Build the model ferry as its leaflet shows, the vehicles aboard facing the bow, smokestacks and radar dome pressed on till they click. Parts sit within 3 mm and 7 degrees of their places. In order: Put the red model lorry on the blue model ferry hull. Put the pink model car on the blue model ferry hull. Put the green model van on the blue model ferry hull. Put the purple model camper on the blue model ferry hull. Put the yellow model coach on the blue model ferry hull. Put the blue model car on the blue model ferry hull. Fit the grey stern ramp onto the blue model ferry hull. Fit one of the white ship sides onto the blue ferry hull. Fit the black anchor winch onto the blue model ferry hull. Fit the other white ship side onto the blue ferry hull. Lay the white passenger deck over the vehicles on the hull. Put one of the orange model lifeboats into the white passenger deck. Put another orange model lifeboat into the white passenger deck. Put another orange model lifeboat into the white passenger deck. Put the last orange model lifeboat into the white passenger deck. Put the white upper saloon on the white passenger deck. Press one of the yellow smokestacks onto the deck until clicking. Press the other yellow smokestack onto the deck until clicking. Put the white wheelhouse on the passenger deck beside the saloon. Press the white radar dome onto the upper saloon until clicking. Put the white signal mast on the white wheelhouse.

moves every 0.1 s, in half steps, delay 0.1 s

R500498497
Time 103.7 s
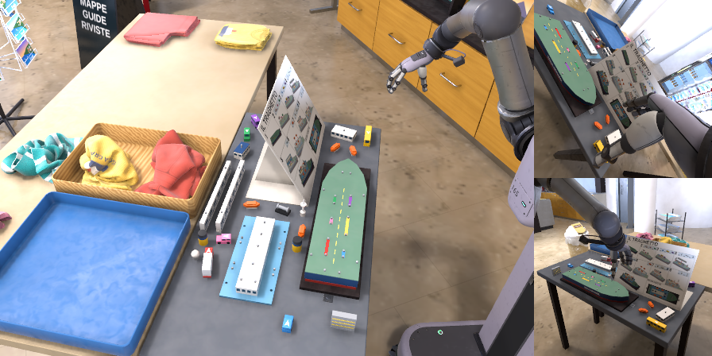C541 R599684556500600500400500495081t513490603i518589604m503590605r489590602e618606495

hold
Ri501500500r500491501
Rm501500500r500464495
Ri502500500m502500500r502447472
Rr502458456
Rr502483465
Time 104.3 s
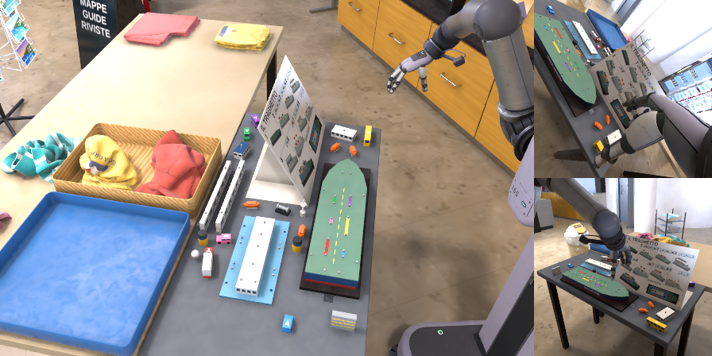C541 R599684556500600500400500495081t513490603i519589604m505590605r490542585e618606495

Rr501497483
Rr500499494
Rr500500495
R499500499
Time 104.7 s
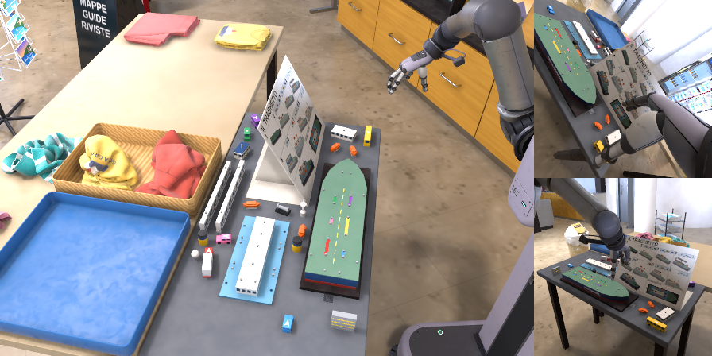C541 R599684556500600500400500495081t513489603i520589604m505590605r492533558e618606495

R493504498501498499500
R483510497503498497500
R469518493506496495500e493504498
R452526490506494492500e489506497
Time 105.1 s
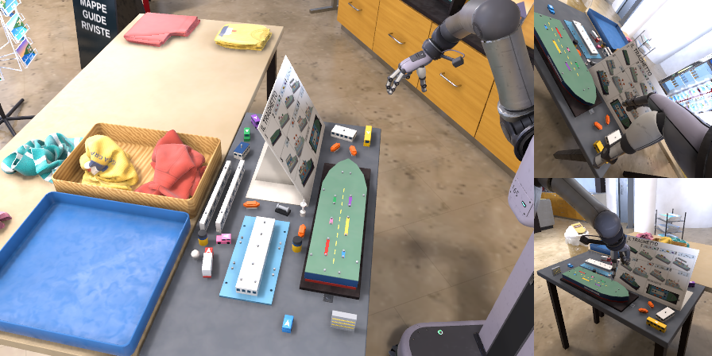C541 R598685556501600500400501494081t513489603i520589604m505590605r492534555e617606495

R435534484507490490500e486508497
R420544477510488490500e482512495
R406552468513486490500e478514494
R392558453513486490500e475516491
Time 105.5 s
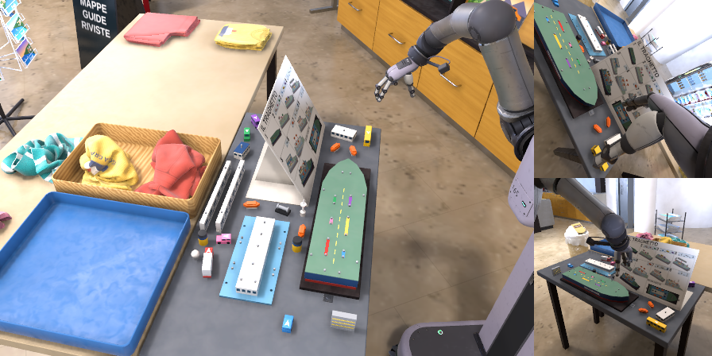C541 R587691554506600505401507489081t513489603i520589604m505590605r492534555e614608494

R383564437514484492500e473518489
R374568419514484495500e472520488
R368572399514484498500e471522486
R369572376511484500500e471522484
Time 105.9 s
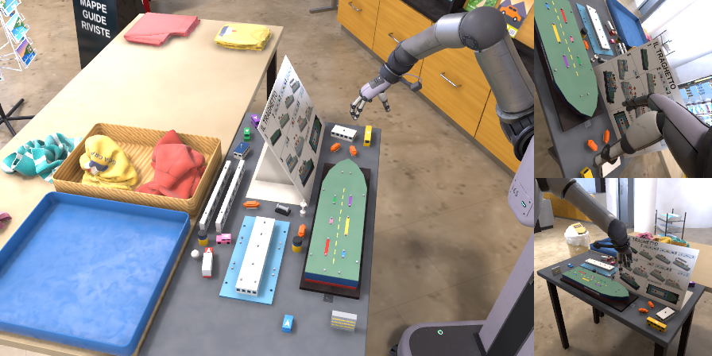C541 R568702545511599513403513481081t513489603i520589604m505590605r492534555e609611492

R371572352510484502500e471524484
R380568330507486504500e472524482
R391562309504486507500e474524481
R407552294500490511500e475524480
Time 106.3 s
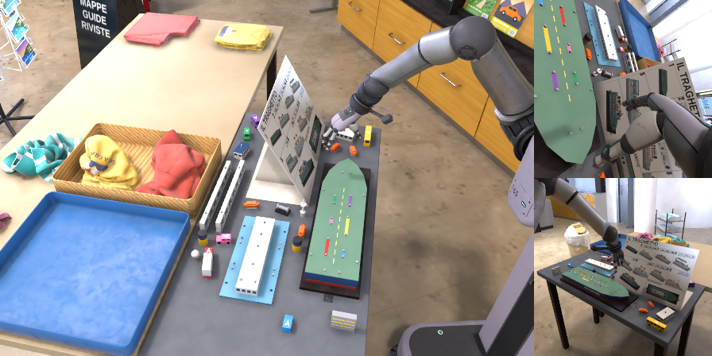C541 R547714522509598520405514473081t513489603i520589604m505590605r492534555e604615489

R425540281497492511500e478522480
R444528275494494511500e481522482
R462514274490496510500e482520484
R481502279487500510500e483520485
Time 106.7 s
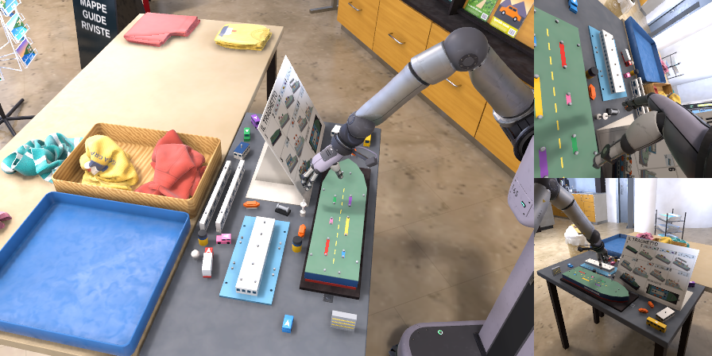C541 R534721487503598519405509469081t513489603i520589604m505590605r492534555e601619484

R496490289484502507500e485518487
R510478304484504507500e488516487
R521472321484504504500e489516486
R528466341484504501500e492514486
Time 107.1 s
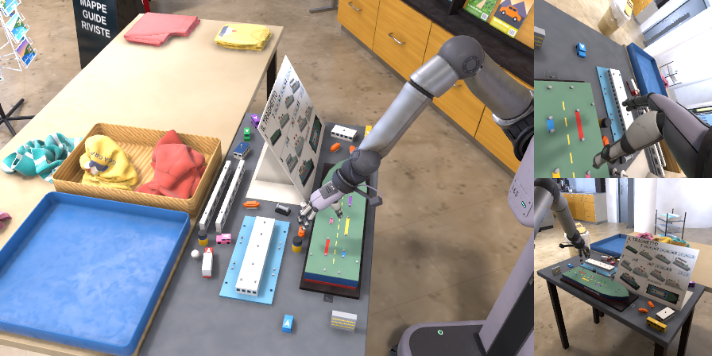C541 R532720453499599511405503470081t513489603i520589604m505590605r492534555e599622482

R532466362486504500500e493512487
R533466386487504498500e493510490
R531468407489504500500e495508491
R527474430490504498500e496506493
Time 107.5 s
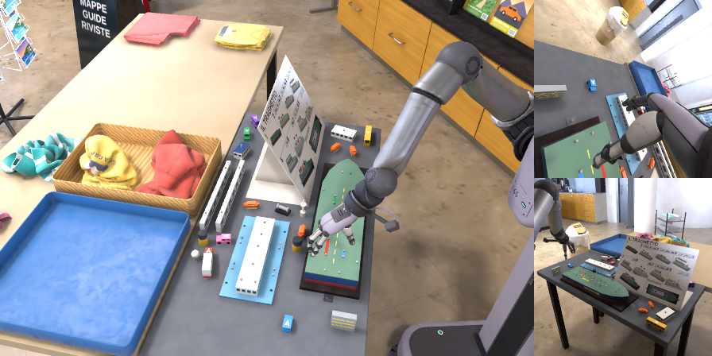C541 R537715431499600504404500472081t513489603i520589604m505590605r492534555e598624480

R520480451e499504496
R512488472496502498500e497502497
R506494486e499502499
hold
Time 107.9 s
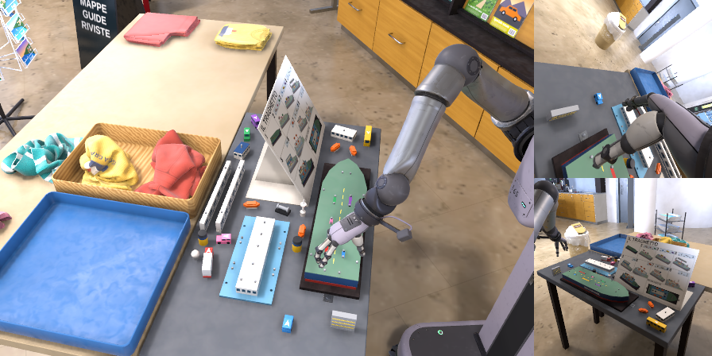C541 R540712423500600500404500474081t513489603i520589604m505590605r492534555e597624479

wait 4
R503498500
hold
hold
hold
R501498499 B502500499
B510501493
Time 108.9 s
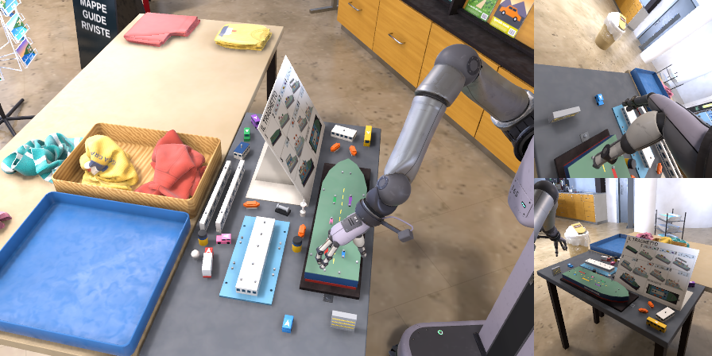C541 R540711422500600500403500474081t513489603i520589604m505590605r492534555e597624479

B524502485
B538503475
B550503468
B558503463
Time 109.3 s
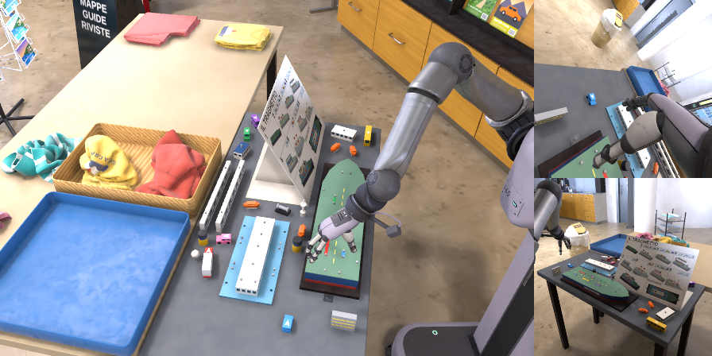C541 R528711428500600500402500479081t513489603i520589604m505590605r492534555e585624482

B563503460
B564504458
B562504459
B556503464
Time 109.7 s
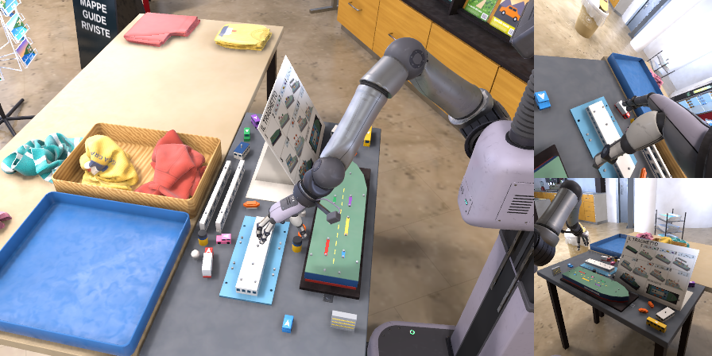C541 R500711442500600500400500490081t513489603i520589604m505590605r492534555e564624490

B546502470
B534502478
B521502486
hold
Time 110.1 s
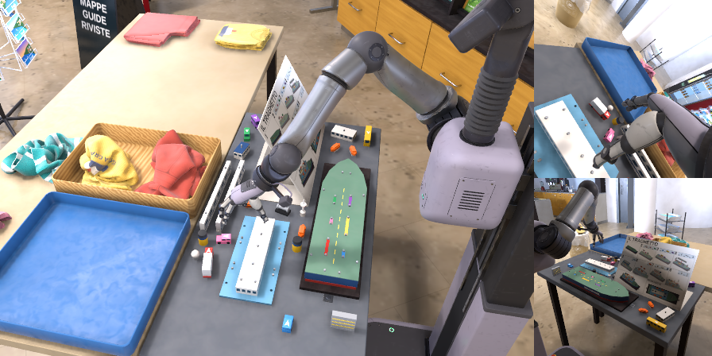C541 R482712455501600500400501498081t513489603i520589604m505590605r492534555e552624496

hold
hold
hold
hold
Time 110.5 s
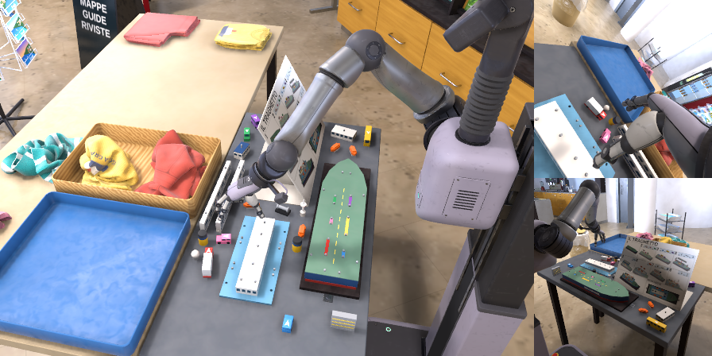C541 R482711455500600500400500499081t513489603i520589604m505590605r492534555e551624496

hold
hold
hold
R487508495
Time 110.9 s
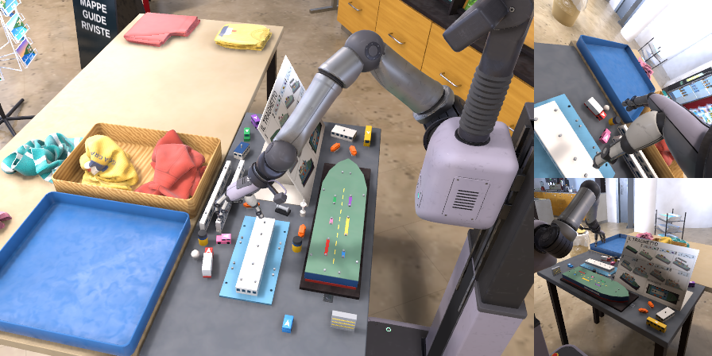C541 R481711455500600500400500499081t513489603i520589604m505590605r492534555e551624496

R471524492
R448552486
R433576481
R423594479
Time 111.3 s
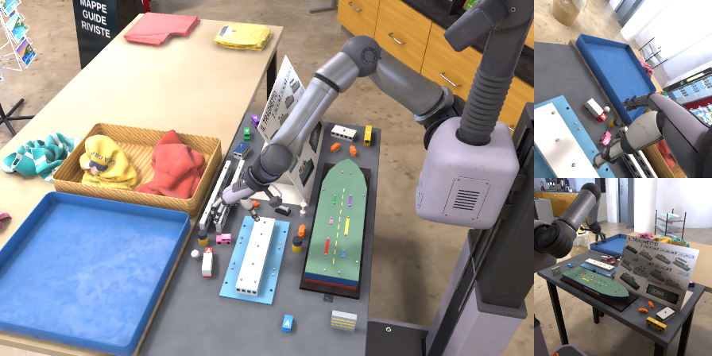C541 R476716454501600500400501499081t513489603i520589604m505590605r492534555e546632493

R419602478t500504501i500494501m500496500
R426598480500502503500t500512501i500485501m500488500
R437590483m500488500
R458570488t500512500i500489500m500488500
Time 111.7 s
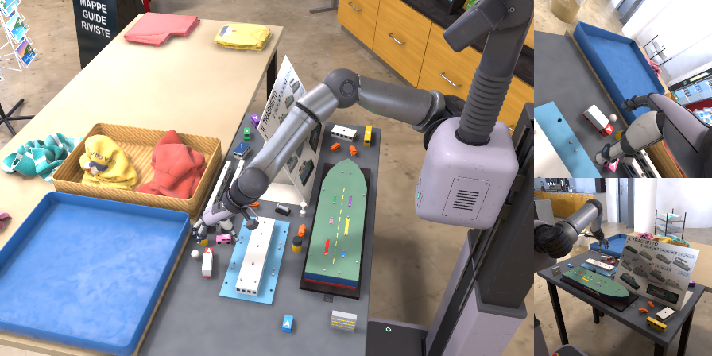C541 R463732451501600500400501499070t513497605i520578606m505582605r492534555e538652488

R475552494t500511500i500489500m500488500
R489532497t500513500i500490500m500488500
Rt500506500i500496500m500495500
Rt500504500i500497500m500495500
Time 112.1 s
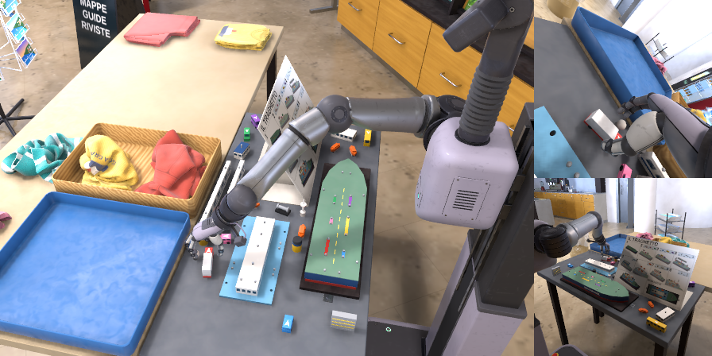C541 R459741450500600500400500500042t513511605i520565606m505567605r492534555e537660486

Rt500503500
R501500499t500507499i500495499m500496499
Rt500502500i500499500m500499500
hold
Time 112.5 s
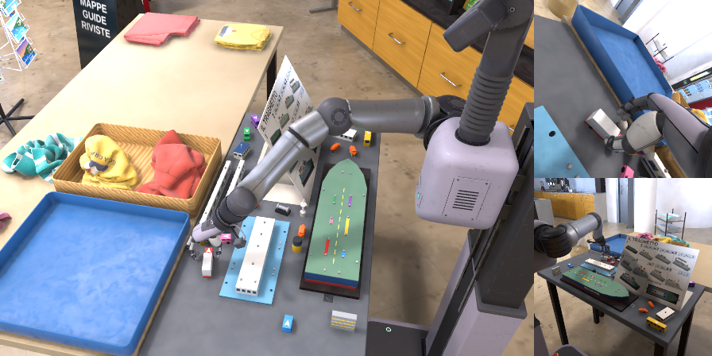C541 R459742450500600500400500500033t513517604i520562605m505563605r492534555e537661486

hold
R501510499
R504524499t500504500i500495500m500496500
R504532499t500505500m500495500
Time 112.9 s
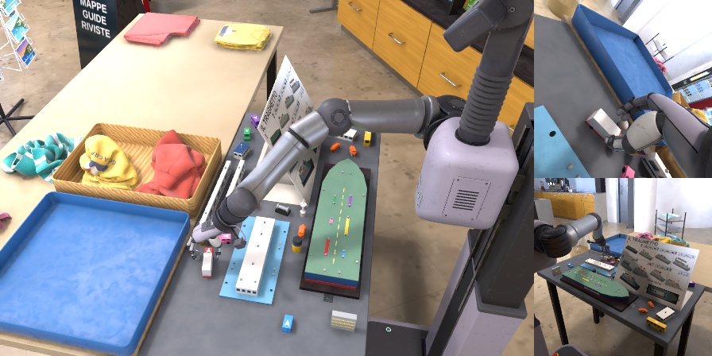C541 R459743450500600500400500500033t513516605i520562606m505563605r492534555e537662485

R504534499i500494500m500495500
Rt500504500i500494500m500495500
R503512500t500504500i500494500m500495500
Rt500504500i500494500m500495500
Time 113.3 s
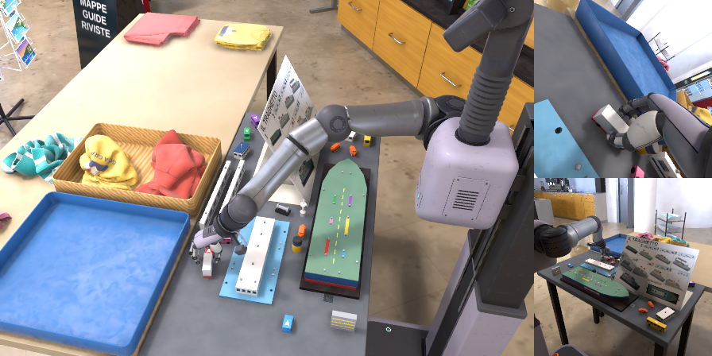C541 R459748450500600500400500500021t513521605i520554606m505556605r492534555e537665484

Rt499500500i500499500m500495500
Rt500502499i500497499m500499499
R501496499t501509498i499495498m500497498r500500499
R503478500t502516496i499492498m500495498r500500497
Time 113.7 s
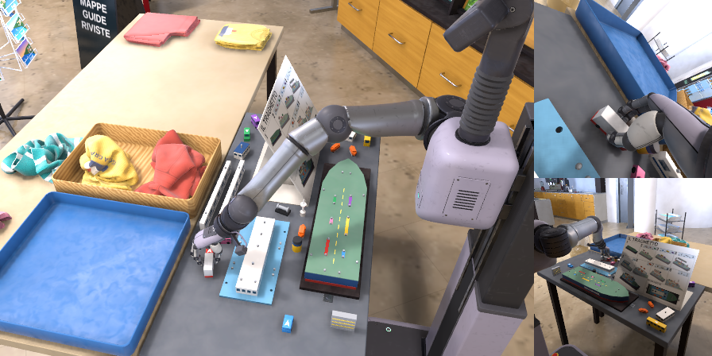C541 R459748450500600500400500500019t512521604i520552605m505553605r492534555e537665484

R510458499t502519494i498491497m500493497
R540438501500502500500t502518495r500500498e508412506
R576434505500504500500i498489497m499492497r500500498e521378508
R613442512501508499500r500500498e529370516
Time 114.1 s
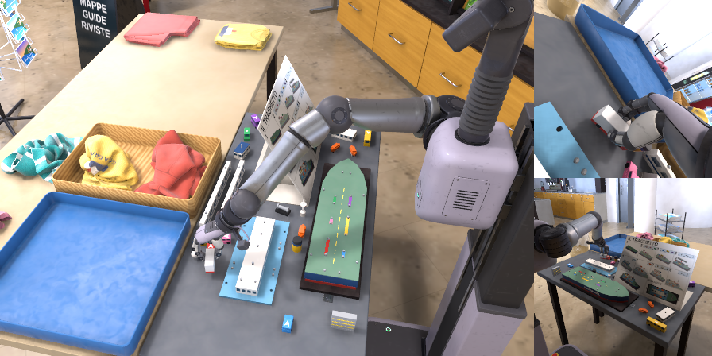C541 R464740449499600500400499500017t513523604i520552606m505553605r492534552e538654486

R634454514501510499500r500500498e535382522
R644464512500512500500
R645470511499512499500r500501498
R648472511499514499500
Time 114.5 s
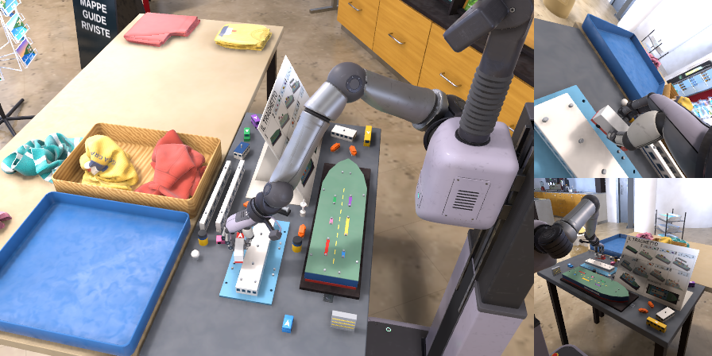C541 R485734452499600500400499506017t513523604i520552606m505553605r492534550e544635489

R648472511500514497500
R648472511501514499500i499490496r500501498
R648472511501512499500
R647474510500512500500e534456509
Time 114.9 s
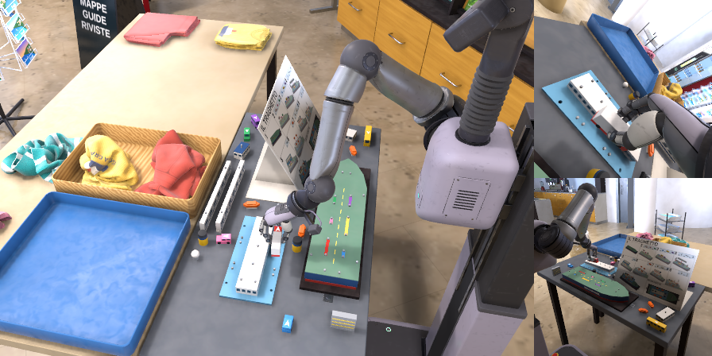C541 R509729453500600500401500514017t513523605i520552606m505553605r491536547e551625491

R643478511500510500500
R630490509500510500500
R610504509
R576520505501506499500
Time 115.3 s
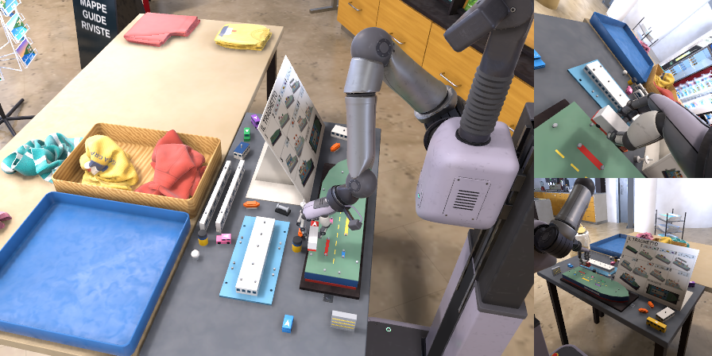C541 R531727455499600499402499519017t513523605i520552606m505553605r491536547e554620491

R544530503
R520526501
R508516500
hold
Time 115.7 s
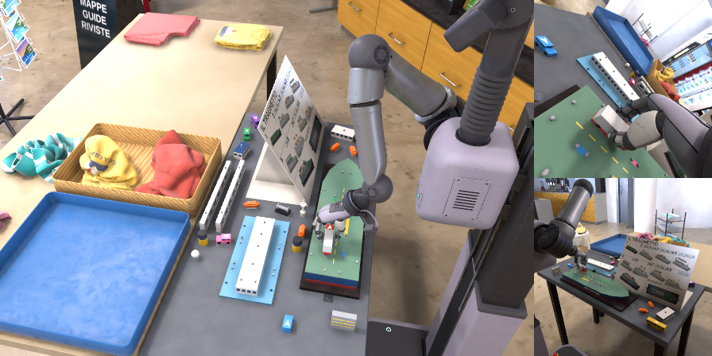C541 R536731455500600500402500521017t513523605i520552606m505553605r491536547e552623487

R501502499
hold
hold
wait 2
R499502499497502500500
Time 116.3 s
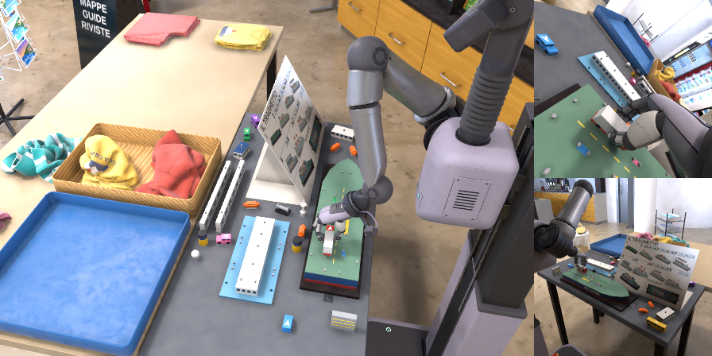C541 R536732455500600500402500521017t513523605i520552606m505553605r491536547e552623487

R496506498496504501500
R496508498
R497508500499504501500
hold
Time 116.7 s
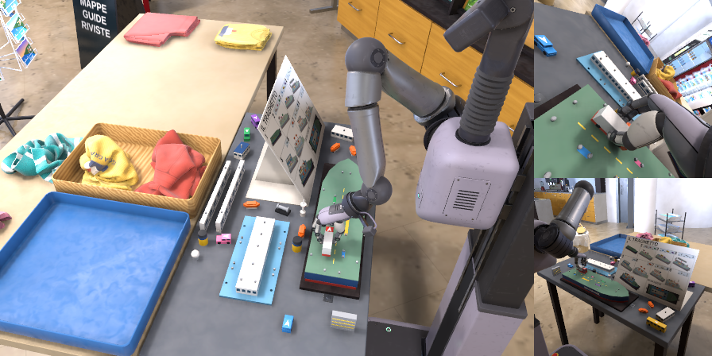C541 R536733455499600498403500523017t513523605i520552606m505553605r491536547e551625487

R500504500
R500504500
R500506500
R500506500
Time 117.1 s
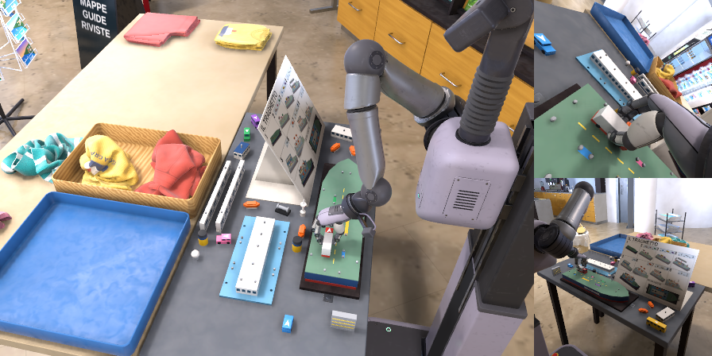C541 R536734455499600498403500523017t513523605i520552606m505553605r491536547e550626487

R501508499
R500508497
R500510497
hold
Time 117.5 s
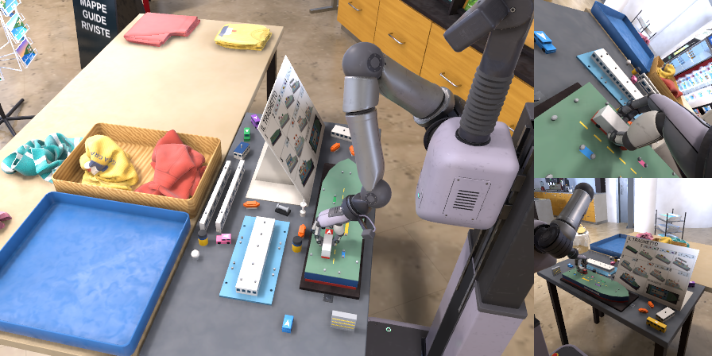C541 R536735455499600498403500523017t513523605i520552606m505553605r491536547e549627486

hold
R500498500
hold
hold
R501500499
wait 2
Rt501515496i499492498m500495498
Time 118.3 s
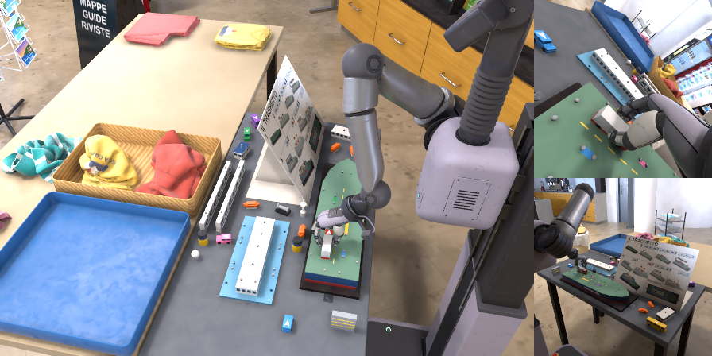C541 R536735455499600498403500523019t512522605i520553606m505554605r491536547e549627486

R501502499t500506499i499497499m500498499
Rt500499500i500501500m500501500
R500498500t500498500i500502500m500502500
R500480500t500497500i500503500m500503500
R497460500t500496500i500504500m500504500
R480436505499510501500t500495500i500507500m500506500r500499503
R456426512496520501500t500498500i500504500m500503500r500498505
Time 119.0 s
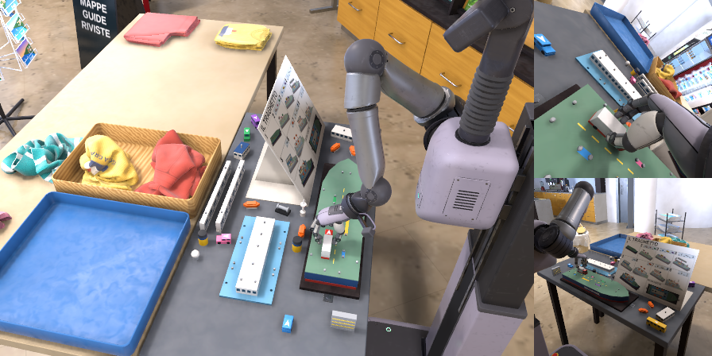C541 R535730455499600498403499524028t512518605i520558606m505559605r492535548e552623488

R420444520493538501500t500499500i500504500m500504500r500498505
R393472527491554503500r500499505
R377504531490566504500
R372524530490574507500
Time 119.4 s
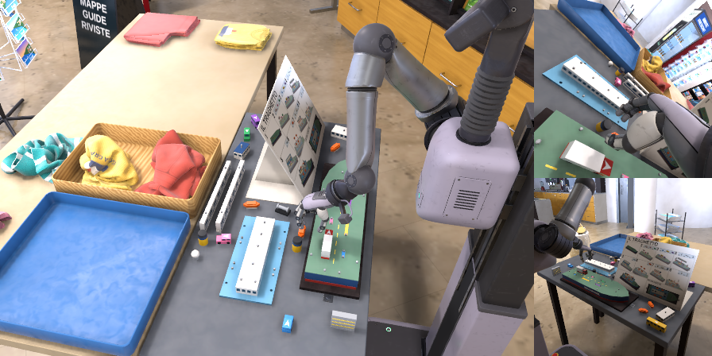C541 R520724459497600494413500549033t512517605i520562606m505562605r492533554e554621494

R372536530490578510500r500500501
R373540532491582511500
R376542532493582513500
R376542529493582513500
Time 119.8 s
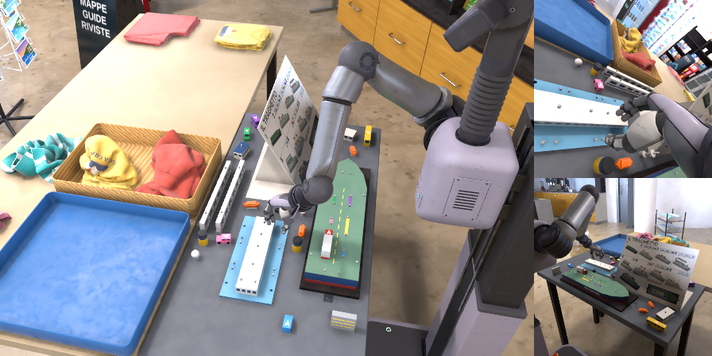C541 R499730464489599492443500582033t512517605i520562606m505562605r492533555e546632491

R378542528494578514500
R379540526495572513500
R392540525498560513500
R410538522498548510500
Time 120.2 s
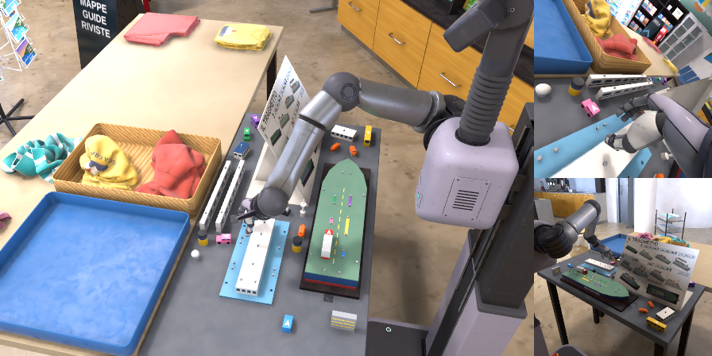C541 R478737470480598496481500598033t512517605i520562606m505562605r492533555e539650486

R439534514500532508500
R463530507500518506500
R483522502e497544494
Re497528506
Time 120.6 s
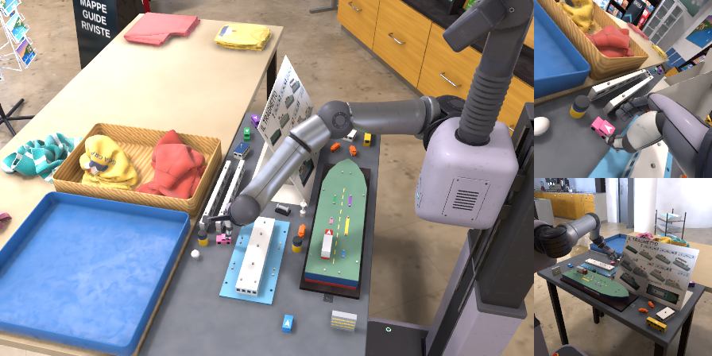C541 R470742472476597499496500600033t512517605i520562606m505562605r492533555e537663482

R499506501
hold
hold
R501498499
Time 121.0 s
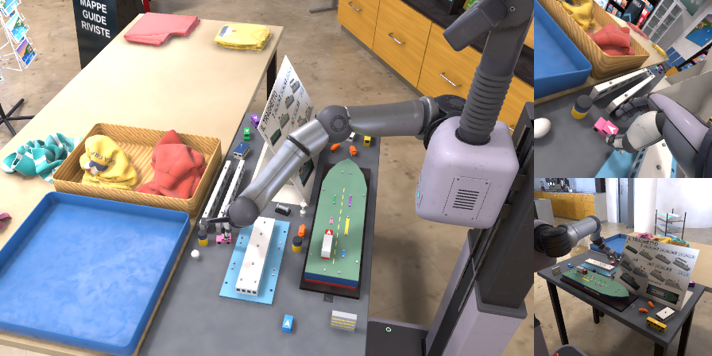C541 R470743472476597499496500600033t512517605i520562606m505562605r492533555e537664484

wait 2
R501510499500502500500
R501522499501502501500t500505500i500494500m500496500
R501532499t500506500i500493500m500495500
R501530499i500493500m500495500
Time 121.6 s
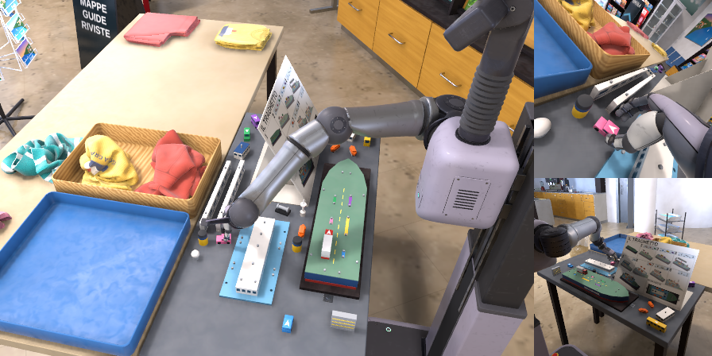C541 R470746472476597499496500600028t512519605i520559606m505560605r492533555e537667483

R501520499t500505500i500493499m500495500
Rt500505500i500493499m500495500
Rt500502500i500497500m501495500
Rt500499500i499499500m501495500
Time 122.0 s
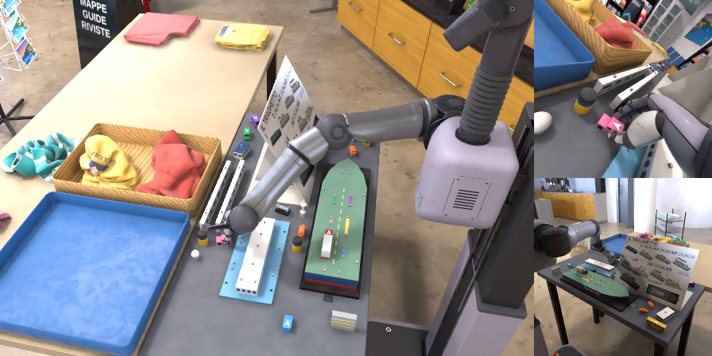C541 R470749472475597500497500600017t512523605i521552606m505554605r492533555e537669482

Rt501506498i499497499m500499499
R501498499t501513497i499494498m499497498r500501499
R503480500t502519494i499491497m499495497r500500497
R506458500500504500500t502519494m500493497
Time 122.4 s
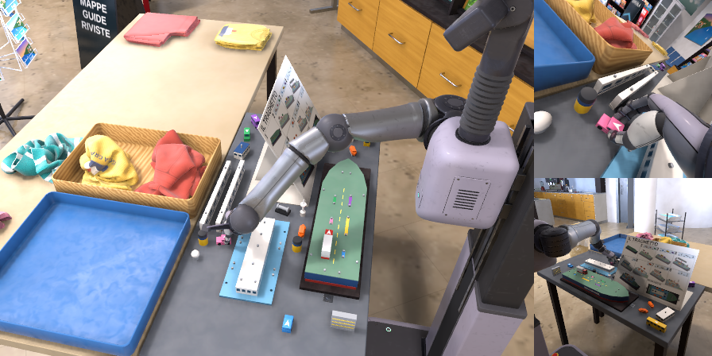C541 R470749472475597499496500600016t512524605i520552606m505553605r492534554e537669482

R527432502500518500500i498490497r500500498
R554420501500538500500r500500498
R583426504500558500500r500500498
R605440506500574500500r500500498
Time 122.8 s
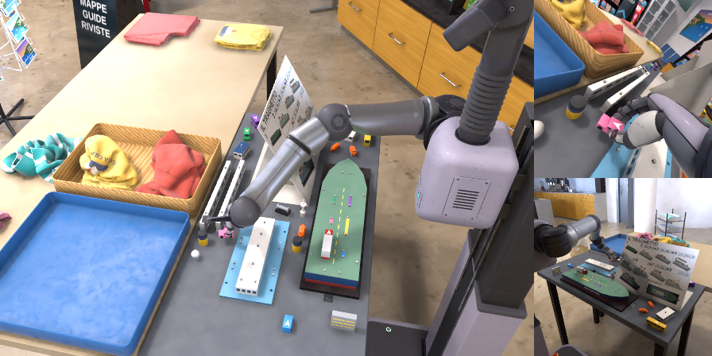C541 R474739472475597502508500600015t512525604i520552606m506553605r492534551e537659485

R613460506500584500500
R614474507500588500500r500501498
R612486507500588497500
R609490507500588497500e503482530
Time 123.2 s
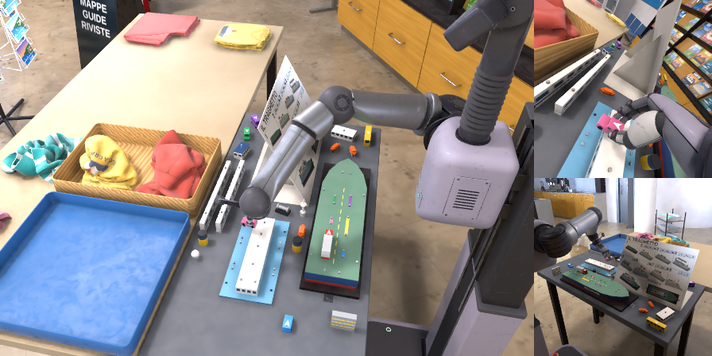C541 R492733473478597512551501586015t512525604i520552606m506553605r492534549e538653489

R607492506500588497500m499492497r500501499
R607494506501590499500
R607494506501590499500
R609494507501588499500
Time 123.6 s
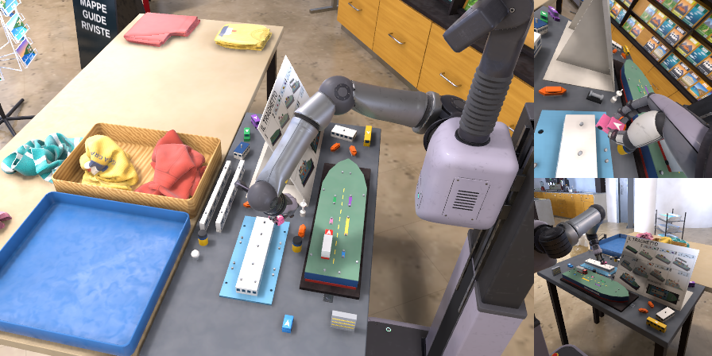C541 R510732475486597521586501552015t512525604i520552606m505553605r492535548e539649496

R614492507499588499500
R617492507499586499500
R614496507499578499500
R602500506500566497500
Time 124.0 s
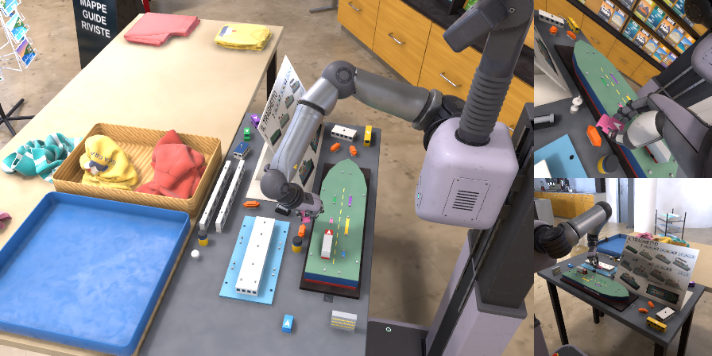C541 R528731476497597524600501506015t512525604i520552606m505553605r492535548e543645509

R576510505500546497500
R549516503500530497500
R525516501
R510512499
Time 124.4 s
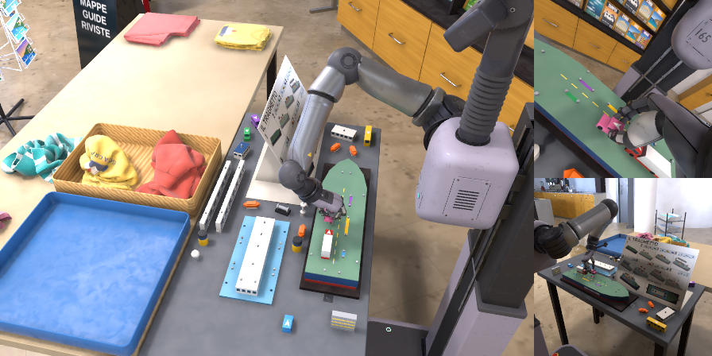C541 R540732477504597524598500480015t512525604i520552606m505553605r492535548e545644515

R504506499500502500500
hold
hold
hold
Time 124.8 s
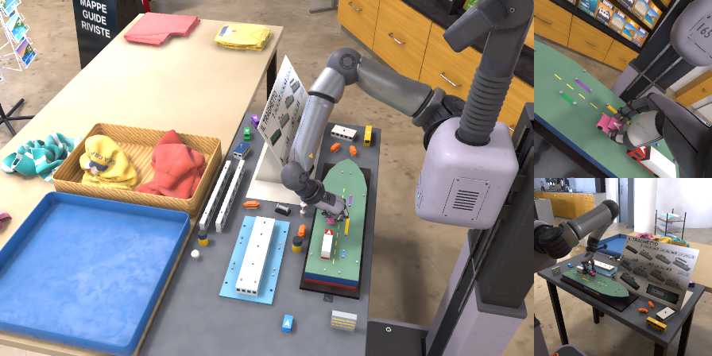C541 R541734477505597524598500479015t512525604i520552606m505553605r492535548e545644515

hold
R500502500500508497500
R499504501499514493500
R500504503499514493500
R500504500
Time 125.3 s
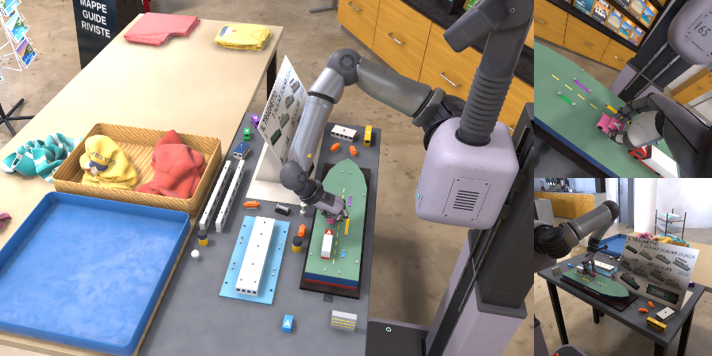C541 R541734477509597523596497473015t512525604i520552606m505553605r492535548e545645516

R501504499
R501506499
R501508499
R501510499
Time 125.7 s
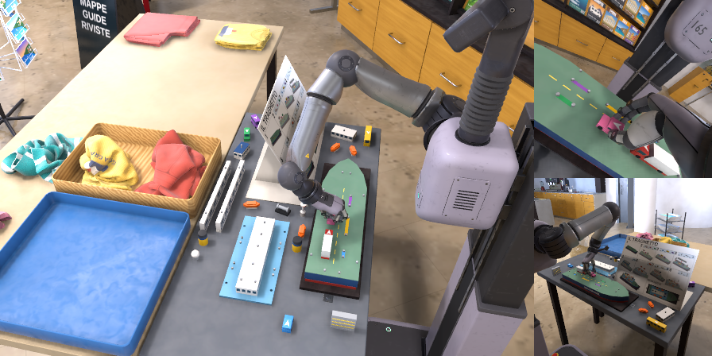C541 R541735477510597523596497472015t512525604i520552606m505553605r492535548e545646517

R501510499
R501510499
hold
hold
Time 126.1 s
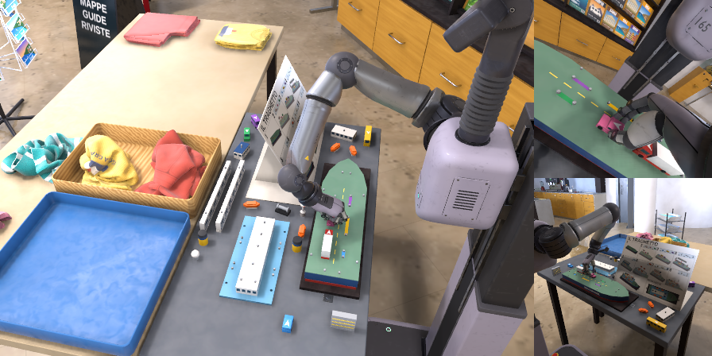C541 R541737477510597523596497472015t512525604i520552606m505553605r492535548e544647516

hold
Rt501509498i499495499m500496499
R500500500t499500500i500499500m500499500
Rt500498500i500501500m500501500
R500498500t500497500i500503500m500503500
R500482503499500501500t500497500i500504500m500504500
R501460513497500503500t500501500i500500499m500500499
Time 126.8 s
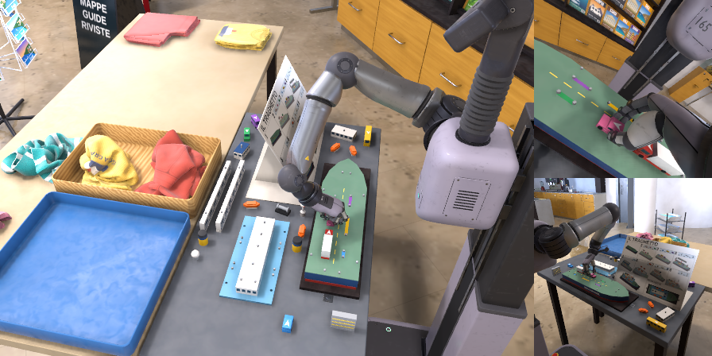C541 R541737477510597523596497472020t512522605i521554606m505555605r492535548e545647517

R503442544487500507500t500494500i500509499m500507500r500499503
R506434579474500511500t501485499i500516499m500515500r500499505
R509438599469500513500t501480500i499521500m500520501
R510448601469500513500t500486500m500514500r500499504
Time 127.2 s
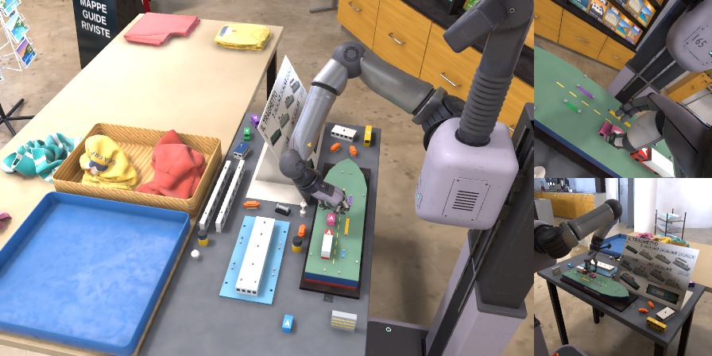C541 R541728485506599514596499472042t512512604i521567605m505567605r492534551e555640530

R508468581477500511500t500493500r500499503
R506484555484500507500
R502496531r500500501
hold
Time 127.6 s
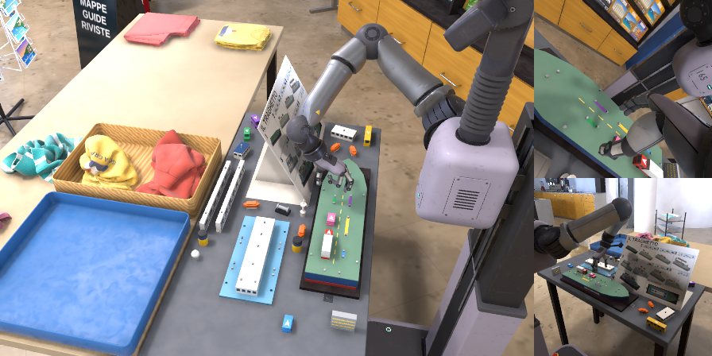C541 R542723498499600501596501472063t512502605i520577605m505577605r492533555e566640542

hold
hold
hold
B499499501
B497494503
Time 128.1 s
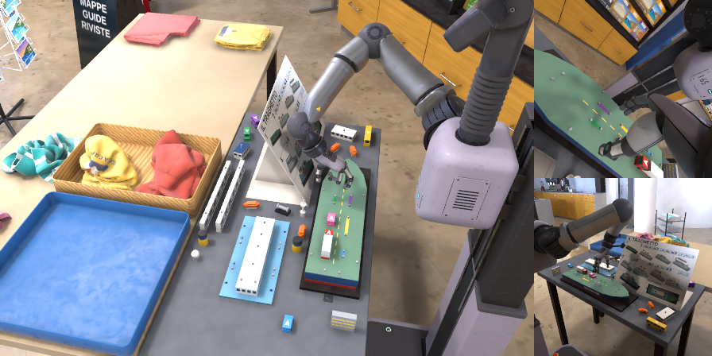C541 R542723499499600500596501472063t512502605i520577605m505577605r492533555e566640542

B494488506
B490481509
B487474512
B484467515
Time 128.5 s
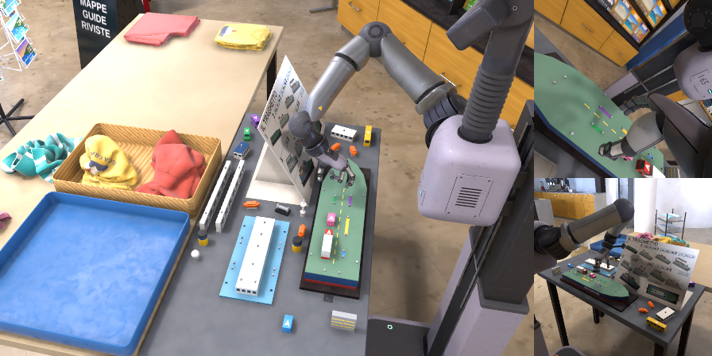C541 R545723502500600500597500474063t512502605i520577605m505577605r492533555e569640547

B481462518
B478457520
B476451522
B474446525
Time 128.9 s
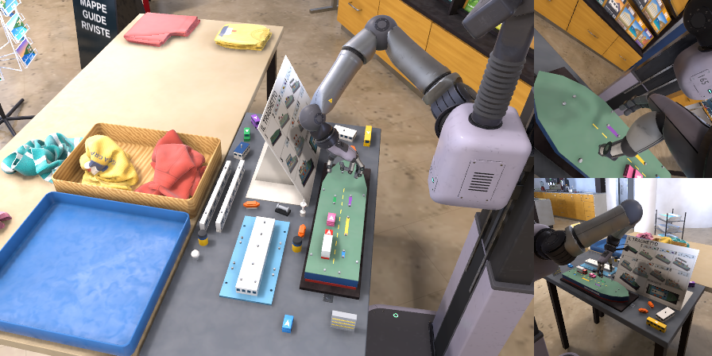C541 R553723513500600500598501479063t512502605i520577605m505577605r492533555e575640560

B472443527
B471440528
B469436530
B468434531
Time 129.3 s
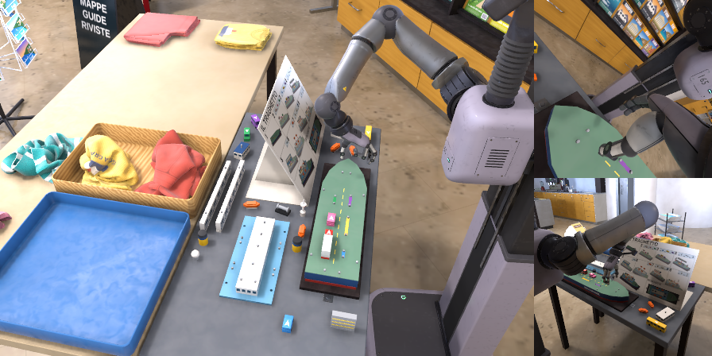C541 R565723530499600500599501487063t512502605i520577605m505577605r492533555e583640578

B467433532
B468432531
B467431532
B467432532
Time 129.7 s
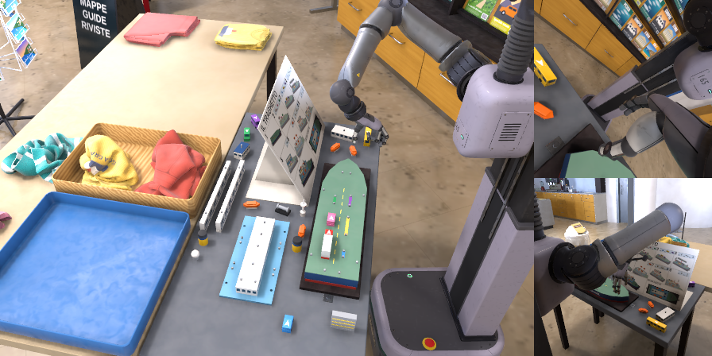C541 R576723550499600500600501496063t512502605i520577605m505577605r492533555e590640600

B468434531
B469436530
B470438529
R500500497 B472441527
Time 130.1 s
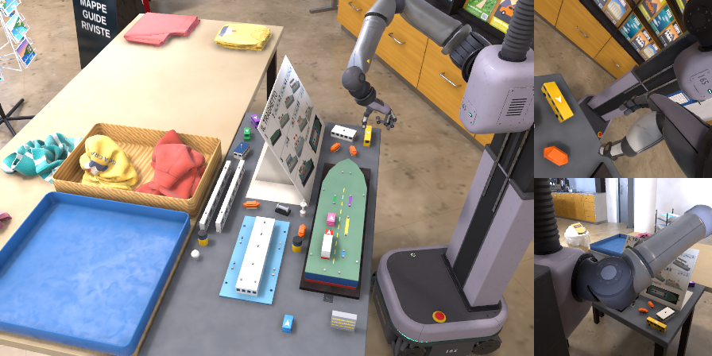C541 R585723570499600500600501505063t512502605i520577605m505577605r492533555e594640621

B474445525
B475450523
B477455521
B480461519
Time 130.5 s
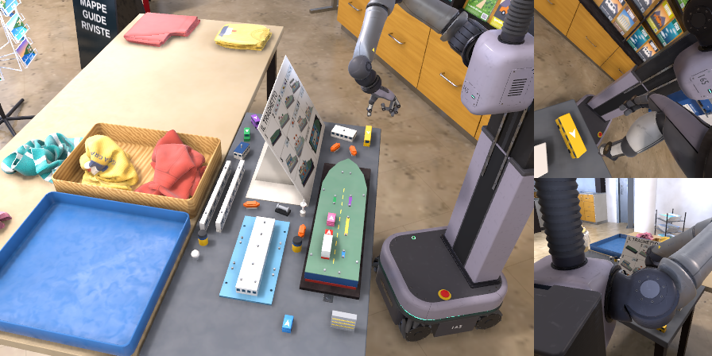C541 R591723588499600500599501512063t512502605i520577605m505577605r492533555e597640638

B484466516
B486472513
B489478510
B492486507
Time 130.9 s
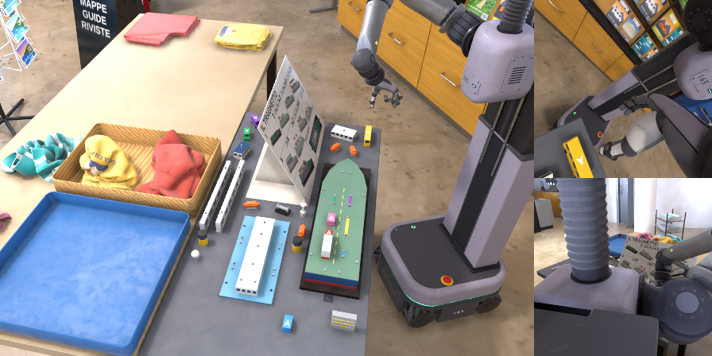C541 R594723599499600500599501517063t512502605i520577605m505577605r492533555e597640648

B496492504
B499496503
B500495507
B499489514
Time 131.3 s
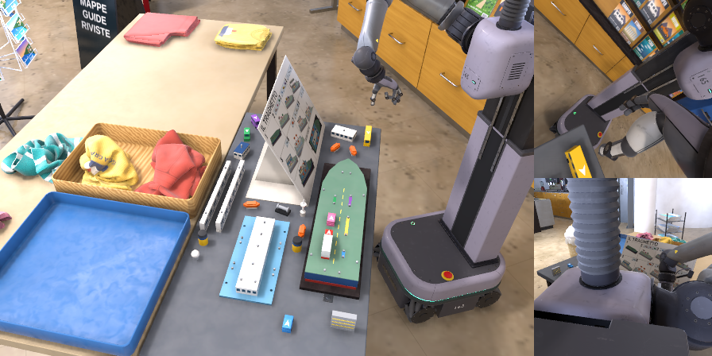C541 R595723601499600500598501518063t512502605i520577605m505577605r492533555e597640650

B498482522
B498475530
B498469538
B498463545
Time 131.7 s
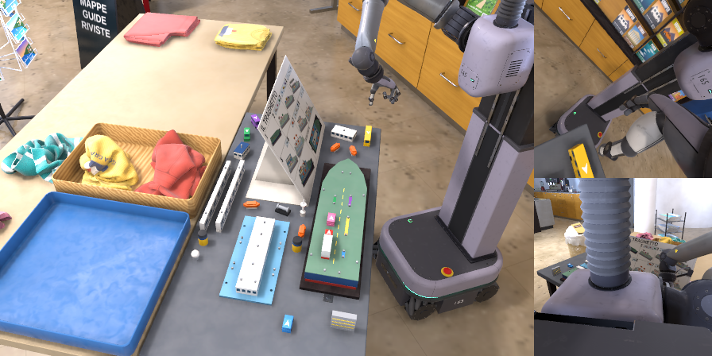C541 R593723602499600500597501525063t512502605i520577605m505577605r492533555e590640652

B497458552
B497454558
B497449564
B498444569
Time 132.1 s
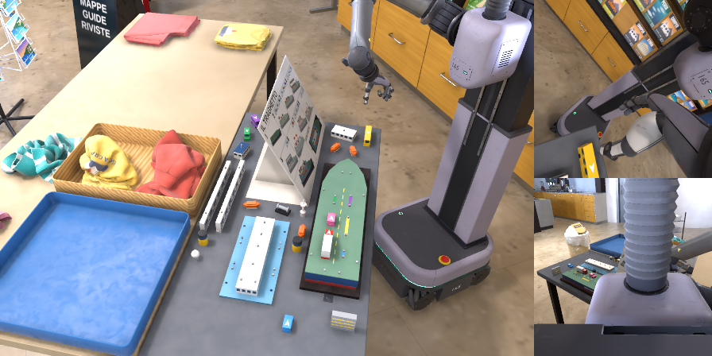C541 R588723606499600500592501540063t512502605i520577605m505577605r492533555e577640654

B498440574
B498437578
B498435581
B498432584
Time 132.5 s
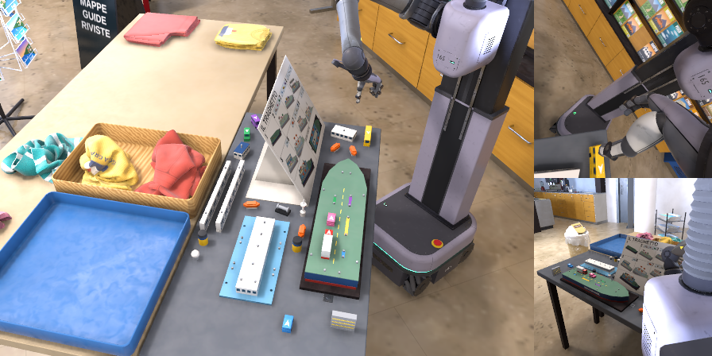C541 R580723609499600500581501559063t512502605i520577605m505577605r492533555e558640654

B498431586
B498430587
B498429587
B498429587
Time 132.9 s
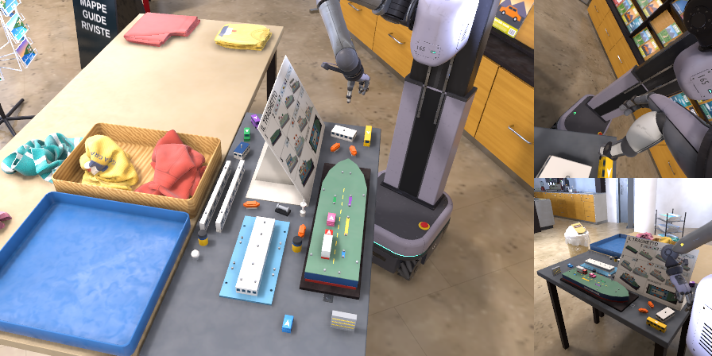C541 R570723611500600499564501577063t512502605i520577605m505577605r492533555e538640649

B498430587
B498432585
B498433583
B498436579
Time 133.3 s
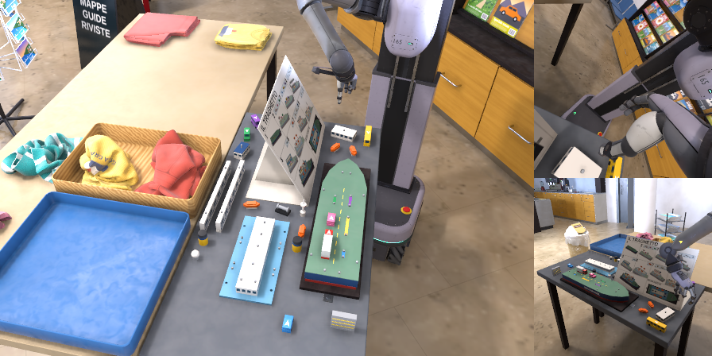C541 R560723610500600499543501590063t512502605i520577605m505577605r492533555e520640639

B498439575
B497443571
B497447567
B497451561
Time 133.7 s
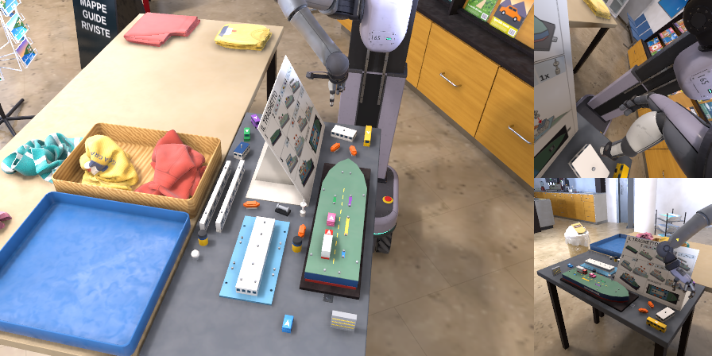C541 R552723607500600499523501597063t512502605i520577605m505577605r492533555e507640627

B498456554
B498462547
B498467541
B498473534
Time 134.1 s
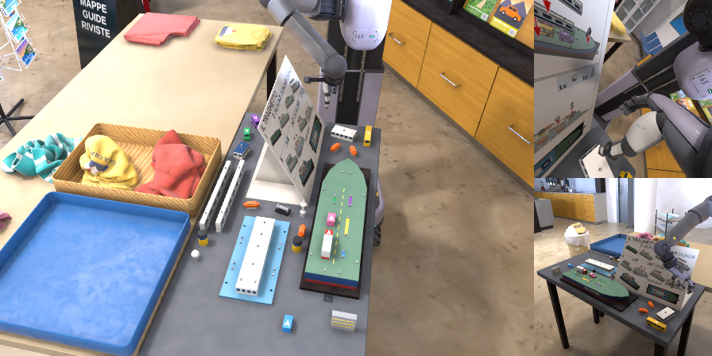C541 R547723604500600499508501600063t512502605i520577605m505577605r492533555e499640618

B498479526
B498486518
B499492510
hold
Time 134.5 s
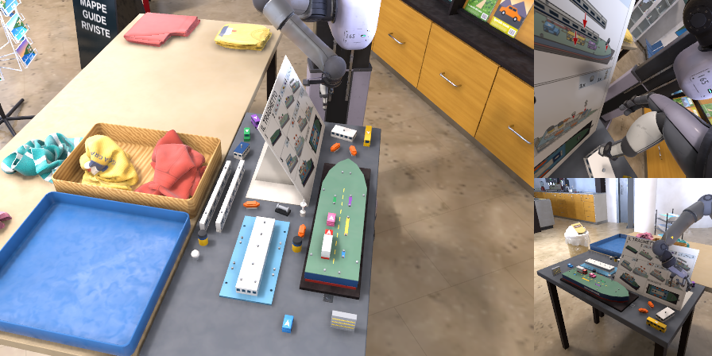C541 R544723602500600499501501600063t512502605i520577605m505577605r492533555e497640613

hold
hold
hold
hold
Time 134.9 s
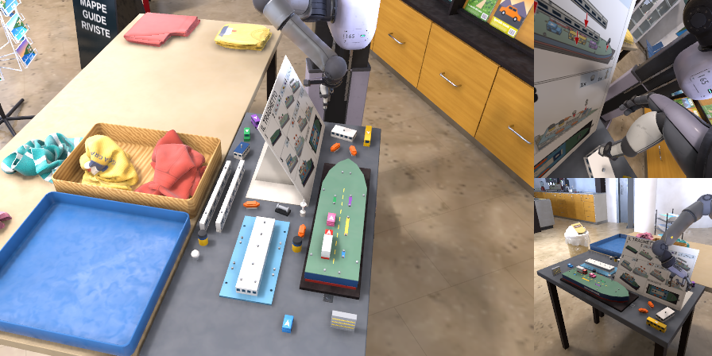C541 R545723602500600499501501600063t512502605i520577605m505577605r492533555e497640613

R487484498500510503500
R473466492498522504500
R451440483494534505500
R434418477490542501500
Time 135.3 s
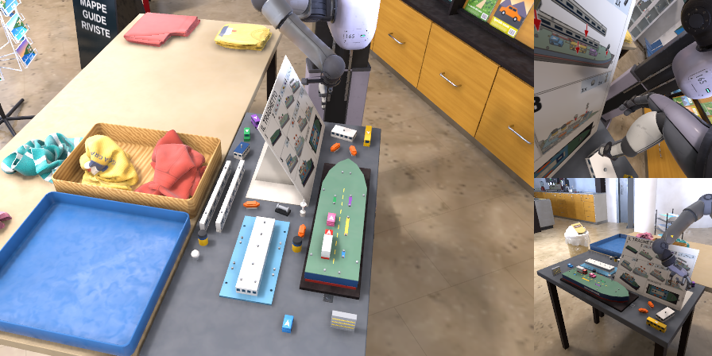C541 R542720601499600499507501600063t512502605i520577605m505577605r492533555e493639617

R423402471485542495500
R419392467481538488500
R419388464478528480500
R420388460475522474500
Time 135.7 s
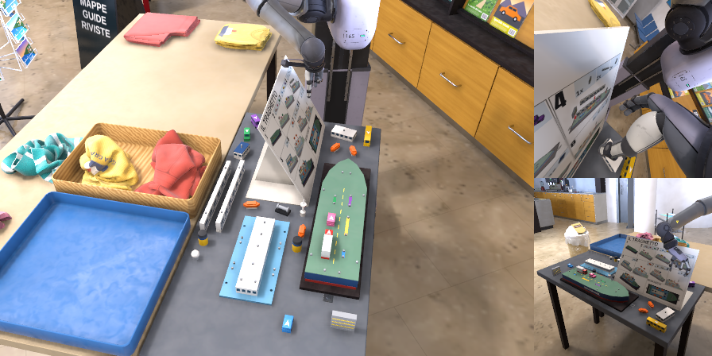C541 R529704596501600490530509595063t512502605i520577605m505577605r492533555e480638633

R421388457473516468500
R421390454470512465500
R418392454467508462500e462554547
R414398455467510462500
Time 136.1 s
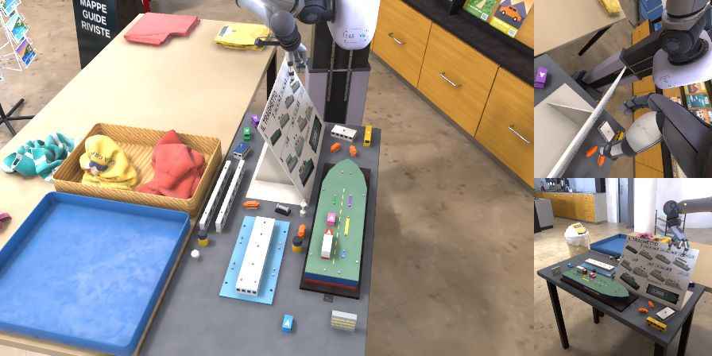C541 R517686588518595474541517590063t512502605i520577605m505577605r492533555e471645645

R401410456471518467500
R391428460481528474500e487532515
R385468471496538487500
R383510484510546502500
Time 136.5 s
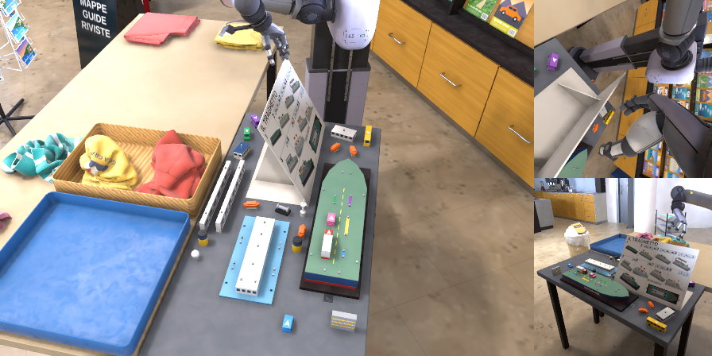C541 R500672581531585458554521582063t512502605i520577605m505577605r492533555e468651648

R397558499519542518500
R415592509525532529500
R442616517527512535500
R460628522527494535500
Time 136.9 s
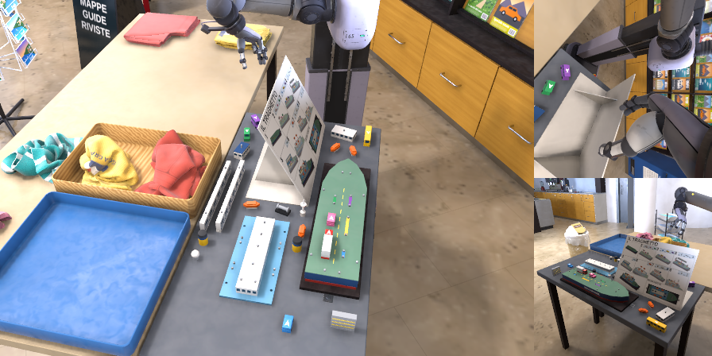C541 R483681581515591461569519570063t512502605i520577605m505577605r492533555e467656649

R477634522526476533500
R485638522525462529500
R492640524526450525500
R498640524526442519500
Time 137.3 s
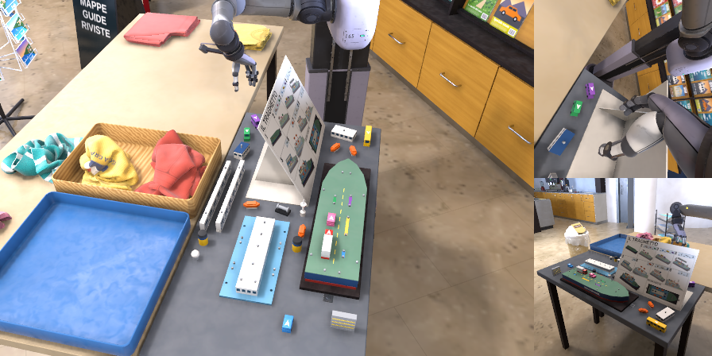C541 R478703585502597476555519581063t512502605i520577605m505577605r492533555e468657646

R502640523527438513500
R506636521525436509500
R508626520522440506500
R508610517520446503500
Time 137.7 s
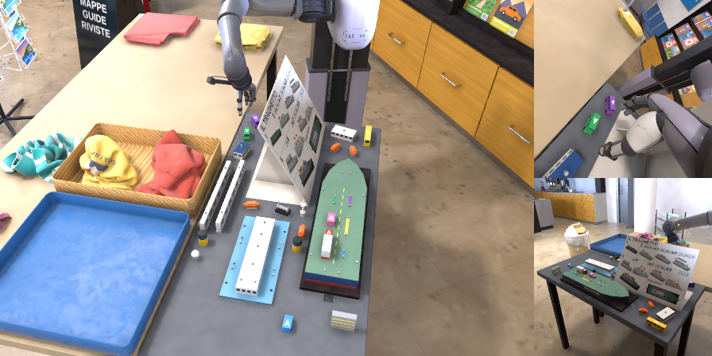C541 R478727589499600492523508597063t512502605i520577605m505577605r492533555e472655635

R507584513513460502500
R505560509508472500500
R504536504
R503518503501492499500
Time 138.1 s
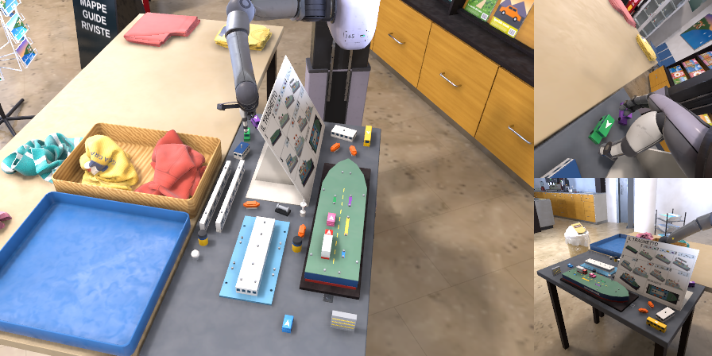C541 R479741591499600500500500600063t512502605i520577605m505577605r492533555e476657628

hold
hold
hold
hold
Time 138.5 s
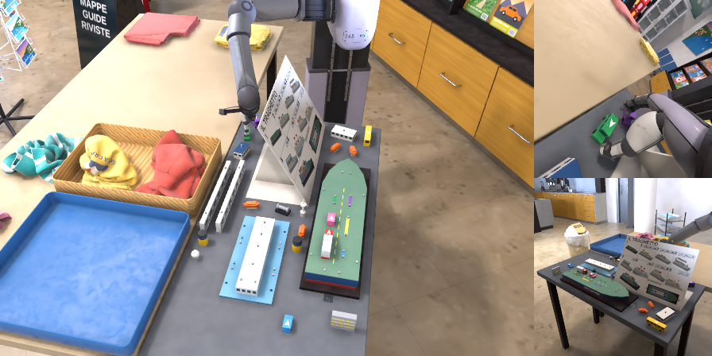C541 R479742591500600500498500600063t512502605i520577605m505577605r492533555e476658628

hold
R503498500
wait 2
R503508503499502501500
R501518504
R500532506
R500540503500502500500t500504500i500496500m500496500
R501538501t500505500m500495500
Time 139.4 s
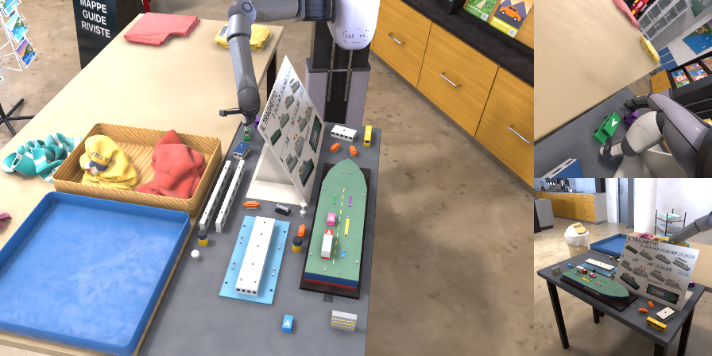C541 R479745591500600500499500600063t512502605i520577605m505577605r492533555e477659626

R501530501t500505500i500495500m500495500
R503518500t500505500i500495500m500495500
Rt500504500i500495500m500495500
Rt500504500i500495500m500495500
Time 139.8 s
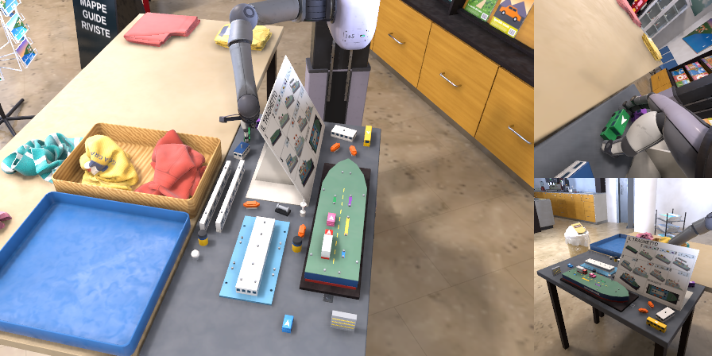C541 R479751591500600500499500600050t513508605i520571605m505570605r492533555e478661625

R501498501t500499500i500495500m500495500
Rt500503500i500499500m500499500
R501496501t501511499i500497500m500497499r500501499
R497478497497496497500t501519498i500495500m500495499r500500497
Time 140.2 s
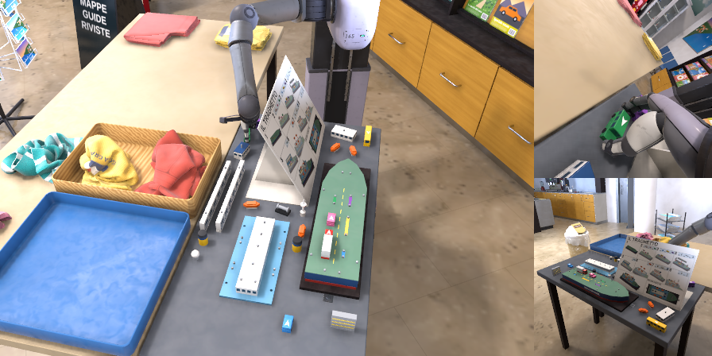C541 R479751591500600500500500600048t513508605i520568605m505568605r492534555e478661625

R495456491492488494500t501519497i500493499m500492498
R486424480482476487500i499490499m500490498r500500498
R480400470475462480500r500500498
R476382460467452476500r500500498
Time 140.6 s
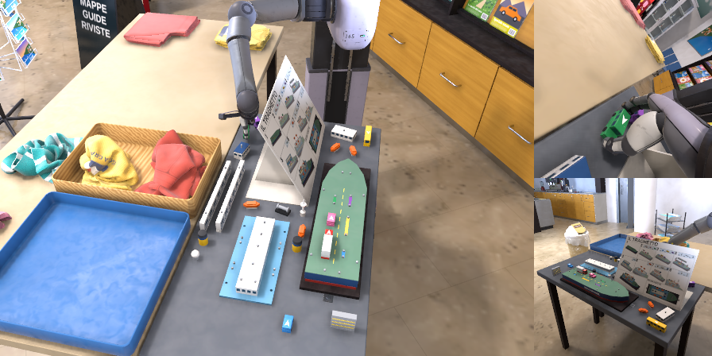C541 R478743589505600494492506599045t513511604i520568606m506568605r492534552e474657631

R474376455464446476500t501518498r500500498
R477374450461442479500
R482372446461440485500r500501498
R489372442462440489500
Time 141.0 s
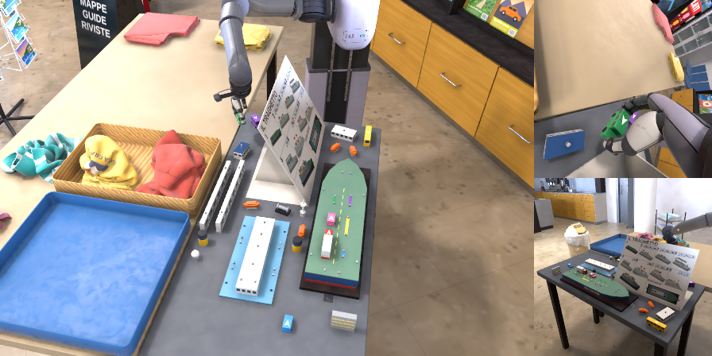C541 R474723581522595478465529589045t513510605i520568606m506568605r492534550e469656642

R496372440465440495500
R505374438469440499500t501518497r500501498
R515374434473440506500
R529378431481438512500
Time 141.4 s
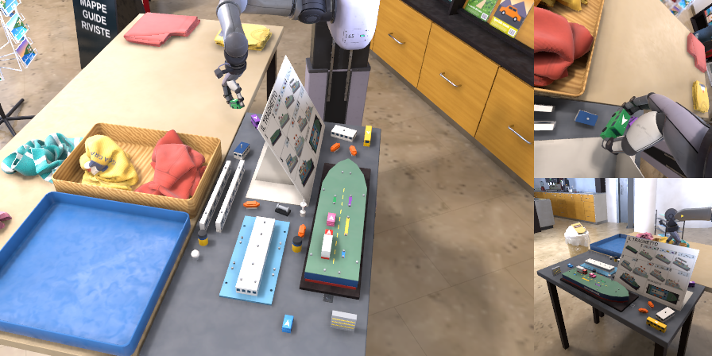C541 R473702571534589469440546565045t513510605i520568606m506568605r492535547e470651643

R543382429487438518500
R559388425494436525500
R573398423499434531500
R586414419505432537500
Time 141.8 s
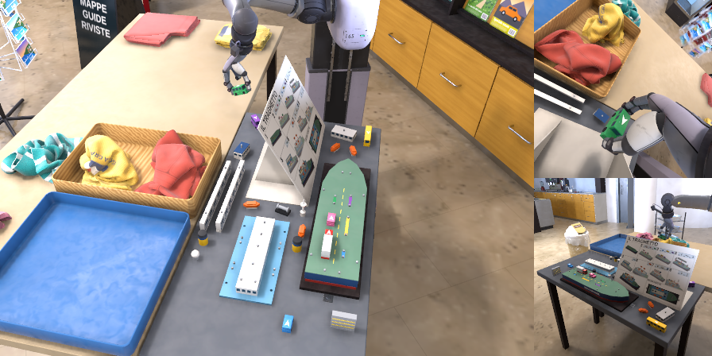C541 R480683559535591476417542536045t513510605i520568606m506568605r492536547e478639635

R600432416509430541500
R611460417507432545500
R618486418504432548500
R618518421500434550500
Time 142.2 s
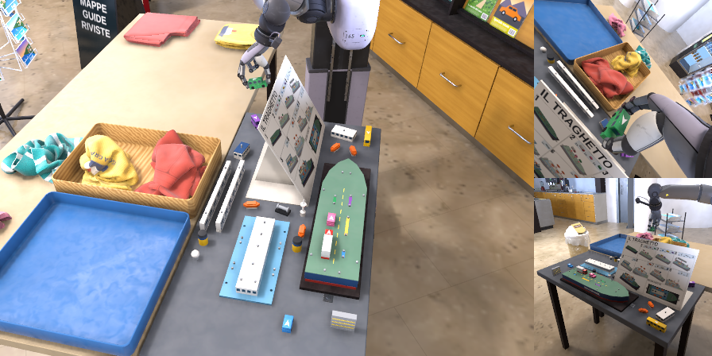C541 R495673546519598491402519502045t513510605i520568606m506568605r492536547e494631622

R615544427497436547500
R609564432495438541500
R604578438495440535500
R599586442496440528500
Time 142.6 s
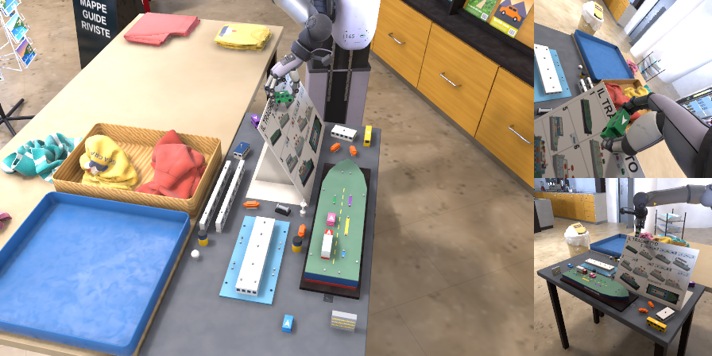C541 R512680533496600493406494466045t513510605i520568606m506568605r492536547e506631613

R595590443499440523500
R595592443504438516500
R592592443507436510500
R591594442510434505500
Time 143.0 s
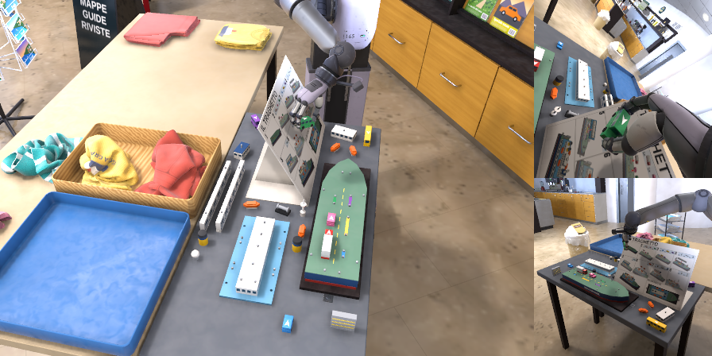C541 R527695523486599491425483436045t513510605i520568606m506568605r492536547e515637606

R588594442513430499500
R586592443516428493500
R584590443514428489500
R575584448515434486500
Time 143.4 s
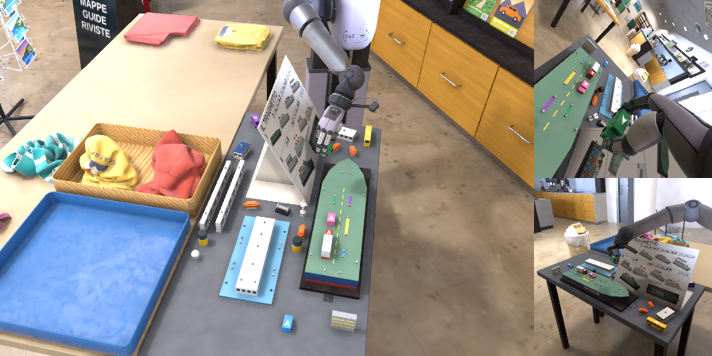C541 R542711513489599494455490411045t513510605i520568606m506568605r492536547e522649600

R564574454512442486500
R546558464509456486500
R532544475506470489500
R516526488502482493500
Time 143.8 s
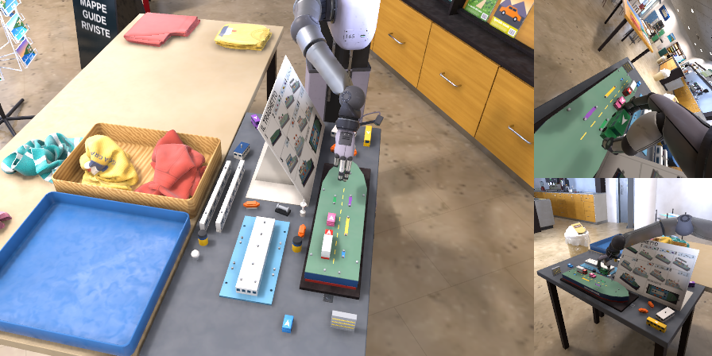C541 R552723506497600500485499401045t513510605i520568606m506568605r492536547e528662597

hold
R501502499
R500500500499500499500
hold
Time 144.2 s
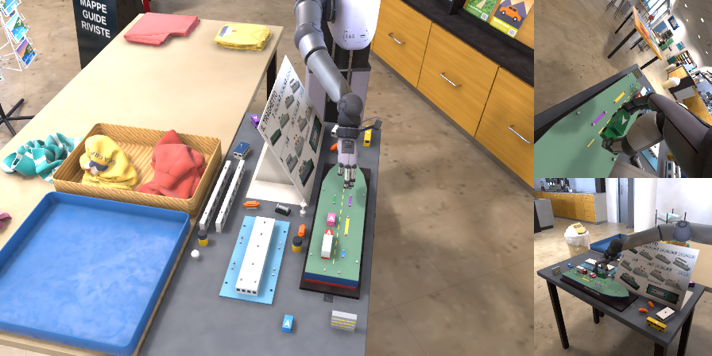C541 R554725505499600500490500400045t513510605i520568606m506568605r492536547e528664596

hold
B503503495
B510513482
B519523467
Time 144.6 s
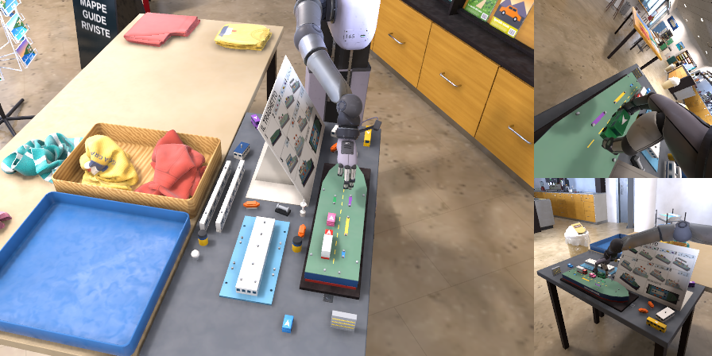C541 R552725504500600499489499401045t513510605i520568606m506568605r492536547e529664596

R507500499 B523528460
B520524466
B510513482
hold
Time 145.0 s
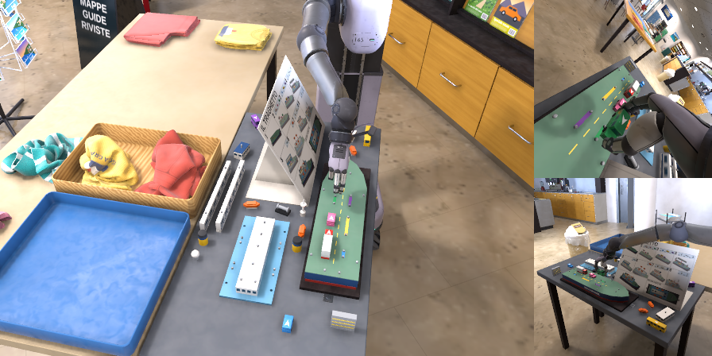C541 R546726499499600500479500402045t513510605i520568606m506568605r492536547e530664593

hold
hold
hold
hold
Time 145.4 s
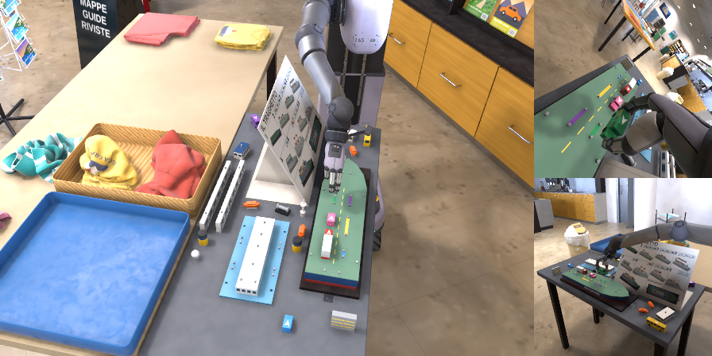C541 R545725500500600499479499402045t513510605i520568606m506568605r492536547e530664594

hold
hold
R501506504
R503516503
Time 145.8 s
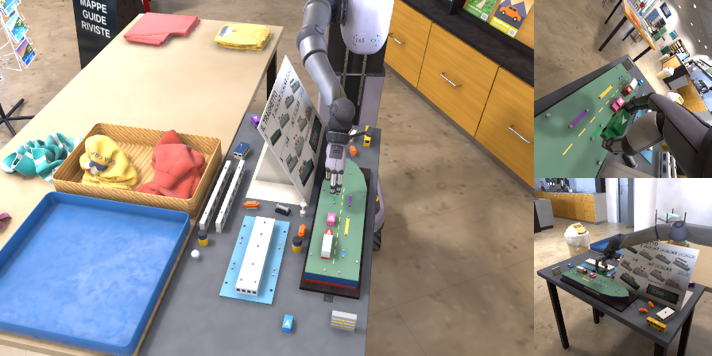C541 R545725500500600500479499402045t513510605i520568606m506568605r492536547e530664594

R503532503500498500500
R503542503
R501540504500498500500
R501532504
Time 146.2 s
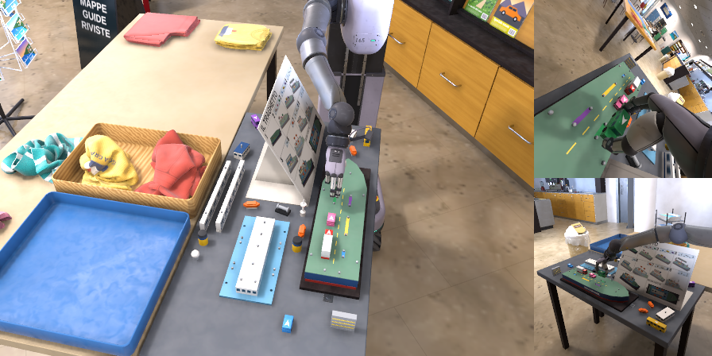C541 R545731500500600500480500402045t513510605i520568606m506568605r492536547e531668593

R501518501
R501510501
hold
hold
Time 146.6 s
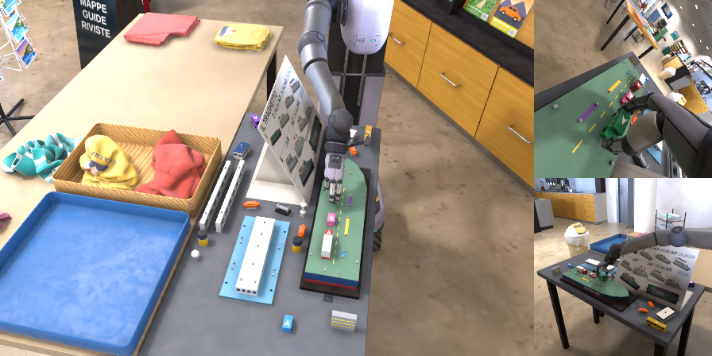C541 R545735500500600500480500402045t513510605i520568606m506568605r492536547e532670593

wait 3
R503498503
R501498504
hold
hold
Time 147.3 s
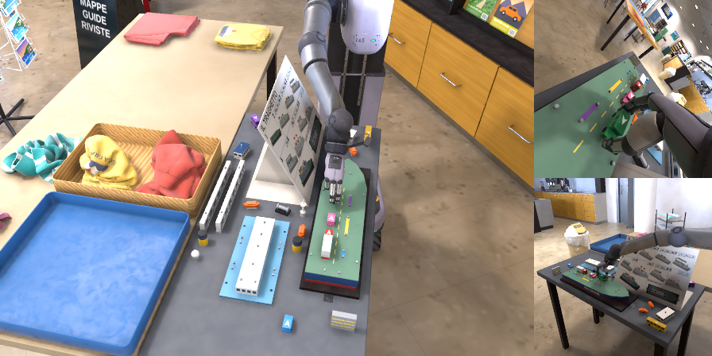C541 R545735500500600500480500402045t513510605i520568606m506568605r492536547e531670593

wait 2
R501500501
R500504500
R501508499
R503508500
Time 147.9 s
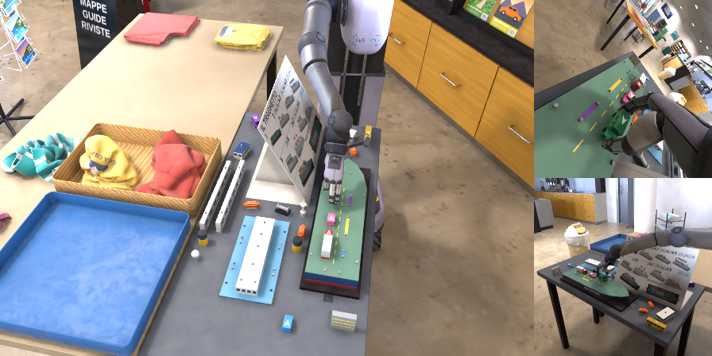C541 R545735500500600500480500402045t513510605i520568606m506568605r492536547e532670593

R504510502
R503510503
R500510503
R501508501
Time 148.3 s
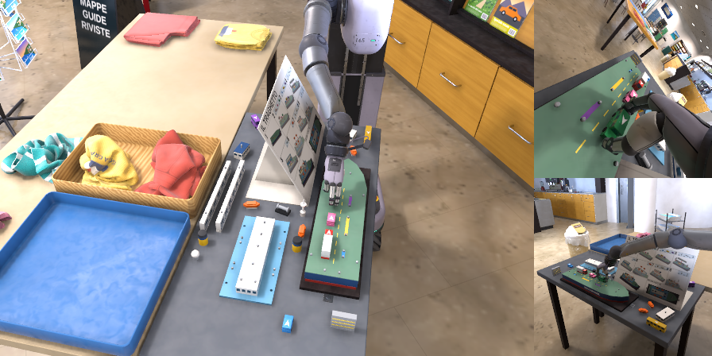C541 R545737500500600500480500402045t513510605i520568606m506568605r492536547e532672593

R501504501
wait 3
Rt500514498i500493499m499493498
R501502501t500505500i500498500m500498500
R501500501t500499500i500501500m500501500
R500496503t500498500i500502500m500502500
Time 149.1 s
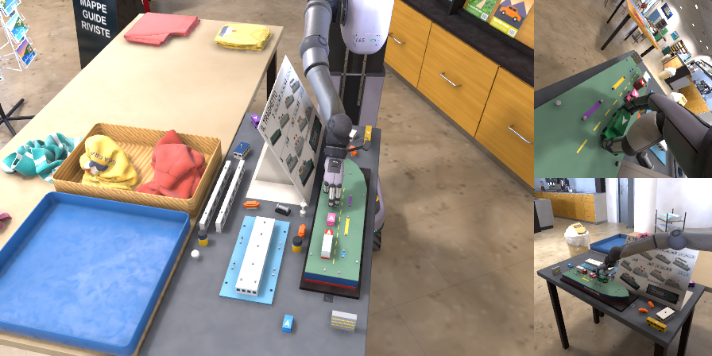C541 R545738500500600500480500402047t513509605i520569606m506569605r492536547e533673593

R498478504501504499500t500497500i500503500m500503500
R493452504501512499500t500496500i500504500m500504500
R484418507502528496500t500496500i500504500m500505500r500499504
R471392511503544494500t500505500i500496500m500495500r500498509
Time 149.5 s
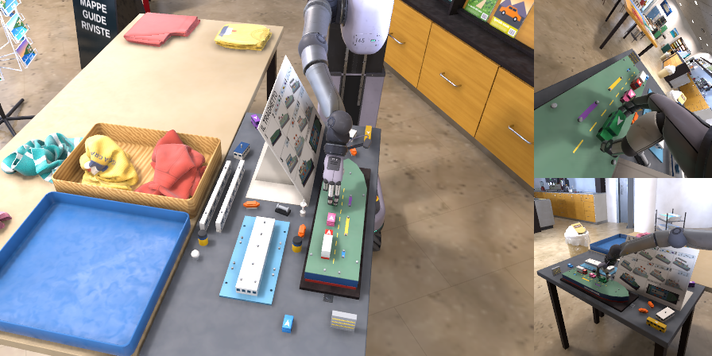C541 R544733500501600500475501403055t513505605i520573606m506573605r492535548e531668593

R458376517505562490500t500512500i500489500m500490500
R447372525506576489500t500504500i500499500m500498500r500500504
R443374532505584487500t500509499i500496499m500496499r500501499
R438380539505588487500t500504500i500496500m500496500r500500501
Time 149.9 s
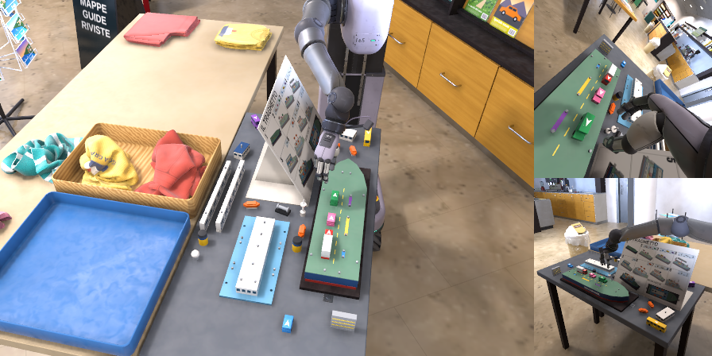C541 R536713503507600501440505420041t513513605i520567605m506567605r492534555e528656595

R436384549505588487500t500501500i500498500m500498500r500500501
R433390558505588487500t500505500i500497500m500497500r500500501
R432394567502588487500t500499500i500499500m500499500
R429400576498588486500t500506499i500496499m500496499r500500499
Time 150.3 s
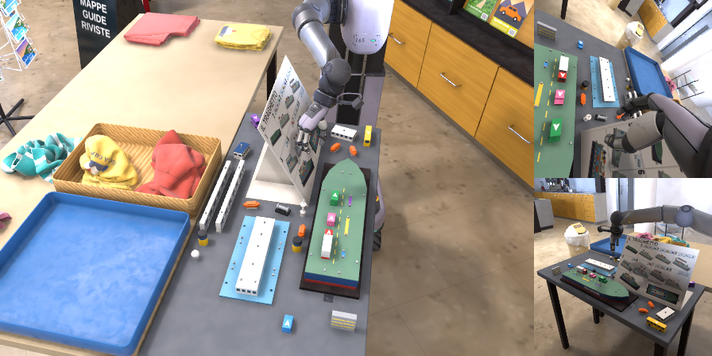C541 R526695511515599497410512458032t513518605i520563605m506563605r492534555e525646598

R428408587496588484500t500499500i500499500m500499500r500499500
R425414596493586481500r500500501
R424424605493584481500
R423434611494584479500
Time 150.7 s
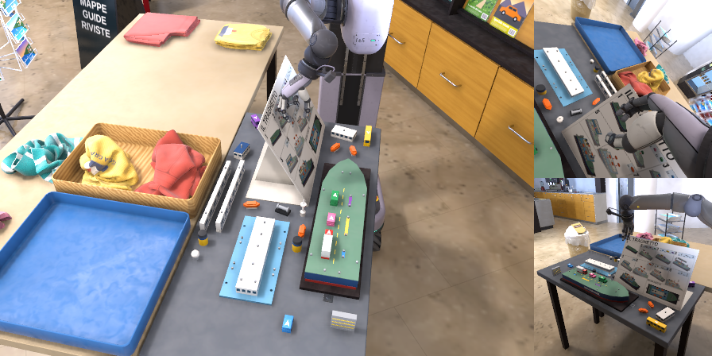C541 R514681525520597484402521504032t513517604i520562605m506562605r492534556e514637606

R423448617492584477500
R423462620494586476500r500500499
R423480620496586476500
R425498618501586475500
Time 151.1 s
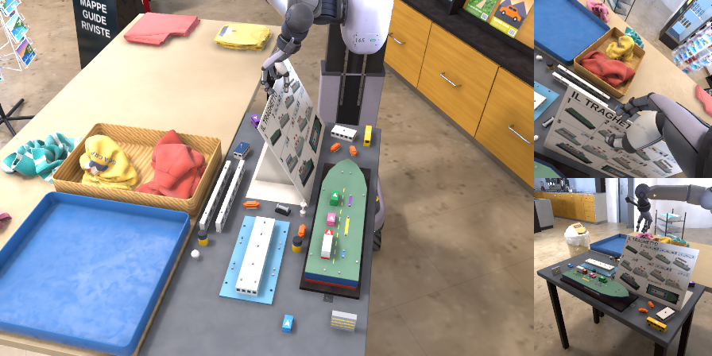C541 R501673544522593470418535546032t513517604i520562605m506562605r492534555e499632620

R425522613506586478500e427518577
R429544606510586479500e440518570
R436568599516586482500e449526559
R442584593519586482500
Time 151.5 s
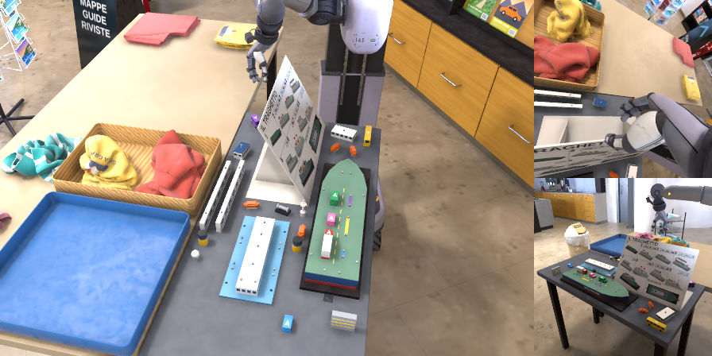C541 R489679561517591463454540579032t513517604i520562605m506562605r492534555e488635632

R450598586523584484500
R457606579526584487500
R468614577529582487500
R478616576529582487500
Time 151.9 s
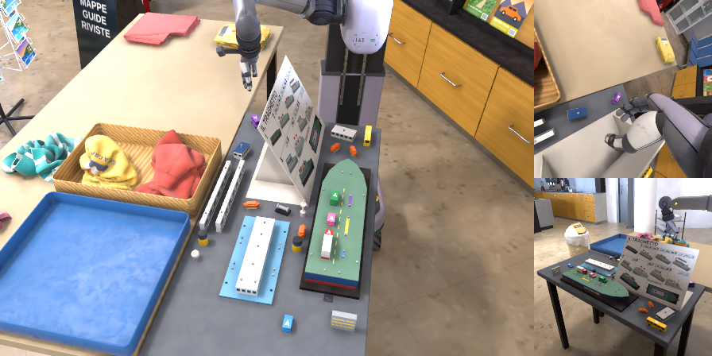C541 R481696575509595470500530595032t513517604i520562605m506562605r492534555e482644639

R488616577529582487500
R495614582531582487500
R505610584533582485500
R513606587534580484500
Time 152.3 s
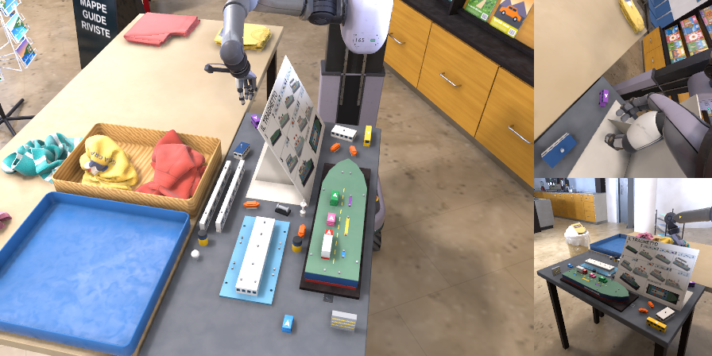C541 R479715588505598483545513588032t513517604i520562605m506562605r492534555e477654644

R522602587534580484500
R526598588534578484500
R529590583533570485500
R528580573529560487500
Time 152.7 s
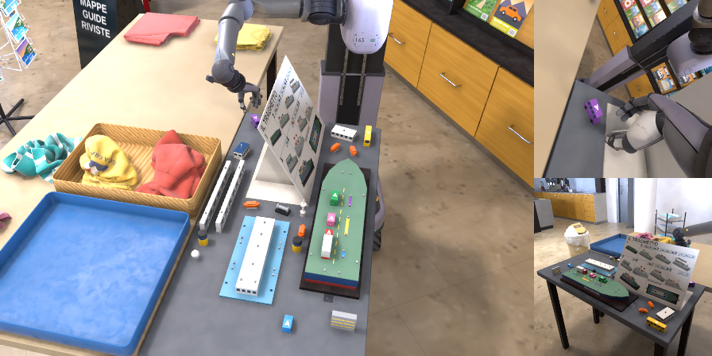C541 R483732603511599499579492560032t513517604i520562605m506562605r492534555e474665654

R524564554523544489500
R517548536516530493500
R512528519509516497500
R505516509504508499500
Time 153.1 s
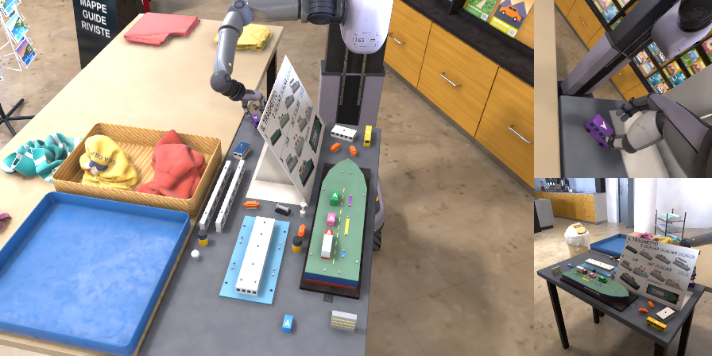C541 R486741610516598507589483541032t513517604i520562605m506562605r492534555e474671660

hold
hold
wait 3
R501498499
hold
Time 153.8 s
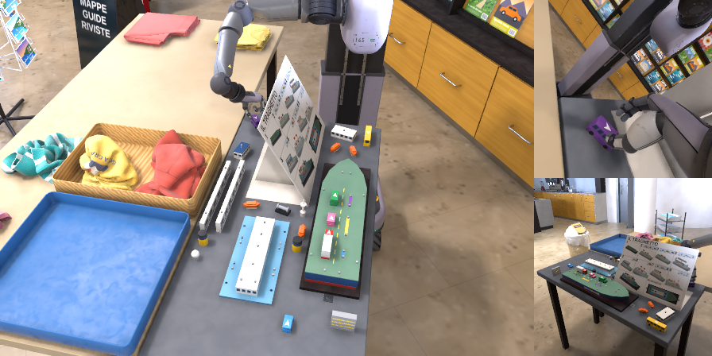C541 R487742611517598507590482540032t513517604i520562605m506562605r492534555e474671660

hold
R501500499
hold
hold
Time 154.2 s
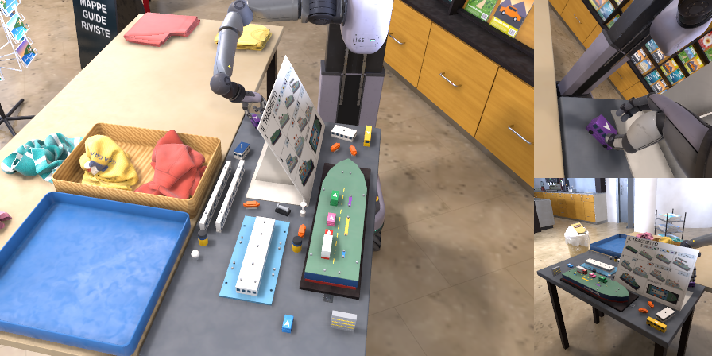C541 R486742610516598507590482540032t513517604i520562605m506562605r492534555e474670659

hold
R501510501
R500524500500500503500t500504500i500496500m500496500
R500532500t500505500i500495500m500495500
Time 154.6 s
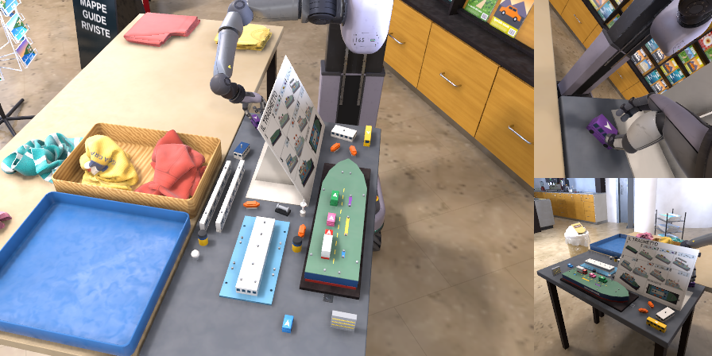C541 R486744610516598507590482540030t513518605i520561605m506561605r492534555e474669657

R501532499t500505500i500495500m500495500
R501522499t500504500i500495500m500495500
Rt500504500i500495500m500495500
Rt500504500i500495500m500495500
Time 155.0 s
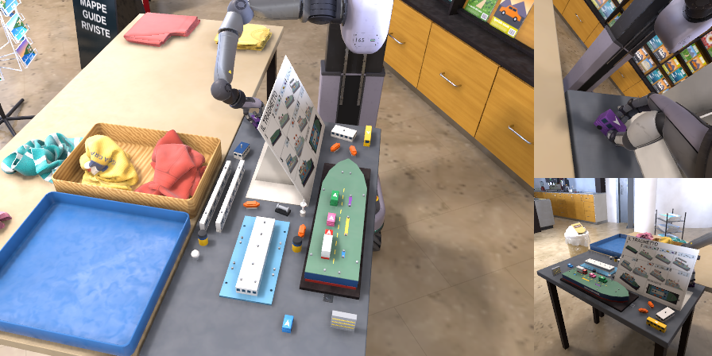C541 R486748610515599507590483540019t513523605i520555605m506554605r492534555e474666653

R501500501t500500499i500499500m500499500
Rt500506498i499497499m500497499
R500496500500498500500t501513496i499494498m499495497r500500497
R500480494496496501500t502517495i499492497m499493496
R498456486490490501500
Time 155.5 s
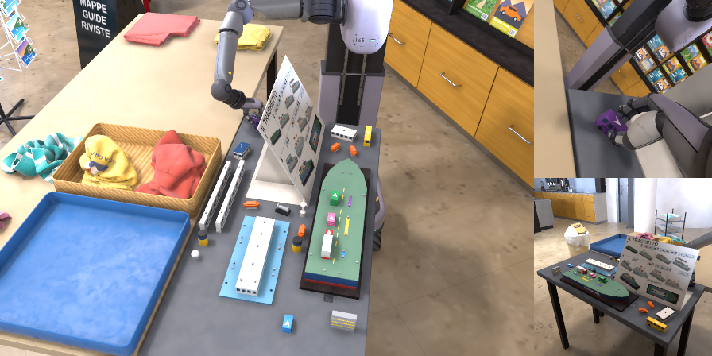C541 R486748610515599507590483541016t513525604i520553605m505553605r492534554e474666653

R497424473480482505500m500493497r500500498
R493398460470472509500m500493498r500500498
R490380449463464513500r500500498
R489372442460460516500
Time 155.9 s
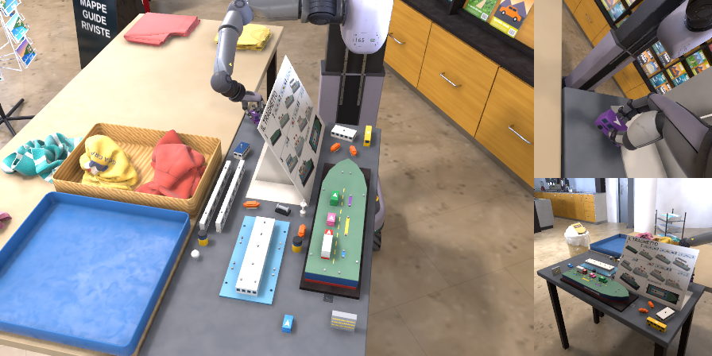C541 R485736605512599497585491552015t513525604i520553605m505553605r492534551e474672660

R489370439458458517500t501516495r500500498
R492370439457458519500
R493368440456458520500
R496368443456458523500r500501498
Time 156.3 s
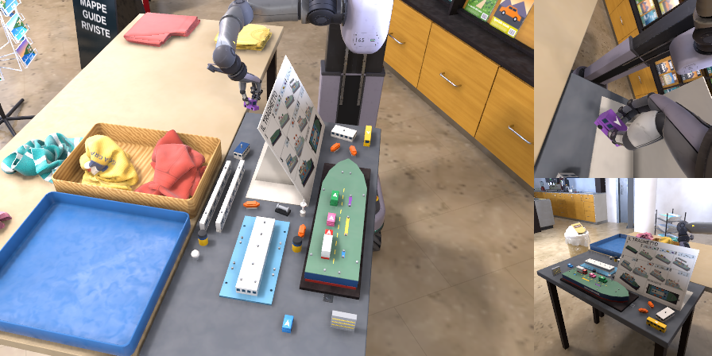C541 R483715594506597475571514570015t513525604i520553605m505553605r492534549e473669659

R499366446454458524500
R506366448455458526500
R513366452454458524500
R525368457454458524500r500501500
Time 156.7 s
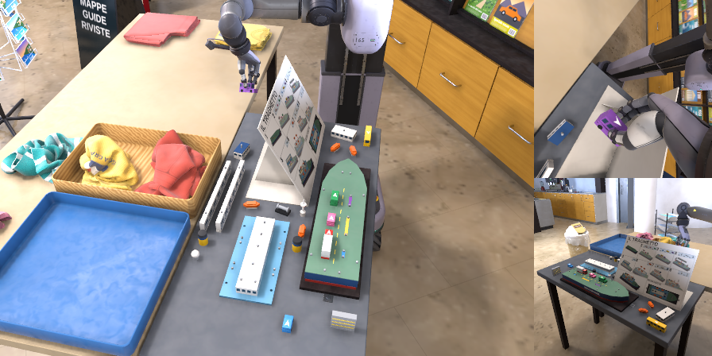C541 R482693585502588452549541577015t513525604i520553605m505553605r492535547e474661656

R545374463457454524500e506462486
R567390466463446524500
R596428464477436528500
R616472462491426531500
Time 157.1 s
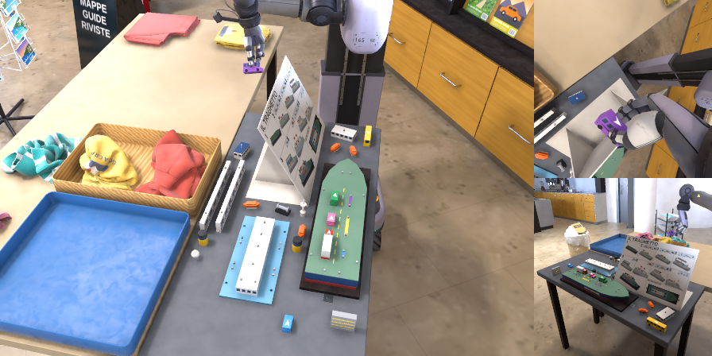C541 R489673578506575434521564574015t513525604i520553605m505553605r492536547e475654653

R626516461505424534500
R627546462512424536500
R624566462517426536500
R620576464519426537500
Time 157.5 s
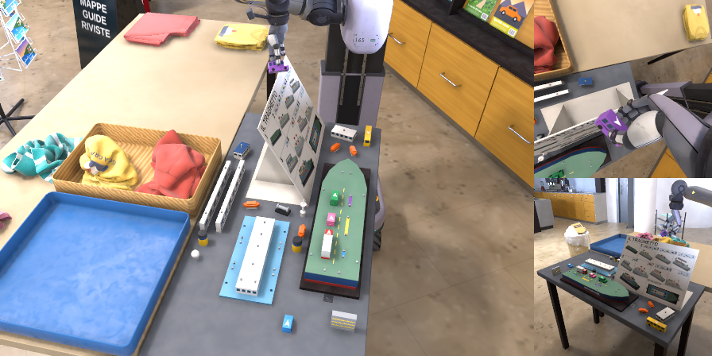C541 R509675571518579441476562575015t513525604i520553605m505553605r492536547e481642643

R617580464520426539500
R617582464519426540500
R617582464519426540500
R618584462520426539500
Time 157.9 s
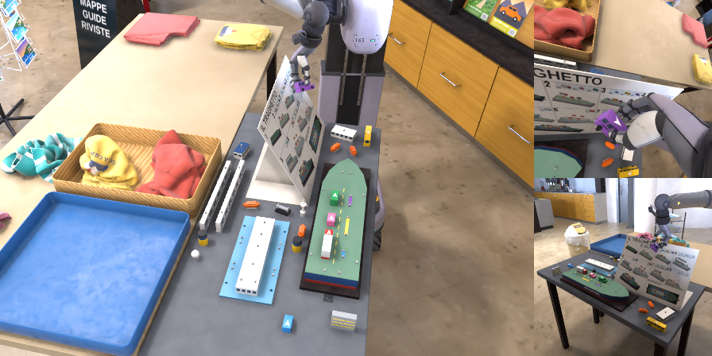C541 R528688565520589459435544562015t513525604i520553605m505553605r492536547e494634625

R618584462522424537500
R618584462522422537500
R617584464523420536500
R616584465523422533500
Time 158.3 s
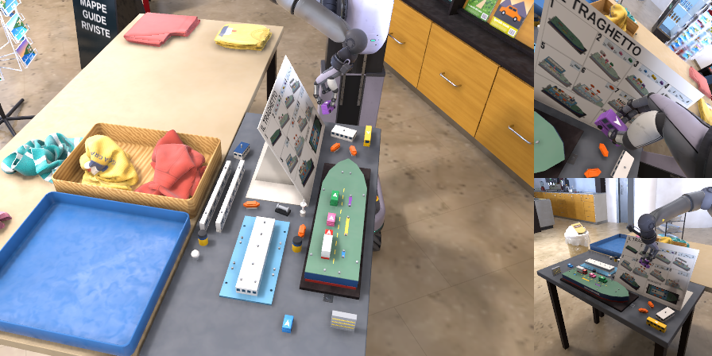C541 R547703559513597478407520531015t513525604i520553605m505553605r492536547e514634608

R606578469523428528500
R593570473521438522500
R571556479517452515500
R550542486512466510500
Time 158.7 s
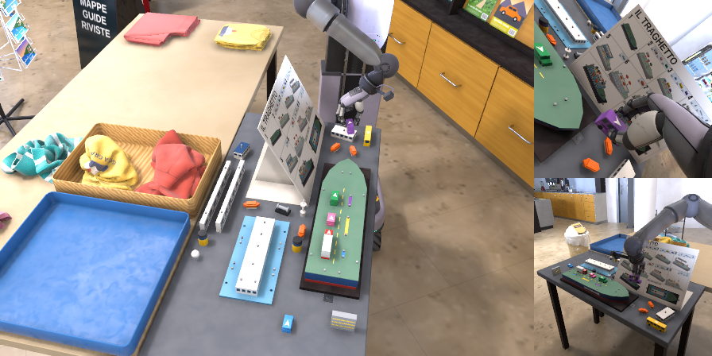C541 R563716554503600495400503494015t513525604i520552605m505553605r492536547e533641598

R529526492507480504500
R511512497503490503500
hold
R501498501
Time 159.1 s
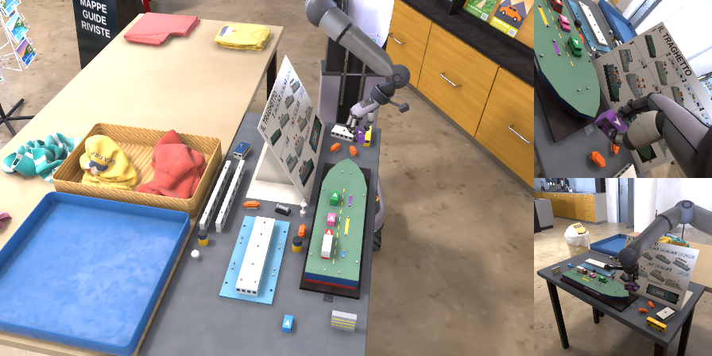C541 R568720553500600500402500482015t513525604i520552605m505553605r492536547e537643597

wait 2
R501498501
hold
B500503496
B500508489
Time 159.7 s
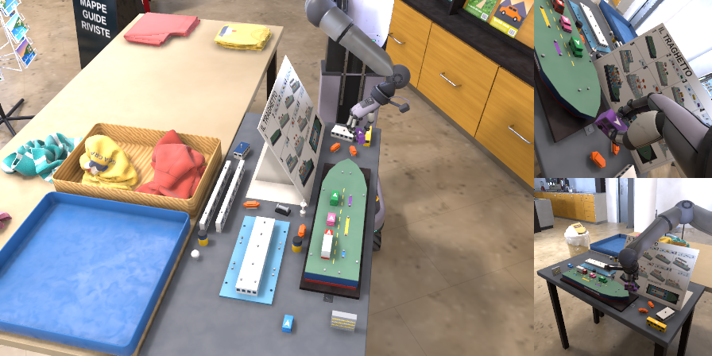C541 R568720553500600500402500482015t513525604i520552605m505553605r492536547e537643597

B501515480
B502521472
B503527465
B503533457
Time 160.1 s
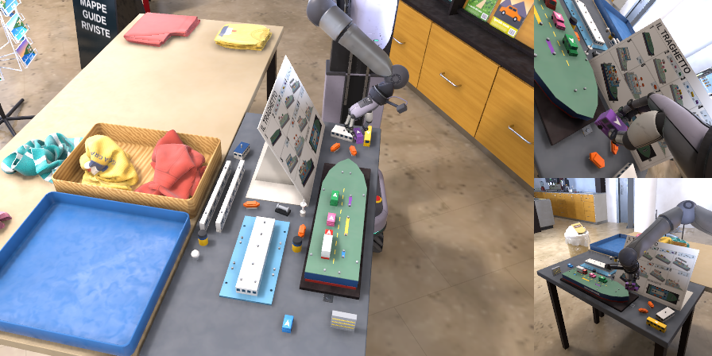C541 R566720553500600500401500488015t513525604i520552605m505553605r492536547e539643599

B503538450
B504543443
B505548437
B506552431
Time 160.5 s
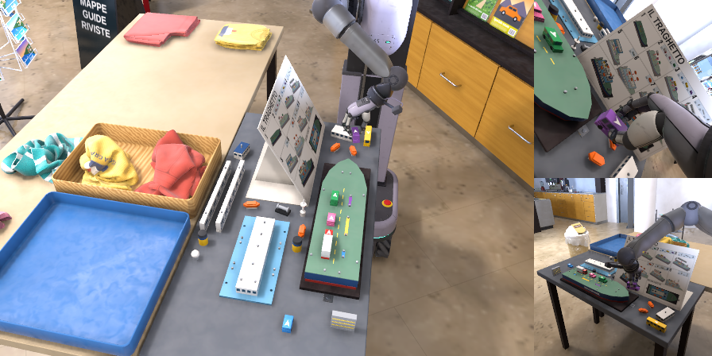C541 R564720555500600500400500503015t513525604i520552605m505553605r492536547e544643605

B507556426
B507559422
B508561419
B508563417
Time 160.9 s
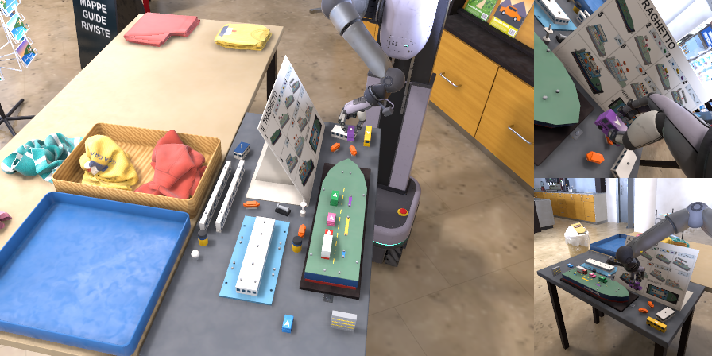C541 R561720558500600500403500525015t513525604i520552605m505553605r492536547e552643611

B509564414
B509565413
B509566413
Rt503516495 B508566413
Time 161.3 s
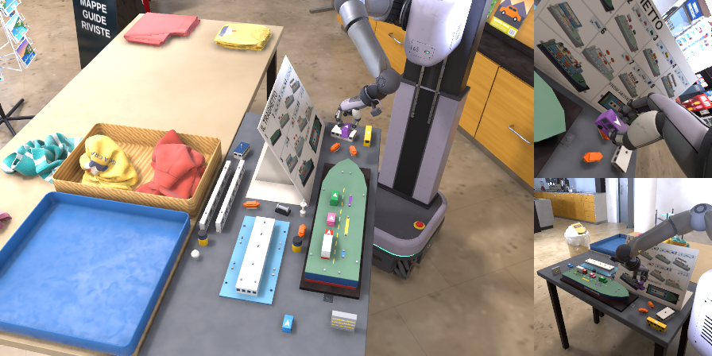C541 R558720561500600500412500548015t513525604i520552605m505553605r492536547e563643615

B508564414
B508562417
B508560420
B507558423
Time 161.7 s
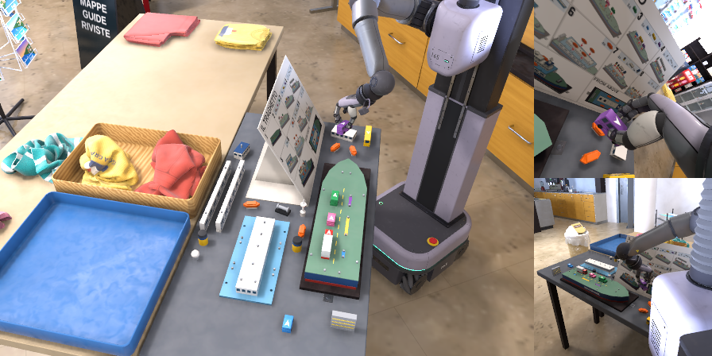C541 R557720566500600500427500568015t514525604i520553605m505552605r492536547e574643617

B507555428
B506551433
B505546439
B504541445
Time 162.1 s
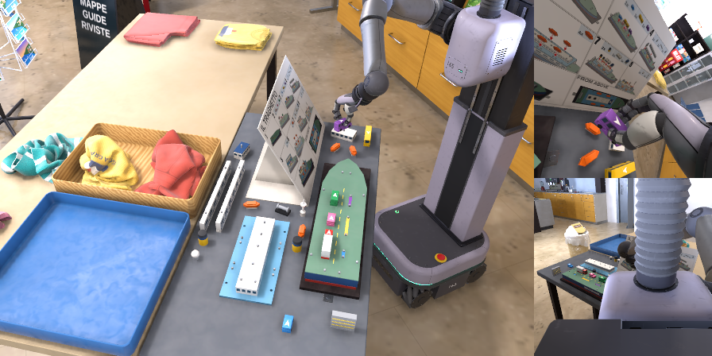C541 R556720569500600500442500581015t514525604i520553605m505552605r492536547e583643616

Rt501516495 B503536451
B503531458
B502526467
B502520475
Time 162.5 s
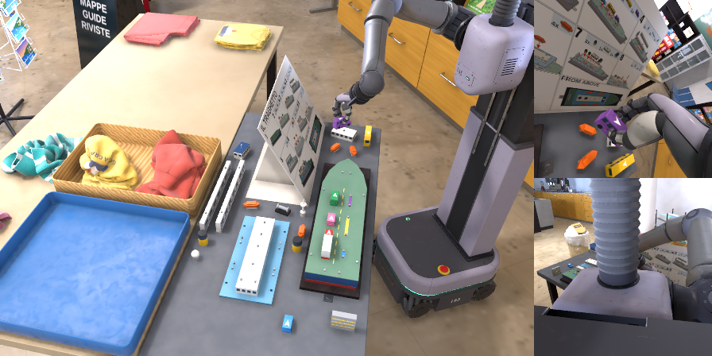C541 R556720572500600500453500589015t513525604i520553605m505552605r492536547e589643614

B501513483
B500506491
B500505494
B500512489
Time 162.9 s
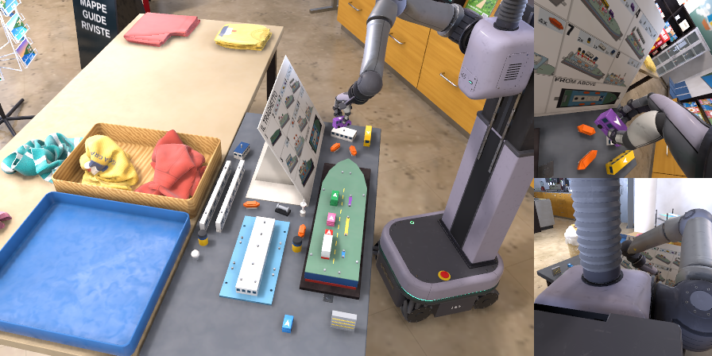C541 R556720572500600500457500590015t513525604i520553605m505552605r492536547e591643614

B500524479
B500537469
B500548459
B500557452
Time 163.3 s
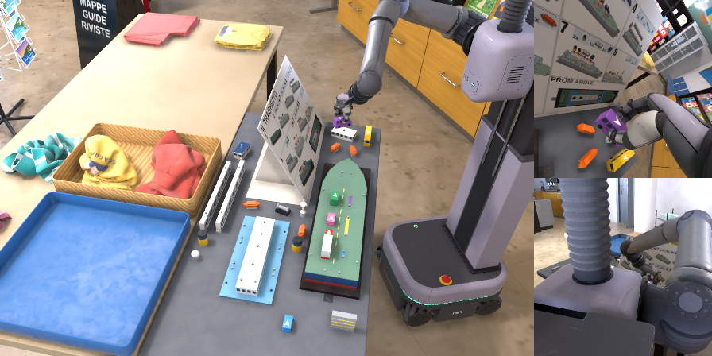C541 R558720570500600500464500593015t513525604i520553605m505552605r492536547e596643607

B501563446
B502566443
B502568441
B502566442
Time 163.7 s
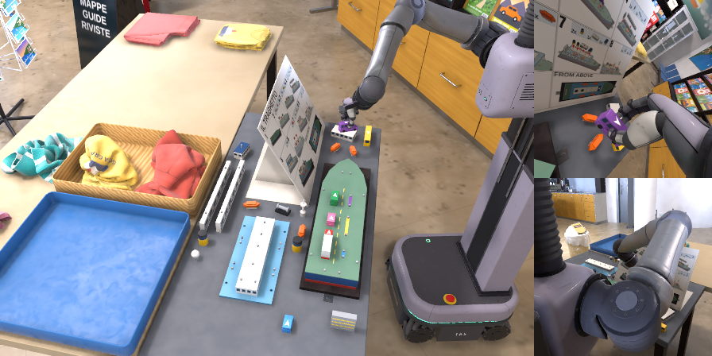C541 R561720564500600500479500598015t513525604i520553605m505552605r492536547e605643595

B501563446
B501556452
Rt500516495 B501548459
B501537467
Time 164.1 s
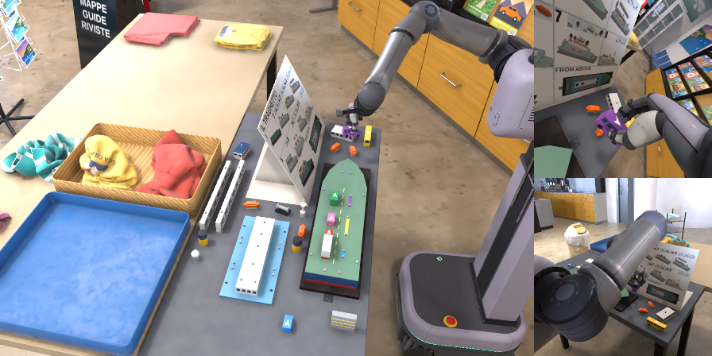C541 R563720557500600501494499600015t513525604i520553605m505552605r492536547e610643582

B500525477
B499512489
hold
hold
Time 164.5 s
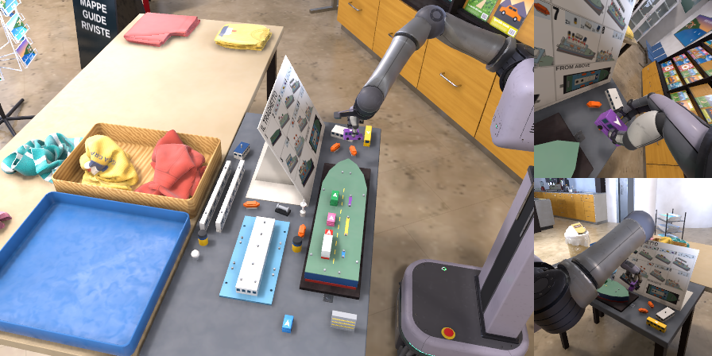C541 R563720555500600501499499600015t512525604i520553605m505553605r492536547e612643578

hold
hold
hold
hold
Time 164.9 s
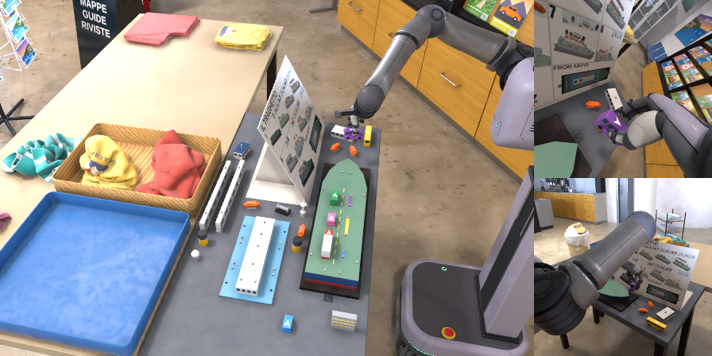C541 R563720556500600500499500600015t512525604i520553605m505553605r492536547e612643579

hold
R500494483500492500500
R497492462503482500500
R493496432503464500500
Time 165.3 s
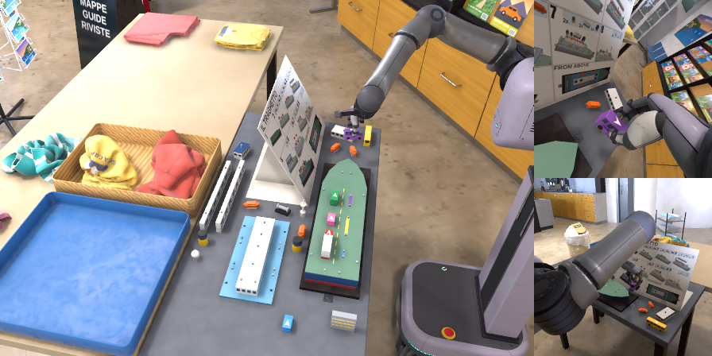C541 R563720555500600500497500600015t512525604i520553605m505553605r492536547e612643577

R490506408504446502500
R489514392506432503500
R490516388506422503500
R490516391506420503500
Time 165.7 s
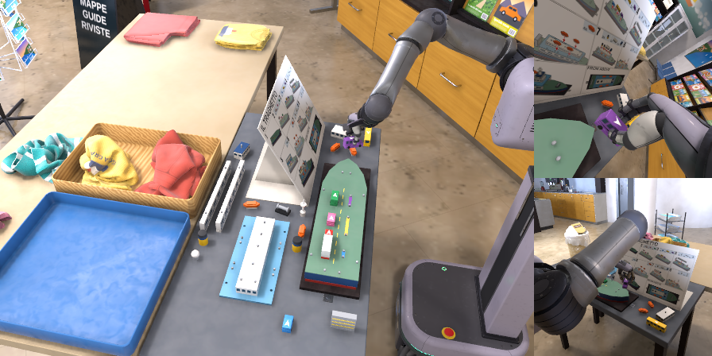C541 R561721540499600503468497595015t512525604i520553605m505553605r492536547e610643568

R490516394506418503500
R489518395505418506500
R490518394505418506500
R490518391504418507500
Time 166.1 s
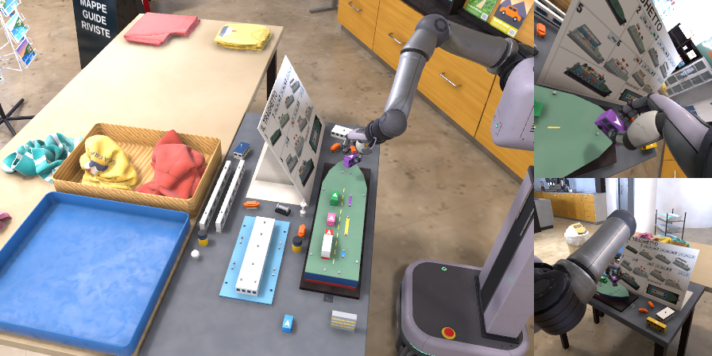C541 R559724523495600505429493570015t512525604i520553605m505553605r492536547e609644561

R490518391503420506500
R490520399501430507500
R490522411500442506500
R493526435500460503500t502516495m500492496
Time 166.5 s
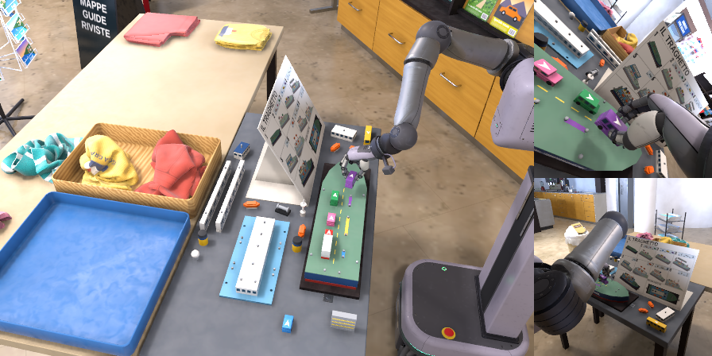C541 R557727506490599504407489534015t512525604i520553605m505553605r492536547e609646554

R497526459500476503500
R499520482
hold
hold
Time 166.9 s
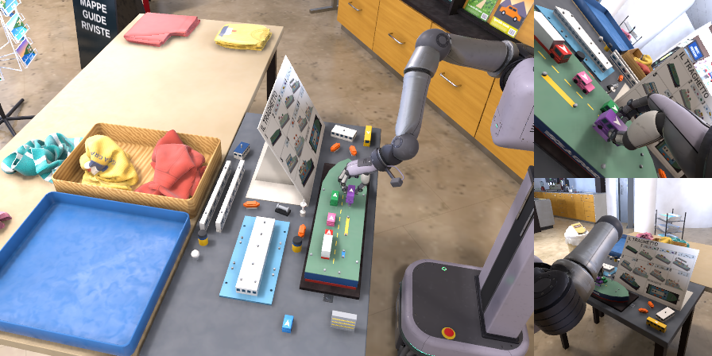C541 R556731499488599503403488520015t513525604i520552605m506552605r492536547e608649552

R500500500
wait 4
R503498500
hold
hold
hold
R501502501499500499500
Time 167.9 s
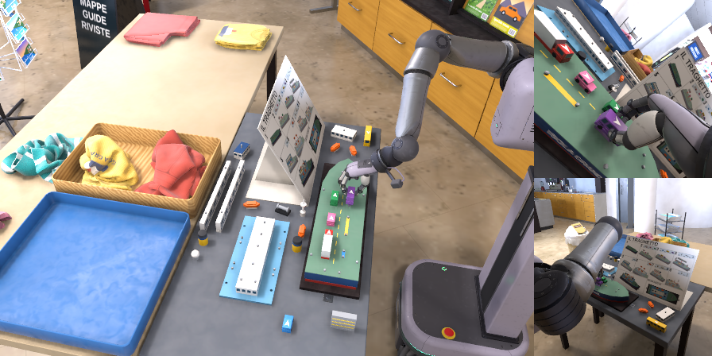C541 R556732499488599503403488520015t513525604i520552605m506552605r492536547e608649552

R503506500497498497500
R504508502496498498500
R503506500
R503504500
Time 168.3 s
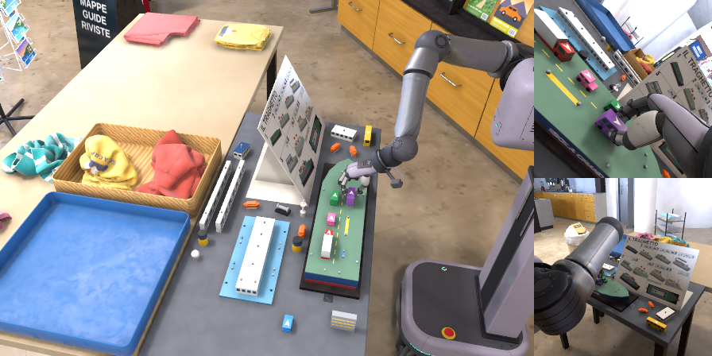C541 R556733499489599501403489520015t513525604i520552605m506552605r492536547e608650553

R503506500
R501508499
R501510499
R501510499t503517494m499493497
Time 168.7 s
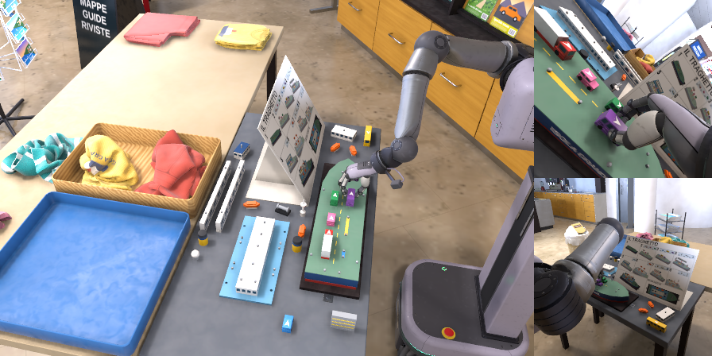C541 R556734499489599501403489520015t513525604i520552605m506552604r492536547e608650552

R503510500
R500506500
hold
R500502500
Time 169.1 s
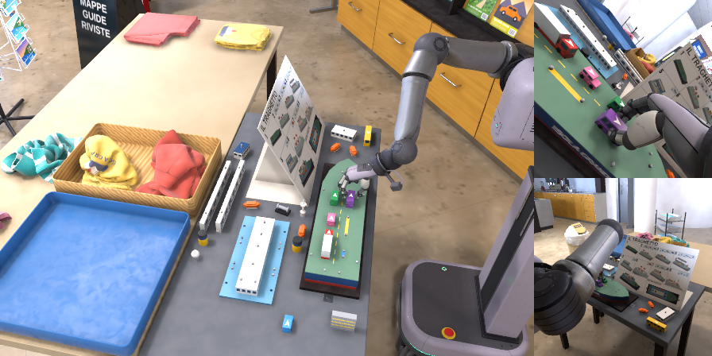C541 R556735499489599501403489520015t514525604i520553605m506553604r492536547e608651552

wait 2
Rt501508498i499496499m500496499
Rt500500501i500499500m500499500
Rt500499500i500502500m500502500
R501498499t500498500i500503500m500503500
R503482500t500498499i500503500m500503500
R503462506t500501500i500499500m500499500
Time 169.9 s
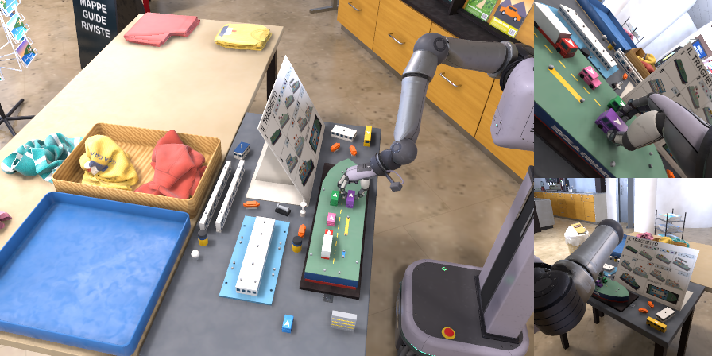C541 R556735499489599501403489520021t513522604i520556605m506555605r492536547e608651552

R510448531500500497500t500497500i500504500m500504500r500499502
R520448561t500496500m500505500r500499504
R527466596r500498505
R534488617500502497500t499498500i500502500r500499505e517462600
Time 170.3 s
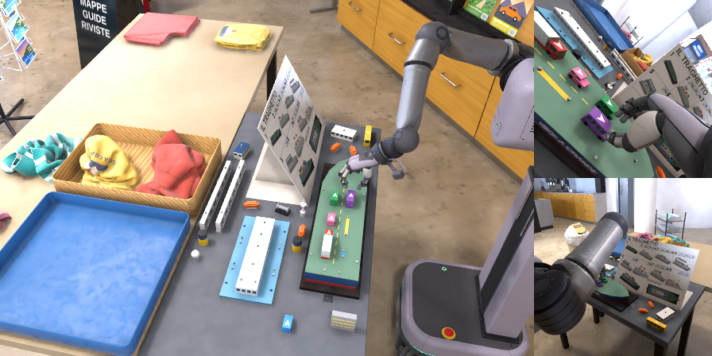C541 R559728507490599500403490520028t513519604i520559605m506560605r492534551e609643560

R538506627500502494500r500499504
R540514630
R540518630500500494500
R540520630500500494500r500500501
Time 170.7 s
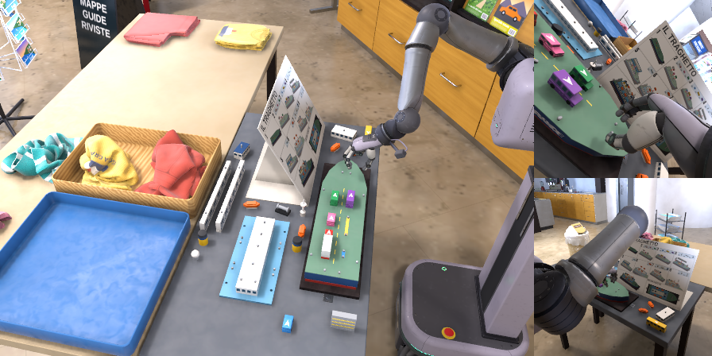C541 R565729528492600500402492520030t512518604i520560605m506560605r492533555e613639577

R540520630500502494500e541494604
R540520630500502494500e548498603
R540520630500502494500e555500602
R540520630499500493500e564502597
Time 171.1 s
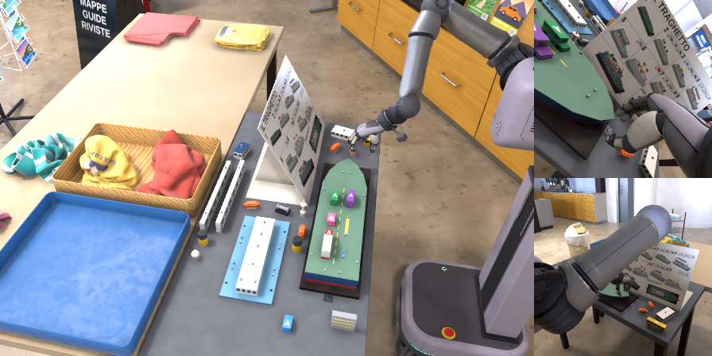C541 R572733550495600500402495521030t512518604i520560605m506560605r492533555e621638594

R540520630500500494500e572502594
R540520630500500494500e578506588
R539520628500500494500e583506582
R538518624500502494500e583508573
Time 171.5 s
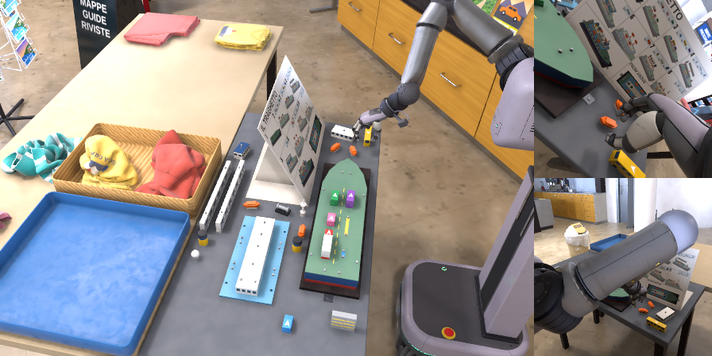C541 R578736571498600500402498521030t512518604i520560605m506560605r492533555e633639609

R535520610e575510561
R530522593502502496500e562514548
R521524566e540520534
R512526541e522518520
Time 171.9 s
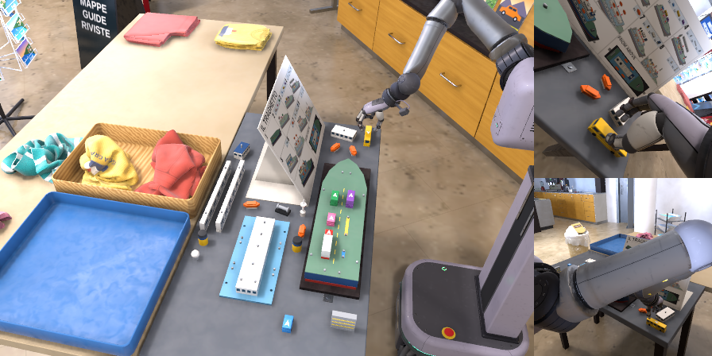C541 R583740588500600499402500522030t512518604i520560605m506560605r492533555e644641618

R507520519
hold
R501504501
hold
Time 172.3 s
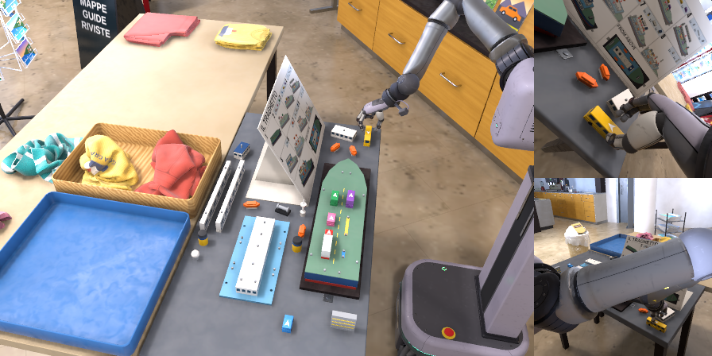C541 R584742590501600500402501522030t512518604i520560605m506560605r492533555e645643619

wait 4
R499500496
hold
hold
R500498497
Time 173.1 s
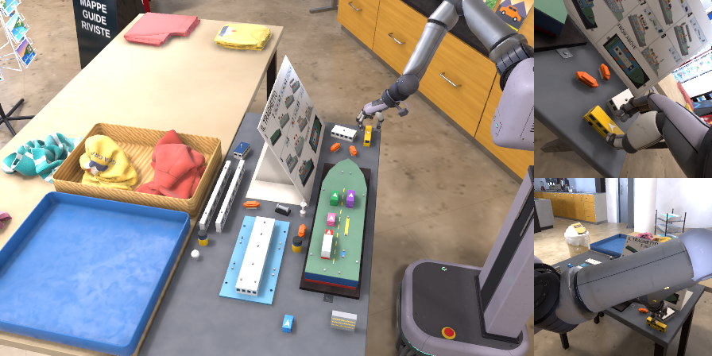C541 R584743590501600500402501522030t512518604i520560605m506560605r492533555e645643619

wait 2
R500510497500498500500
R500522497t500504500i500497500m499497500
R500530497i500496500m499496500
R499528499500500503500t500504500i500496500m500496500
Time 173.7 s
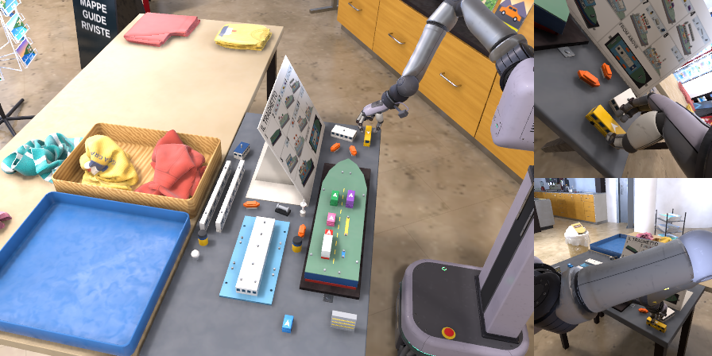C541 R584745590501600500402501521025t513521604i520558605m505558605r492533555e644645619

R499518499t500504500i500496500m500496500
Ri500496500m500496500
Rt500503500i500496500m500496500
Rt500499500i499500500m500501500
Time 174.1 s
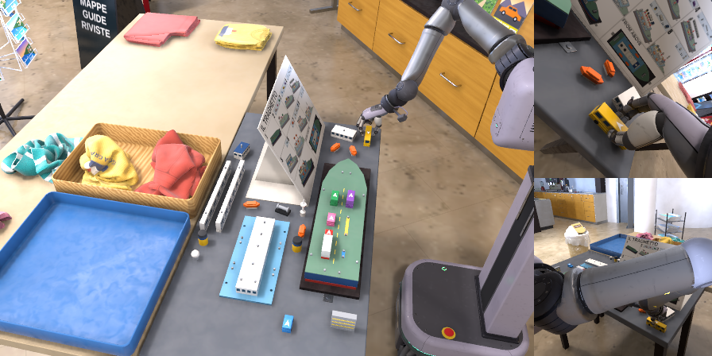C541 R584748590499600500402499521018t513523605i520554605m505554605r492533555e643648620

Rt501506498i499498499m500498499r500500499
R501496499t501513496i499495498m500495498r500500498
R499478499500504500500t502516495i499493498m500493497r500500497
R494456503500512500500
R486434508501534499500t501514496i499492498m499493498r500500498
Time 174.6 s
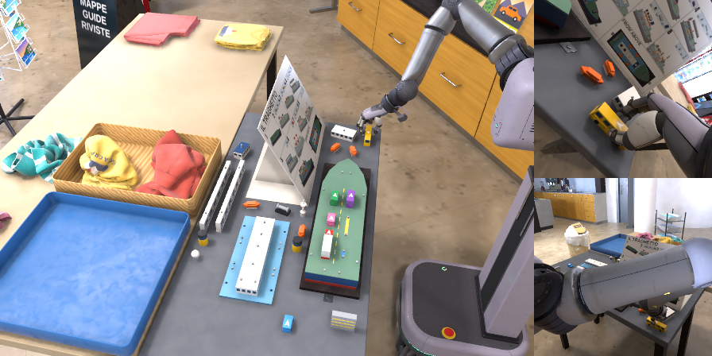C541 R584746590500600499402500522015t513526604i519554605m506554605r492534553e644646619

R474422516501558499500r500500498e492442471
R467416520501576499500r500500498e483446464
R465418522500584500500m500493497r500500498
R467424523500580500500
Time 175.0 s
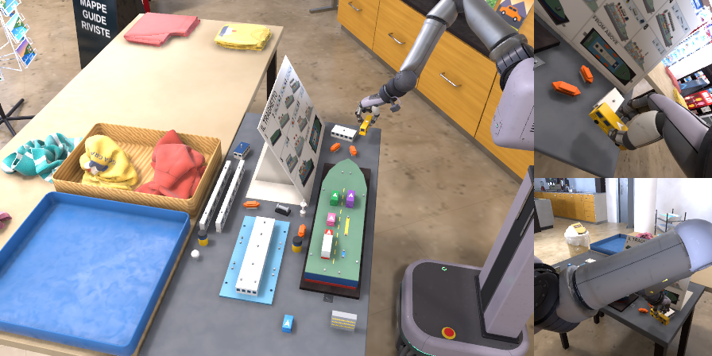C541 R580734593500600500414500551015t513525604i519553605m505553605r492534551e642637614

R470432520500572500500t501515495r500501498
R473448518501556499500
R477464514501538499500
R486480508500522500500r500501499
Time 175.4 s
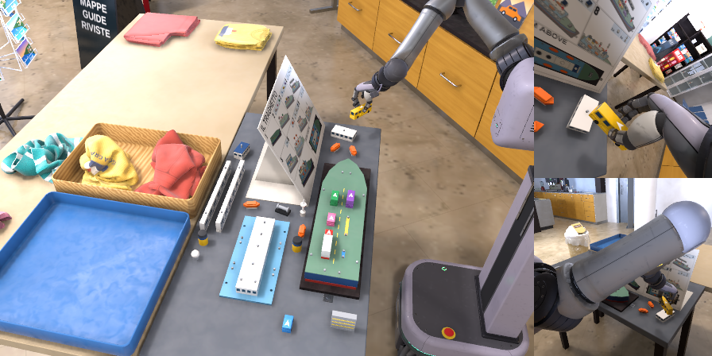C541 R575724597500600500440500580015t513525604i519553605m505553605r492534549e639632609

R493490504
hold
Rr500501499
hold
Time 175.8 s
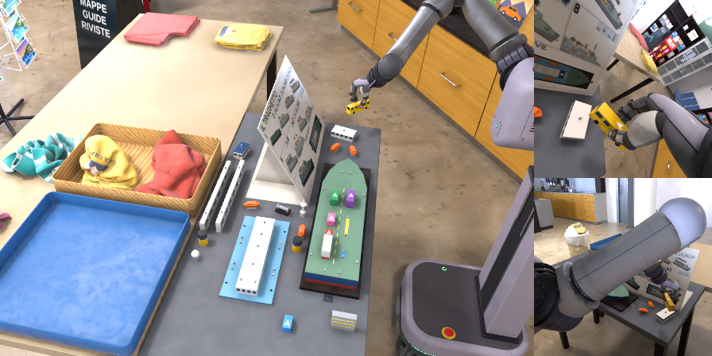C541 R573722598500600499446500584015t513525604i519553605m505553605r492536547e638632609

hold
B500502500
B502507500
B503515500
B505523500
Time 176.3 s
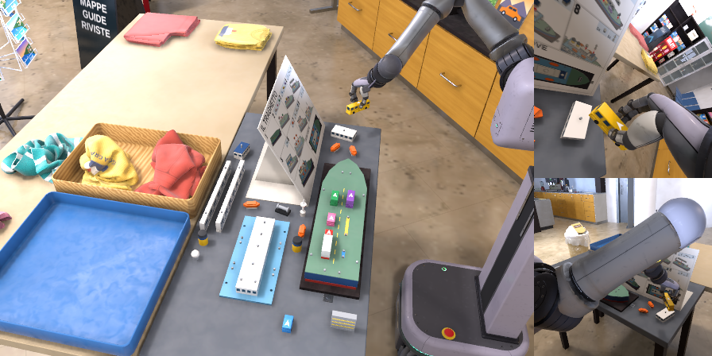C541 R573722597499600499446500584015t513525604i519553605m505553605r492536547e637632606

B507531500
B509539500
Rt500514495 B510546500
B511552500
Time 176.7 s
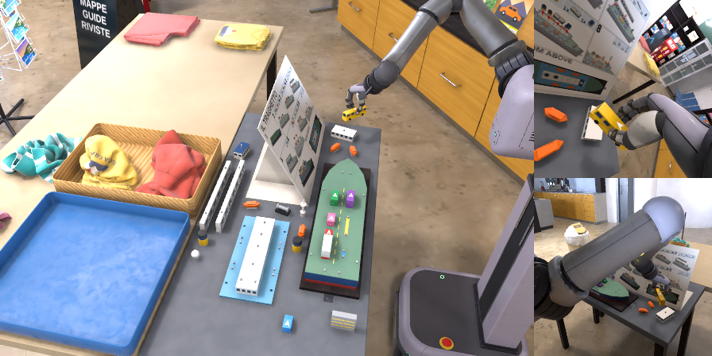C541 R567722583500600499446500584015t513525604i519553605m505553605r492536547e630632592

B513557500
B514562500
B515566501
B515569501
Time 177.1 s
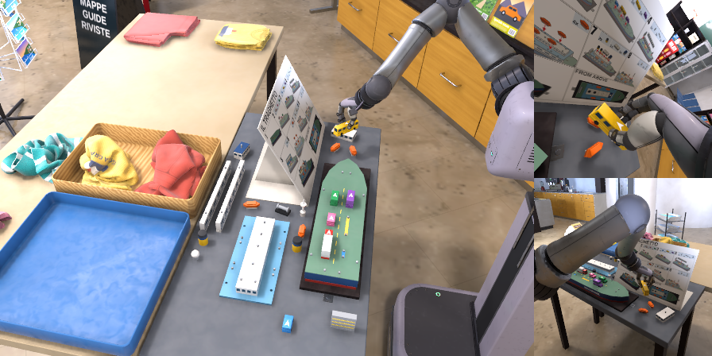C541 R556722561500600499446500584015t512525604i519553605m505553605r492536547e620632568

B515571500
B516573500
B516573500
B516572500
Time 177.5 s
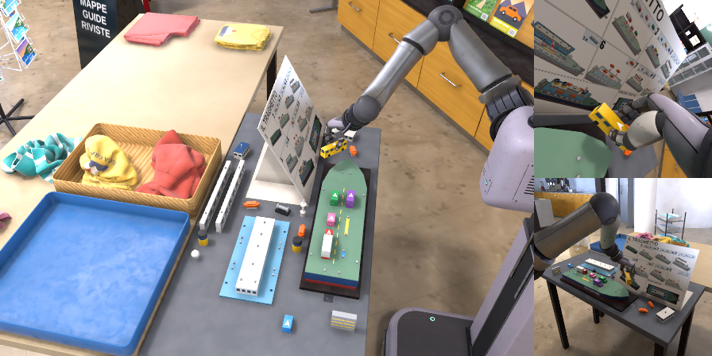C541 R544722533500600499445500584015t512525604i519553605m505553605r492536547e607632540

B516571500
B515568500
B514565500
B513560500
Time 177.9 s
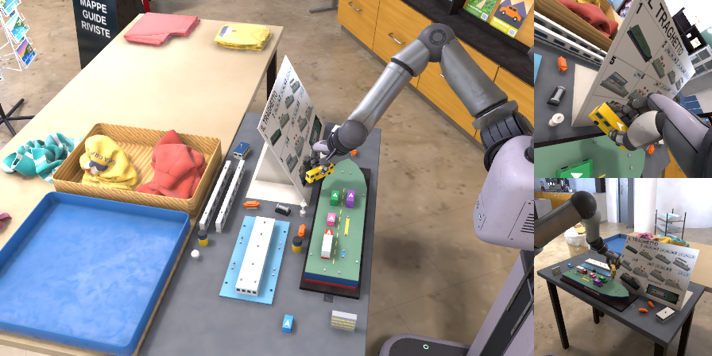C541 R532722505500600500445500584015t512525604i519553605m505553605r492536547e595632513

B512555500
B511549501
B510543501
B508536500
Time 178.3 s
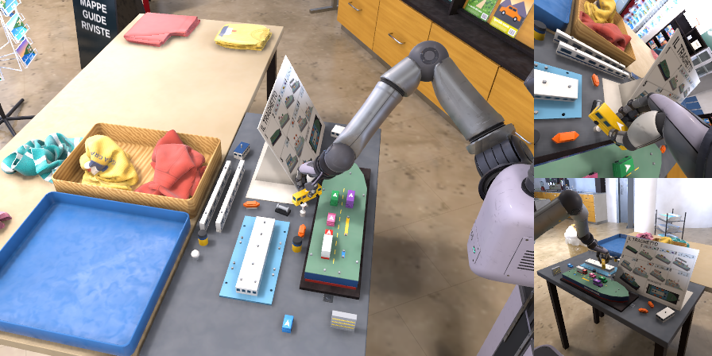C541 R522722484500600500445500584015t512525604i519553605m505553605r492536547e586632494

B506528500
B504520500
B503512500
hold
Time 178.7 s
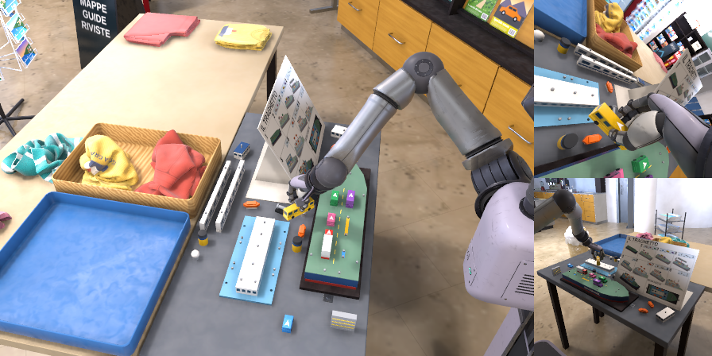C541 R518722474500600500445500584015t512525604i519553605m505553605r492536547e582632485

hold
hold
hold
hold
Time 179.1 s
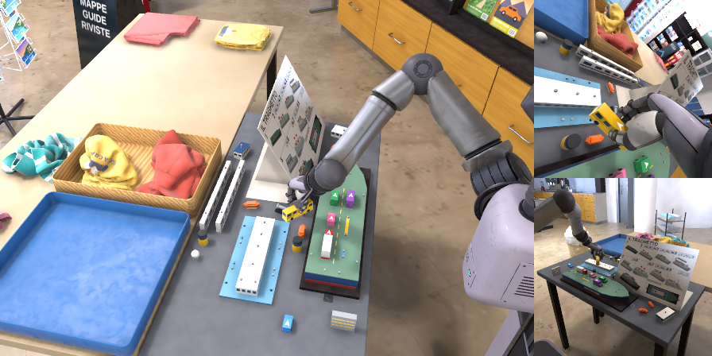C541 R517722474500600499445500584015t512525604i519553605m505553605r492536547e582632485

R510492496500512500500
R520488498500526500500
R534490501501548501500
R544494500503566500500
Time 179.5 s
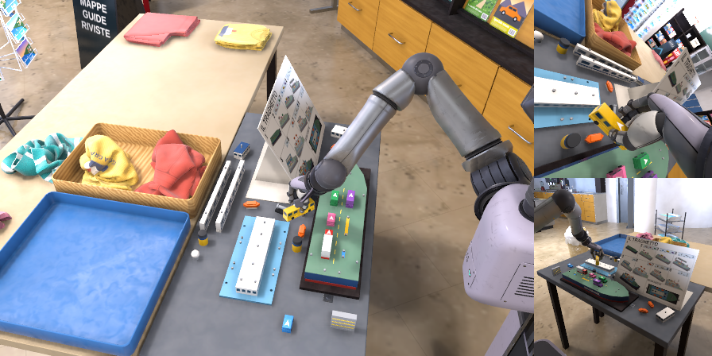C541 R519721474499600499452500588015t512525604i519553605m505553605r492536547e582631484

R548498501503580500500
R550500500501586499500
R547502500501590499500
R544502500501590499500
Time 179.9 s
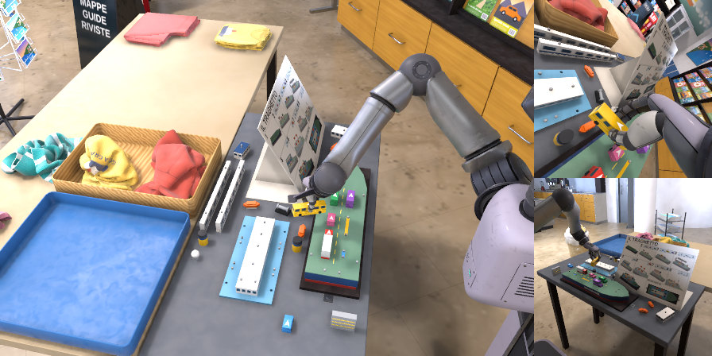C541 R527721474499600500494500600015t512525604i519553605m505553605r492536547e579631481

R544504500501590499500
R542502498503590500500
R542502498503590500500
R541502500501590499500
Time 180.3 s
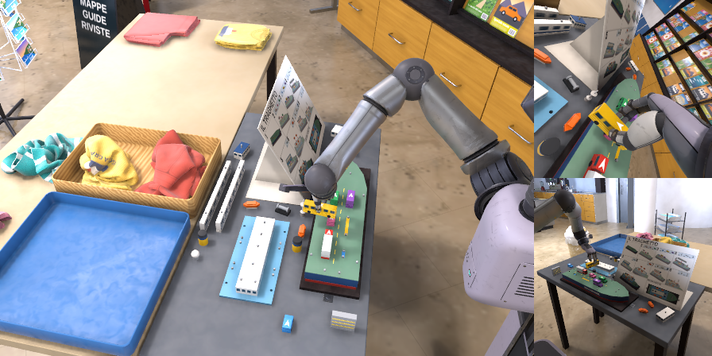C541 R534722475500600501544499590015t512525604i519553605m505553605r492536547e576633480

R542504501501590499500
R542504501500590497500
R544506500501590499500
R544506500501590499500
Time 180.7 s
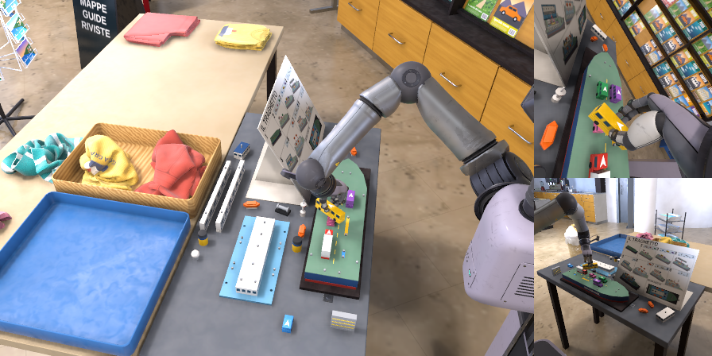C541 R540723475501600501582499557015t512525604i519553605m505553605r492536547e576636483

R544512500501590499500
R545516501500588497500
R542520501499582499500t502514496i500493498
R537524501499570499500
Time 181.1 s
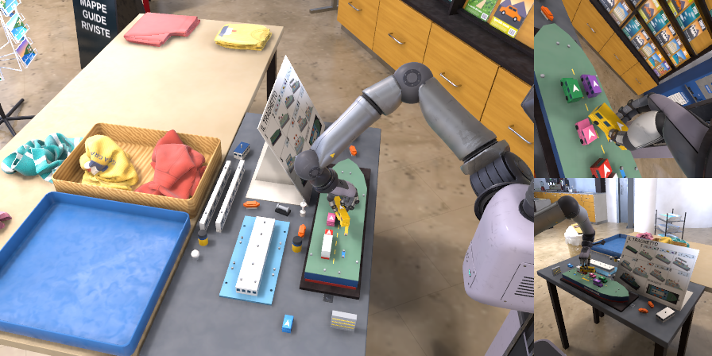C541 R548725475502600501600498509015t512525604i519553605m505553605r492536547e580639488

R527528499500550500500
R517530498500530500500
R509524497
hold
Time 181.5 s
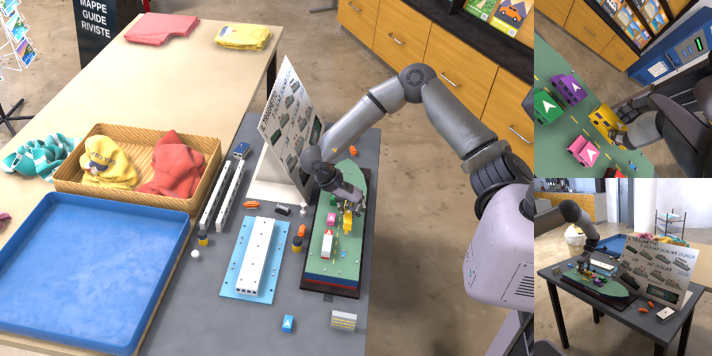C541 R552730476503600500598497481015t512525604i520553605m505553605r492536547e583642491

hold
R501500499
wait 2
R500500497500502500500
R499504493500504500500
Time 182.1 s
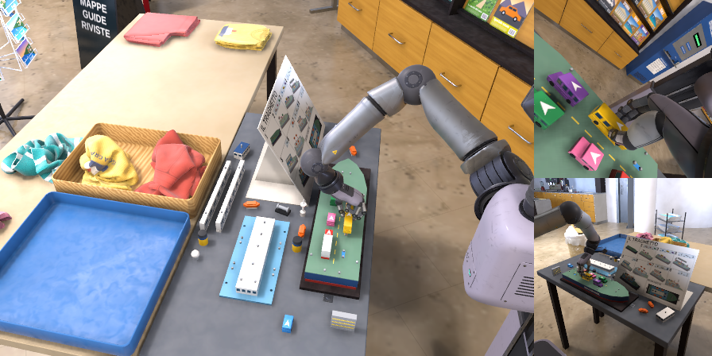C541 R552731476503600500598497480015t512525604i520553605m505553605r492536547e582642491

R499508493500506500500
R499508493
R500506497
R500504497
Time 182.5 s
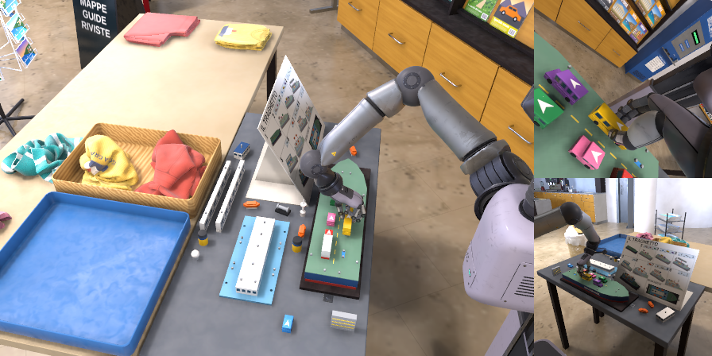C541 R552733475503600500597497478015t512525604i520553605m505553605r492536547e582643491

hold
R501504499
R501506499
R501508499
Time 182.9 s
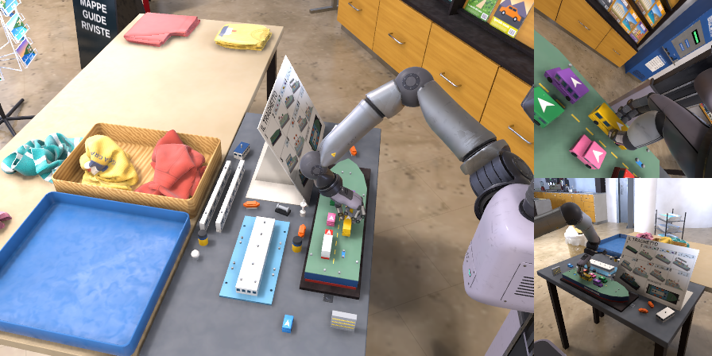C541 R552734475503600500597497478015t512525604i520553605m505553605r492536547e581644491

R501508499
R500508497
R500506497
hold
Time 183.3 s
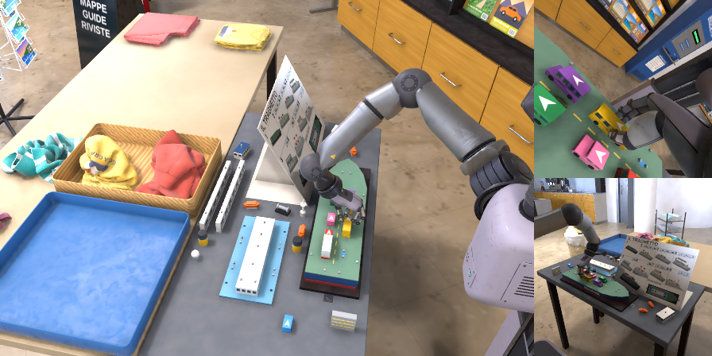C541 R552735475503600500597497478015t513525604i520553605m505553605r492536547e581645491

R501502499
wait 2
R501500499t501507498i499496499m500496498
Rt500501500i500500501m500500501
Rt500499500i500502500m500502500
R500498497t500498500i500503500m500503500
R500482497t500496500i500504500m500504500
R497458494500498500500t500501500i500499500m500499500
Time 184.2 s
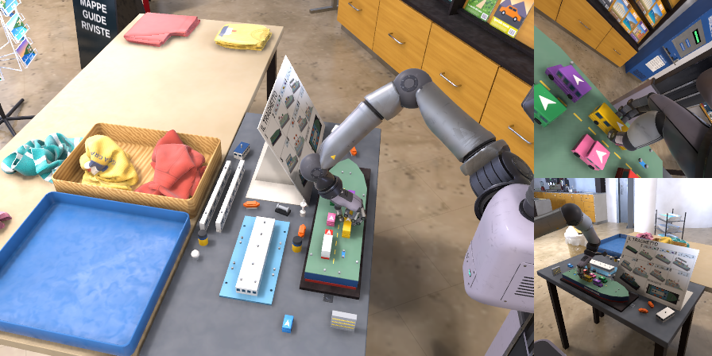C541 R552735475503600500597497478020t512523604i520556605m505556605r492536547e581644491

R488434476500488500500t500493500i500508500m500507500r500499502
R473422451500474500500t500485500i500515500m500515500r500498505
R454436420500454500500r500498505
R439460395499440501500r500499505
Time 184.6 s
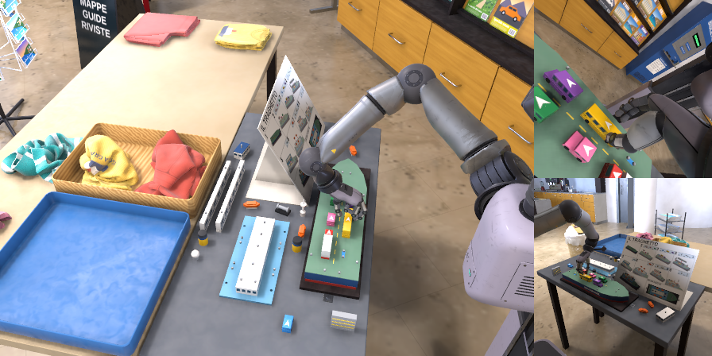C541 R549726471502600500599498486041t512513604i520567606m505567605r492534550e580639487

R431488381499428501500m500503500r500500504
R428504375499422501500
R430514374500416503500
R430518374500414503500
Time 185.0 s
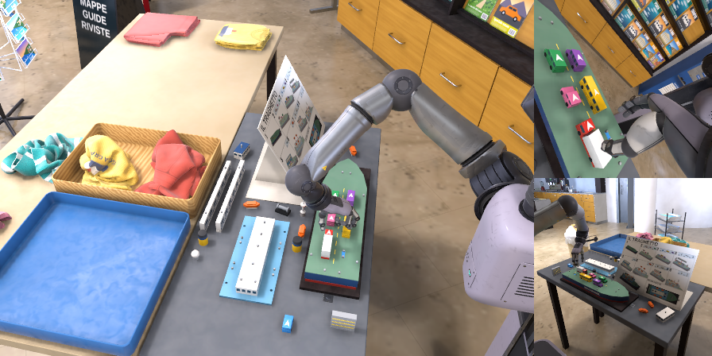C541 R538723453502600500597498526052t512507604i520571606m505572605r492534555e565639471

R431520375499412501500
R428520375499412501500
R430522376497414503500
R430526376497416503500
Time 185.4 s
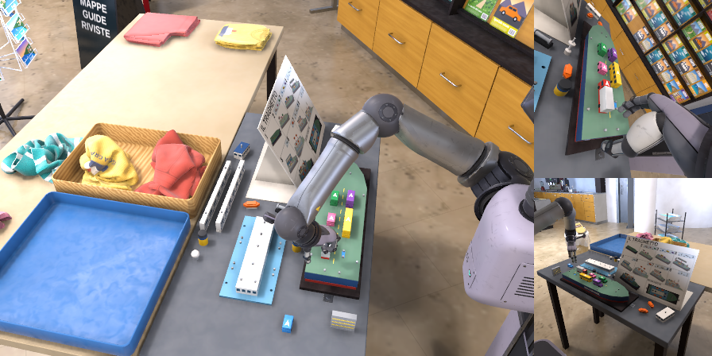C541 R526726433501600501573499569052t512507604i520571606m505572605r492534555e555644452

R433536379497422503500
R435548388499428501500
R446562408499440501500
R459570431500454503500
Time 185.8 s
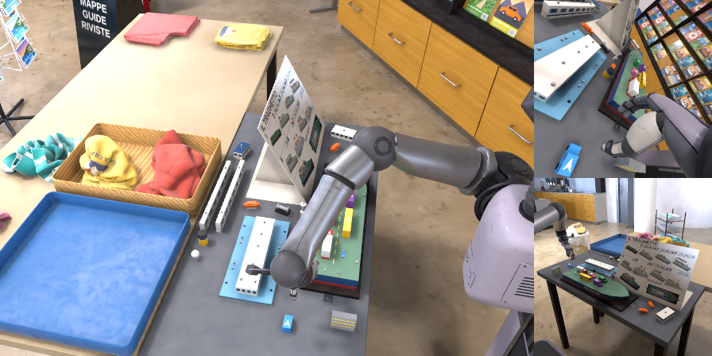C541 R514733414501600500537500593052t512507604i520571606m505572605r492534555e551653434

R476564460498472504500
R488552481
R495532494
R499518499
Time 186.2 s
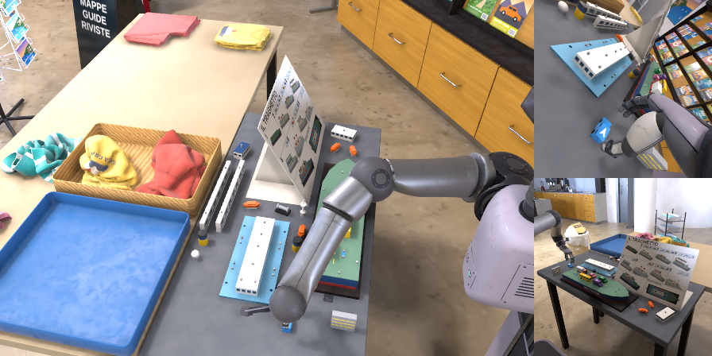C541 R510743407500600500521500598052t512507604i520571606m505572605r492534555e550660428

hold
R503502500500500500500
hold
hold
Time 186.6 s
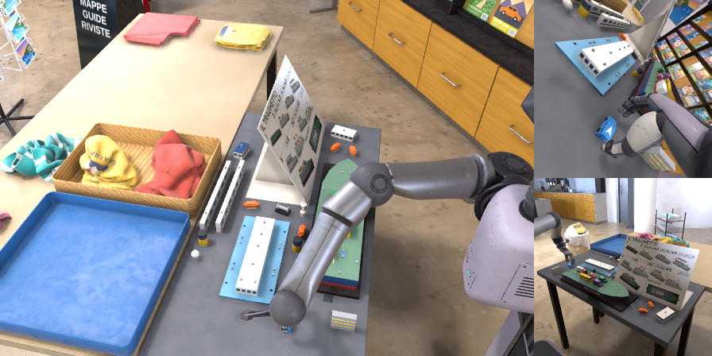C541 R510745407500600499521501598052t512507604i520571606m505572605r492534555e550661428

hold
R500498500
R500506500500498500500
R501518501e497520503
R504530502503496500500t500507500i499496500m500495500e498530504
R503534503
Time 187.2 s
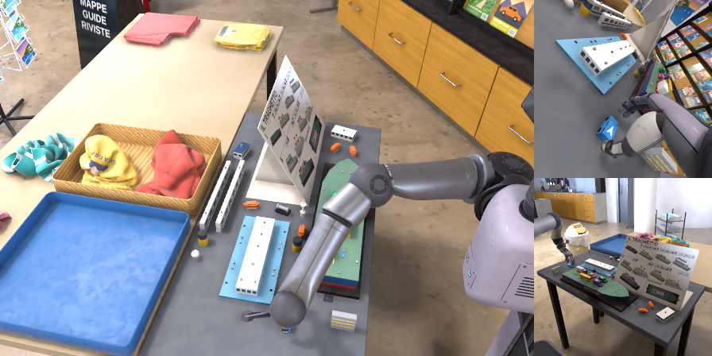C541 R510747407500600500520500598050t512508604i520570606m505571605r492534555e550663428

R501528501i500496500m500495500
R501516499500500500500t500504500i500495500m500495500
Rt500504500i500495500m500495500
Ri500494500m500495500
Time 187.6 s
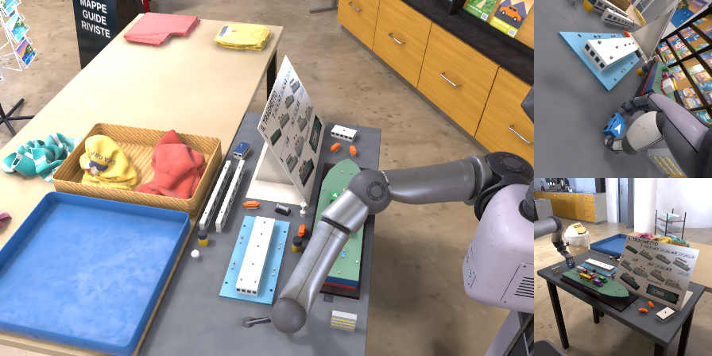C541 R510751407500600500519500598038t512514604i520565606m505564605r492534555e550667428

R501500499t500502500i500498500m500499500
Rt501509499i500496499m500497499r500500499
R500488500t501516497i499494498m500494498r500500497
R501468501t502518496i499492498m500493497
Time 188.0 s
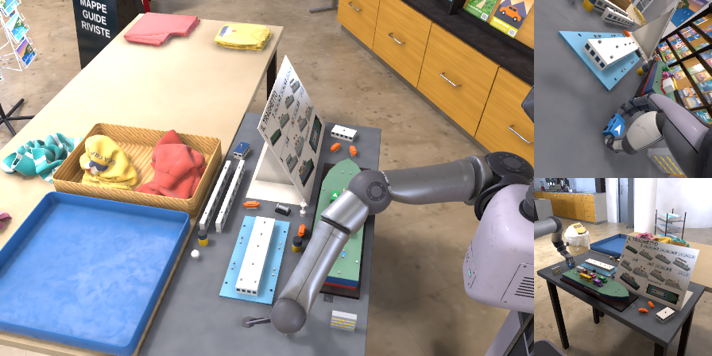C541 R510750407500600500519500598036t512515604i520563605m505563605r492534554e550667428

R513442505t501518496i499491498m500491497r500500498
R535418511m499491498r500500498
R566414520r500500498
R598430534r500500498
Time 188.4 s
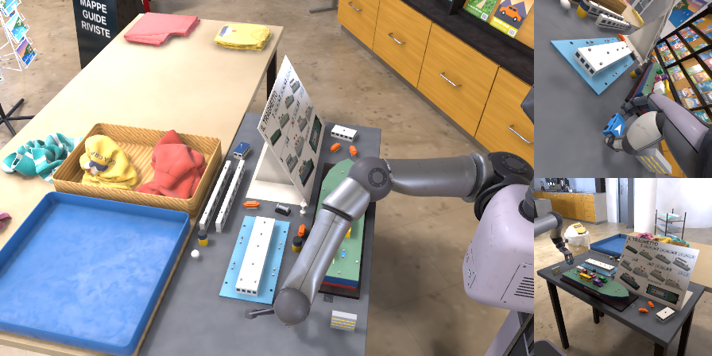C541 R514740408500600500519500598035t512516604i520563605m505563605r492534551e550656433

R619454547
R627472562r500500498
R618482578
R602488599501502499500
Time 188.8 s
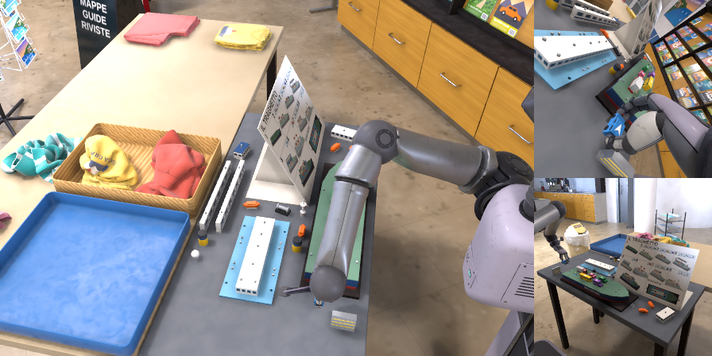C541 R533734417499600500519500598035t512516604i520563605m505563605r492534549e554644446

R579490615r500501499
R556490629
R537492630
R525496620r500501499
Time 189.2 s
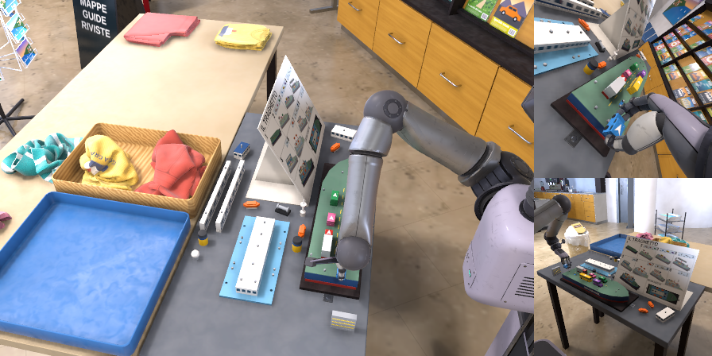C541 R544732437499600500520500598035t512516604i520563605m505563605r492535548e561637462

R519504595
R511514564
R506516536
R502514514
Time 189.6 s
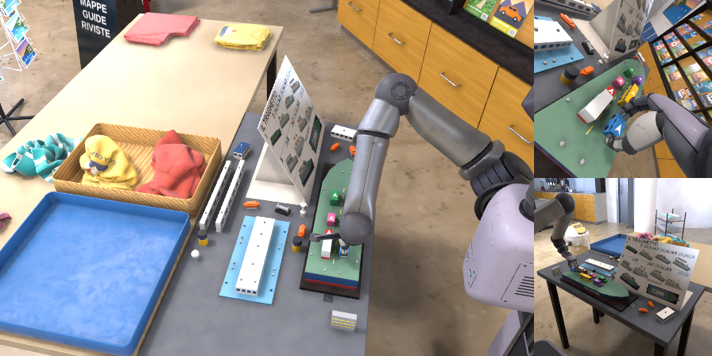C541 R546734450500600500520500598035t512516604i520563605m505563605r492536547e566636471

R501508504
hold
hold
hold
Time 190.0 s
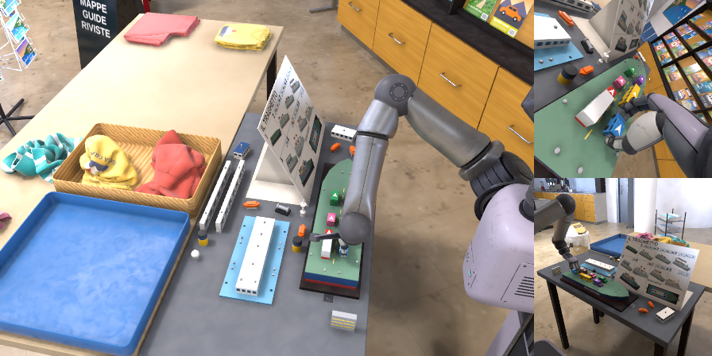C541 R547735451500600500520500598035t512516604i520563605m505563605r492536547e566637471

hold
R500502497497500494500
R499506496496500490500
R499506496495500491500
R499506496497500494500
R500506497
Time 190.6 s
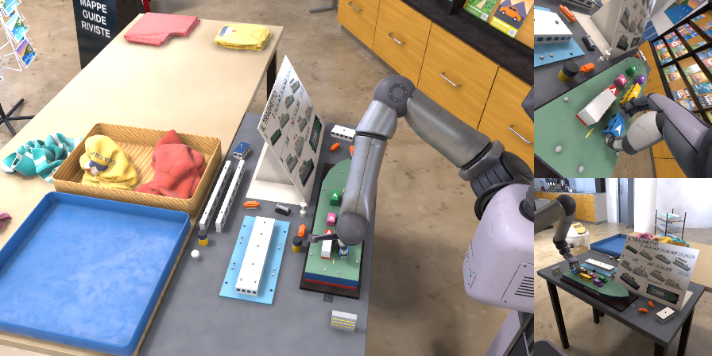C541 R546736450504600498520501598035t512516604i520563605m505563605r492536547e566638471

R500506497
R501508499
R501508499
R501510499
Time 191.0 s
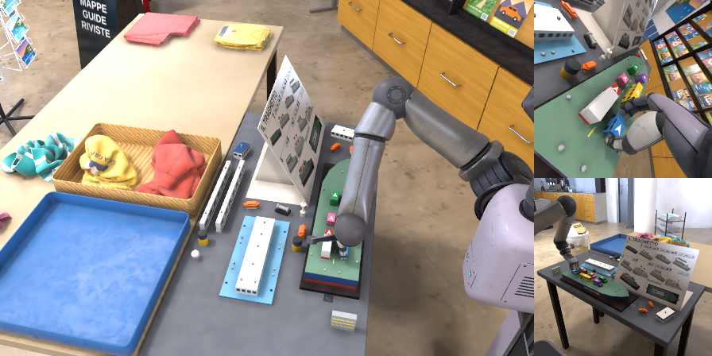C541 R546737450505600498520501598035t512516604i520563605m505563605r492536547e565639471

R500508497
R500506497
hold
hold
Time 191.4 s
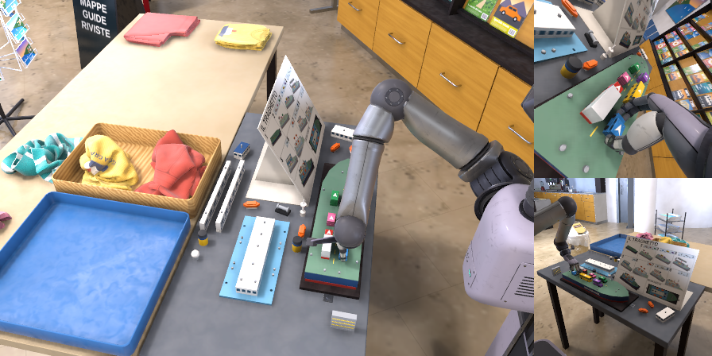C541 R546738450505600498520501598035t512516604i520563605m505563605r492536547e564640471

R500502500t501513497i500493499m500493498
Rt500504500i500498500m500498500
Rt500499500i500501500m500501500
R500498497t500498500i500502500m500502500
R500482497t500498500i500504500m500504500
R500462494t500497500i500504500m500504500
R499444473t500496500i500504500m500504500r500499504
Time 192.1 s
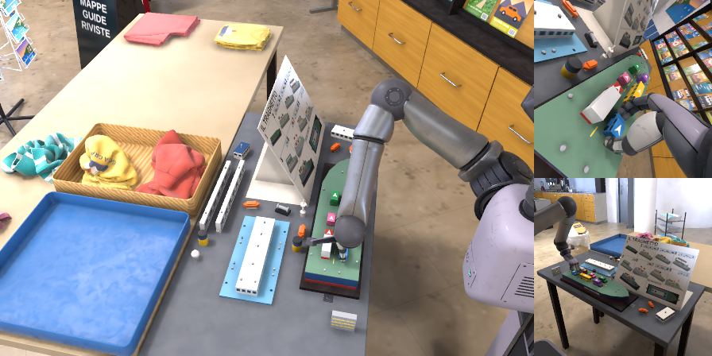C541 R546736450505600498520501598042t512512604i520567605m505567605r492536547e565639471

R497438445t501505500i500496500m500495500r500498508
R495452411500500503500m500495500
R492472387501500504500i500495500m500495500
R491492371501500504500t500504500i500495500m500495500
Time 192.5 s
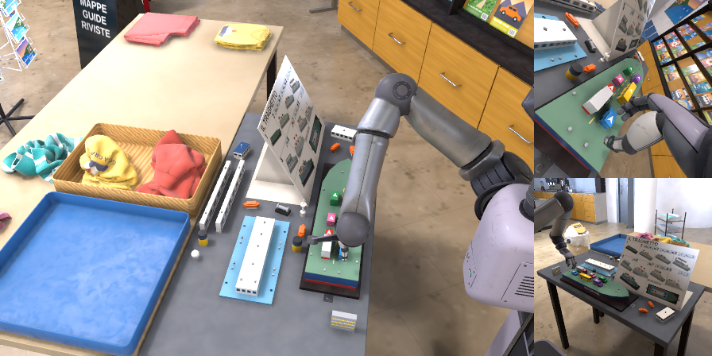C541 R545728439503600498520501598035t513516604i520564605m505563605r492534555e564635465

R490502367501500504500t500499500i500500501m501500500r500500501
R491508365501500504500t500505499i500498500m500498499r500499500
R492514372501500504500t500502500i500497500m500498500r500500501
R493524388t500504500m500497500r500500499
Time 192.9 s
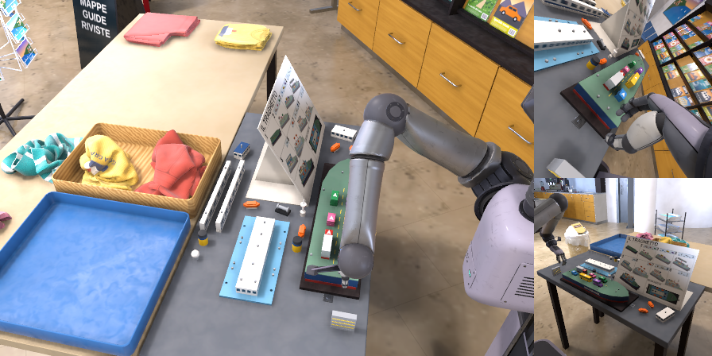C541 R543729418501600500520500598029t513519604i520561605m505560605r492533555e556639448

R494532409500502503500t500509499i499494499m500495499r500500498
R496536440t500502500i500498500m500499500r499500500
R499534467t500497500i500501500m500501500r500500501
R502526487m500502501
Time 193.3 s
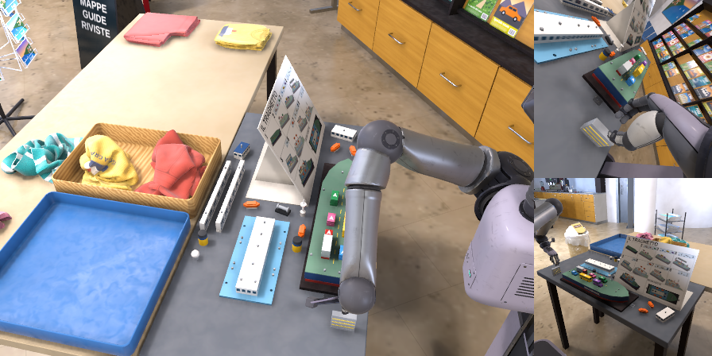C541 R542735406500600500521500598023t513522604i520557605m505558605r491534555e553645437

hold
R501506499
hold
hold
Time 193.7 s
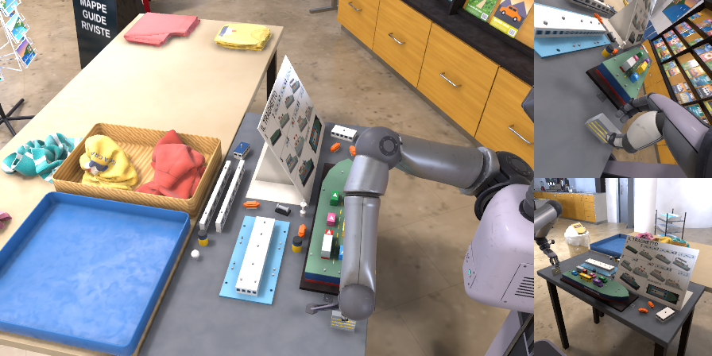C541 R542737405500600500521500598027t513519604i520559605m505559605r492534555e553646436

hold
R501514501
R501526501t500503501i500496500m500495500
R501536501t500504501
R500534500t500504500i500495500m500494500
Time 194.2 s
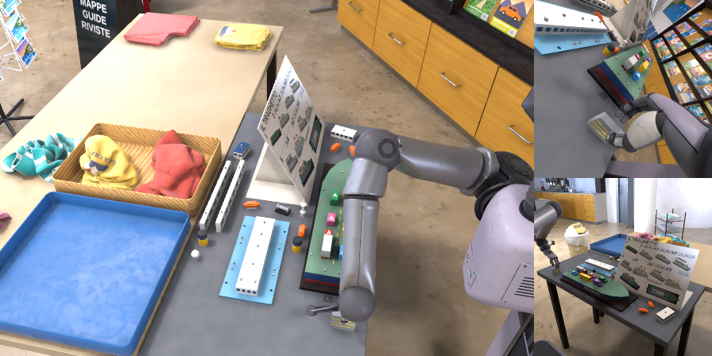C541 R542740405500600500521500598022t513521605i520556605m505555605r492534555e552648435

R500524500t500505500i500495500m500494500
Rt500505500i500495500m500494500
Rt500505500i500495500m500494500
Rt500501500i500495500m500499500
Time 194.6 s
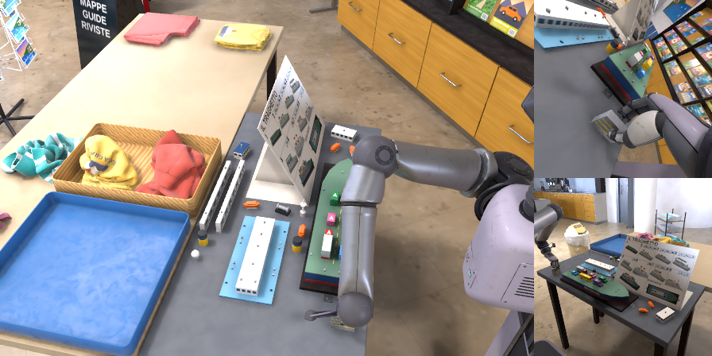C541 R542743406500600500521500598012t513526605i520550605m505550606r492534555e552650435

Rm500500499
R501496499t500509498i499498499m500496498
R501480504t501516495i499496498m500492497r500500498
R498460516t502520493i499493497m499490496
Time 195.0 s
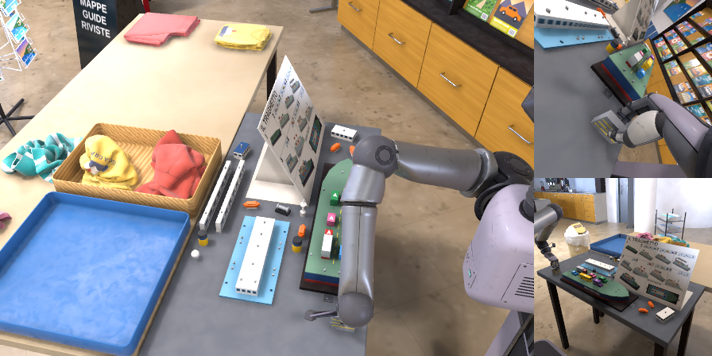C541 R542742406500600500521500598010t513527605i520549606m506549606r492534555e552650435

R494440547i499492497r500500497
R488430580i498491497
R486426607r500500498
R484428620r500500498
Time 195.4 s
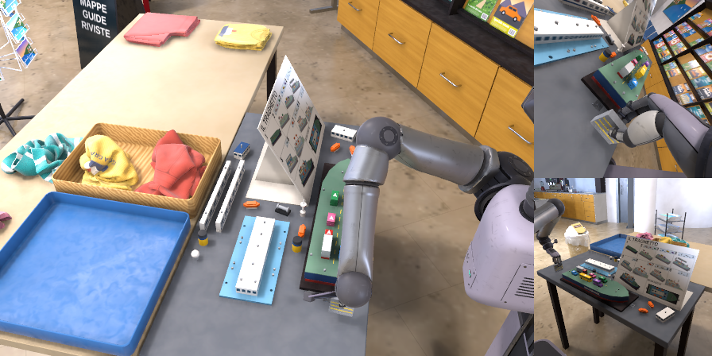C541 R541732416500600500521501598009t513528605i519550606m505549606r492534552e555641446

R484442617
R486460604t501517494r500500498
R491490575
R495512544r500501498
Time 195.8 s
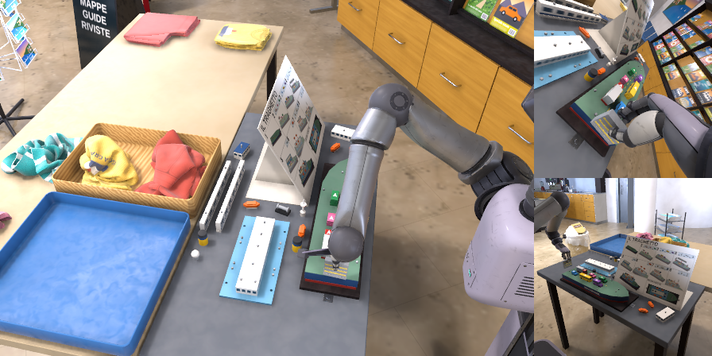C541 R538725434500600499521501598009t513528605i519549606m505549606r492534550e562634460

R498518518
R500514506
Rr500501499
hold
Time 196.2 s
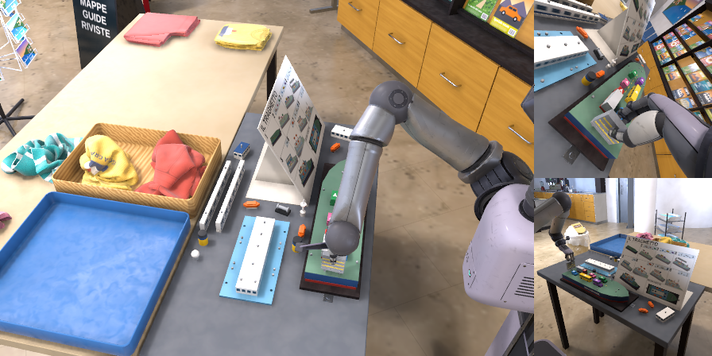C541 R538728436500600500521500598009t513528605i519549606m505549606r492535548e562636461

hold
R500498497501498501500
R500500497504492499500
R499502499506484497500
R499504499506486497500
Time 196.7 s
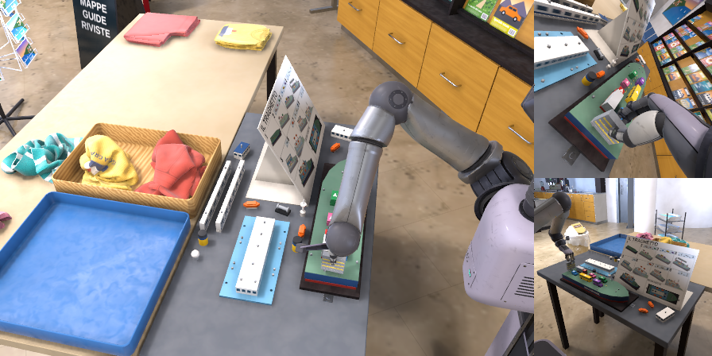C541 R538728436500600501519499598009t513528605i519549606m505549606r492536548e561636460

hold
R501504499
R501506499
R501508499
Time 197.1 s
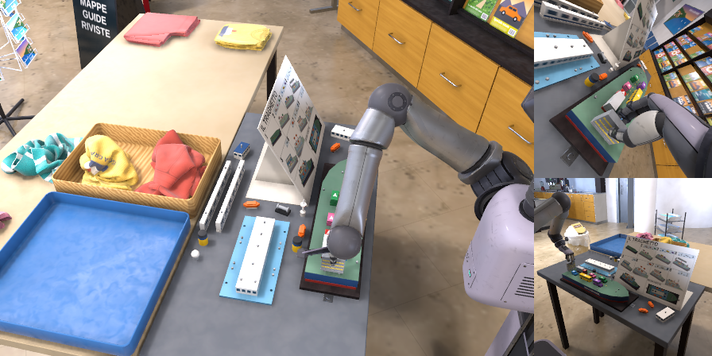C541 R538729437501600503514497599009t513528605i519549606m505549606r492536548e561636459

R500510497
R500510497
R500508497t500517494r500501499
R501504499
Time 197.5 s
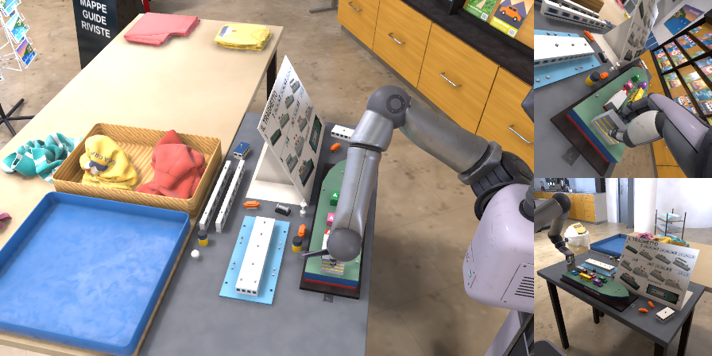C541 R538730436501600503514497599009t513528605i519549606m505549606r492536548e560637459

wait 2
R501502499t500509497i500495498m500495498
R501504499t499500500i500500501m500499500
Rt500499500i500502500m500502500
R500498497t500498500i499503500m500503500
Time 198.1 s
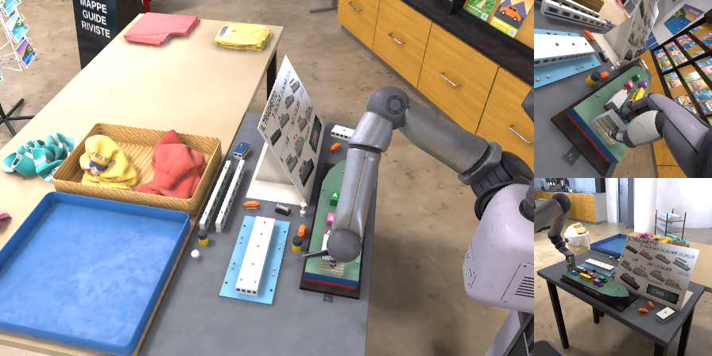C541 R538731437501600503514497599011t513526605i519550606m505549606r492537547e560637459

R500478497t500497500i499504500m500504500
R497454503500498500500t500501500i500499500m500499500
R482428519500490497500t500497500i500504500m500505500r500499503
R464418540502480496500i501503499r500499504
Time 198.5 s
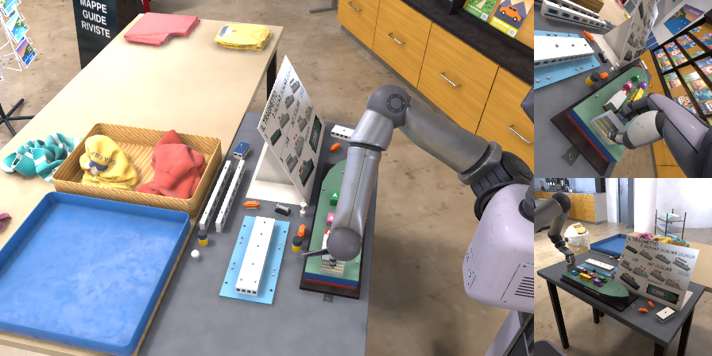C541 R537727437501600503513497599015t513525605i519553606m505552606r492536547e562634460

R436436566503466492500t500498500r500499504
R417468587505454487500r500499504
R402498601507444485500m501500499r500499504
R398518605509438483500r500499504
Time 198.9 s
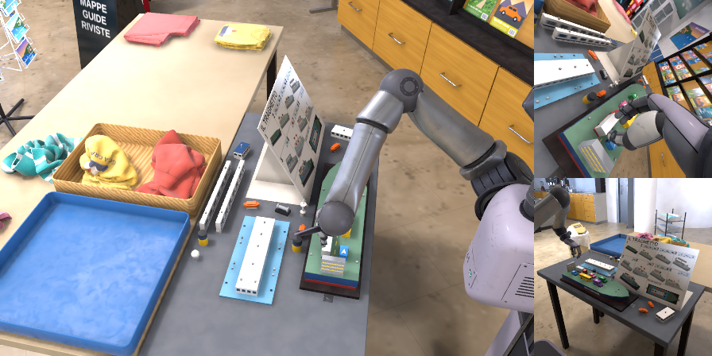C541 R527718448505600504494496600021t512522605i520556605m505557606r492535552e567631467

R398528605510434485500
R401532605513430485500
R402532603515426486500
R402532603516426488500
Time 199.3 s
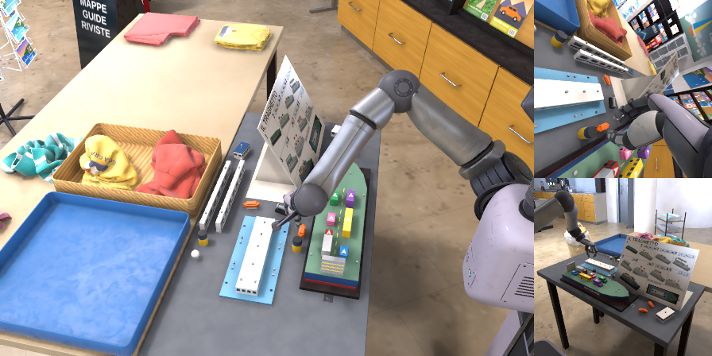C541 R511722465512598513458493590021t512522605i520556605m506556605r492534555e567636472

R402532603517426489500
R402534603520426492500
R402534603520426495500
R402534601520428495500
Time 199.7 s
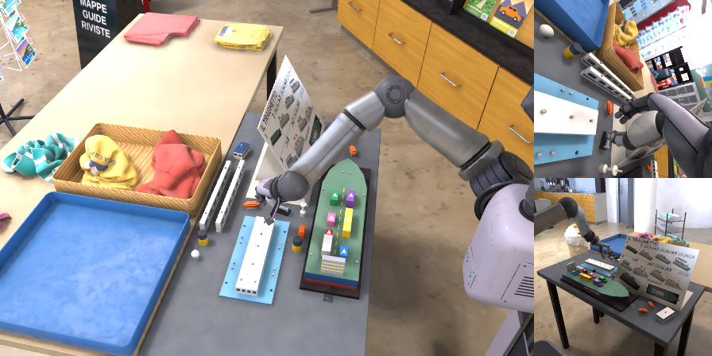C541 R495727483511596527425490565021t512522605i520556605m506556605r492534555e566643476

R404534602518432496500
R405534601518438499500
R414532592516446502500
R424532580513456502500
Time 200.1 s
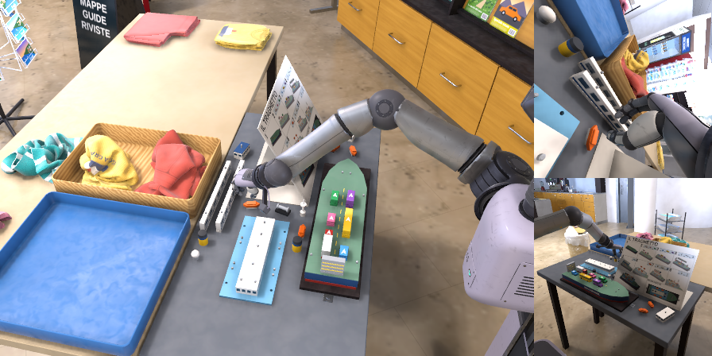C541 R479733501501592539406488532021t512522605i520556605m506556605r492534555e563655477

R446530557508468503500
R464530534506480503500
R481522515
R493514504
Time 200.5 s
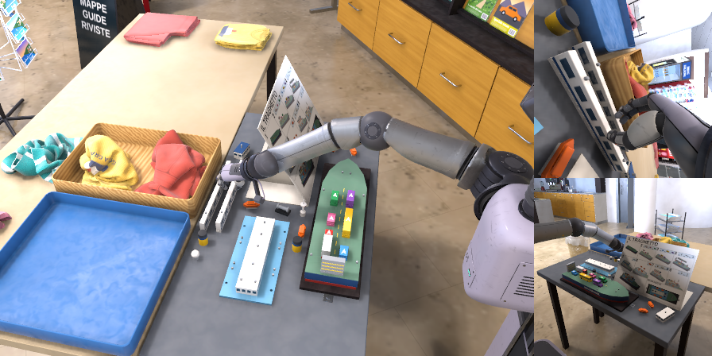C541 R470738510494590543402486515021t512522605i520556605m506556605r492534555e561667475

hold
hold
R500498497
hold
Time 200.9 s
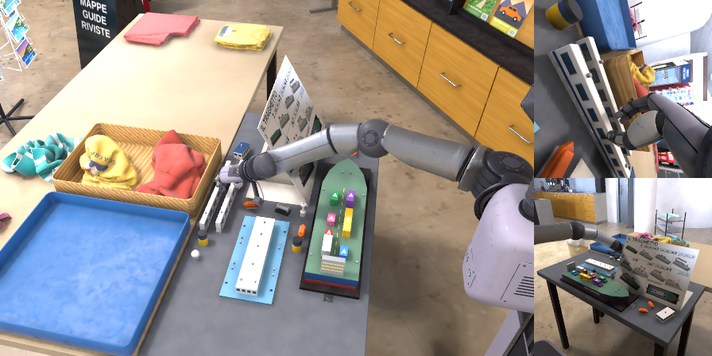C541 R470739511493590543402486514021t512522605i520556605m506556605r492534555e561668475

R500498497
hold
hold
R503510497
R502524496t500505499i500497500m500496500
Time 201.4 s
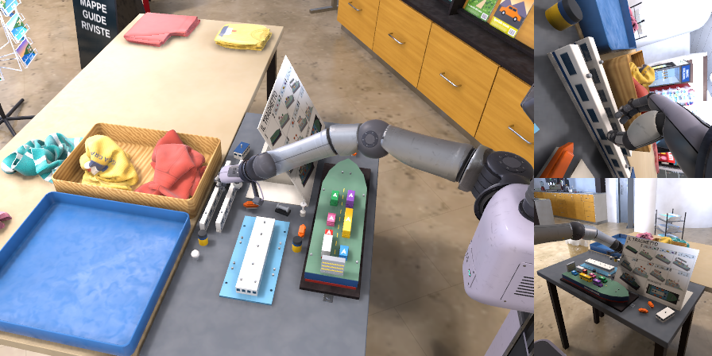C541 R470740511493590543402486514021t512522605i520556605m506556605r492534555e560669474

R502532496500498500500t500506499i500496500
R500532497t500505500i500496500m500496500
R501520499t500503500i500496500m500496500
R501510499t500498500i500495500m500496500
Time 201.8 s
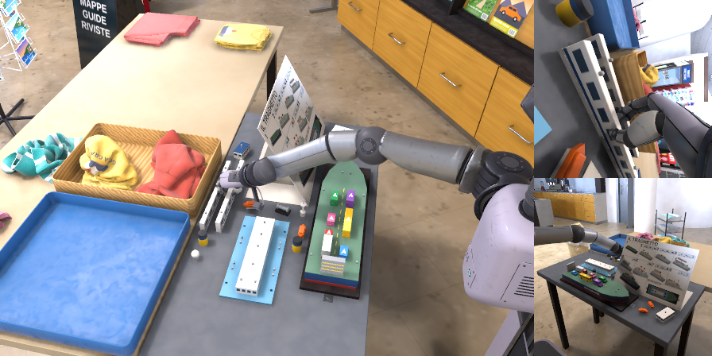C541 R470745511493590543402486513012t512527605i520552605m506552605r492534555e560673473

Ri500495500m499500500
Rt501505499i500499499m500499499
Rt502513497i499498498m500496498r500500498
Rt502518494i499495497m500494497
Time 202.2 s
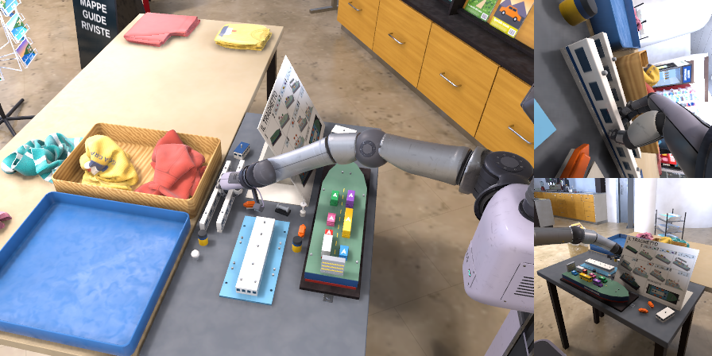C541 R470746511493590543402486513011t512527604i520550605m506551605r492534555e560674473

Rt502516495m499493497r500500497
R501496499i499493498
R501484499t501514495r500500498
R501474499r500500498
R501464499r500500498
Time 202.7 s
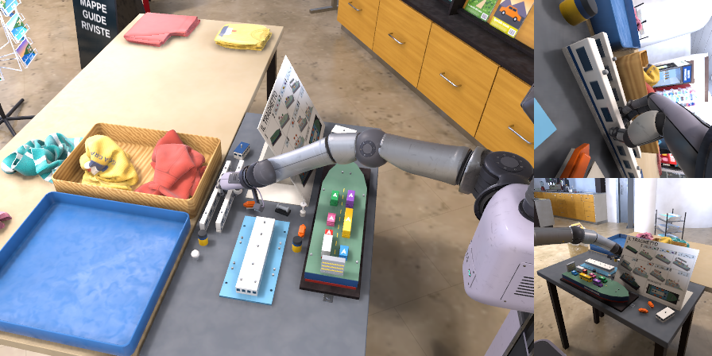C541 R470745511493590543402486513009t513529604i520551605m505551605r492534552e560672473

R503466497
R502474496r500500498
R502484496
hold
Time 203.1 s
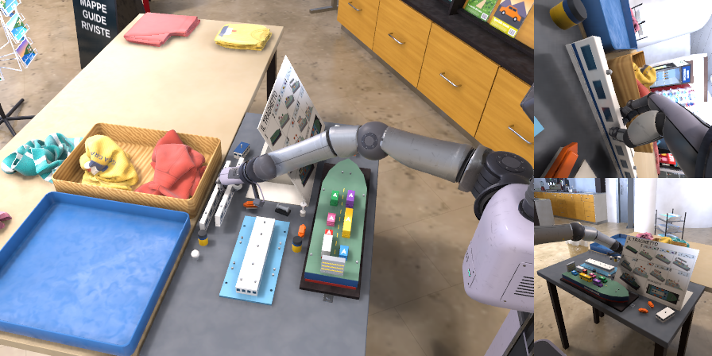C541 R470740511493590543402486513009t513529604i520551605m505551605r492534549e560669474

Rr500501498
hold
hold
hold
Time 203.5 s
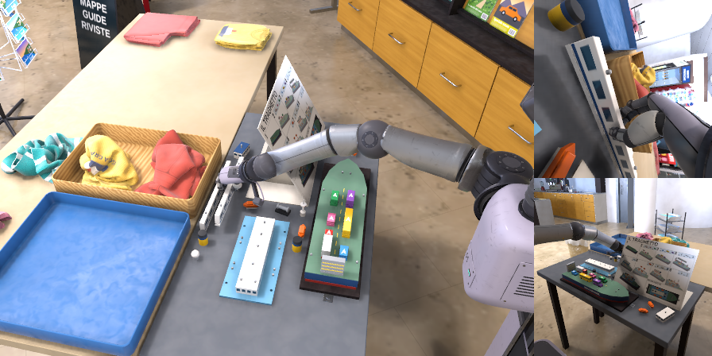C541 R470740511493590543402486513009t513529604i520551605m505551605r492535547e560669475

Rr500501500
R503494497
hold
hold
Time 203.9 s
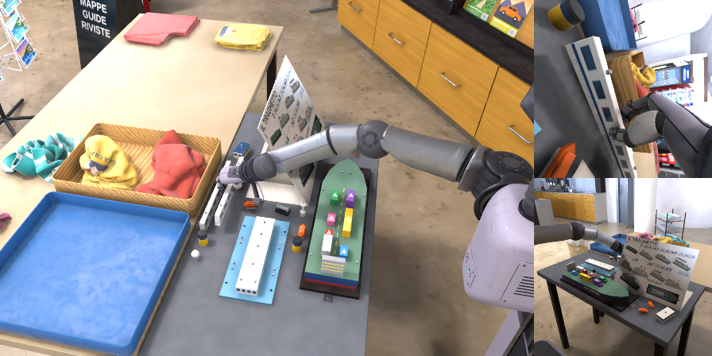C541 R470740511493590543402486513009t513529604i520551605m505551605r492536547e561668475

hold
R503478494501502501500
R503456486500508500500
R504432460500524500500
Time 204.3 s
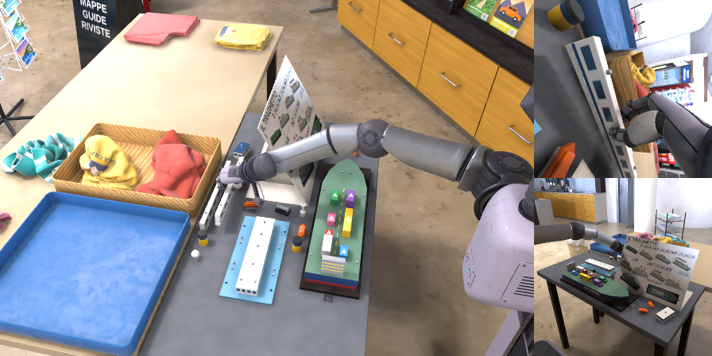C541 R470739510493590543402486514009t513529604i520551605m505551605r492536547e561666475

R508420432500542500500
R510426400503560500500
R512438381503572500500
R514454369501580499500
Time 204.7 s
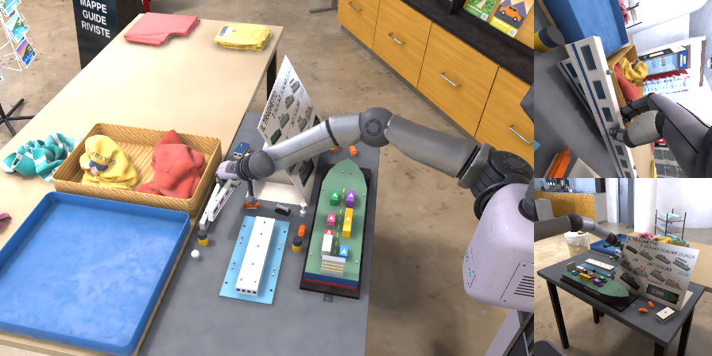C541 R471728500503590543408485536009t513529604i520551605m505551605r492536547e558656468

R519466366501586499500
R533474372500588497500
R550478381500588497500
R571476403500588497500
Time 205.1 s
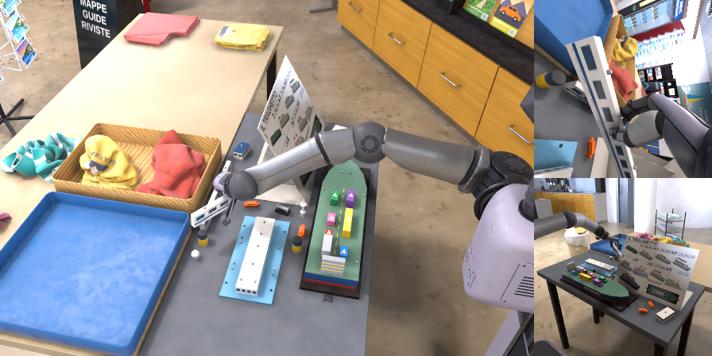C541 R474722480522590538435485574009t513529604i520551605m505551605r492536547e551660450

R591476428500588497500
R604476456500590497500
R612476479500590497500
R615476499499590496500
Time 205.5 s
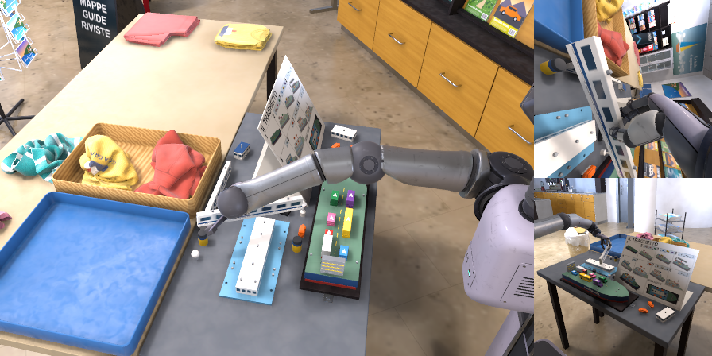C541 R488718468538590522477486596009t513529604i520551605m505551605r492536547e550660446

R614476513497588497500
R615478523497588497500e521456568
R615480529497588497500
R617480533497590497500
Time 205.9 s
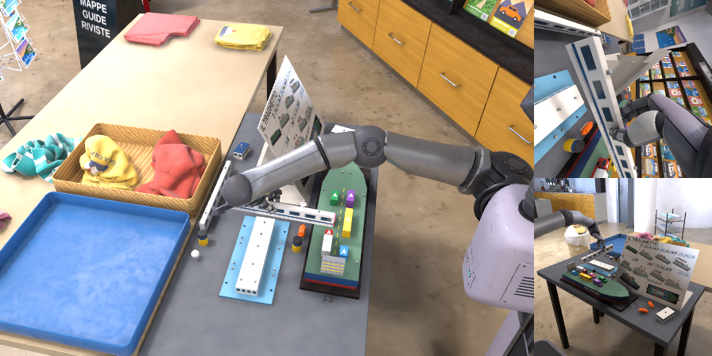C541 R506715469544590501525487596009t513529604i520551605m505551605r492536547e554653456

R619480533497590497500
R622480533497590497500
R624480532497588497500t500513495m500492496
R628478530497588497500
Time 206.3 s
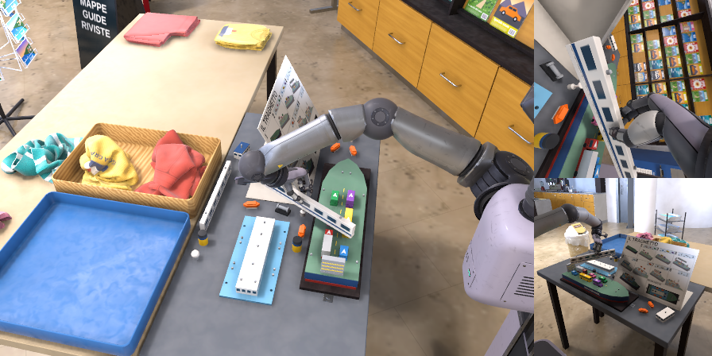C541 R525713474539590479568488572009t513529604i520551605m505551605r492536547e563646473

R632478526496590498500
R640482519496588498500
R641492510497586500500
R623526499496582498500
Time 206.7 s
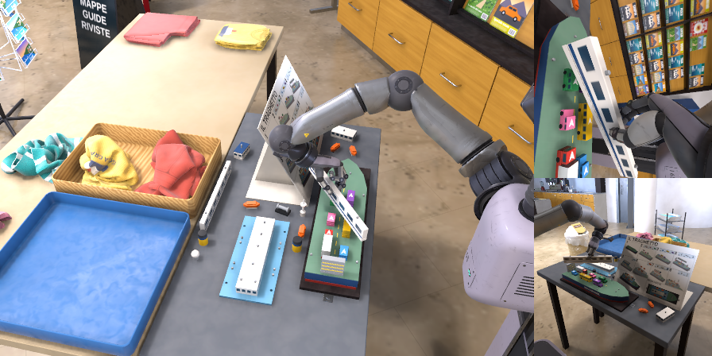C541 R546710478524589462594489532009t512528604i520550605m505550605r492536547e583641491

R598564493496574498500
R563590490496560498500
R534596492497542500500
R516578496
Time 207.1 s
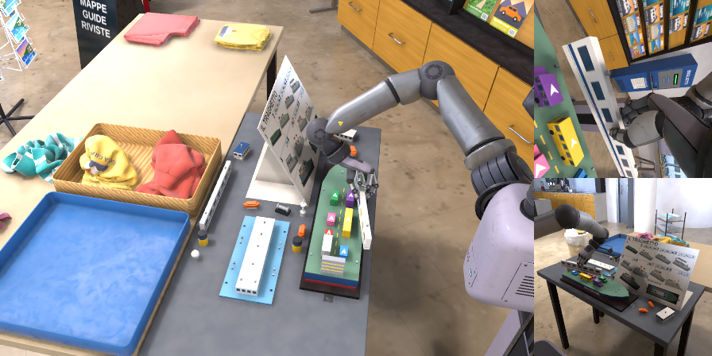C541 R561720478507589454599489493009t512528604i520550605m505550605r492536547e597647500

R506558497500510500500
R501534499
hold
R501504499
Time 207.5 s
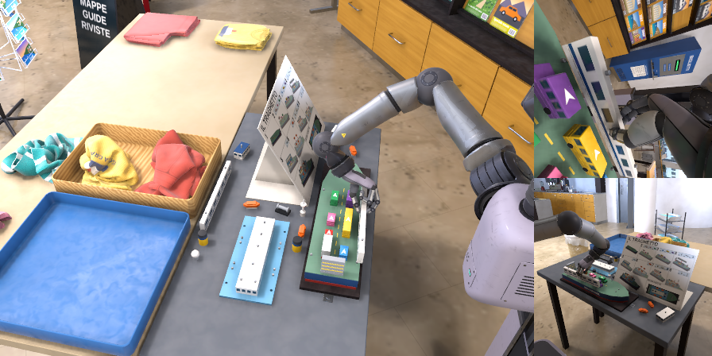C541 R562729477504588453598489486009t512528604i520550605m505550605r492536547e596650501

R501500499
hold
hold
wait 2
R500498497
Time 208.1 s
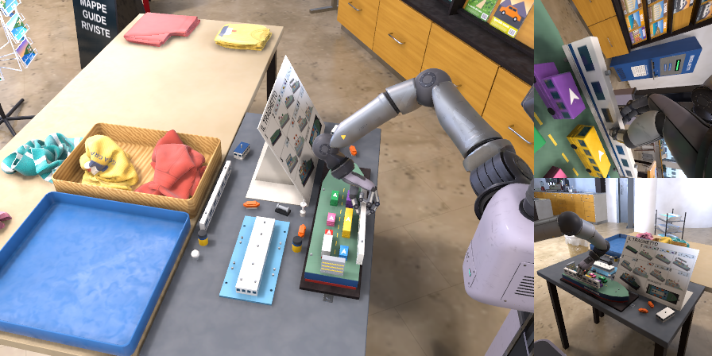C541 R562730477504588453598489486009t512528604i520550605m505550605r492536547e596650501

hold
Rt502514496
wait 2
R500500500500502500500
R500504500500506500500
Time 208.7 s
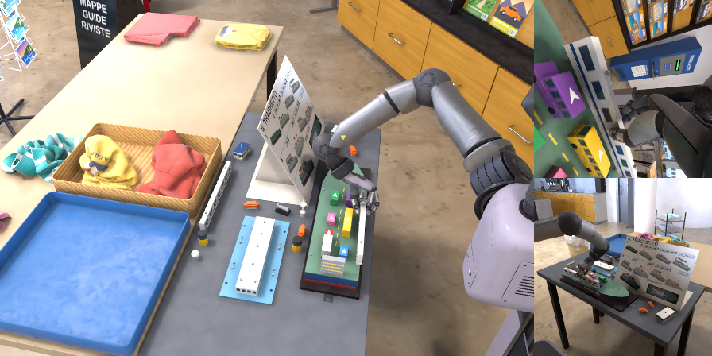C541 R561730477504588453598489486009t513528604i520550605m505550604r492536547e595650501

R500506500
hold
R501502499
hold
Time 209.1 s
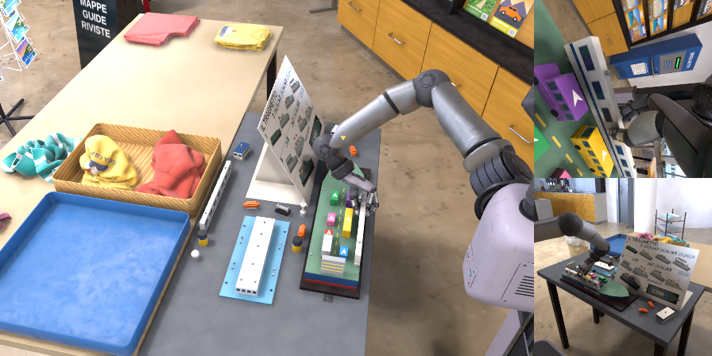C541 R561731478503588453598489484009t513528604i520550605m505550604r492536547e595651501

R500502497
R500502497
R500504497
R501506499
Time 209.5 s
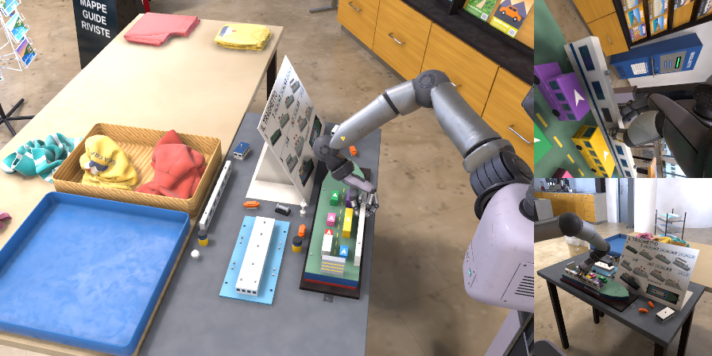C541 R561732478502588453598489484009t513528604i520550605m505550604r492536547e595651501

R501508499
R501508499
R500506497
hold
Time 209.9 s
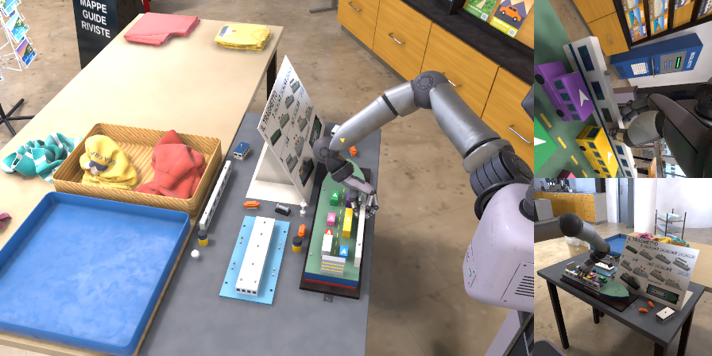C541 R561733478503588453598489484009t513528604i520550605m505550604r492536547e594651501

R500502497500502500500
hold
hold
R500498497500500500500
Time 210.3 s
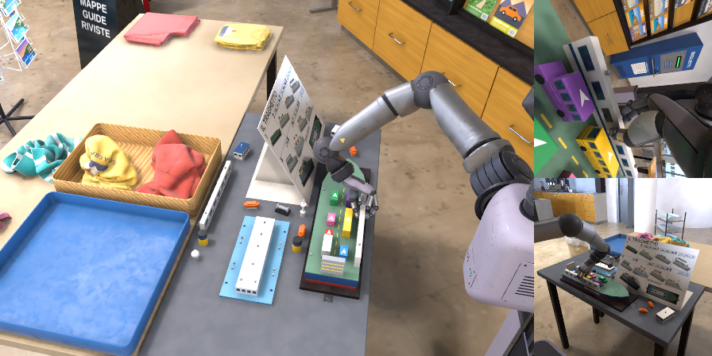C541 R561733478502588453598489483009t512528604i520550605m505550604r492536547e594652501

hold
hold
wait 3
R500500497t501510497i499496499m500495498
R500502497t500503499i500499499m500498499
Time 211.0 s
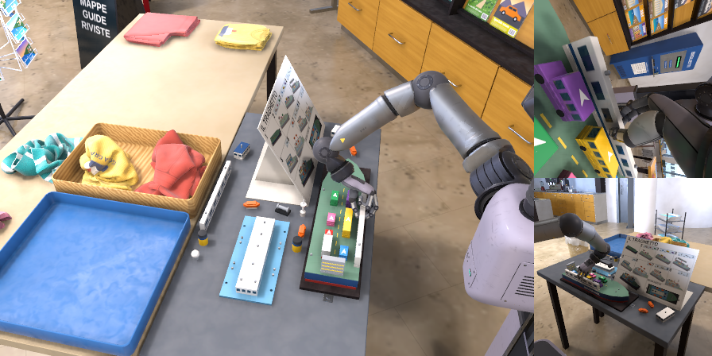C541 R561733478502588453598489483009t512528604i520550605m506550604r492536547e595651501

Rt500499500i500501500m500501500
R499496499t500498500i500502500m500502500
R500482500t500497500i500503500m500503500
R499464499i500502500m500502500
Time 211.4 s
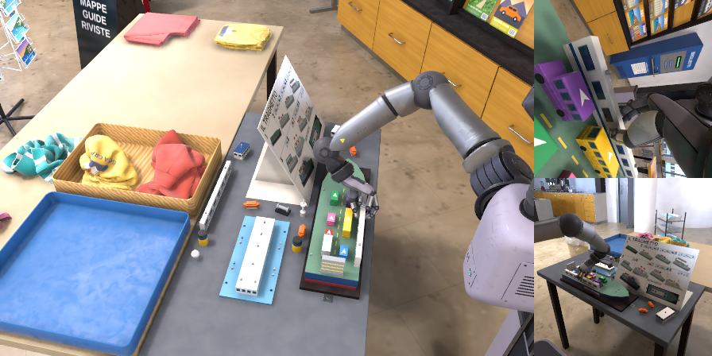C541 R561733478502588453598489483014t512526604i520553605m506553605r492536547e595651501

R493442493510500496500
R482428487521498494500t500496500i500504500m500503500r500500501
R464436476540496487500t500492500i500507500m500507500r500499504
R449458466553494483500i500507500r500499504
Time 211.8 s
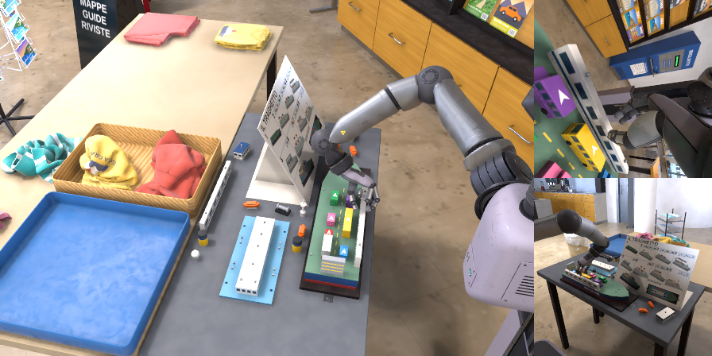C541 R559723477505592462598487483023t512521604i520557605m506557605r492536549e594646499

R442484462556494483500m500505500r500499505
R444500465550496486500r500499504
R457510472537496490500r500499503
R471516481526498492500r500499502
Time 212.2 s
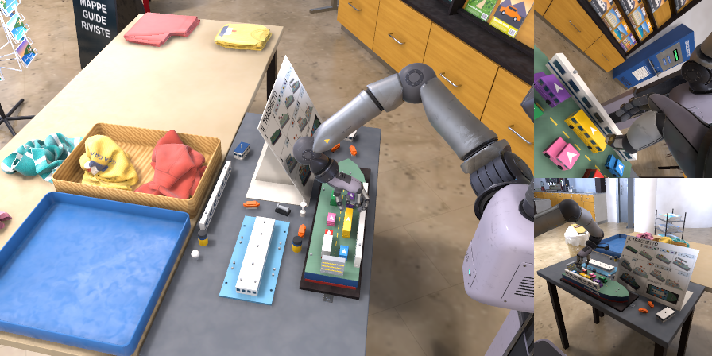C541 R550722472515598490597483481032t512517604i520561605m506562605r492534554e579641488

R485514487
R493508493507500499500r500500501
hold
hold
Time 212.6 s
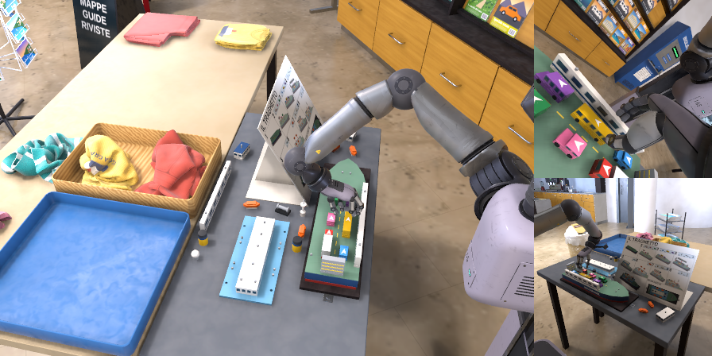C541 R548724471517598496597483481032t512517604i520562605m506562605r492534555e575641485

hold
B501497500
B503487500
B505472500
B508458500
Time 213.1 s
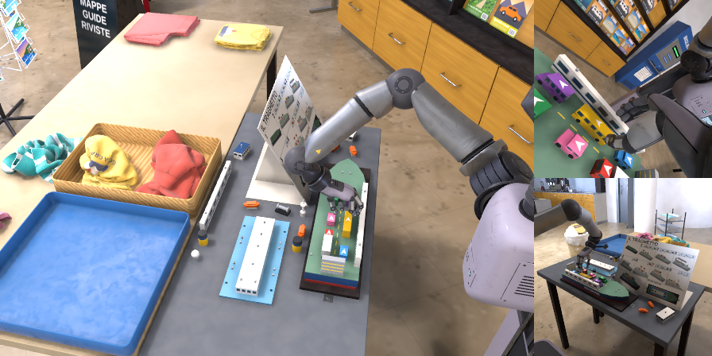C541 R548724473517599497597483481032t512517604i520562605m506562605r492534555e575641490

B510447500
B512441501
B512439501
R500498497 B512441500
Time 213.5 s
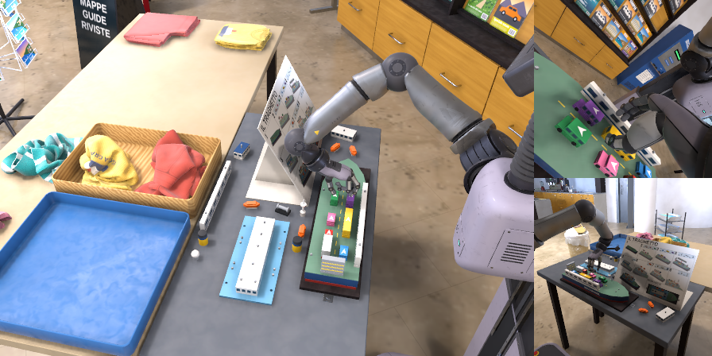C541 R548724497517598496597483481032t512517604i520562605m506562605r492534555e575641514

B511448500
B509458500
B505471500
B502486500
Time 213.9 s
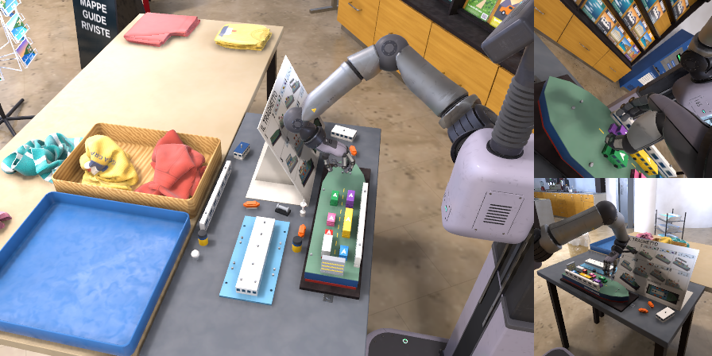C541 R548724518517598496597483481032t512517604i520562605m506562605r492534555e575641532

hold
hold
hold
hold
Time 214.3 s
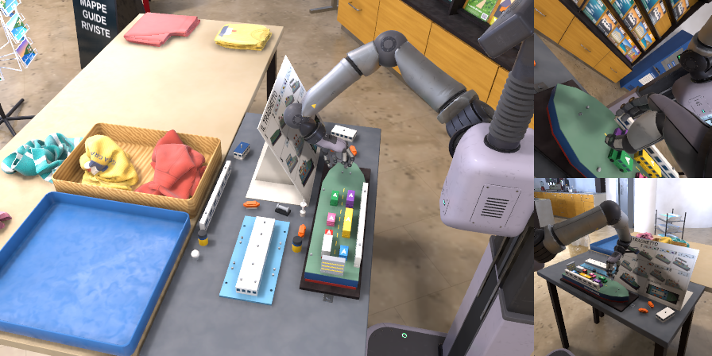C541 R548724519517598496597483481032t512517604i520562605m506562605r492534555e575641533

hold
hold
hold
R500480497
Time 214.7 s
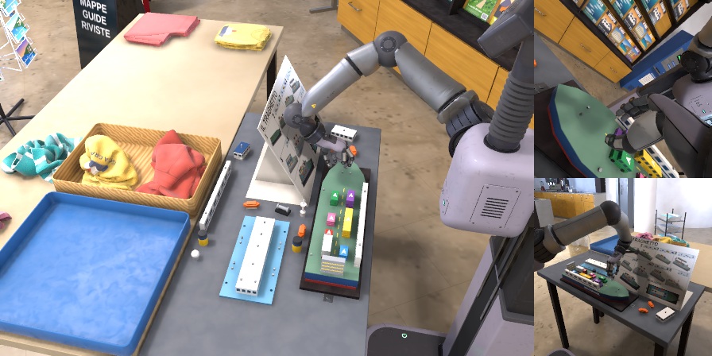C541 R548724520517598496597483481032t512517604i520562605m506562605r492534555e575641533

R499458499
R496424496500494500500
R489398491500488500500
R475382482500476500500
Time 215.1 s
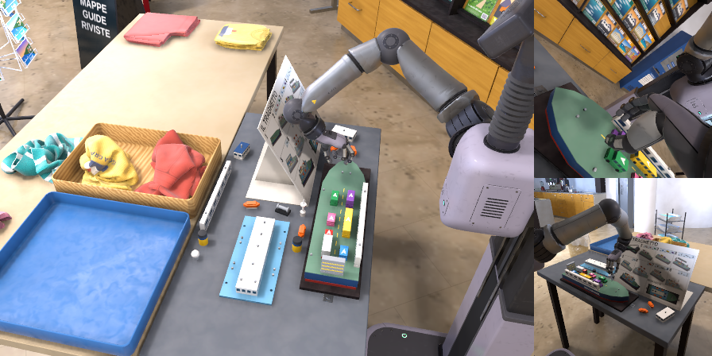C541 R548717520517599496597483482033t512517604i520562605m506562605r492534556e578637533

R457384475500466500500
R430406461501456499500
R408438449501450499500
R393478439501446499500
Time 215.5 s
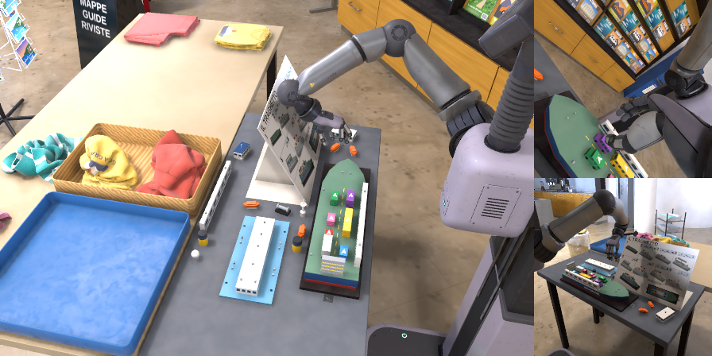C541 R540699516517599500599483501033t512517604i520562605m506562605r492534556e573632524

R387512436500444500500
R389540438500444500500
R395562442500446500500
R411584449501450501500
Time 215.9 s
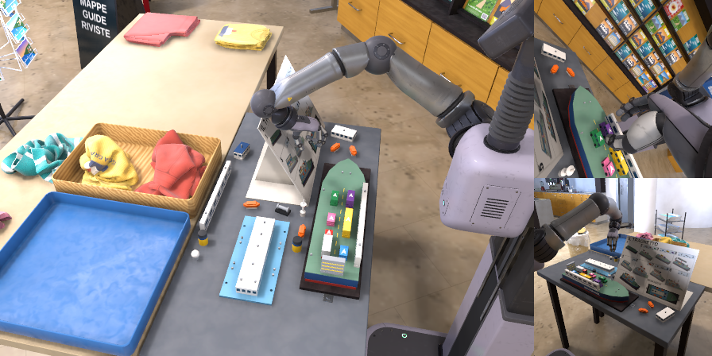C541 R522701507517598505593482531033t512517604i520562605m506562605r492534556e559641508

R430600458500454503500
R454604472500464503500
R471596484500476503500
R486578494
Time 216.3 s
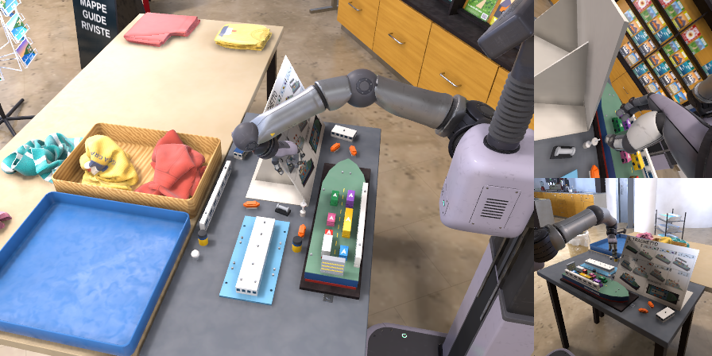C541 R510716500515598509583482553033t512517604i520562605m506562605r492534556e552654497

R494556497
R500534497
hold
R501506499
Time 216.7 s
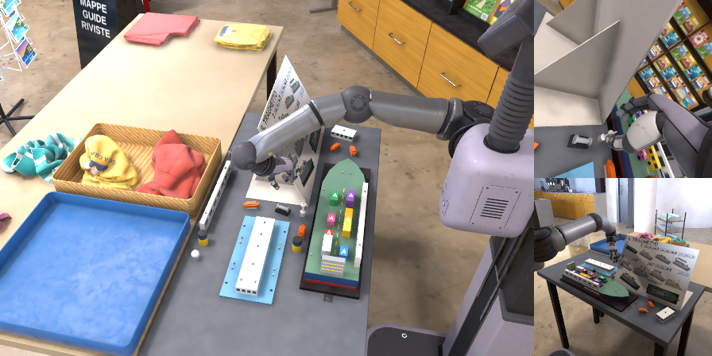C541 R509725500514598510582483555033t512517604i520562605m506562605r492534556e551659496

hold
hold
hold
R501518499
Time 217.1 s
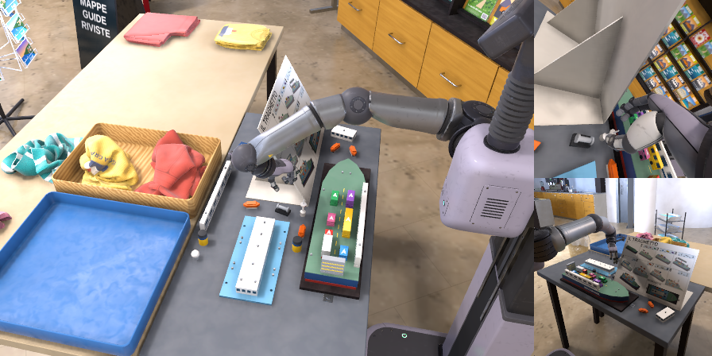C541 R509726500514599510582483555033t512517604i520562605m506562605r492534556e551659496

R501540499
R503564500
R501578501
R501584501
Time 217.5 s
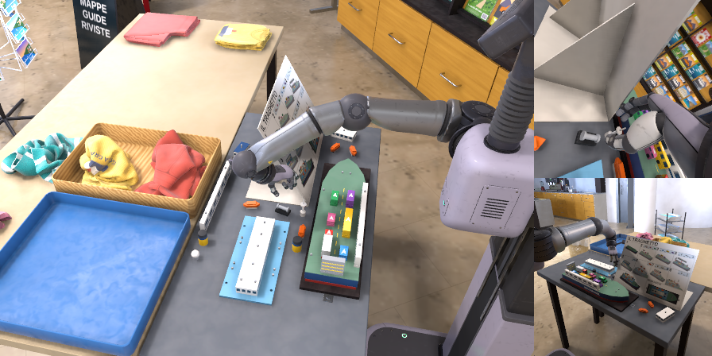C541 R509734500514598510582483555033t512517604i520562605m506562605r492534556e550666494

R501584499t501504500i500497500m499497500
R501572499t501505500i500496500m499496500
R501556499t500505500i500496500m500496500
R501534499t500504500i500496500m500496500
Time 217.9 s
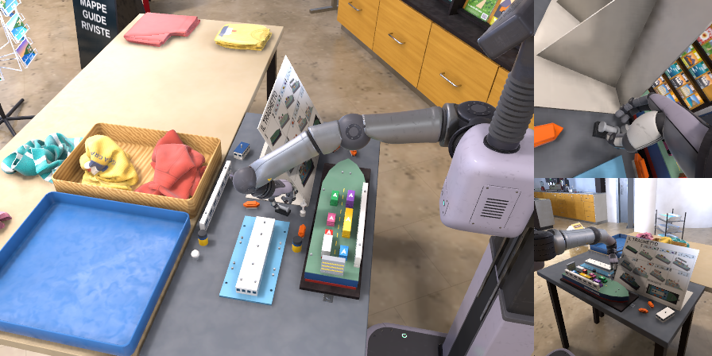C541 R509747500514598510582483555025t513521604i520558605m505558605r492534556e551678490

Rt500504500i500496500m500496500
Rt500504500i500496500m500496500
Rt500504500i500496500m500501500
Rt500504500i500496500
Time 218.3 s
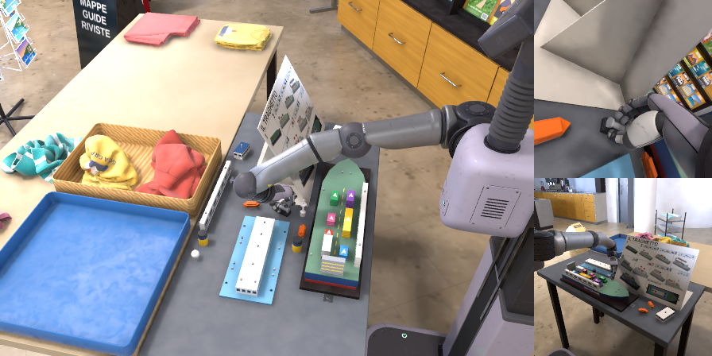C541 R509749500514599510582483555016t513525604i520553605m505555605r492534556e551680489

Rt500504500i500496500
Rt500504500i500496500
Rt500504500
Rt500505500i500501500
Rt500505500
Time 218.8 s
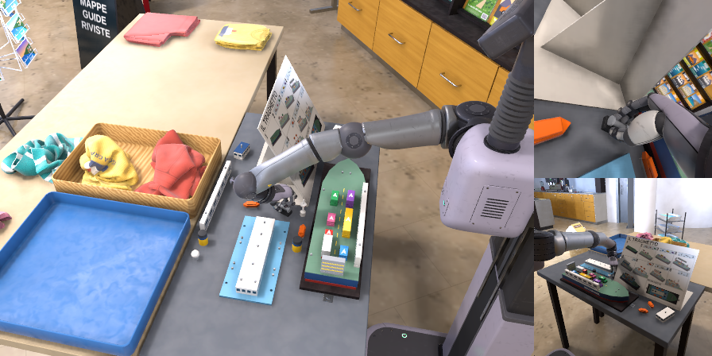C541 R509749500514599510582483555012t512529605i520550606m505557605r492534556e551680489

Rt500506499
Rt500507499
Rt501507497i499495498m500497499r500500499
Rt502511495i498492497m500494498r500500498
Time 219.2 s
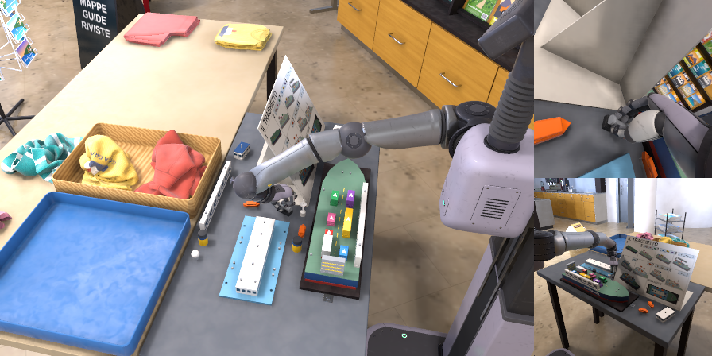C541 R509749500514599510582483555009t512534605i520552606m505558605r492534555e551680489

Rt502515493i498490497m500491497r500500497
Rm500493498
Rt503516493r500500498
R501496499m499495498r500500498
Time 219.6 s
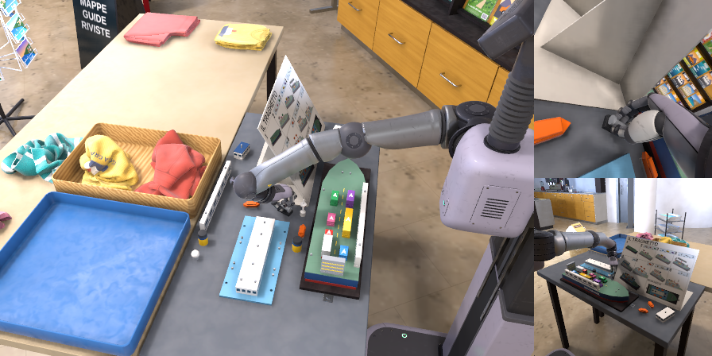C541 R509749500514599510582483555007t512533604i520551605m506556604r492534553e551680489

R501480499r500500498
R504460496
R509434480500498500500r500500498
R520416460
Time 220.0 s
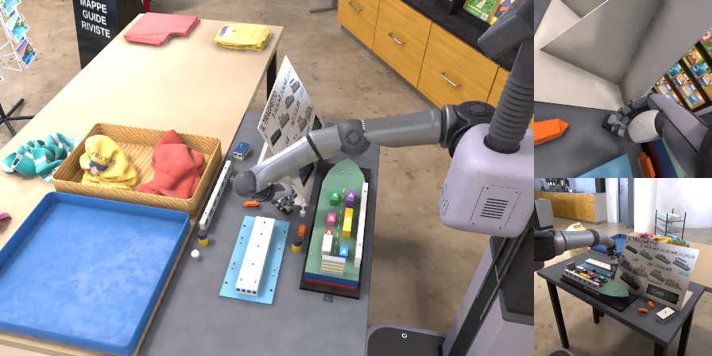C541 R509746500514599510582483555007t512534604i520551605m505555604r492534550e550674492

R540414443500490500500e504382521
R562422447499484501500t502516494r500501498
R584434484499478501500
R597444530499474501500
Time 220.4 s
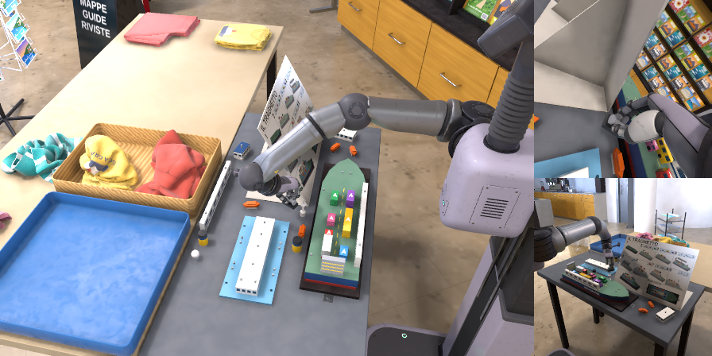C541 R515733492513599511578484560006t512534604i520551605m505555604r492534548e552654497

R600452568497470503500
R598460586496468501500t501515493m500496499r500501499
R598466592496466501500
R598470595496466501500
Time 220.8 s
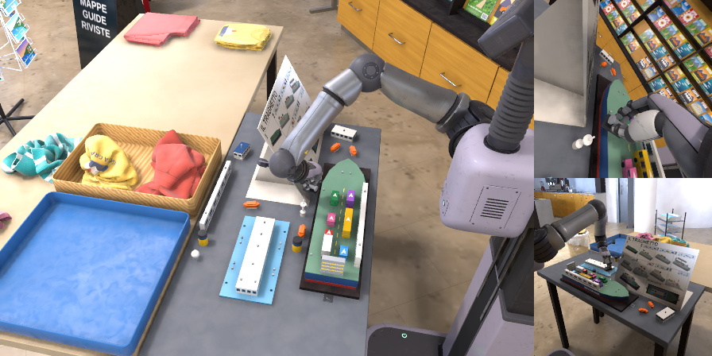C541 R530725502509599511567486573006t512534604i520551605m505555604r492535547e562638511

R596472596496466501500
R596478596497468500500
R594496593497470500500
R587516586497474500500
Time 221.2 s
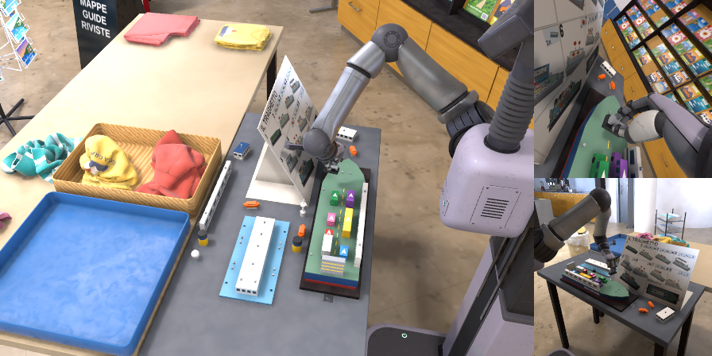C541 R546721518506599510552488584006t512534604i520551605m505555604r492536547e577629526

R569542567497478500500
R547558544499484501500
R526560522
R511550509
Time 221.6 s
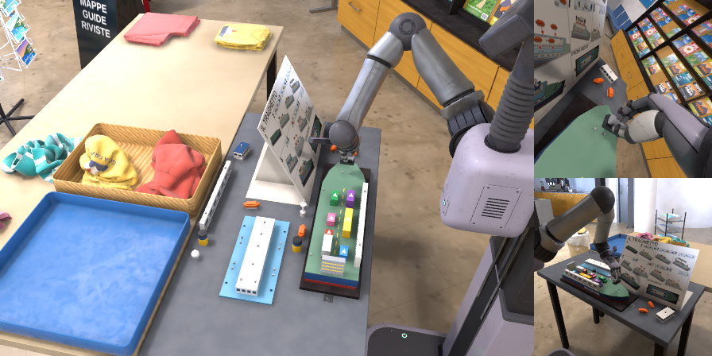C541 R557728529504600509542490590006t512534604i520551605m505555604r492536547e582631532

R504532502
hold
hold
hold
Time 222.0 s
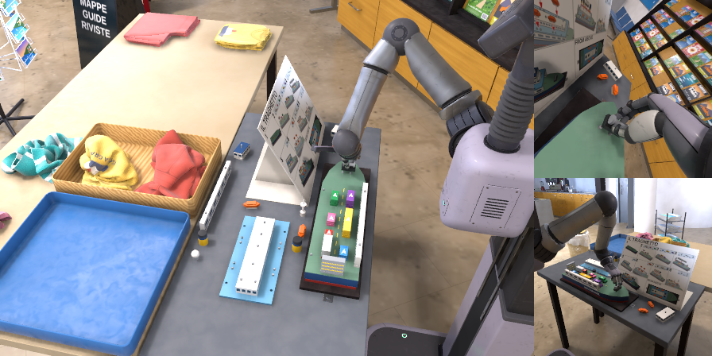C541 R558733530504599509541490591006t512534604i520551605m505555604r492536547e580633532

hold
R497500497500502500500
R495502494496504501500
R493504493494506503500
R493504493493506504500
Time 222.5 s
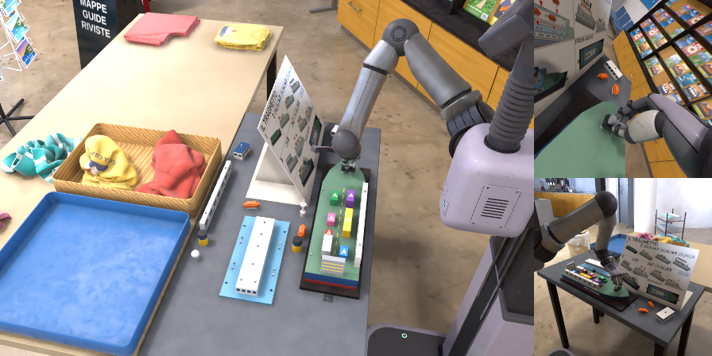C541 R557734529504600508542491590006t512534604i520551605m505555604r492536547e580634533

R497504494
R499502496
hold
R500500497
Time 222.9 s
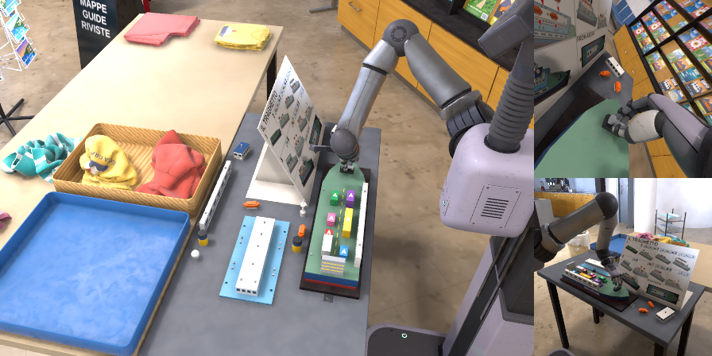C541 R556735529502600506544494589006t512534604i520551605m505555604r492536547e581634533

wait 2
R500502500
R500506500
R500508497
R500510497
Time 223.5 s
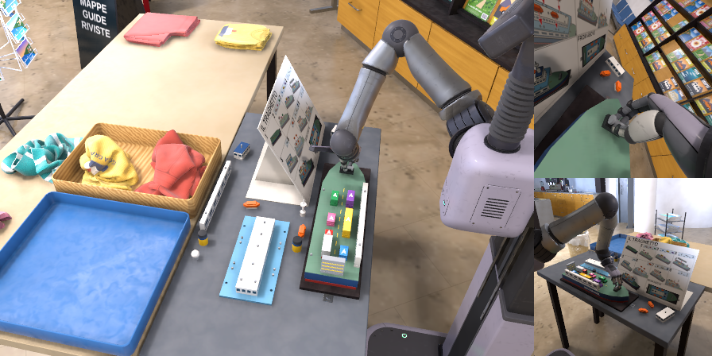C541 R556735529502600506544494589006t512534604i520551605m505555604r492536547e580635533

R500510497
R501508499
hold
hold
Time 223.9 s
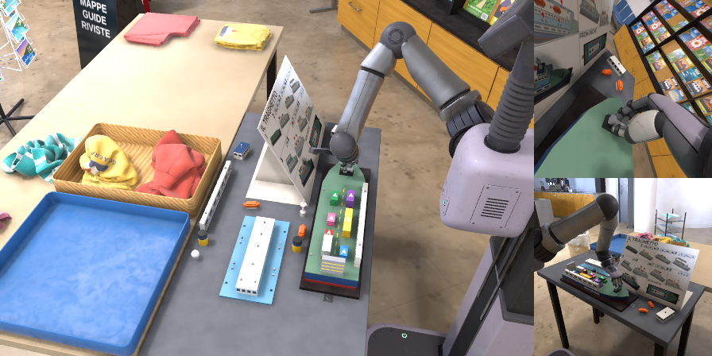C541 R556737529502600506544494589006t512534604i520551605m505555604r492536547e579635533

Rt501511496i499493498m500497499
R501500499t500504499i500498499m500499500
Rt500499500i500501500m500501500
R500498497t500498500i500503500m500502500
R500480497t500497500i500504500m500504500
R495460491500498500500t500500499i500501500m500501500
R475444468502486496500t500492500i500503500m500504500r500499502
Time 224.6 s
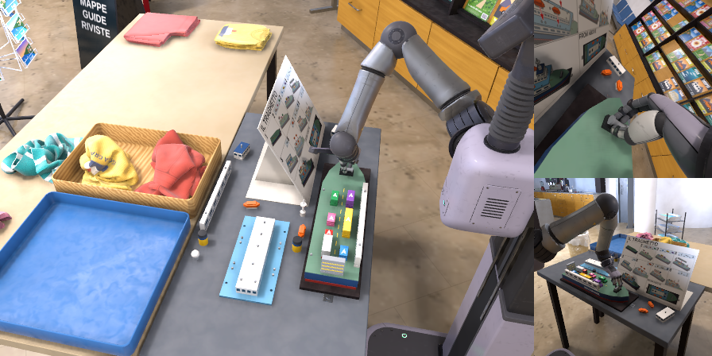C541 R556734529502600506544494589012t511532604i520554605m505559604r492536547e580634533

R451444439503472492500t501491500m500502500r500499504
R426462413505456487500t501492501m500500501r500499504
R410482396505446485500m500496501r500499505
R404500387505438482500r500499505
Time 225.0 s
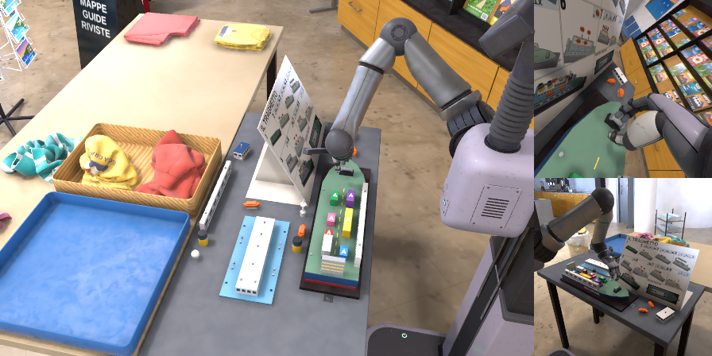C541 R546727518506599509525490596022t512523604i520556605m505559605r492534551e574631524

R401508384506434480500t500499500
R398510387509428480500
R393510392512424483500
R385510408515422483500
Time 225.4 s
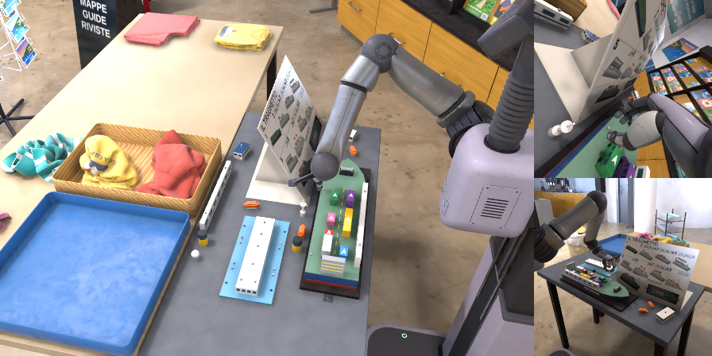C541 R529729500513598517485485598022t512522604i520557605m505557605r492534555e562635508

R375512423517420486500
R366512448519420488500
R359512471520420489500
R357510497521420494500
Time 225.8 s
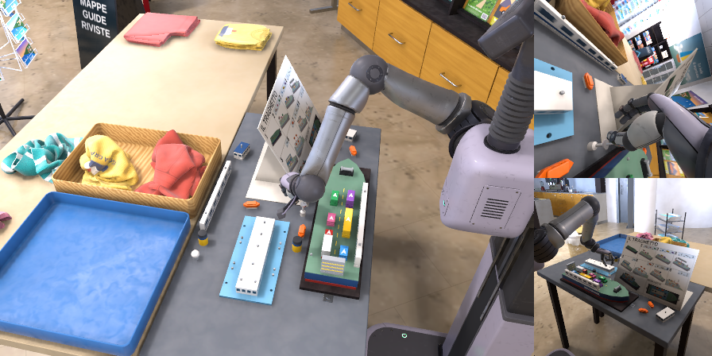C541 R508731491510594532444479580022t512522604i520557605m505557605r492534555e556641495

R359508517523420495500
R363508539523422498500
R366508550523426501500
R368508559521430502500
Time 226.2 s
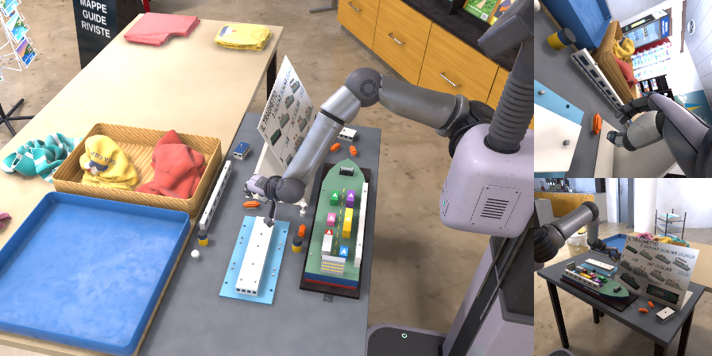C541 R485732495496589545415473546022t512522604i520557605m505557605r492534555e553647494

R372508563518434505500
R384508560515442505500
R399510554513452505500
R427516539510468505500
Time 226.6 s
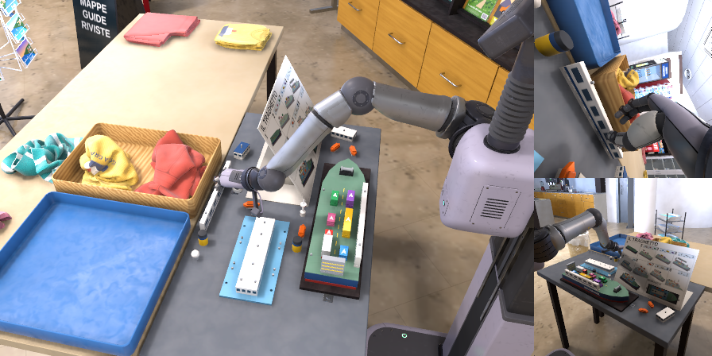C541 R465734504479585549406470513022t512522604i520557605m505557605r492534555e552655497

R454520527507480504500
R477518516
R491510508
R497504503
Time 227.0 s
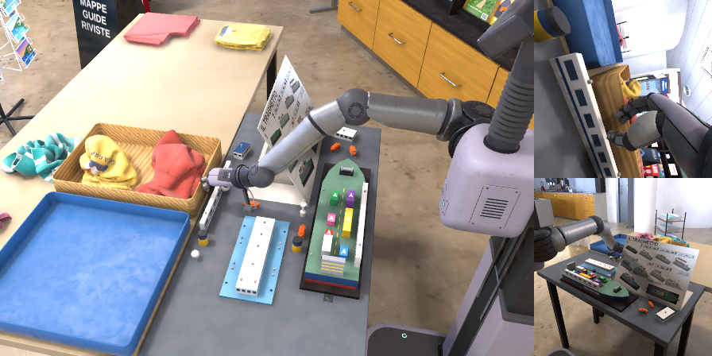C541 R459737508474583550405468504022t512522604i520557605m505557605r492534555e551662497

hold
hold
hold
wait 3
R504496499
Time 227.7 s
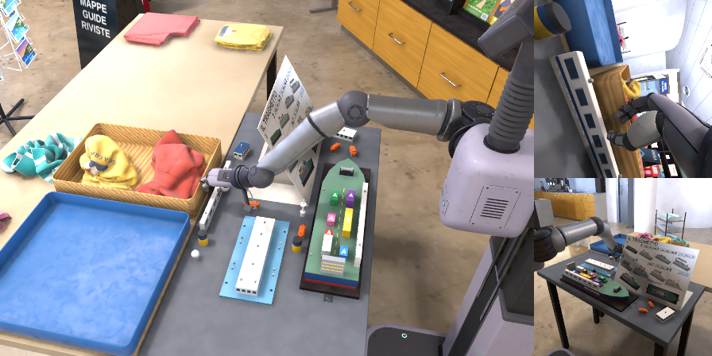C541 R458738508473583549405468504022t512522604i520557605m505557605r492534555e551663497

hold
hold
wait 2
R503508500499498499500
R503520500
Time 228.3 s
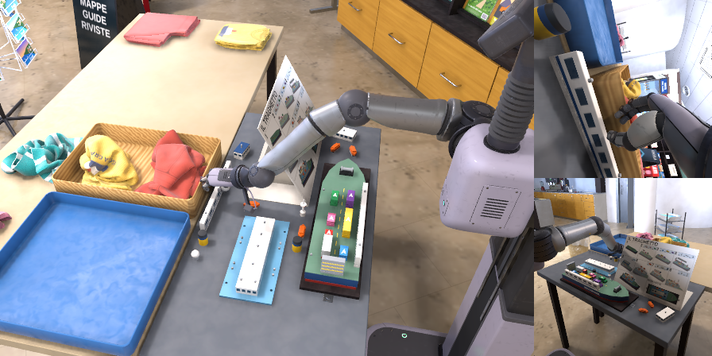C541 R459737508473583549405468503022t512522604i520557605m505557605r492534555e551662497

R503532500
R501540499t500504500i500496500m500495500
R503538497t500505500i500495500
R503530497i500495500m500494500
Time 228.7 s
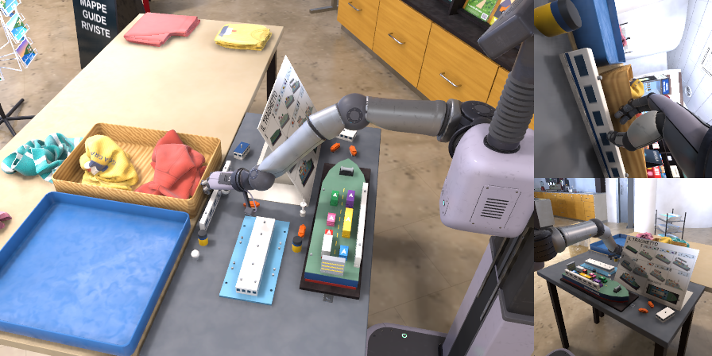C541 R459743508474583549405468503018t512524604i520555605m505554606r492534555e551667497

R501518499t500504500i500495500m500494500
Rt500499500m500500499
Rt501505498i499497499m500497498
Rt502512496i499495498m500495497r500500498
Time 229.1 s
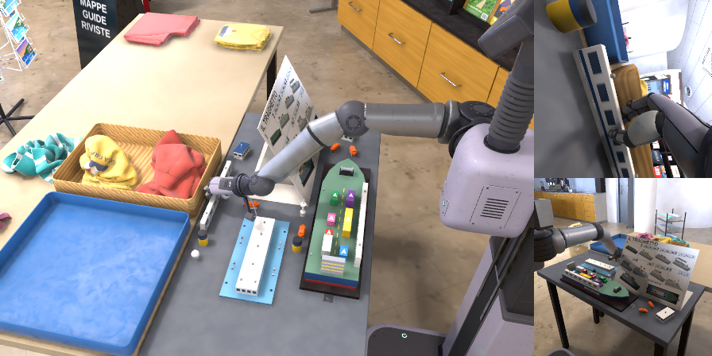C541 R459746508474583549405468503013t512526605i520551606m505551606r492534555e551670496

Rt502516495i499494497m500493497
Ri499493497r500500497
Rm500492497
Rr500500498
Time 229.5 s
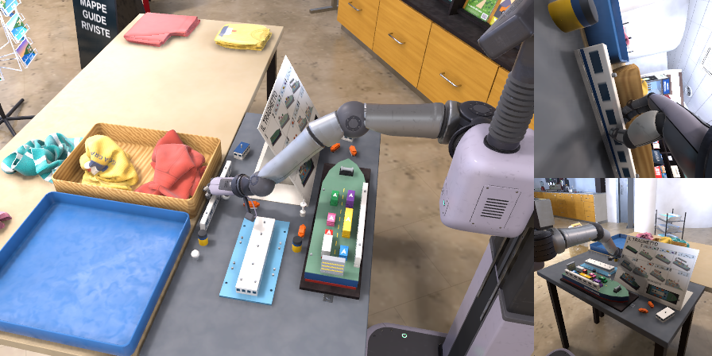C541 R459746508474583549405468503010t512528604i520551605m505551605r492534552e551670496

Rr500500498
hold
Rm499493497r500500498
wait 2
R501496499r500501498
R501486499
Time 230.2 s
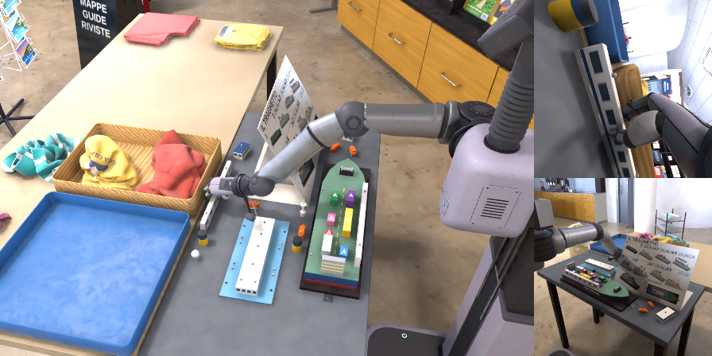C541 R459746508474583549405468503010t512528604i520551605m505550605r492534549e551670496

R501474499
R501466499
R503466497r499501500
R501474499
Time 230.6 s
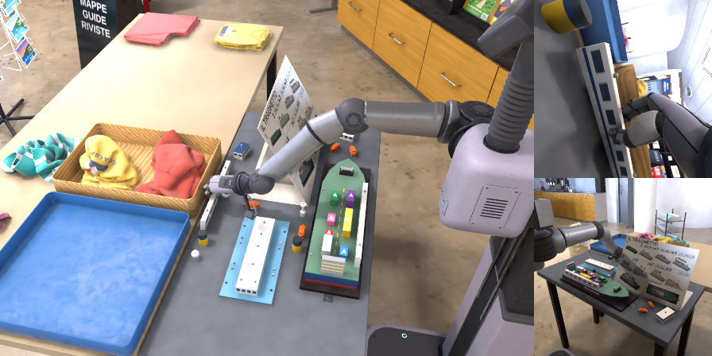C541 R459743508474583549405468503010t513528604i520550605m505550605r492535547e551666497

R501484499
hold
hold
hold
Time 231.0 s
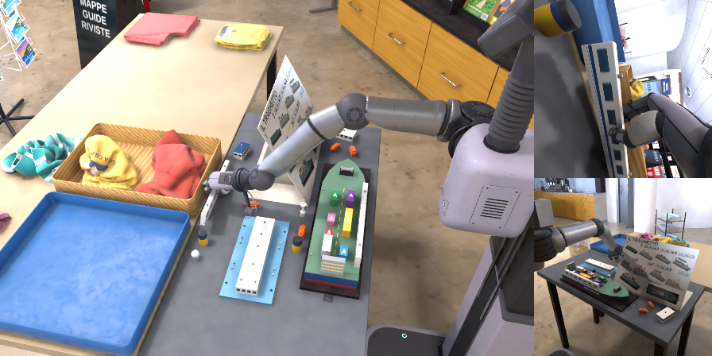C541 R459741508474583549405468503010t513528604i520550605m505550605r491536547e551664497

R503476497
R503452494
R505418490
R509392483
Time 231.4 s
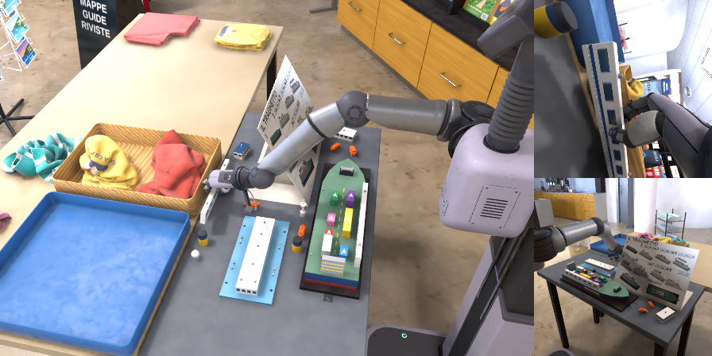C541 R459737508474583549405468503010t513528604i520550605m505550605r491536547e551659498

R515374469501500499500e518402502
R523372451503502497500e524400491
R532382429503502494500e526408481
R539400408503502494500
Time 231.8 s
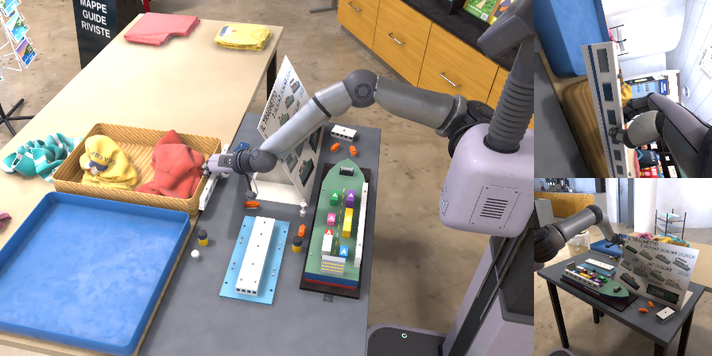C541 R461718503474583549405469503010t513528604i520550605m505550605r491536547e555643497

R547424390504500493500
R554448377
R562466373506502495500
R570474376506502495500
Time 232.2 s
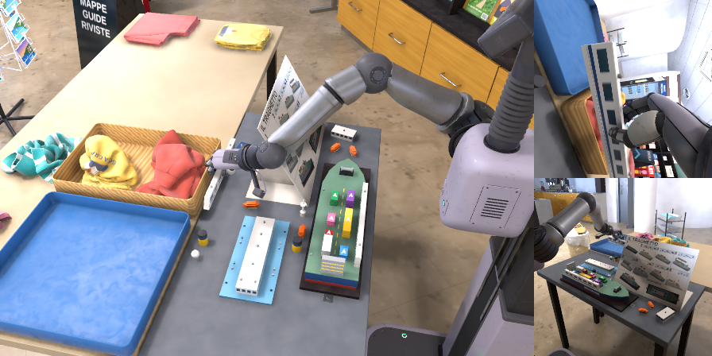C541 R468706485477583551404472503010t513528604i520550605m505550605r491536547e558633489

R587478388504502493500
R603478405503502494500
R622478434503502494500
R633478463503502494500
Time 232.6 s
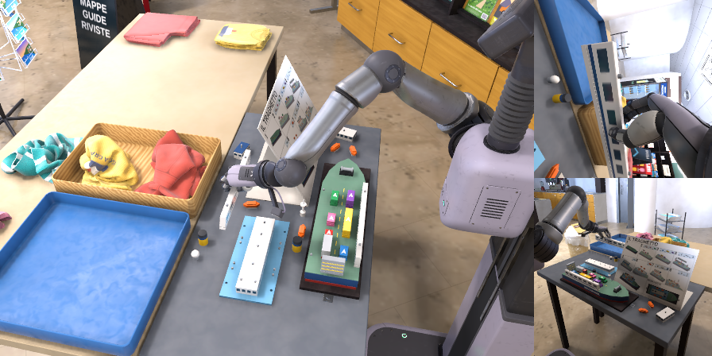C541 R482702468480583553403474503010t513528604i520550605m505550605r491536547e563626481

R639480493504502493500
R640482517
R639490534504502493500
R636504542
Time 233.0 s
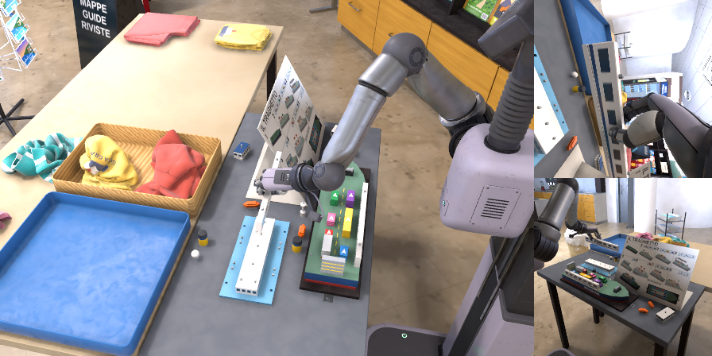C541 R504700466482582554403477503010t513528604i520550605m505550605r491536547e573615483

R626532543503502494500
R614560539503502494500
R588592529503502494500
R564612522503502494500
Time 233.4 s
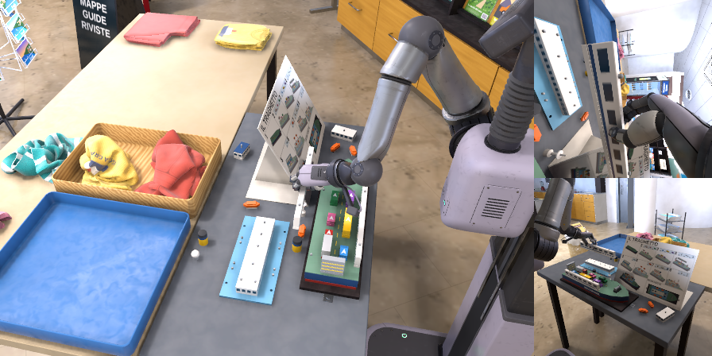C541 R524705472485582556402480503010t513528604i520550605m505550605r491536547e576612483

R539616512t500515495i499495498r500501499e430572464
R522606506e425584485
R513582502e438576498
R508558500e452564513
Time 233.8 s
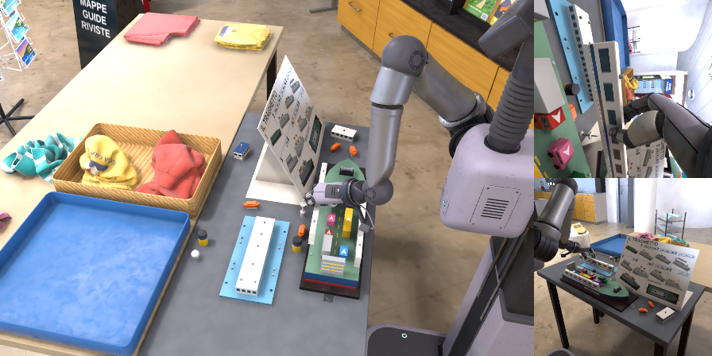C541 R531723475487581557402481504010t513528604i520551605m505550605r491536547e564624479

R504534499e468544516
R501518499e480530522
hold
hold
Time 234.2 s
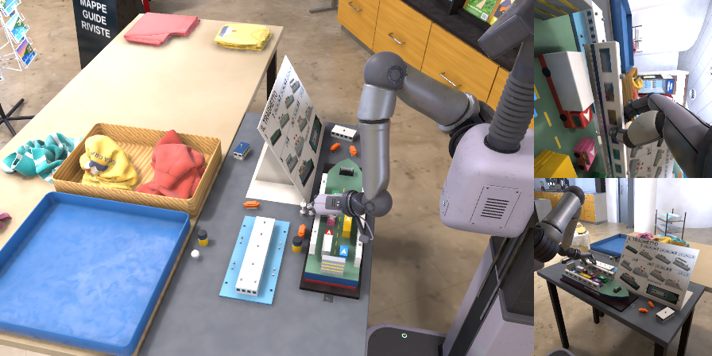C541 R531730475487581557402482504010t513528604i520551605m505550605r491536546e560630482

hold
hold
R501500499504500499500
R500504497507502496500
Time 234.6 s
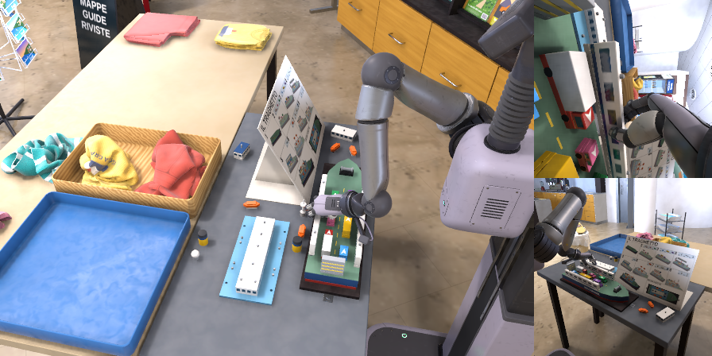C541 R531730475487581557402482504010t513528604i520551605m505550605r491536546e560631482

R500508497509502495500
R500508497
R501508499
R500506500
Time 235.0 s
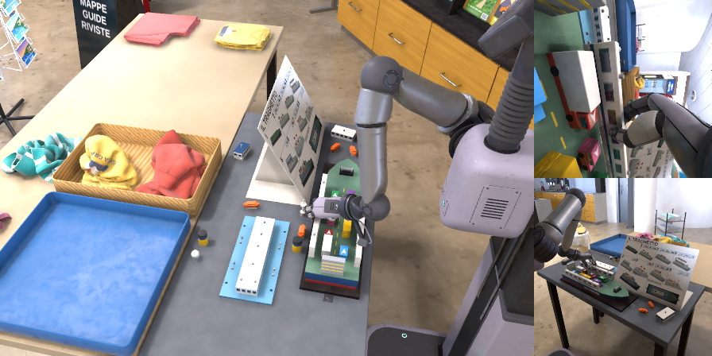C541 R531731475490579560401484504010t513528604i520551605m505550605r491536546e559632481

R501506499
R501508499
R501510499t499514495i499495499
R501510499
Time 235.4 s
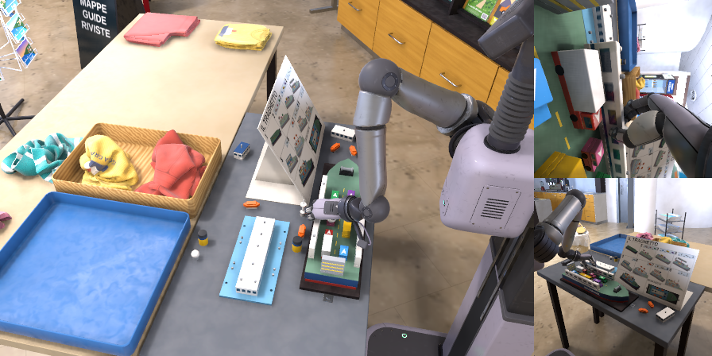C541 R531733475490579560401484504010t513528604i520551605m505550605r491536546e559633480

hold
hold
R501500499
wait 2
R501502499t500507498i500497499m500497499
Rt501500500i500499500m500499500
Rt500498500i500502500m500501500
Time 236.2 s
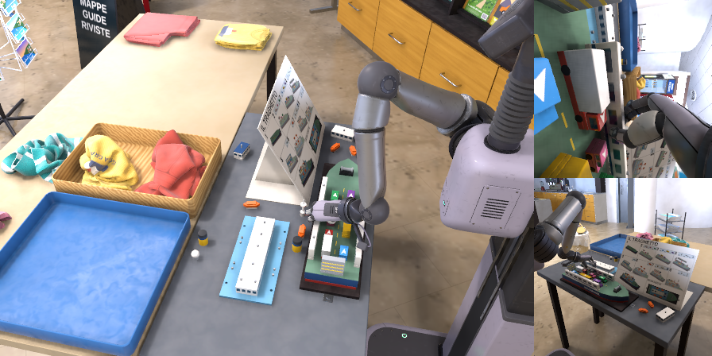C541 R531734475489579560401484504011t512527604i520551605m505551606r491536546e558634480

R500496500t500497500i500503500m500503500
R500478500t500496500i500504500m500504500
R497454497499502499500
R483428491493502498500m500503500r500498503
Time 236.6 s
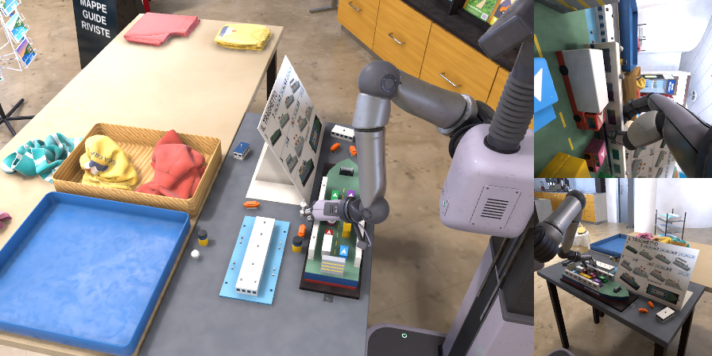C541 R531732475490579560401484504019t512523604i520555605m505555606r491536546e559632481

R462414483486502497500t500497500i500503500m500504499r501497505
R429436471472504496500t500489500i500511500m500512499r501498506
R399474460459506495500t500481500i500519500m500519500r500499505
R381514453448508494500t500480500i500519500m500519500r500500504
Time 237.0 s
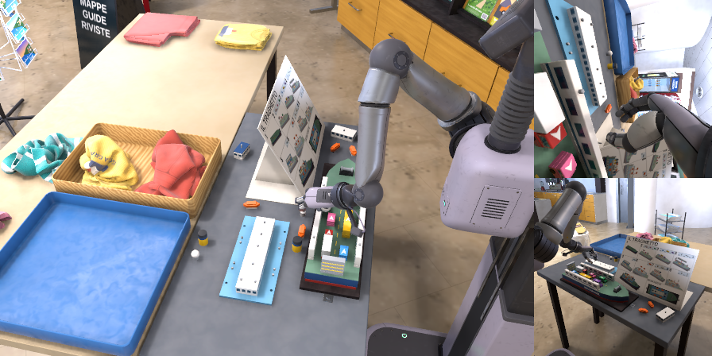C541 R522721471493587549401487508041t512513604i520566606m505567605r492534553e564625489

R374538451441508493500
R375552453439508494500
R382558454442508494500i500502500m500502500
R398564462449506496500
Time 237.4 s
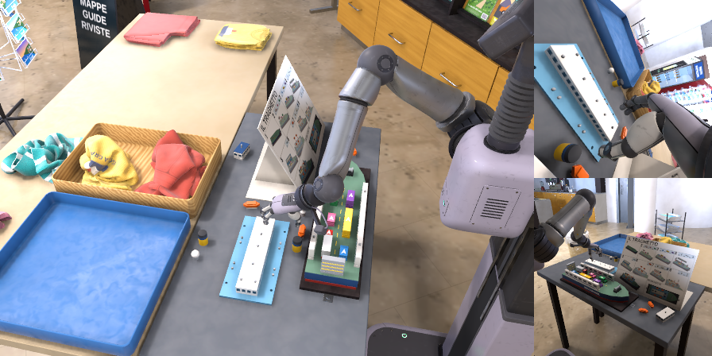C541 R502729462498598519401495516066t512500604i520579605m505579605r492534555e558636496

R417566468459506497500
R447562479472504499500
R471550486
R490534493
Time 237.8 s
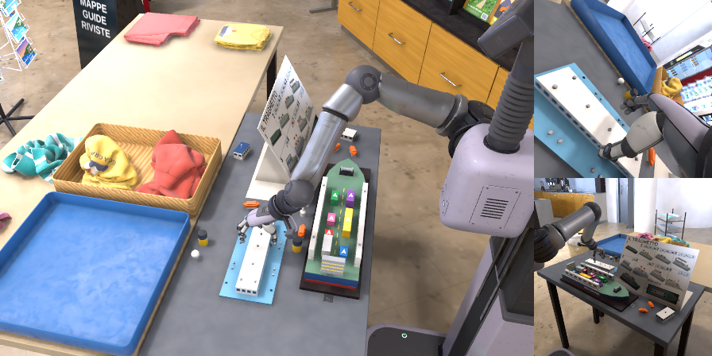C541 R491739458500600501402500519067t512500604i520579606m505579605r492534555e553648497

R499518496
hold
R501502499
hold
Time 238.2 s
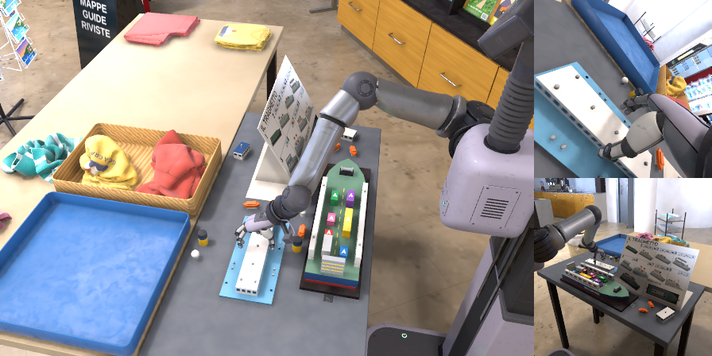C541 R491741457500600500402500519067t512500604i520579606m505579605r492534555e553650496

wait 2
R501512499
R501524499t501505500i500497500m500496500
R503532500t501506500i500496500m500495500
R503532500t500506500i500496500m500495500e494526500
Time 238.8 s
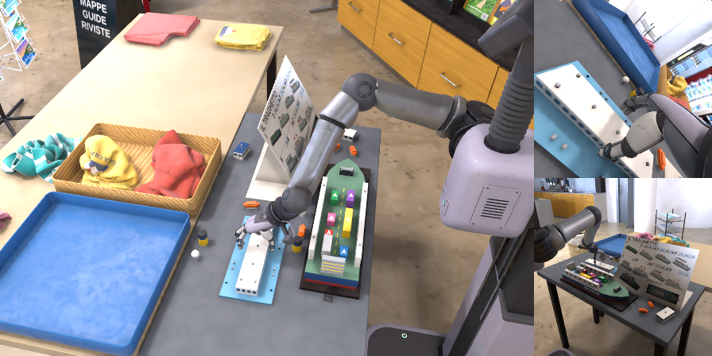C541 R491744457500600500402500519063t512502604i520578606m505577605r492534555e552652496

Rt500506500i500496500m500495500e497520506
R501510499t500506500i500496500m500495500
R501502499t500505500i500496500m500495500
Rt500500501i500496500m499500500
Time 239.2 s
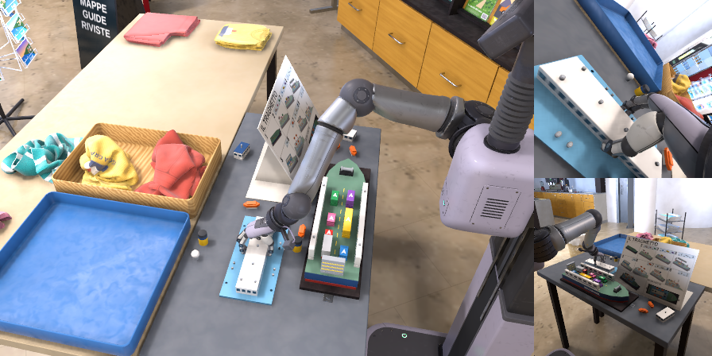C541 R491747457500600500402500519052t513507604i520572605m505571605r492534555e552654496

Ri500496500
Rt500506500i500499500m500497500
Rt501517498i499495500m500492499r500500498
R501496499t502525496i499490499m500488498
R501486499t502526495i499488499m500487497r500500497
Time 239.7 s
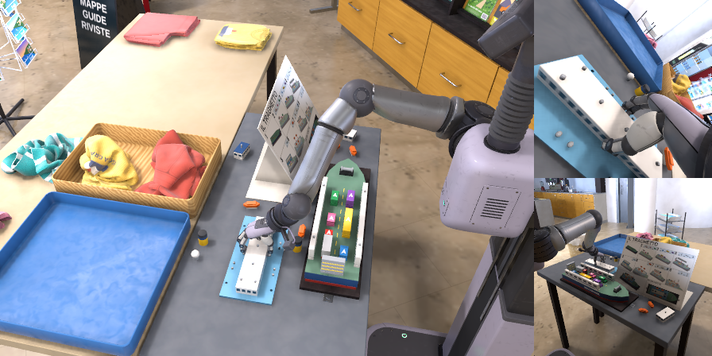C541 R491747457500600500402500519049t513509605i520571605m505571605r492534554e552655496

R499474499i499487499m500486497
R499466499r500500498
R501462499r500500498
R503466497r500500498
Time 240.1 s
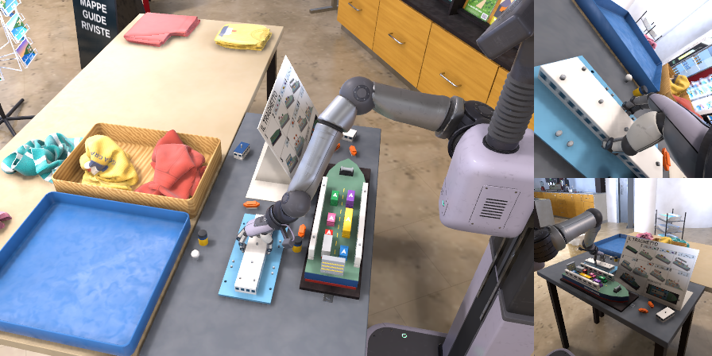C541 R490744457500600500402500519048t513510605i520571605m505571605r492534551e552652497

hold
Rr500501498
hold
hold
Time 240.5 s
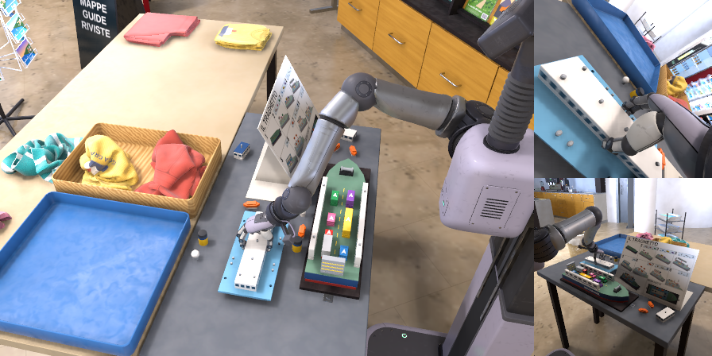C541 R491742457500600500402500519048t513510605i520571606m505571605r492535549e553651497

R503472500t501525495r500501499
R506448500500502500500
R510418502500516500500
R517402503500534500500
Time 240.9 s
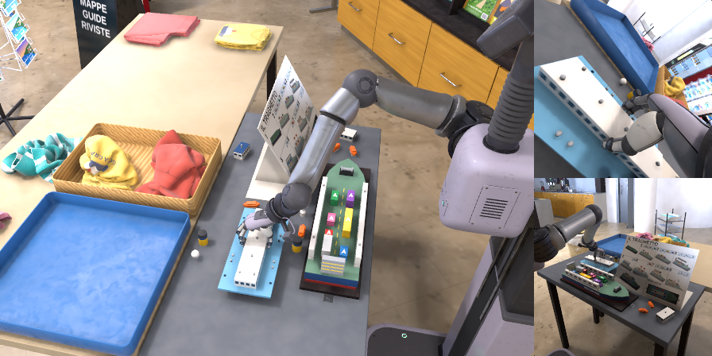C541 R491736457500600500402500521048t513510605i520571606m505571605r492536548e554646498

R521398505501558501500
R528406506501574501500
R535416508501586501500
R541426511501590501500
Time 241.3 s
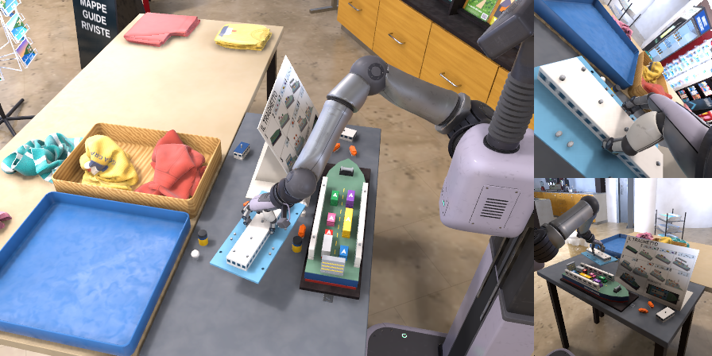C541 R495721459499600500416499555048t513510605i520571606m505571605r492536548e557638495

R545436513500592500500
R551444516500592500500
R555454517501592501500
R556462519501592501500
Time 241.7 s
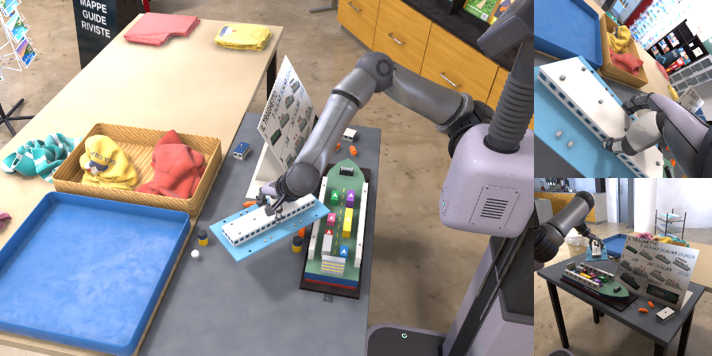C541 R502713461499600500454500589048t513510605i520571606m505571605r492536548e558634490

R559468519501592501500
R560474520501592501500
R562480522501594501500
R562486522501594501500
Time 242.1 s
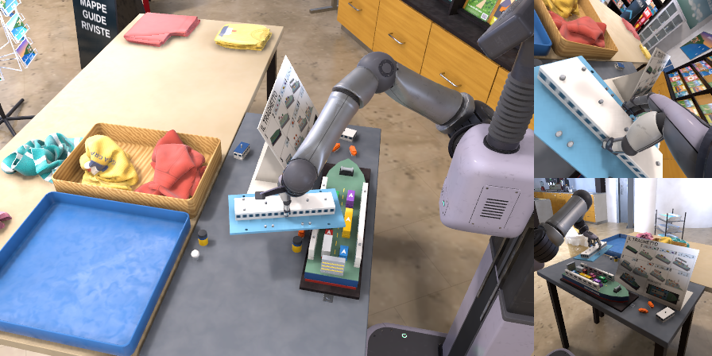C541 R511709464498600501504499600048t513510605i520571606m505571605r492536548e558633489

R562490522500594500500
R562492522501592499500
R563492523501592499500
R563492523501592499500
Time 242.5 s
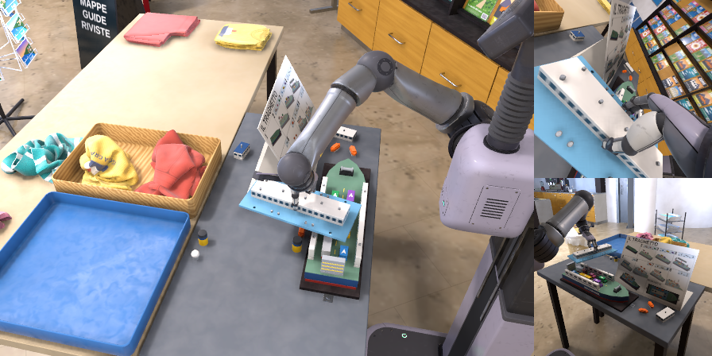C541 R521708468498600502553500585048t513510605i520571606m505571605r492536548e559634492

R566494523500592500500
R566496523501592501500
R569500523501592501500
R570504525500592500500
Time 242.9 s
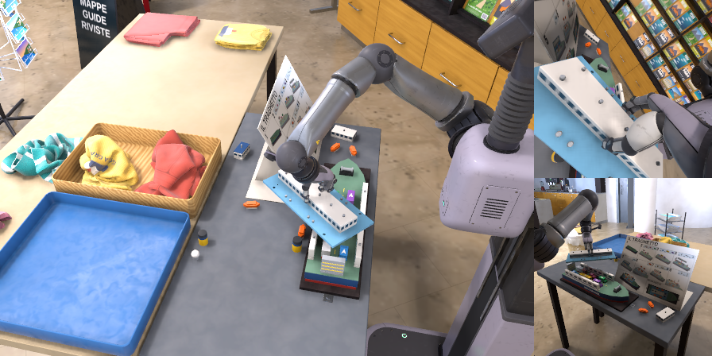C541 R531708472498600503588500547048t513510605i520571606m505571605r492536548e561632501

R573512525500590500500
R571520526500588500500e534502586
R564534522501580499500e530514581
R552542517500568500500e524520569
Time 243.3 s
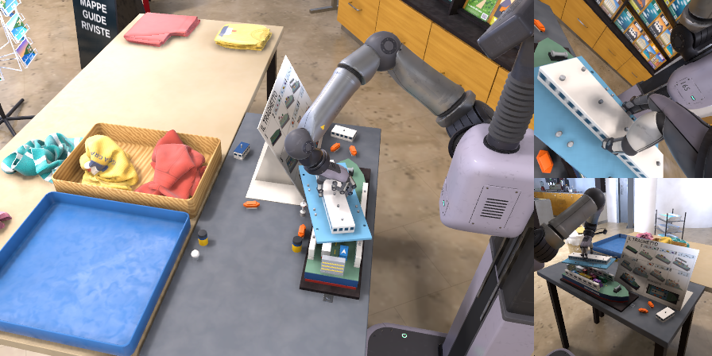C541 R542712476499600503600501500048t513510605i520571606m505571605r492536548e566632514

R535546511499544499500e512518541
R521540505e499518520
R510526499500508500500
R504512499
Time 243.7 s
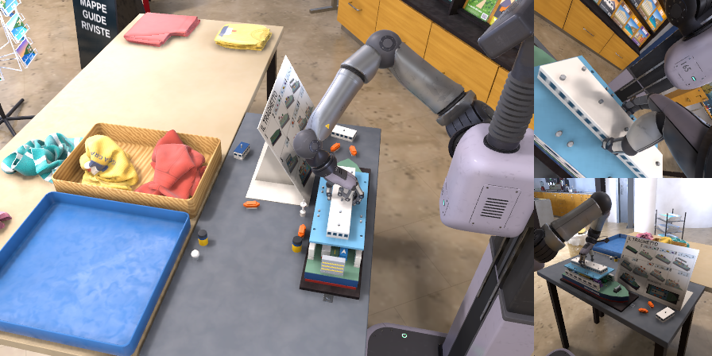C541 R546720478500600503598500480048t513510605i520571606m505571605r492536548e567635519

R503502497
hold
hold
hold
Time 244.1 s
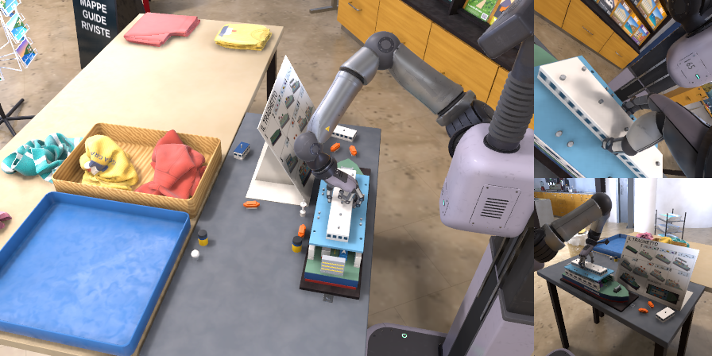C541 R547721478500600503598500480048t513510605i520571606m505571605r492536548e567635519

hold
hold
R500496497
R500500497499500499500
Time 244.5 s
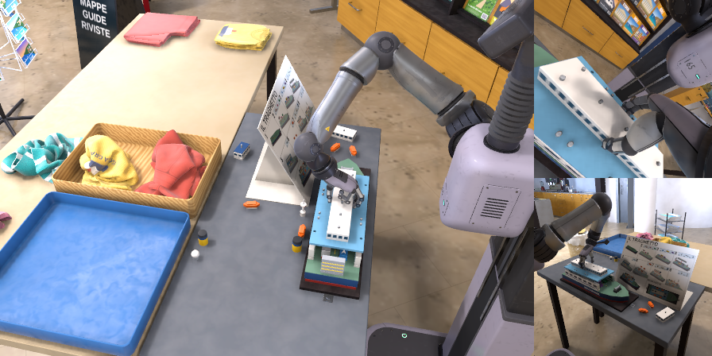C541 R546721478500600503598500480048t513510605i520571606m505571605r492536548e567635519

R499504496
R502506496499502499500
R502506496
R503504497
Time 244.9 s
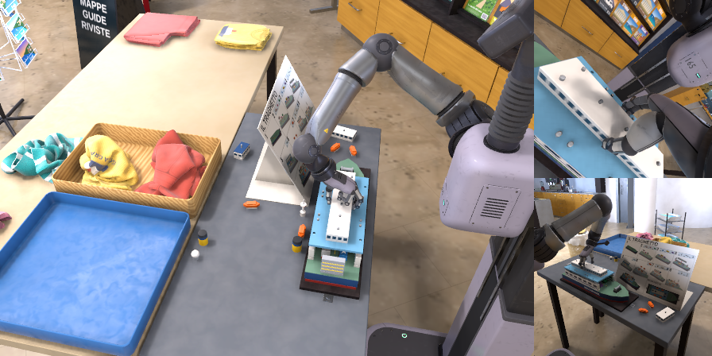C541 R546722477501600502598499479048t513510605i520571606m505571605r492536548e566637519

R501504499
R501504499
R501506499
R503506497
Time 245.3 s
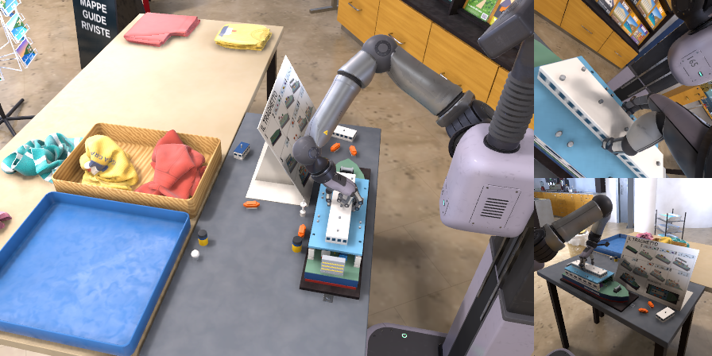C541 R546724477501600502598499479048t513510605i520571606m505571605r492536548e566638519

hold
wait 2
R501502499t500513499i500494500m499493499
Rt500501500i500500501m500499500
Rt500499500i500501500m500501500
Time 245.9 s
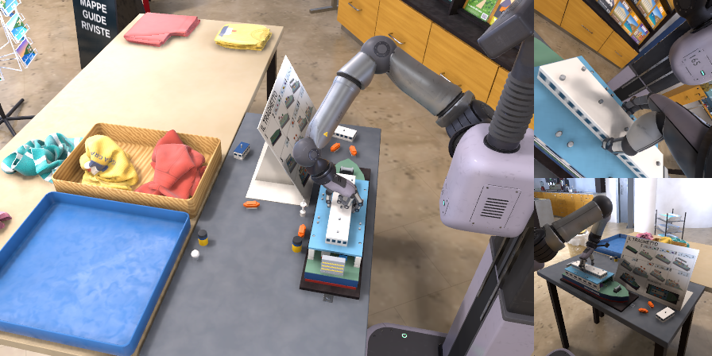C541 R546725477501600502598500479049t513509605i520571606m505571605r492536548e565638519

R500498497t500498500i500503500m500503500
R500480497t500497500i500504500m500504500
R501460501t500493500i500506500m500506500r500499502
R505440526499502501500t500494500i500503500m500503500r500499504
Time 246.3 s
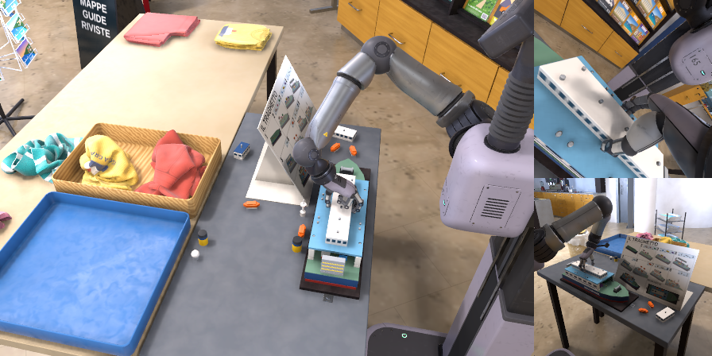C541 R546724477501600502598499479057t513506605i520575606m505575605r492535548e566637519

R507434554500506503500t500504500i500498500m500495500r500499507
R509452591500512503500t500510500i500491500m500488500r500499506
R509476618501516504500i500491500m500488500
R512498632501518504500t500509500i500491500
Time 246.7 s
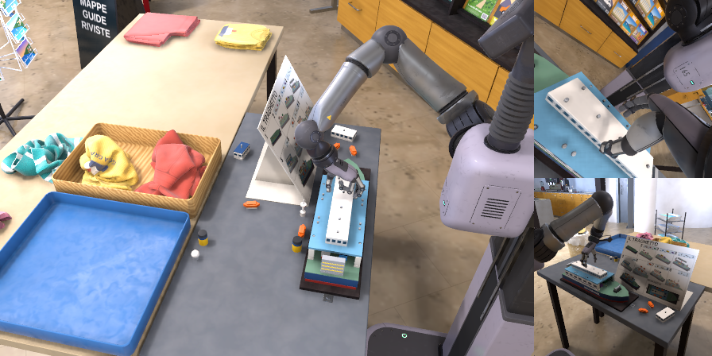C541 R547715487499600502597501475049t513509605i520571606m505569606r492534555e575633528

R512508638501520507500t500508500i500491500m500495500
R512512638503522509500t500504499i500498499m500496499
R512514638504522507500i500497500m500498500
R515514638504524507500t500504499i500496499m500498499
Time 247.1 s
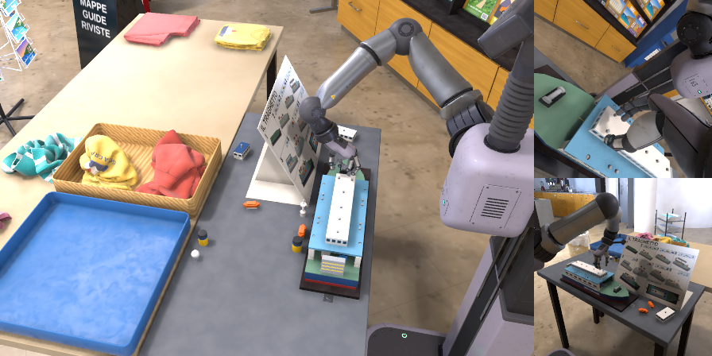C541 R549716509496600502593505464034t513516604i520563606m505561605r492534556e588636540

R512514638504524507500t501512498i499491499m500495499r500500498
R512514638504524507500t500502500i500498500m500499500r500500499
R512516638504524507500t500497501i500502500m500502501r500500501
R512518638504524507500r500500501
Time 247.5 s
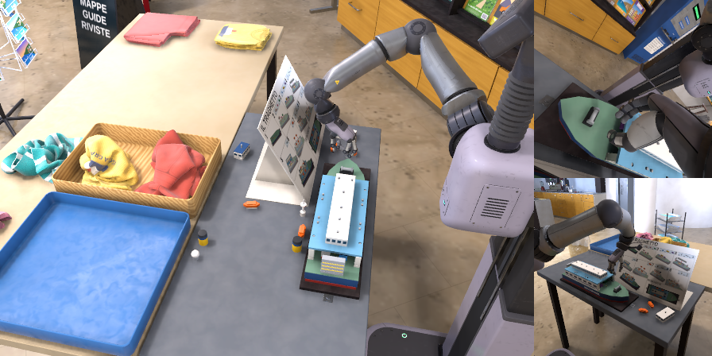C541 R551718532492600504587509452024t513522604i519558605m505559605r492534554e598640547

R512524635507524507500
R510534633507522507500
R511546628505522506500
R511564619505520506500
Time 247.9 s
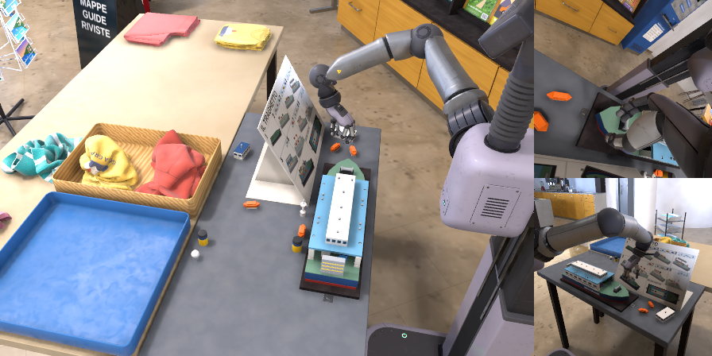C541 R553723555489599507580513441030t513518605i520561605m505561605r492534555e602646550

R508578605505518506500
R506586579504512504500
R503586552504508504500
R502572528
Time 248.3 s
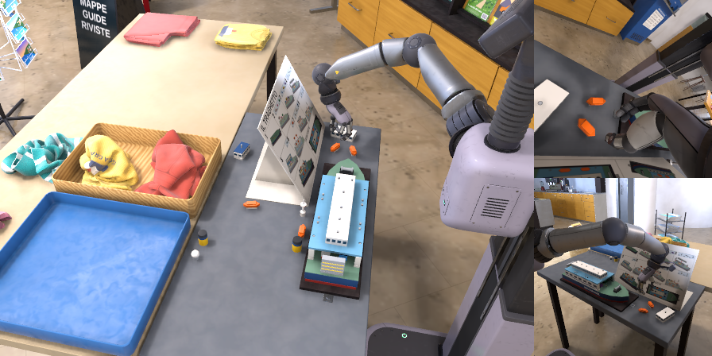C541 R554735571487599510573516434030t513518605i520561605m505561605r492534555e597654551

R501554513
R500532503
R499516499
R500506497
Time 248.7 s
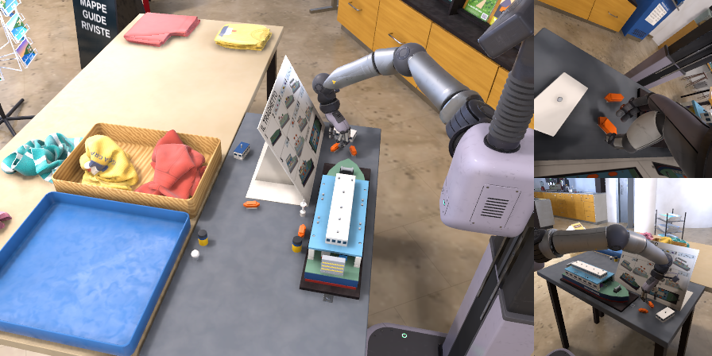C541 R555744574487598511572517433030t513518605i520561605m505561605r492534555e594658550

hold
hold
hold
hold
R501508499501502499500
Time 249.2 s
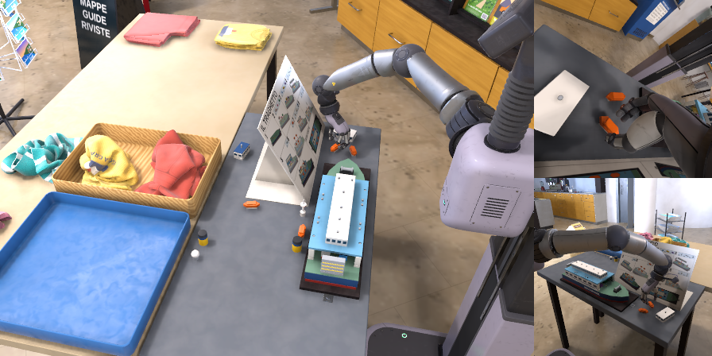C541 R555745574486598511572518433030t513518605i520561605m505561605r492534555e594658550

R501518499500504497500t500506500i500497500m500496500
R501526499i500496500m500495500
R499526499t500506500i500496500m500495500
Rt500505500i500496500m500495500
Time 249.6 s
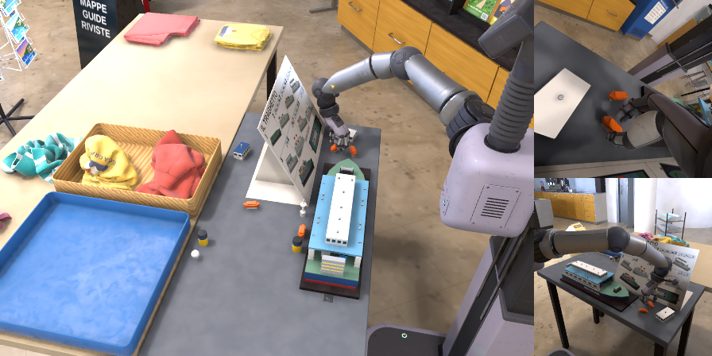C541 R555749574488599512571517432021t513523605i520557605m505557605r492534555e592661550

R500508497t500504500i500496500m500495500
Rt500505500i500496500m500495500
Rt500500499i500496500m500500499
Rt500505499i500499500m500498499
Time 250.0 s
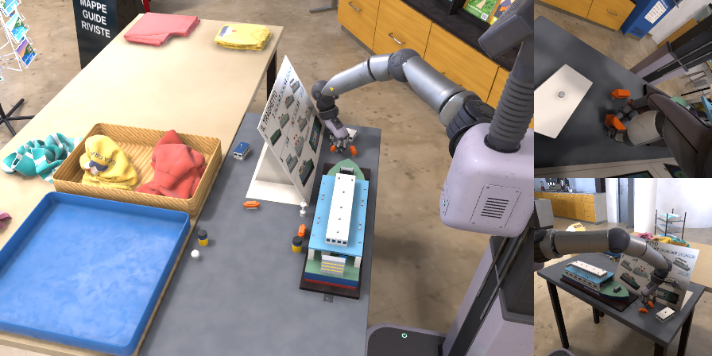C541 R555750574488599512571517432016t513525605i520553605m505553606r492534555e592662549

R501496499t501512496i500497499m500495498r500500498
R501478499t501519494i499494498m500492497
R502456490m500492497r500500497
R502432465500494500500i499492497m500491496
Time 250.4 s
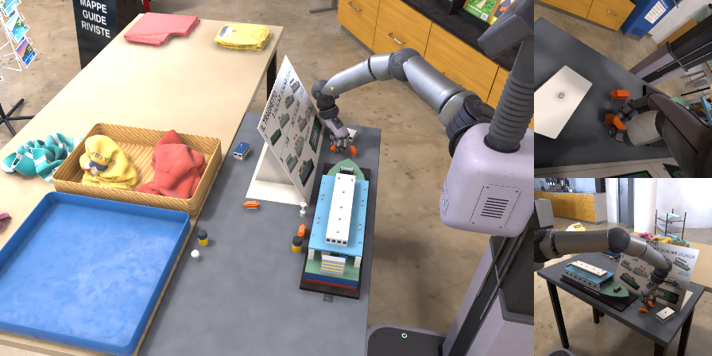C541 R555747574488599512571517432013t513528604i520554605m505553605r492534553e593660550

R506420434500490500500r500500498
R510418403499484499500r500500498e555434506
R513424383499480499500r500500498
R513432372499478496500
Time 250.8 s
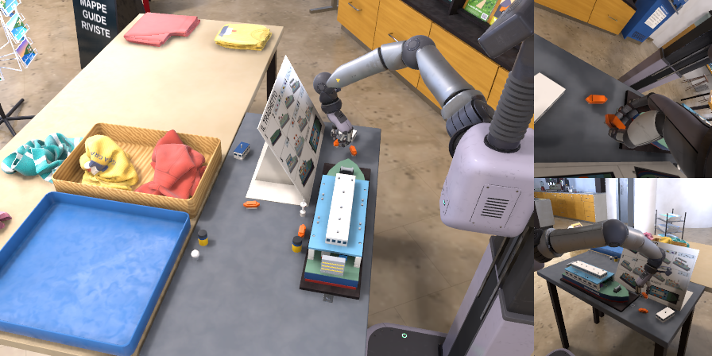C541 R555735561487599511576517437013t513528604i520553605m506553605r492534551e601650551

R514436366499476496500t502516494r500500498
R514438366499474496500
R514438366497474497500
R514438366496474496500r500501499
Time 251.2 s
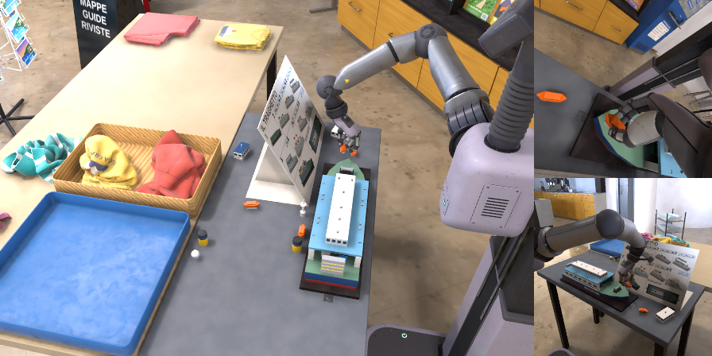C541 R557725540487599508585515449013t514528604i520553605m506553605r492534549e605643550

R514438366496474496500
R514440366497474494500
R512442365499474496500r500501499
R512448362499474496500
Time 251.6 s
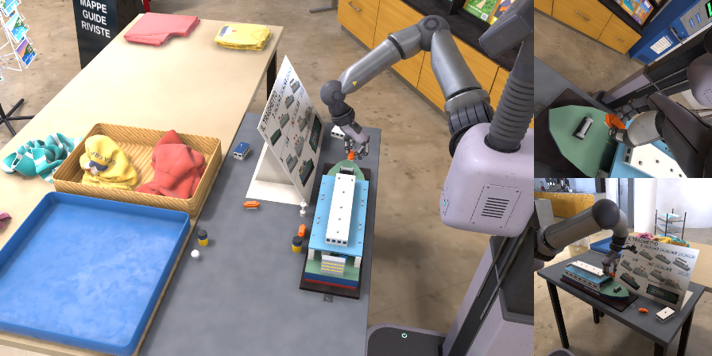C541 R559715518488599506591513462013t514528604i520553605m506553605r492535548e602635546

R512458359497474497500
R514480357497476497500
R514504363496480496500
R512536387497484497500
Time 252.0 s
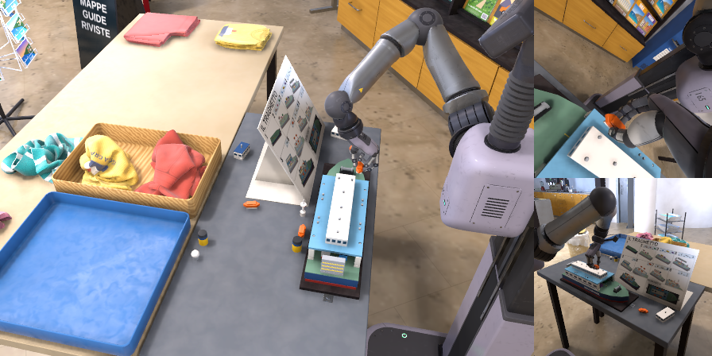C541 R561710496489599504596512475013t514528604i520553605m506553605r492535547e592628537

R508560418497490497500
R504564452
R501554475
R500534489
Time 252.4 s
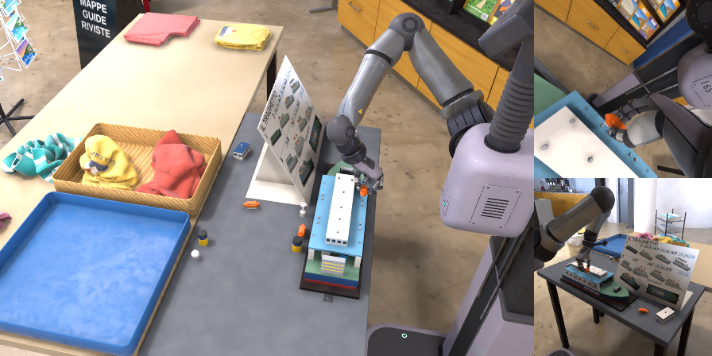C541 R562720486490599503597510479013t514528604i520553605m506553605r492535547e581630531

R500520494
hold
hold
hold
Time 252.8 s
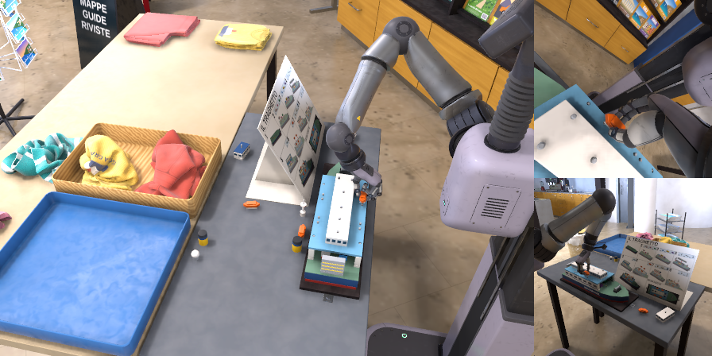C541 R562722485490599502597510479013t514528604i520553605m506553605r492535547e579631530

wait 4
R500500497
hold
hold
R500500497500496500500
R500504497499492499500
R500508497499492499500
R500510497499494499500
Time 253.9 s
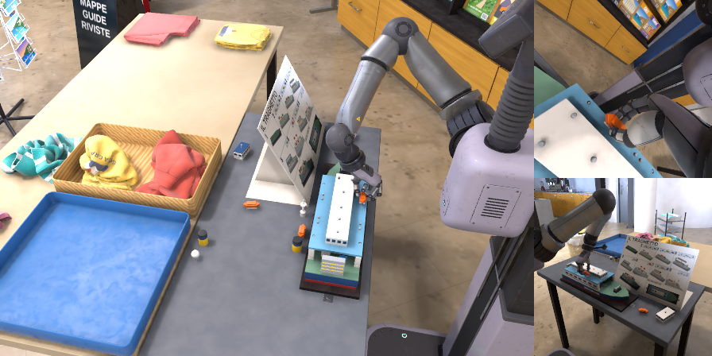C541 R562723485490600502598510481013t514528604i520553605m506553605r492535547e578632530

R500510497
R501510499
R501510499
R501510499
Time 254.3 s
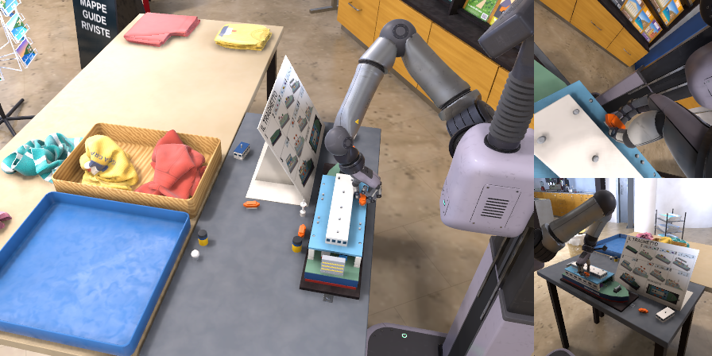C541 R562724485491600501598509483013t514528604i520553605m506553605r492535547e577633530

R500510497
hold
hold
hold
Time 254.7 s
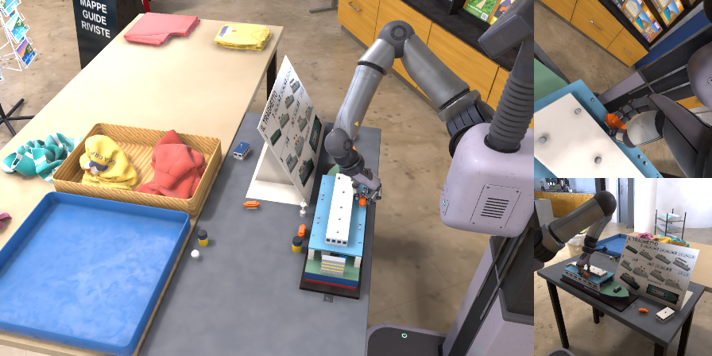C541 R562726485491600501598509483014t514527604i520554605m505553605r492535547e577633530

Rt501508498i499496499m499495499
R500500497t500501500i500500501m500500501
Rt500499500i500502500m500501500
R500498497t500498500i500503500m500503500
R500480500m500502499
R501458504t500501500i500499500m500499500
R503436530500498500500t500493500i500505500m500505500r500499502
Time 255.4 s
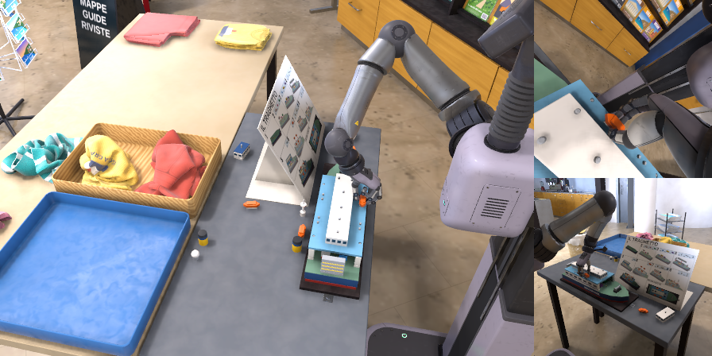C541 R562723485491600501598509483018t514525604i520556605m505556605r492535547e578632530

R507432562501494501500t499493500i500504500r500499504
R509454599501492501500i500504500r500498505
R511486625501488501500t499497500m500502500r500499505
R512516638501486501500r500500504
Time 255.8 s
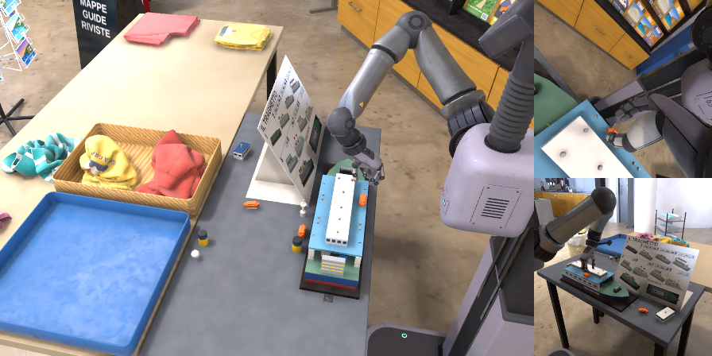C541 R563715499490599501599510487030t513518605i520561605m505561605r492533553e591630538

R512534640503484503500
R512542640501484504500
R512546640503484506500r500500501
R513546642503484506500
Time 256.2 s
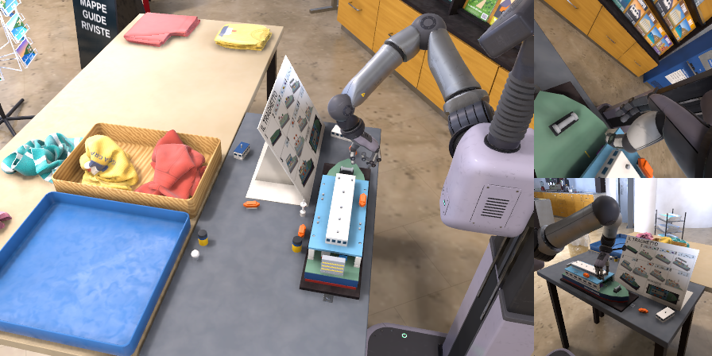C541 R565721521487599499599513495030t513518605i520561605m505561605r492534555e603637547

R513548642504482504500
R513548642503482503500
R513548642503484503500
R512548640503484503500
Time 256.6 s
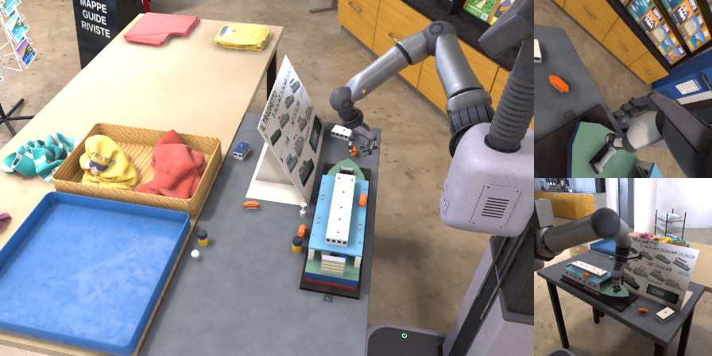C541 R567729544485599498599515504031t513518605i520561605m505561605r492534556e612644551

R512550638503486503500
R511556622503488503500
R510560601503490503500
R507556568
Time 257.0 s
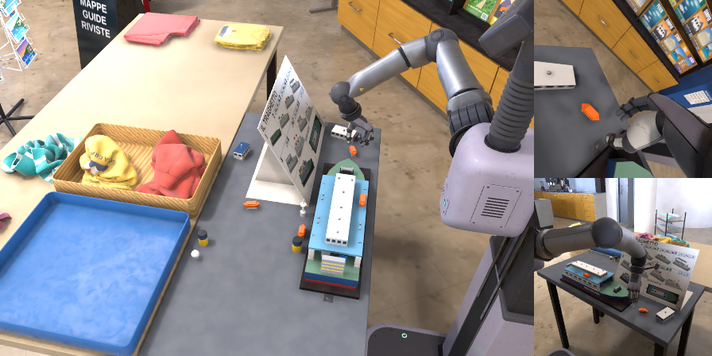C541 R569738565484599497598517511031t513518605i520561605m505561605r492534556e613650553

R503548538
R501532516
R501516504501498501500
R500506500
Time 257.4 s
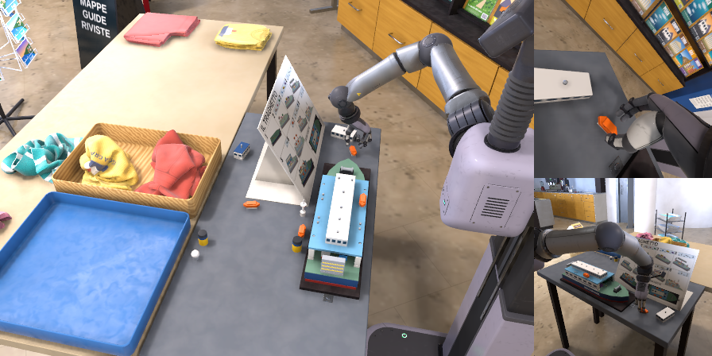C541 R569744570483599498598517513031t513518605i520561605m505561605r492534556e611652554

hold
hold
hold
R501510499
R501520499500502500500t500505500i500496500m500495500
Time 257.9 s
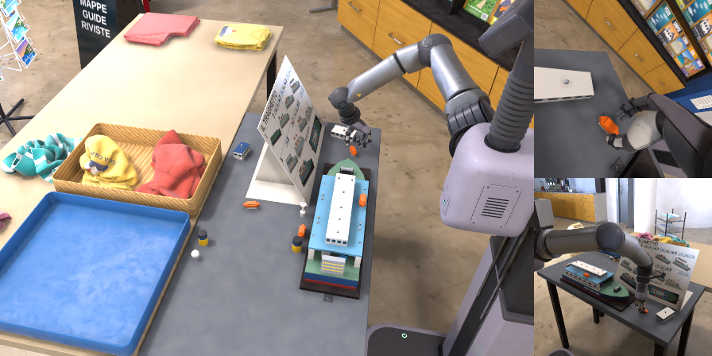C541 R569745570483598498598517513031t513518605i520561605m505561605r492534556e611653554

R501528499i500495500
R499526499t500505500i500495500m500495500
R499518499t500505500i500495500m500494500
Rt500504500i500495500m500495500
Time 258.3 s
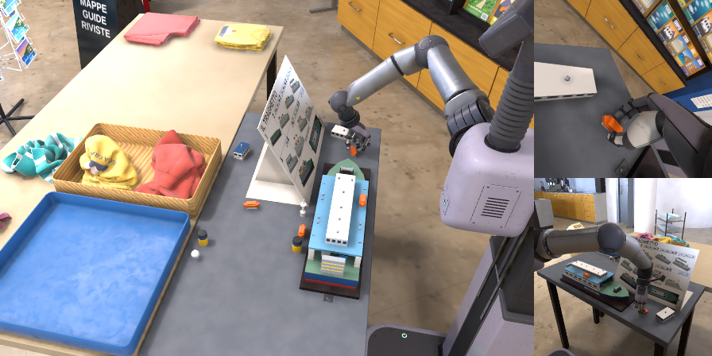C541 R569749570483599498598517512020t513523605i520556605m505556605r492534556e608654553

Rt500505500i500495500m500494500
Rt500501500i500499500m500499500
Rt500508498i499497499m500497498r500500499
R500498497t501515495i499494498m499494497r500500497
R500480497t502518493i499492497m499492496
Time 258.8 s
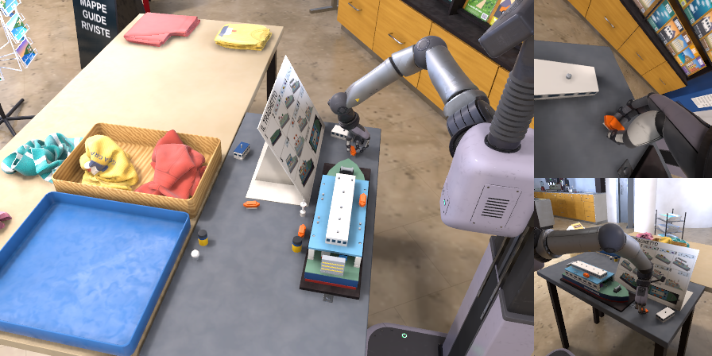C541 R569750570483598498598517512015t513525605i520552606m506552605r492534555e608654553

R497456494500496500500t502517494r500500498
R484428480500482500500t501517494i498491497m500490496r500500498
R469410458500462500500r500500498
R448412433501440499500r500500498
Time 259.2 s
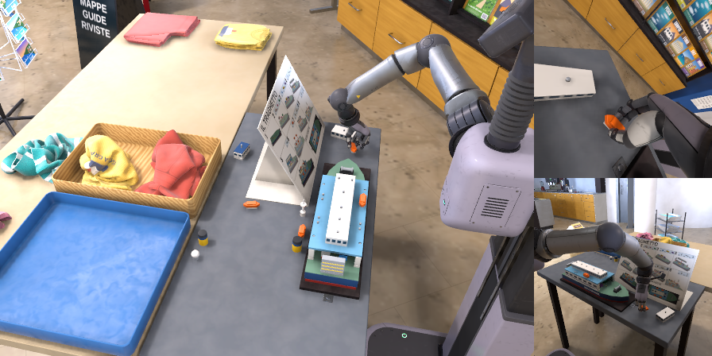C541 R568743569483598497597518517013t513526604i520552605m505552605r492534552e611651553

R433422415501426499500
R425440403502416496500m499491496r500500498
R421454399500412497500
R424464399501410499500
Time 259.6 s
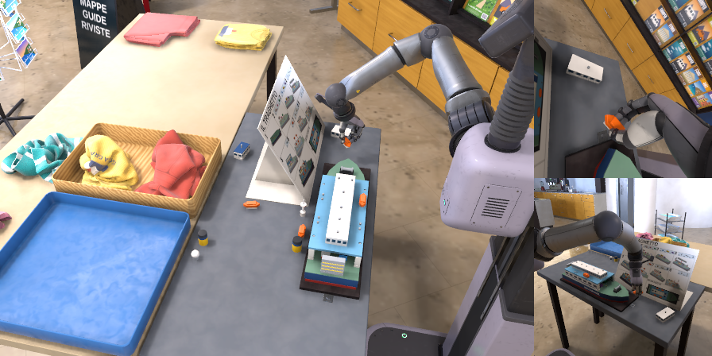C541 R557730555486599491582516555013t513526604i519552605m505552605r492534550e604642549

R428470400501410499500r500501498
R435472402501412499500
R439472401501412499500
R446472399500410500500
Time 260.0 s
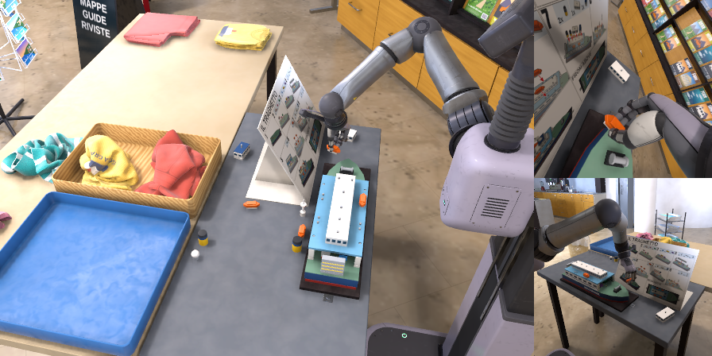C541 R545725539493599487545514588013t513526604i519552605m505552605r492535547e595636543

R450472398500410500500r499501499
R459472396500410500500
R463472394501410501500
R469472392501410501500
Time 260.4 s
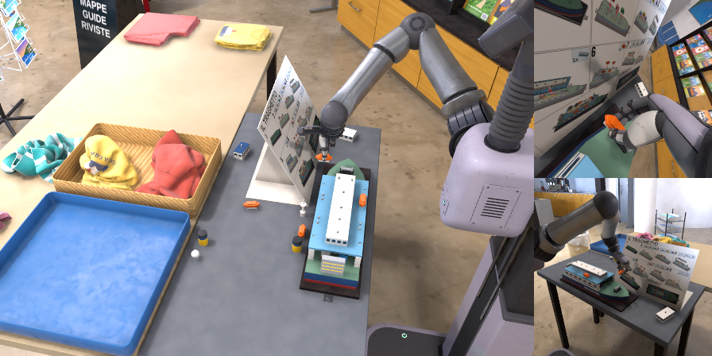C541 R537721523501599486496514599013t513526604i519552605m505552605r491536547e590631538

R473472387501410501500
R479472385501412501500
R485472382501412501500e484482474
R491472377501412501500e482484473
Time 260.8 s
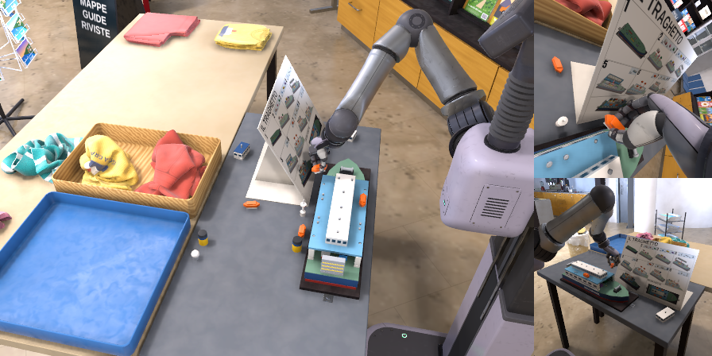C541 R533717505507599489449513585013t513526604i519552605m505552605r491536546e587627533

R494474371501410501500
R495482364500412503500
R495494361500416503500
R496518377500430503500
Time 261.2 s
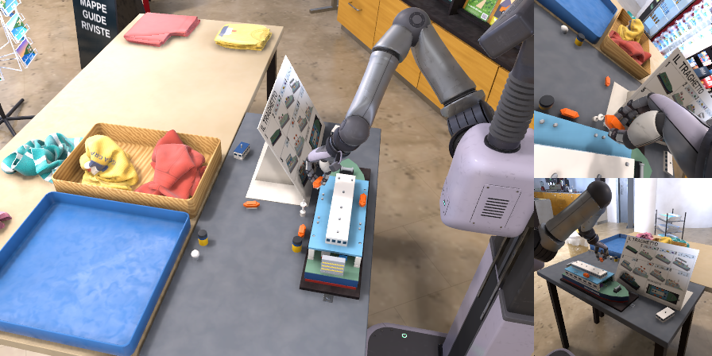C541 R531713485510599495414511550013t513526604i519552605m505552605r491536546e582624526

R497538401499444501500
R499548438500466500500
R499546467
R500532486
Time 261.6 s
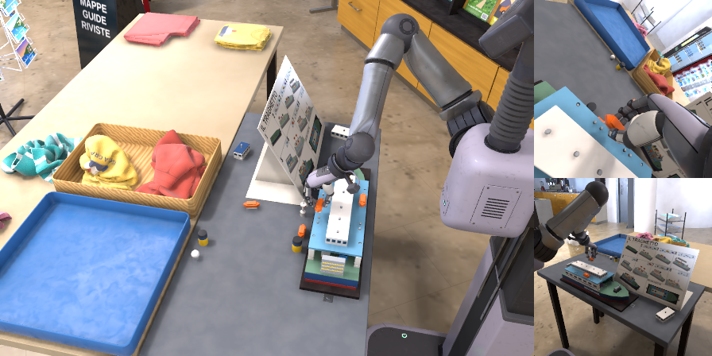C541 R531719470510599498403510522013t513526604i519552605m505552605r491536546e574627520

R502518496
R500506497499500501500
R500502500
hold
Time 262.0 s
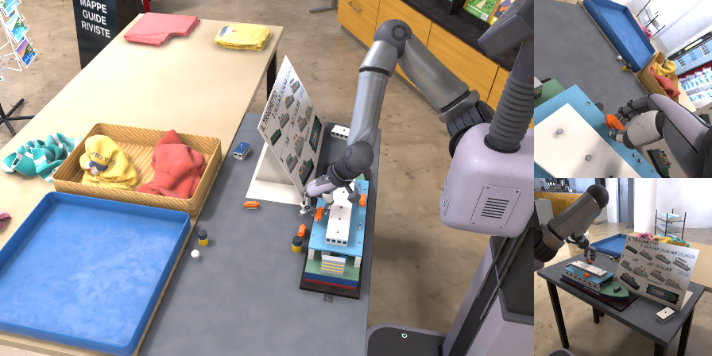C541 R531722469510599498403510521013t513526604i519552605m505552605r491536546e572628519

hold
hold
hold
R500502497499494499500
R500506497500490497500
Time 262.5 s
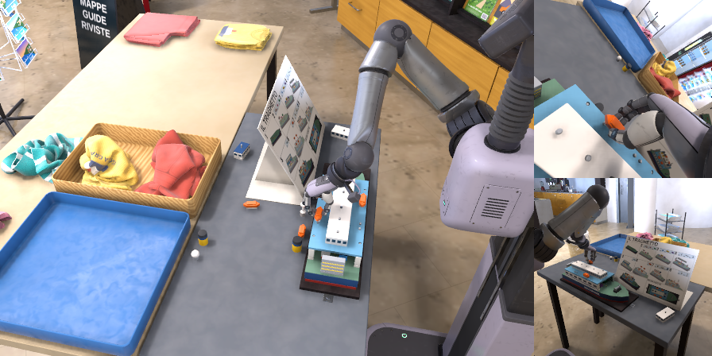C541 R531722469510599498403510520013t513526604i519552605m505552605r491536546e572628519

R500508497
R501510499
R501510499
R501512499t500517494
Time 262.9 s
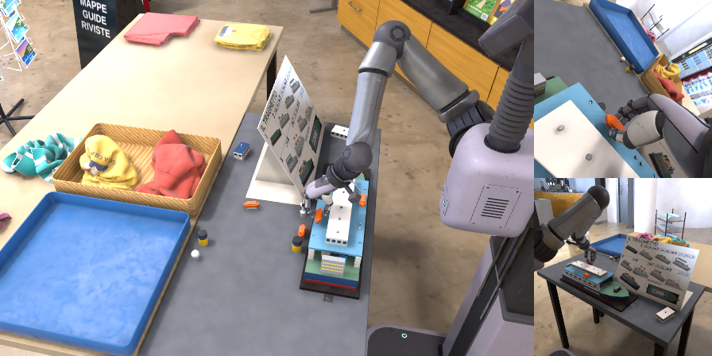C541 R531724469511599498402511516013t513526604i519552605m505552605r491536546e572629520

R500510497
R500510497
hold
hold
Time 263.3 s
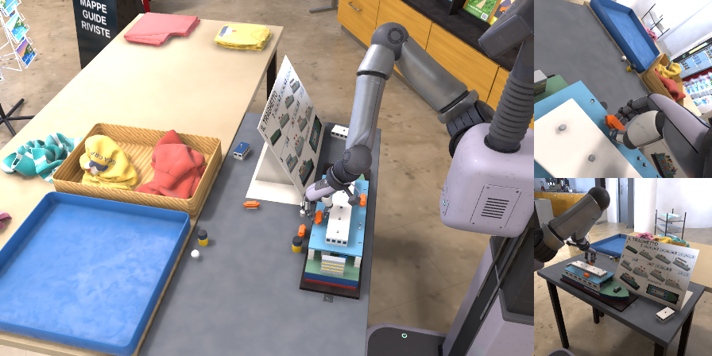C541 R531725469511599498402511516013t512526604i519552605m505552605r491536546e571630519

hold
R501502499t501513496i500493498m500493497
Rt500504499i500498499m500498499
Rt500499500i500501500m500501500
R501498499t500498500i499502500m500502500
R501482499t500497500i499503500m500503500
R497460503499500499500t500500499i500501500m499500500e525484515
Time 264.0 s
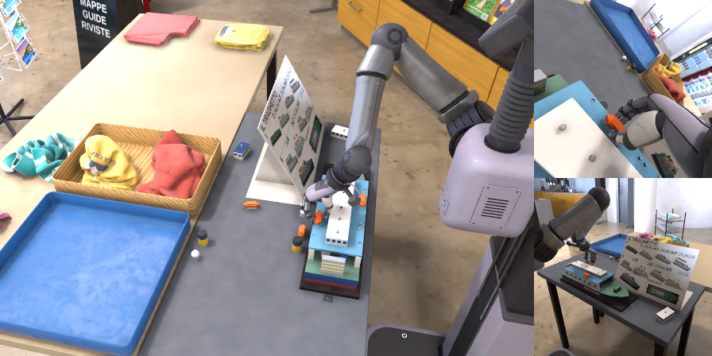C541 R531725469511599498402511516018t512523604i519554605m505554605r491536546e571630519

R480436522493502496500t500498500i500503500m500504500r500500501
R461430543485504493500r500499504
R449468554479504490500t501498501
R449518554478504488500i501501500r501499505
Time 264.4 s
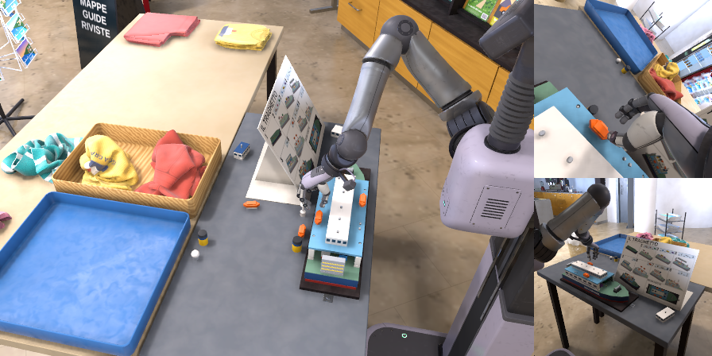C541 R526716474514599492403516517023t512522604i519557605m505558605r491535550e578628526

R462562539482504490500r501499505
R478578523487504493500
R491570508r500500503
R500554500
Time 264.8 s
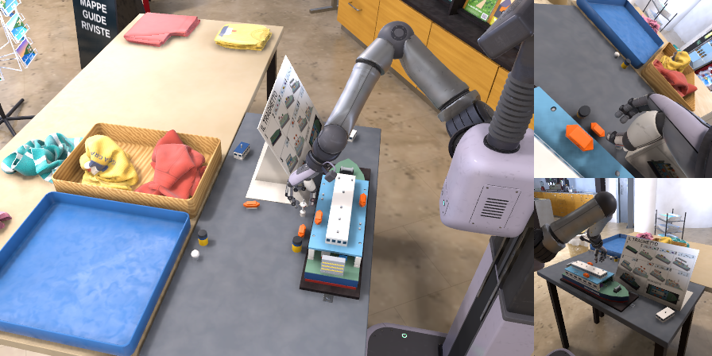C541 R521727479519597483404522517024t513521605i520558605m505558605r492534555e576635530

R501532499r500500501
R501518499
hold
hold
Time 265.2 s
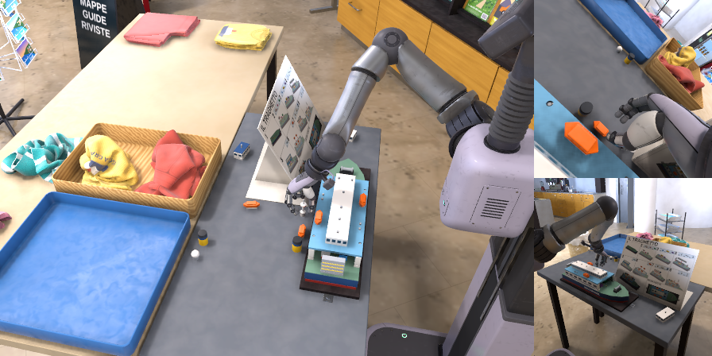C541 R521731479519597482404522517024t513521605i520558605m505558605r492534556e574638529

hold
hold
R500514497
R500530497
R500552497
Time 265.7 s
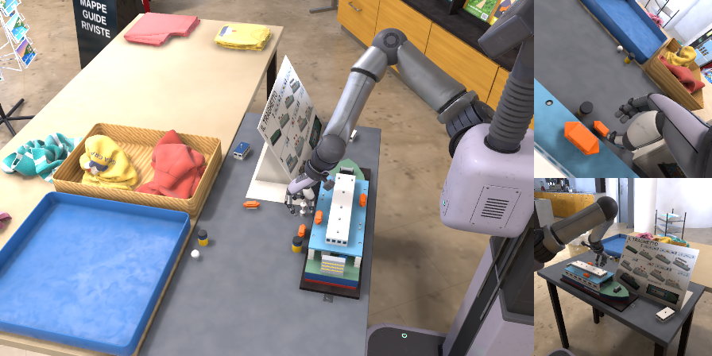C541 R521733479519597482404522517024t513521605i520558605m505558605r492534556e573639529

R500566497
R500572497499500501500e476556504
R502570496t500505500i500496500m500495500
R501558499t500506500i500495500
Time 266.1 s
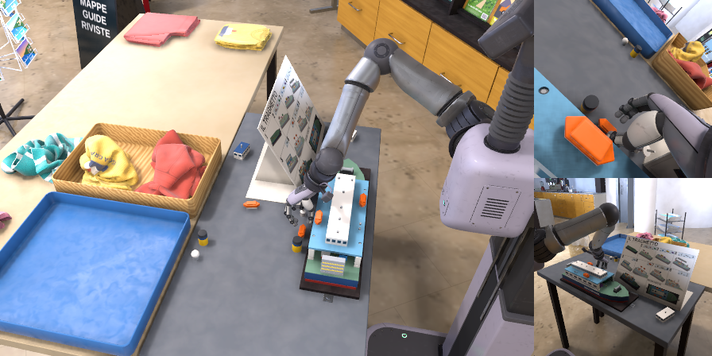C541 R521744479519596482404522517022t513522605i520557605m505557605r492534556e569647529

R501544499t500506500i500495500m500495500
R501526499t500506500i500495500m500495500
Rt500501500i500498500m500495500
Rt500507498i499498499m500499499
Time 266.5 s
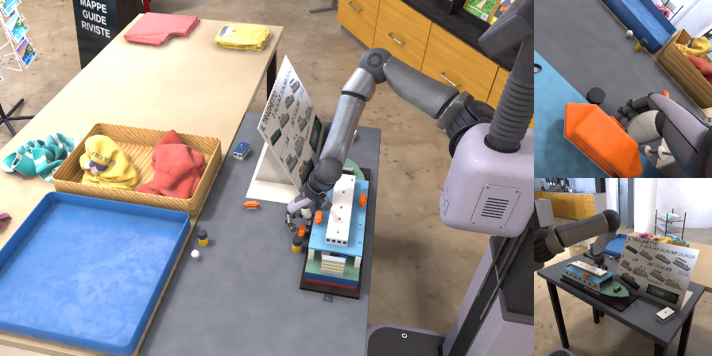C541 R521749479518597482404522517014t513525606i520552606m505552606r492534556e567651529

Rt501514495i499496498m500497497r500500498
Rt502520493i499493498m500494497
R501502499i499492498m500493497r500500497
R500486497
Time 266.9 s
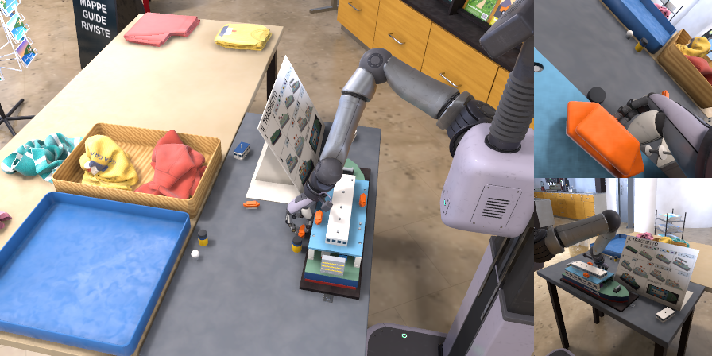C541 R521749479518597482404522517012t513527605i520552605m505552605r492534553e567651529

R500462497i498492497r500500498
R501426499m499492497r500500498
R504394502501500501500r500500498e541426511
R510372505501500504500e558418517
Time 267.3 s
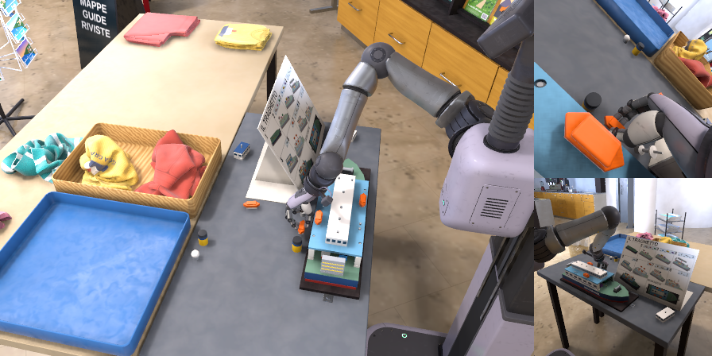C541 R521740479518597482404522517012t513528605i520552605m505552605r492534551e570644529

R518366510501500507500r500500498e573422525
R535380525503500509500e588436538
R553406541503502509500e600456551
R564450553503502509500r500501498
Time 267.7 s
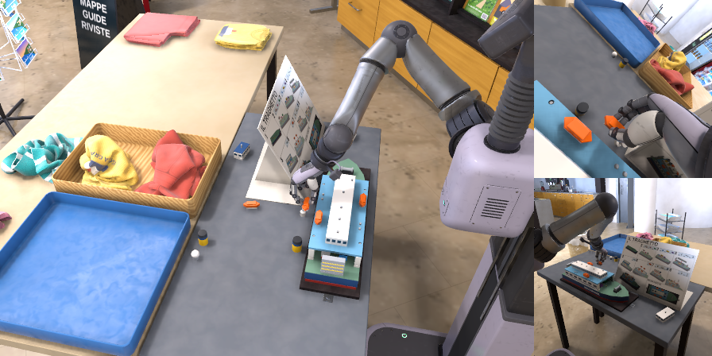C541 R526720483514598483403517518012t513528605i519552605m505552605r492534549e584633535

R565490554501502507500
R551518540501500504500
R533528524
R515522510t501517494r499501499
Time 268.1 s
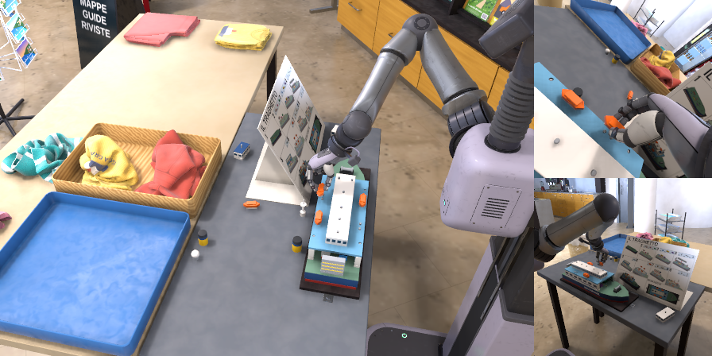C541 R535720490510598483403513518012t513528605i519552605m505552605r492535547e595635543

R506514503
R503506500
R501502499
hold
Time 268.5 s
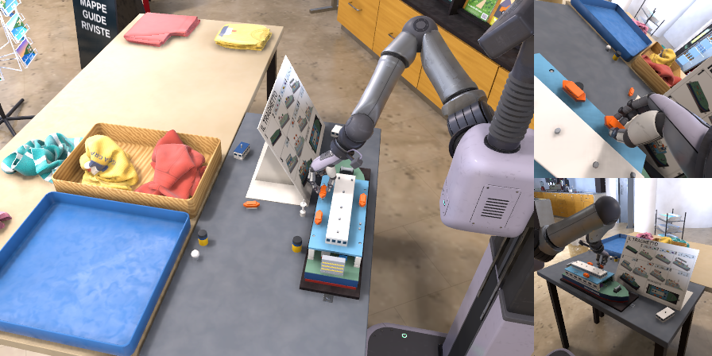C541 R536722491511598483403514518012t512528605i519552605m505552605r491536546e595636543

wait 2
R499500499499496493500
R496500498497494489500
R496502498497494489500
R497506497
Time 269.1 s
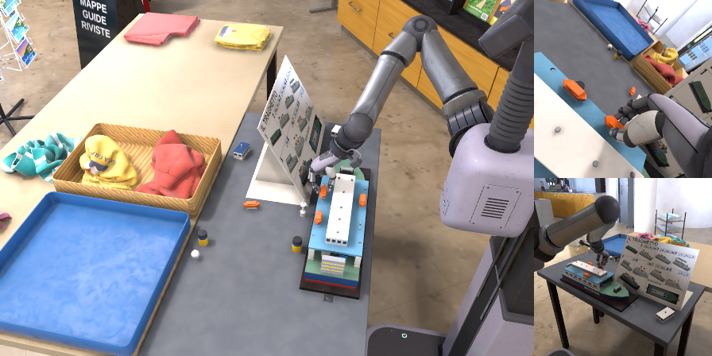C541 R535723491515597483403517516012t512528605i519552605m505552605r491536546e594635542

R500508497
R500510497
R500510497
R500510497
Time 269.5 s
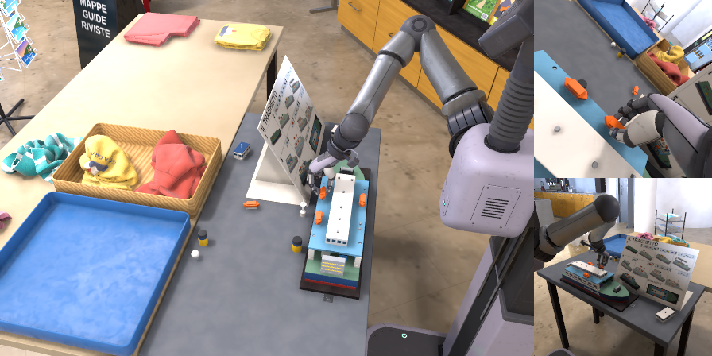C541 R535724491517597482403519515012t512528605i519552605m505552605r491536546e593635542

R500508497
hold
hold
R500500497
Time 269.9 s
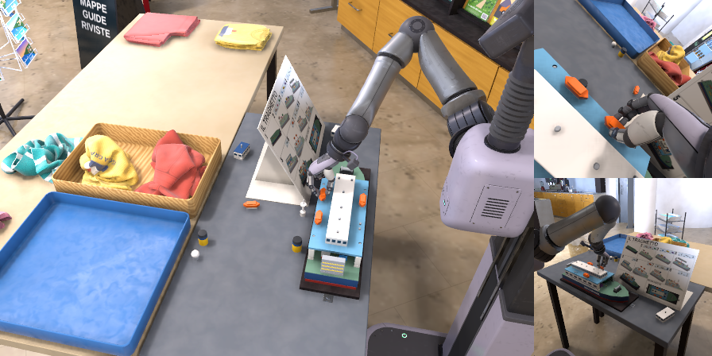C541 R535725491517597482403519515012t512528605i519552605m505552605r491536546e592636542

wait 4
R500500500
Rt501512496i500494498m500494498
R500498500t500504499i500498499m500498499
Rt500499500i500501500m500501500
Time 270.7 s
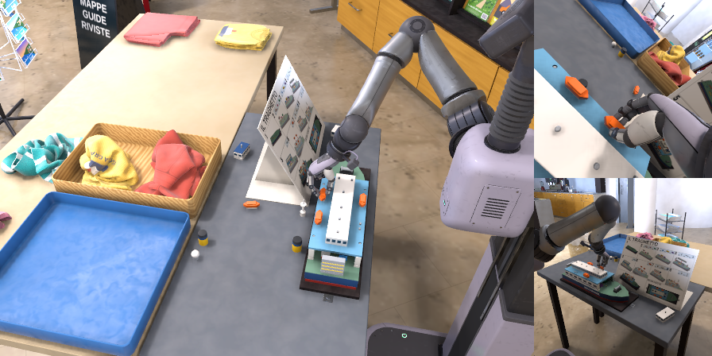C541 R535725491517597482403519515013t512527605i520552605m505552605r491536546e592635542

Rt500498500i499502500m500502500
R500496497t500497500i499503500m500503500
R499482499t500496500i500504500m500504500
R494464503503506500500t500495500i500504500m500504500r500500501
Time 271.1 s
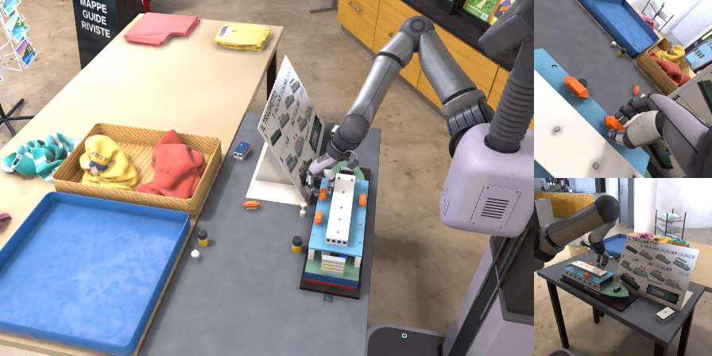C541 R535724491517597482403519515020t512523605i519556605m505556605r491536546e593635542

R478450523510520499500t500494500i500505500m500505500r500499504
R462444541517536498500i500504500r500499505
R449450554521546496500r501499504
R449460554520546495500i501501500r501499504
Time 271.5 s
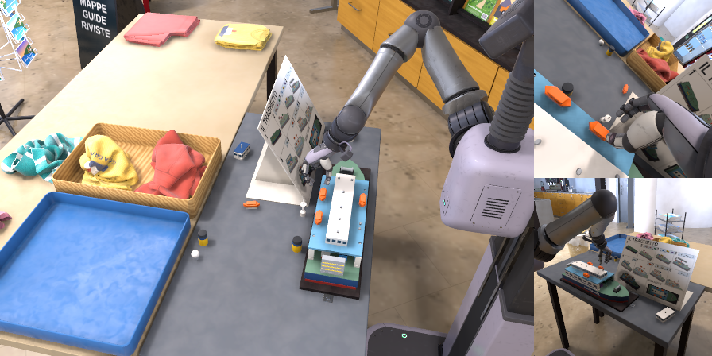C541 R530716497515598487407519532030t512518605i519561605m505561605r491535551e593629538

R458478543516536496500r500499504
R471492530510522499500
R484500518506512500500
R493502507r500500501
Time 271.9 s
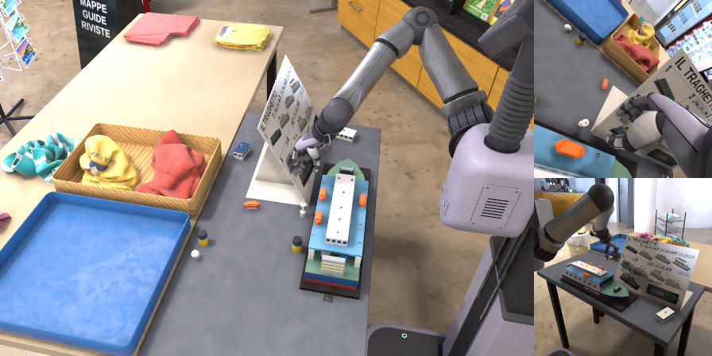C541 R524714503515598491414518548031t512518605i520561605m505561605r491534555e590627535

hold
hold
hold
hold
B500505500
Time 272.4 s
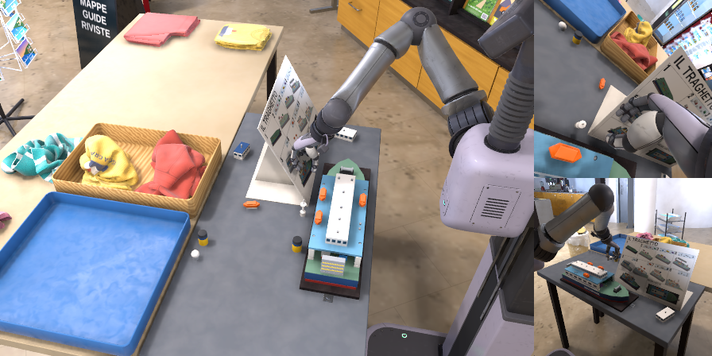C541 R524714503515599491414517548031t512518605i520561605m505561605r491534556e590627535

B499516500
B498532500
B497546500
B497555500
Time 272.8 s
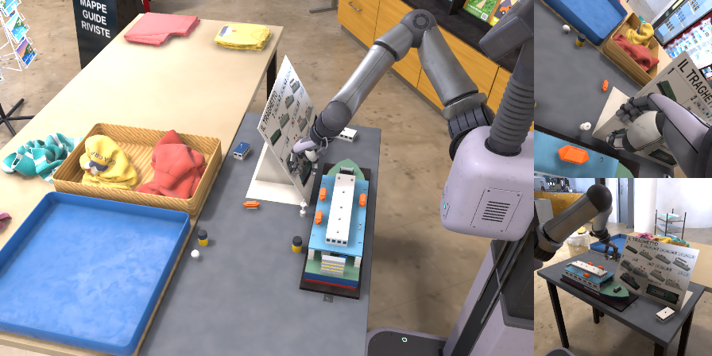C541 R523714496515598491414517548031t512518605i520561605m505561605r491534556e588627523

B497558500
B498554500
B498544500
B498530500
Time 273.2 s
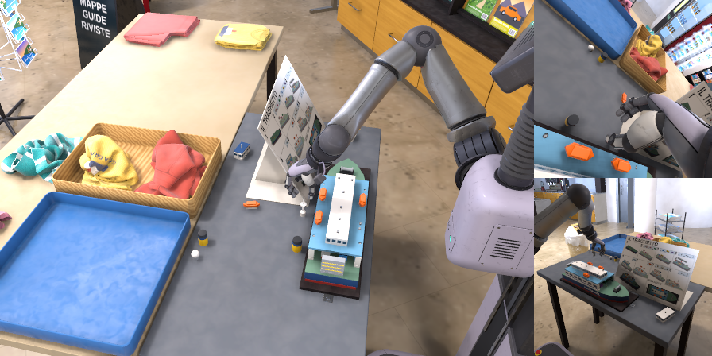C541 R519714472515599492414517548031t512518605i520561605m505561605r491534556e585627502

B499514500
hold
hold
hold
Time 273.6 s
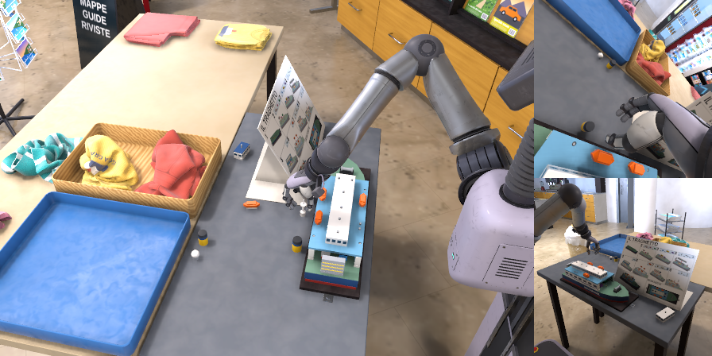C541 R519714467515599491414517548031t512518605i520561605m505561605r491534556e584627498

hold
hold
R491488508500504500500
R480484525500512500500
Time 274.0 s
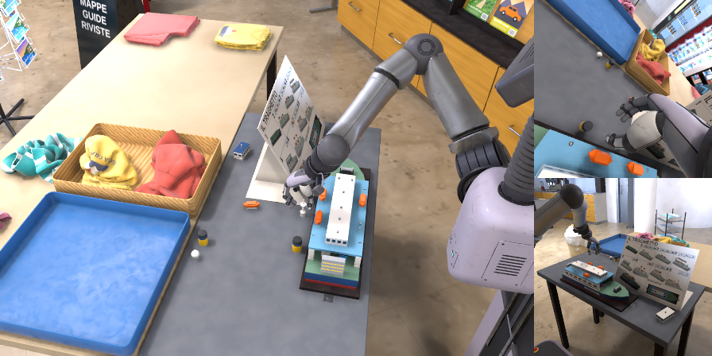C541 R519714467515599491414517548031t512518605i520561605m505561605r491534556e584627498

R459500550500528500500
R440528568500544500500
R428554581501560499500
R423570590501570499500
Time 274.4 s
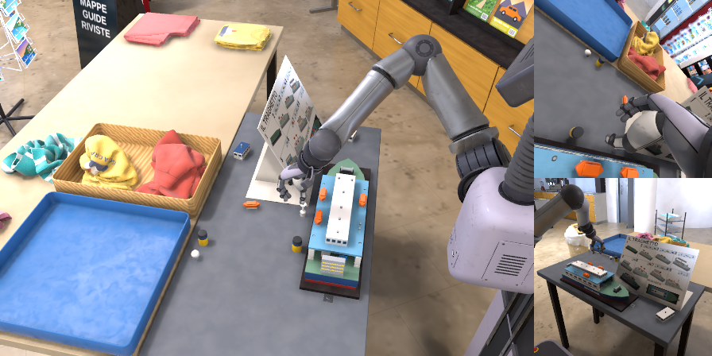C541 R512715475514598489423518562031t512518605i520561605m505561605r491534556e579630497

R422576593501576501500
R422578593501580501500
R424578591501580501500
R424578588501576501500
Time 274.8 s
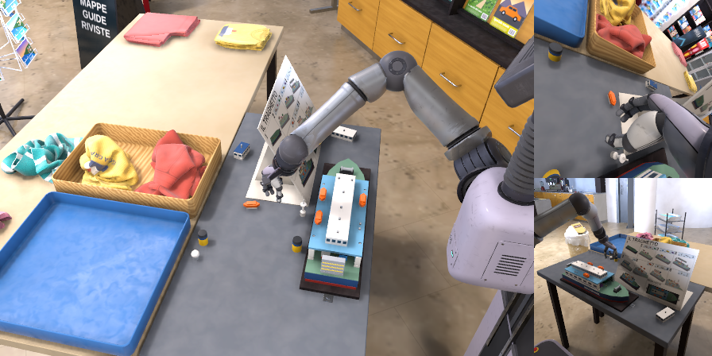C541 R499727490508598484456518588031t512518605i520561605m505561605r491534556e566641492

R433574580501564501500
R443568568501552501500
R461556546501536501500
R477544528501522501500
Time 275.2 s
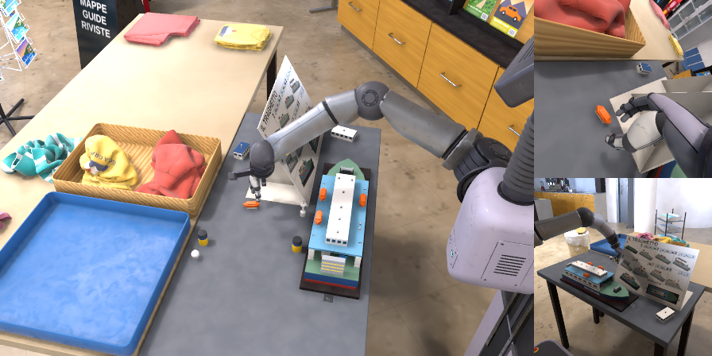C541 R488739504503598482489518598031t512518605i520561605m505561605r491534556e556657486

R490528512
hold
R500504500
hold
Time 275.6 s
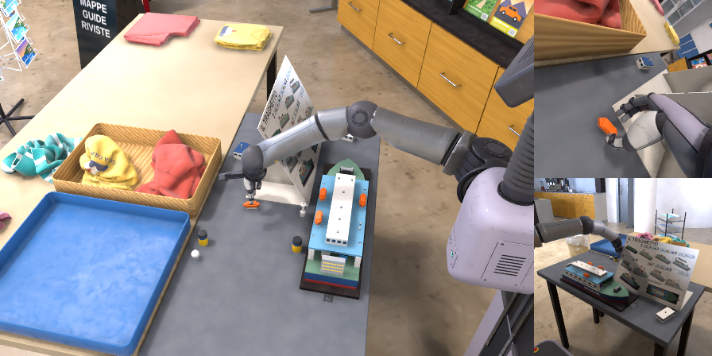C541 R486744506501598482496518598031t512518605i520561605m505561605r491534556e554662485

hold
hold
R501498499
hold
hold
R503498500
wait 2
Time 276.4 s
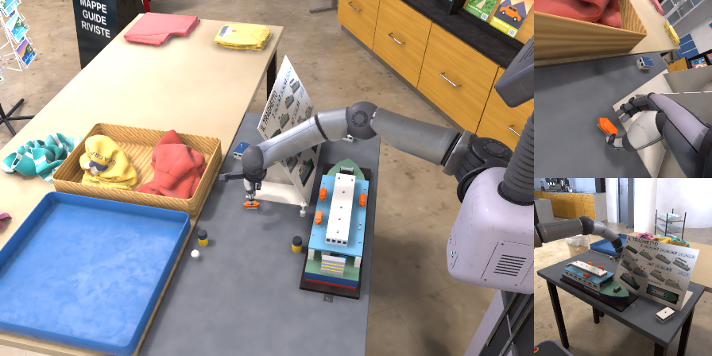C541 R486744506501598482496518598031t512518605i520561605m505561605r491534556e554662485

R501496499
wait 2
R502508493
R502520490503500500500t500505500i500496500m500496500
R502530490t500506500m500495500
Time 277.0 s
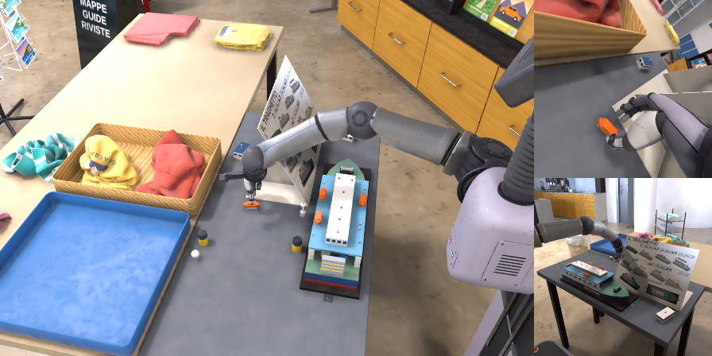C541 R486746506501598482496518598029t512519605i520560605m505560605r491534556e554663484

R500528494t500506500i500495500m500495500
R500520497t500505500i500495500m500495500
Rt500505500i500495500m500495500
Rt500505500i500495500m500495500
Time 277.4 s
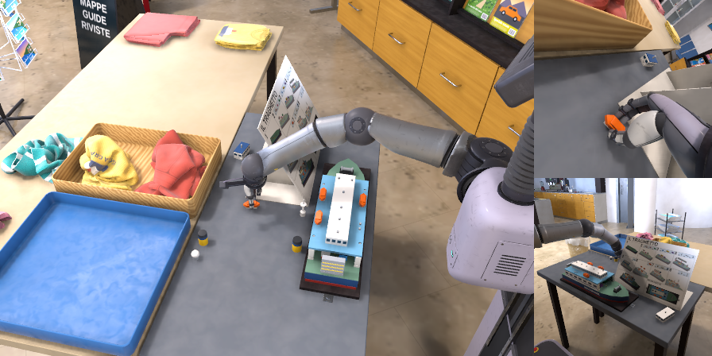C541 R486750506501599483496517599016t512525605i520554605m505554606r491534556e553666483

Rt500502499i500499500m500499499
Rt501508497i499498499m500497498r500500499
R502496496500502500500t502515495i499495498m500494497r500500497
R504480493t502518494i499492498m500492497
R510458485500508500500i499492498r500500498
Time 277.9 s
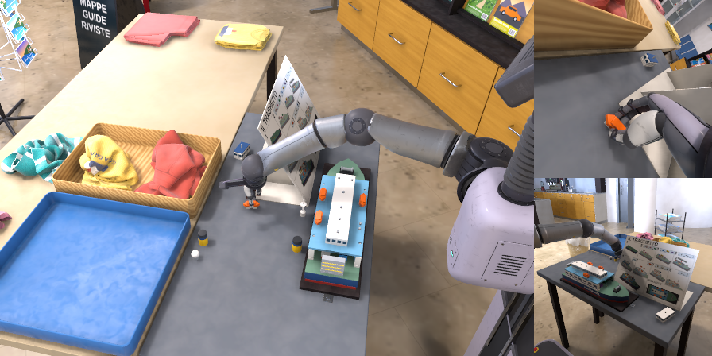C541 R486750505501599483496517599014t513527604i520553605m505553605r491534554e553666483

R529438464501520501500i498492497m499491496r500500498
R548426438501536501500r500500498
R566422416503550500500r500500498
R575420404501560499500
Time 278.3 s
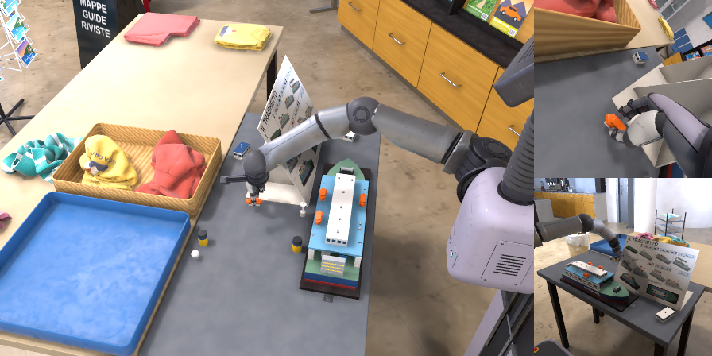C541 R490740499498599484508516598013t513527604i519553605m505553605r491534551e556653485

R579420400501566499500m500492497r500501498
R583418402503572497500
R590418406503576497500
R594416411503580497500t501516495r500501498e529428487
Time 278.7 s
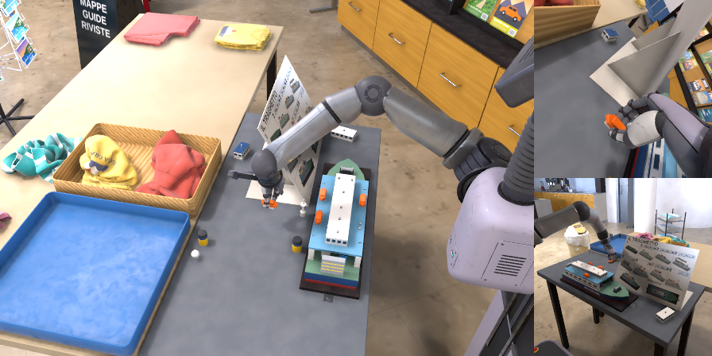C541 R502728484492599487543515589013t513527604i519553605m505553605r491535549e559641483

R601416421503582497500
R605416431502582496500
R612416441502582496500
R617416452500582494500
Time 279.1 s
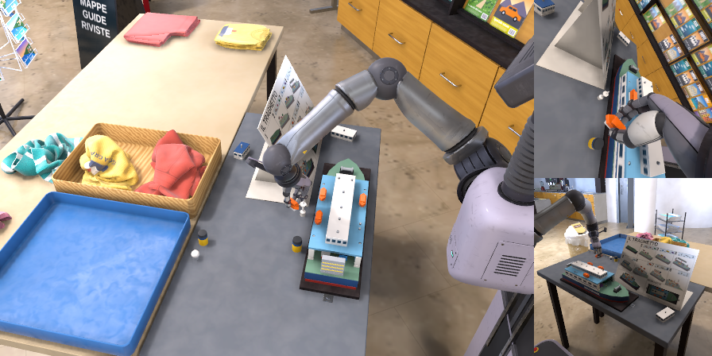C541 R518715471488599492578514561013t512527604i519553605m505553605r491536547e566629483

R621418462500580494500
R625424470500578494500
R631446475500574497500
R631478478500572497500e595480554
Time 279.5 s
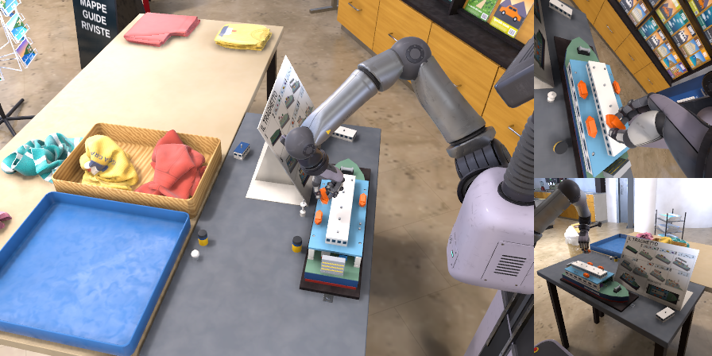C541 R537702466487599498597513522013t512527604i519553605m505553605r491536547e580621489

R612530482499566496500e566512558
R585576485499558496500e528532550
R554602490499542496500
R529604492
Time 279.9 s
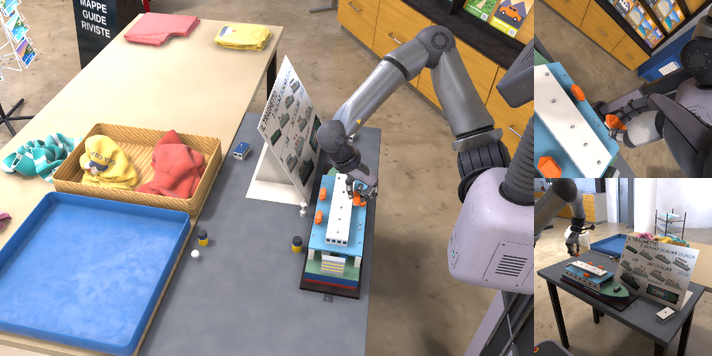C541 R555707463488599502598512486013t512527604i519553605m505553605r491536547e587623497

R514584495
R507562496500504500500
R503536497t500516495i500492498
R501518499
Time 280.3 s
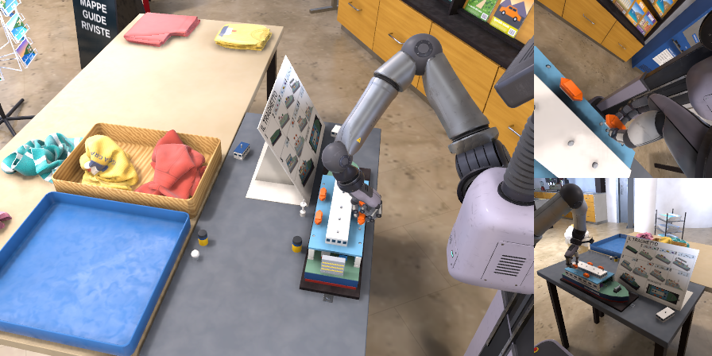C541 R558721463490599503597511479013t512527604i519553605m505553605r491536547e582628497

hold
hold
hold
hold
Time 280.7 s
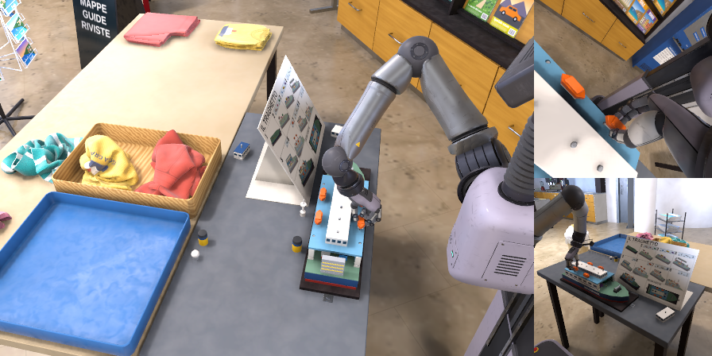C541 R558722463490599503597511479013t511527604i520553605m505553605r491536547e582628497

R499502501494500500500
R498504504492500500500
R500506503
hold
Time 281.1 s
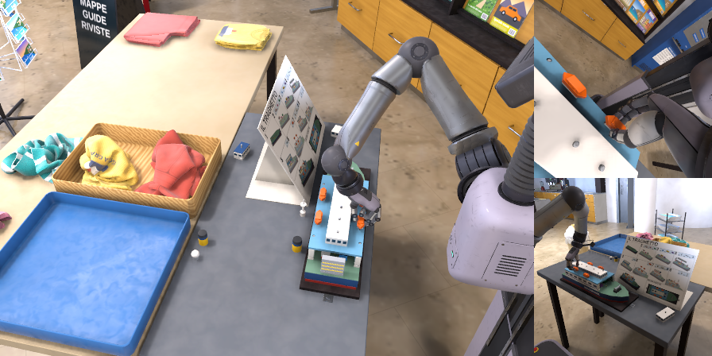C541 R557723464490599500597510479013t511527604i520552605m505553605r491536547e583629499

R500504497
R500506497t503516494
R500508497
R501510499
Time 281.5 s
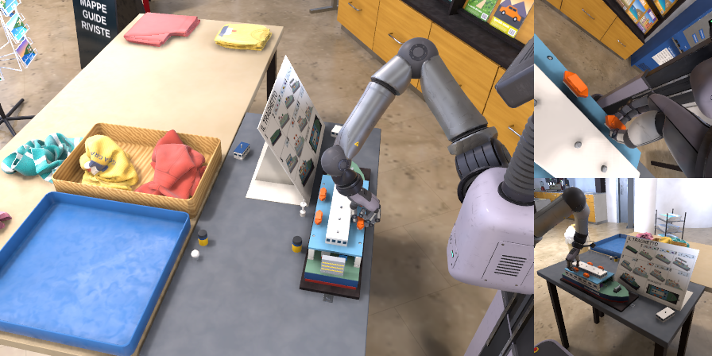C541 R557724463490599499597510479013t512527604i520553605m505553605r491536547e582630499

R501510499
R499510499
hold
hold
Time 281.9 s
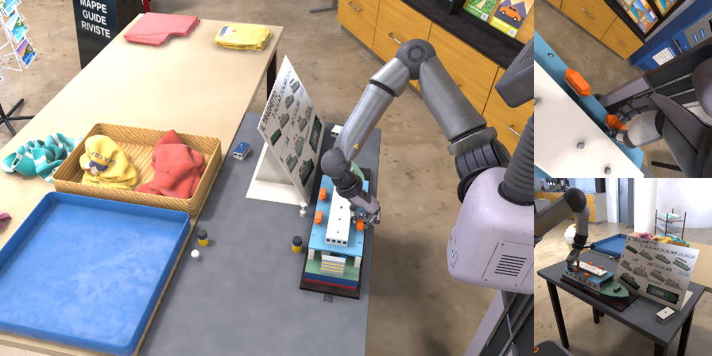C541 R557726463490599499597510479013t512527604i520553605m505553605r491536547e581631499

hold
R501500499t501512496i499494498m500493497
Rt500504499i500498499m500498499
Rt500499500i500501500m500501500
R499498499t500498500i500502500m500502500
R499480499t500497500i500503500m500503500
R500456503t501500500i500501500m500501500
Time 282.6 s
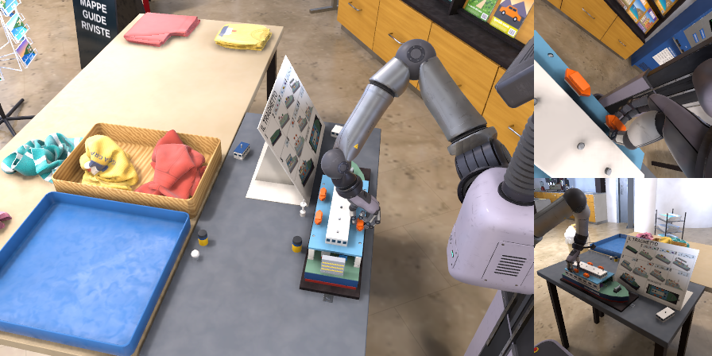C541 R557725464490599499597510479018t512524604i521555605m505555605r491536547e582631499

R502432526500494500500t500495500i500505500m500505500r500500501
R504420557499486499500t500487500i500513500m500513500r500499504
R504436595500476497500t500481500i500518500m500517500r500498505
R505462622500470497500i499513500m500513500r500499505
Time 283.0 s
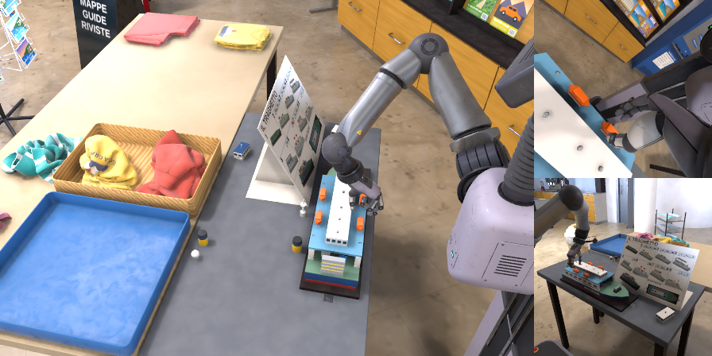C541 R558714471490599498598510485042t512513605i521568605m505567605r491534551e591628502

R505490639502466496500r500499504
R505508644502462496500
R506518646504458496500r500500502
R506522646504456496500
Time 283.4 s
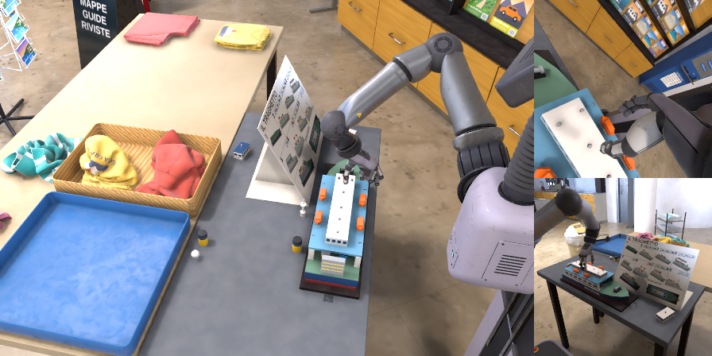C541 R559714494492600496600508505057t512504604i520574605m505574605r491534555e600632508

R506522646504454496500
R507522647503454497500
R507522647503452497500
R507522647506452497500
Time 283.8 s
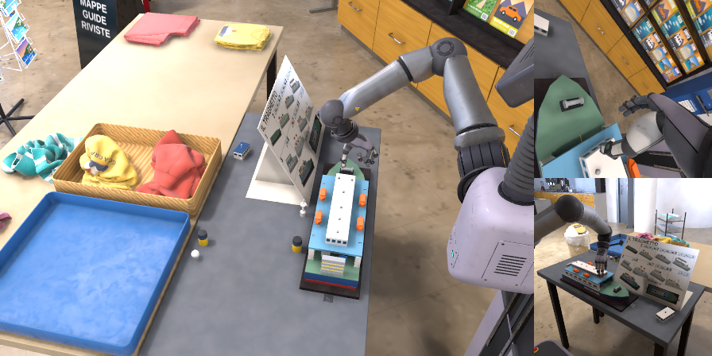C541 R560718518495600495595507530057t512504604i520574605m505574605r491534555e604636511

R507522647506450497500
R507522647506450497500
R507522647506450497500
R507522647506452497500
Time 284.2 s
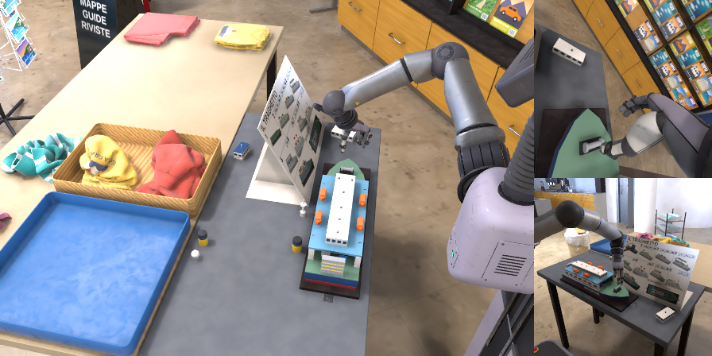C541 R561721541497600495584505554057t512504604i520574605m505574605r491534555e606640513

R506522649506452497500
R507522647504454499500
R507524647506456500500
R506526646506458500500
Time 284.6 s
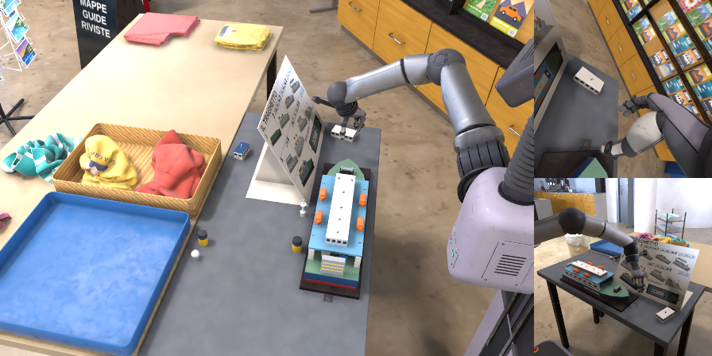C541 R562725565499600496567503574057t512504604i520574605m505574605r491534555e606646515

R506536643506460500500
R505548636506462500500
R505562613506468500500
R503570585506474500500
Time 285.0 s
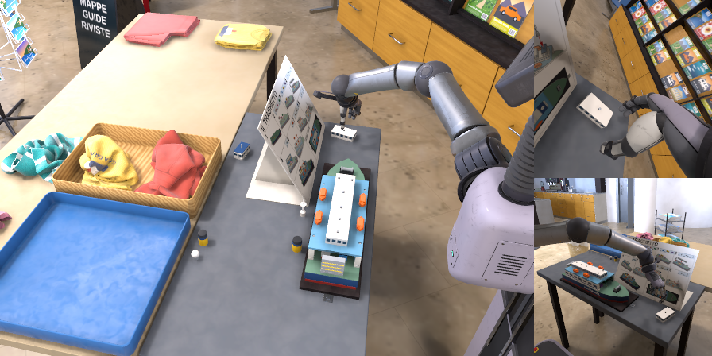C541 R564733587500600497551502586057t512504604i520574605m505574605r491534555e599657516

R501566551
R499554525
R500536508
hold
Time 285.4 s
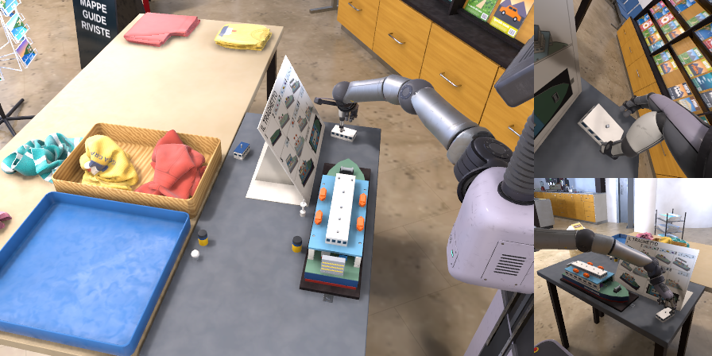C541 R564742594500600499545501589057t512504604i520574605m505574605r491534555e592667515

R501506499
hold
hold
hold
R501512499
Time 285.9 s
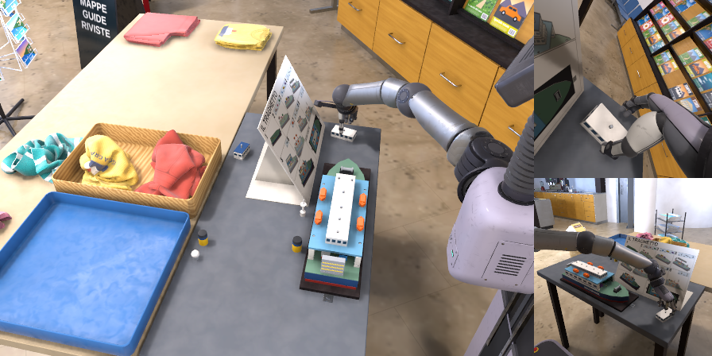C541 R564743595500600499545500589057t512504604i520574605m505574605r491534555e592668515

R500526500501498501500t501505500i500496500m500496500
R500534500t501506500i500495500m500495500
R500532497i500495500m500495500
R500522497t500505500i500495500m500495500
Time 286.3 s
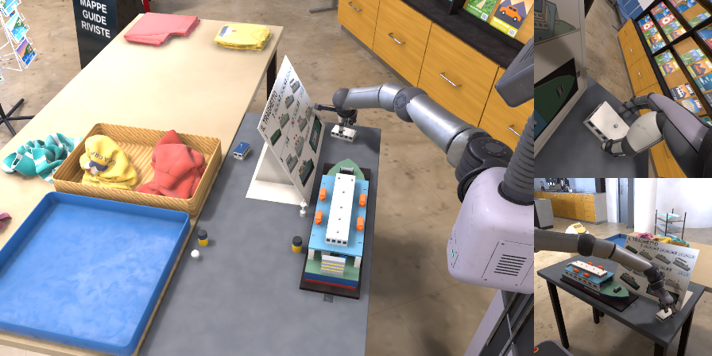C541 R564748595500600500544500590047t513509604i520569605m505569605r491534555e590672514

Rt500505500i500495500m500495500
Ri500495500m500495500
Rt500499500i501500500m500499500
Rt500506500i500498500m500497499r500500499
R500494497t501514498i499495499m500495498r500500497
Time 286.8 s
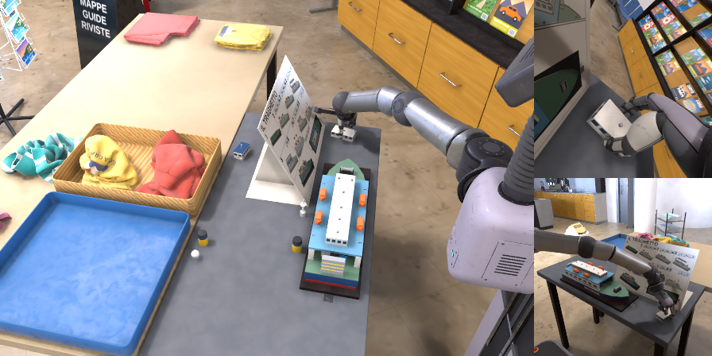C541 R564750595499600500544500590042t513511604i520566605m505566605r491534555e590674514

R500478497t501518497i499492499m500492498
R502456490501502499500i499492499r500500498
R498436463501510499500t501517497i499490499m500491498r500500498
R495426433500518500500r500500498
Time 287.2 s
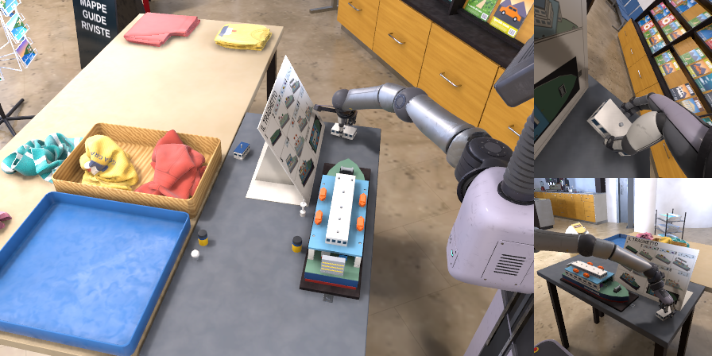C541 R564745594500600500545500589039t513513604i520565605m505565605r491534552e592668515

R490428402500528500500r500500498
R485436382500534500500
R484444369500540500500t501518497r500501498
R483448365499544499500
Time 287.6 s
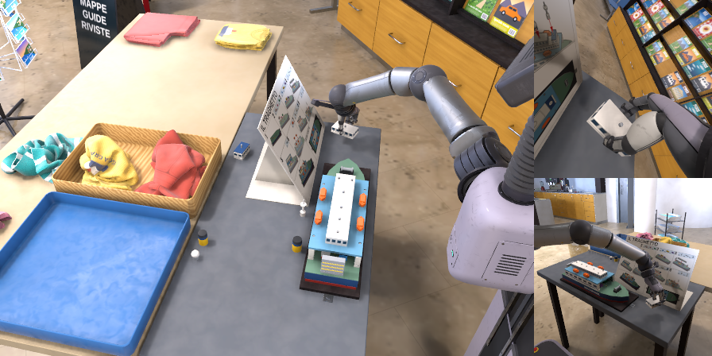C541 R561735577499600500560500580039t513513604i520565606m506565605r491534550e600653516

R485448362499546499500
R485450362499548499500r500501498
R485450362499550499500
R483452362499552499500
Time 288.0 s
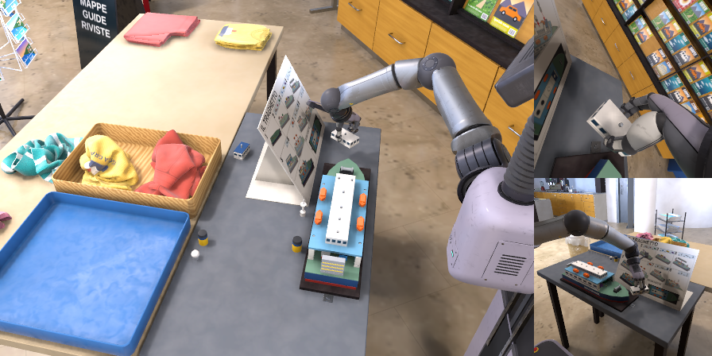C541 R558727555499600500578501562039t513513605i520565606m506565605r491536548e601645514

R483452362499552499500
R481452361499552499500
R484452361499552499500
R484452361499552499500
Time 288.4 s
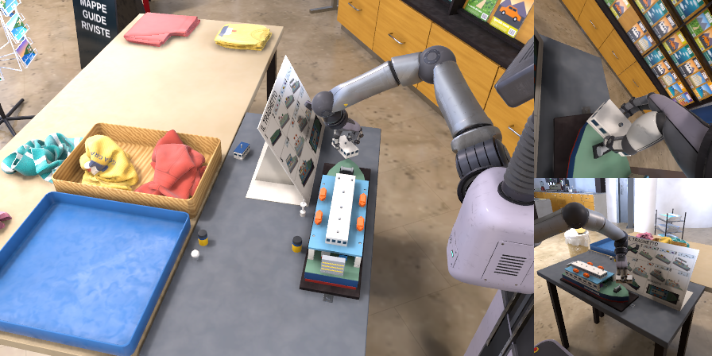C541 R555719533499600501593501537039t513513605i520565606m506565605r491536547e598640511

R483452362499552499500
R481452361499550499500
R481454361499548499500
R483456359499546499500
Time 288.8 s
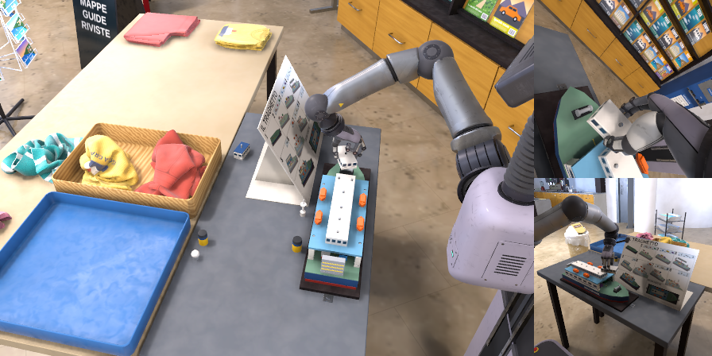C541 R552712512499600501600501510039t513513605i520565606m506565605r491536547e594635508

R483464359497544500500
R483476359497540500500
R485502377496534498500e464500485
R487528399497528500500e463512491
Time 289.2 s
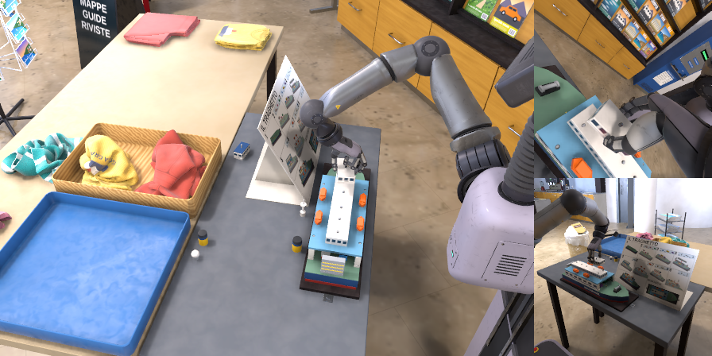C541 R549708490499600501599501487039t513513605i520565606m506565605r491536547e589631503

R492542433
R495544463497510500500
R499530482
R500518492
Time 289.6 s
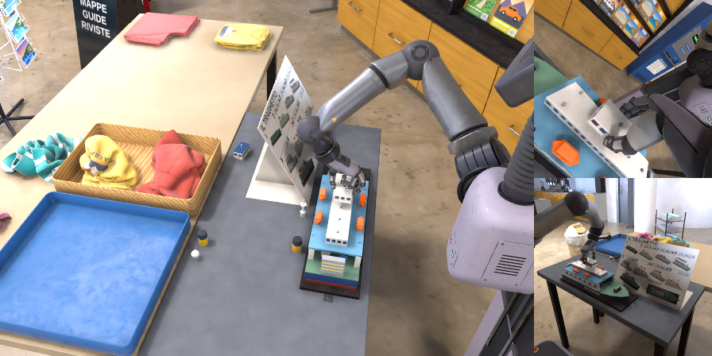C541 R548714482500600500598500480039t513513605i520565606m506565605r491536547e584634503

hold
hold
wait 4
R500502497503500500500
R499506496506500500500
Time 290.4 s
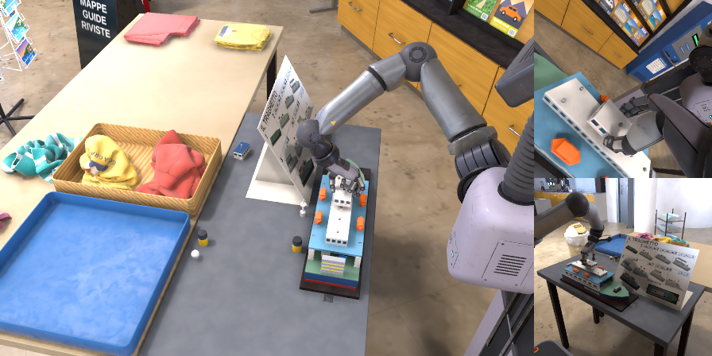C541 R548715482500600500598500479039t513513605i520565606m506565605r491536547e584634503

R499510496
R500512497
R500512497
R501512499
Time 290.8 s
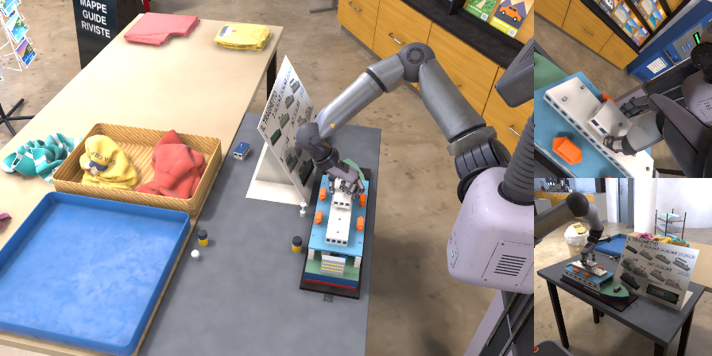C541 R548717481500600502598501479039t513513605i520565606m506565605r491536547e582635502

R500510497
R500508497
hold
R501502499
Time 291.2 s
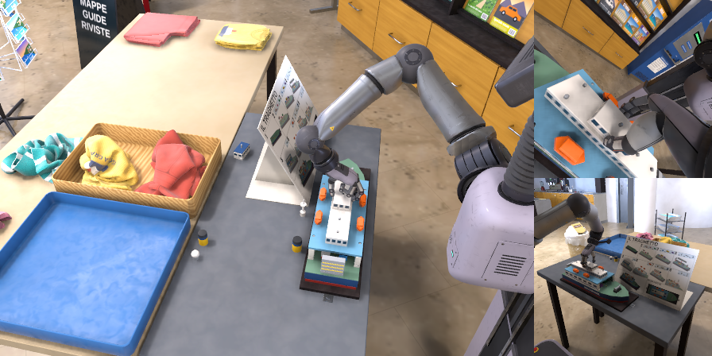C541 R548719481500600502598501479039t513513605i520565606m506565605r491536547e582635502

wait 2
R501502499t501510498i500495499m500495499
Rt500501500i500499500m500499500
Rt500499500i500501500m500501500
R500498497t500498500i500503500m500503500
R500482497t500497500i500504500m500504500
R496460498t500495500i500506500m500506500r500499502
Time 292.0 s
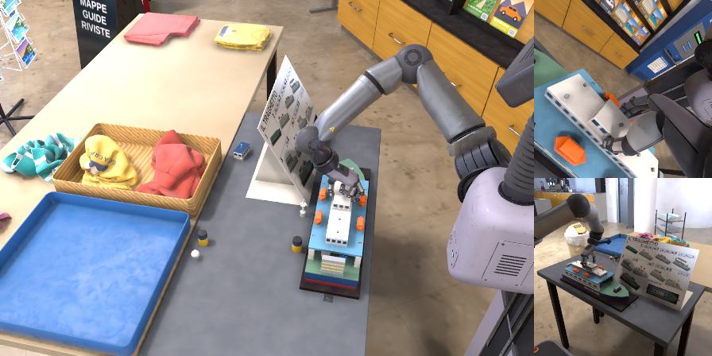C541 R548719481500600502598501479045t513510604i520568605m506568605r491536547e582635502

R473440506500510500500t500496500i500504500m500504500r500499504
R444432514500524500500t500505500i500496500m500496500r500498508
R415432520500540500500i500497500m500497500r500499506
R395438517500552500500t500503500
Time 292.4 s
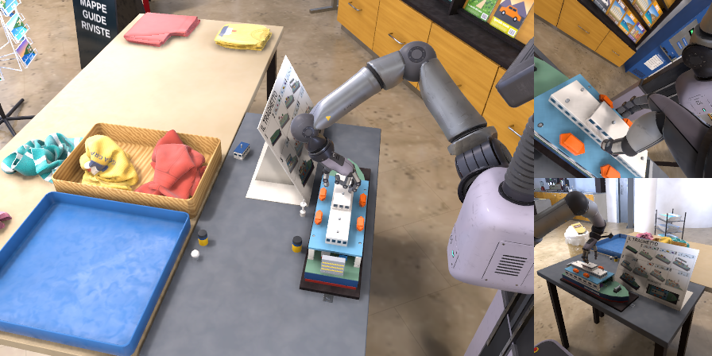C541 R541709484500600502595501469044t513511605i520568606m506568605r491534554e581633500

R391438496500562500500t500503500i500498500m500498500
R398438465499566501500t500509499i500495499m500495499r500500499e451512469
R419450428499570501500t500502500i500499500m500499500r500500501e469518485
R443470405500572503500t500508499i500496500m500496500r500500499e487526507
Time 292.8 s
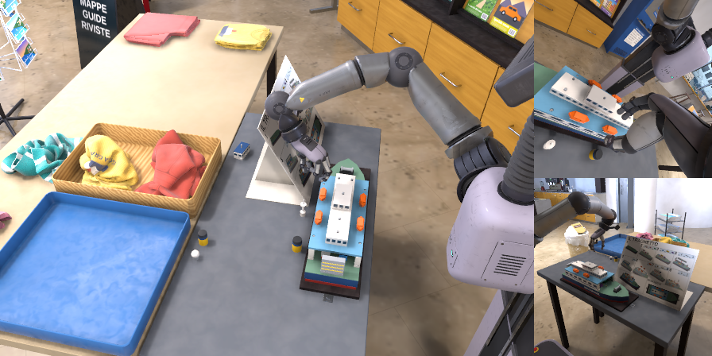C541 R524699480501600501578500438035t513517604i520565605m506565605r491534555e573635496

R464520410500572503500t500497500i500501500m500500501r500500501e502544528
R481568427499572501500t500496500e510562543
R490608452499568501500i500501500e514572547
R494626467497564503500e514576544
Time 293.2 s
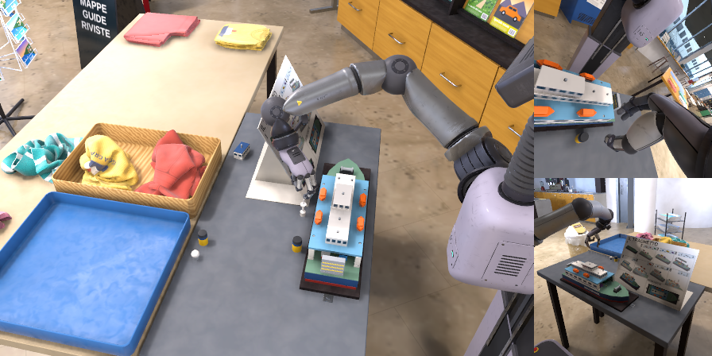C541 R519707468501600501548501412038t513514604i520565605m506564606r491534556e573643500

R496632479498552504500e510574534
R500632486500538503500e501568521
R503622492500524503500
R503604494
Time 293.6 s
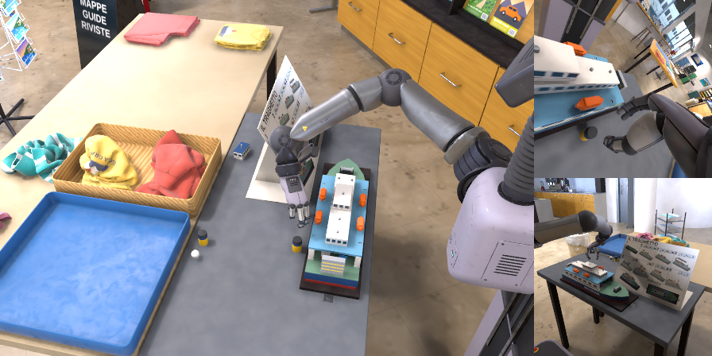C541 R518728465500600501525501403039t513514604i520565605m506565606r491534556e574654504

R502580496
R502556496
R500532497
R501516499
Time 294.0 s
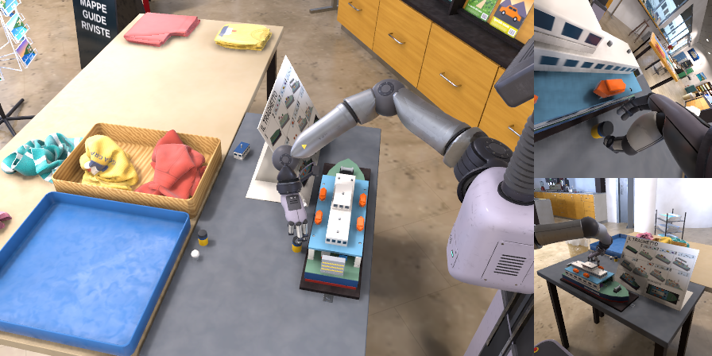C541 R518739465500600500523501403039t513514604i520565605m506565606r491534556e572660504

hold
hold
hold
hold
R501512499
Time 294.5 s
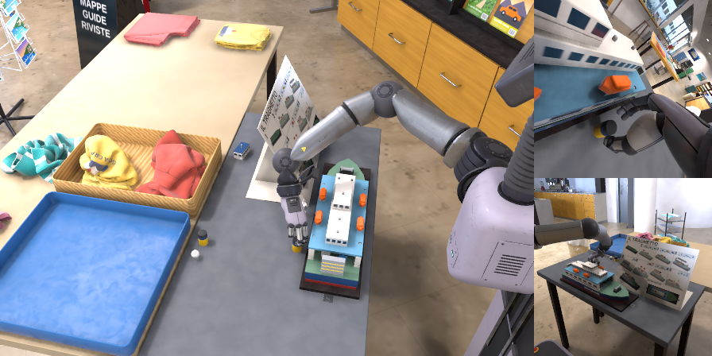C541 R518740465499600501523501403039t513514604i520565605m506565606r491534556e571660504

R501526499499500499500t500504500i500496500m500495499
R501536499t500505500i500495500m500494499
R500534497t500505500i500495500
R500524497t500504500i500495500m500496500
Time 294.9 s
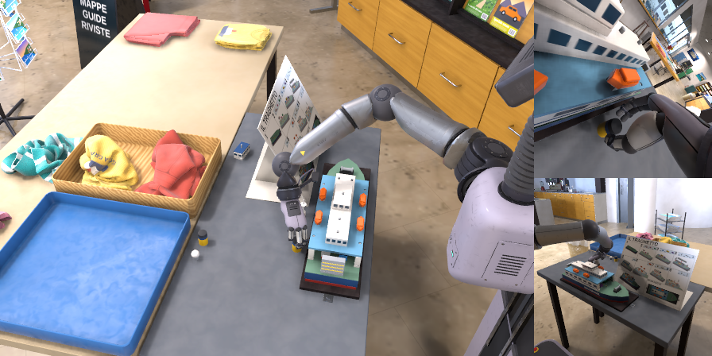C541 R518745465500600500523500403029t513518604i520560605m506559605r491534556e570663503

Rt500504500i500495500m500496500
Ri500495500m500496500
Rt500504500i500495500m500496500
Rt500499500i500497500m500496500
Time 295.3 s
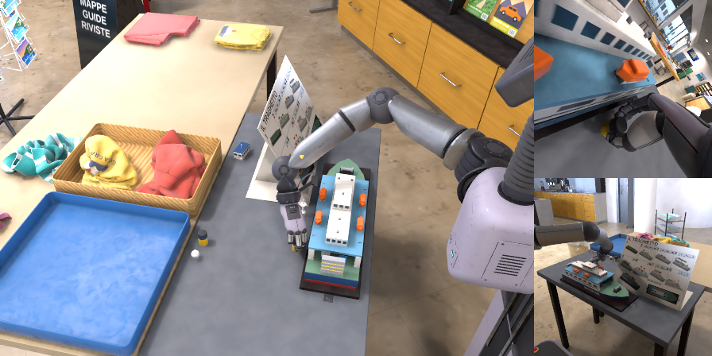C541 R518747465500600500523500403022t513520605i520555606m506555605r491534556e570664503

R501496499t500504499i500498499m500499499
R501478499t501513497i499495498m499496498r500500498
R501456499t502520494i499492497m499494497
R503422497t502520494m499492497r500500497
R503396497500496500500i499490497m500491497
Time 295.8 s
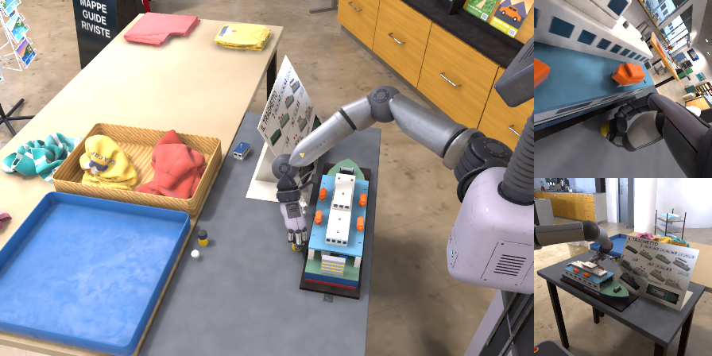C541 R518743465500600500523500403019t513523604i520554605m505555605r491534554e571661504

R504380496500476500500r500500498
R507378493500452500500i498490497r500500498
R510386493500430500500t501518494r500500498
R512398492501418499500
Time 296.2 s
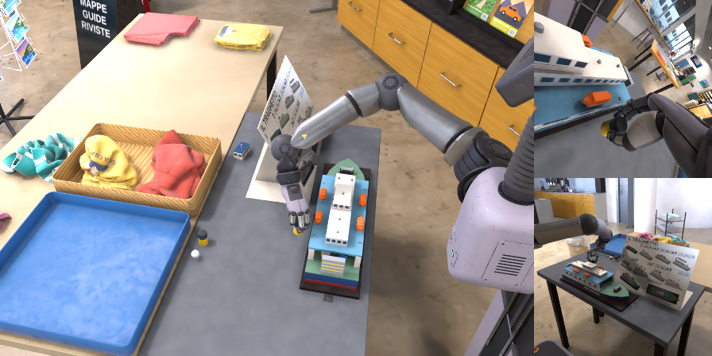C541 R519724465500600500537500407019t513523604i520554605m505554605r491534551e572652503

R513408490501414499500r500501498
R517414489501412499500
R526422484501412499500
R534432481500412500500r500501498
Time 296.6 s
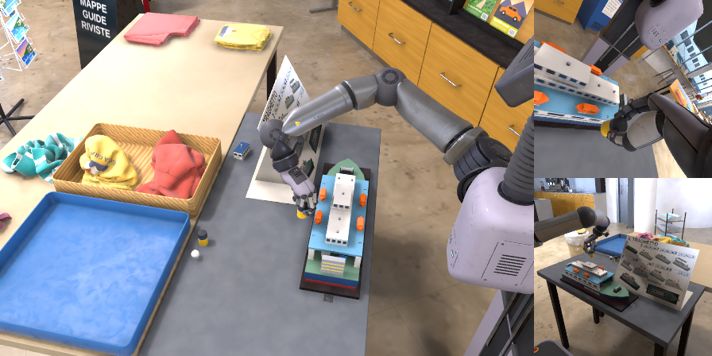C541 R521709464500600500576500435019t513523604i520554605m505554605r491535549e568647497

R549458473500412500500
R559482469500414500500
R567508464501414499500
R569524462501416499500
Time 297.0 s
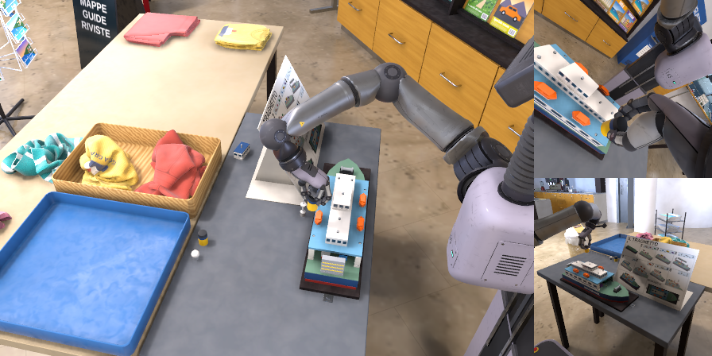C541 R528703460499600500598501479019t513523604i520554605m505554605r491536547e568642495

R567536464501422499500
R562540466499434499500
R547538474499452499500
R530534482499470499500
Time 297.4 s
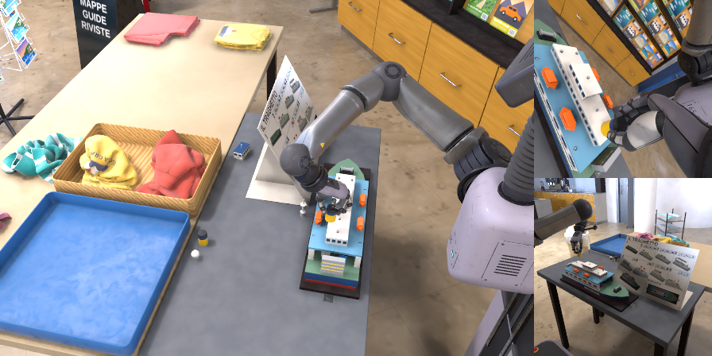C541 R539708454500600500598500522019t513523604i520554605m505554605r491536547e566642494

R516524491500484500500
R506514495
hold
hold
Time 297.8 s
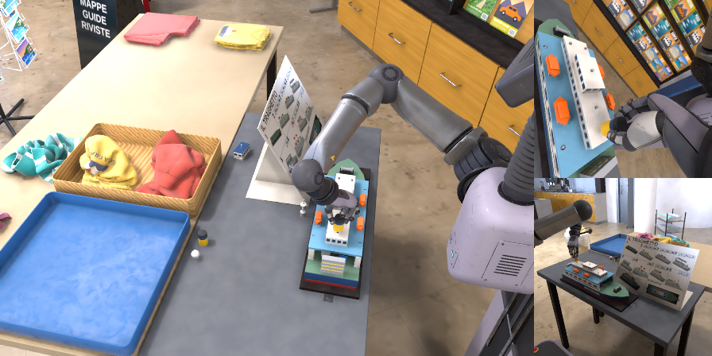C541 R541712453500600500595500531019t513523604i520554605m505554605r491536547e566643493

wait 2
R500502497500500497500
R500506497502500496500
R500508497
R500510497
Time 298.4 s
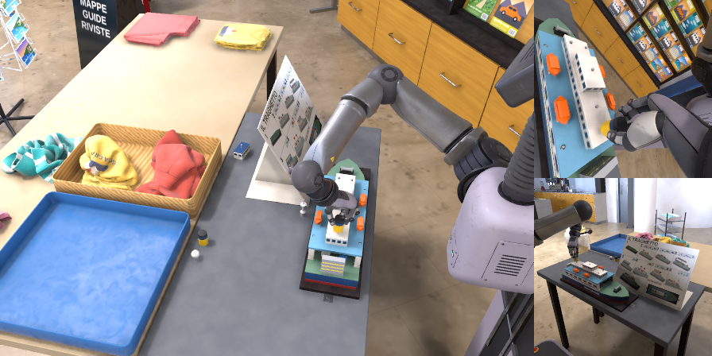C541 R541713453501600500595499531019t513523604i520554605m505554605r491536547e565644492

R500510497
R501512499
R501510499
R501510499
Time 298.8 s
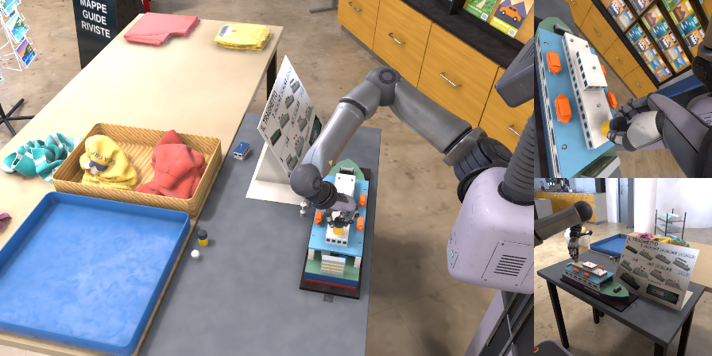C541 R541715453502600500595498531019t513523604i520554605m505554605r491536547e564644492

hold
hold
R500498497
hold
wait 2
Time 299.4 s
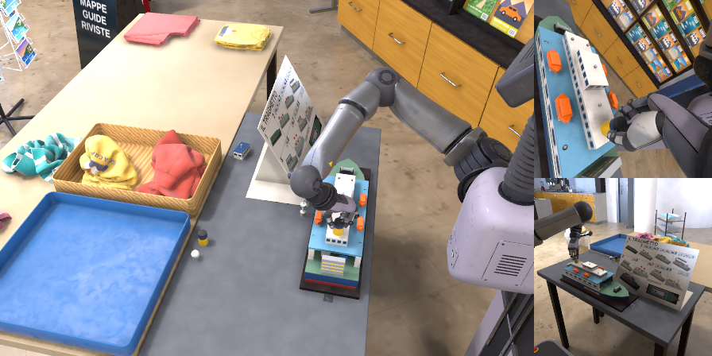C541 R541716453502600500595498531019t513523604i520554605m505554605r491536547e564645492

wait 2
R501506499t501521493i498488496m500489495r500501500
R501510499t502527490i498485495m499486494
R501514499t502528489
R501516499
R499516499m500487494
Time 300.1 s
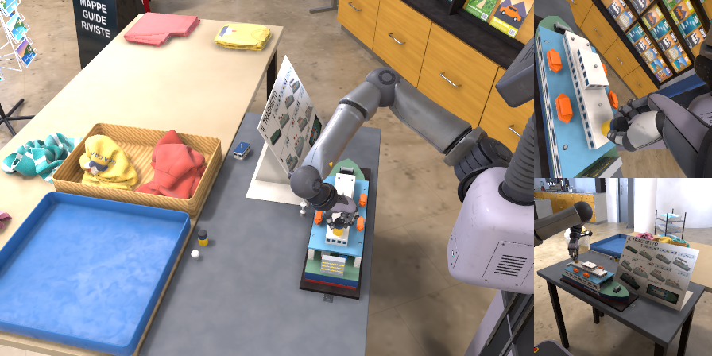C541 R542716453501600501595498531018t513523604i521553605m504553604r491537547e564645492

R499516499
hold
Rt501522493i498489497m501490496
R501510499t500508498i499496499m500496499
R501504499t500499500i500501500m500501500
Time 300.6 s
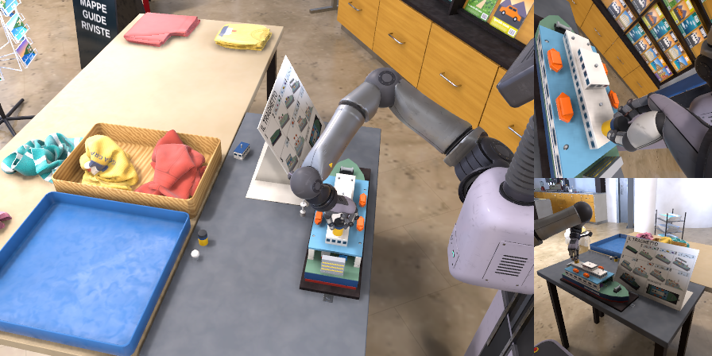C541 R541716453501600501595499531018t513523604i521553605m504554604r491537547e564645492

R500500500t500498500i500502500m499502500
R500496497t500497500i500503500m500503500
R500492497t500497500i500504500m500504500
Rt500495500i500507500m501506500r500498503
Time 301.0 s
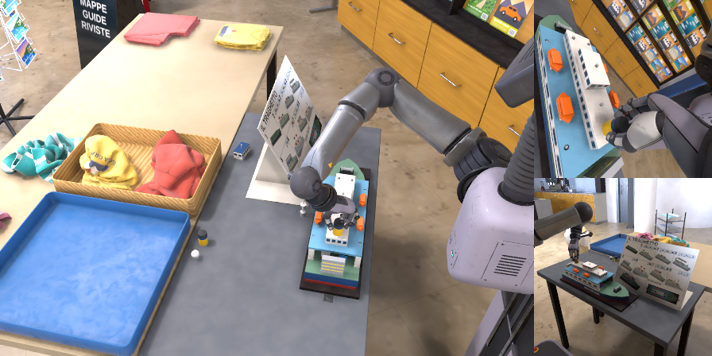C541 R541716453502600500595498531025t513519604i521557605m504557604r491537547e564645492

R501494499t500497500i499506500m501505501r500499504
Rr500499504
Rr500499505
Rm501501500
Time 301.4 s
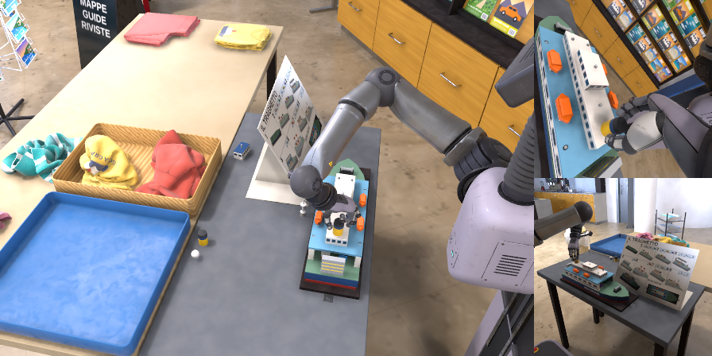C541 R541716453502600500595498531033t513516604i520563605m505562605r491535552e564644492

R500498497r500499503
hold
R500488497
R500470497
R489446500500494500500
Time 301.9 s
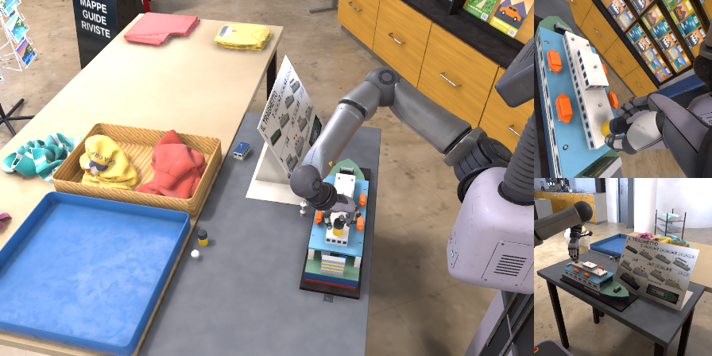C541 R541715453502600500595498531034t512516604i520563605m506562605r491534555e564644492

R469426505500484497500e503462480
R437432510500466497500t500497500i500502500m500503500e487452452
R405462516502446496500e470452421
R383496519504430496500i500502500e457462400
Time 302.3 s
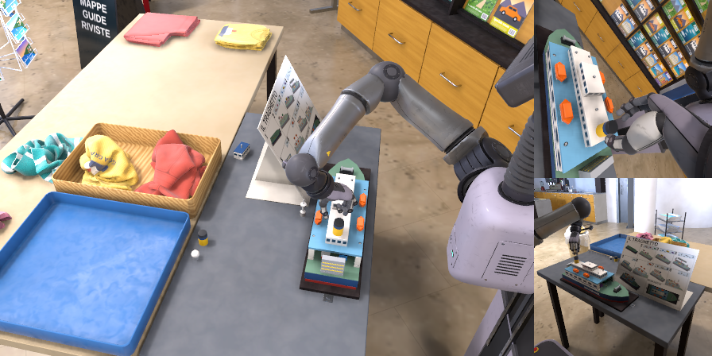C541 R535705454503600500591498542036t512515604i520564605m506564605r491534555e563637486

R374522521504420496500e452484400
R376536521506414497500e453508415
R382542521506412497500
R389544520507412499500
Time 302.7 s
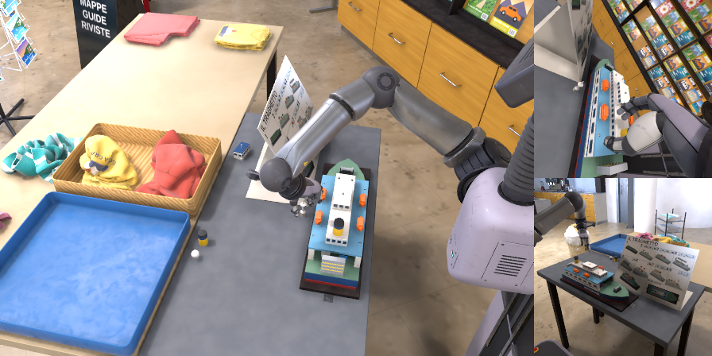C541 R515708458505600504565494576039t512513604i520565605m506565605r491534555e555637472

R392544520506412500500
R393544518506412500500
R395542517506410500500
R395542517507410502500
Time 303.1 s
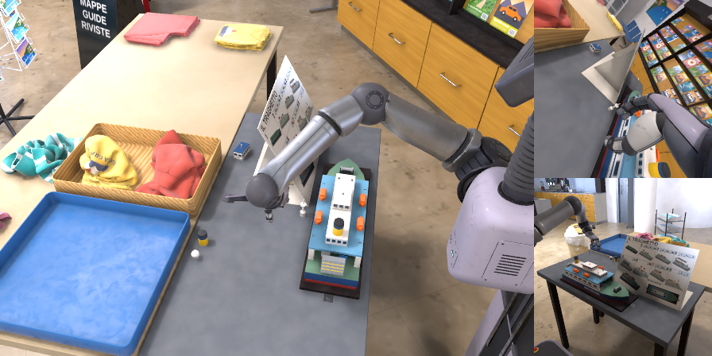C541 R498715462503600508521491597039t512513604i520565605m506565605r491534555e551642467

R393544518506410503500
R392546520507410504500
R388546521507410504500
R386548522505412506500
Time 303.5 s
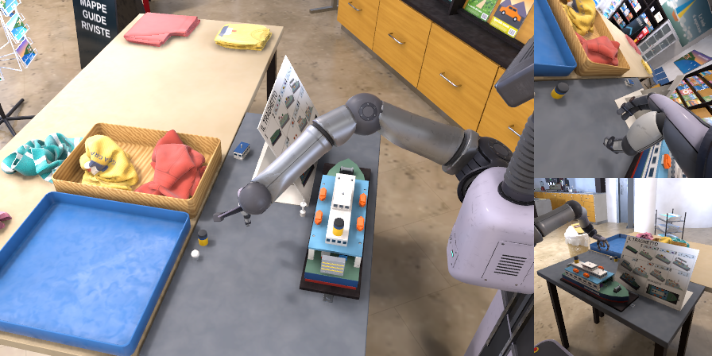C541 R480722465497599512472488595039t512513604i520565605m506565605r491534555e549648466

R383554522504414504500
R390558521503422506500
R408564519503434506500
R433560511503450506500
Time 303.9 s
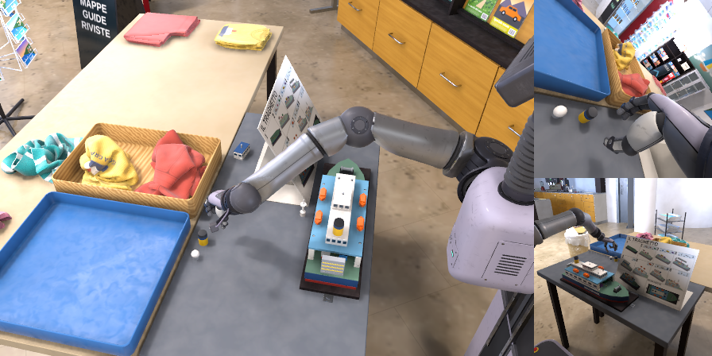C541 R461730469490599511433485573039t512513604i520565605m506565605r491534555e547660467

R462554506501470504500
R482540501500484503500
R494526500
hold
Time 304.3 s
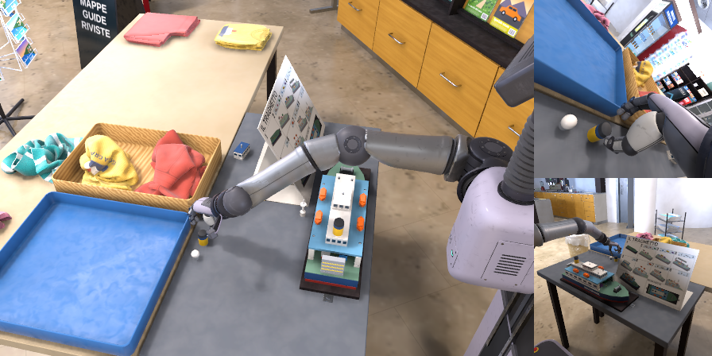C541 R454738471487599510422483560039t512513604i520565605m506565605r491534555e546668465

hold
hold
hold
R501514499501500501500
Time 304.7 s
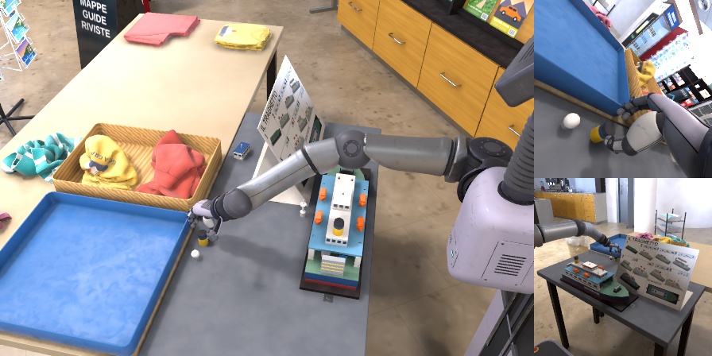C541 R454740471486599510421483559039t512513604i520565605m506565605r491534555e546669465

R501528499t500504500i500496500m500496500
R503538497t500505500i500495500m500495500
R503536497501500501500i500495500m500495500
R503524497t500504500i500495500m500495500
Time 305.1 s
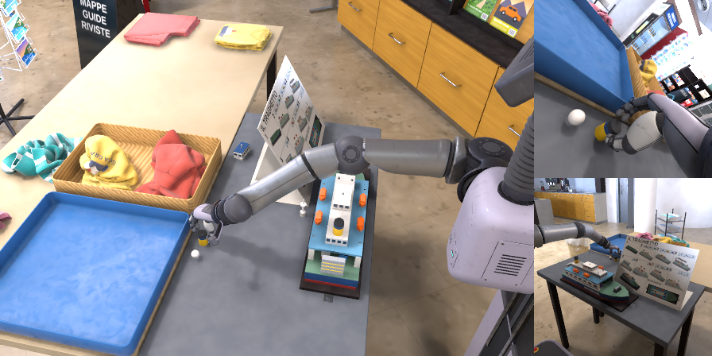C541 R454745471486598511421482559031t512517604i520560605m506561605r491534555e546673463

R501512499i500495500m500495500
Rt500503500i500495500m500495500
Rt500503500i500495500m500495500
Rt500503500i500495500m500495500
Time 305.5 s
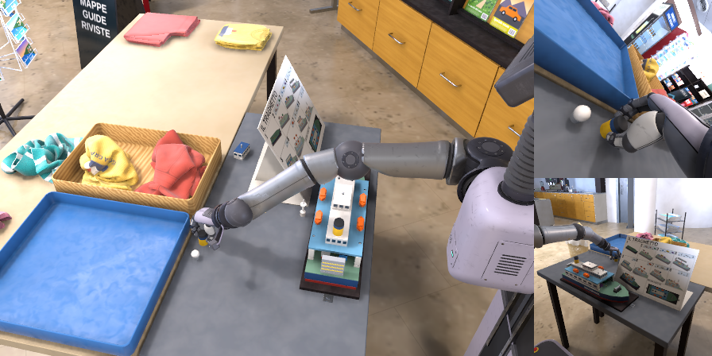C541 R454747471486598511421482559023t513520604i520555605m506555605r491534555e546675463

R501494499i500499500m500499500
R501478499t501511498i499496499m499496498r500500498
R506456497500502500500t502518495i499493497m499493496
R524428496500514500500t502519494i499491497m500492496r500500497
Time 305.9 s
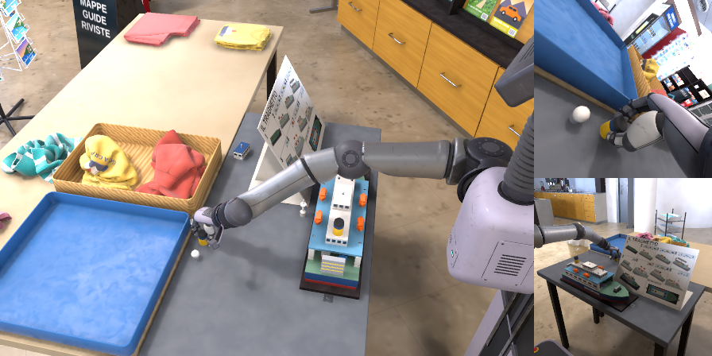C541 R454744471486598511421482559020t513522604i520554605m505554605r491534554e546672463

R548410496500530500500t502520494i498489497m500490497
R579408494499548499500m500490497r500500498
R604416490499560499500t501519494r500500498
R622430489497570497500r500500498
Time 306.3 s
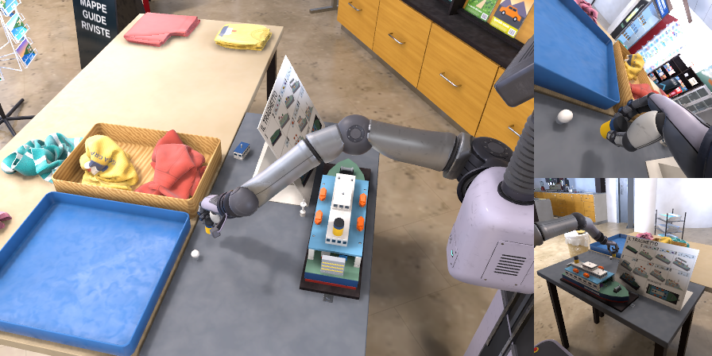C541 R464731470488598513436483575019t513522604i520553606m505553605r491534551e548656468

R630442489497578497500
R635452488497582497500r500501498
R636456490497586497500
R636458490497588497500
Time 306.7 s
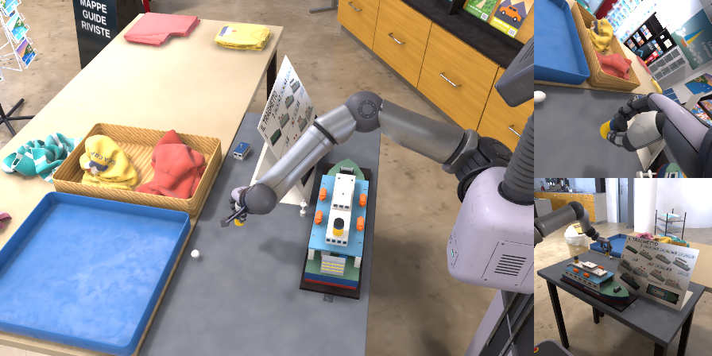C541 R485722468494599514474485595019t512522604i520553606m505553605r491535549e551644470

R636460490497588497500r500501498
R636460490497588497500
R638460488497588497500
R638460488499588499500
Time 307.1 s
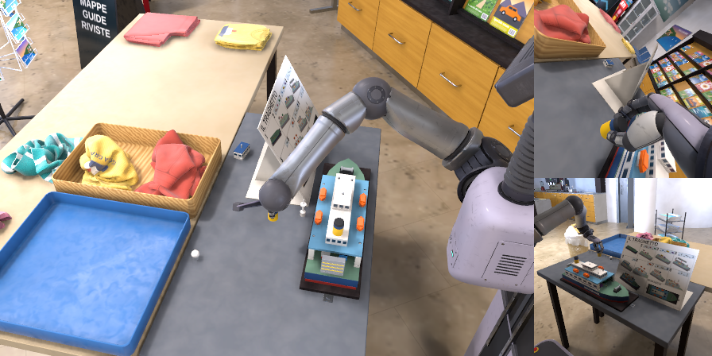C541 R507716466501599513522487597019t512522604i520553606m505553605r491535547e555638474

R638460488499586499500
R638462488497580500500
R636466490497574500500e551464548
R625478489497562500500
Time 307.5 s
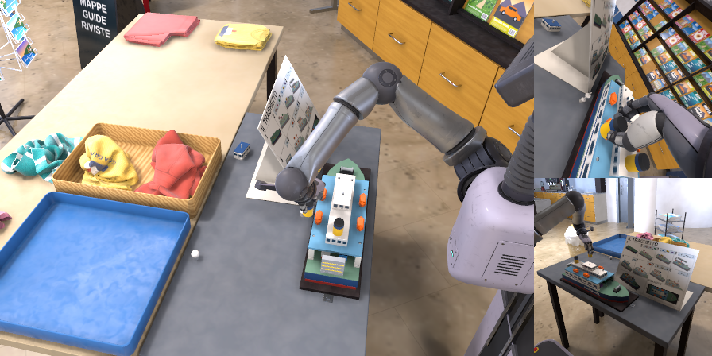C541 R529710464505599509562489578019t512522604i520553606m505553605r491535547e562633481

R608496492499550499500
R575514492499534499500
R544524494
R518522496
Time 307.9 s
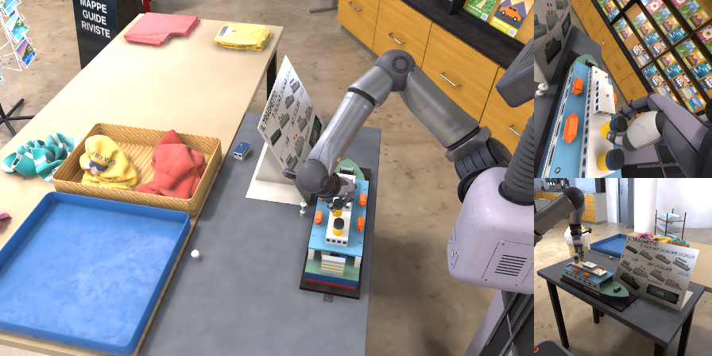C541 R543711463507599507578490562019t512522604i520553606m505553605r491535547e567631486

R506514497
hold
hold
hold
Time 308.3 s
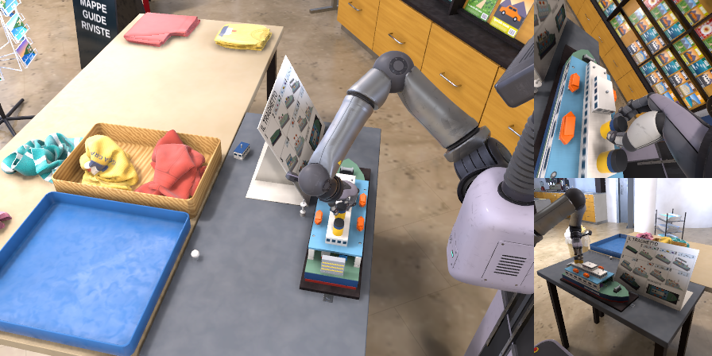C541 R544713463508599507578490561019t512522604i520553606m505553605r491535547e567631486

hold
hold
R502500496
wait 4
R499500499506500497500
R500502500509500495500
hold
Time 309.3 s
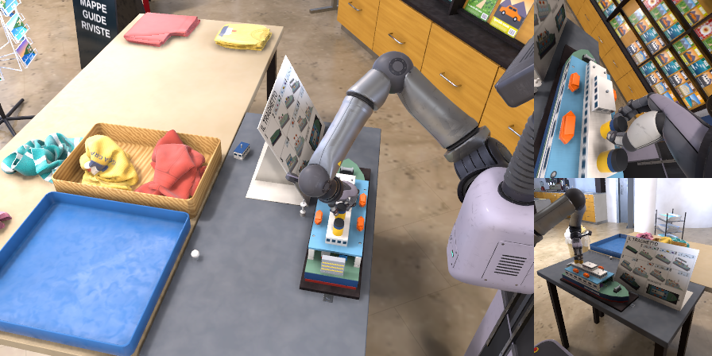C541 R544713463509599509578488561019t512522604i520553606m505553605r491535547e566632485

R500502500
hold
R501502499
R501502499
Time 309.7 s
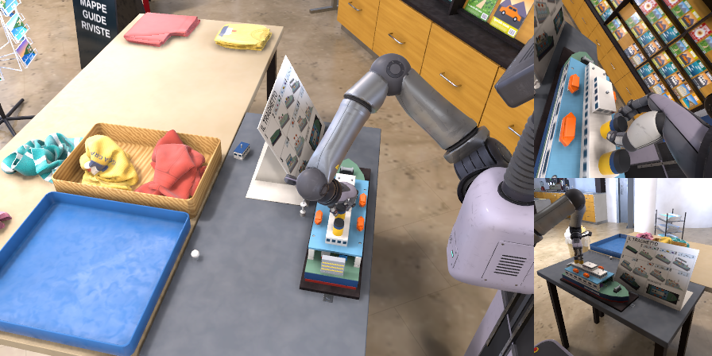C541 R544714464510599511578486561019t512522604i520553606m505553605r491535547e565632484

R500504497
R500506497
R500510497
R501510499
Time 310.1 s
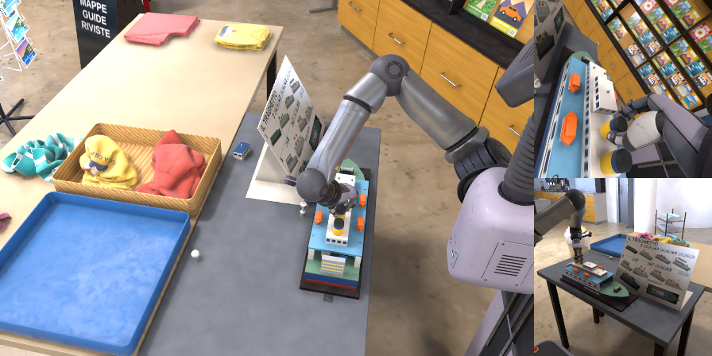C541 R544715463510599511578486561019t512522604i520553606m505553605r491535547e564633484

R501510499
hold
hold
hold
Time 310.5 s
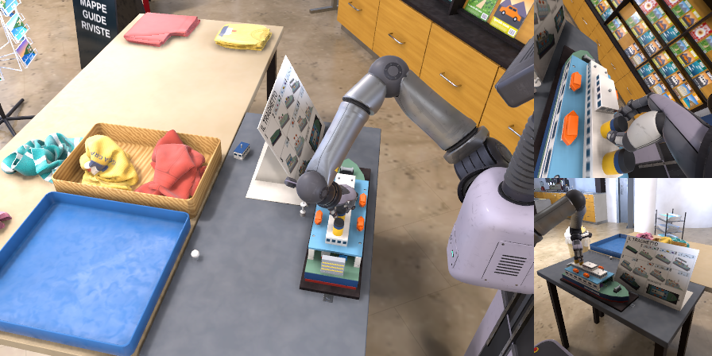C541 R544716464510599511578486561019t512522604i520553606m505554605r491535547e564633484

R500508497t503527490i498486495m499486494r500501500
R500514497t503529488i498485494m499486493
R500516497t503529488m499485493
R501518499
R500520500
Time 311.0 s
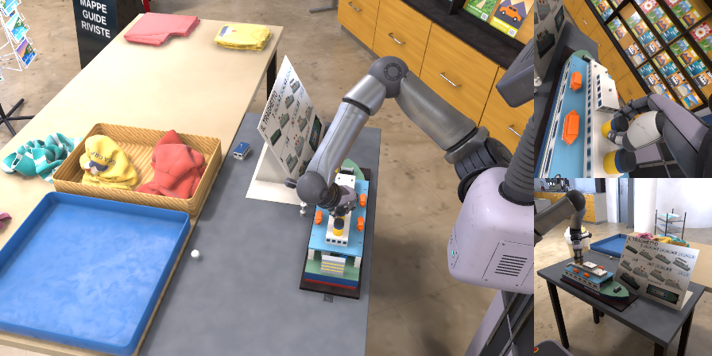C541 R544716463510599511578486561018t513523604i520553605m504553605r491536547e563634484

hold
R501518499
Rt502522492i498488496m501489495
R501512499t501507498i499496499m500496499
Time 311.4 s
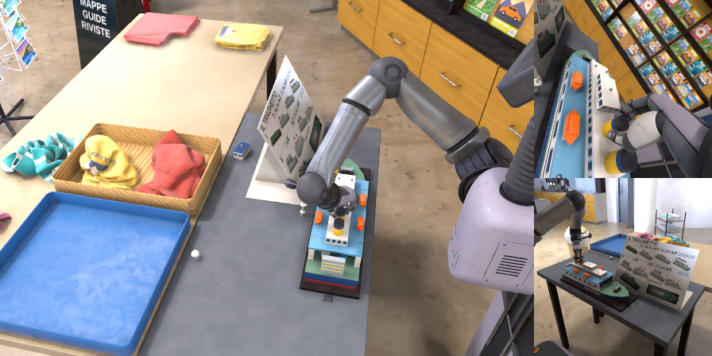C541 R544717463510599511578486561018t513523604i520554605m504554605r491536547e563634484

R501508499t500499500i500501500m499500500
R500504500t500498500i500502500m499501500
R501498499t500497500i500503500m500503500
R501492499t500496500i500504500m500504500
R501490499t500494501i500506500m501507500r500499504
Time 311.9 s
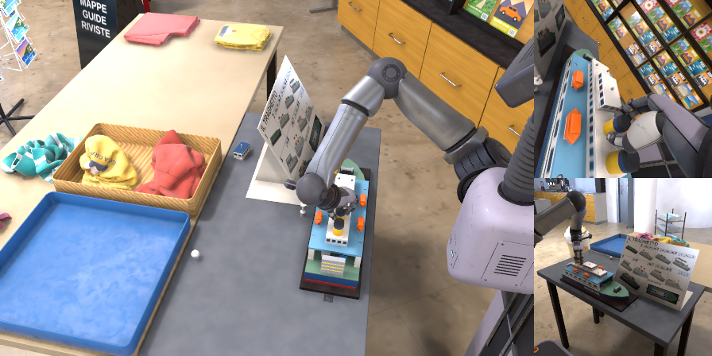C541 R544717464510599511578486561024t513520604i520557605m503557605r491536547e563634484

Rt500496501r500498505
Rm501503500r500498506
R500498497m501501500r500499504
Rr500499503
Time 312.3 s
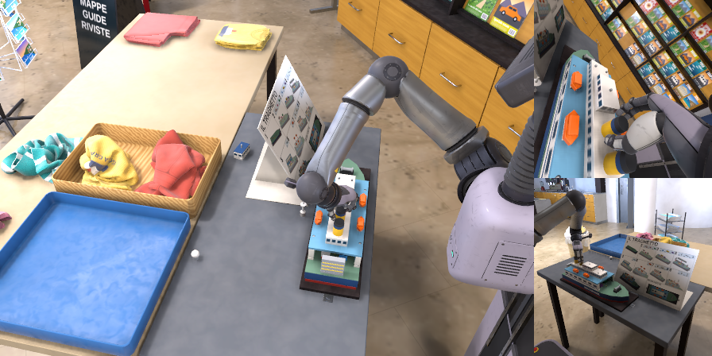C541 R544716464510599511578486561034t513515605i520562605m504562605r491534553e564633484

Rr500500502
hold
R501488499
R501468499
R503438500500504500500
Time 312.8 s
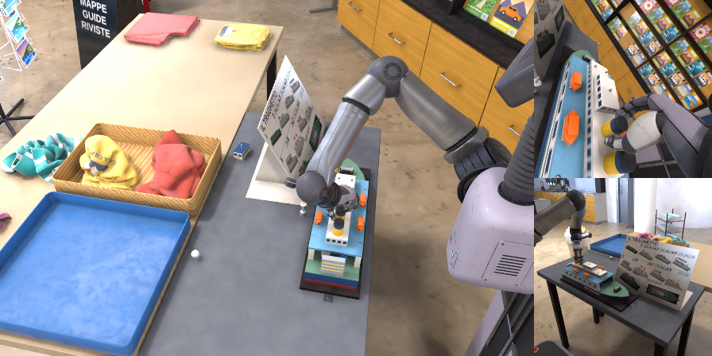C541 R544715464510599511578486561034t513515605i520562605m505563605r491534555e564633484

R507408504500512500500
R516392520500528503500t500495500i500506500m500506500e562448522
R530394543500552503500
R543418566498572504500m500504500
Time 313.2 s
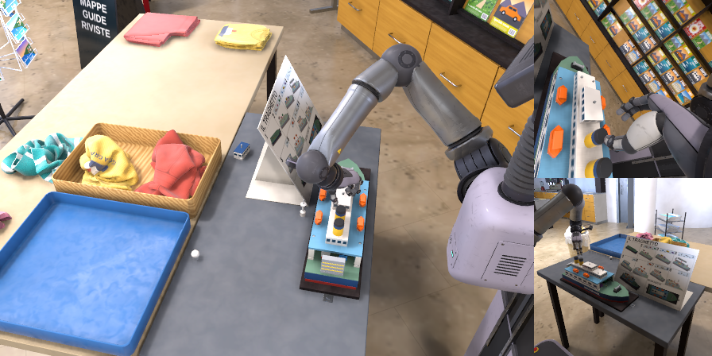C541 R546699466510599509586487550042t513512605i520567606m505567605r491534555e573625488

R553452582498584504500
R557484589498586504500
R556506588498586504500
R551518586498586504500
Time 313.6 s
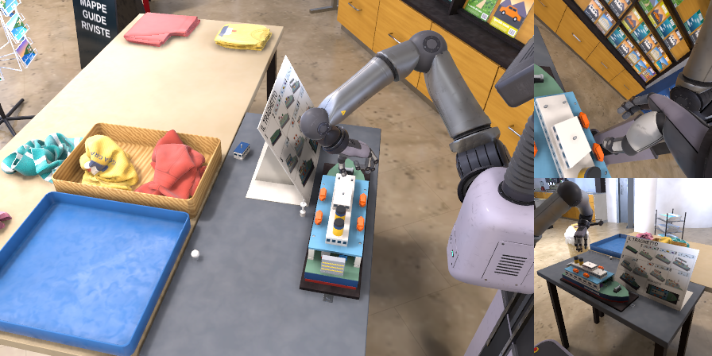C541 R554694480510599503599490505045t513511605i520568605m505568605r491534555e589626500

R546522583501588504500
R539524585501588504500
R532526586501588504500
R524526587501588504500
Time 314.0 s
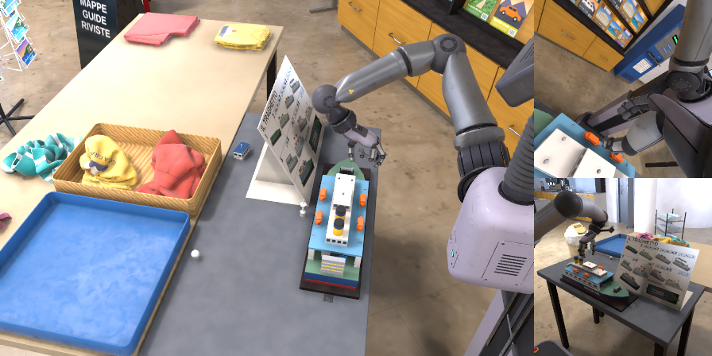C541 R561698494507600498590493457045t513511605i520568605m505568605r491534555e605634510

R517526588503586503500
R510524589506586503500
R502524589504586502500e537514507
R493524592506588503500e517492498
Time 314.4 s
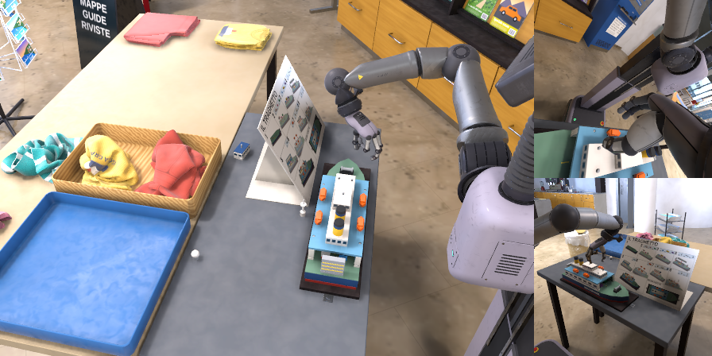C541 R563702509503600496559495419045t513511605i520568605m505568605r491534555e615642515

R486524596506588503500e503492497
R479524600508588503500
R476526603507586502500
R475526601506580503500
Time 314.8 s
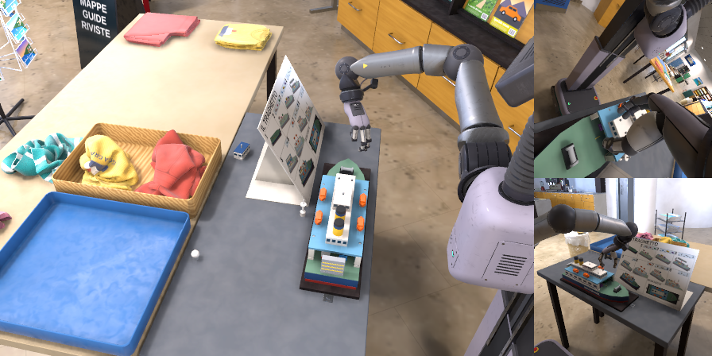C541 R561706525501600498512498401045t513511605i520568605m505568605r491534555e615642515

R475528596504572502500e487546515
R477528580504558502500e487550515
R483528558503542500500e491550514
R491524537503526500500e495538510
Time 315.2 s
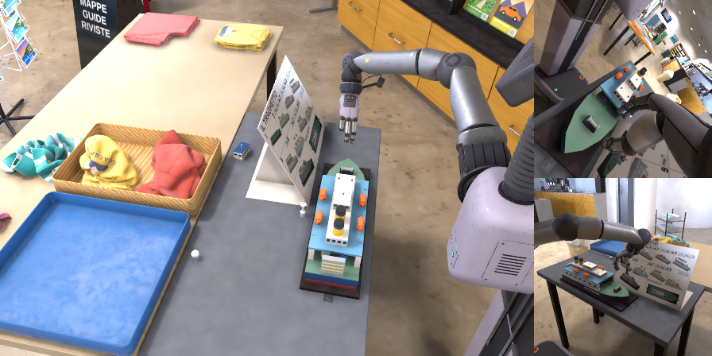C541 R557711540500600500477500403045t513511605i520568605m505568605r491534555e613650517

hold
hold
hold
hold
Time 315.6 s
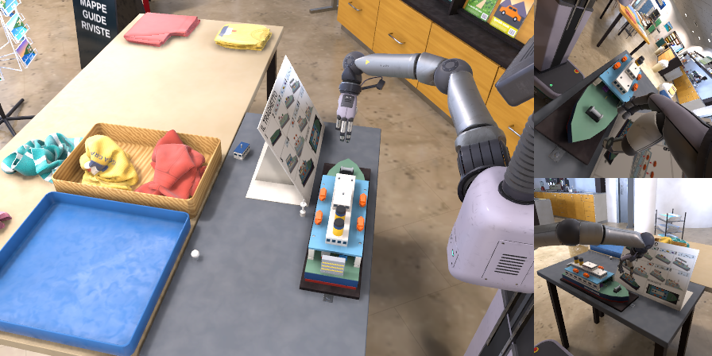C541 R556713542500600500471500404045t513511605i520568605m505568605r491534555e613652518

hold
B499497501
B497492503
B495486506
B493480508
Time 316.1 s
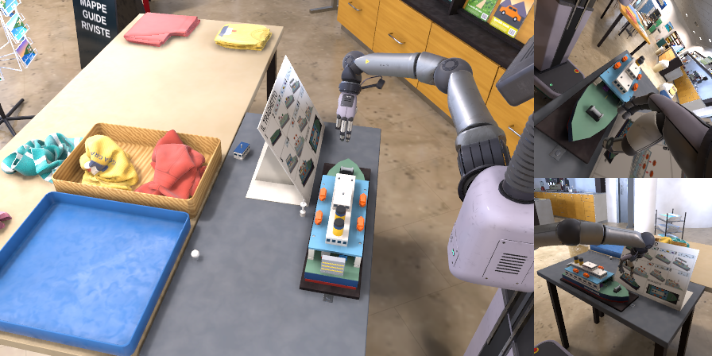C541 R557713544500600500472500404045t513511605i520568605m505568605r491534555e614652520

B491474510
B489468512
B487463514
B485457516
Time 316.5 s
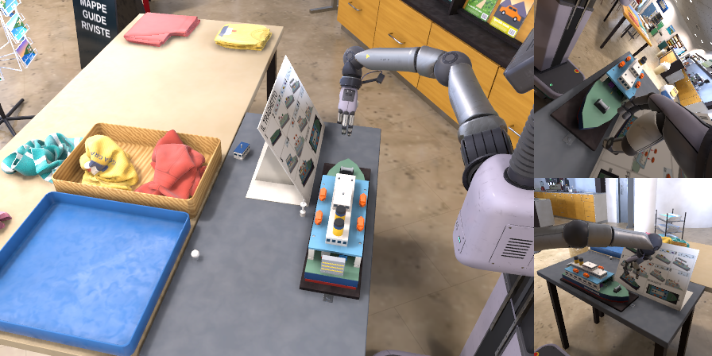C541 R559713553500600500475500403045t513511605i520568605m505568605r491534555e617652531

B483453518
B482448520
B481444522
B480440523
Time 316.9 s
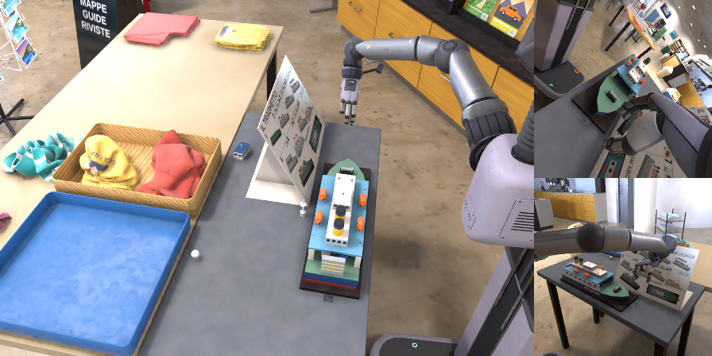C541 R562713569500600500481500402045t513511605i520568605m505568605r491534555e621652550

B479437524
B478434525
B477432526
B476430527
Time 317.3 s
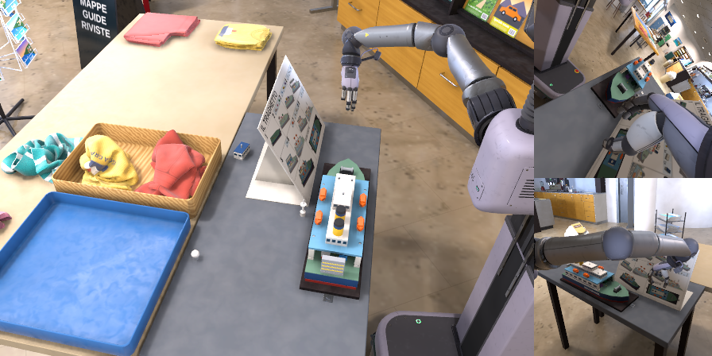C541 R564713589500600500488500401045t513511605i520568605m505568605r491534555e625652574

B476428528
B476427528
R499500499 B476427528
B475427528
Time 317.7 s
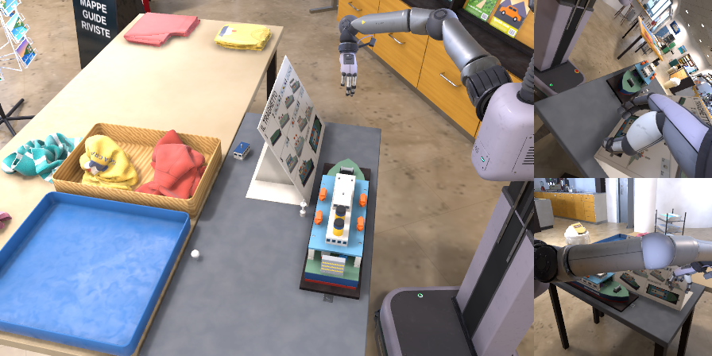C541 R565713611500600500496500400045t513511605i520568605m505568605r491534555e626652601

B475428528
B476429528
B477430527
B478432526
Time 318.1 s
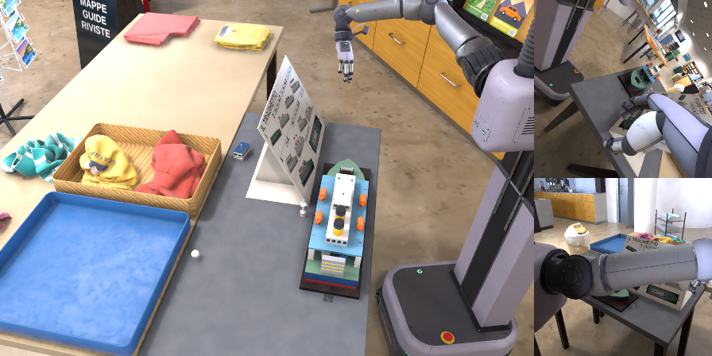C541 R565713633500600500504500400045t513511605i520568605m505568605r491534555e626652628

B478435525
B479438524
B480441522
B481445521
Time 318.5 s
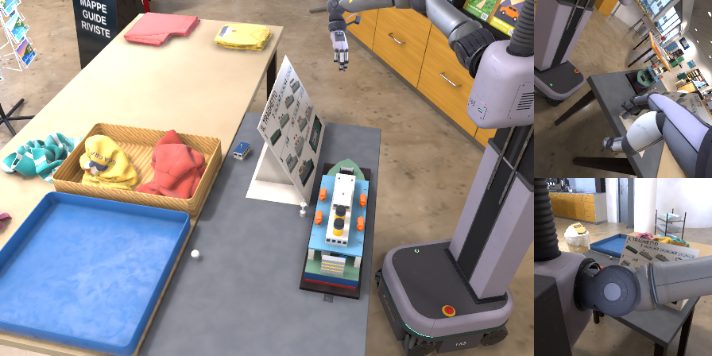C541 R562713653500600500511500401045t513511605i520568605m505568605r491534555e624652652

B482450520
B484455518
B486459515
B488464513
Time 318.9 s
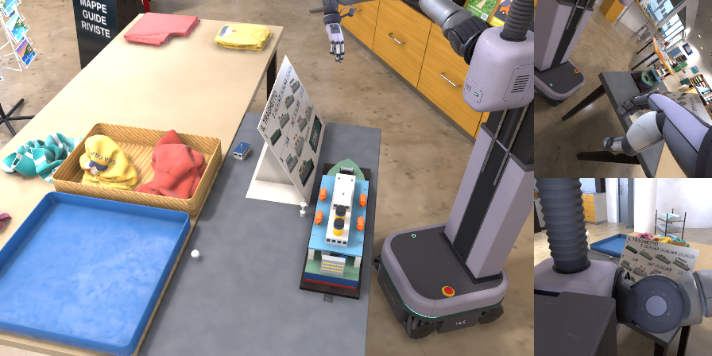C541 R560713667500600500516500401045t513511605i520568605m505568605r491534555e622652670

B490470512
B492476510
B493482507
B495487505
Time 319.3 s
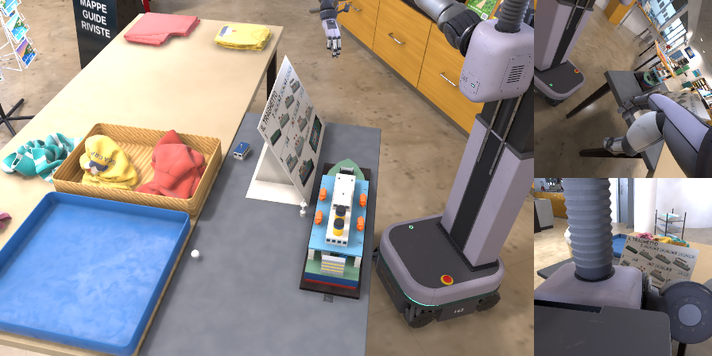C541 R558713675500600500519500402045t513511605i520568605m505568605r491534555e620652679

hold
B499497503
B499495507
B499489515
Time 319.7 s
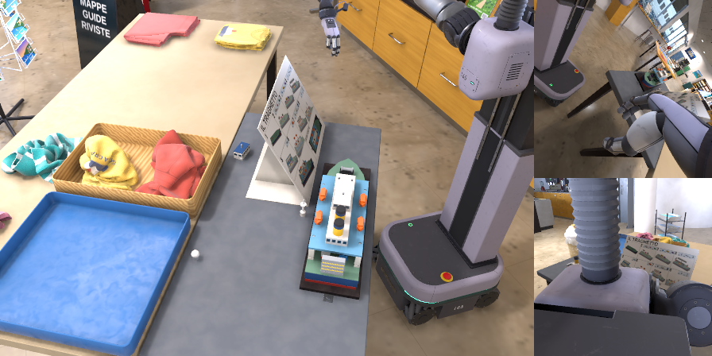C541 R557713675500600500521500402045t513511605i520568605m505568605r491534555e619652681

B498483523
B497477530
B496471538
B496466545
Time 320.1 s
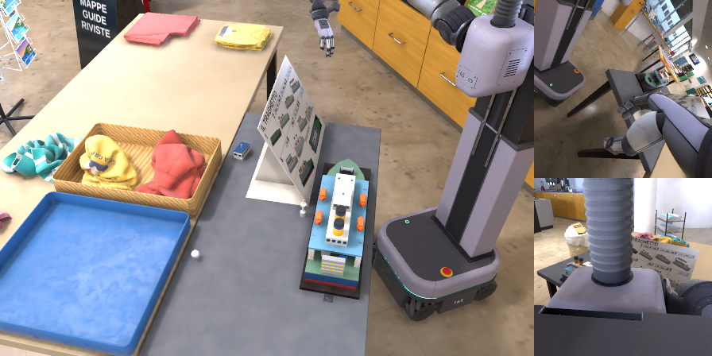C541 R549713674500600500529500404045t513511605i520568605m505568605r491534555e609652684

B496462551
B496457557
B496453564
B496449569
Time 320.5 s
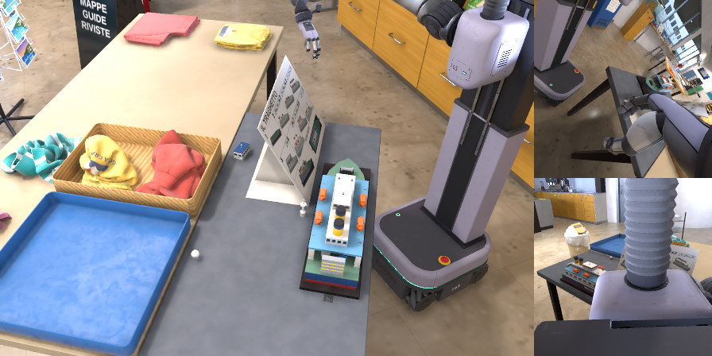C541 R533713668500600500544500410045t513511605i520568605m505568605r491534555e591652688

B496445573
B496442577
B495440581
B495438584
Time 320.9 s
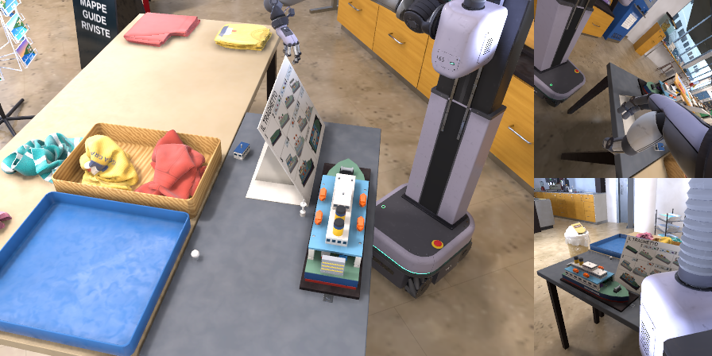C541 R513713657500600500562500422045t513511605i520568605m505568605r491534555e565652689

B495436586
B496435587
B496434587
B496434588
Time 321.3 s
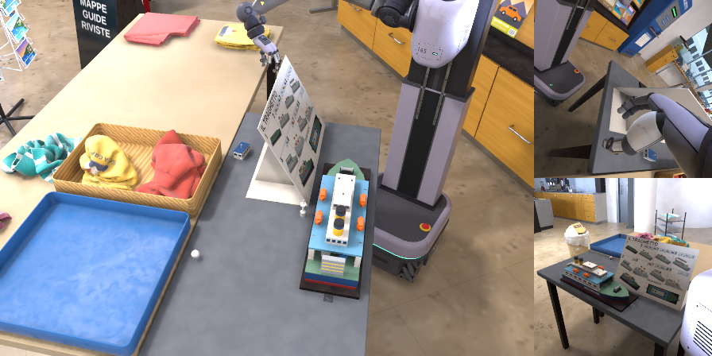C541 R494713639500600500580500440045t513511605i520568605m505568605r491534555e536652683

B496435587
B496437586
B495438583
B495440581
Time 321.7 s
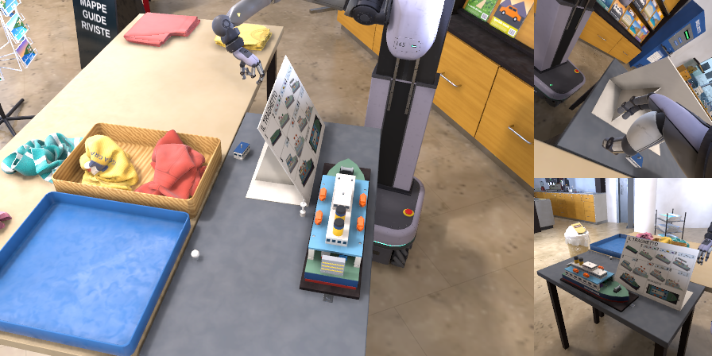C541 R480713616500600500592500461045t513511605i520568605m505568605r491534555e511652670

B496442577
B496446573
B496449568
B496453563
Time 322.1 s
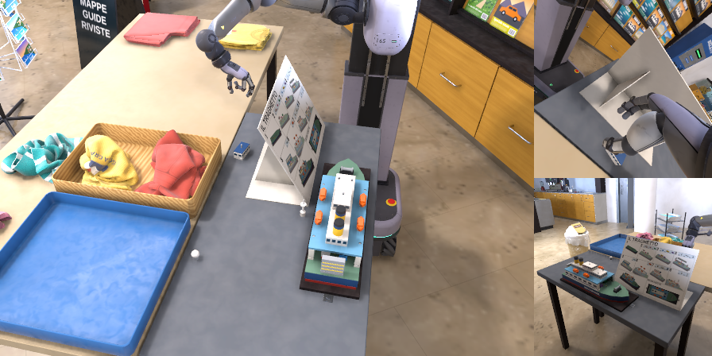C541 R473713595500600500598500482045t513511605i520568605m505568605r491534555e491652654

B496457557
B496463551
B496468544
B497472537
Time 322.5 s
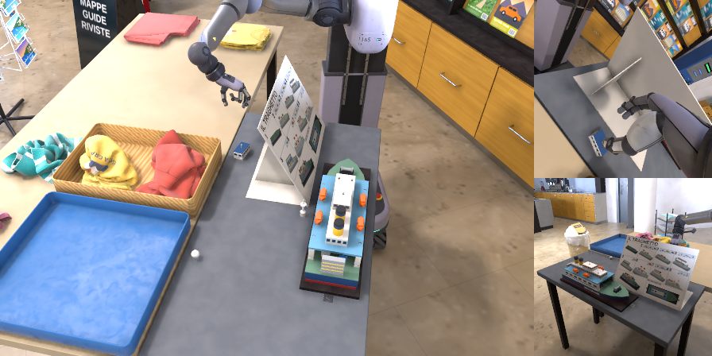C541 R471713579500600500600500497045t513511605i520568605m505568605r491534555e480652640

B497477530
B498483523
B498490515
B499495507
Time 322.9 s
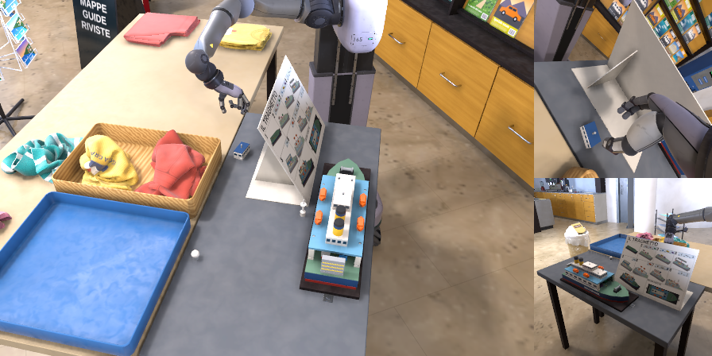C541 R470713572500600500600500504045t513511605i520568605m505568605r491534555e475652633

hold
hold
hold
hold
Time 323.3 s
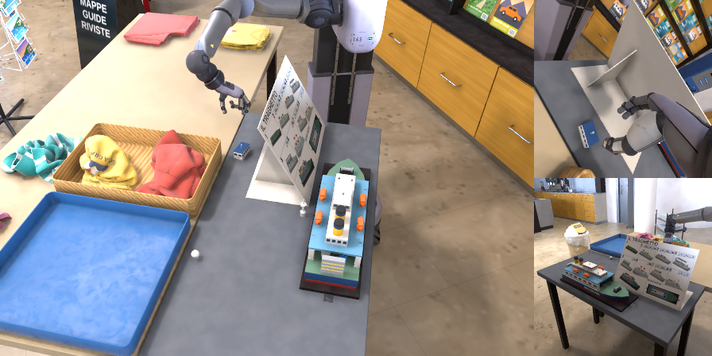C541 R470713572500600500600500504045t513511605i520568605m505568605r491534555e475652633

R509516497500508503500e494514508
R516536493500520508500e488524517
R522568488501540516500
R526592484502556520500
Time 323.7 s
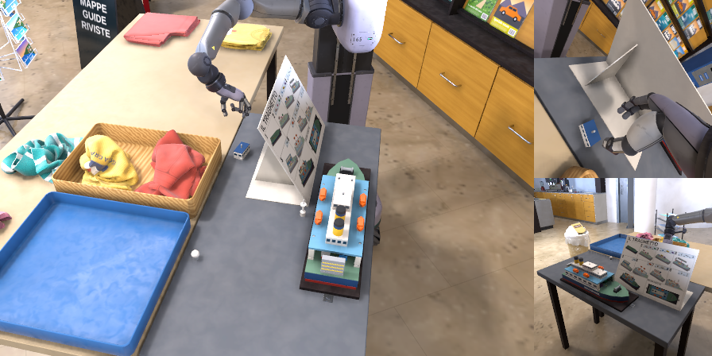C541 R472718571496600500600504495045t513511605i520568605m505568605r491534555e474655635

R527604482504562521500
R526600484502558520500
R519580488504542516500
R513558493501526510500
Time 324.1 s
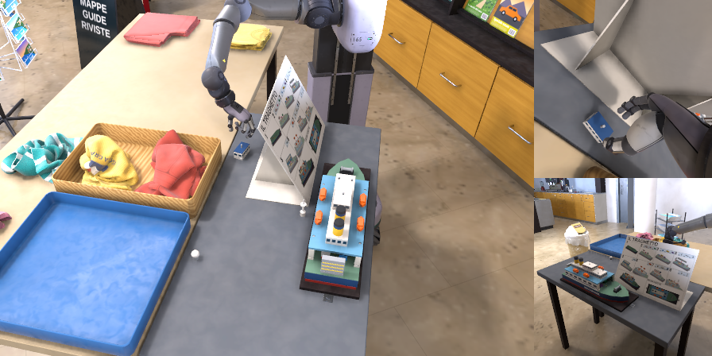C541 R475734568486599506592515464045t513511605i520568605m505568605r491534555e473658637

R506534497
R503518500
hold
hold
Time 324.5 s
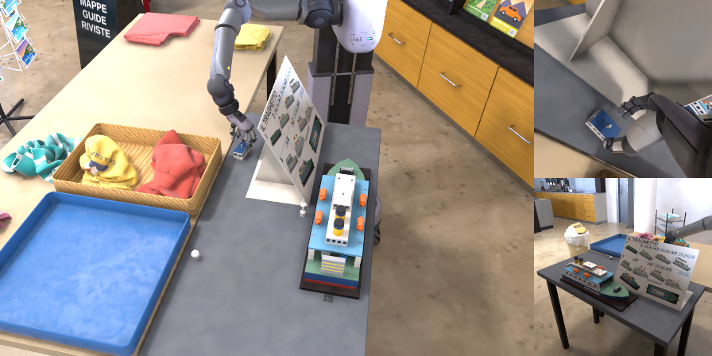C541 R476739568484598507590517460045t513511605i520568605m505568605r491534555e473659636

hold
R501518501
R503534503t500505500i500496500m500496500
R503548503t500506500i500495500m500495500
R501546501t500506500i500495500m500495500
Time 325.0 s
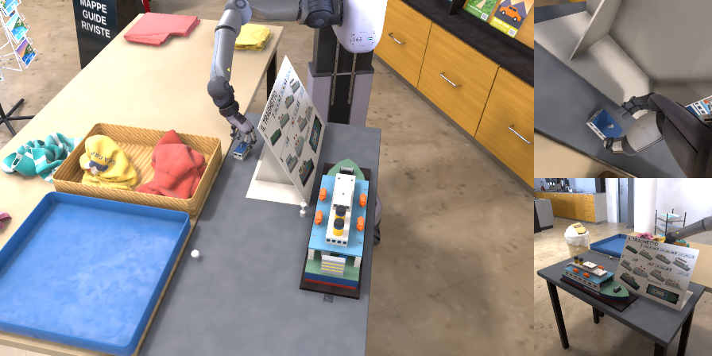C541 R476743568484599507590517460041t513513605i520566606m505566605r491534555e473661635

R503532500t500505500i500494500m500495500
Rt500504500i500494500m500495500
R503504500t500504500i500494500m500495500
Rt500501500i500499500m500499500
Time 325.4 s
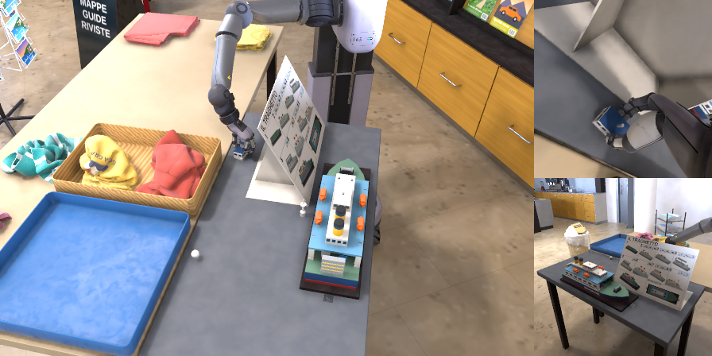C541 R476748568484599507590517460030t513517605i520560606m505560605r491534555e474661632

Rt500508498i499497499m500498499r500500499
R500496503501498501500t501515496i499494498m500495498r500500497
R498478504501490501500t502518495i499492498m500493497
R497456506501476501500r500500498
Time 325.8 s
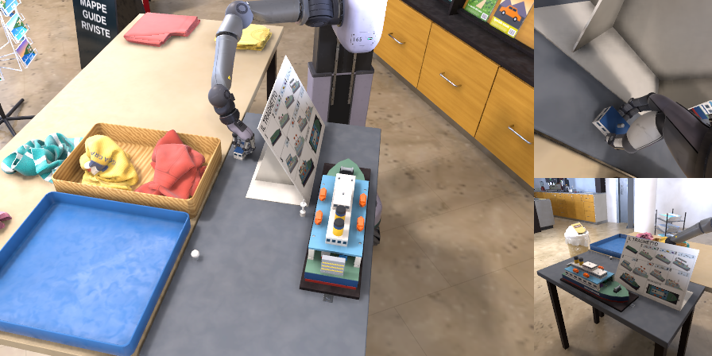C541 R476748568484598507590518460028t513519604i520560605m505560605r491534553e474661633

R496428507499456501500i499490498m500491497r500500498
R494410511500436503500t501516496r500500498
R493402513501422504500r500500498
R491400511503414506500
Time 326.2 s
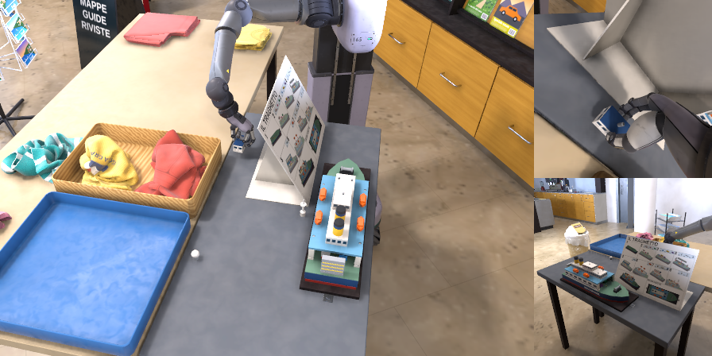C541 R475737569482598502597518484027t513519604i520559605m505559605r491534551e474658634

R493400510504410507500r500501498
R494400505503410509500
R496400504504410510500
R497400500505410511500r500501498
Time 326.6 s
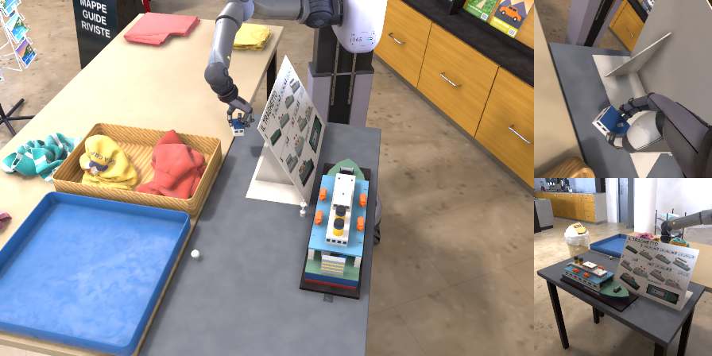C541 R473721570479597493592522532027t513519604i520559605m506559605r491535549e476651631

R499400496505410514500
R502400493505410514500
R505398487505410514500
R506396480505412514500
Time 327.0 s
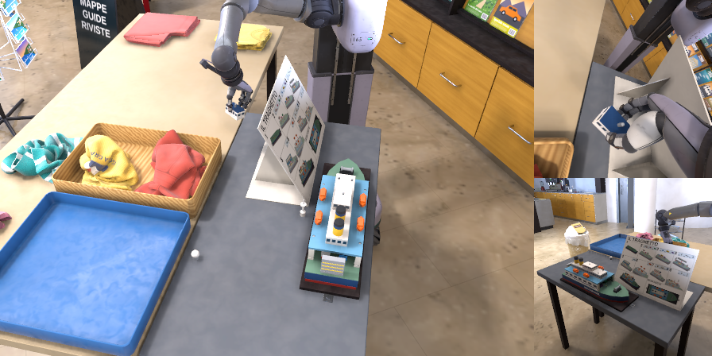C541 R472705569477596484563527573027t513519604i520559605m506559605r491536547e481643627

R511392471502412514500
R518388461502412514500
R525388448501410513500
R534390437500410511500
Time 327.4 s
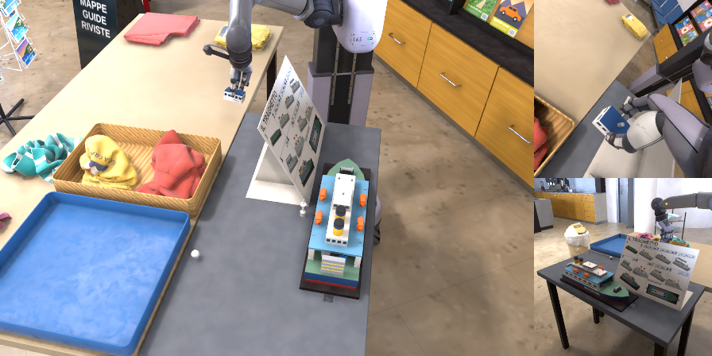C541 R474687563480595475517529594027t513519604i520559605m506559605r491536547e487634624

R546398423501410510500
R558410412500410508500
R572430404501410507500
R585452400503410506500
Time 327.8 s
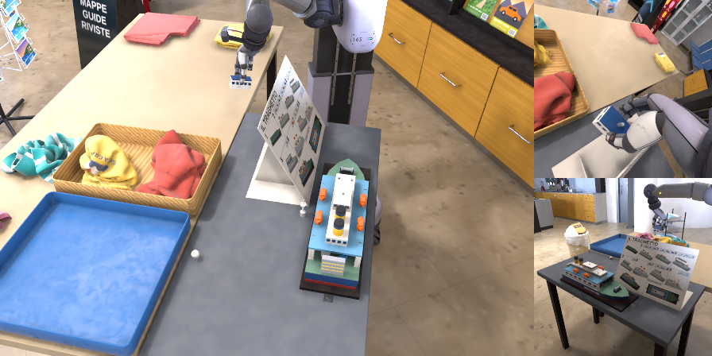C541 R481671550490594467468528590027t513519604i520559605m506559605r491536547e498628616

R595480402507410507500
R602506407508410509500
R606532417508410509500
R608548422508410509500
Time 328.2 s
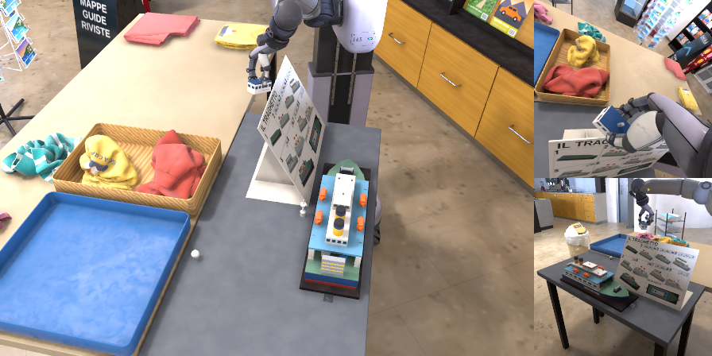C541 R496668534503595469427523564027t513519604i520559605m506559605r491536547e510628607

R608562431508410509500
R608570436508410509500
R605576442508410509500
R602580445508410509500
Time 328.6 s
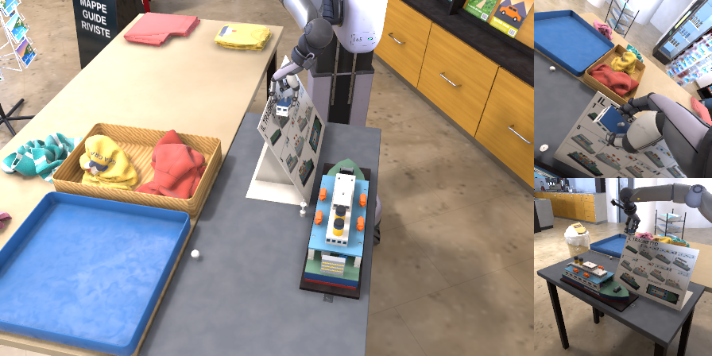C541 R514679522511597479404516521027t513519604i520559605m506559605r491536547e517632601

R598578449508412509500
R595576452508412509500
R588570456507410510500
R583566460505410509500
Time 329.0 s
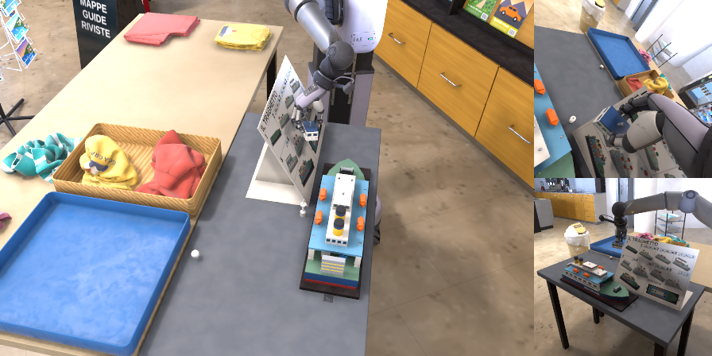C541 R529692514514599491404511473027t513519604i520559605m506559605r491536547e522637596

R576560461505410509500
R570554464505410509500
R566550465505410509500
R562546466507412507500
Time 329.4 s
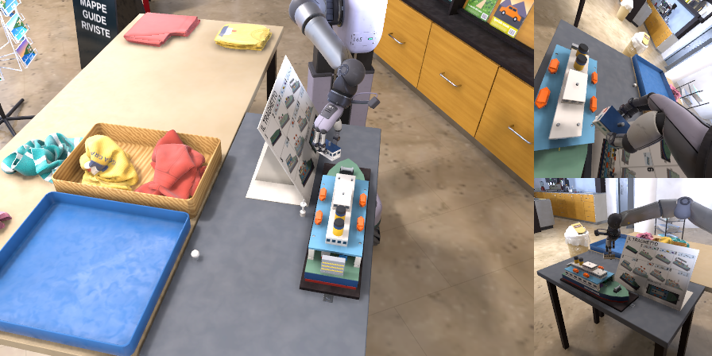C541 R541702507510599501429508430027t513519604i520559605m506559605r491536547e525643593

R553542472505420506500
R544540477505430506500
R532536484504446504500
R523534489503460503500
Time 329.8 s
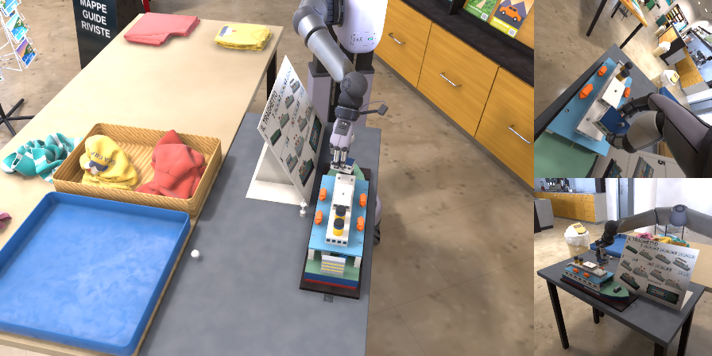C541 R550709502504600509466510406027t513519604i520559605m506559605r491536547e528651590

R514522495501476501500
hold
Rt503516496m499492498
hold
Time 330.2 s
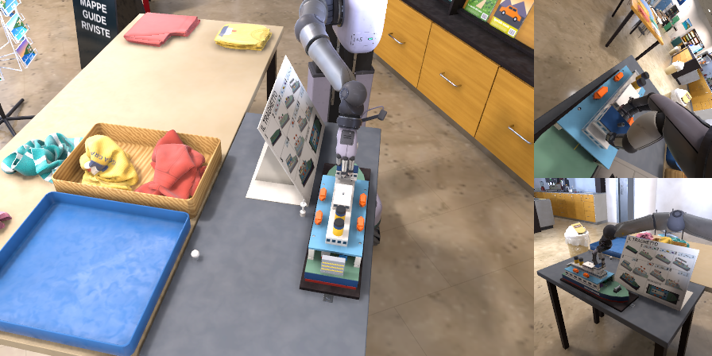C541 R552713501502599510480510403027t513519604i520559605m505559605r491536547e528654589

hold
R500500503501502499500
R498504504504504496500
R498506504
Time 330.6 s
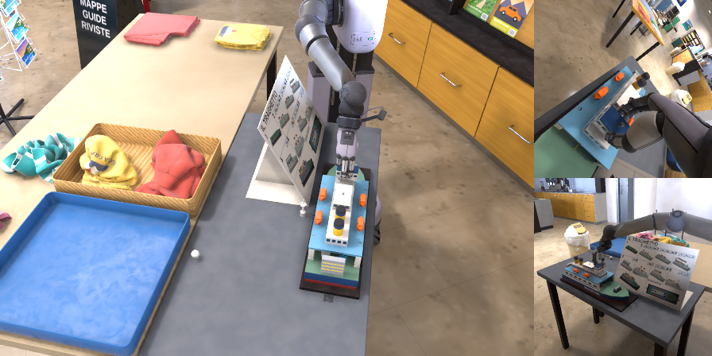C541 R552713501502599511479511403027t514519604i520559606m505559605r491536547e528654589

R498506504503502497500t500516496
R500504503
R500504503
R501506501
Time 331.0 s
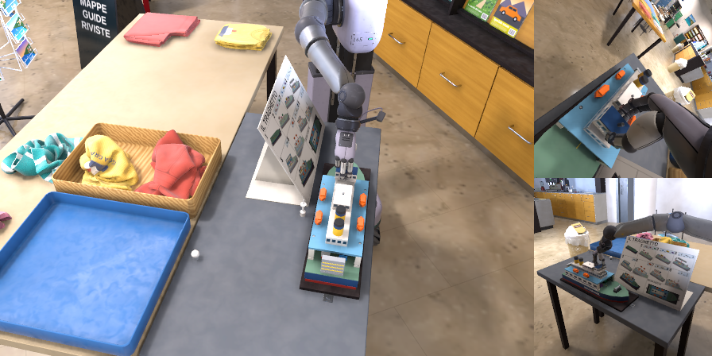C541 R551715501504599512478513403027t513519604i520559606m505559605r491536547e528655589

R501508501
R501508501
R503508503
R503506503
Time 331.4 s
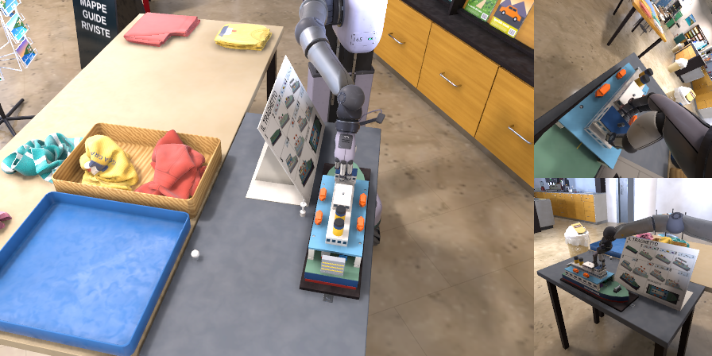C541 R551716501504599512478513403027t513519604i520559605m505559605r491536547e529656589

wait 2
R501502501t500508499i499495499m500496499
Rt500499500i500499500m500499500
Rt500499500i500502500m500502500
R501498504t500498500i500503500m500503500
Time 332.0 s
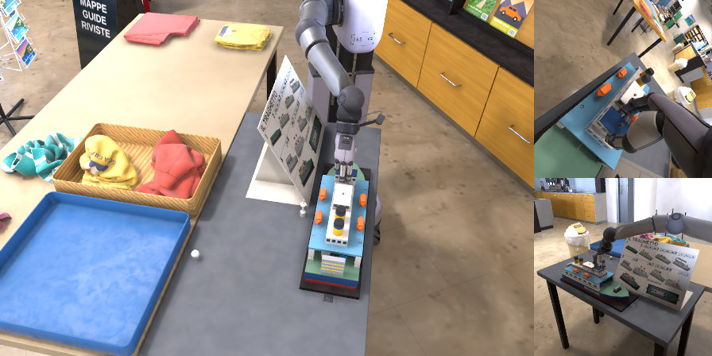C541 R551717501504599512478513403030t513517604i520560606m505560605r491536547e529657589

R501478504t500497500i500504500m500504500
R504452504i500503500m500503500
R524428516497502500500i500503500m500502500r500499503
R549416534493502501500t500501500i500499500m500499500r500499504e495426518
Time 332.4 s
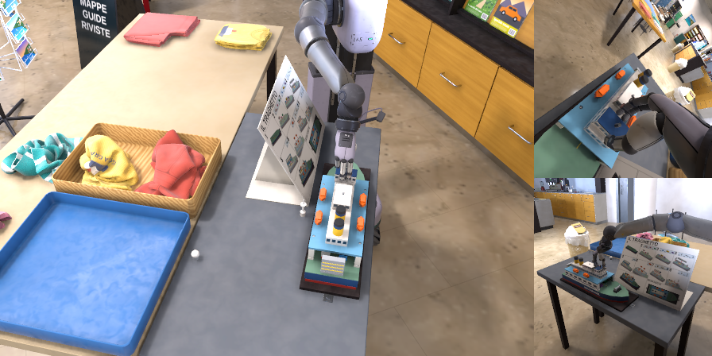C541 R552712502504599512478513403037t513514604i520564606m505564605r491536548e528653589

R581426556489502503500r500499504e498414524
R601446575486504505500r500499505
R616466585483506505500r500499504
R622478588481506507500
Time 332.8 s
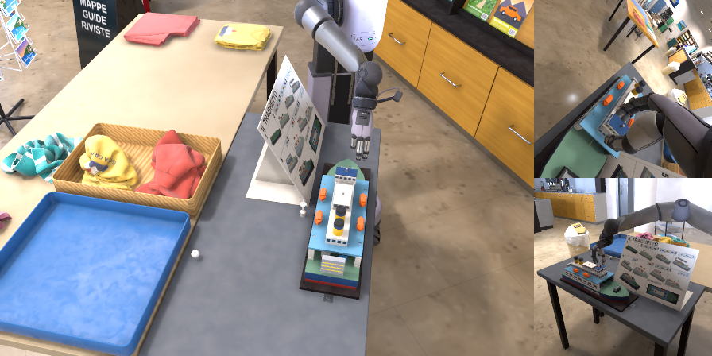C541 R567702511502600505476505403034t513516604i520562606m505562605r491534554e529640593

R624482587480506508500r500500502
R625482588480506508500
R625482588480506505500
R622484588480506505500
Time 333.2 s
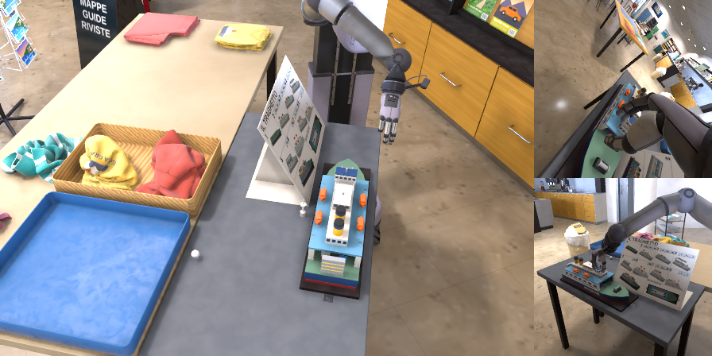C541 R587699525498600493473493404034t513516604i520562606m505562605r491534556e540630597

R612488581483504505500
R597492571486504505500
R575500553
R553508538496502501500
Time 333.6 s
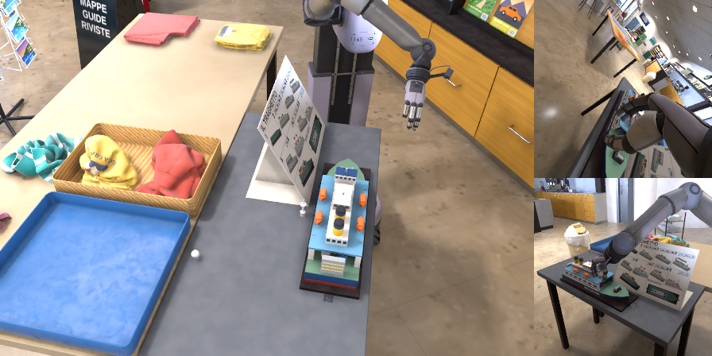C541 R603698536495599484471484406034t513516604i520562606m505562605r491534556e552627600

R529510522
hold
hold
hold
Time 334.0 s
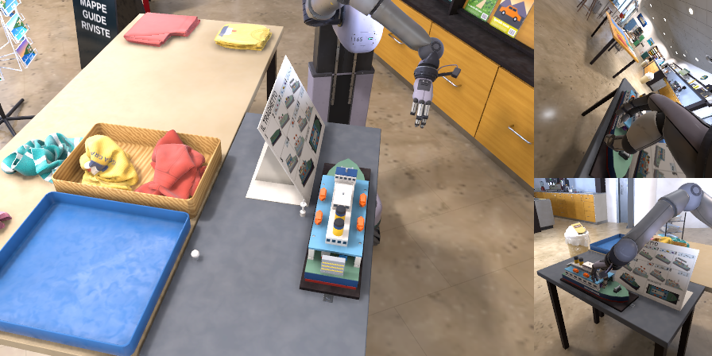C541 R607699539495599484471483406034t513516604i520562606m505562605r491534556e555628601

hold
B500501499
B501505494
B503511486
R503500500499500501500 B504517478
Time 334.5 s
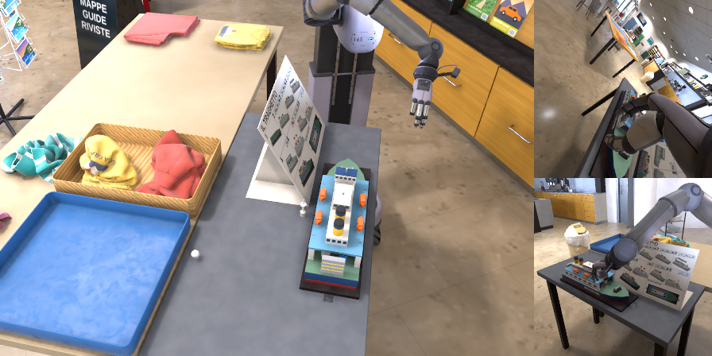C541 R606699538495599484469483406034t513516604i520562606m505562605r491534556e556628601

R506500500 B505523470
B507529463
B509534456
B510539449
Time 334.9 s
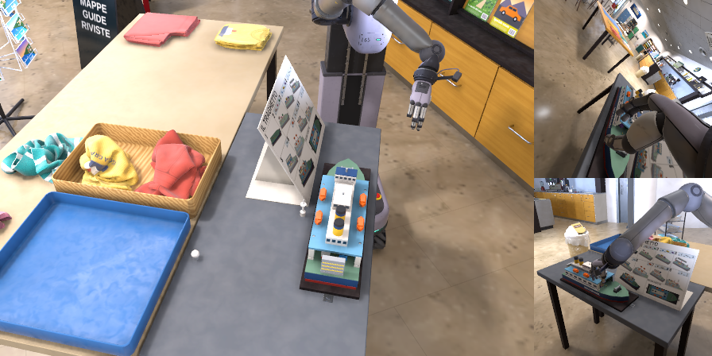C541 R603699534493598484460482410034t513516604i520562606m505562605r491534556e560628602

B512544443
B513548438
B515552432
B516555427
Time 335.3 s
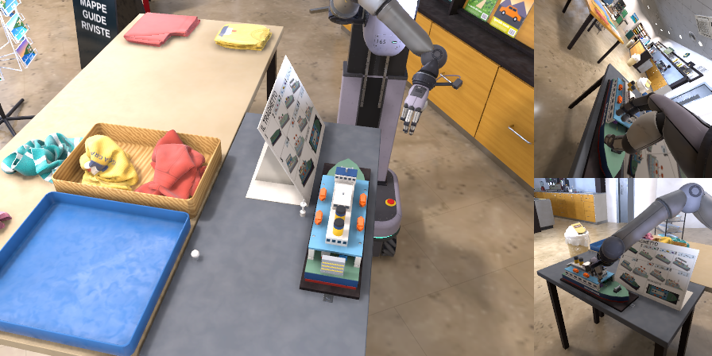C541 R597699528490598486444482419034t513516604i520562606m505562605r491534556e566628603

B517559423
B517561420
B518563417
B519565415
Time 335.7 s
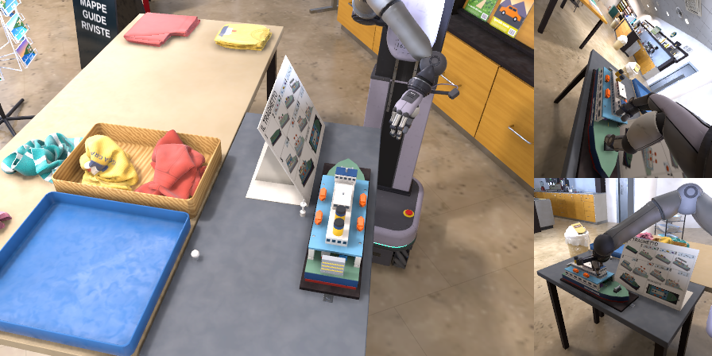C541 R588699523487598488427482434034t513516604i520562606m505562605r491534556e575628602

B520567413
B520567412
B520567412
B520566413
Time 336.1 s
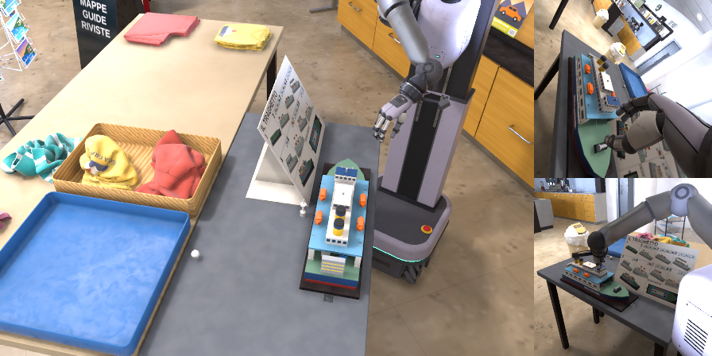C541 R576699519484598492413482454034t513516604i520562606m505562605r491534556e584628599

B520565414
B519564416
B518562418
B517560421
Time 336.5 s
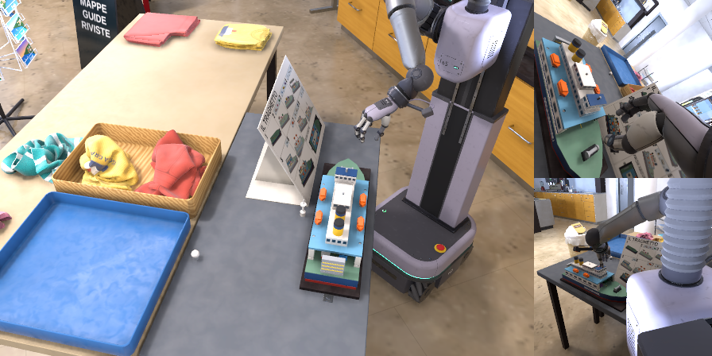C541 R564699518483598496404482477034t513516604i520562606m505562605r491534556e591628595

B516557425
B515554430
B514550436
B513545441
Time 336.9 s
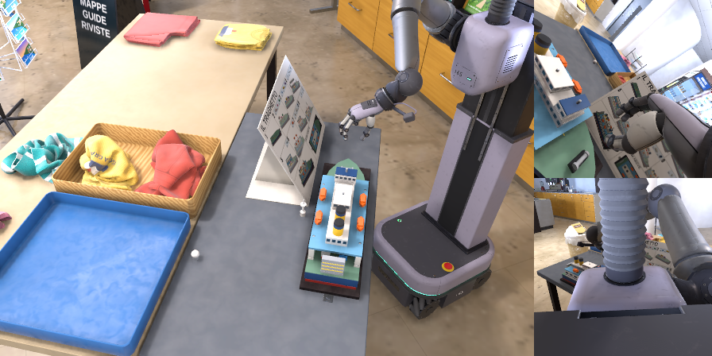C541 R555699520482598500402482497034t513516604i520562606m505562605r491534556e596628589

B511540447
B509536453
B508531460
B506525467
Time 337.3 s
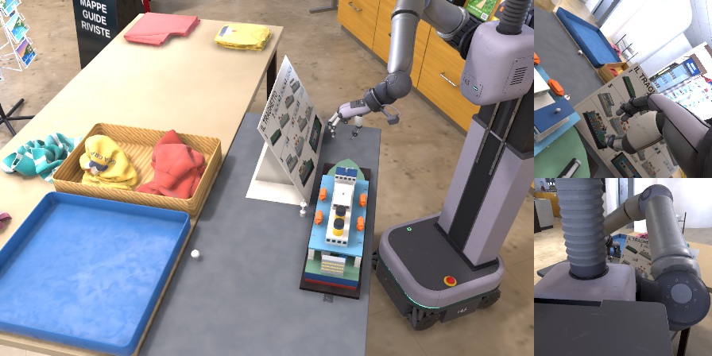C541 R548699522483598502402482510034t513516604i520562606m505562605r491534556e599628585

B505519475
B503514482
B502508490
B501504496
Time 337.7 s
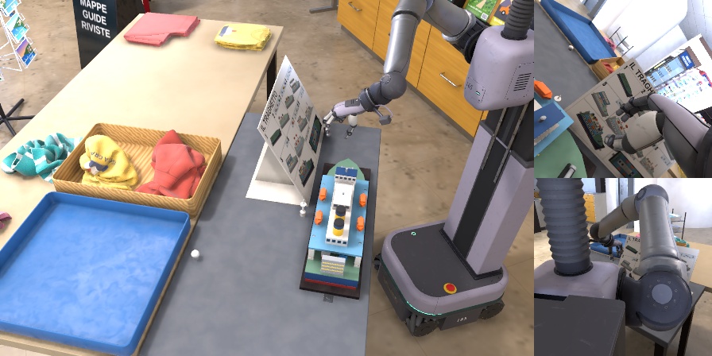C541 R545699523483598503403482516034t513516604i520562606m505562605r491534556e600628583

B503505497
B506511495
B511518491
B515525488
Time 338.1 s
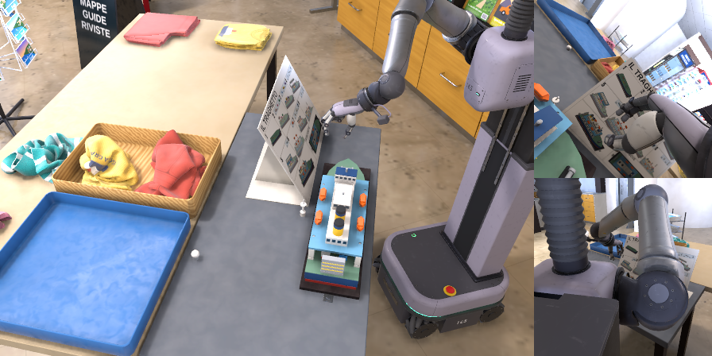C541 R544699522483598503403482518034t513516604i520562606m505562605r491534556e599628580

B519531484
B522536481
B525541478
B528547476
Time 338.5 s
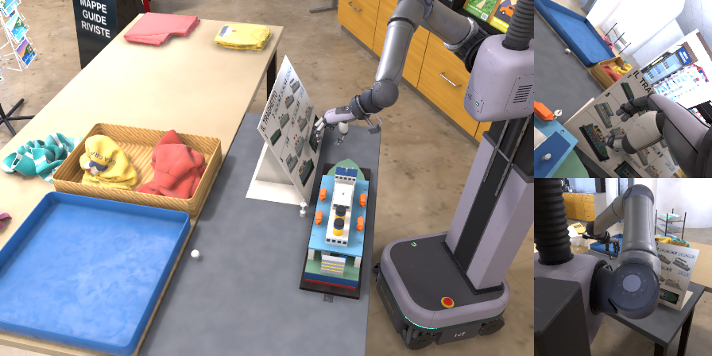C541 R536699512483598504404482523034t513516604i520562606m505562605r491534556e595628568

B531551474
B534555472
B536558470
B537560468
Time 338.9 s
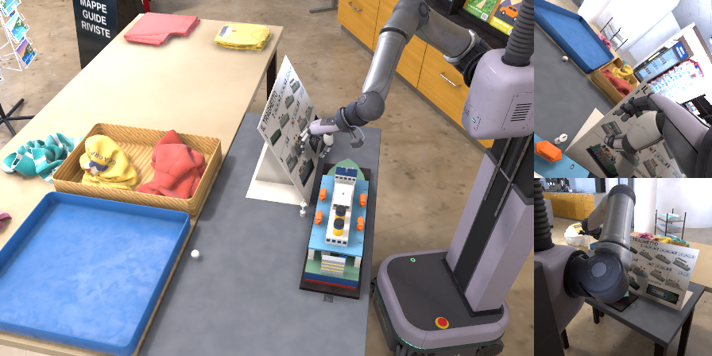C541 R524699499483598506406482530034t513516604i520562606m505562605r491534556e587628549

B538562468
B539563467
B540564467
B540564466
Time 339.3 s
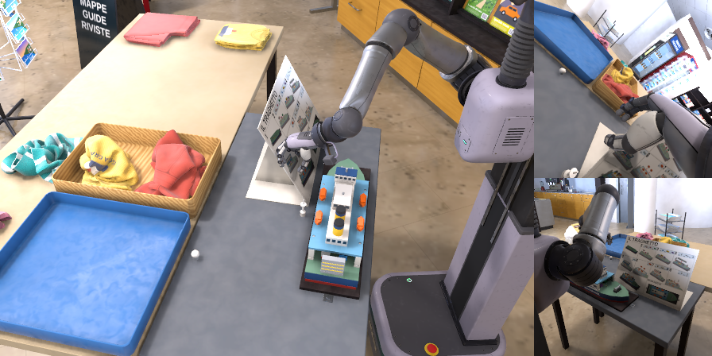C541 R509699485484598507410482539034t513516604i520562606m505562605r491534556e576628529

B540564467
B539562468
B537560469
B535557470
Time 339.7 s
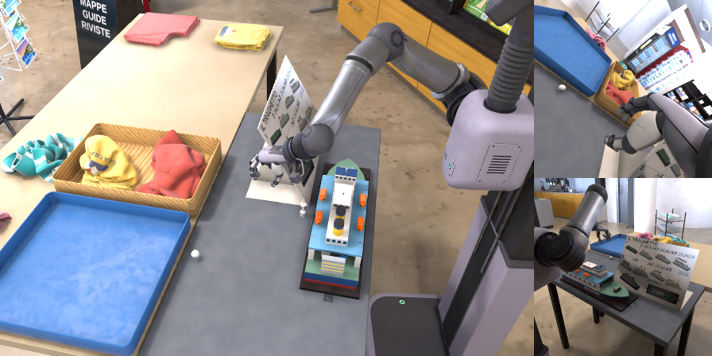C541 R492699472485598509414482547034t513516604i520562606m505562605r491534556e563628510

B533554472
B531550474
B528545476
B525540479
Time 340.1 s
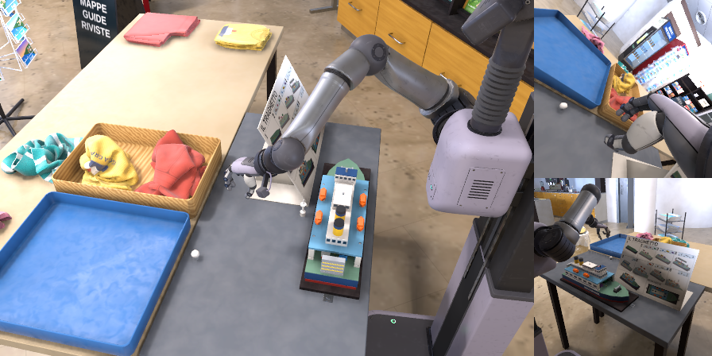C541 R477699463486598510418482554034t513516604i520562606m505562605r491534556e552628496

B521535482
B517530485
B514524488
B510517491
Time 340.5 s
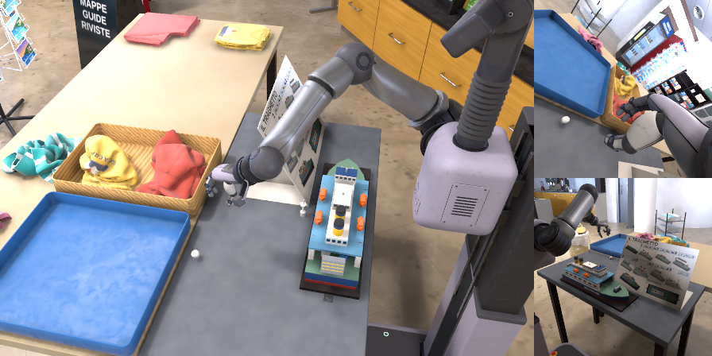C541 R468699458486598511420482557034t513516604i520562606m505562605r491534556e544628487

B506510494
hold
hold
hold
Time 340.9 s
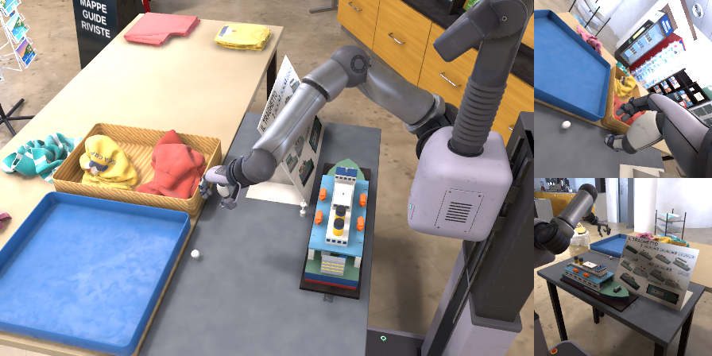C541 R467699457486598511421482558034t513516604i520562606m505562605r491534556e543628486

hold
hold
R493514498
R483530500
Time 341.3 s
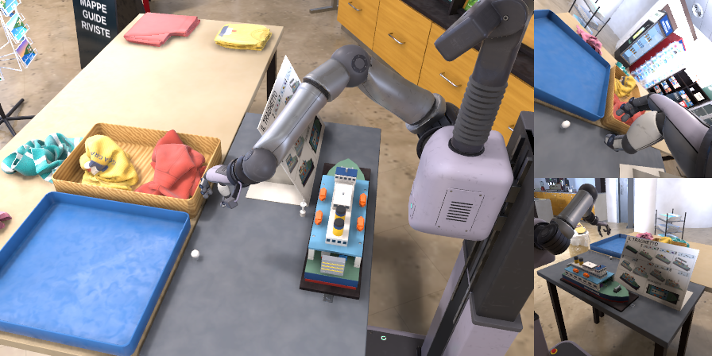C541 R467699458486598511421482558034t513516604i520562606m505562605r491534556e542628486

R472560499
R462586498
R456608497
R453618497
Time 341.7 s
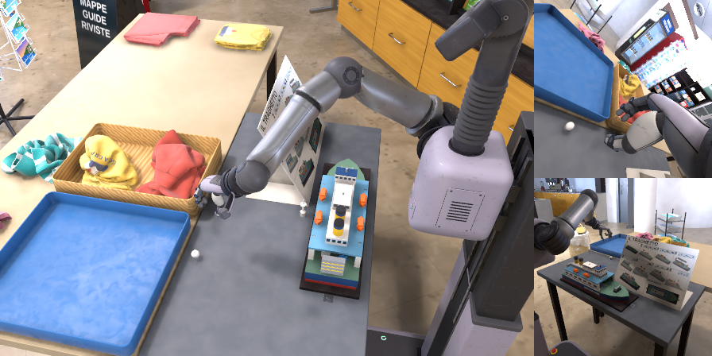C541 R461712458486599511421483558034t513516604i520562606m505562605r491534556e537637483

R453622500499502501500
R455620499
R460610499
R468596498
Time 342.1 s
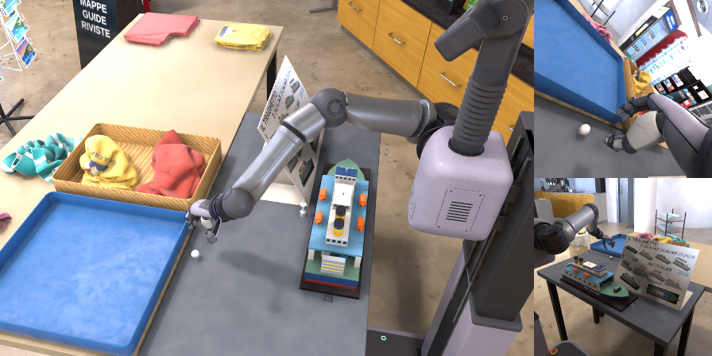C541 R453731458487599510421483559034t513516604i520562606m505562605r491534556e532655477

R477572499
R489552500
R496530501
R500516500
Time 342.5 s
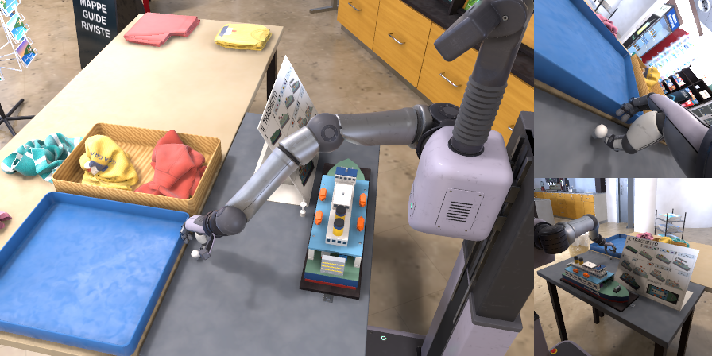C541 R450742458486599510421483559034t513516604i520562606m505562605r491534556e531665474

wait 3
R501498499
hold
R502504496
R502516493
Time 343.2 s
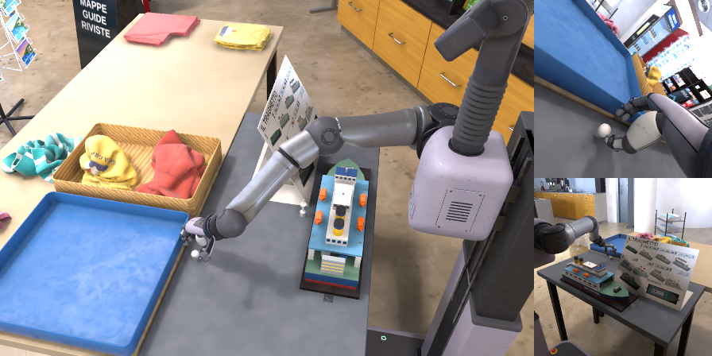C541 R450743458486598510421483559034t513516604i520562606m505562605r491534556e531666474

R502524493501500501500t500505500i500494500m500495500
R502530496
R501524499t500505500i500494500m501495500
R501514499t500504500i500494500m501495500
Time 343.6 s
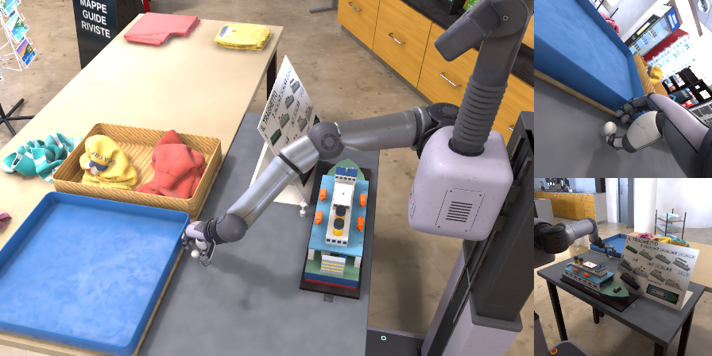C541 R450746457486598511421482559026t513519604i520557606m505558605r491534556e532671473

Rt500504500i500494500m500495500
R501500499t500504500i500493500m500495500
Rt500504500i500493500m500495500
Rt500499500i499499499m500494500
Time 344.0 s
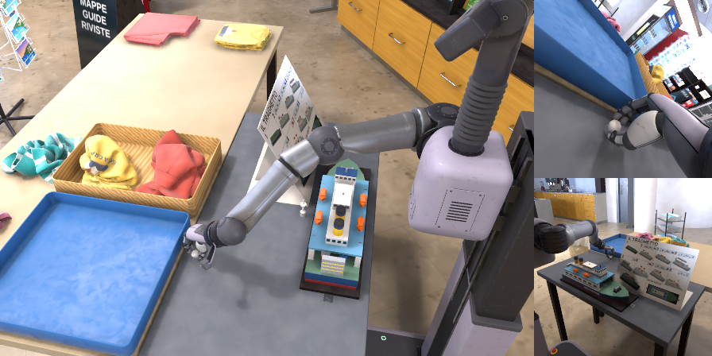C541 R450748457485598511421482559016t513523605i521551606m505553606r491534556e532671472

R503490500t500505499i499496499m500498499
R503472500t501514496i498493497m499496497r500500498
R518450505500508500500t501517495i499492497m499495497
R544430511499522499500r500500497
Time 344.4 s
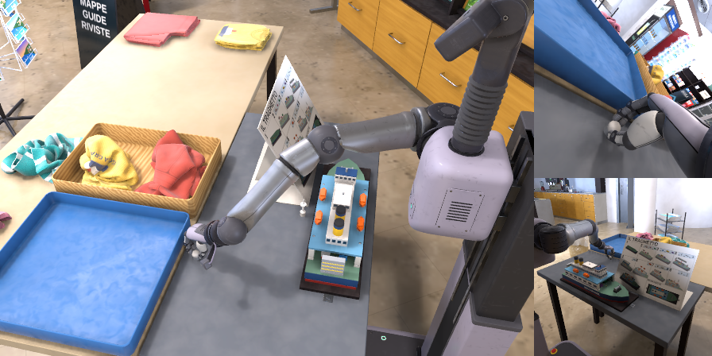C541 R450746457485598511421482559014t512524604i520549606m505551605r491534555e532668473

R576424519499538499500i499492497m500493497
R601430525499550499500t502515496r500500498
R618438529499558499500t503517495i498491497m500491496r500500498
R625446530499564499500t503519494m500490496r500500498
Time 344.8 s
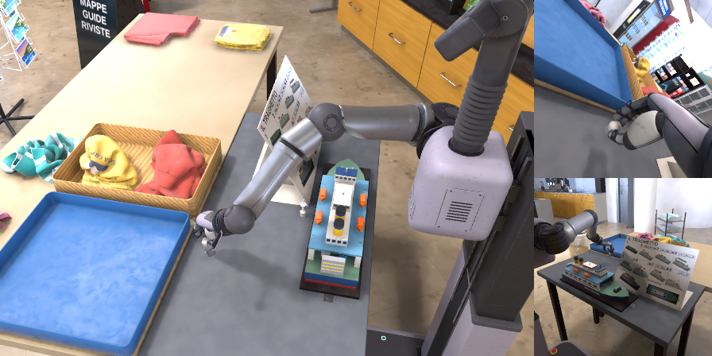C541 R462735460488599512435483574012t512525604i521548605m505551605r491534552e533652478

R626448532499570499500t503520493i497490497m500490495r500500498
R628450533499574496500r500500498e519438520
R628448533499578496500i497490496m499489495r500501498
R628450533497580497500
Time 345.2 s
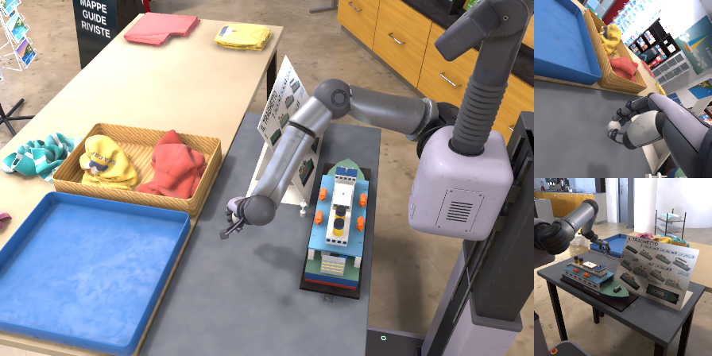C541 R482727465494599514467485593012t512525604i520548606m506552606r491534549e536641481

R628450533497580497500
R628450533497580497500r500501499
R628450533499580499500t502516494i498492497
R626450532499578499500t501509497i499493498m500497499r500501499
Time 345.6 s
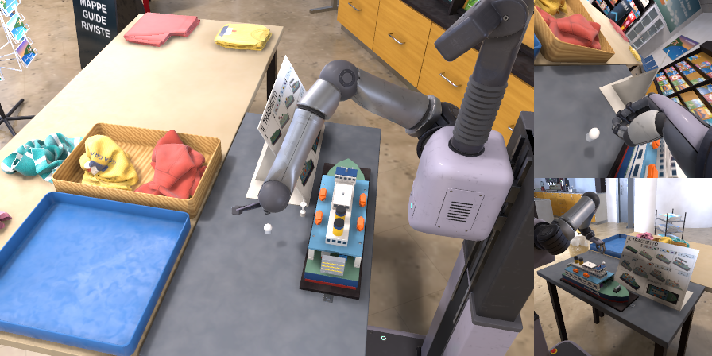C541 R503719470500599513510487599000t513537601i519543604m505543602r491535548e539633488

R625452530499576499500t499493504i501501502m501503504r500498508
R591464521499554499500t499496503i501498501m500501503
R552478511t499499502m500499502
R520492503t500503501
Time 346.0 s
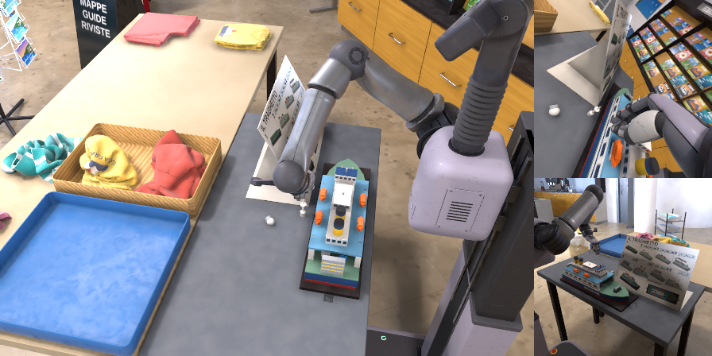C541 R521712475504599511546489588000t513533604i520543606m505544605r492534555e544628496

Rm500499500
Rt501509497i499495498m500496498r500500499
R501498499500500500500t502515494i498492497m499492496r500500497
Rt501510496i498495498m499494498
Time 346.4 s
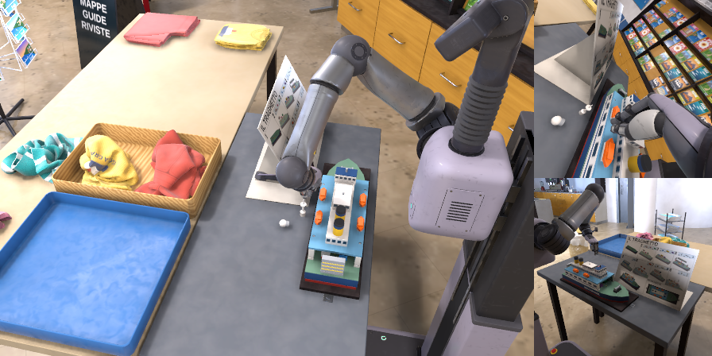C541 R522711475505599511548488587000t513536604i520541605m505542605r491534555e544627497

Rt500502499i499498499m500498499r500500498
Rr500500498
Rr500500498
R499502501499498499500t501504499r500501498
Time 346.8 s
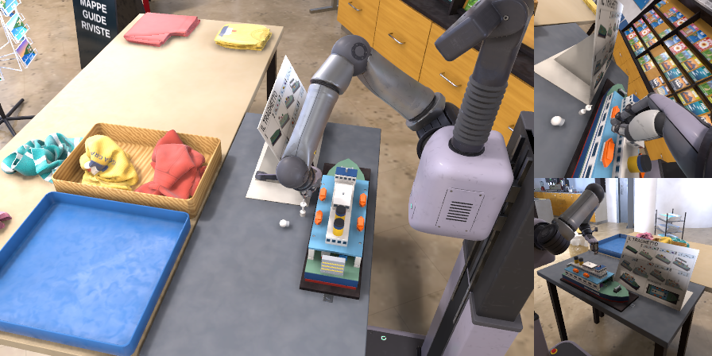C541 R522711475505599511548488587000t512535604i520541605m505542605r491534551e545627497

R490512507495496494500
R480526514489490486500
R467548523482482473500
R460568530476474460500
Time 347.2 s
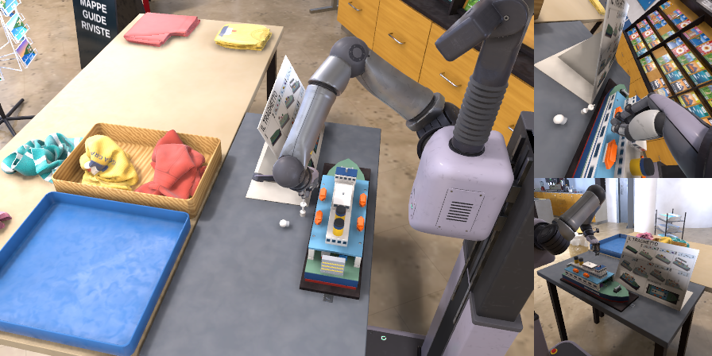C541 R520715477511599506543490590000t513535604i520541605m505542605r491535550e543631499

R454582533472468450500
R454586533472466444500
R454588530475464441500
R457586527478464441500t500503499i499499500m500499500r500500501
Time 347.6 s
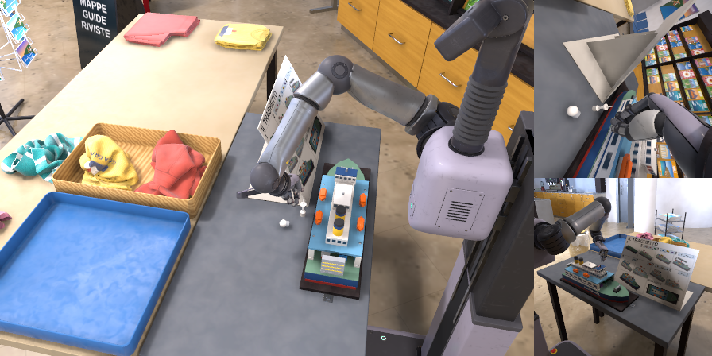C541 R513728482540591496523494597000t513535604i520541605m505542605r491535550e536646501

R463582524482468449500t500496500i500505501m500506501r500500502
R470574520486474459500t500486500i501514501m500512500r500499504
R481558512491484473500t500481500i500520499m500521501r500499504
R490542507496490484500i500516500m500516500
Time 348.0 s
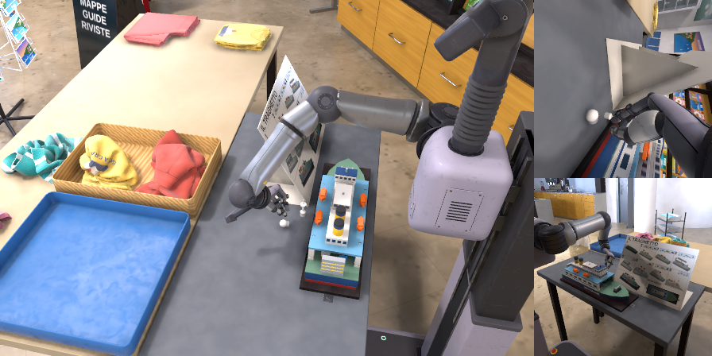C541 R508740486564577495507500600017t513524605i520553606m505554606r491534554e532662495

Ri499510499
R500512500
hold
Rt500499500i500501500
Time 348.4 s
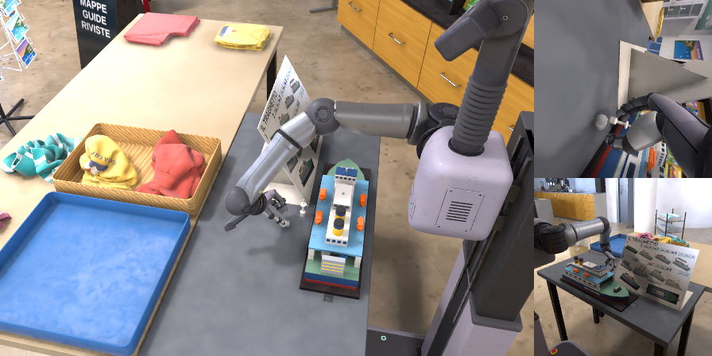C541 R508744486566575496505500600034t512516604i519563605m505563605r491534555e532666494

hold
hold
R502510496501496504500
R502524496501492510500t500504500i500495500m500496500
R503534497t500505500i500494500m500495500
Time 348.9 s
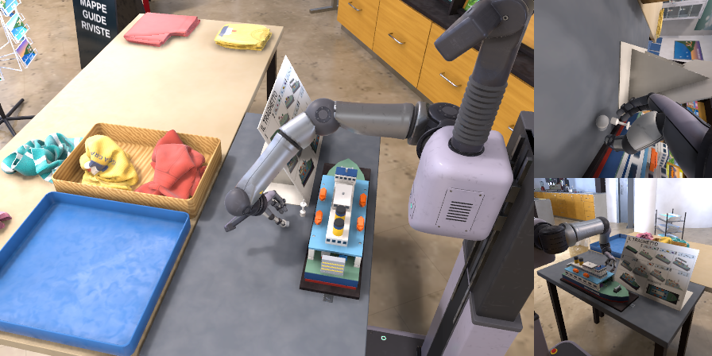C541 R508745486565576498504500600033t512516604i520562606m505562605r491534555e532666493

R503534497i500494500m500495500
R501524499t500504500i500494500m500495500
Rt500504500i500494500m500495500
Rt500504500i500494500m500495500
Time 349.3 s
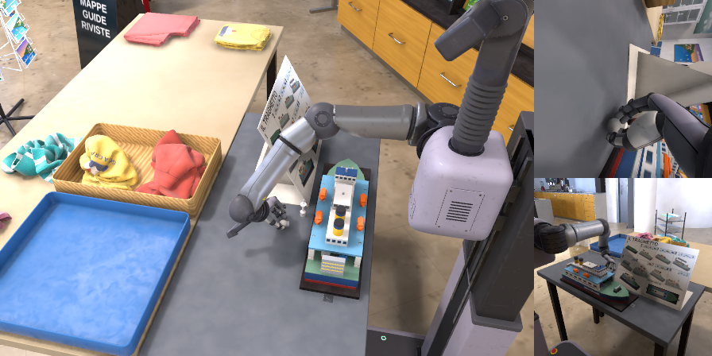C541 R508750486563578499502500600020t513522604i520554606m505556605r491534555e532669493

Rt500504500i500494500m500495500
Rt500499500i500499499m500495500
Rt500501500i500498499m500499500
Rt501509498i499494498m500497498
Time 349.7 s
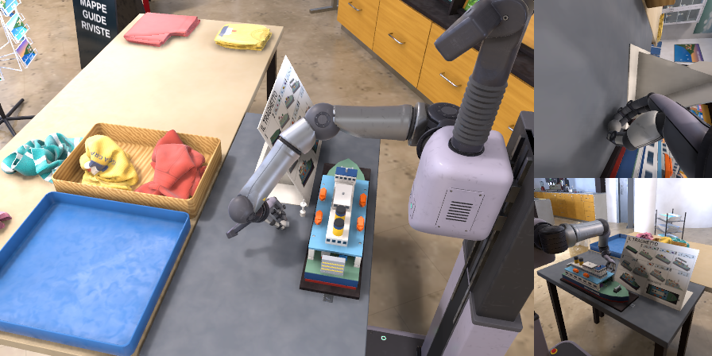C541 R508750486563578499502500600018t512521605i520552606m505551606r491534555e532669493

R501496499t502517495i499491498m500495497r500500498
R501486499
R503474500i499491498m500494498r500500497
R503468500i498490497
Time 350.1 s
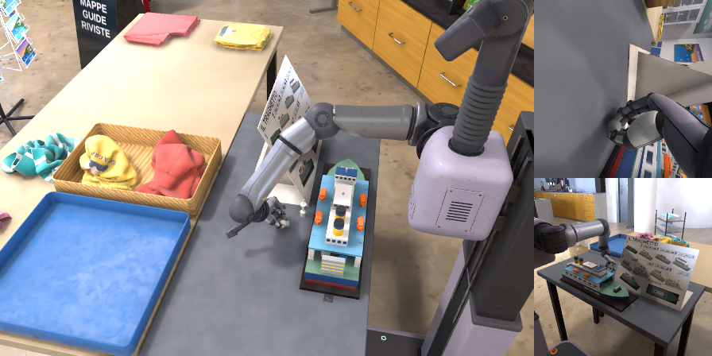C541 R508748486563578499502500600014t513524604i521551606m505551605r491534553e532668493

R501468499r500500498
R501478499m499494497r500500498
hold
Rr500500498
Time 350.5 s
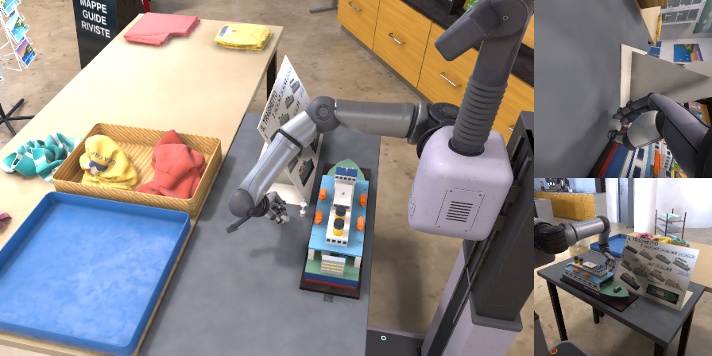C541 R508744486563578499502500600014t513524604i520551606m505551605r491534550e532665494

hold
Rr500501498
hold
R501488499t501515495i498489496
R503470497m500494497r500501499
R509442497501508510500t502516495
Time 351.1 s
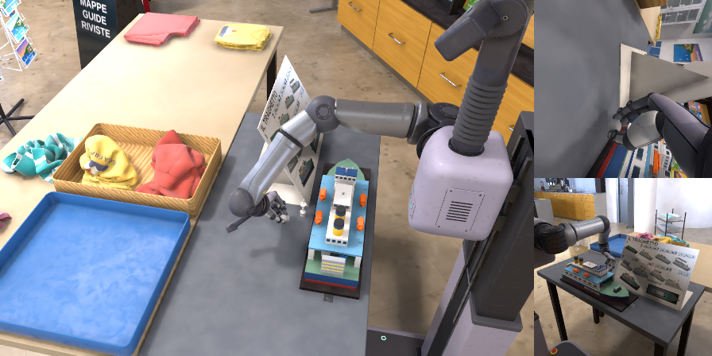C541 R508744486563578499502500600014t512524604i521551606m505551605r491535548e532664495

R518416499503520527500r500501499
R531404498506534544500t503518495
R541404497508544558500t503520493i497488495m500492497
R551412493514550564500
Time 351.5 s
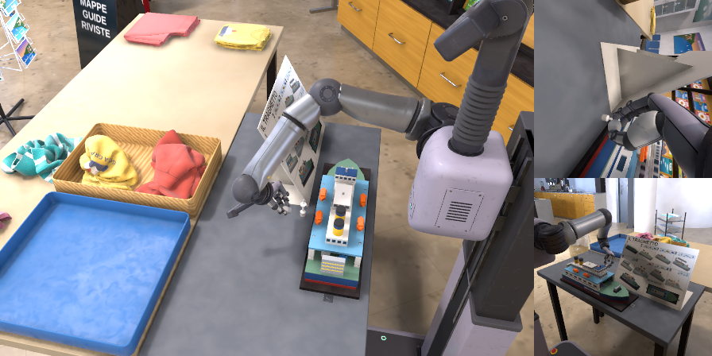C541 R510732486549587494513499599014t512524604i521551606m505551605r491536547e536648503

R558422492518554566500e558392541
R564432489522554564500
R568442488528554562500
R571452488532554560500
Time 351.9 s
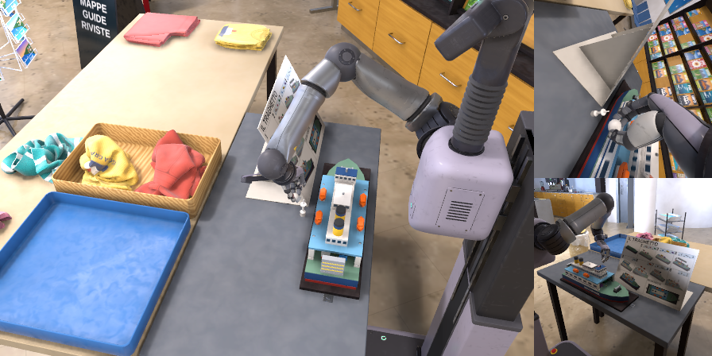C541 R518720485512599495542499591014t512525604i520551606m505551605r491536547e546632508

R573458486538554558500
R573462484541554555500
R574464482545554551500
R577466479550554547500
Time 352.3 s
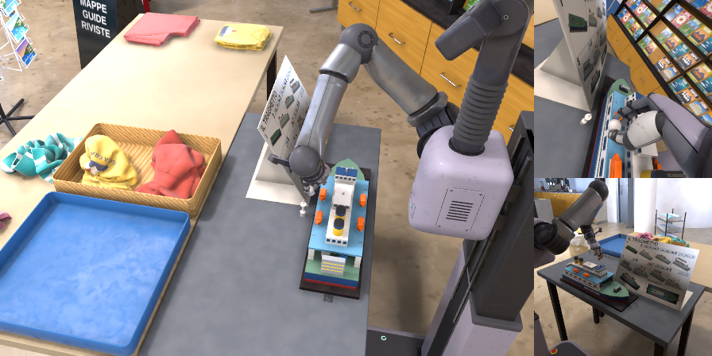C541 R529713483481597517567500574014t512525604i520551606m505551605r491536547e551621501

R580466480554554543500
R580472480553552538500
R578484481550546533500
R565500485540536522500
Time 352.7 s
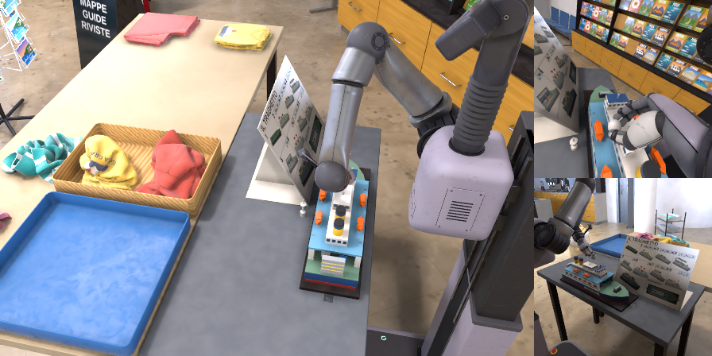C541 R541707481470581551586500551014t512525604i520551606m505551605r491536547e552617485

R544516491527522513500
R524522496
R510518499504506502500
R504510499
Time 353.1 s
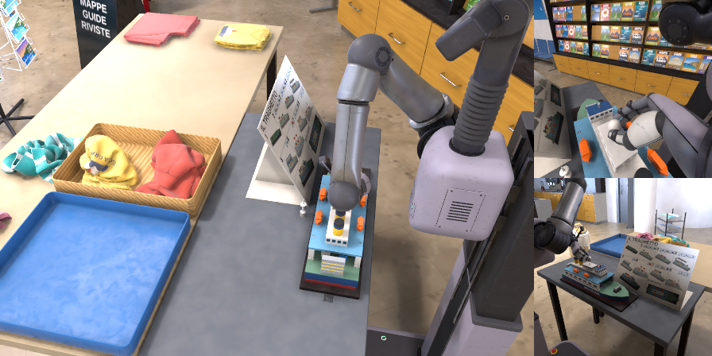C541 R548709480471569566592500540014t512525604i520551606m505551605r491536547e550619477

hold
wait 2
R500500500
R500504500499500501500
R499506501497500503500
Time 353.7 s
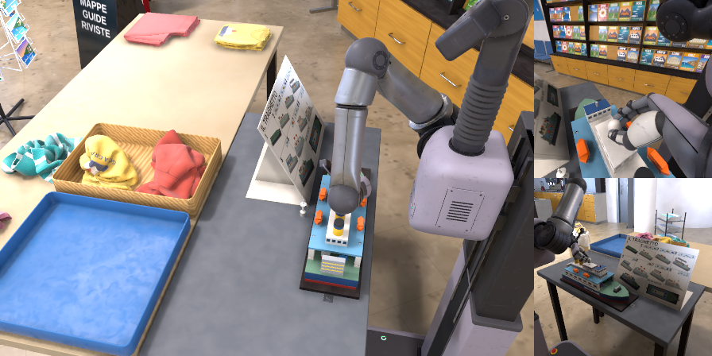C541 R548710480472569566592500539014t512525604i520551606m505551605r491536547e549619477

R500506500
R499506499
R499506499
R499506499
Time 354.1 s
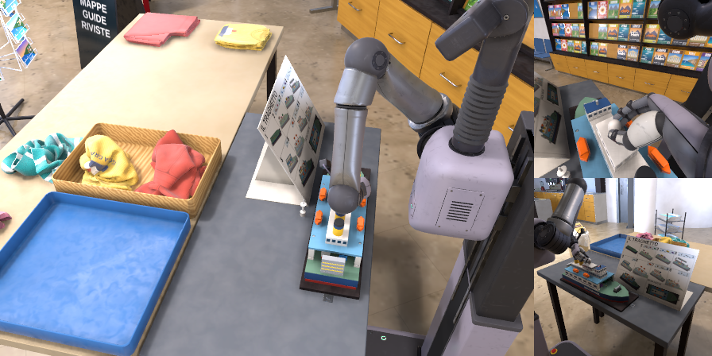C541 R548711480471570565592502539014t512525604i520551606m505551605r491536547e549620477

R500508500
R501510499e491512505
R501510499e486516511
R501510499e484518515
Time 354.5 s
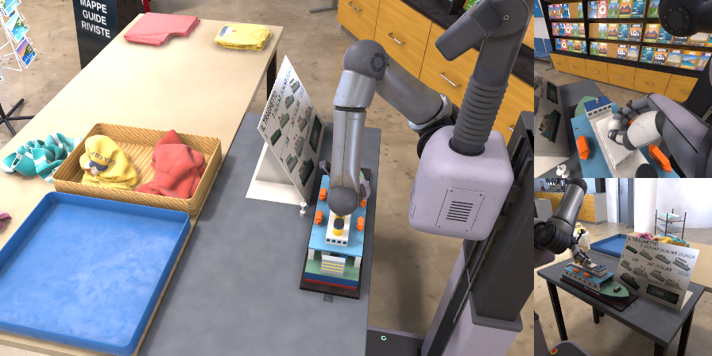C541 R548713480471570565592502539014t512525604i520551606m505551605r491536547e548621477

Re488512511
hold
R500498500e503496497
hold
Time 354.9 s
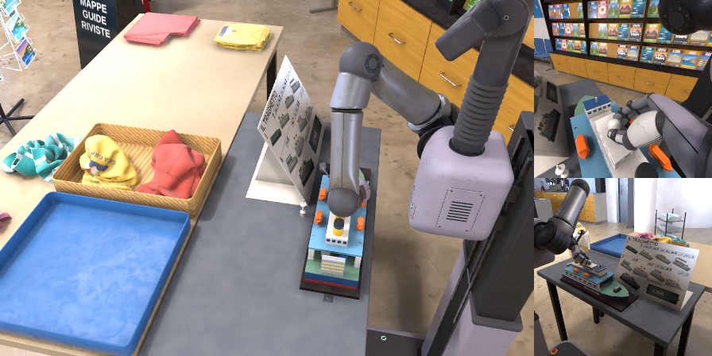C541 R548713480471570566592502539014t513525604i520551606m505550605r491536547e546623478

hold
hold
hold
hold
R500506500t502527489i497483493m499489495
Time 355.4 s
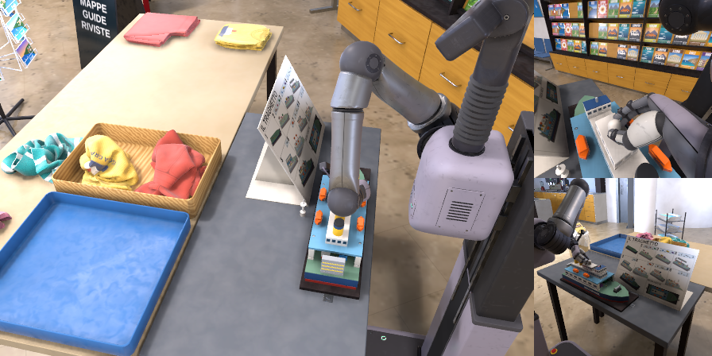C541 R548713480471570566592502539014t513525604i520551606m505550605r491536547e547622478

R500510500t502528488i497482492m499488494
R500514500t503529487
R499516499i497481492
R499516499
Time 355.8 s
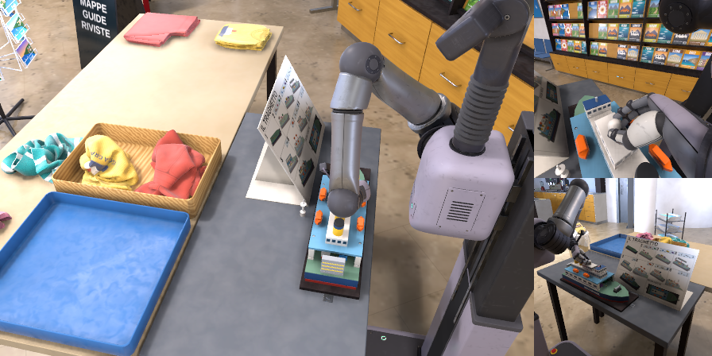C541 R548714480471569566592502539012t514525604i521551606m504549604r491536547e546623477

R499516501
hold
R499512501t501522492i495487496m500491496
R497506503t500508498i498496499m500497499
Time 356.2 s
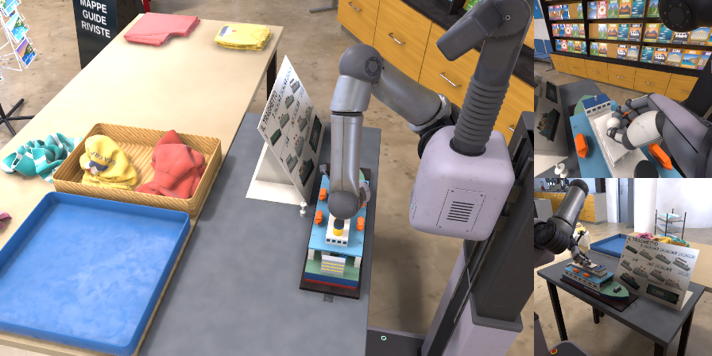C541 R548714479471569566592502539013t516525604i523552606m504549604r491536547e546623477

R498502504t499499500i500500499m500501500
R498498504t499498500i500501499m500502500
R500494503t499497500i500502500m500504500
R499492501t499496500i500504500m500505500
R500492500t498493500i499509500m500508501r500499504
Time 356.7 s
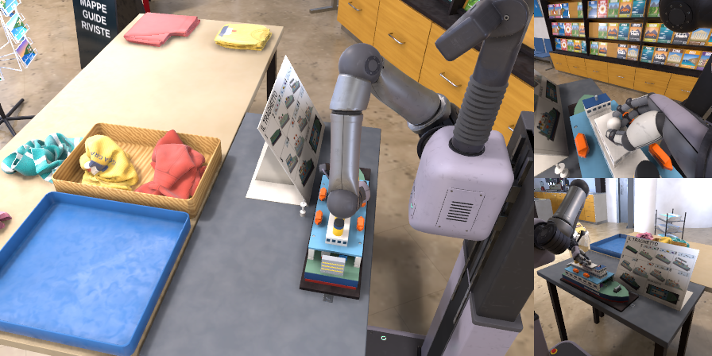C541 R548714480471570565592502539018t515522604i524554606m504552604r491536547e547622478

Rt498496500i498506499m501507500r500498505
R501496499t498499500i497503499m501505500r500498506
Ri497500500m501502500r500499504
Rr500500503
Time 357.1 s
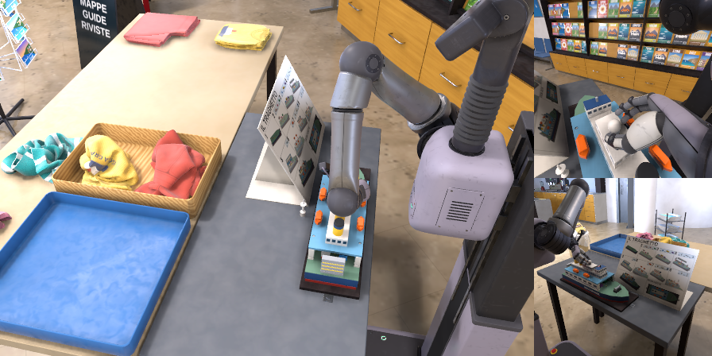C541 R548713480471570565592502539030t513518604i521561605m505559605r492534553e547622478

hold
Rr500500501
R500490500r500500501
R500472500
R494446503496498498500
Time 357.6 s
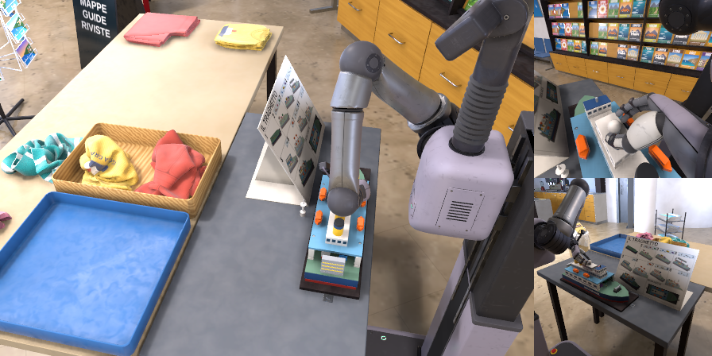C541 R548712480471570565592502539029t513518604i520561605m505560605r491534555e548621479

R484420512489494491500
R458416529478490482500
R429434550464484471500
R408472565452480460500
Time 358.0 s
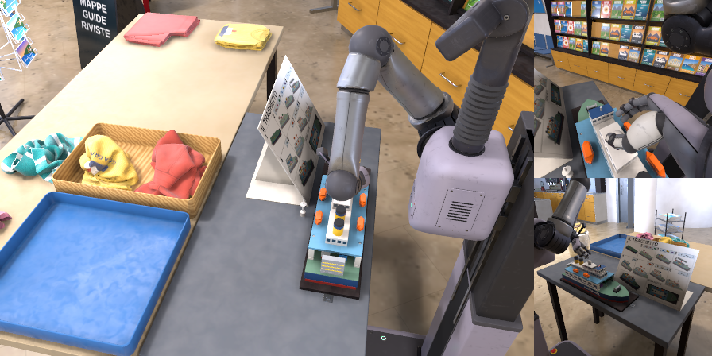C541 R545701482473576559591500542029t513518604i520561605m505560605r491534556e555615492

R396510574446476452500
R405548568448474448500
R422582557449474446500
R442608541453474445500
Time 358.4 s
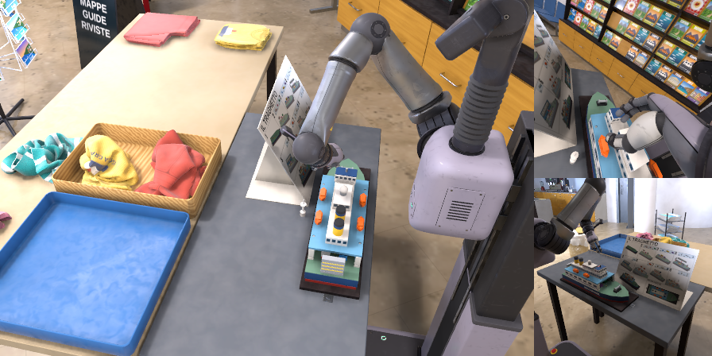C541 R529703493491595530583491555029t513518604i520561605m505560605r491534556e553624510

R461622529459476448500
R474622516470482460500
R486612508
R494592503492494491500
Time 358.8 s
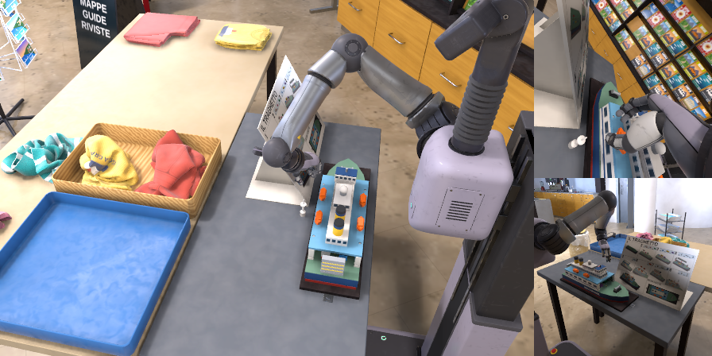C541 R523722497515598509572483567029t513518604i520561605m505560605r491534556e544640513

R499568499
R501544499
R501524499
hold
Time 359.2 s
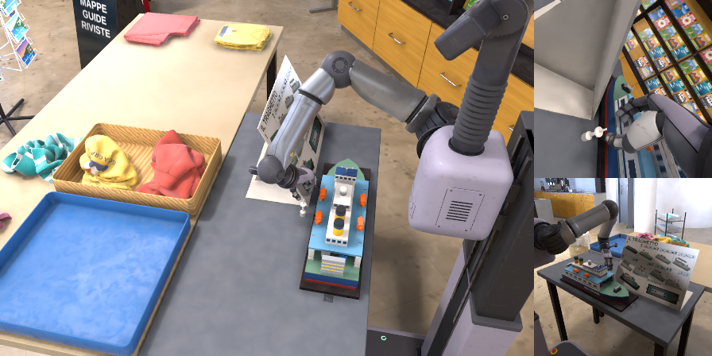C541 R523733497517598507571483569029t513518604i520561605m505560605r491534556e541646512

hold
hold
hold
R501518499
R501538499501502499500
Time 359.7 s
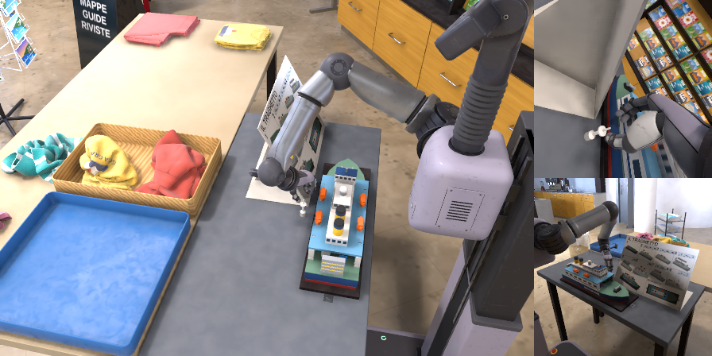C541 R523734497517598507571483569029t513518604i520561605m505560605r491534556e541646512

R501564499
R501576499t500503500i500496500m500497500
R501574499t500504500i500495500m500496500
R501560499t500504500i500495500m500496500
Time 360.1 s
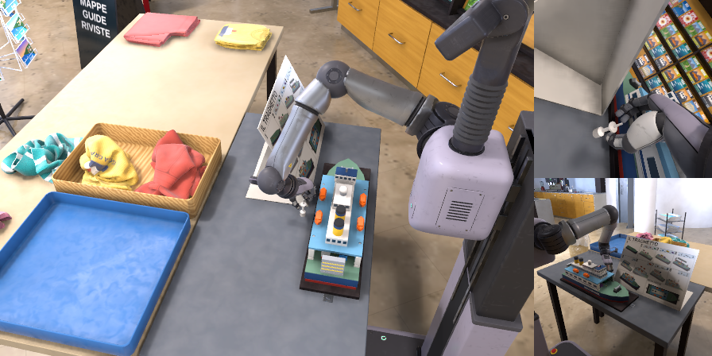C541 R523744497518598507571482568026t513520604i520558605m505558605r491534556e538654510

R501538499t500504500i500495500m500496500
Rt500503500i500495500m500496500
Rt500503500i500495500m500496500
Rt500503500i500495500m500496500
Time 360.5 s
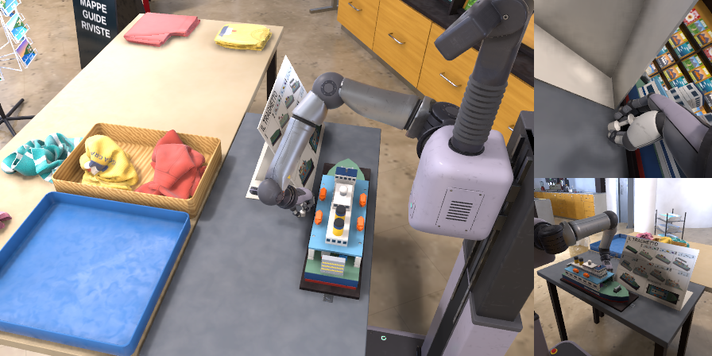C541 R523751498518598507571482568016t513524604i520552605m505553605r491534556e537658509

Rt500503500i500494500m500496500
R501496499t500504500i500494500m500496500
R501480499t500499500i500498499
R501456499t500506498i499497498m500498499r500500499
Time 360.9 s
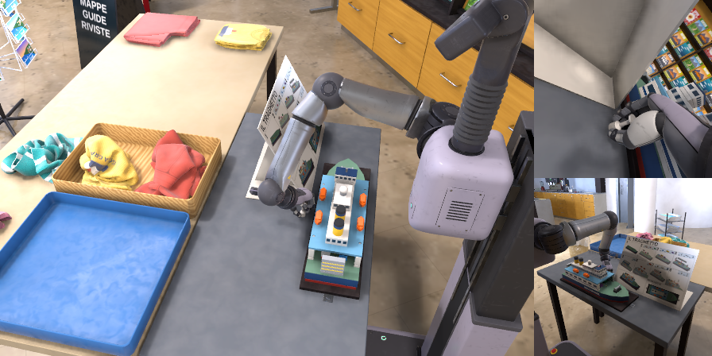C541 R523750498518598507571482568010t513525605i520547606m505549605r491534556e537657509

R501422499t501513496i498495498m500496498r500500498
R503396497500502500500t502518494i498493498m500494497r500500497
R507376499499508501500i498492497
R510366499499516501500t501516495i498490497m499493497r500500498
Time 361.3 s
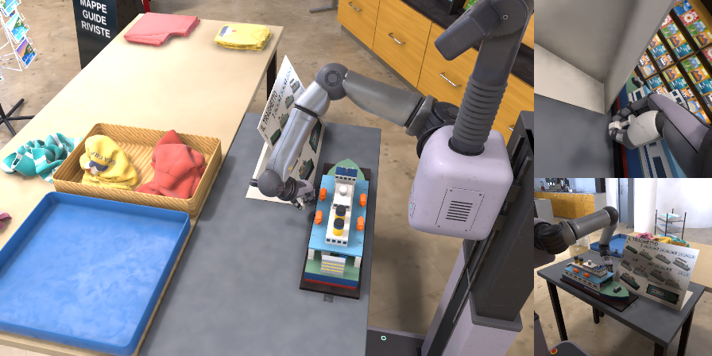C541 R523738497517598507572483568007t513528604i520547606m505549605r491534553e540647513

R517362500497524503500i498490496r500500498
R524362502497532503500r500500498
R539368507498536504500r500500498
R558380509498540504500
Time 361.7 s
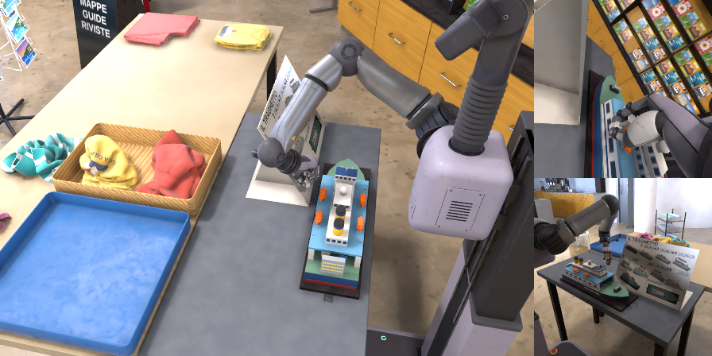C541 R526716498516599503581485557007t513528604i520546605m504548605r492534551e550634519

R586416512498538504500i499492497r500501498
R607458517497538503500
R613494517497532503500
R603514516499526501500r500501498
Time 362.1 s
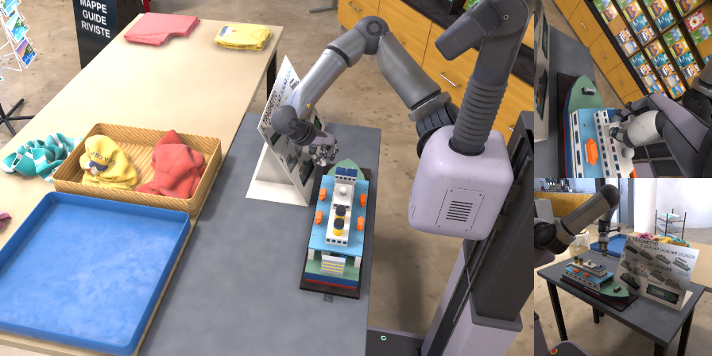C541 R539703500513599498591489539006t513528604i521546605m504548605r491535549e566628529

R575524509500518500500
R545526504500510500500
R521520499
R507512499
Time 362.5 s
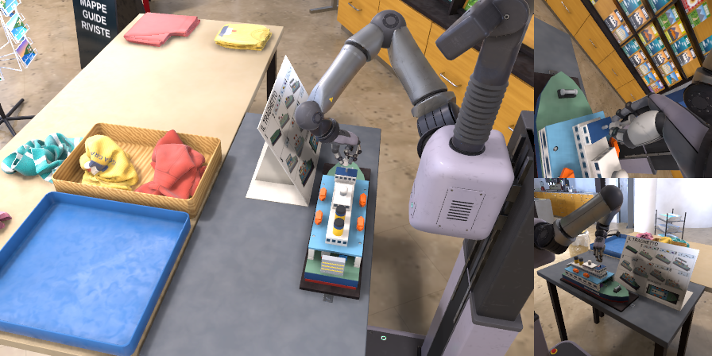C541 R551707502512599497595490530006t513528604i521546605m504548605r491536547e572629535

R503506500
R501502499
hold
hold
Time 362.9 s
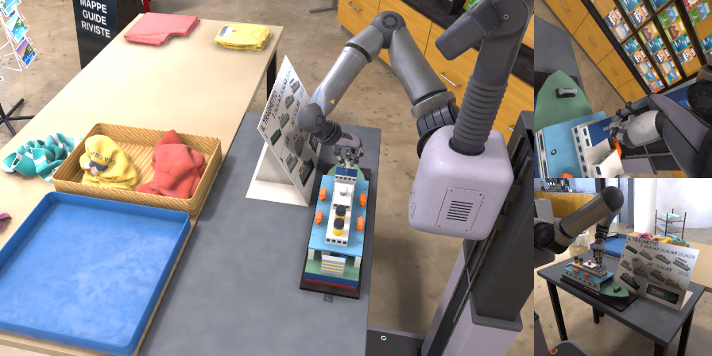C541 R552708502512599497595490530006t513528604i521546605m504548605r491536547e572630535

hold
R500502500504500502500
R500506500506500503500
R500506500
R500506497
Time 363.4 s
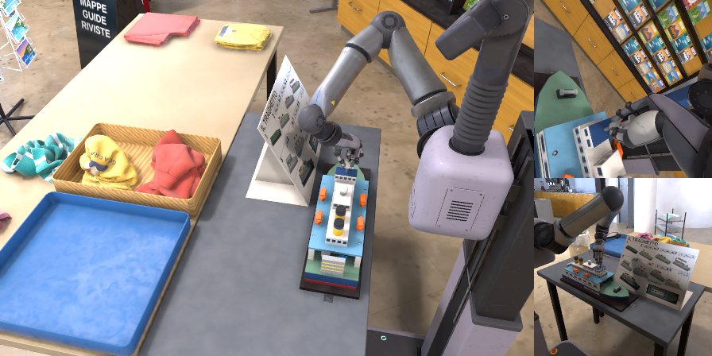C541 R552709502511599499595490530006t513528604i521546605m504548605r491536547e571629534

R500506497
R501506499
R500508500
R500510500i497491496m500493496r500501500
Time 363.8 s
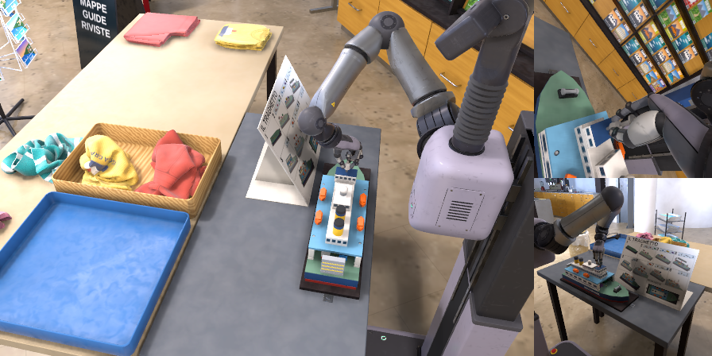C541 R552710502511599499595490530006t513528604i521546605m504548605r491536547e571630534

R500512497
R500512497
R500512497
R500512497
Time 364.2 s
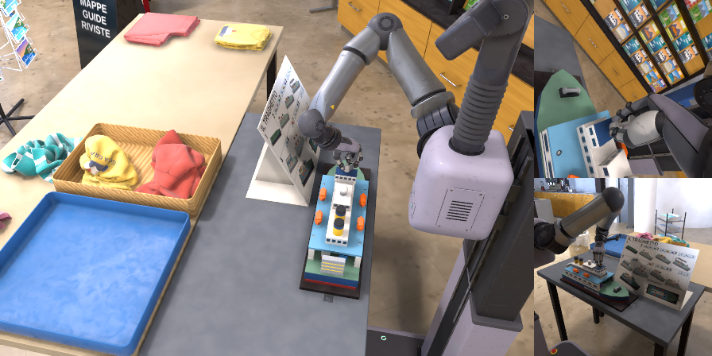C541 R552712502511599499595490530006t513528604i520546605m504548604r491536547e569630534

hold
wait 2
Rt501512496i498494498m500495498
Rt500504499i499498499m500498499
Rt500499500i500501500m500501500
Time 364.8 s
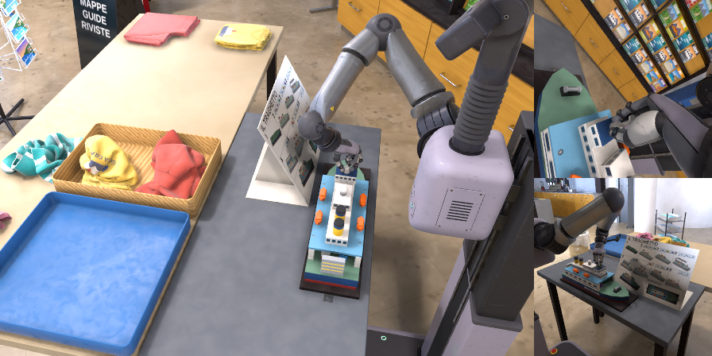C541 R552713502511599499595490529009t513527604i520547605m504549605r491537547e569631534

R501498499t500498500i500502500m500502500
R501482499t500497500i500503500m500503500
R501460499t500496500i500504500m500504500
R500428497t500495500i500508500m500506500r500499504
R500404492501500501500t500498500m501504501r500497505
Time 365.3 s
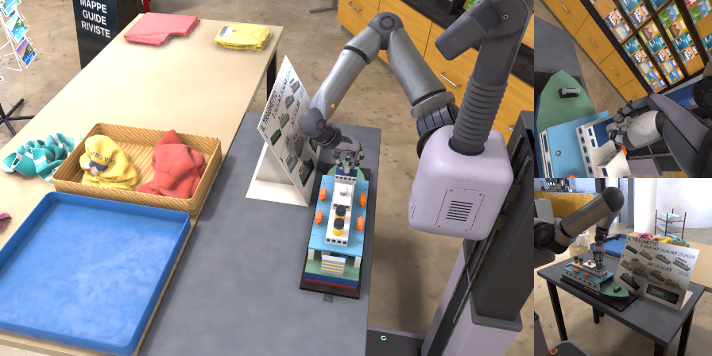C541 R552708502511599499595490529018t512523604i520553605m504554605r491536548e572629534

R499394470503500506500i500504500r500498506
R500400445503500511500t500497500i500504500m501504500r500499504
R501416425502500514500t500489500i500512500m500512500r500500503
R501436422502500514500t500487500i500513500m500514500r500500502
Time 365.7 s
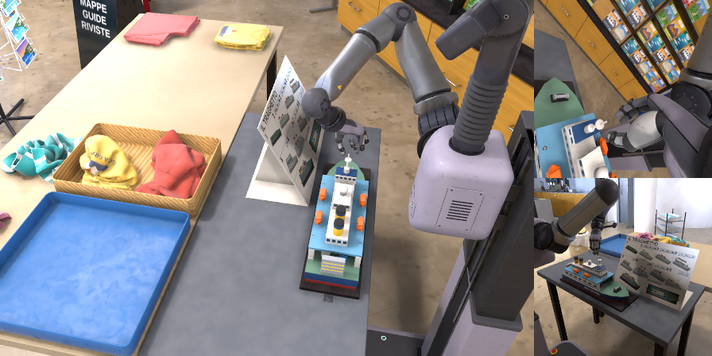C541 R551692496505600500595495529030t512518604i520561606m505561605r492534554e577621531

R500462434500500511500t500490500
R500482450500500508500
R499494470
Ri500501500
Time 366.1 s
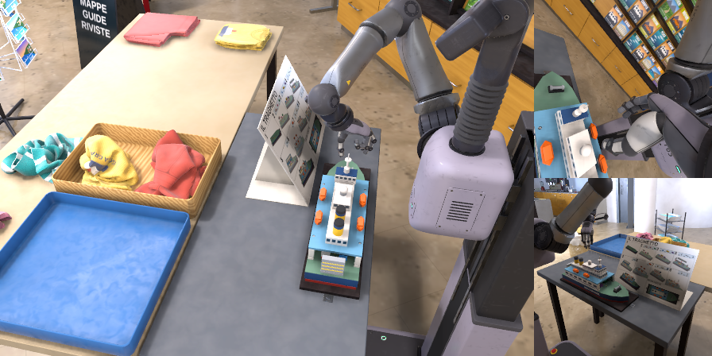C541 R551687487500600501596500529049t512509604i520570606m505571605r491534555e576617526

hold
hold
hold
hold
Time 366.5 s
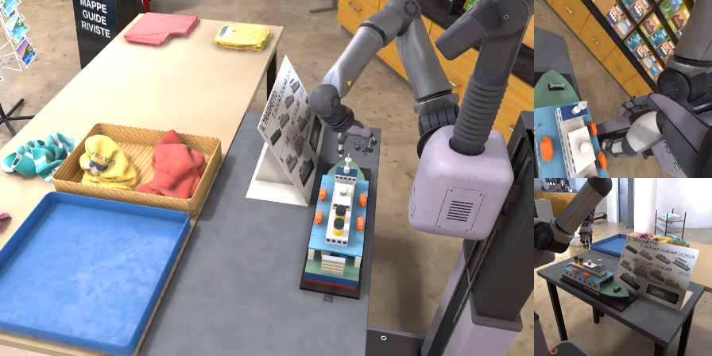C541 R551687486499600500596500529050t512508604i520570606m505571605r491534555e576617525

hold
hold
hold
hold
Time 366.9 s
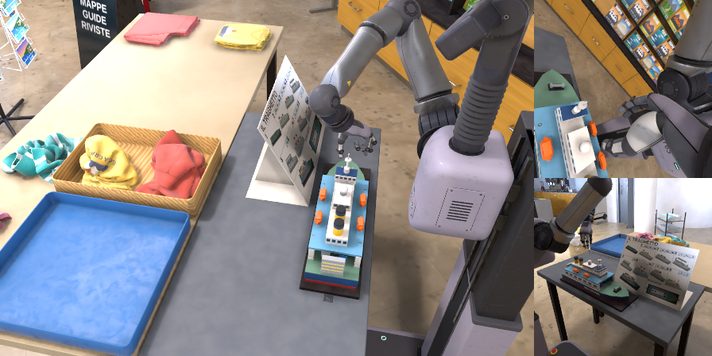C541 R551687486499600500596500529050t512508604i520570606m505571605r491534555e576617525

done
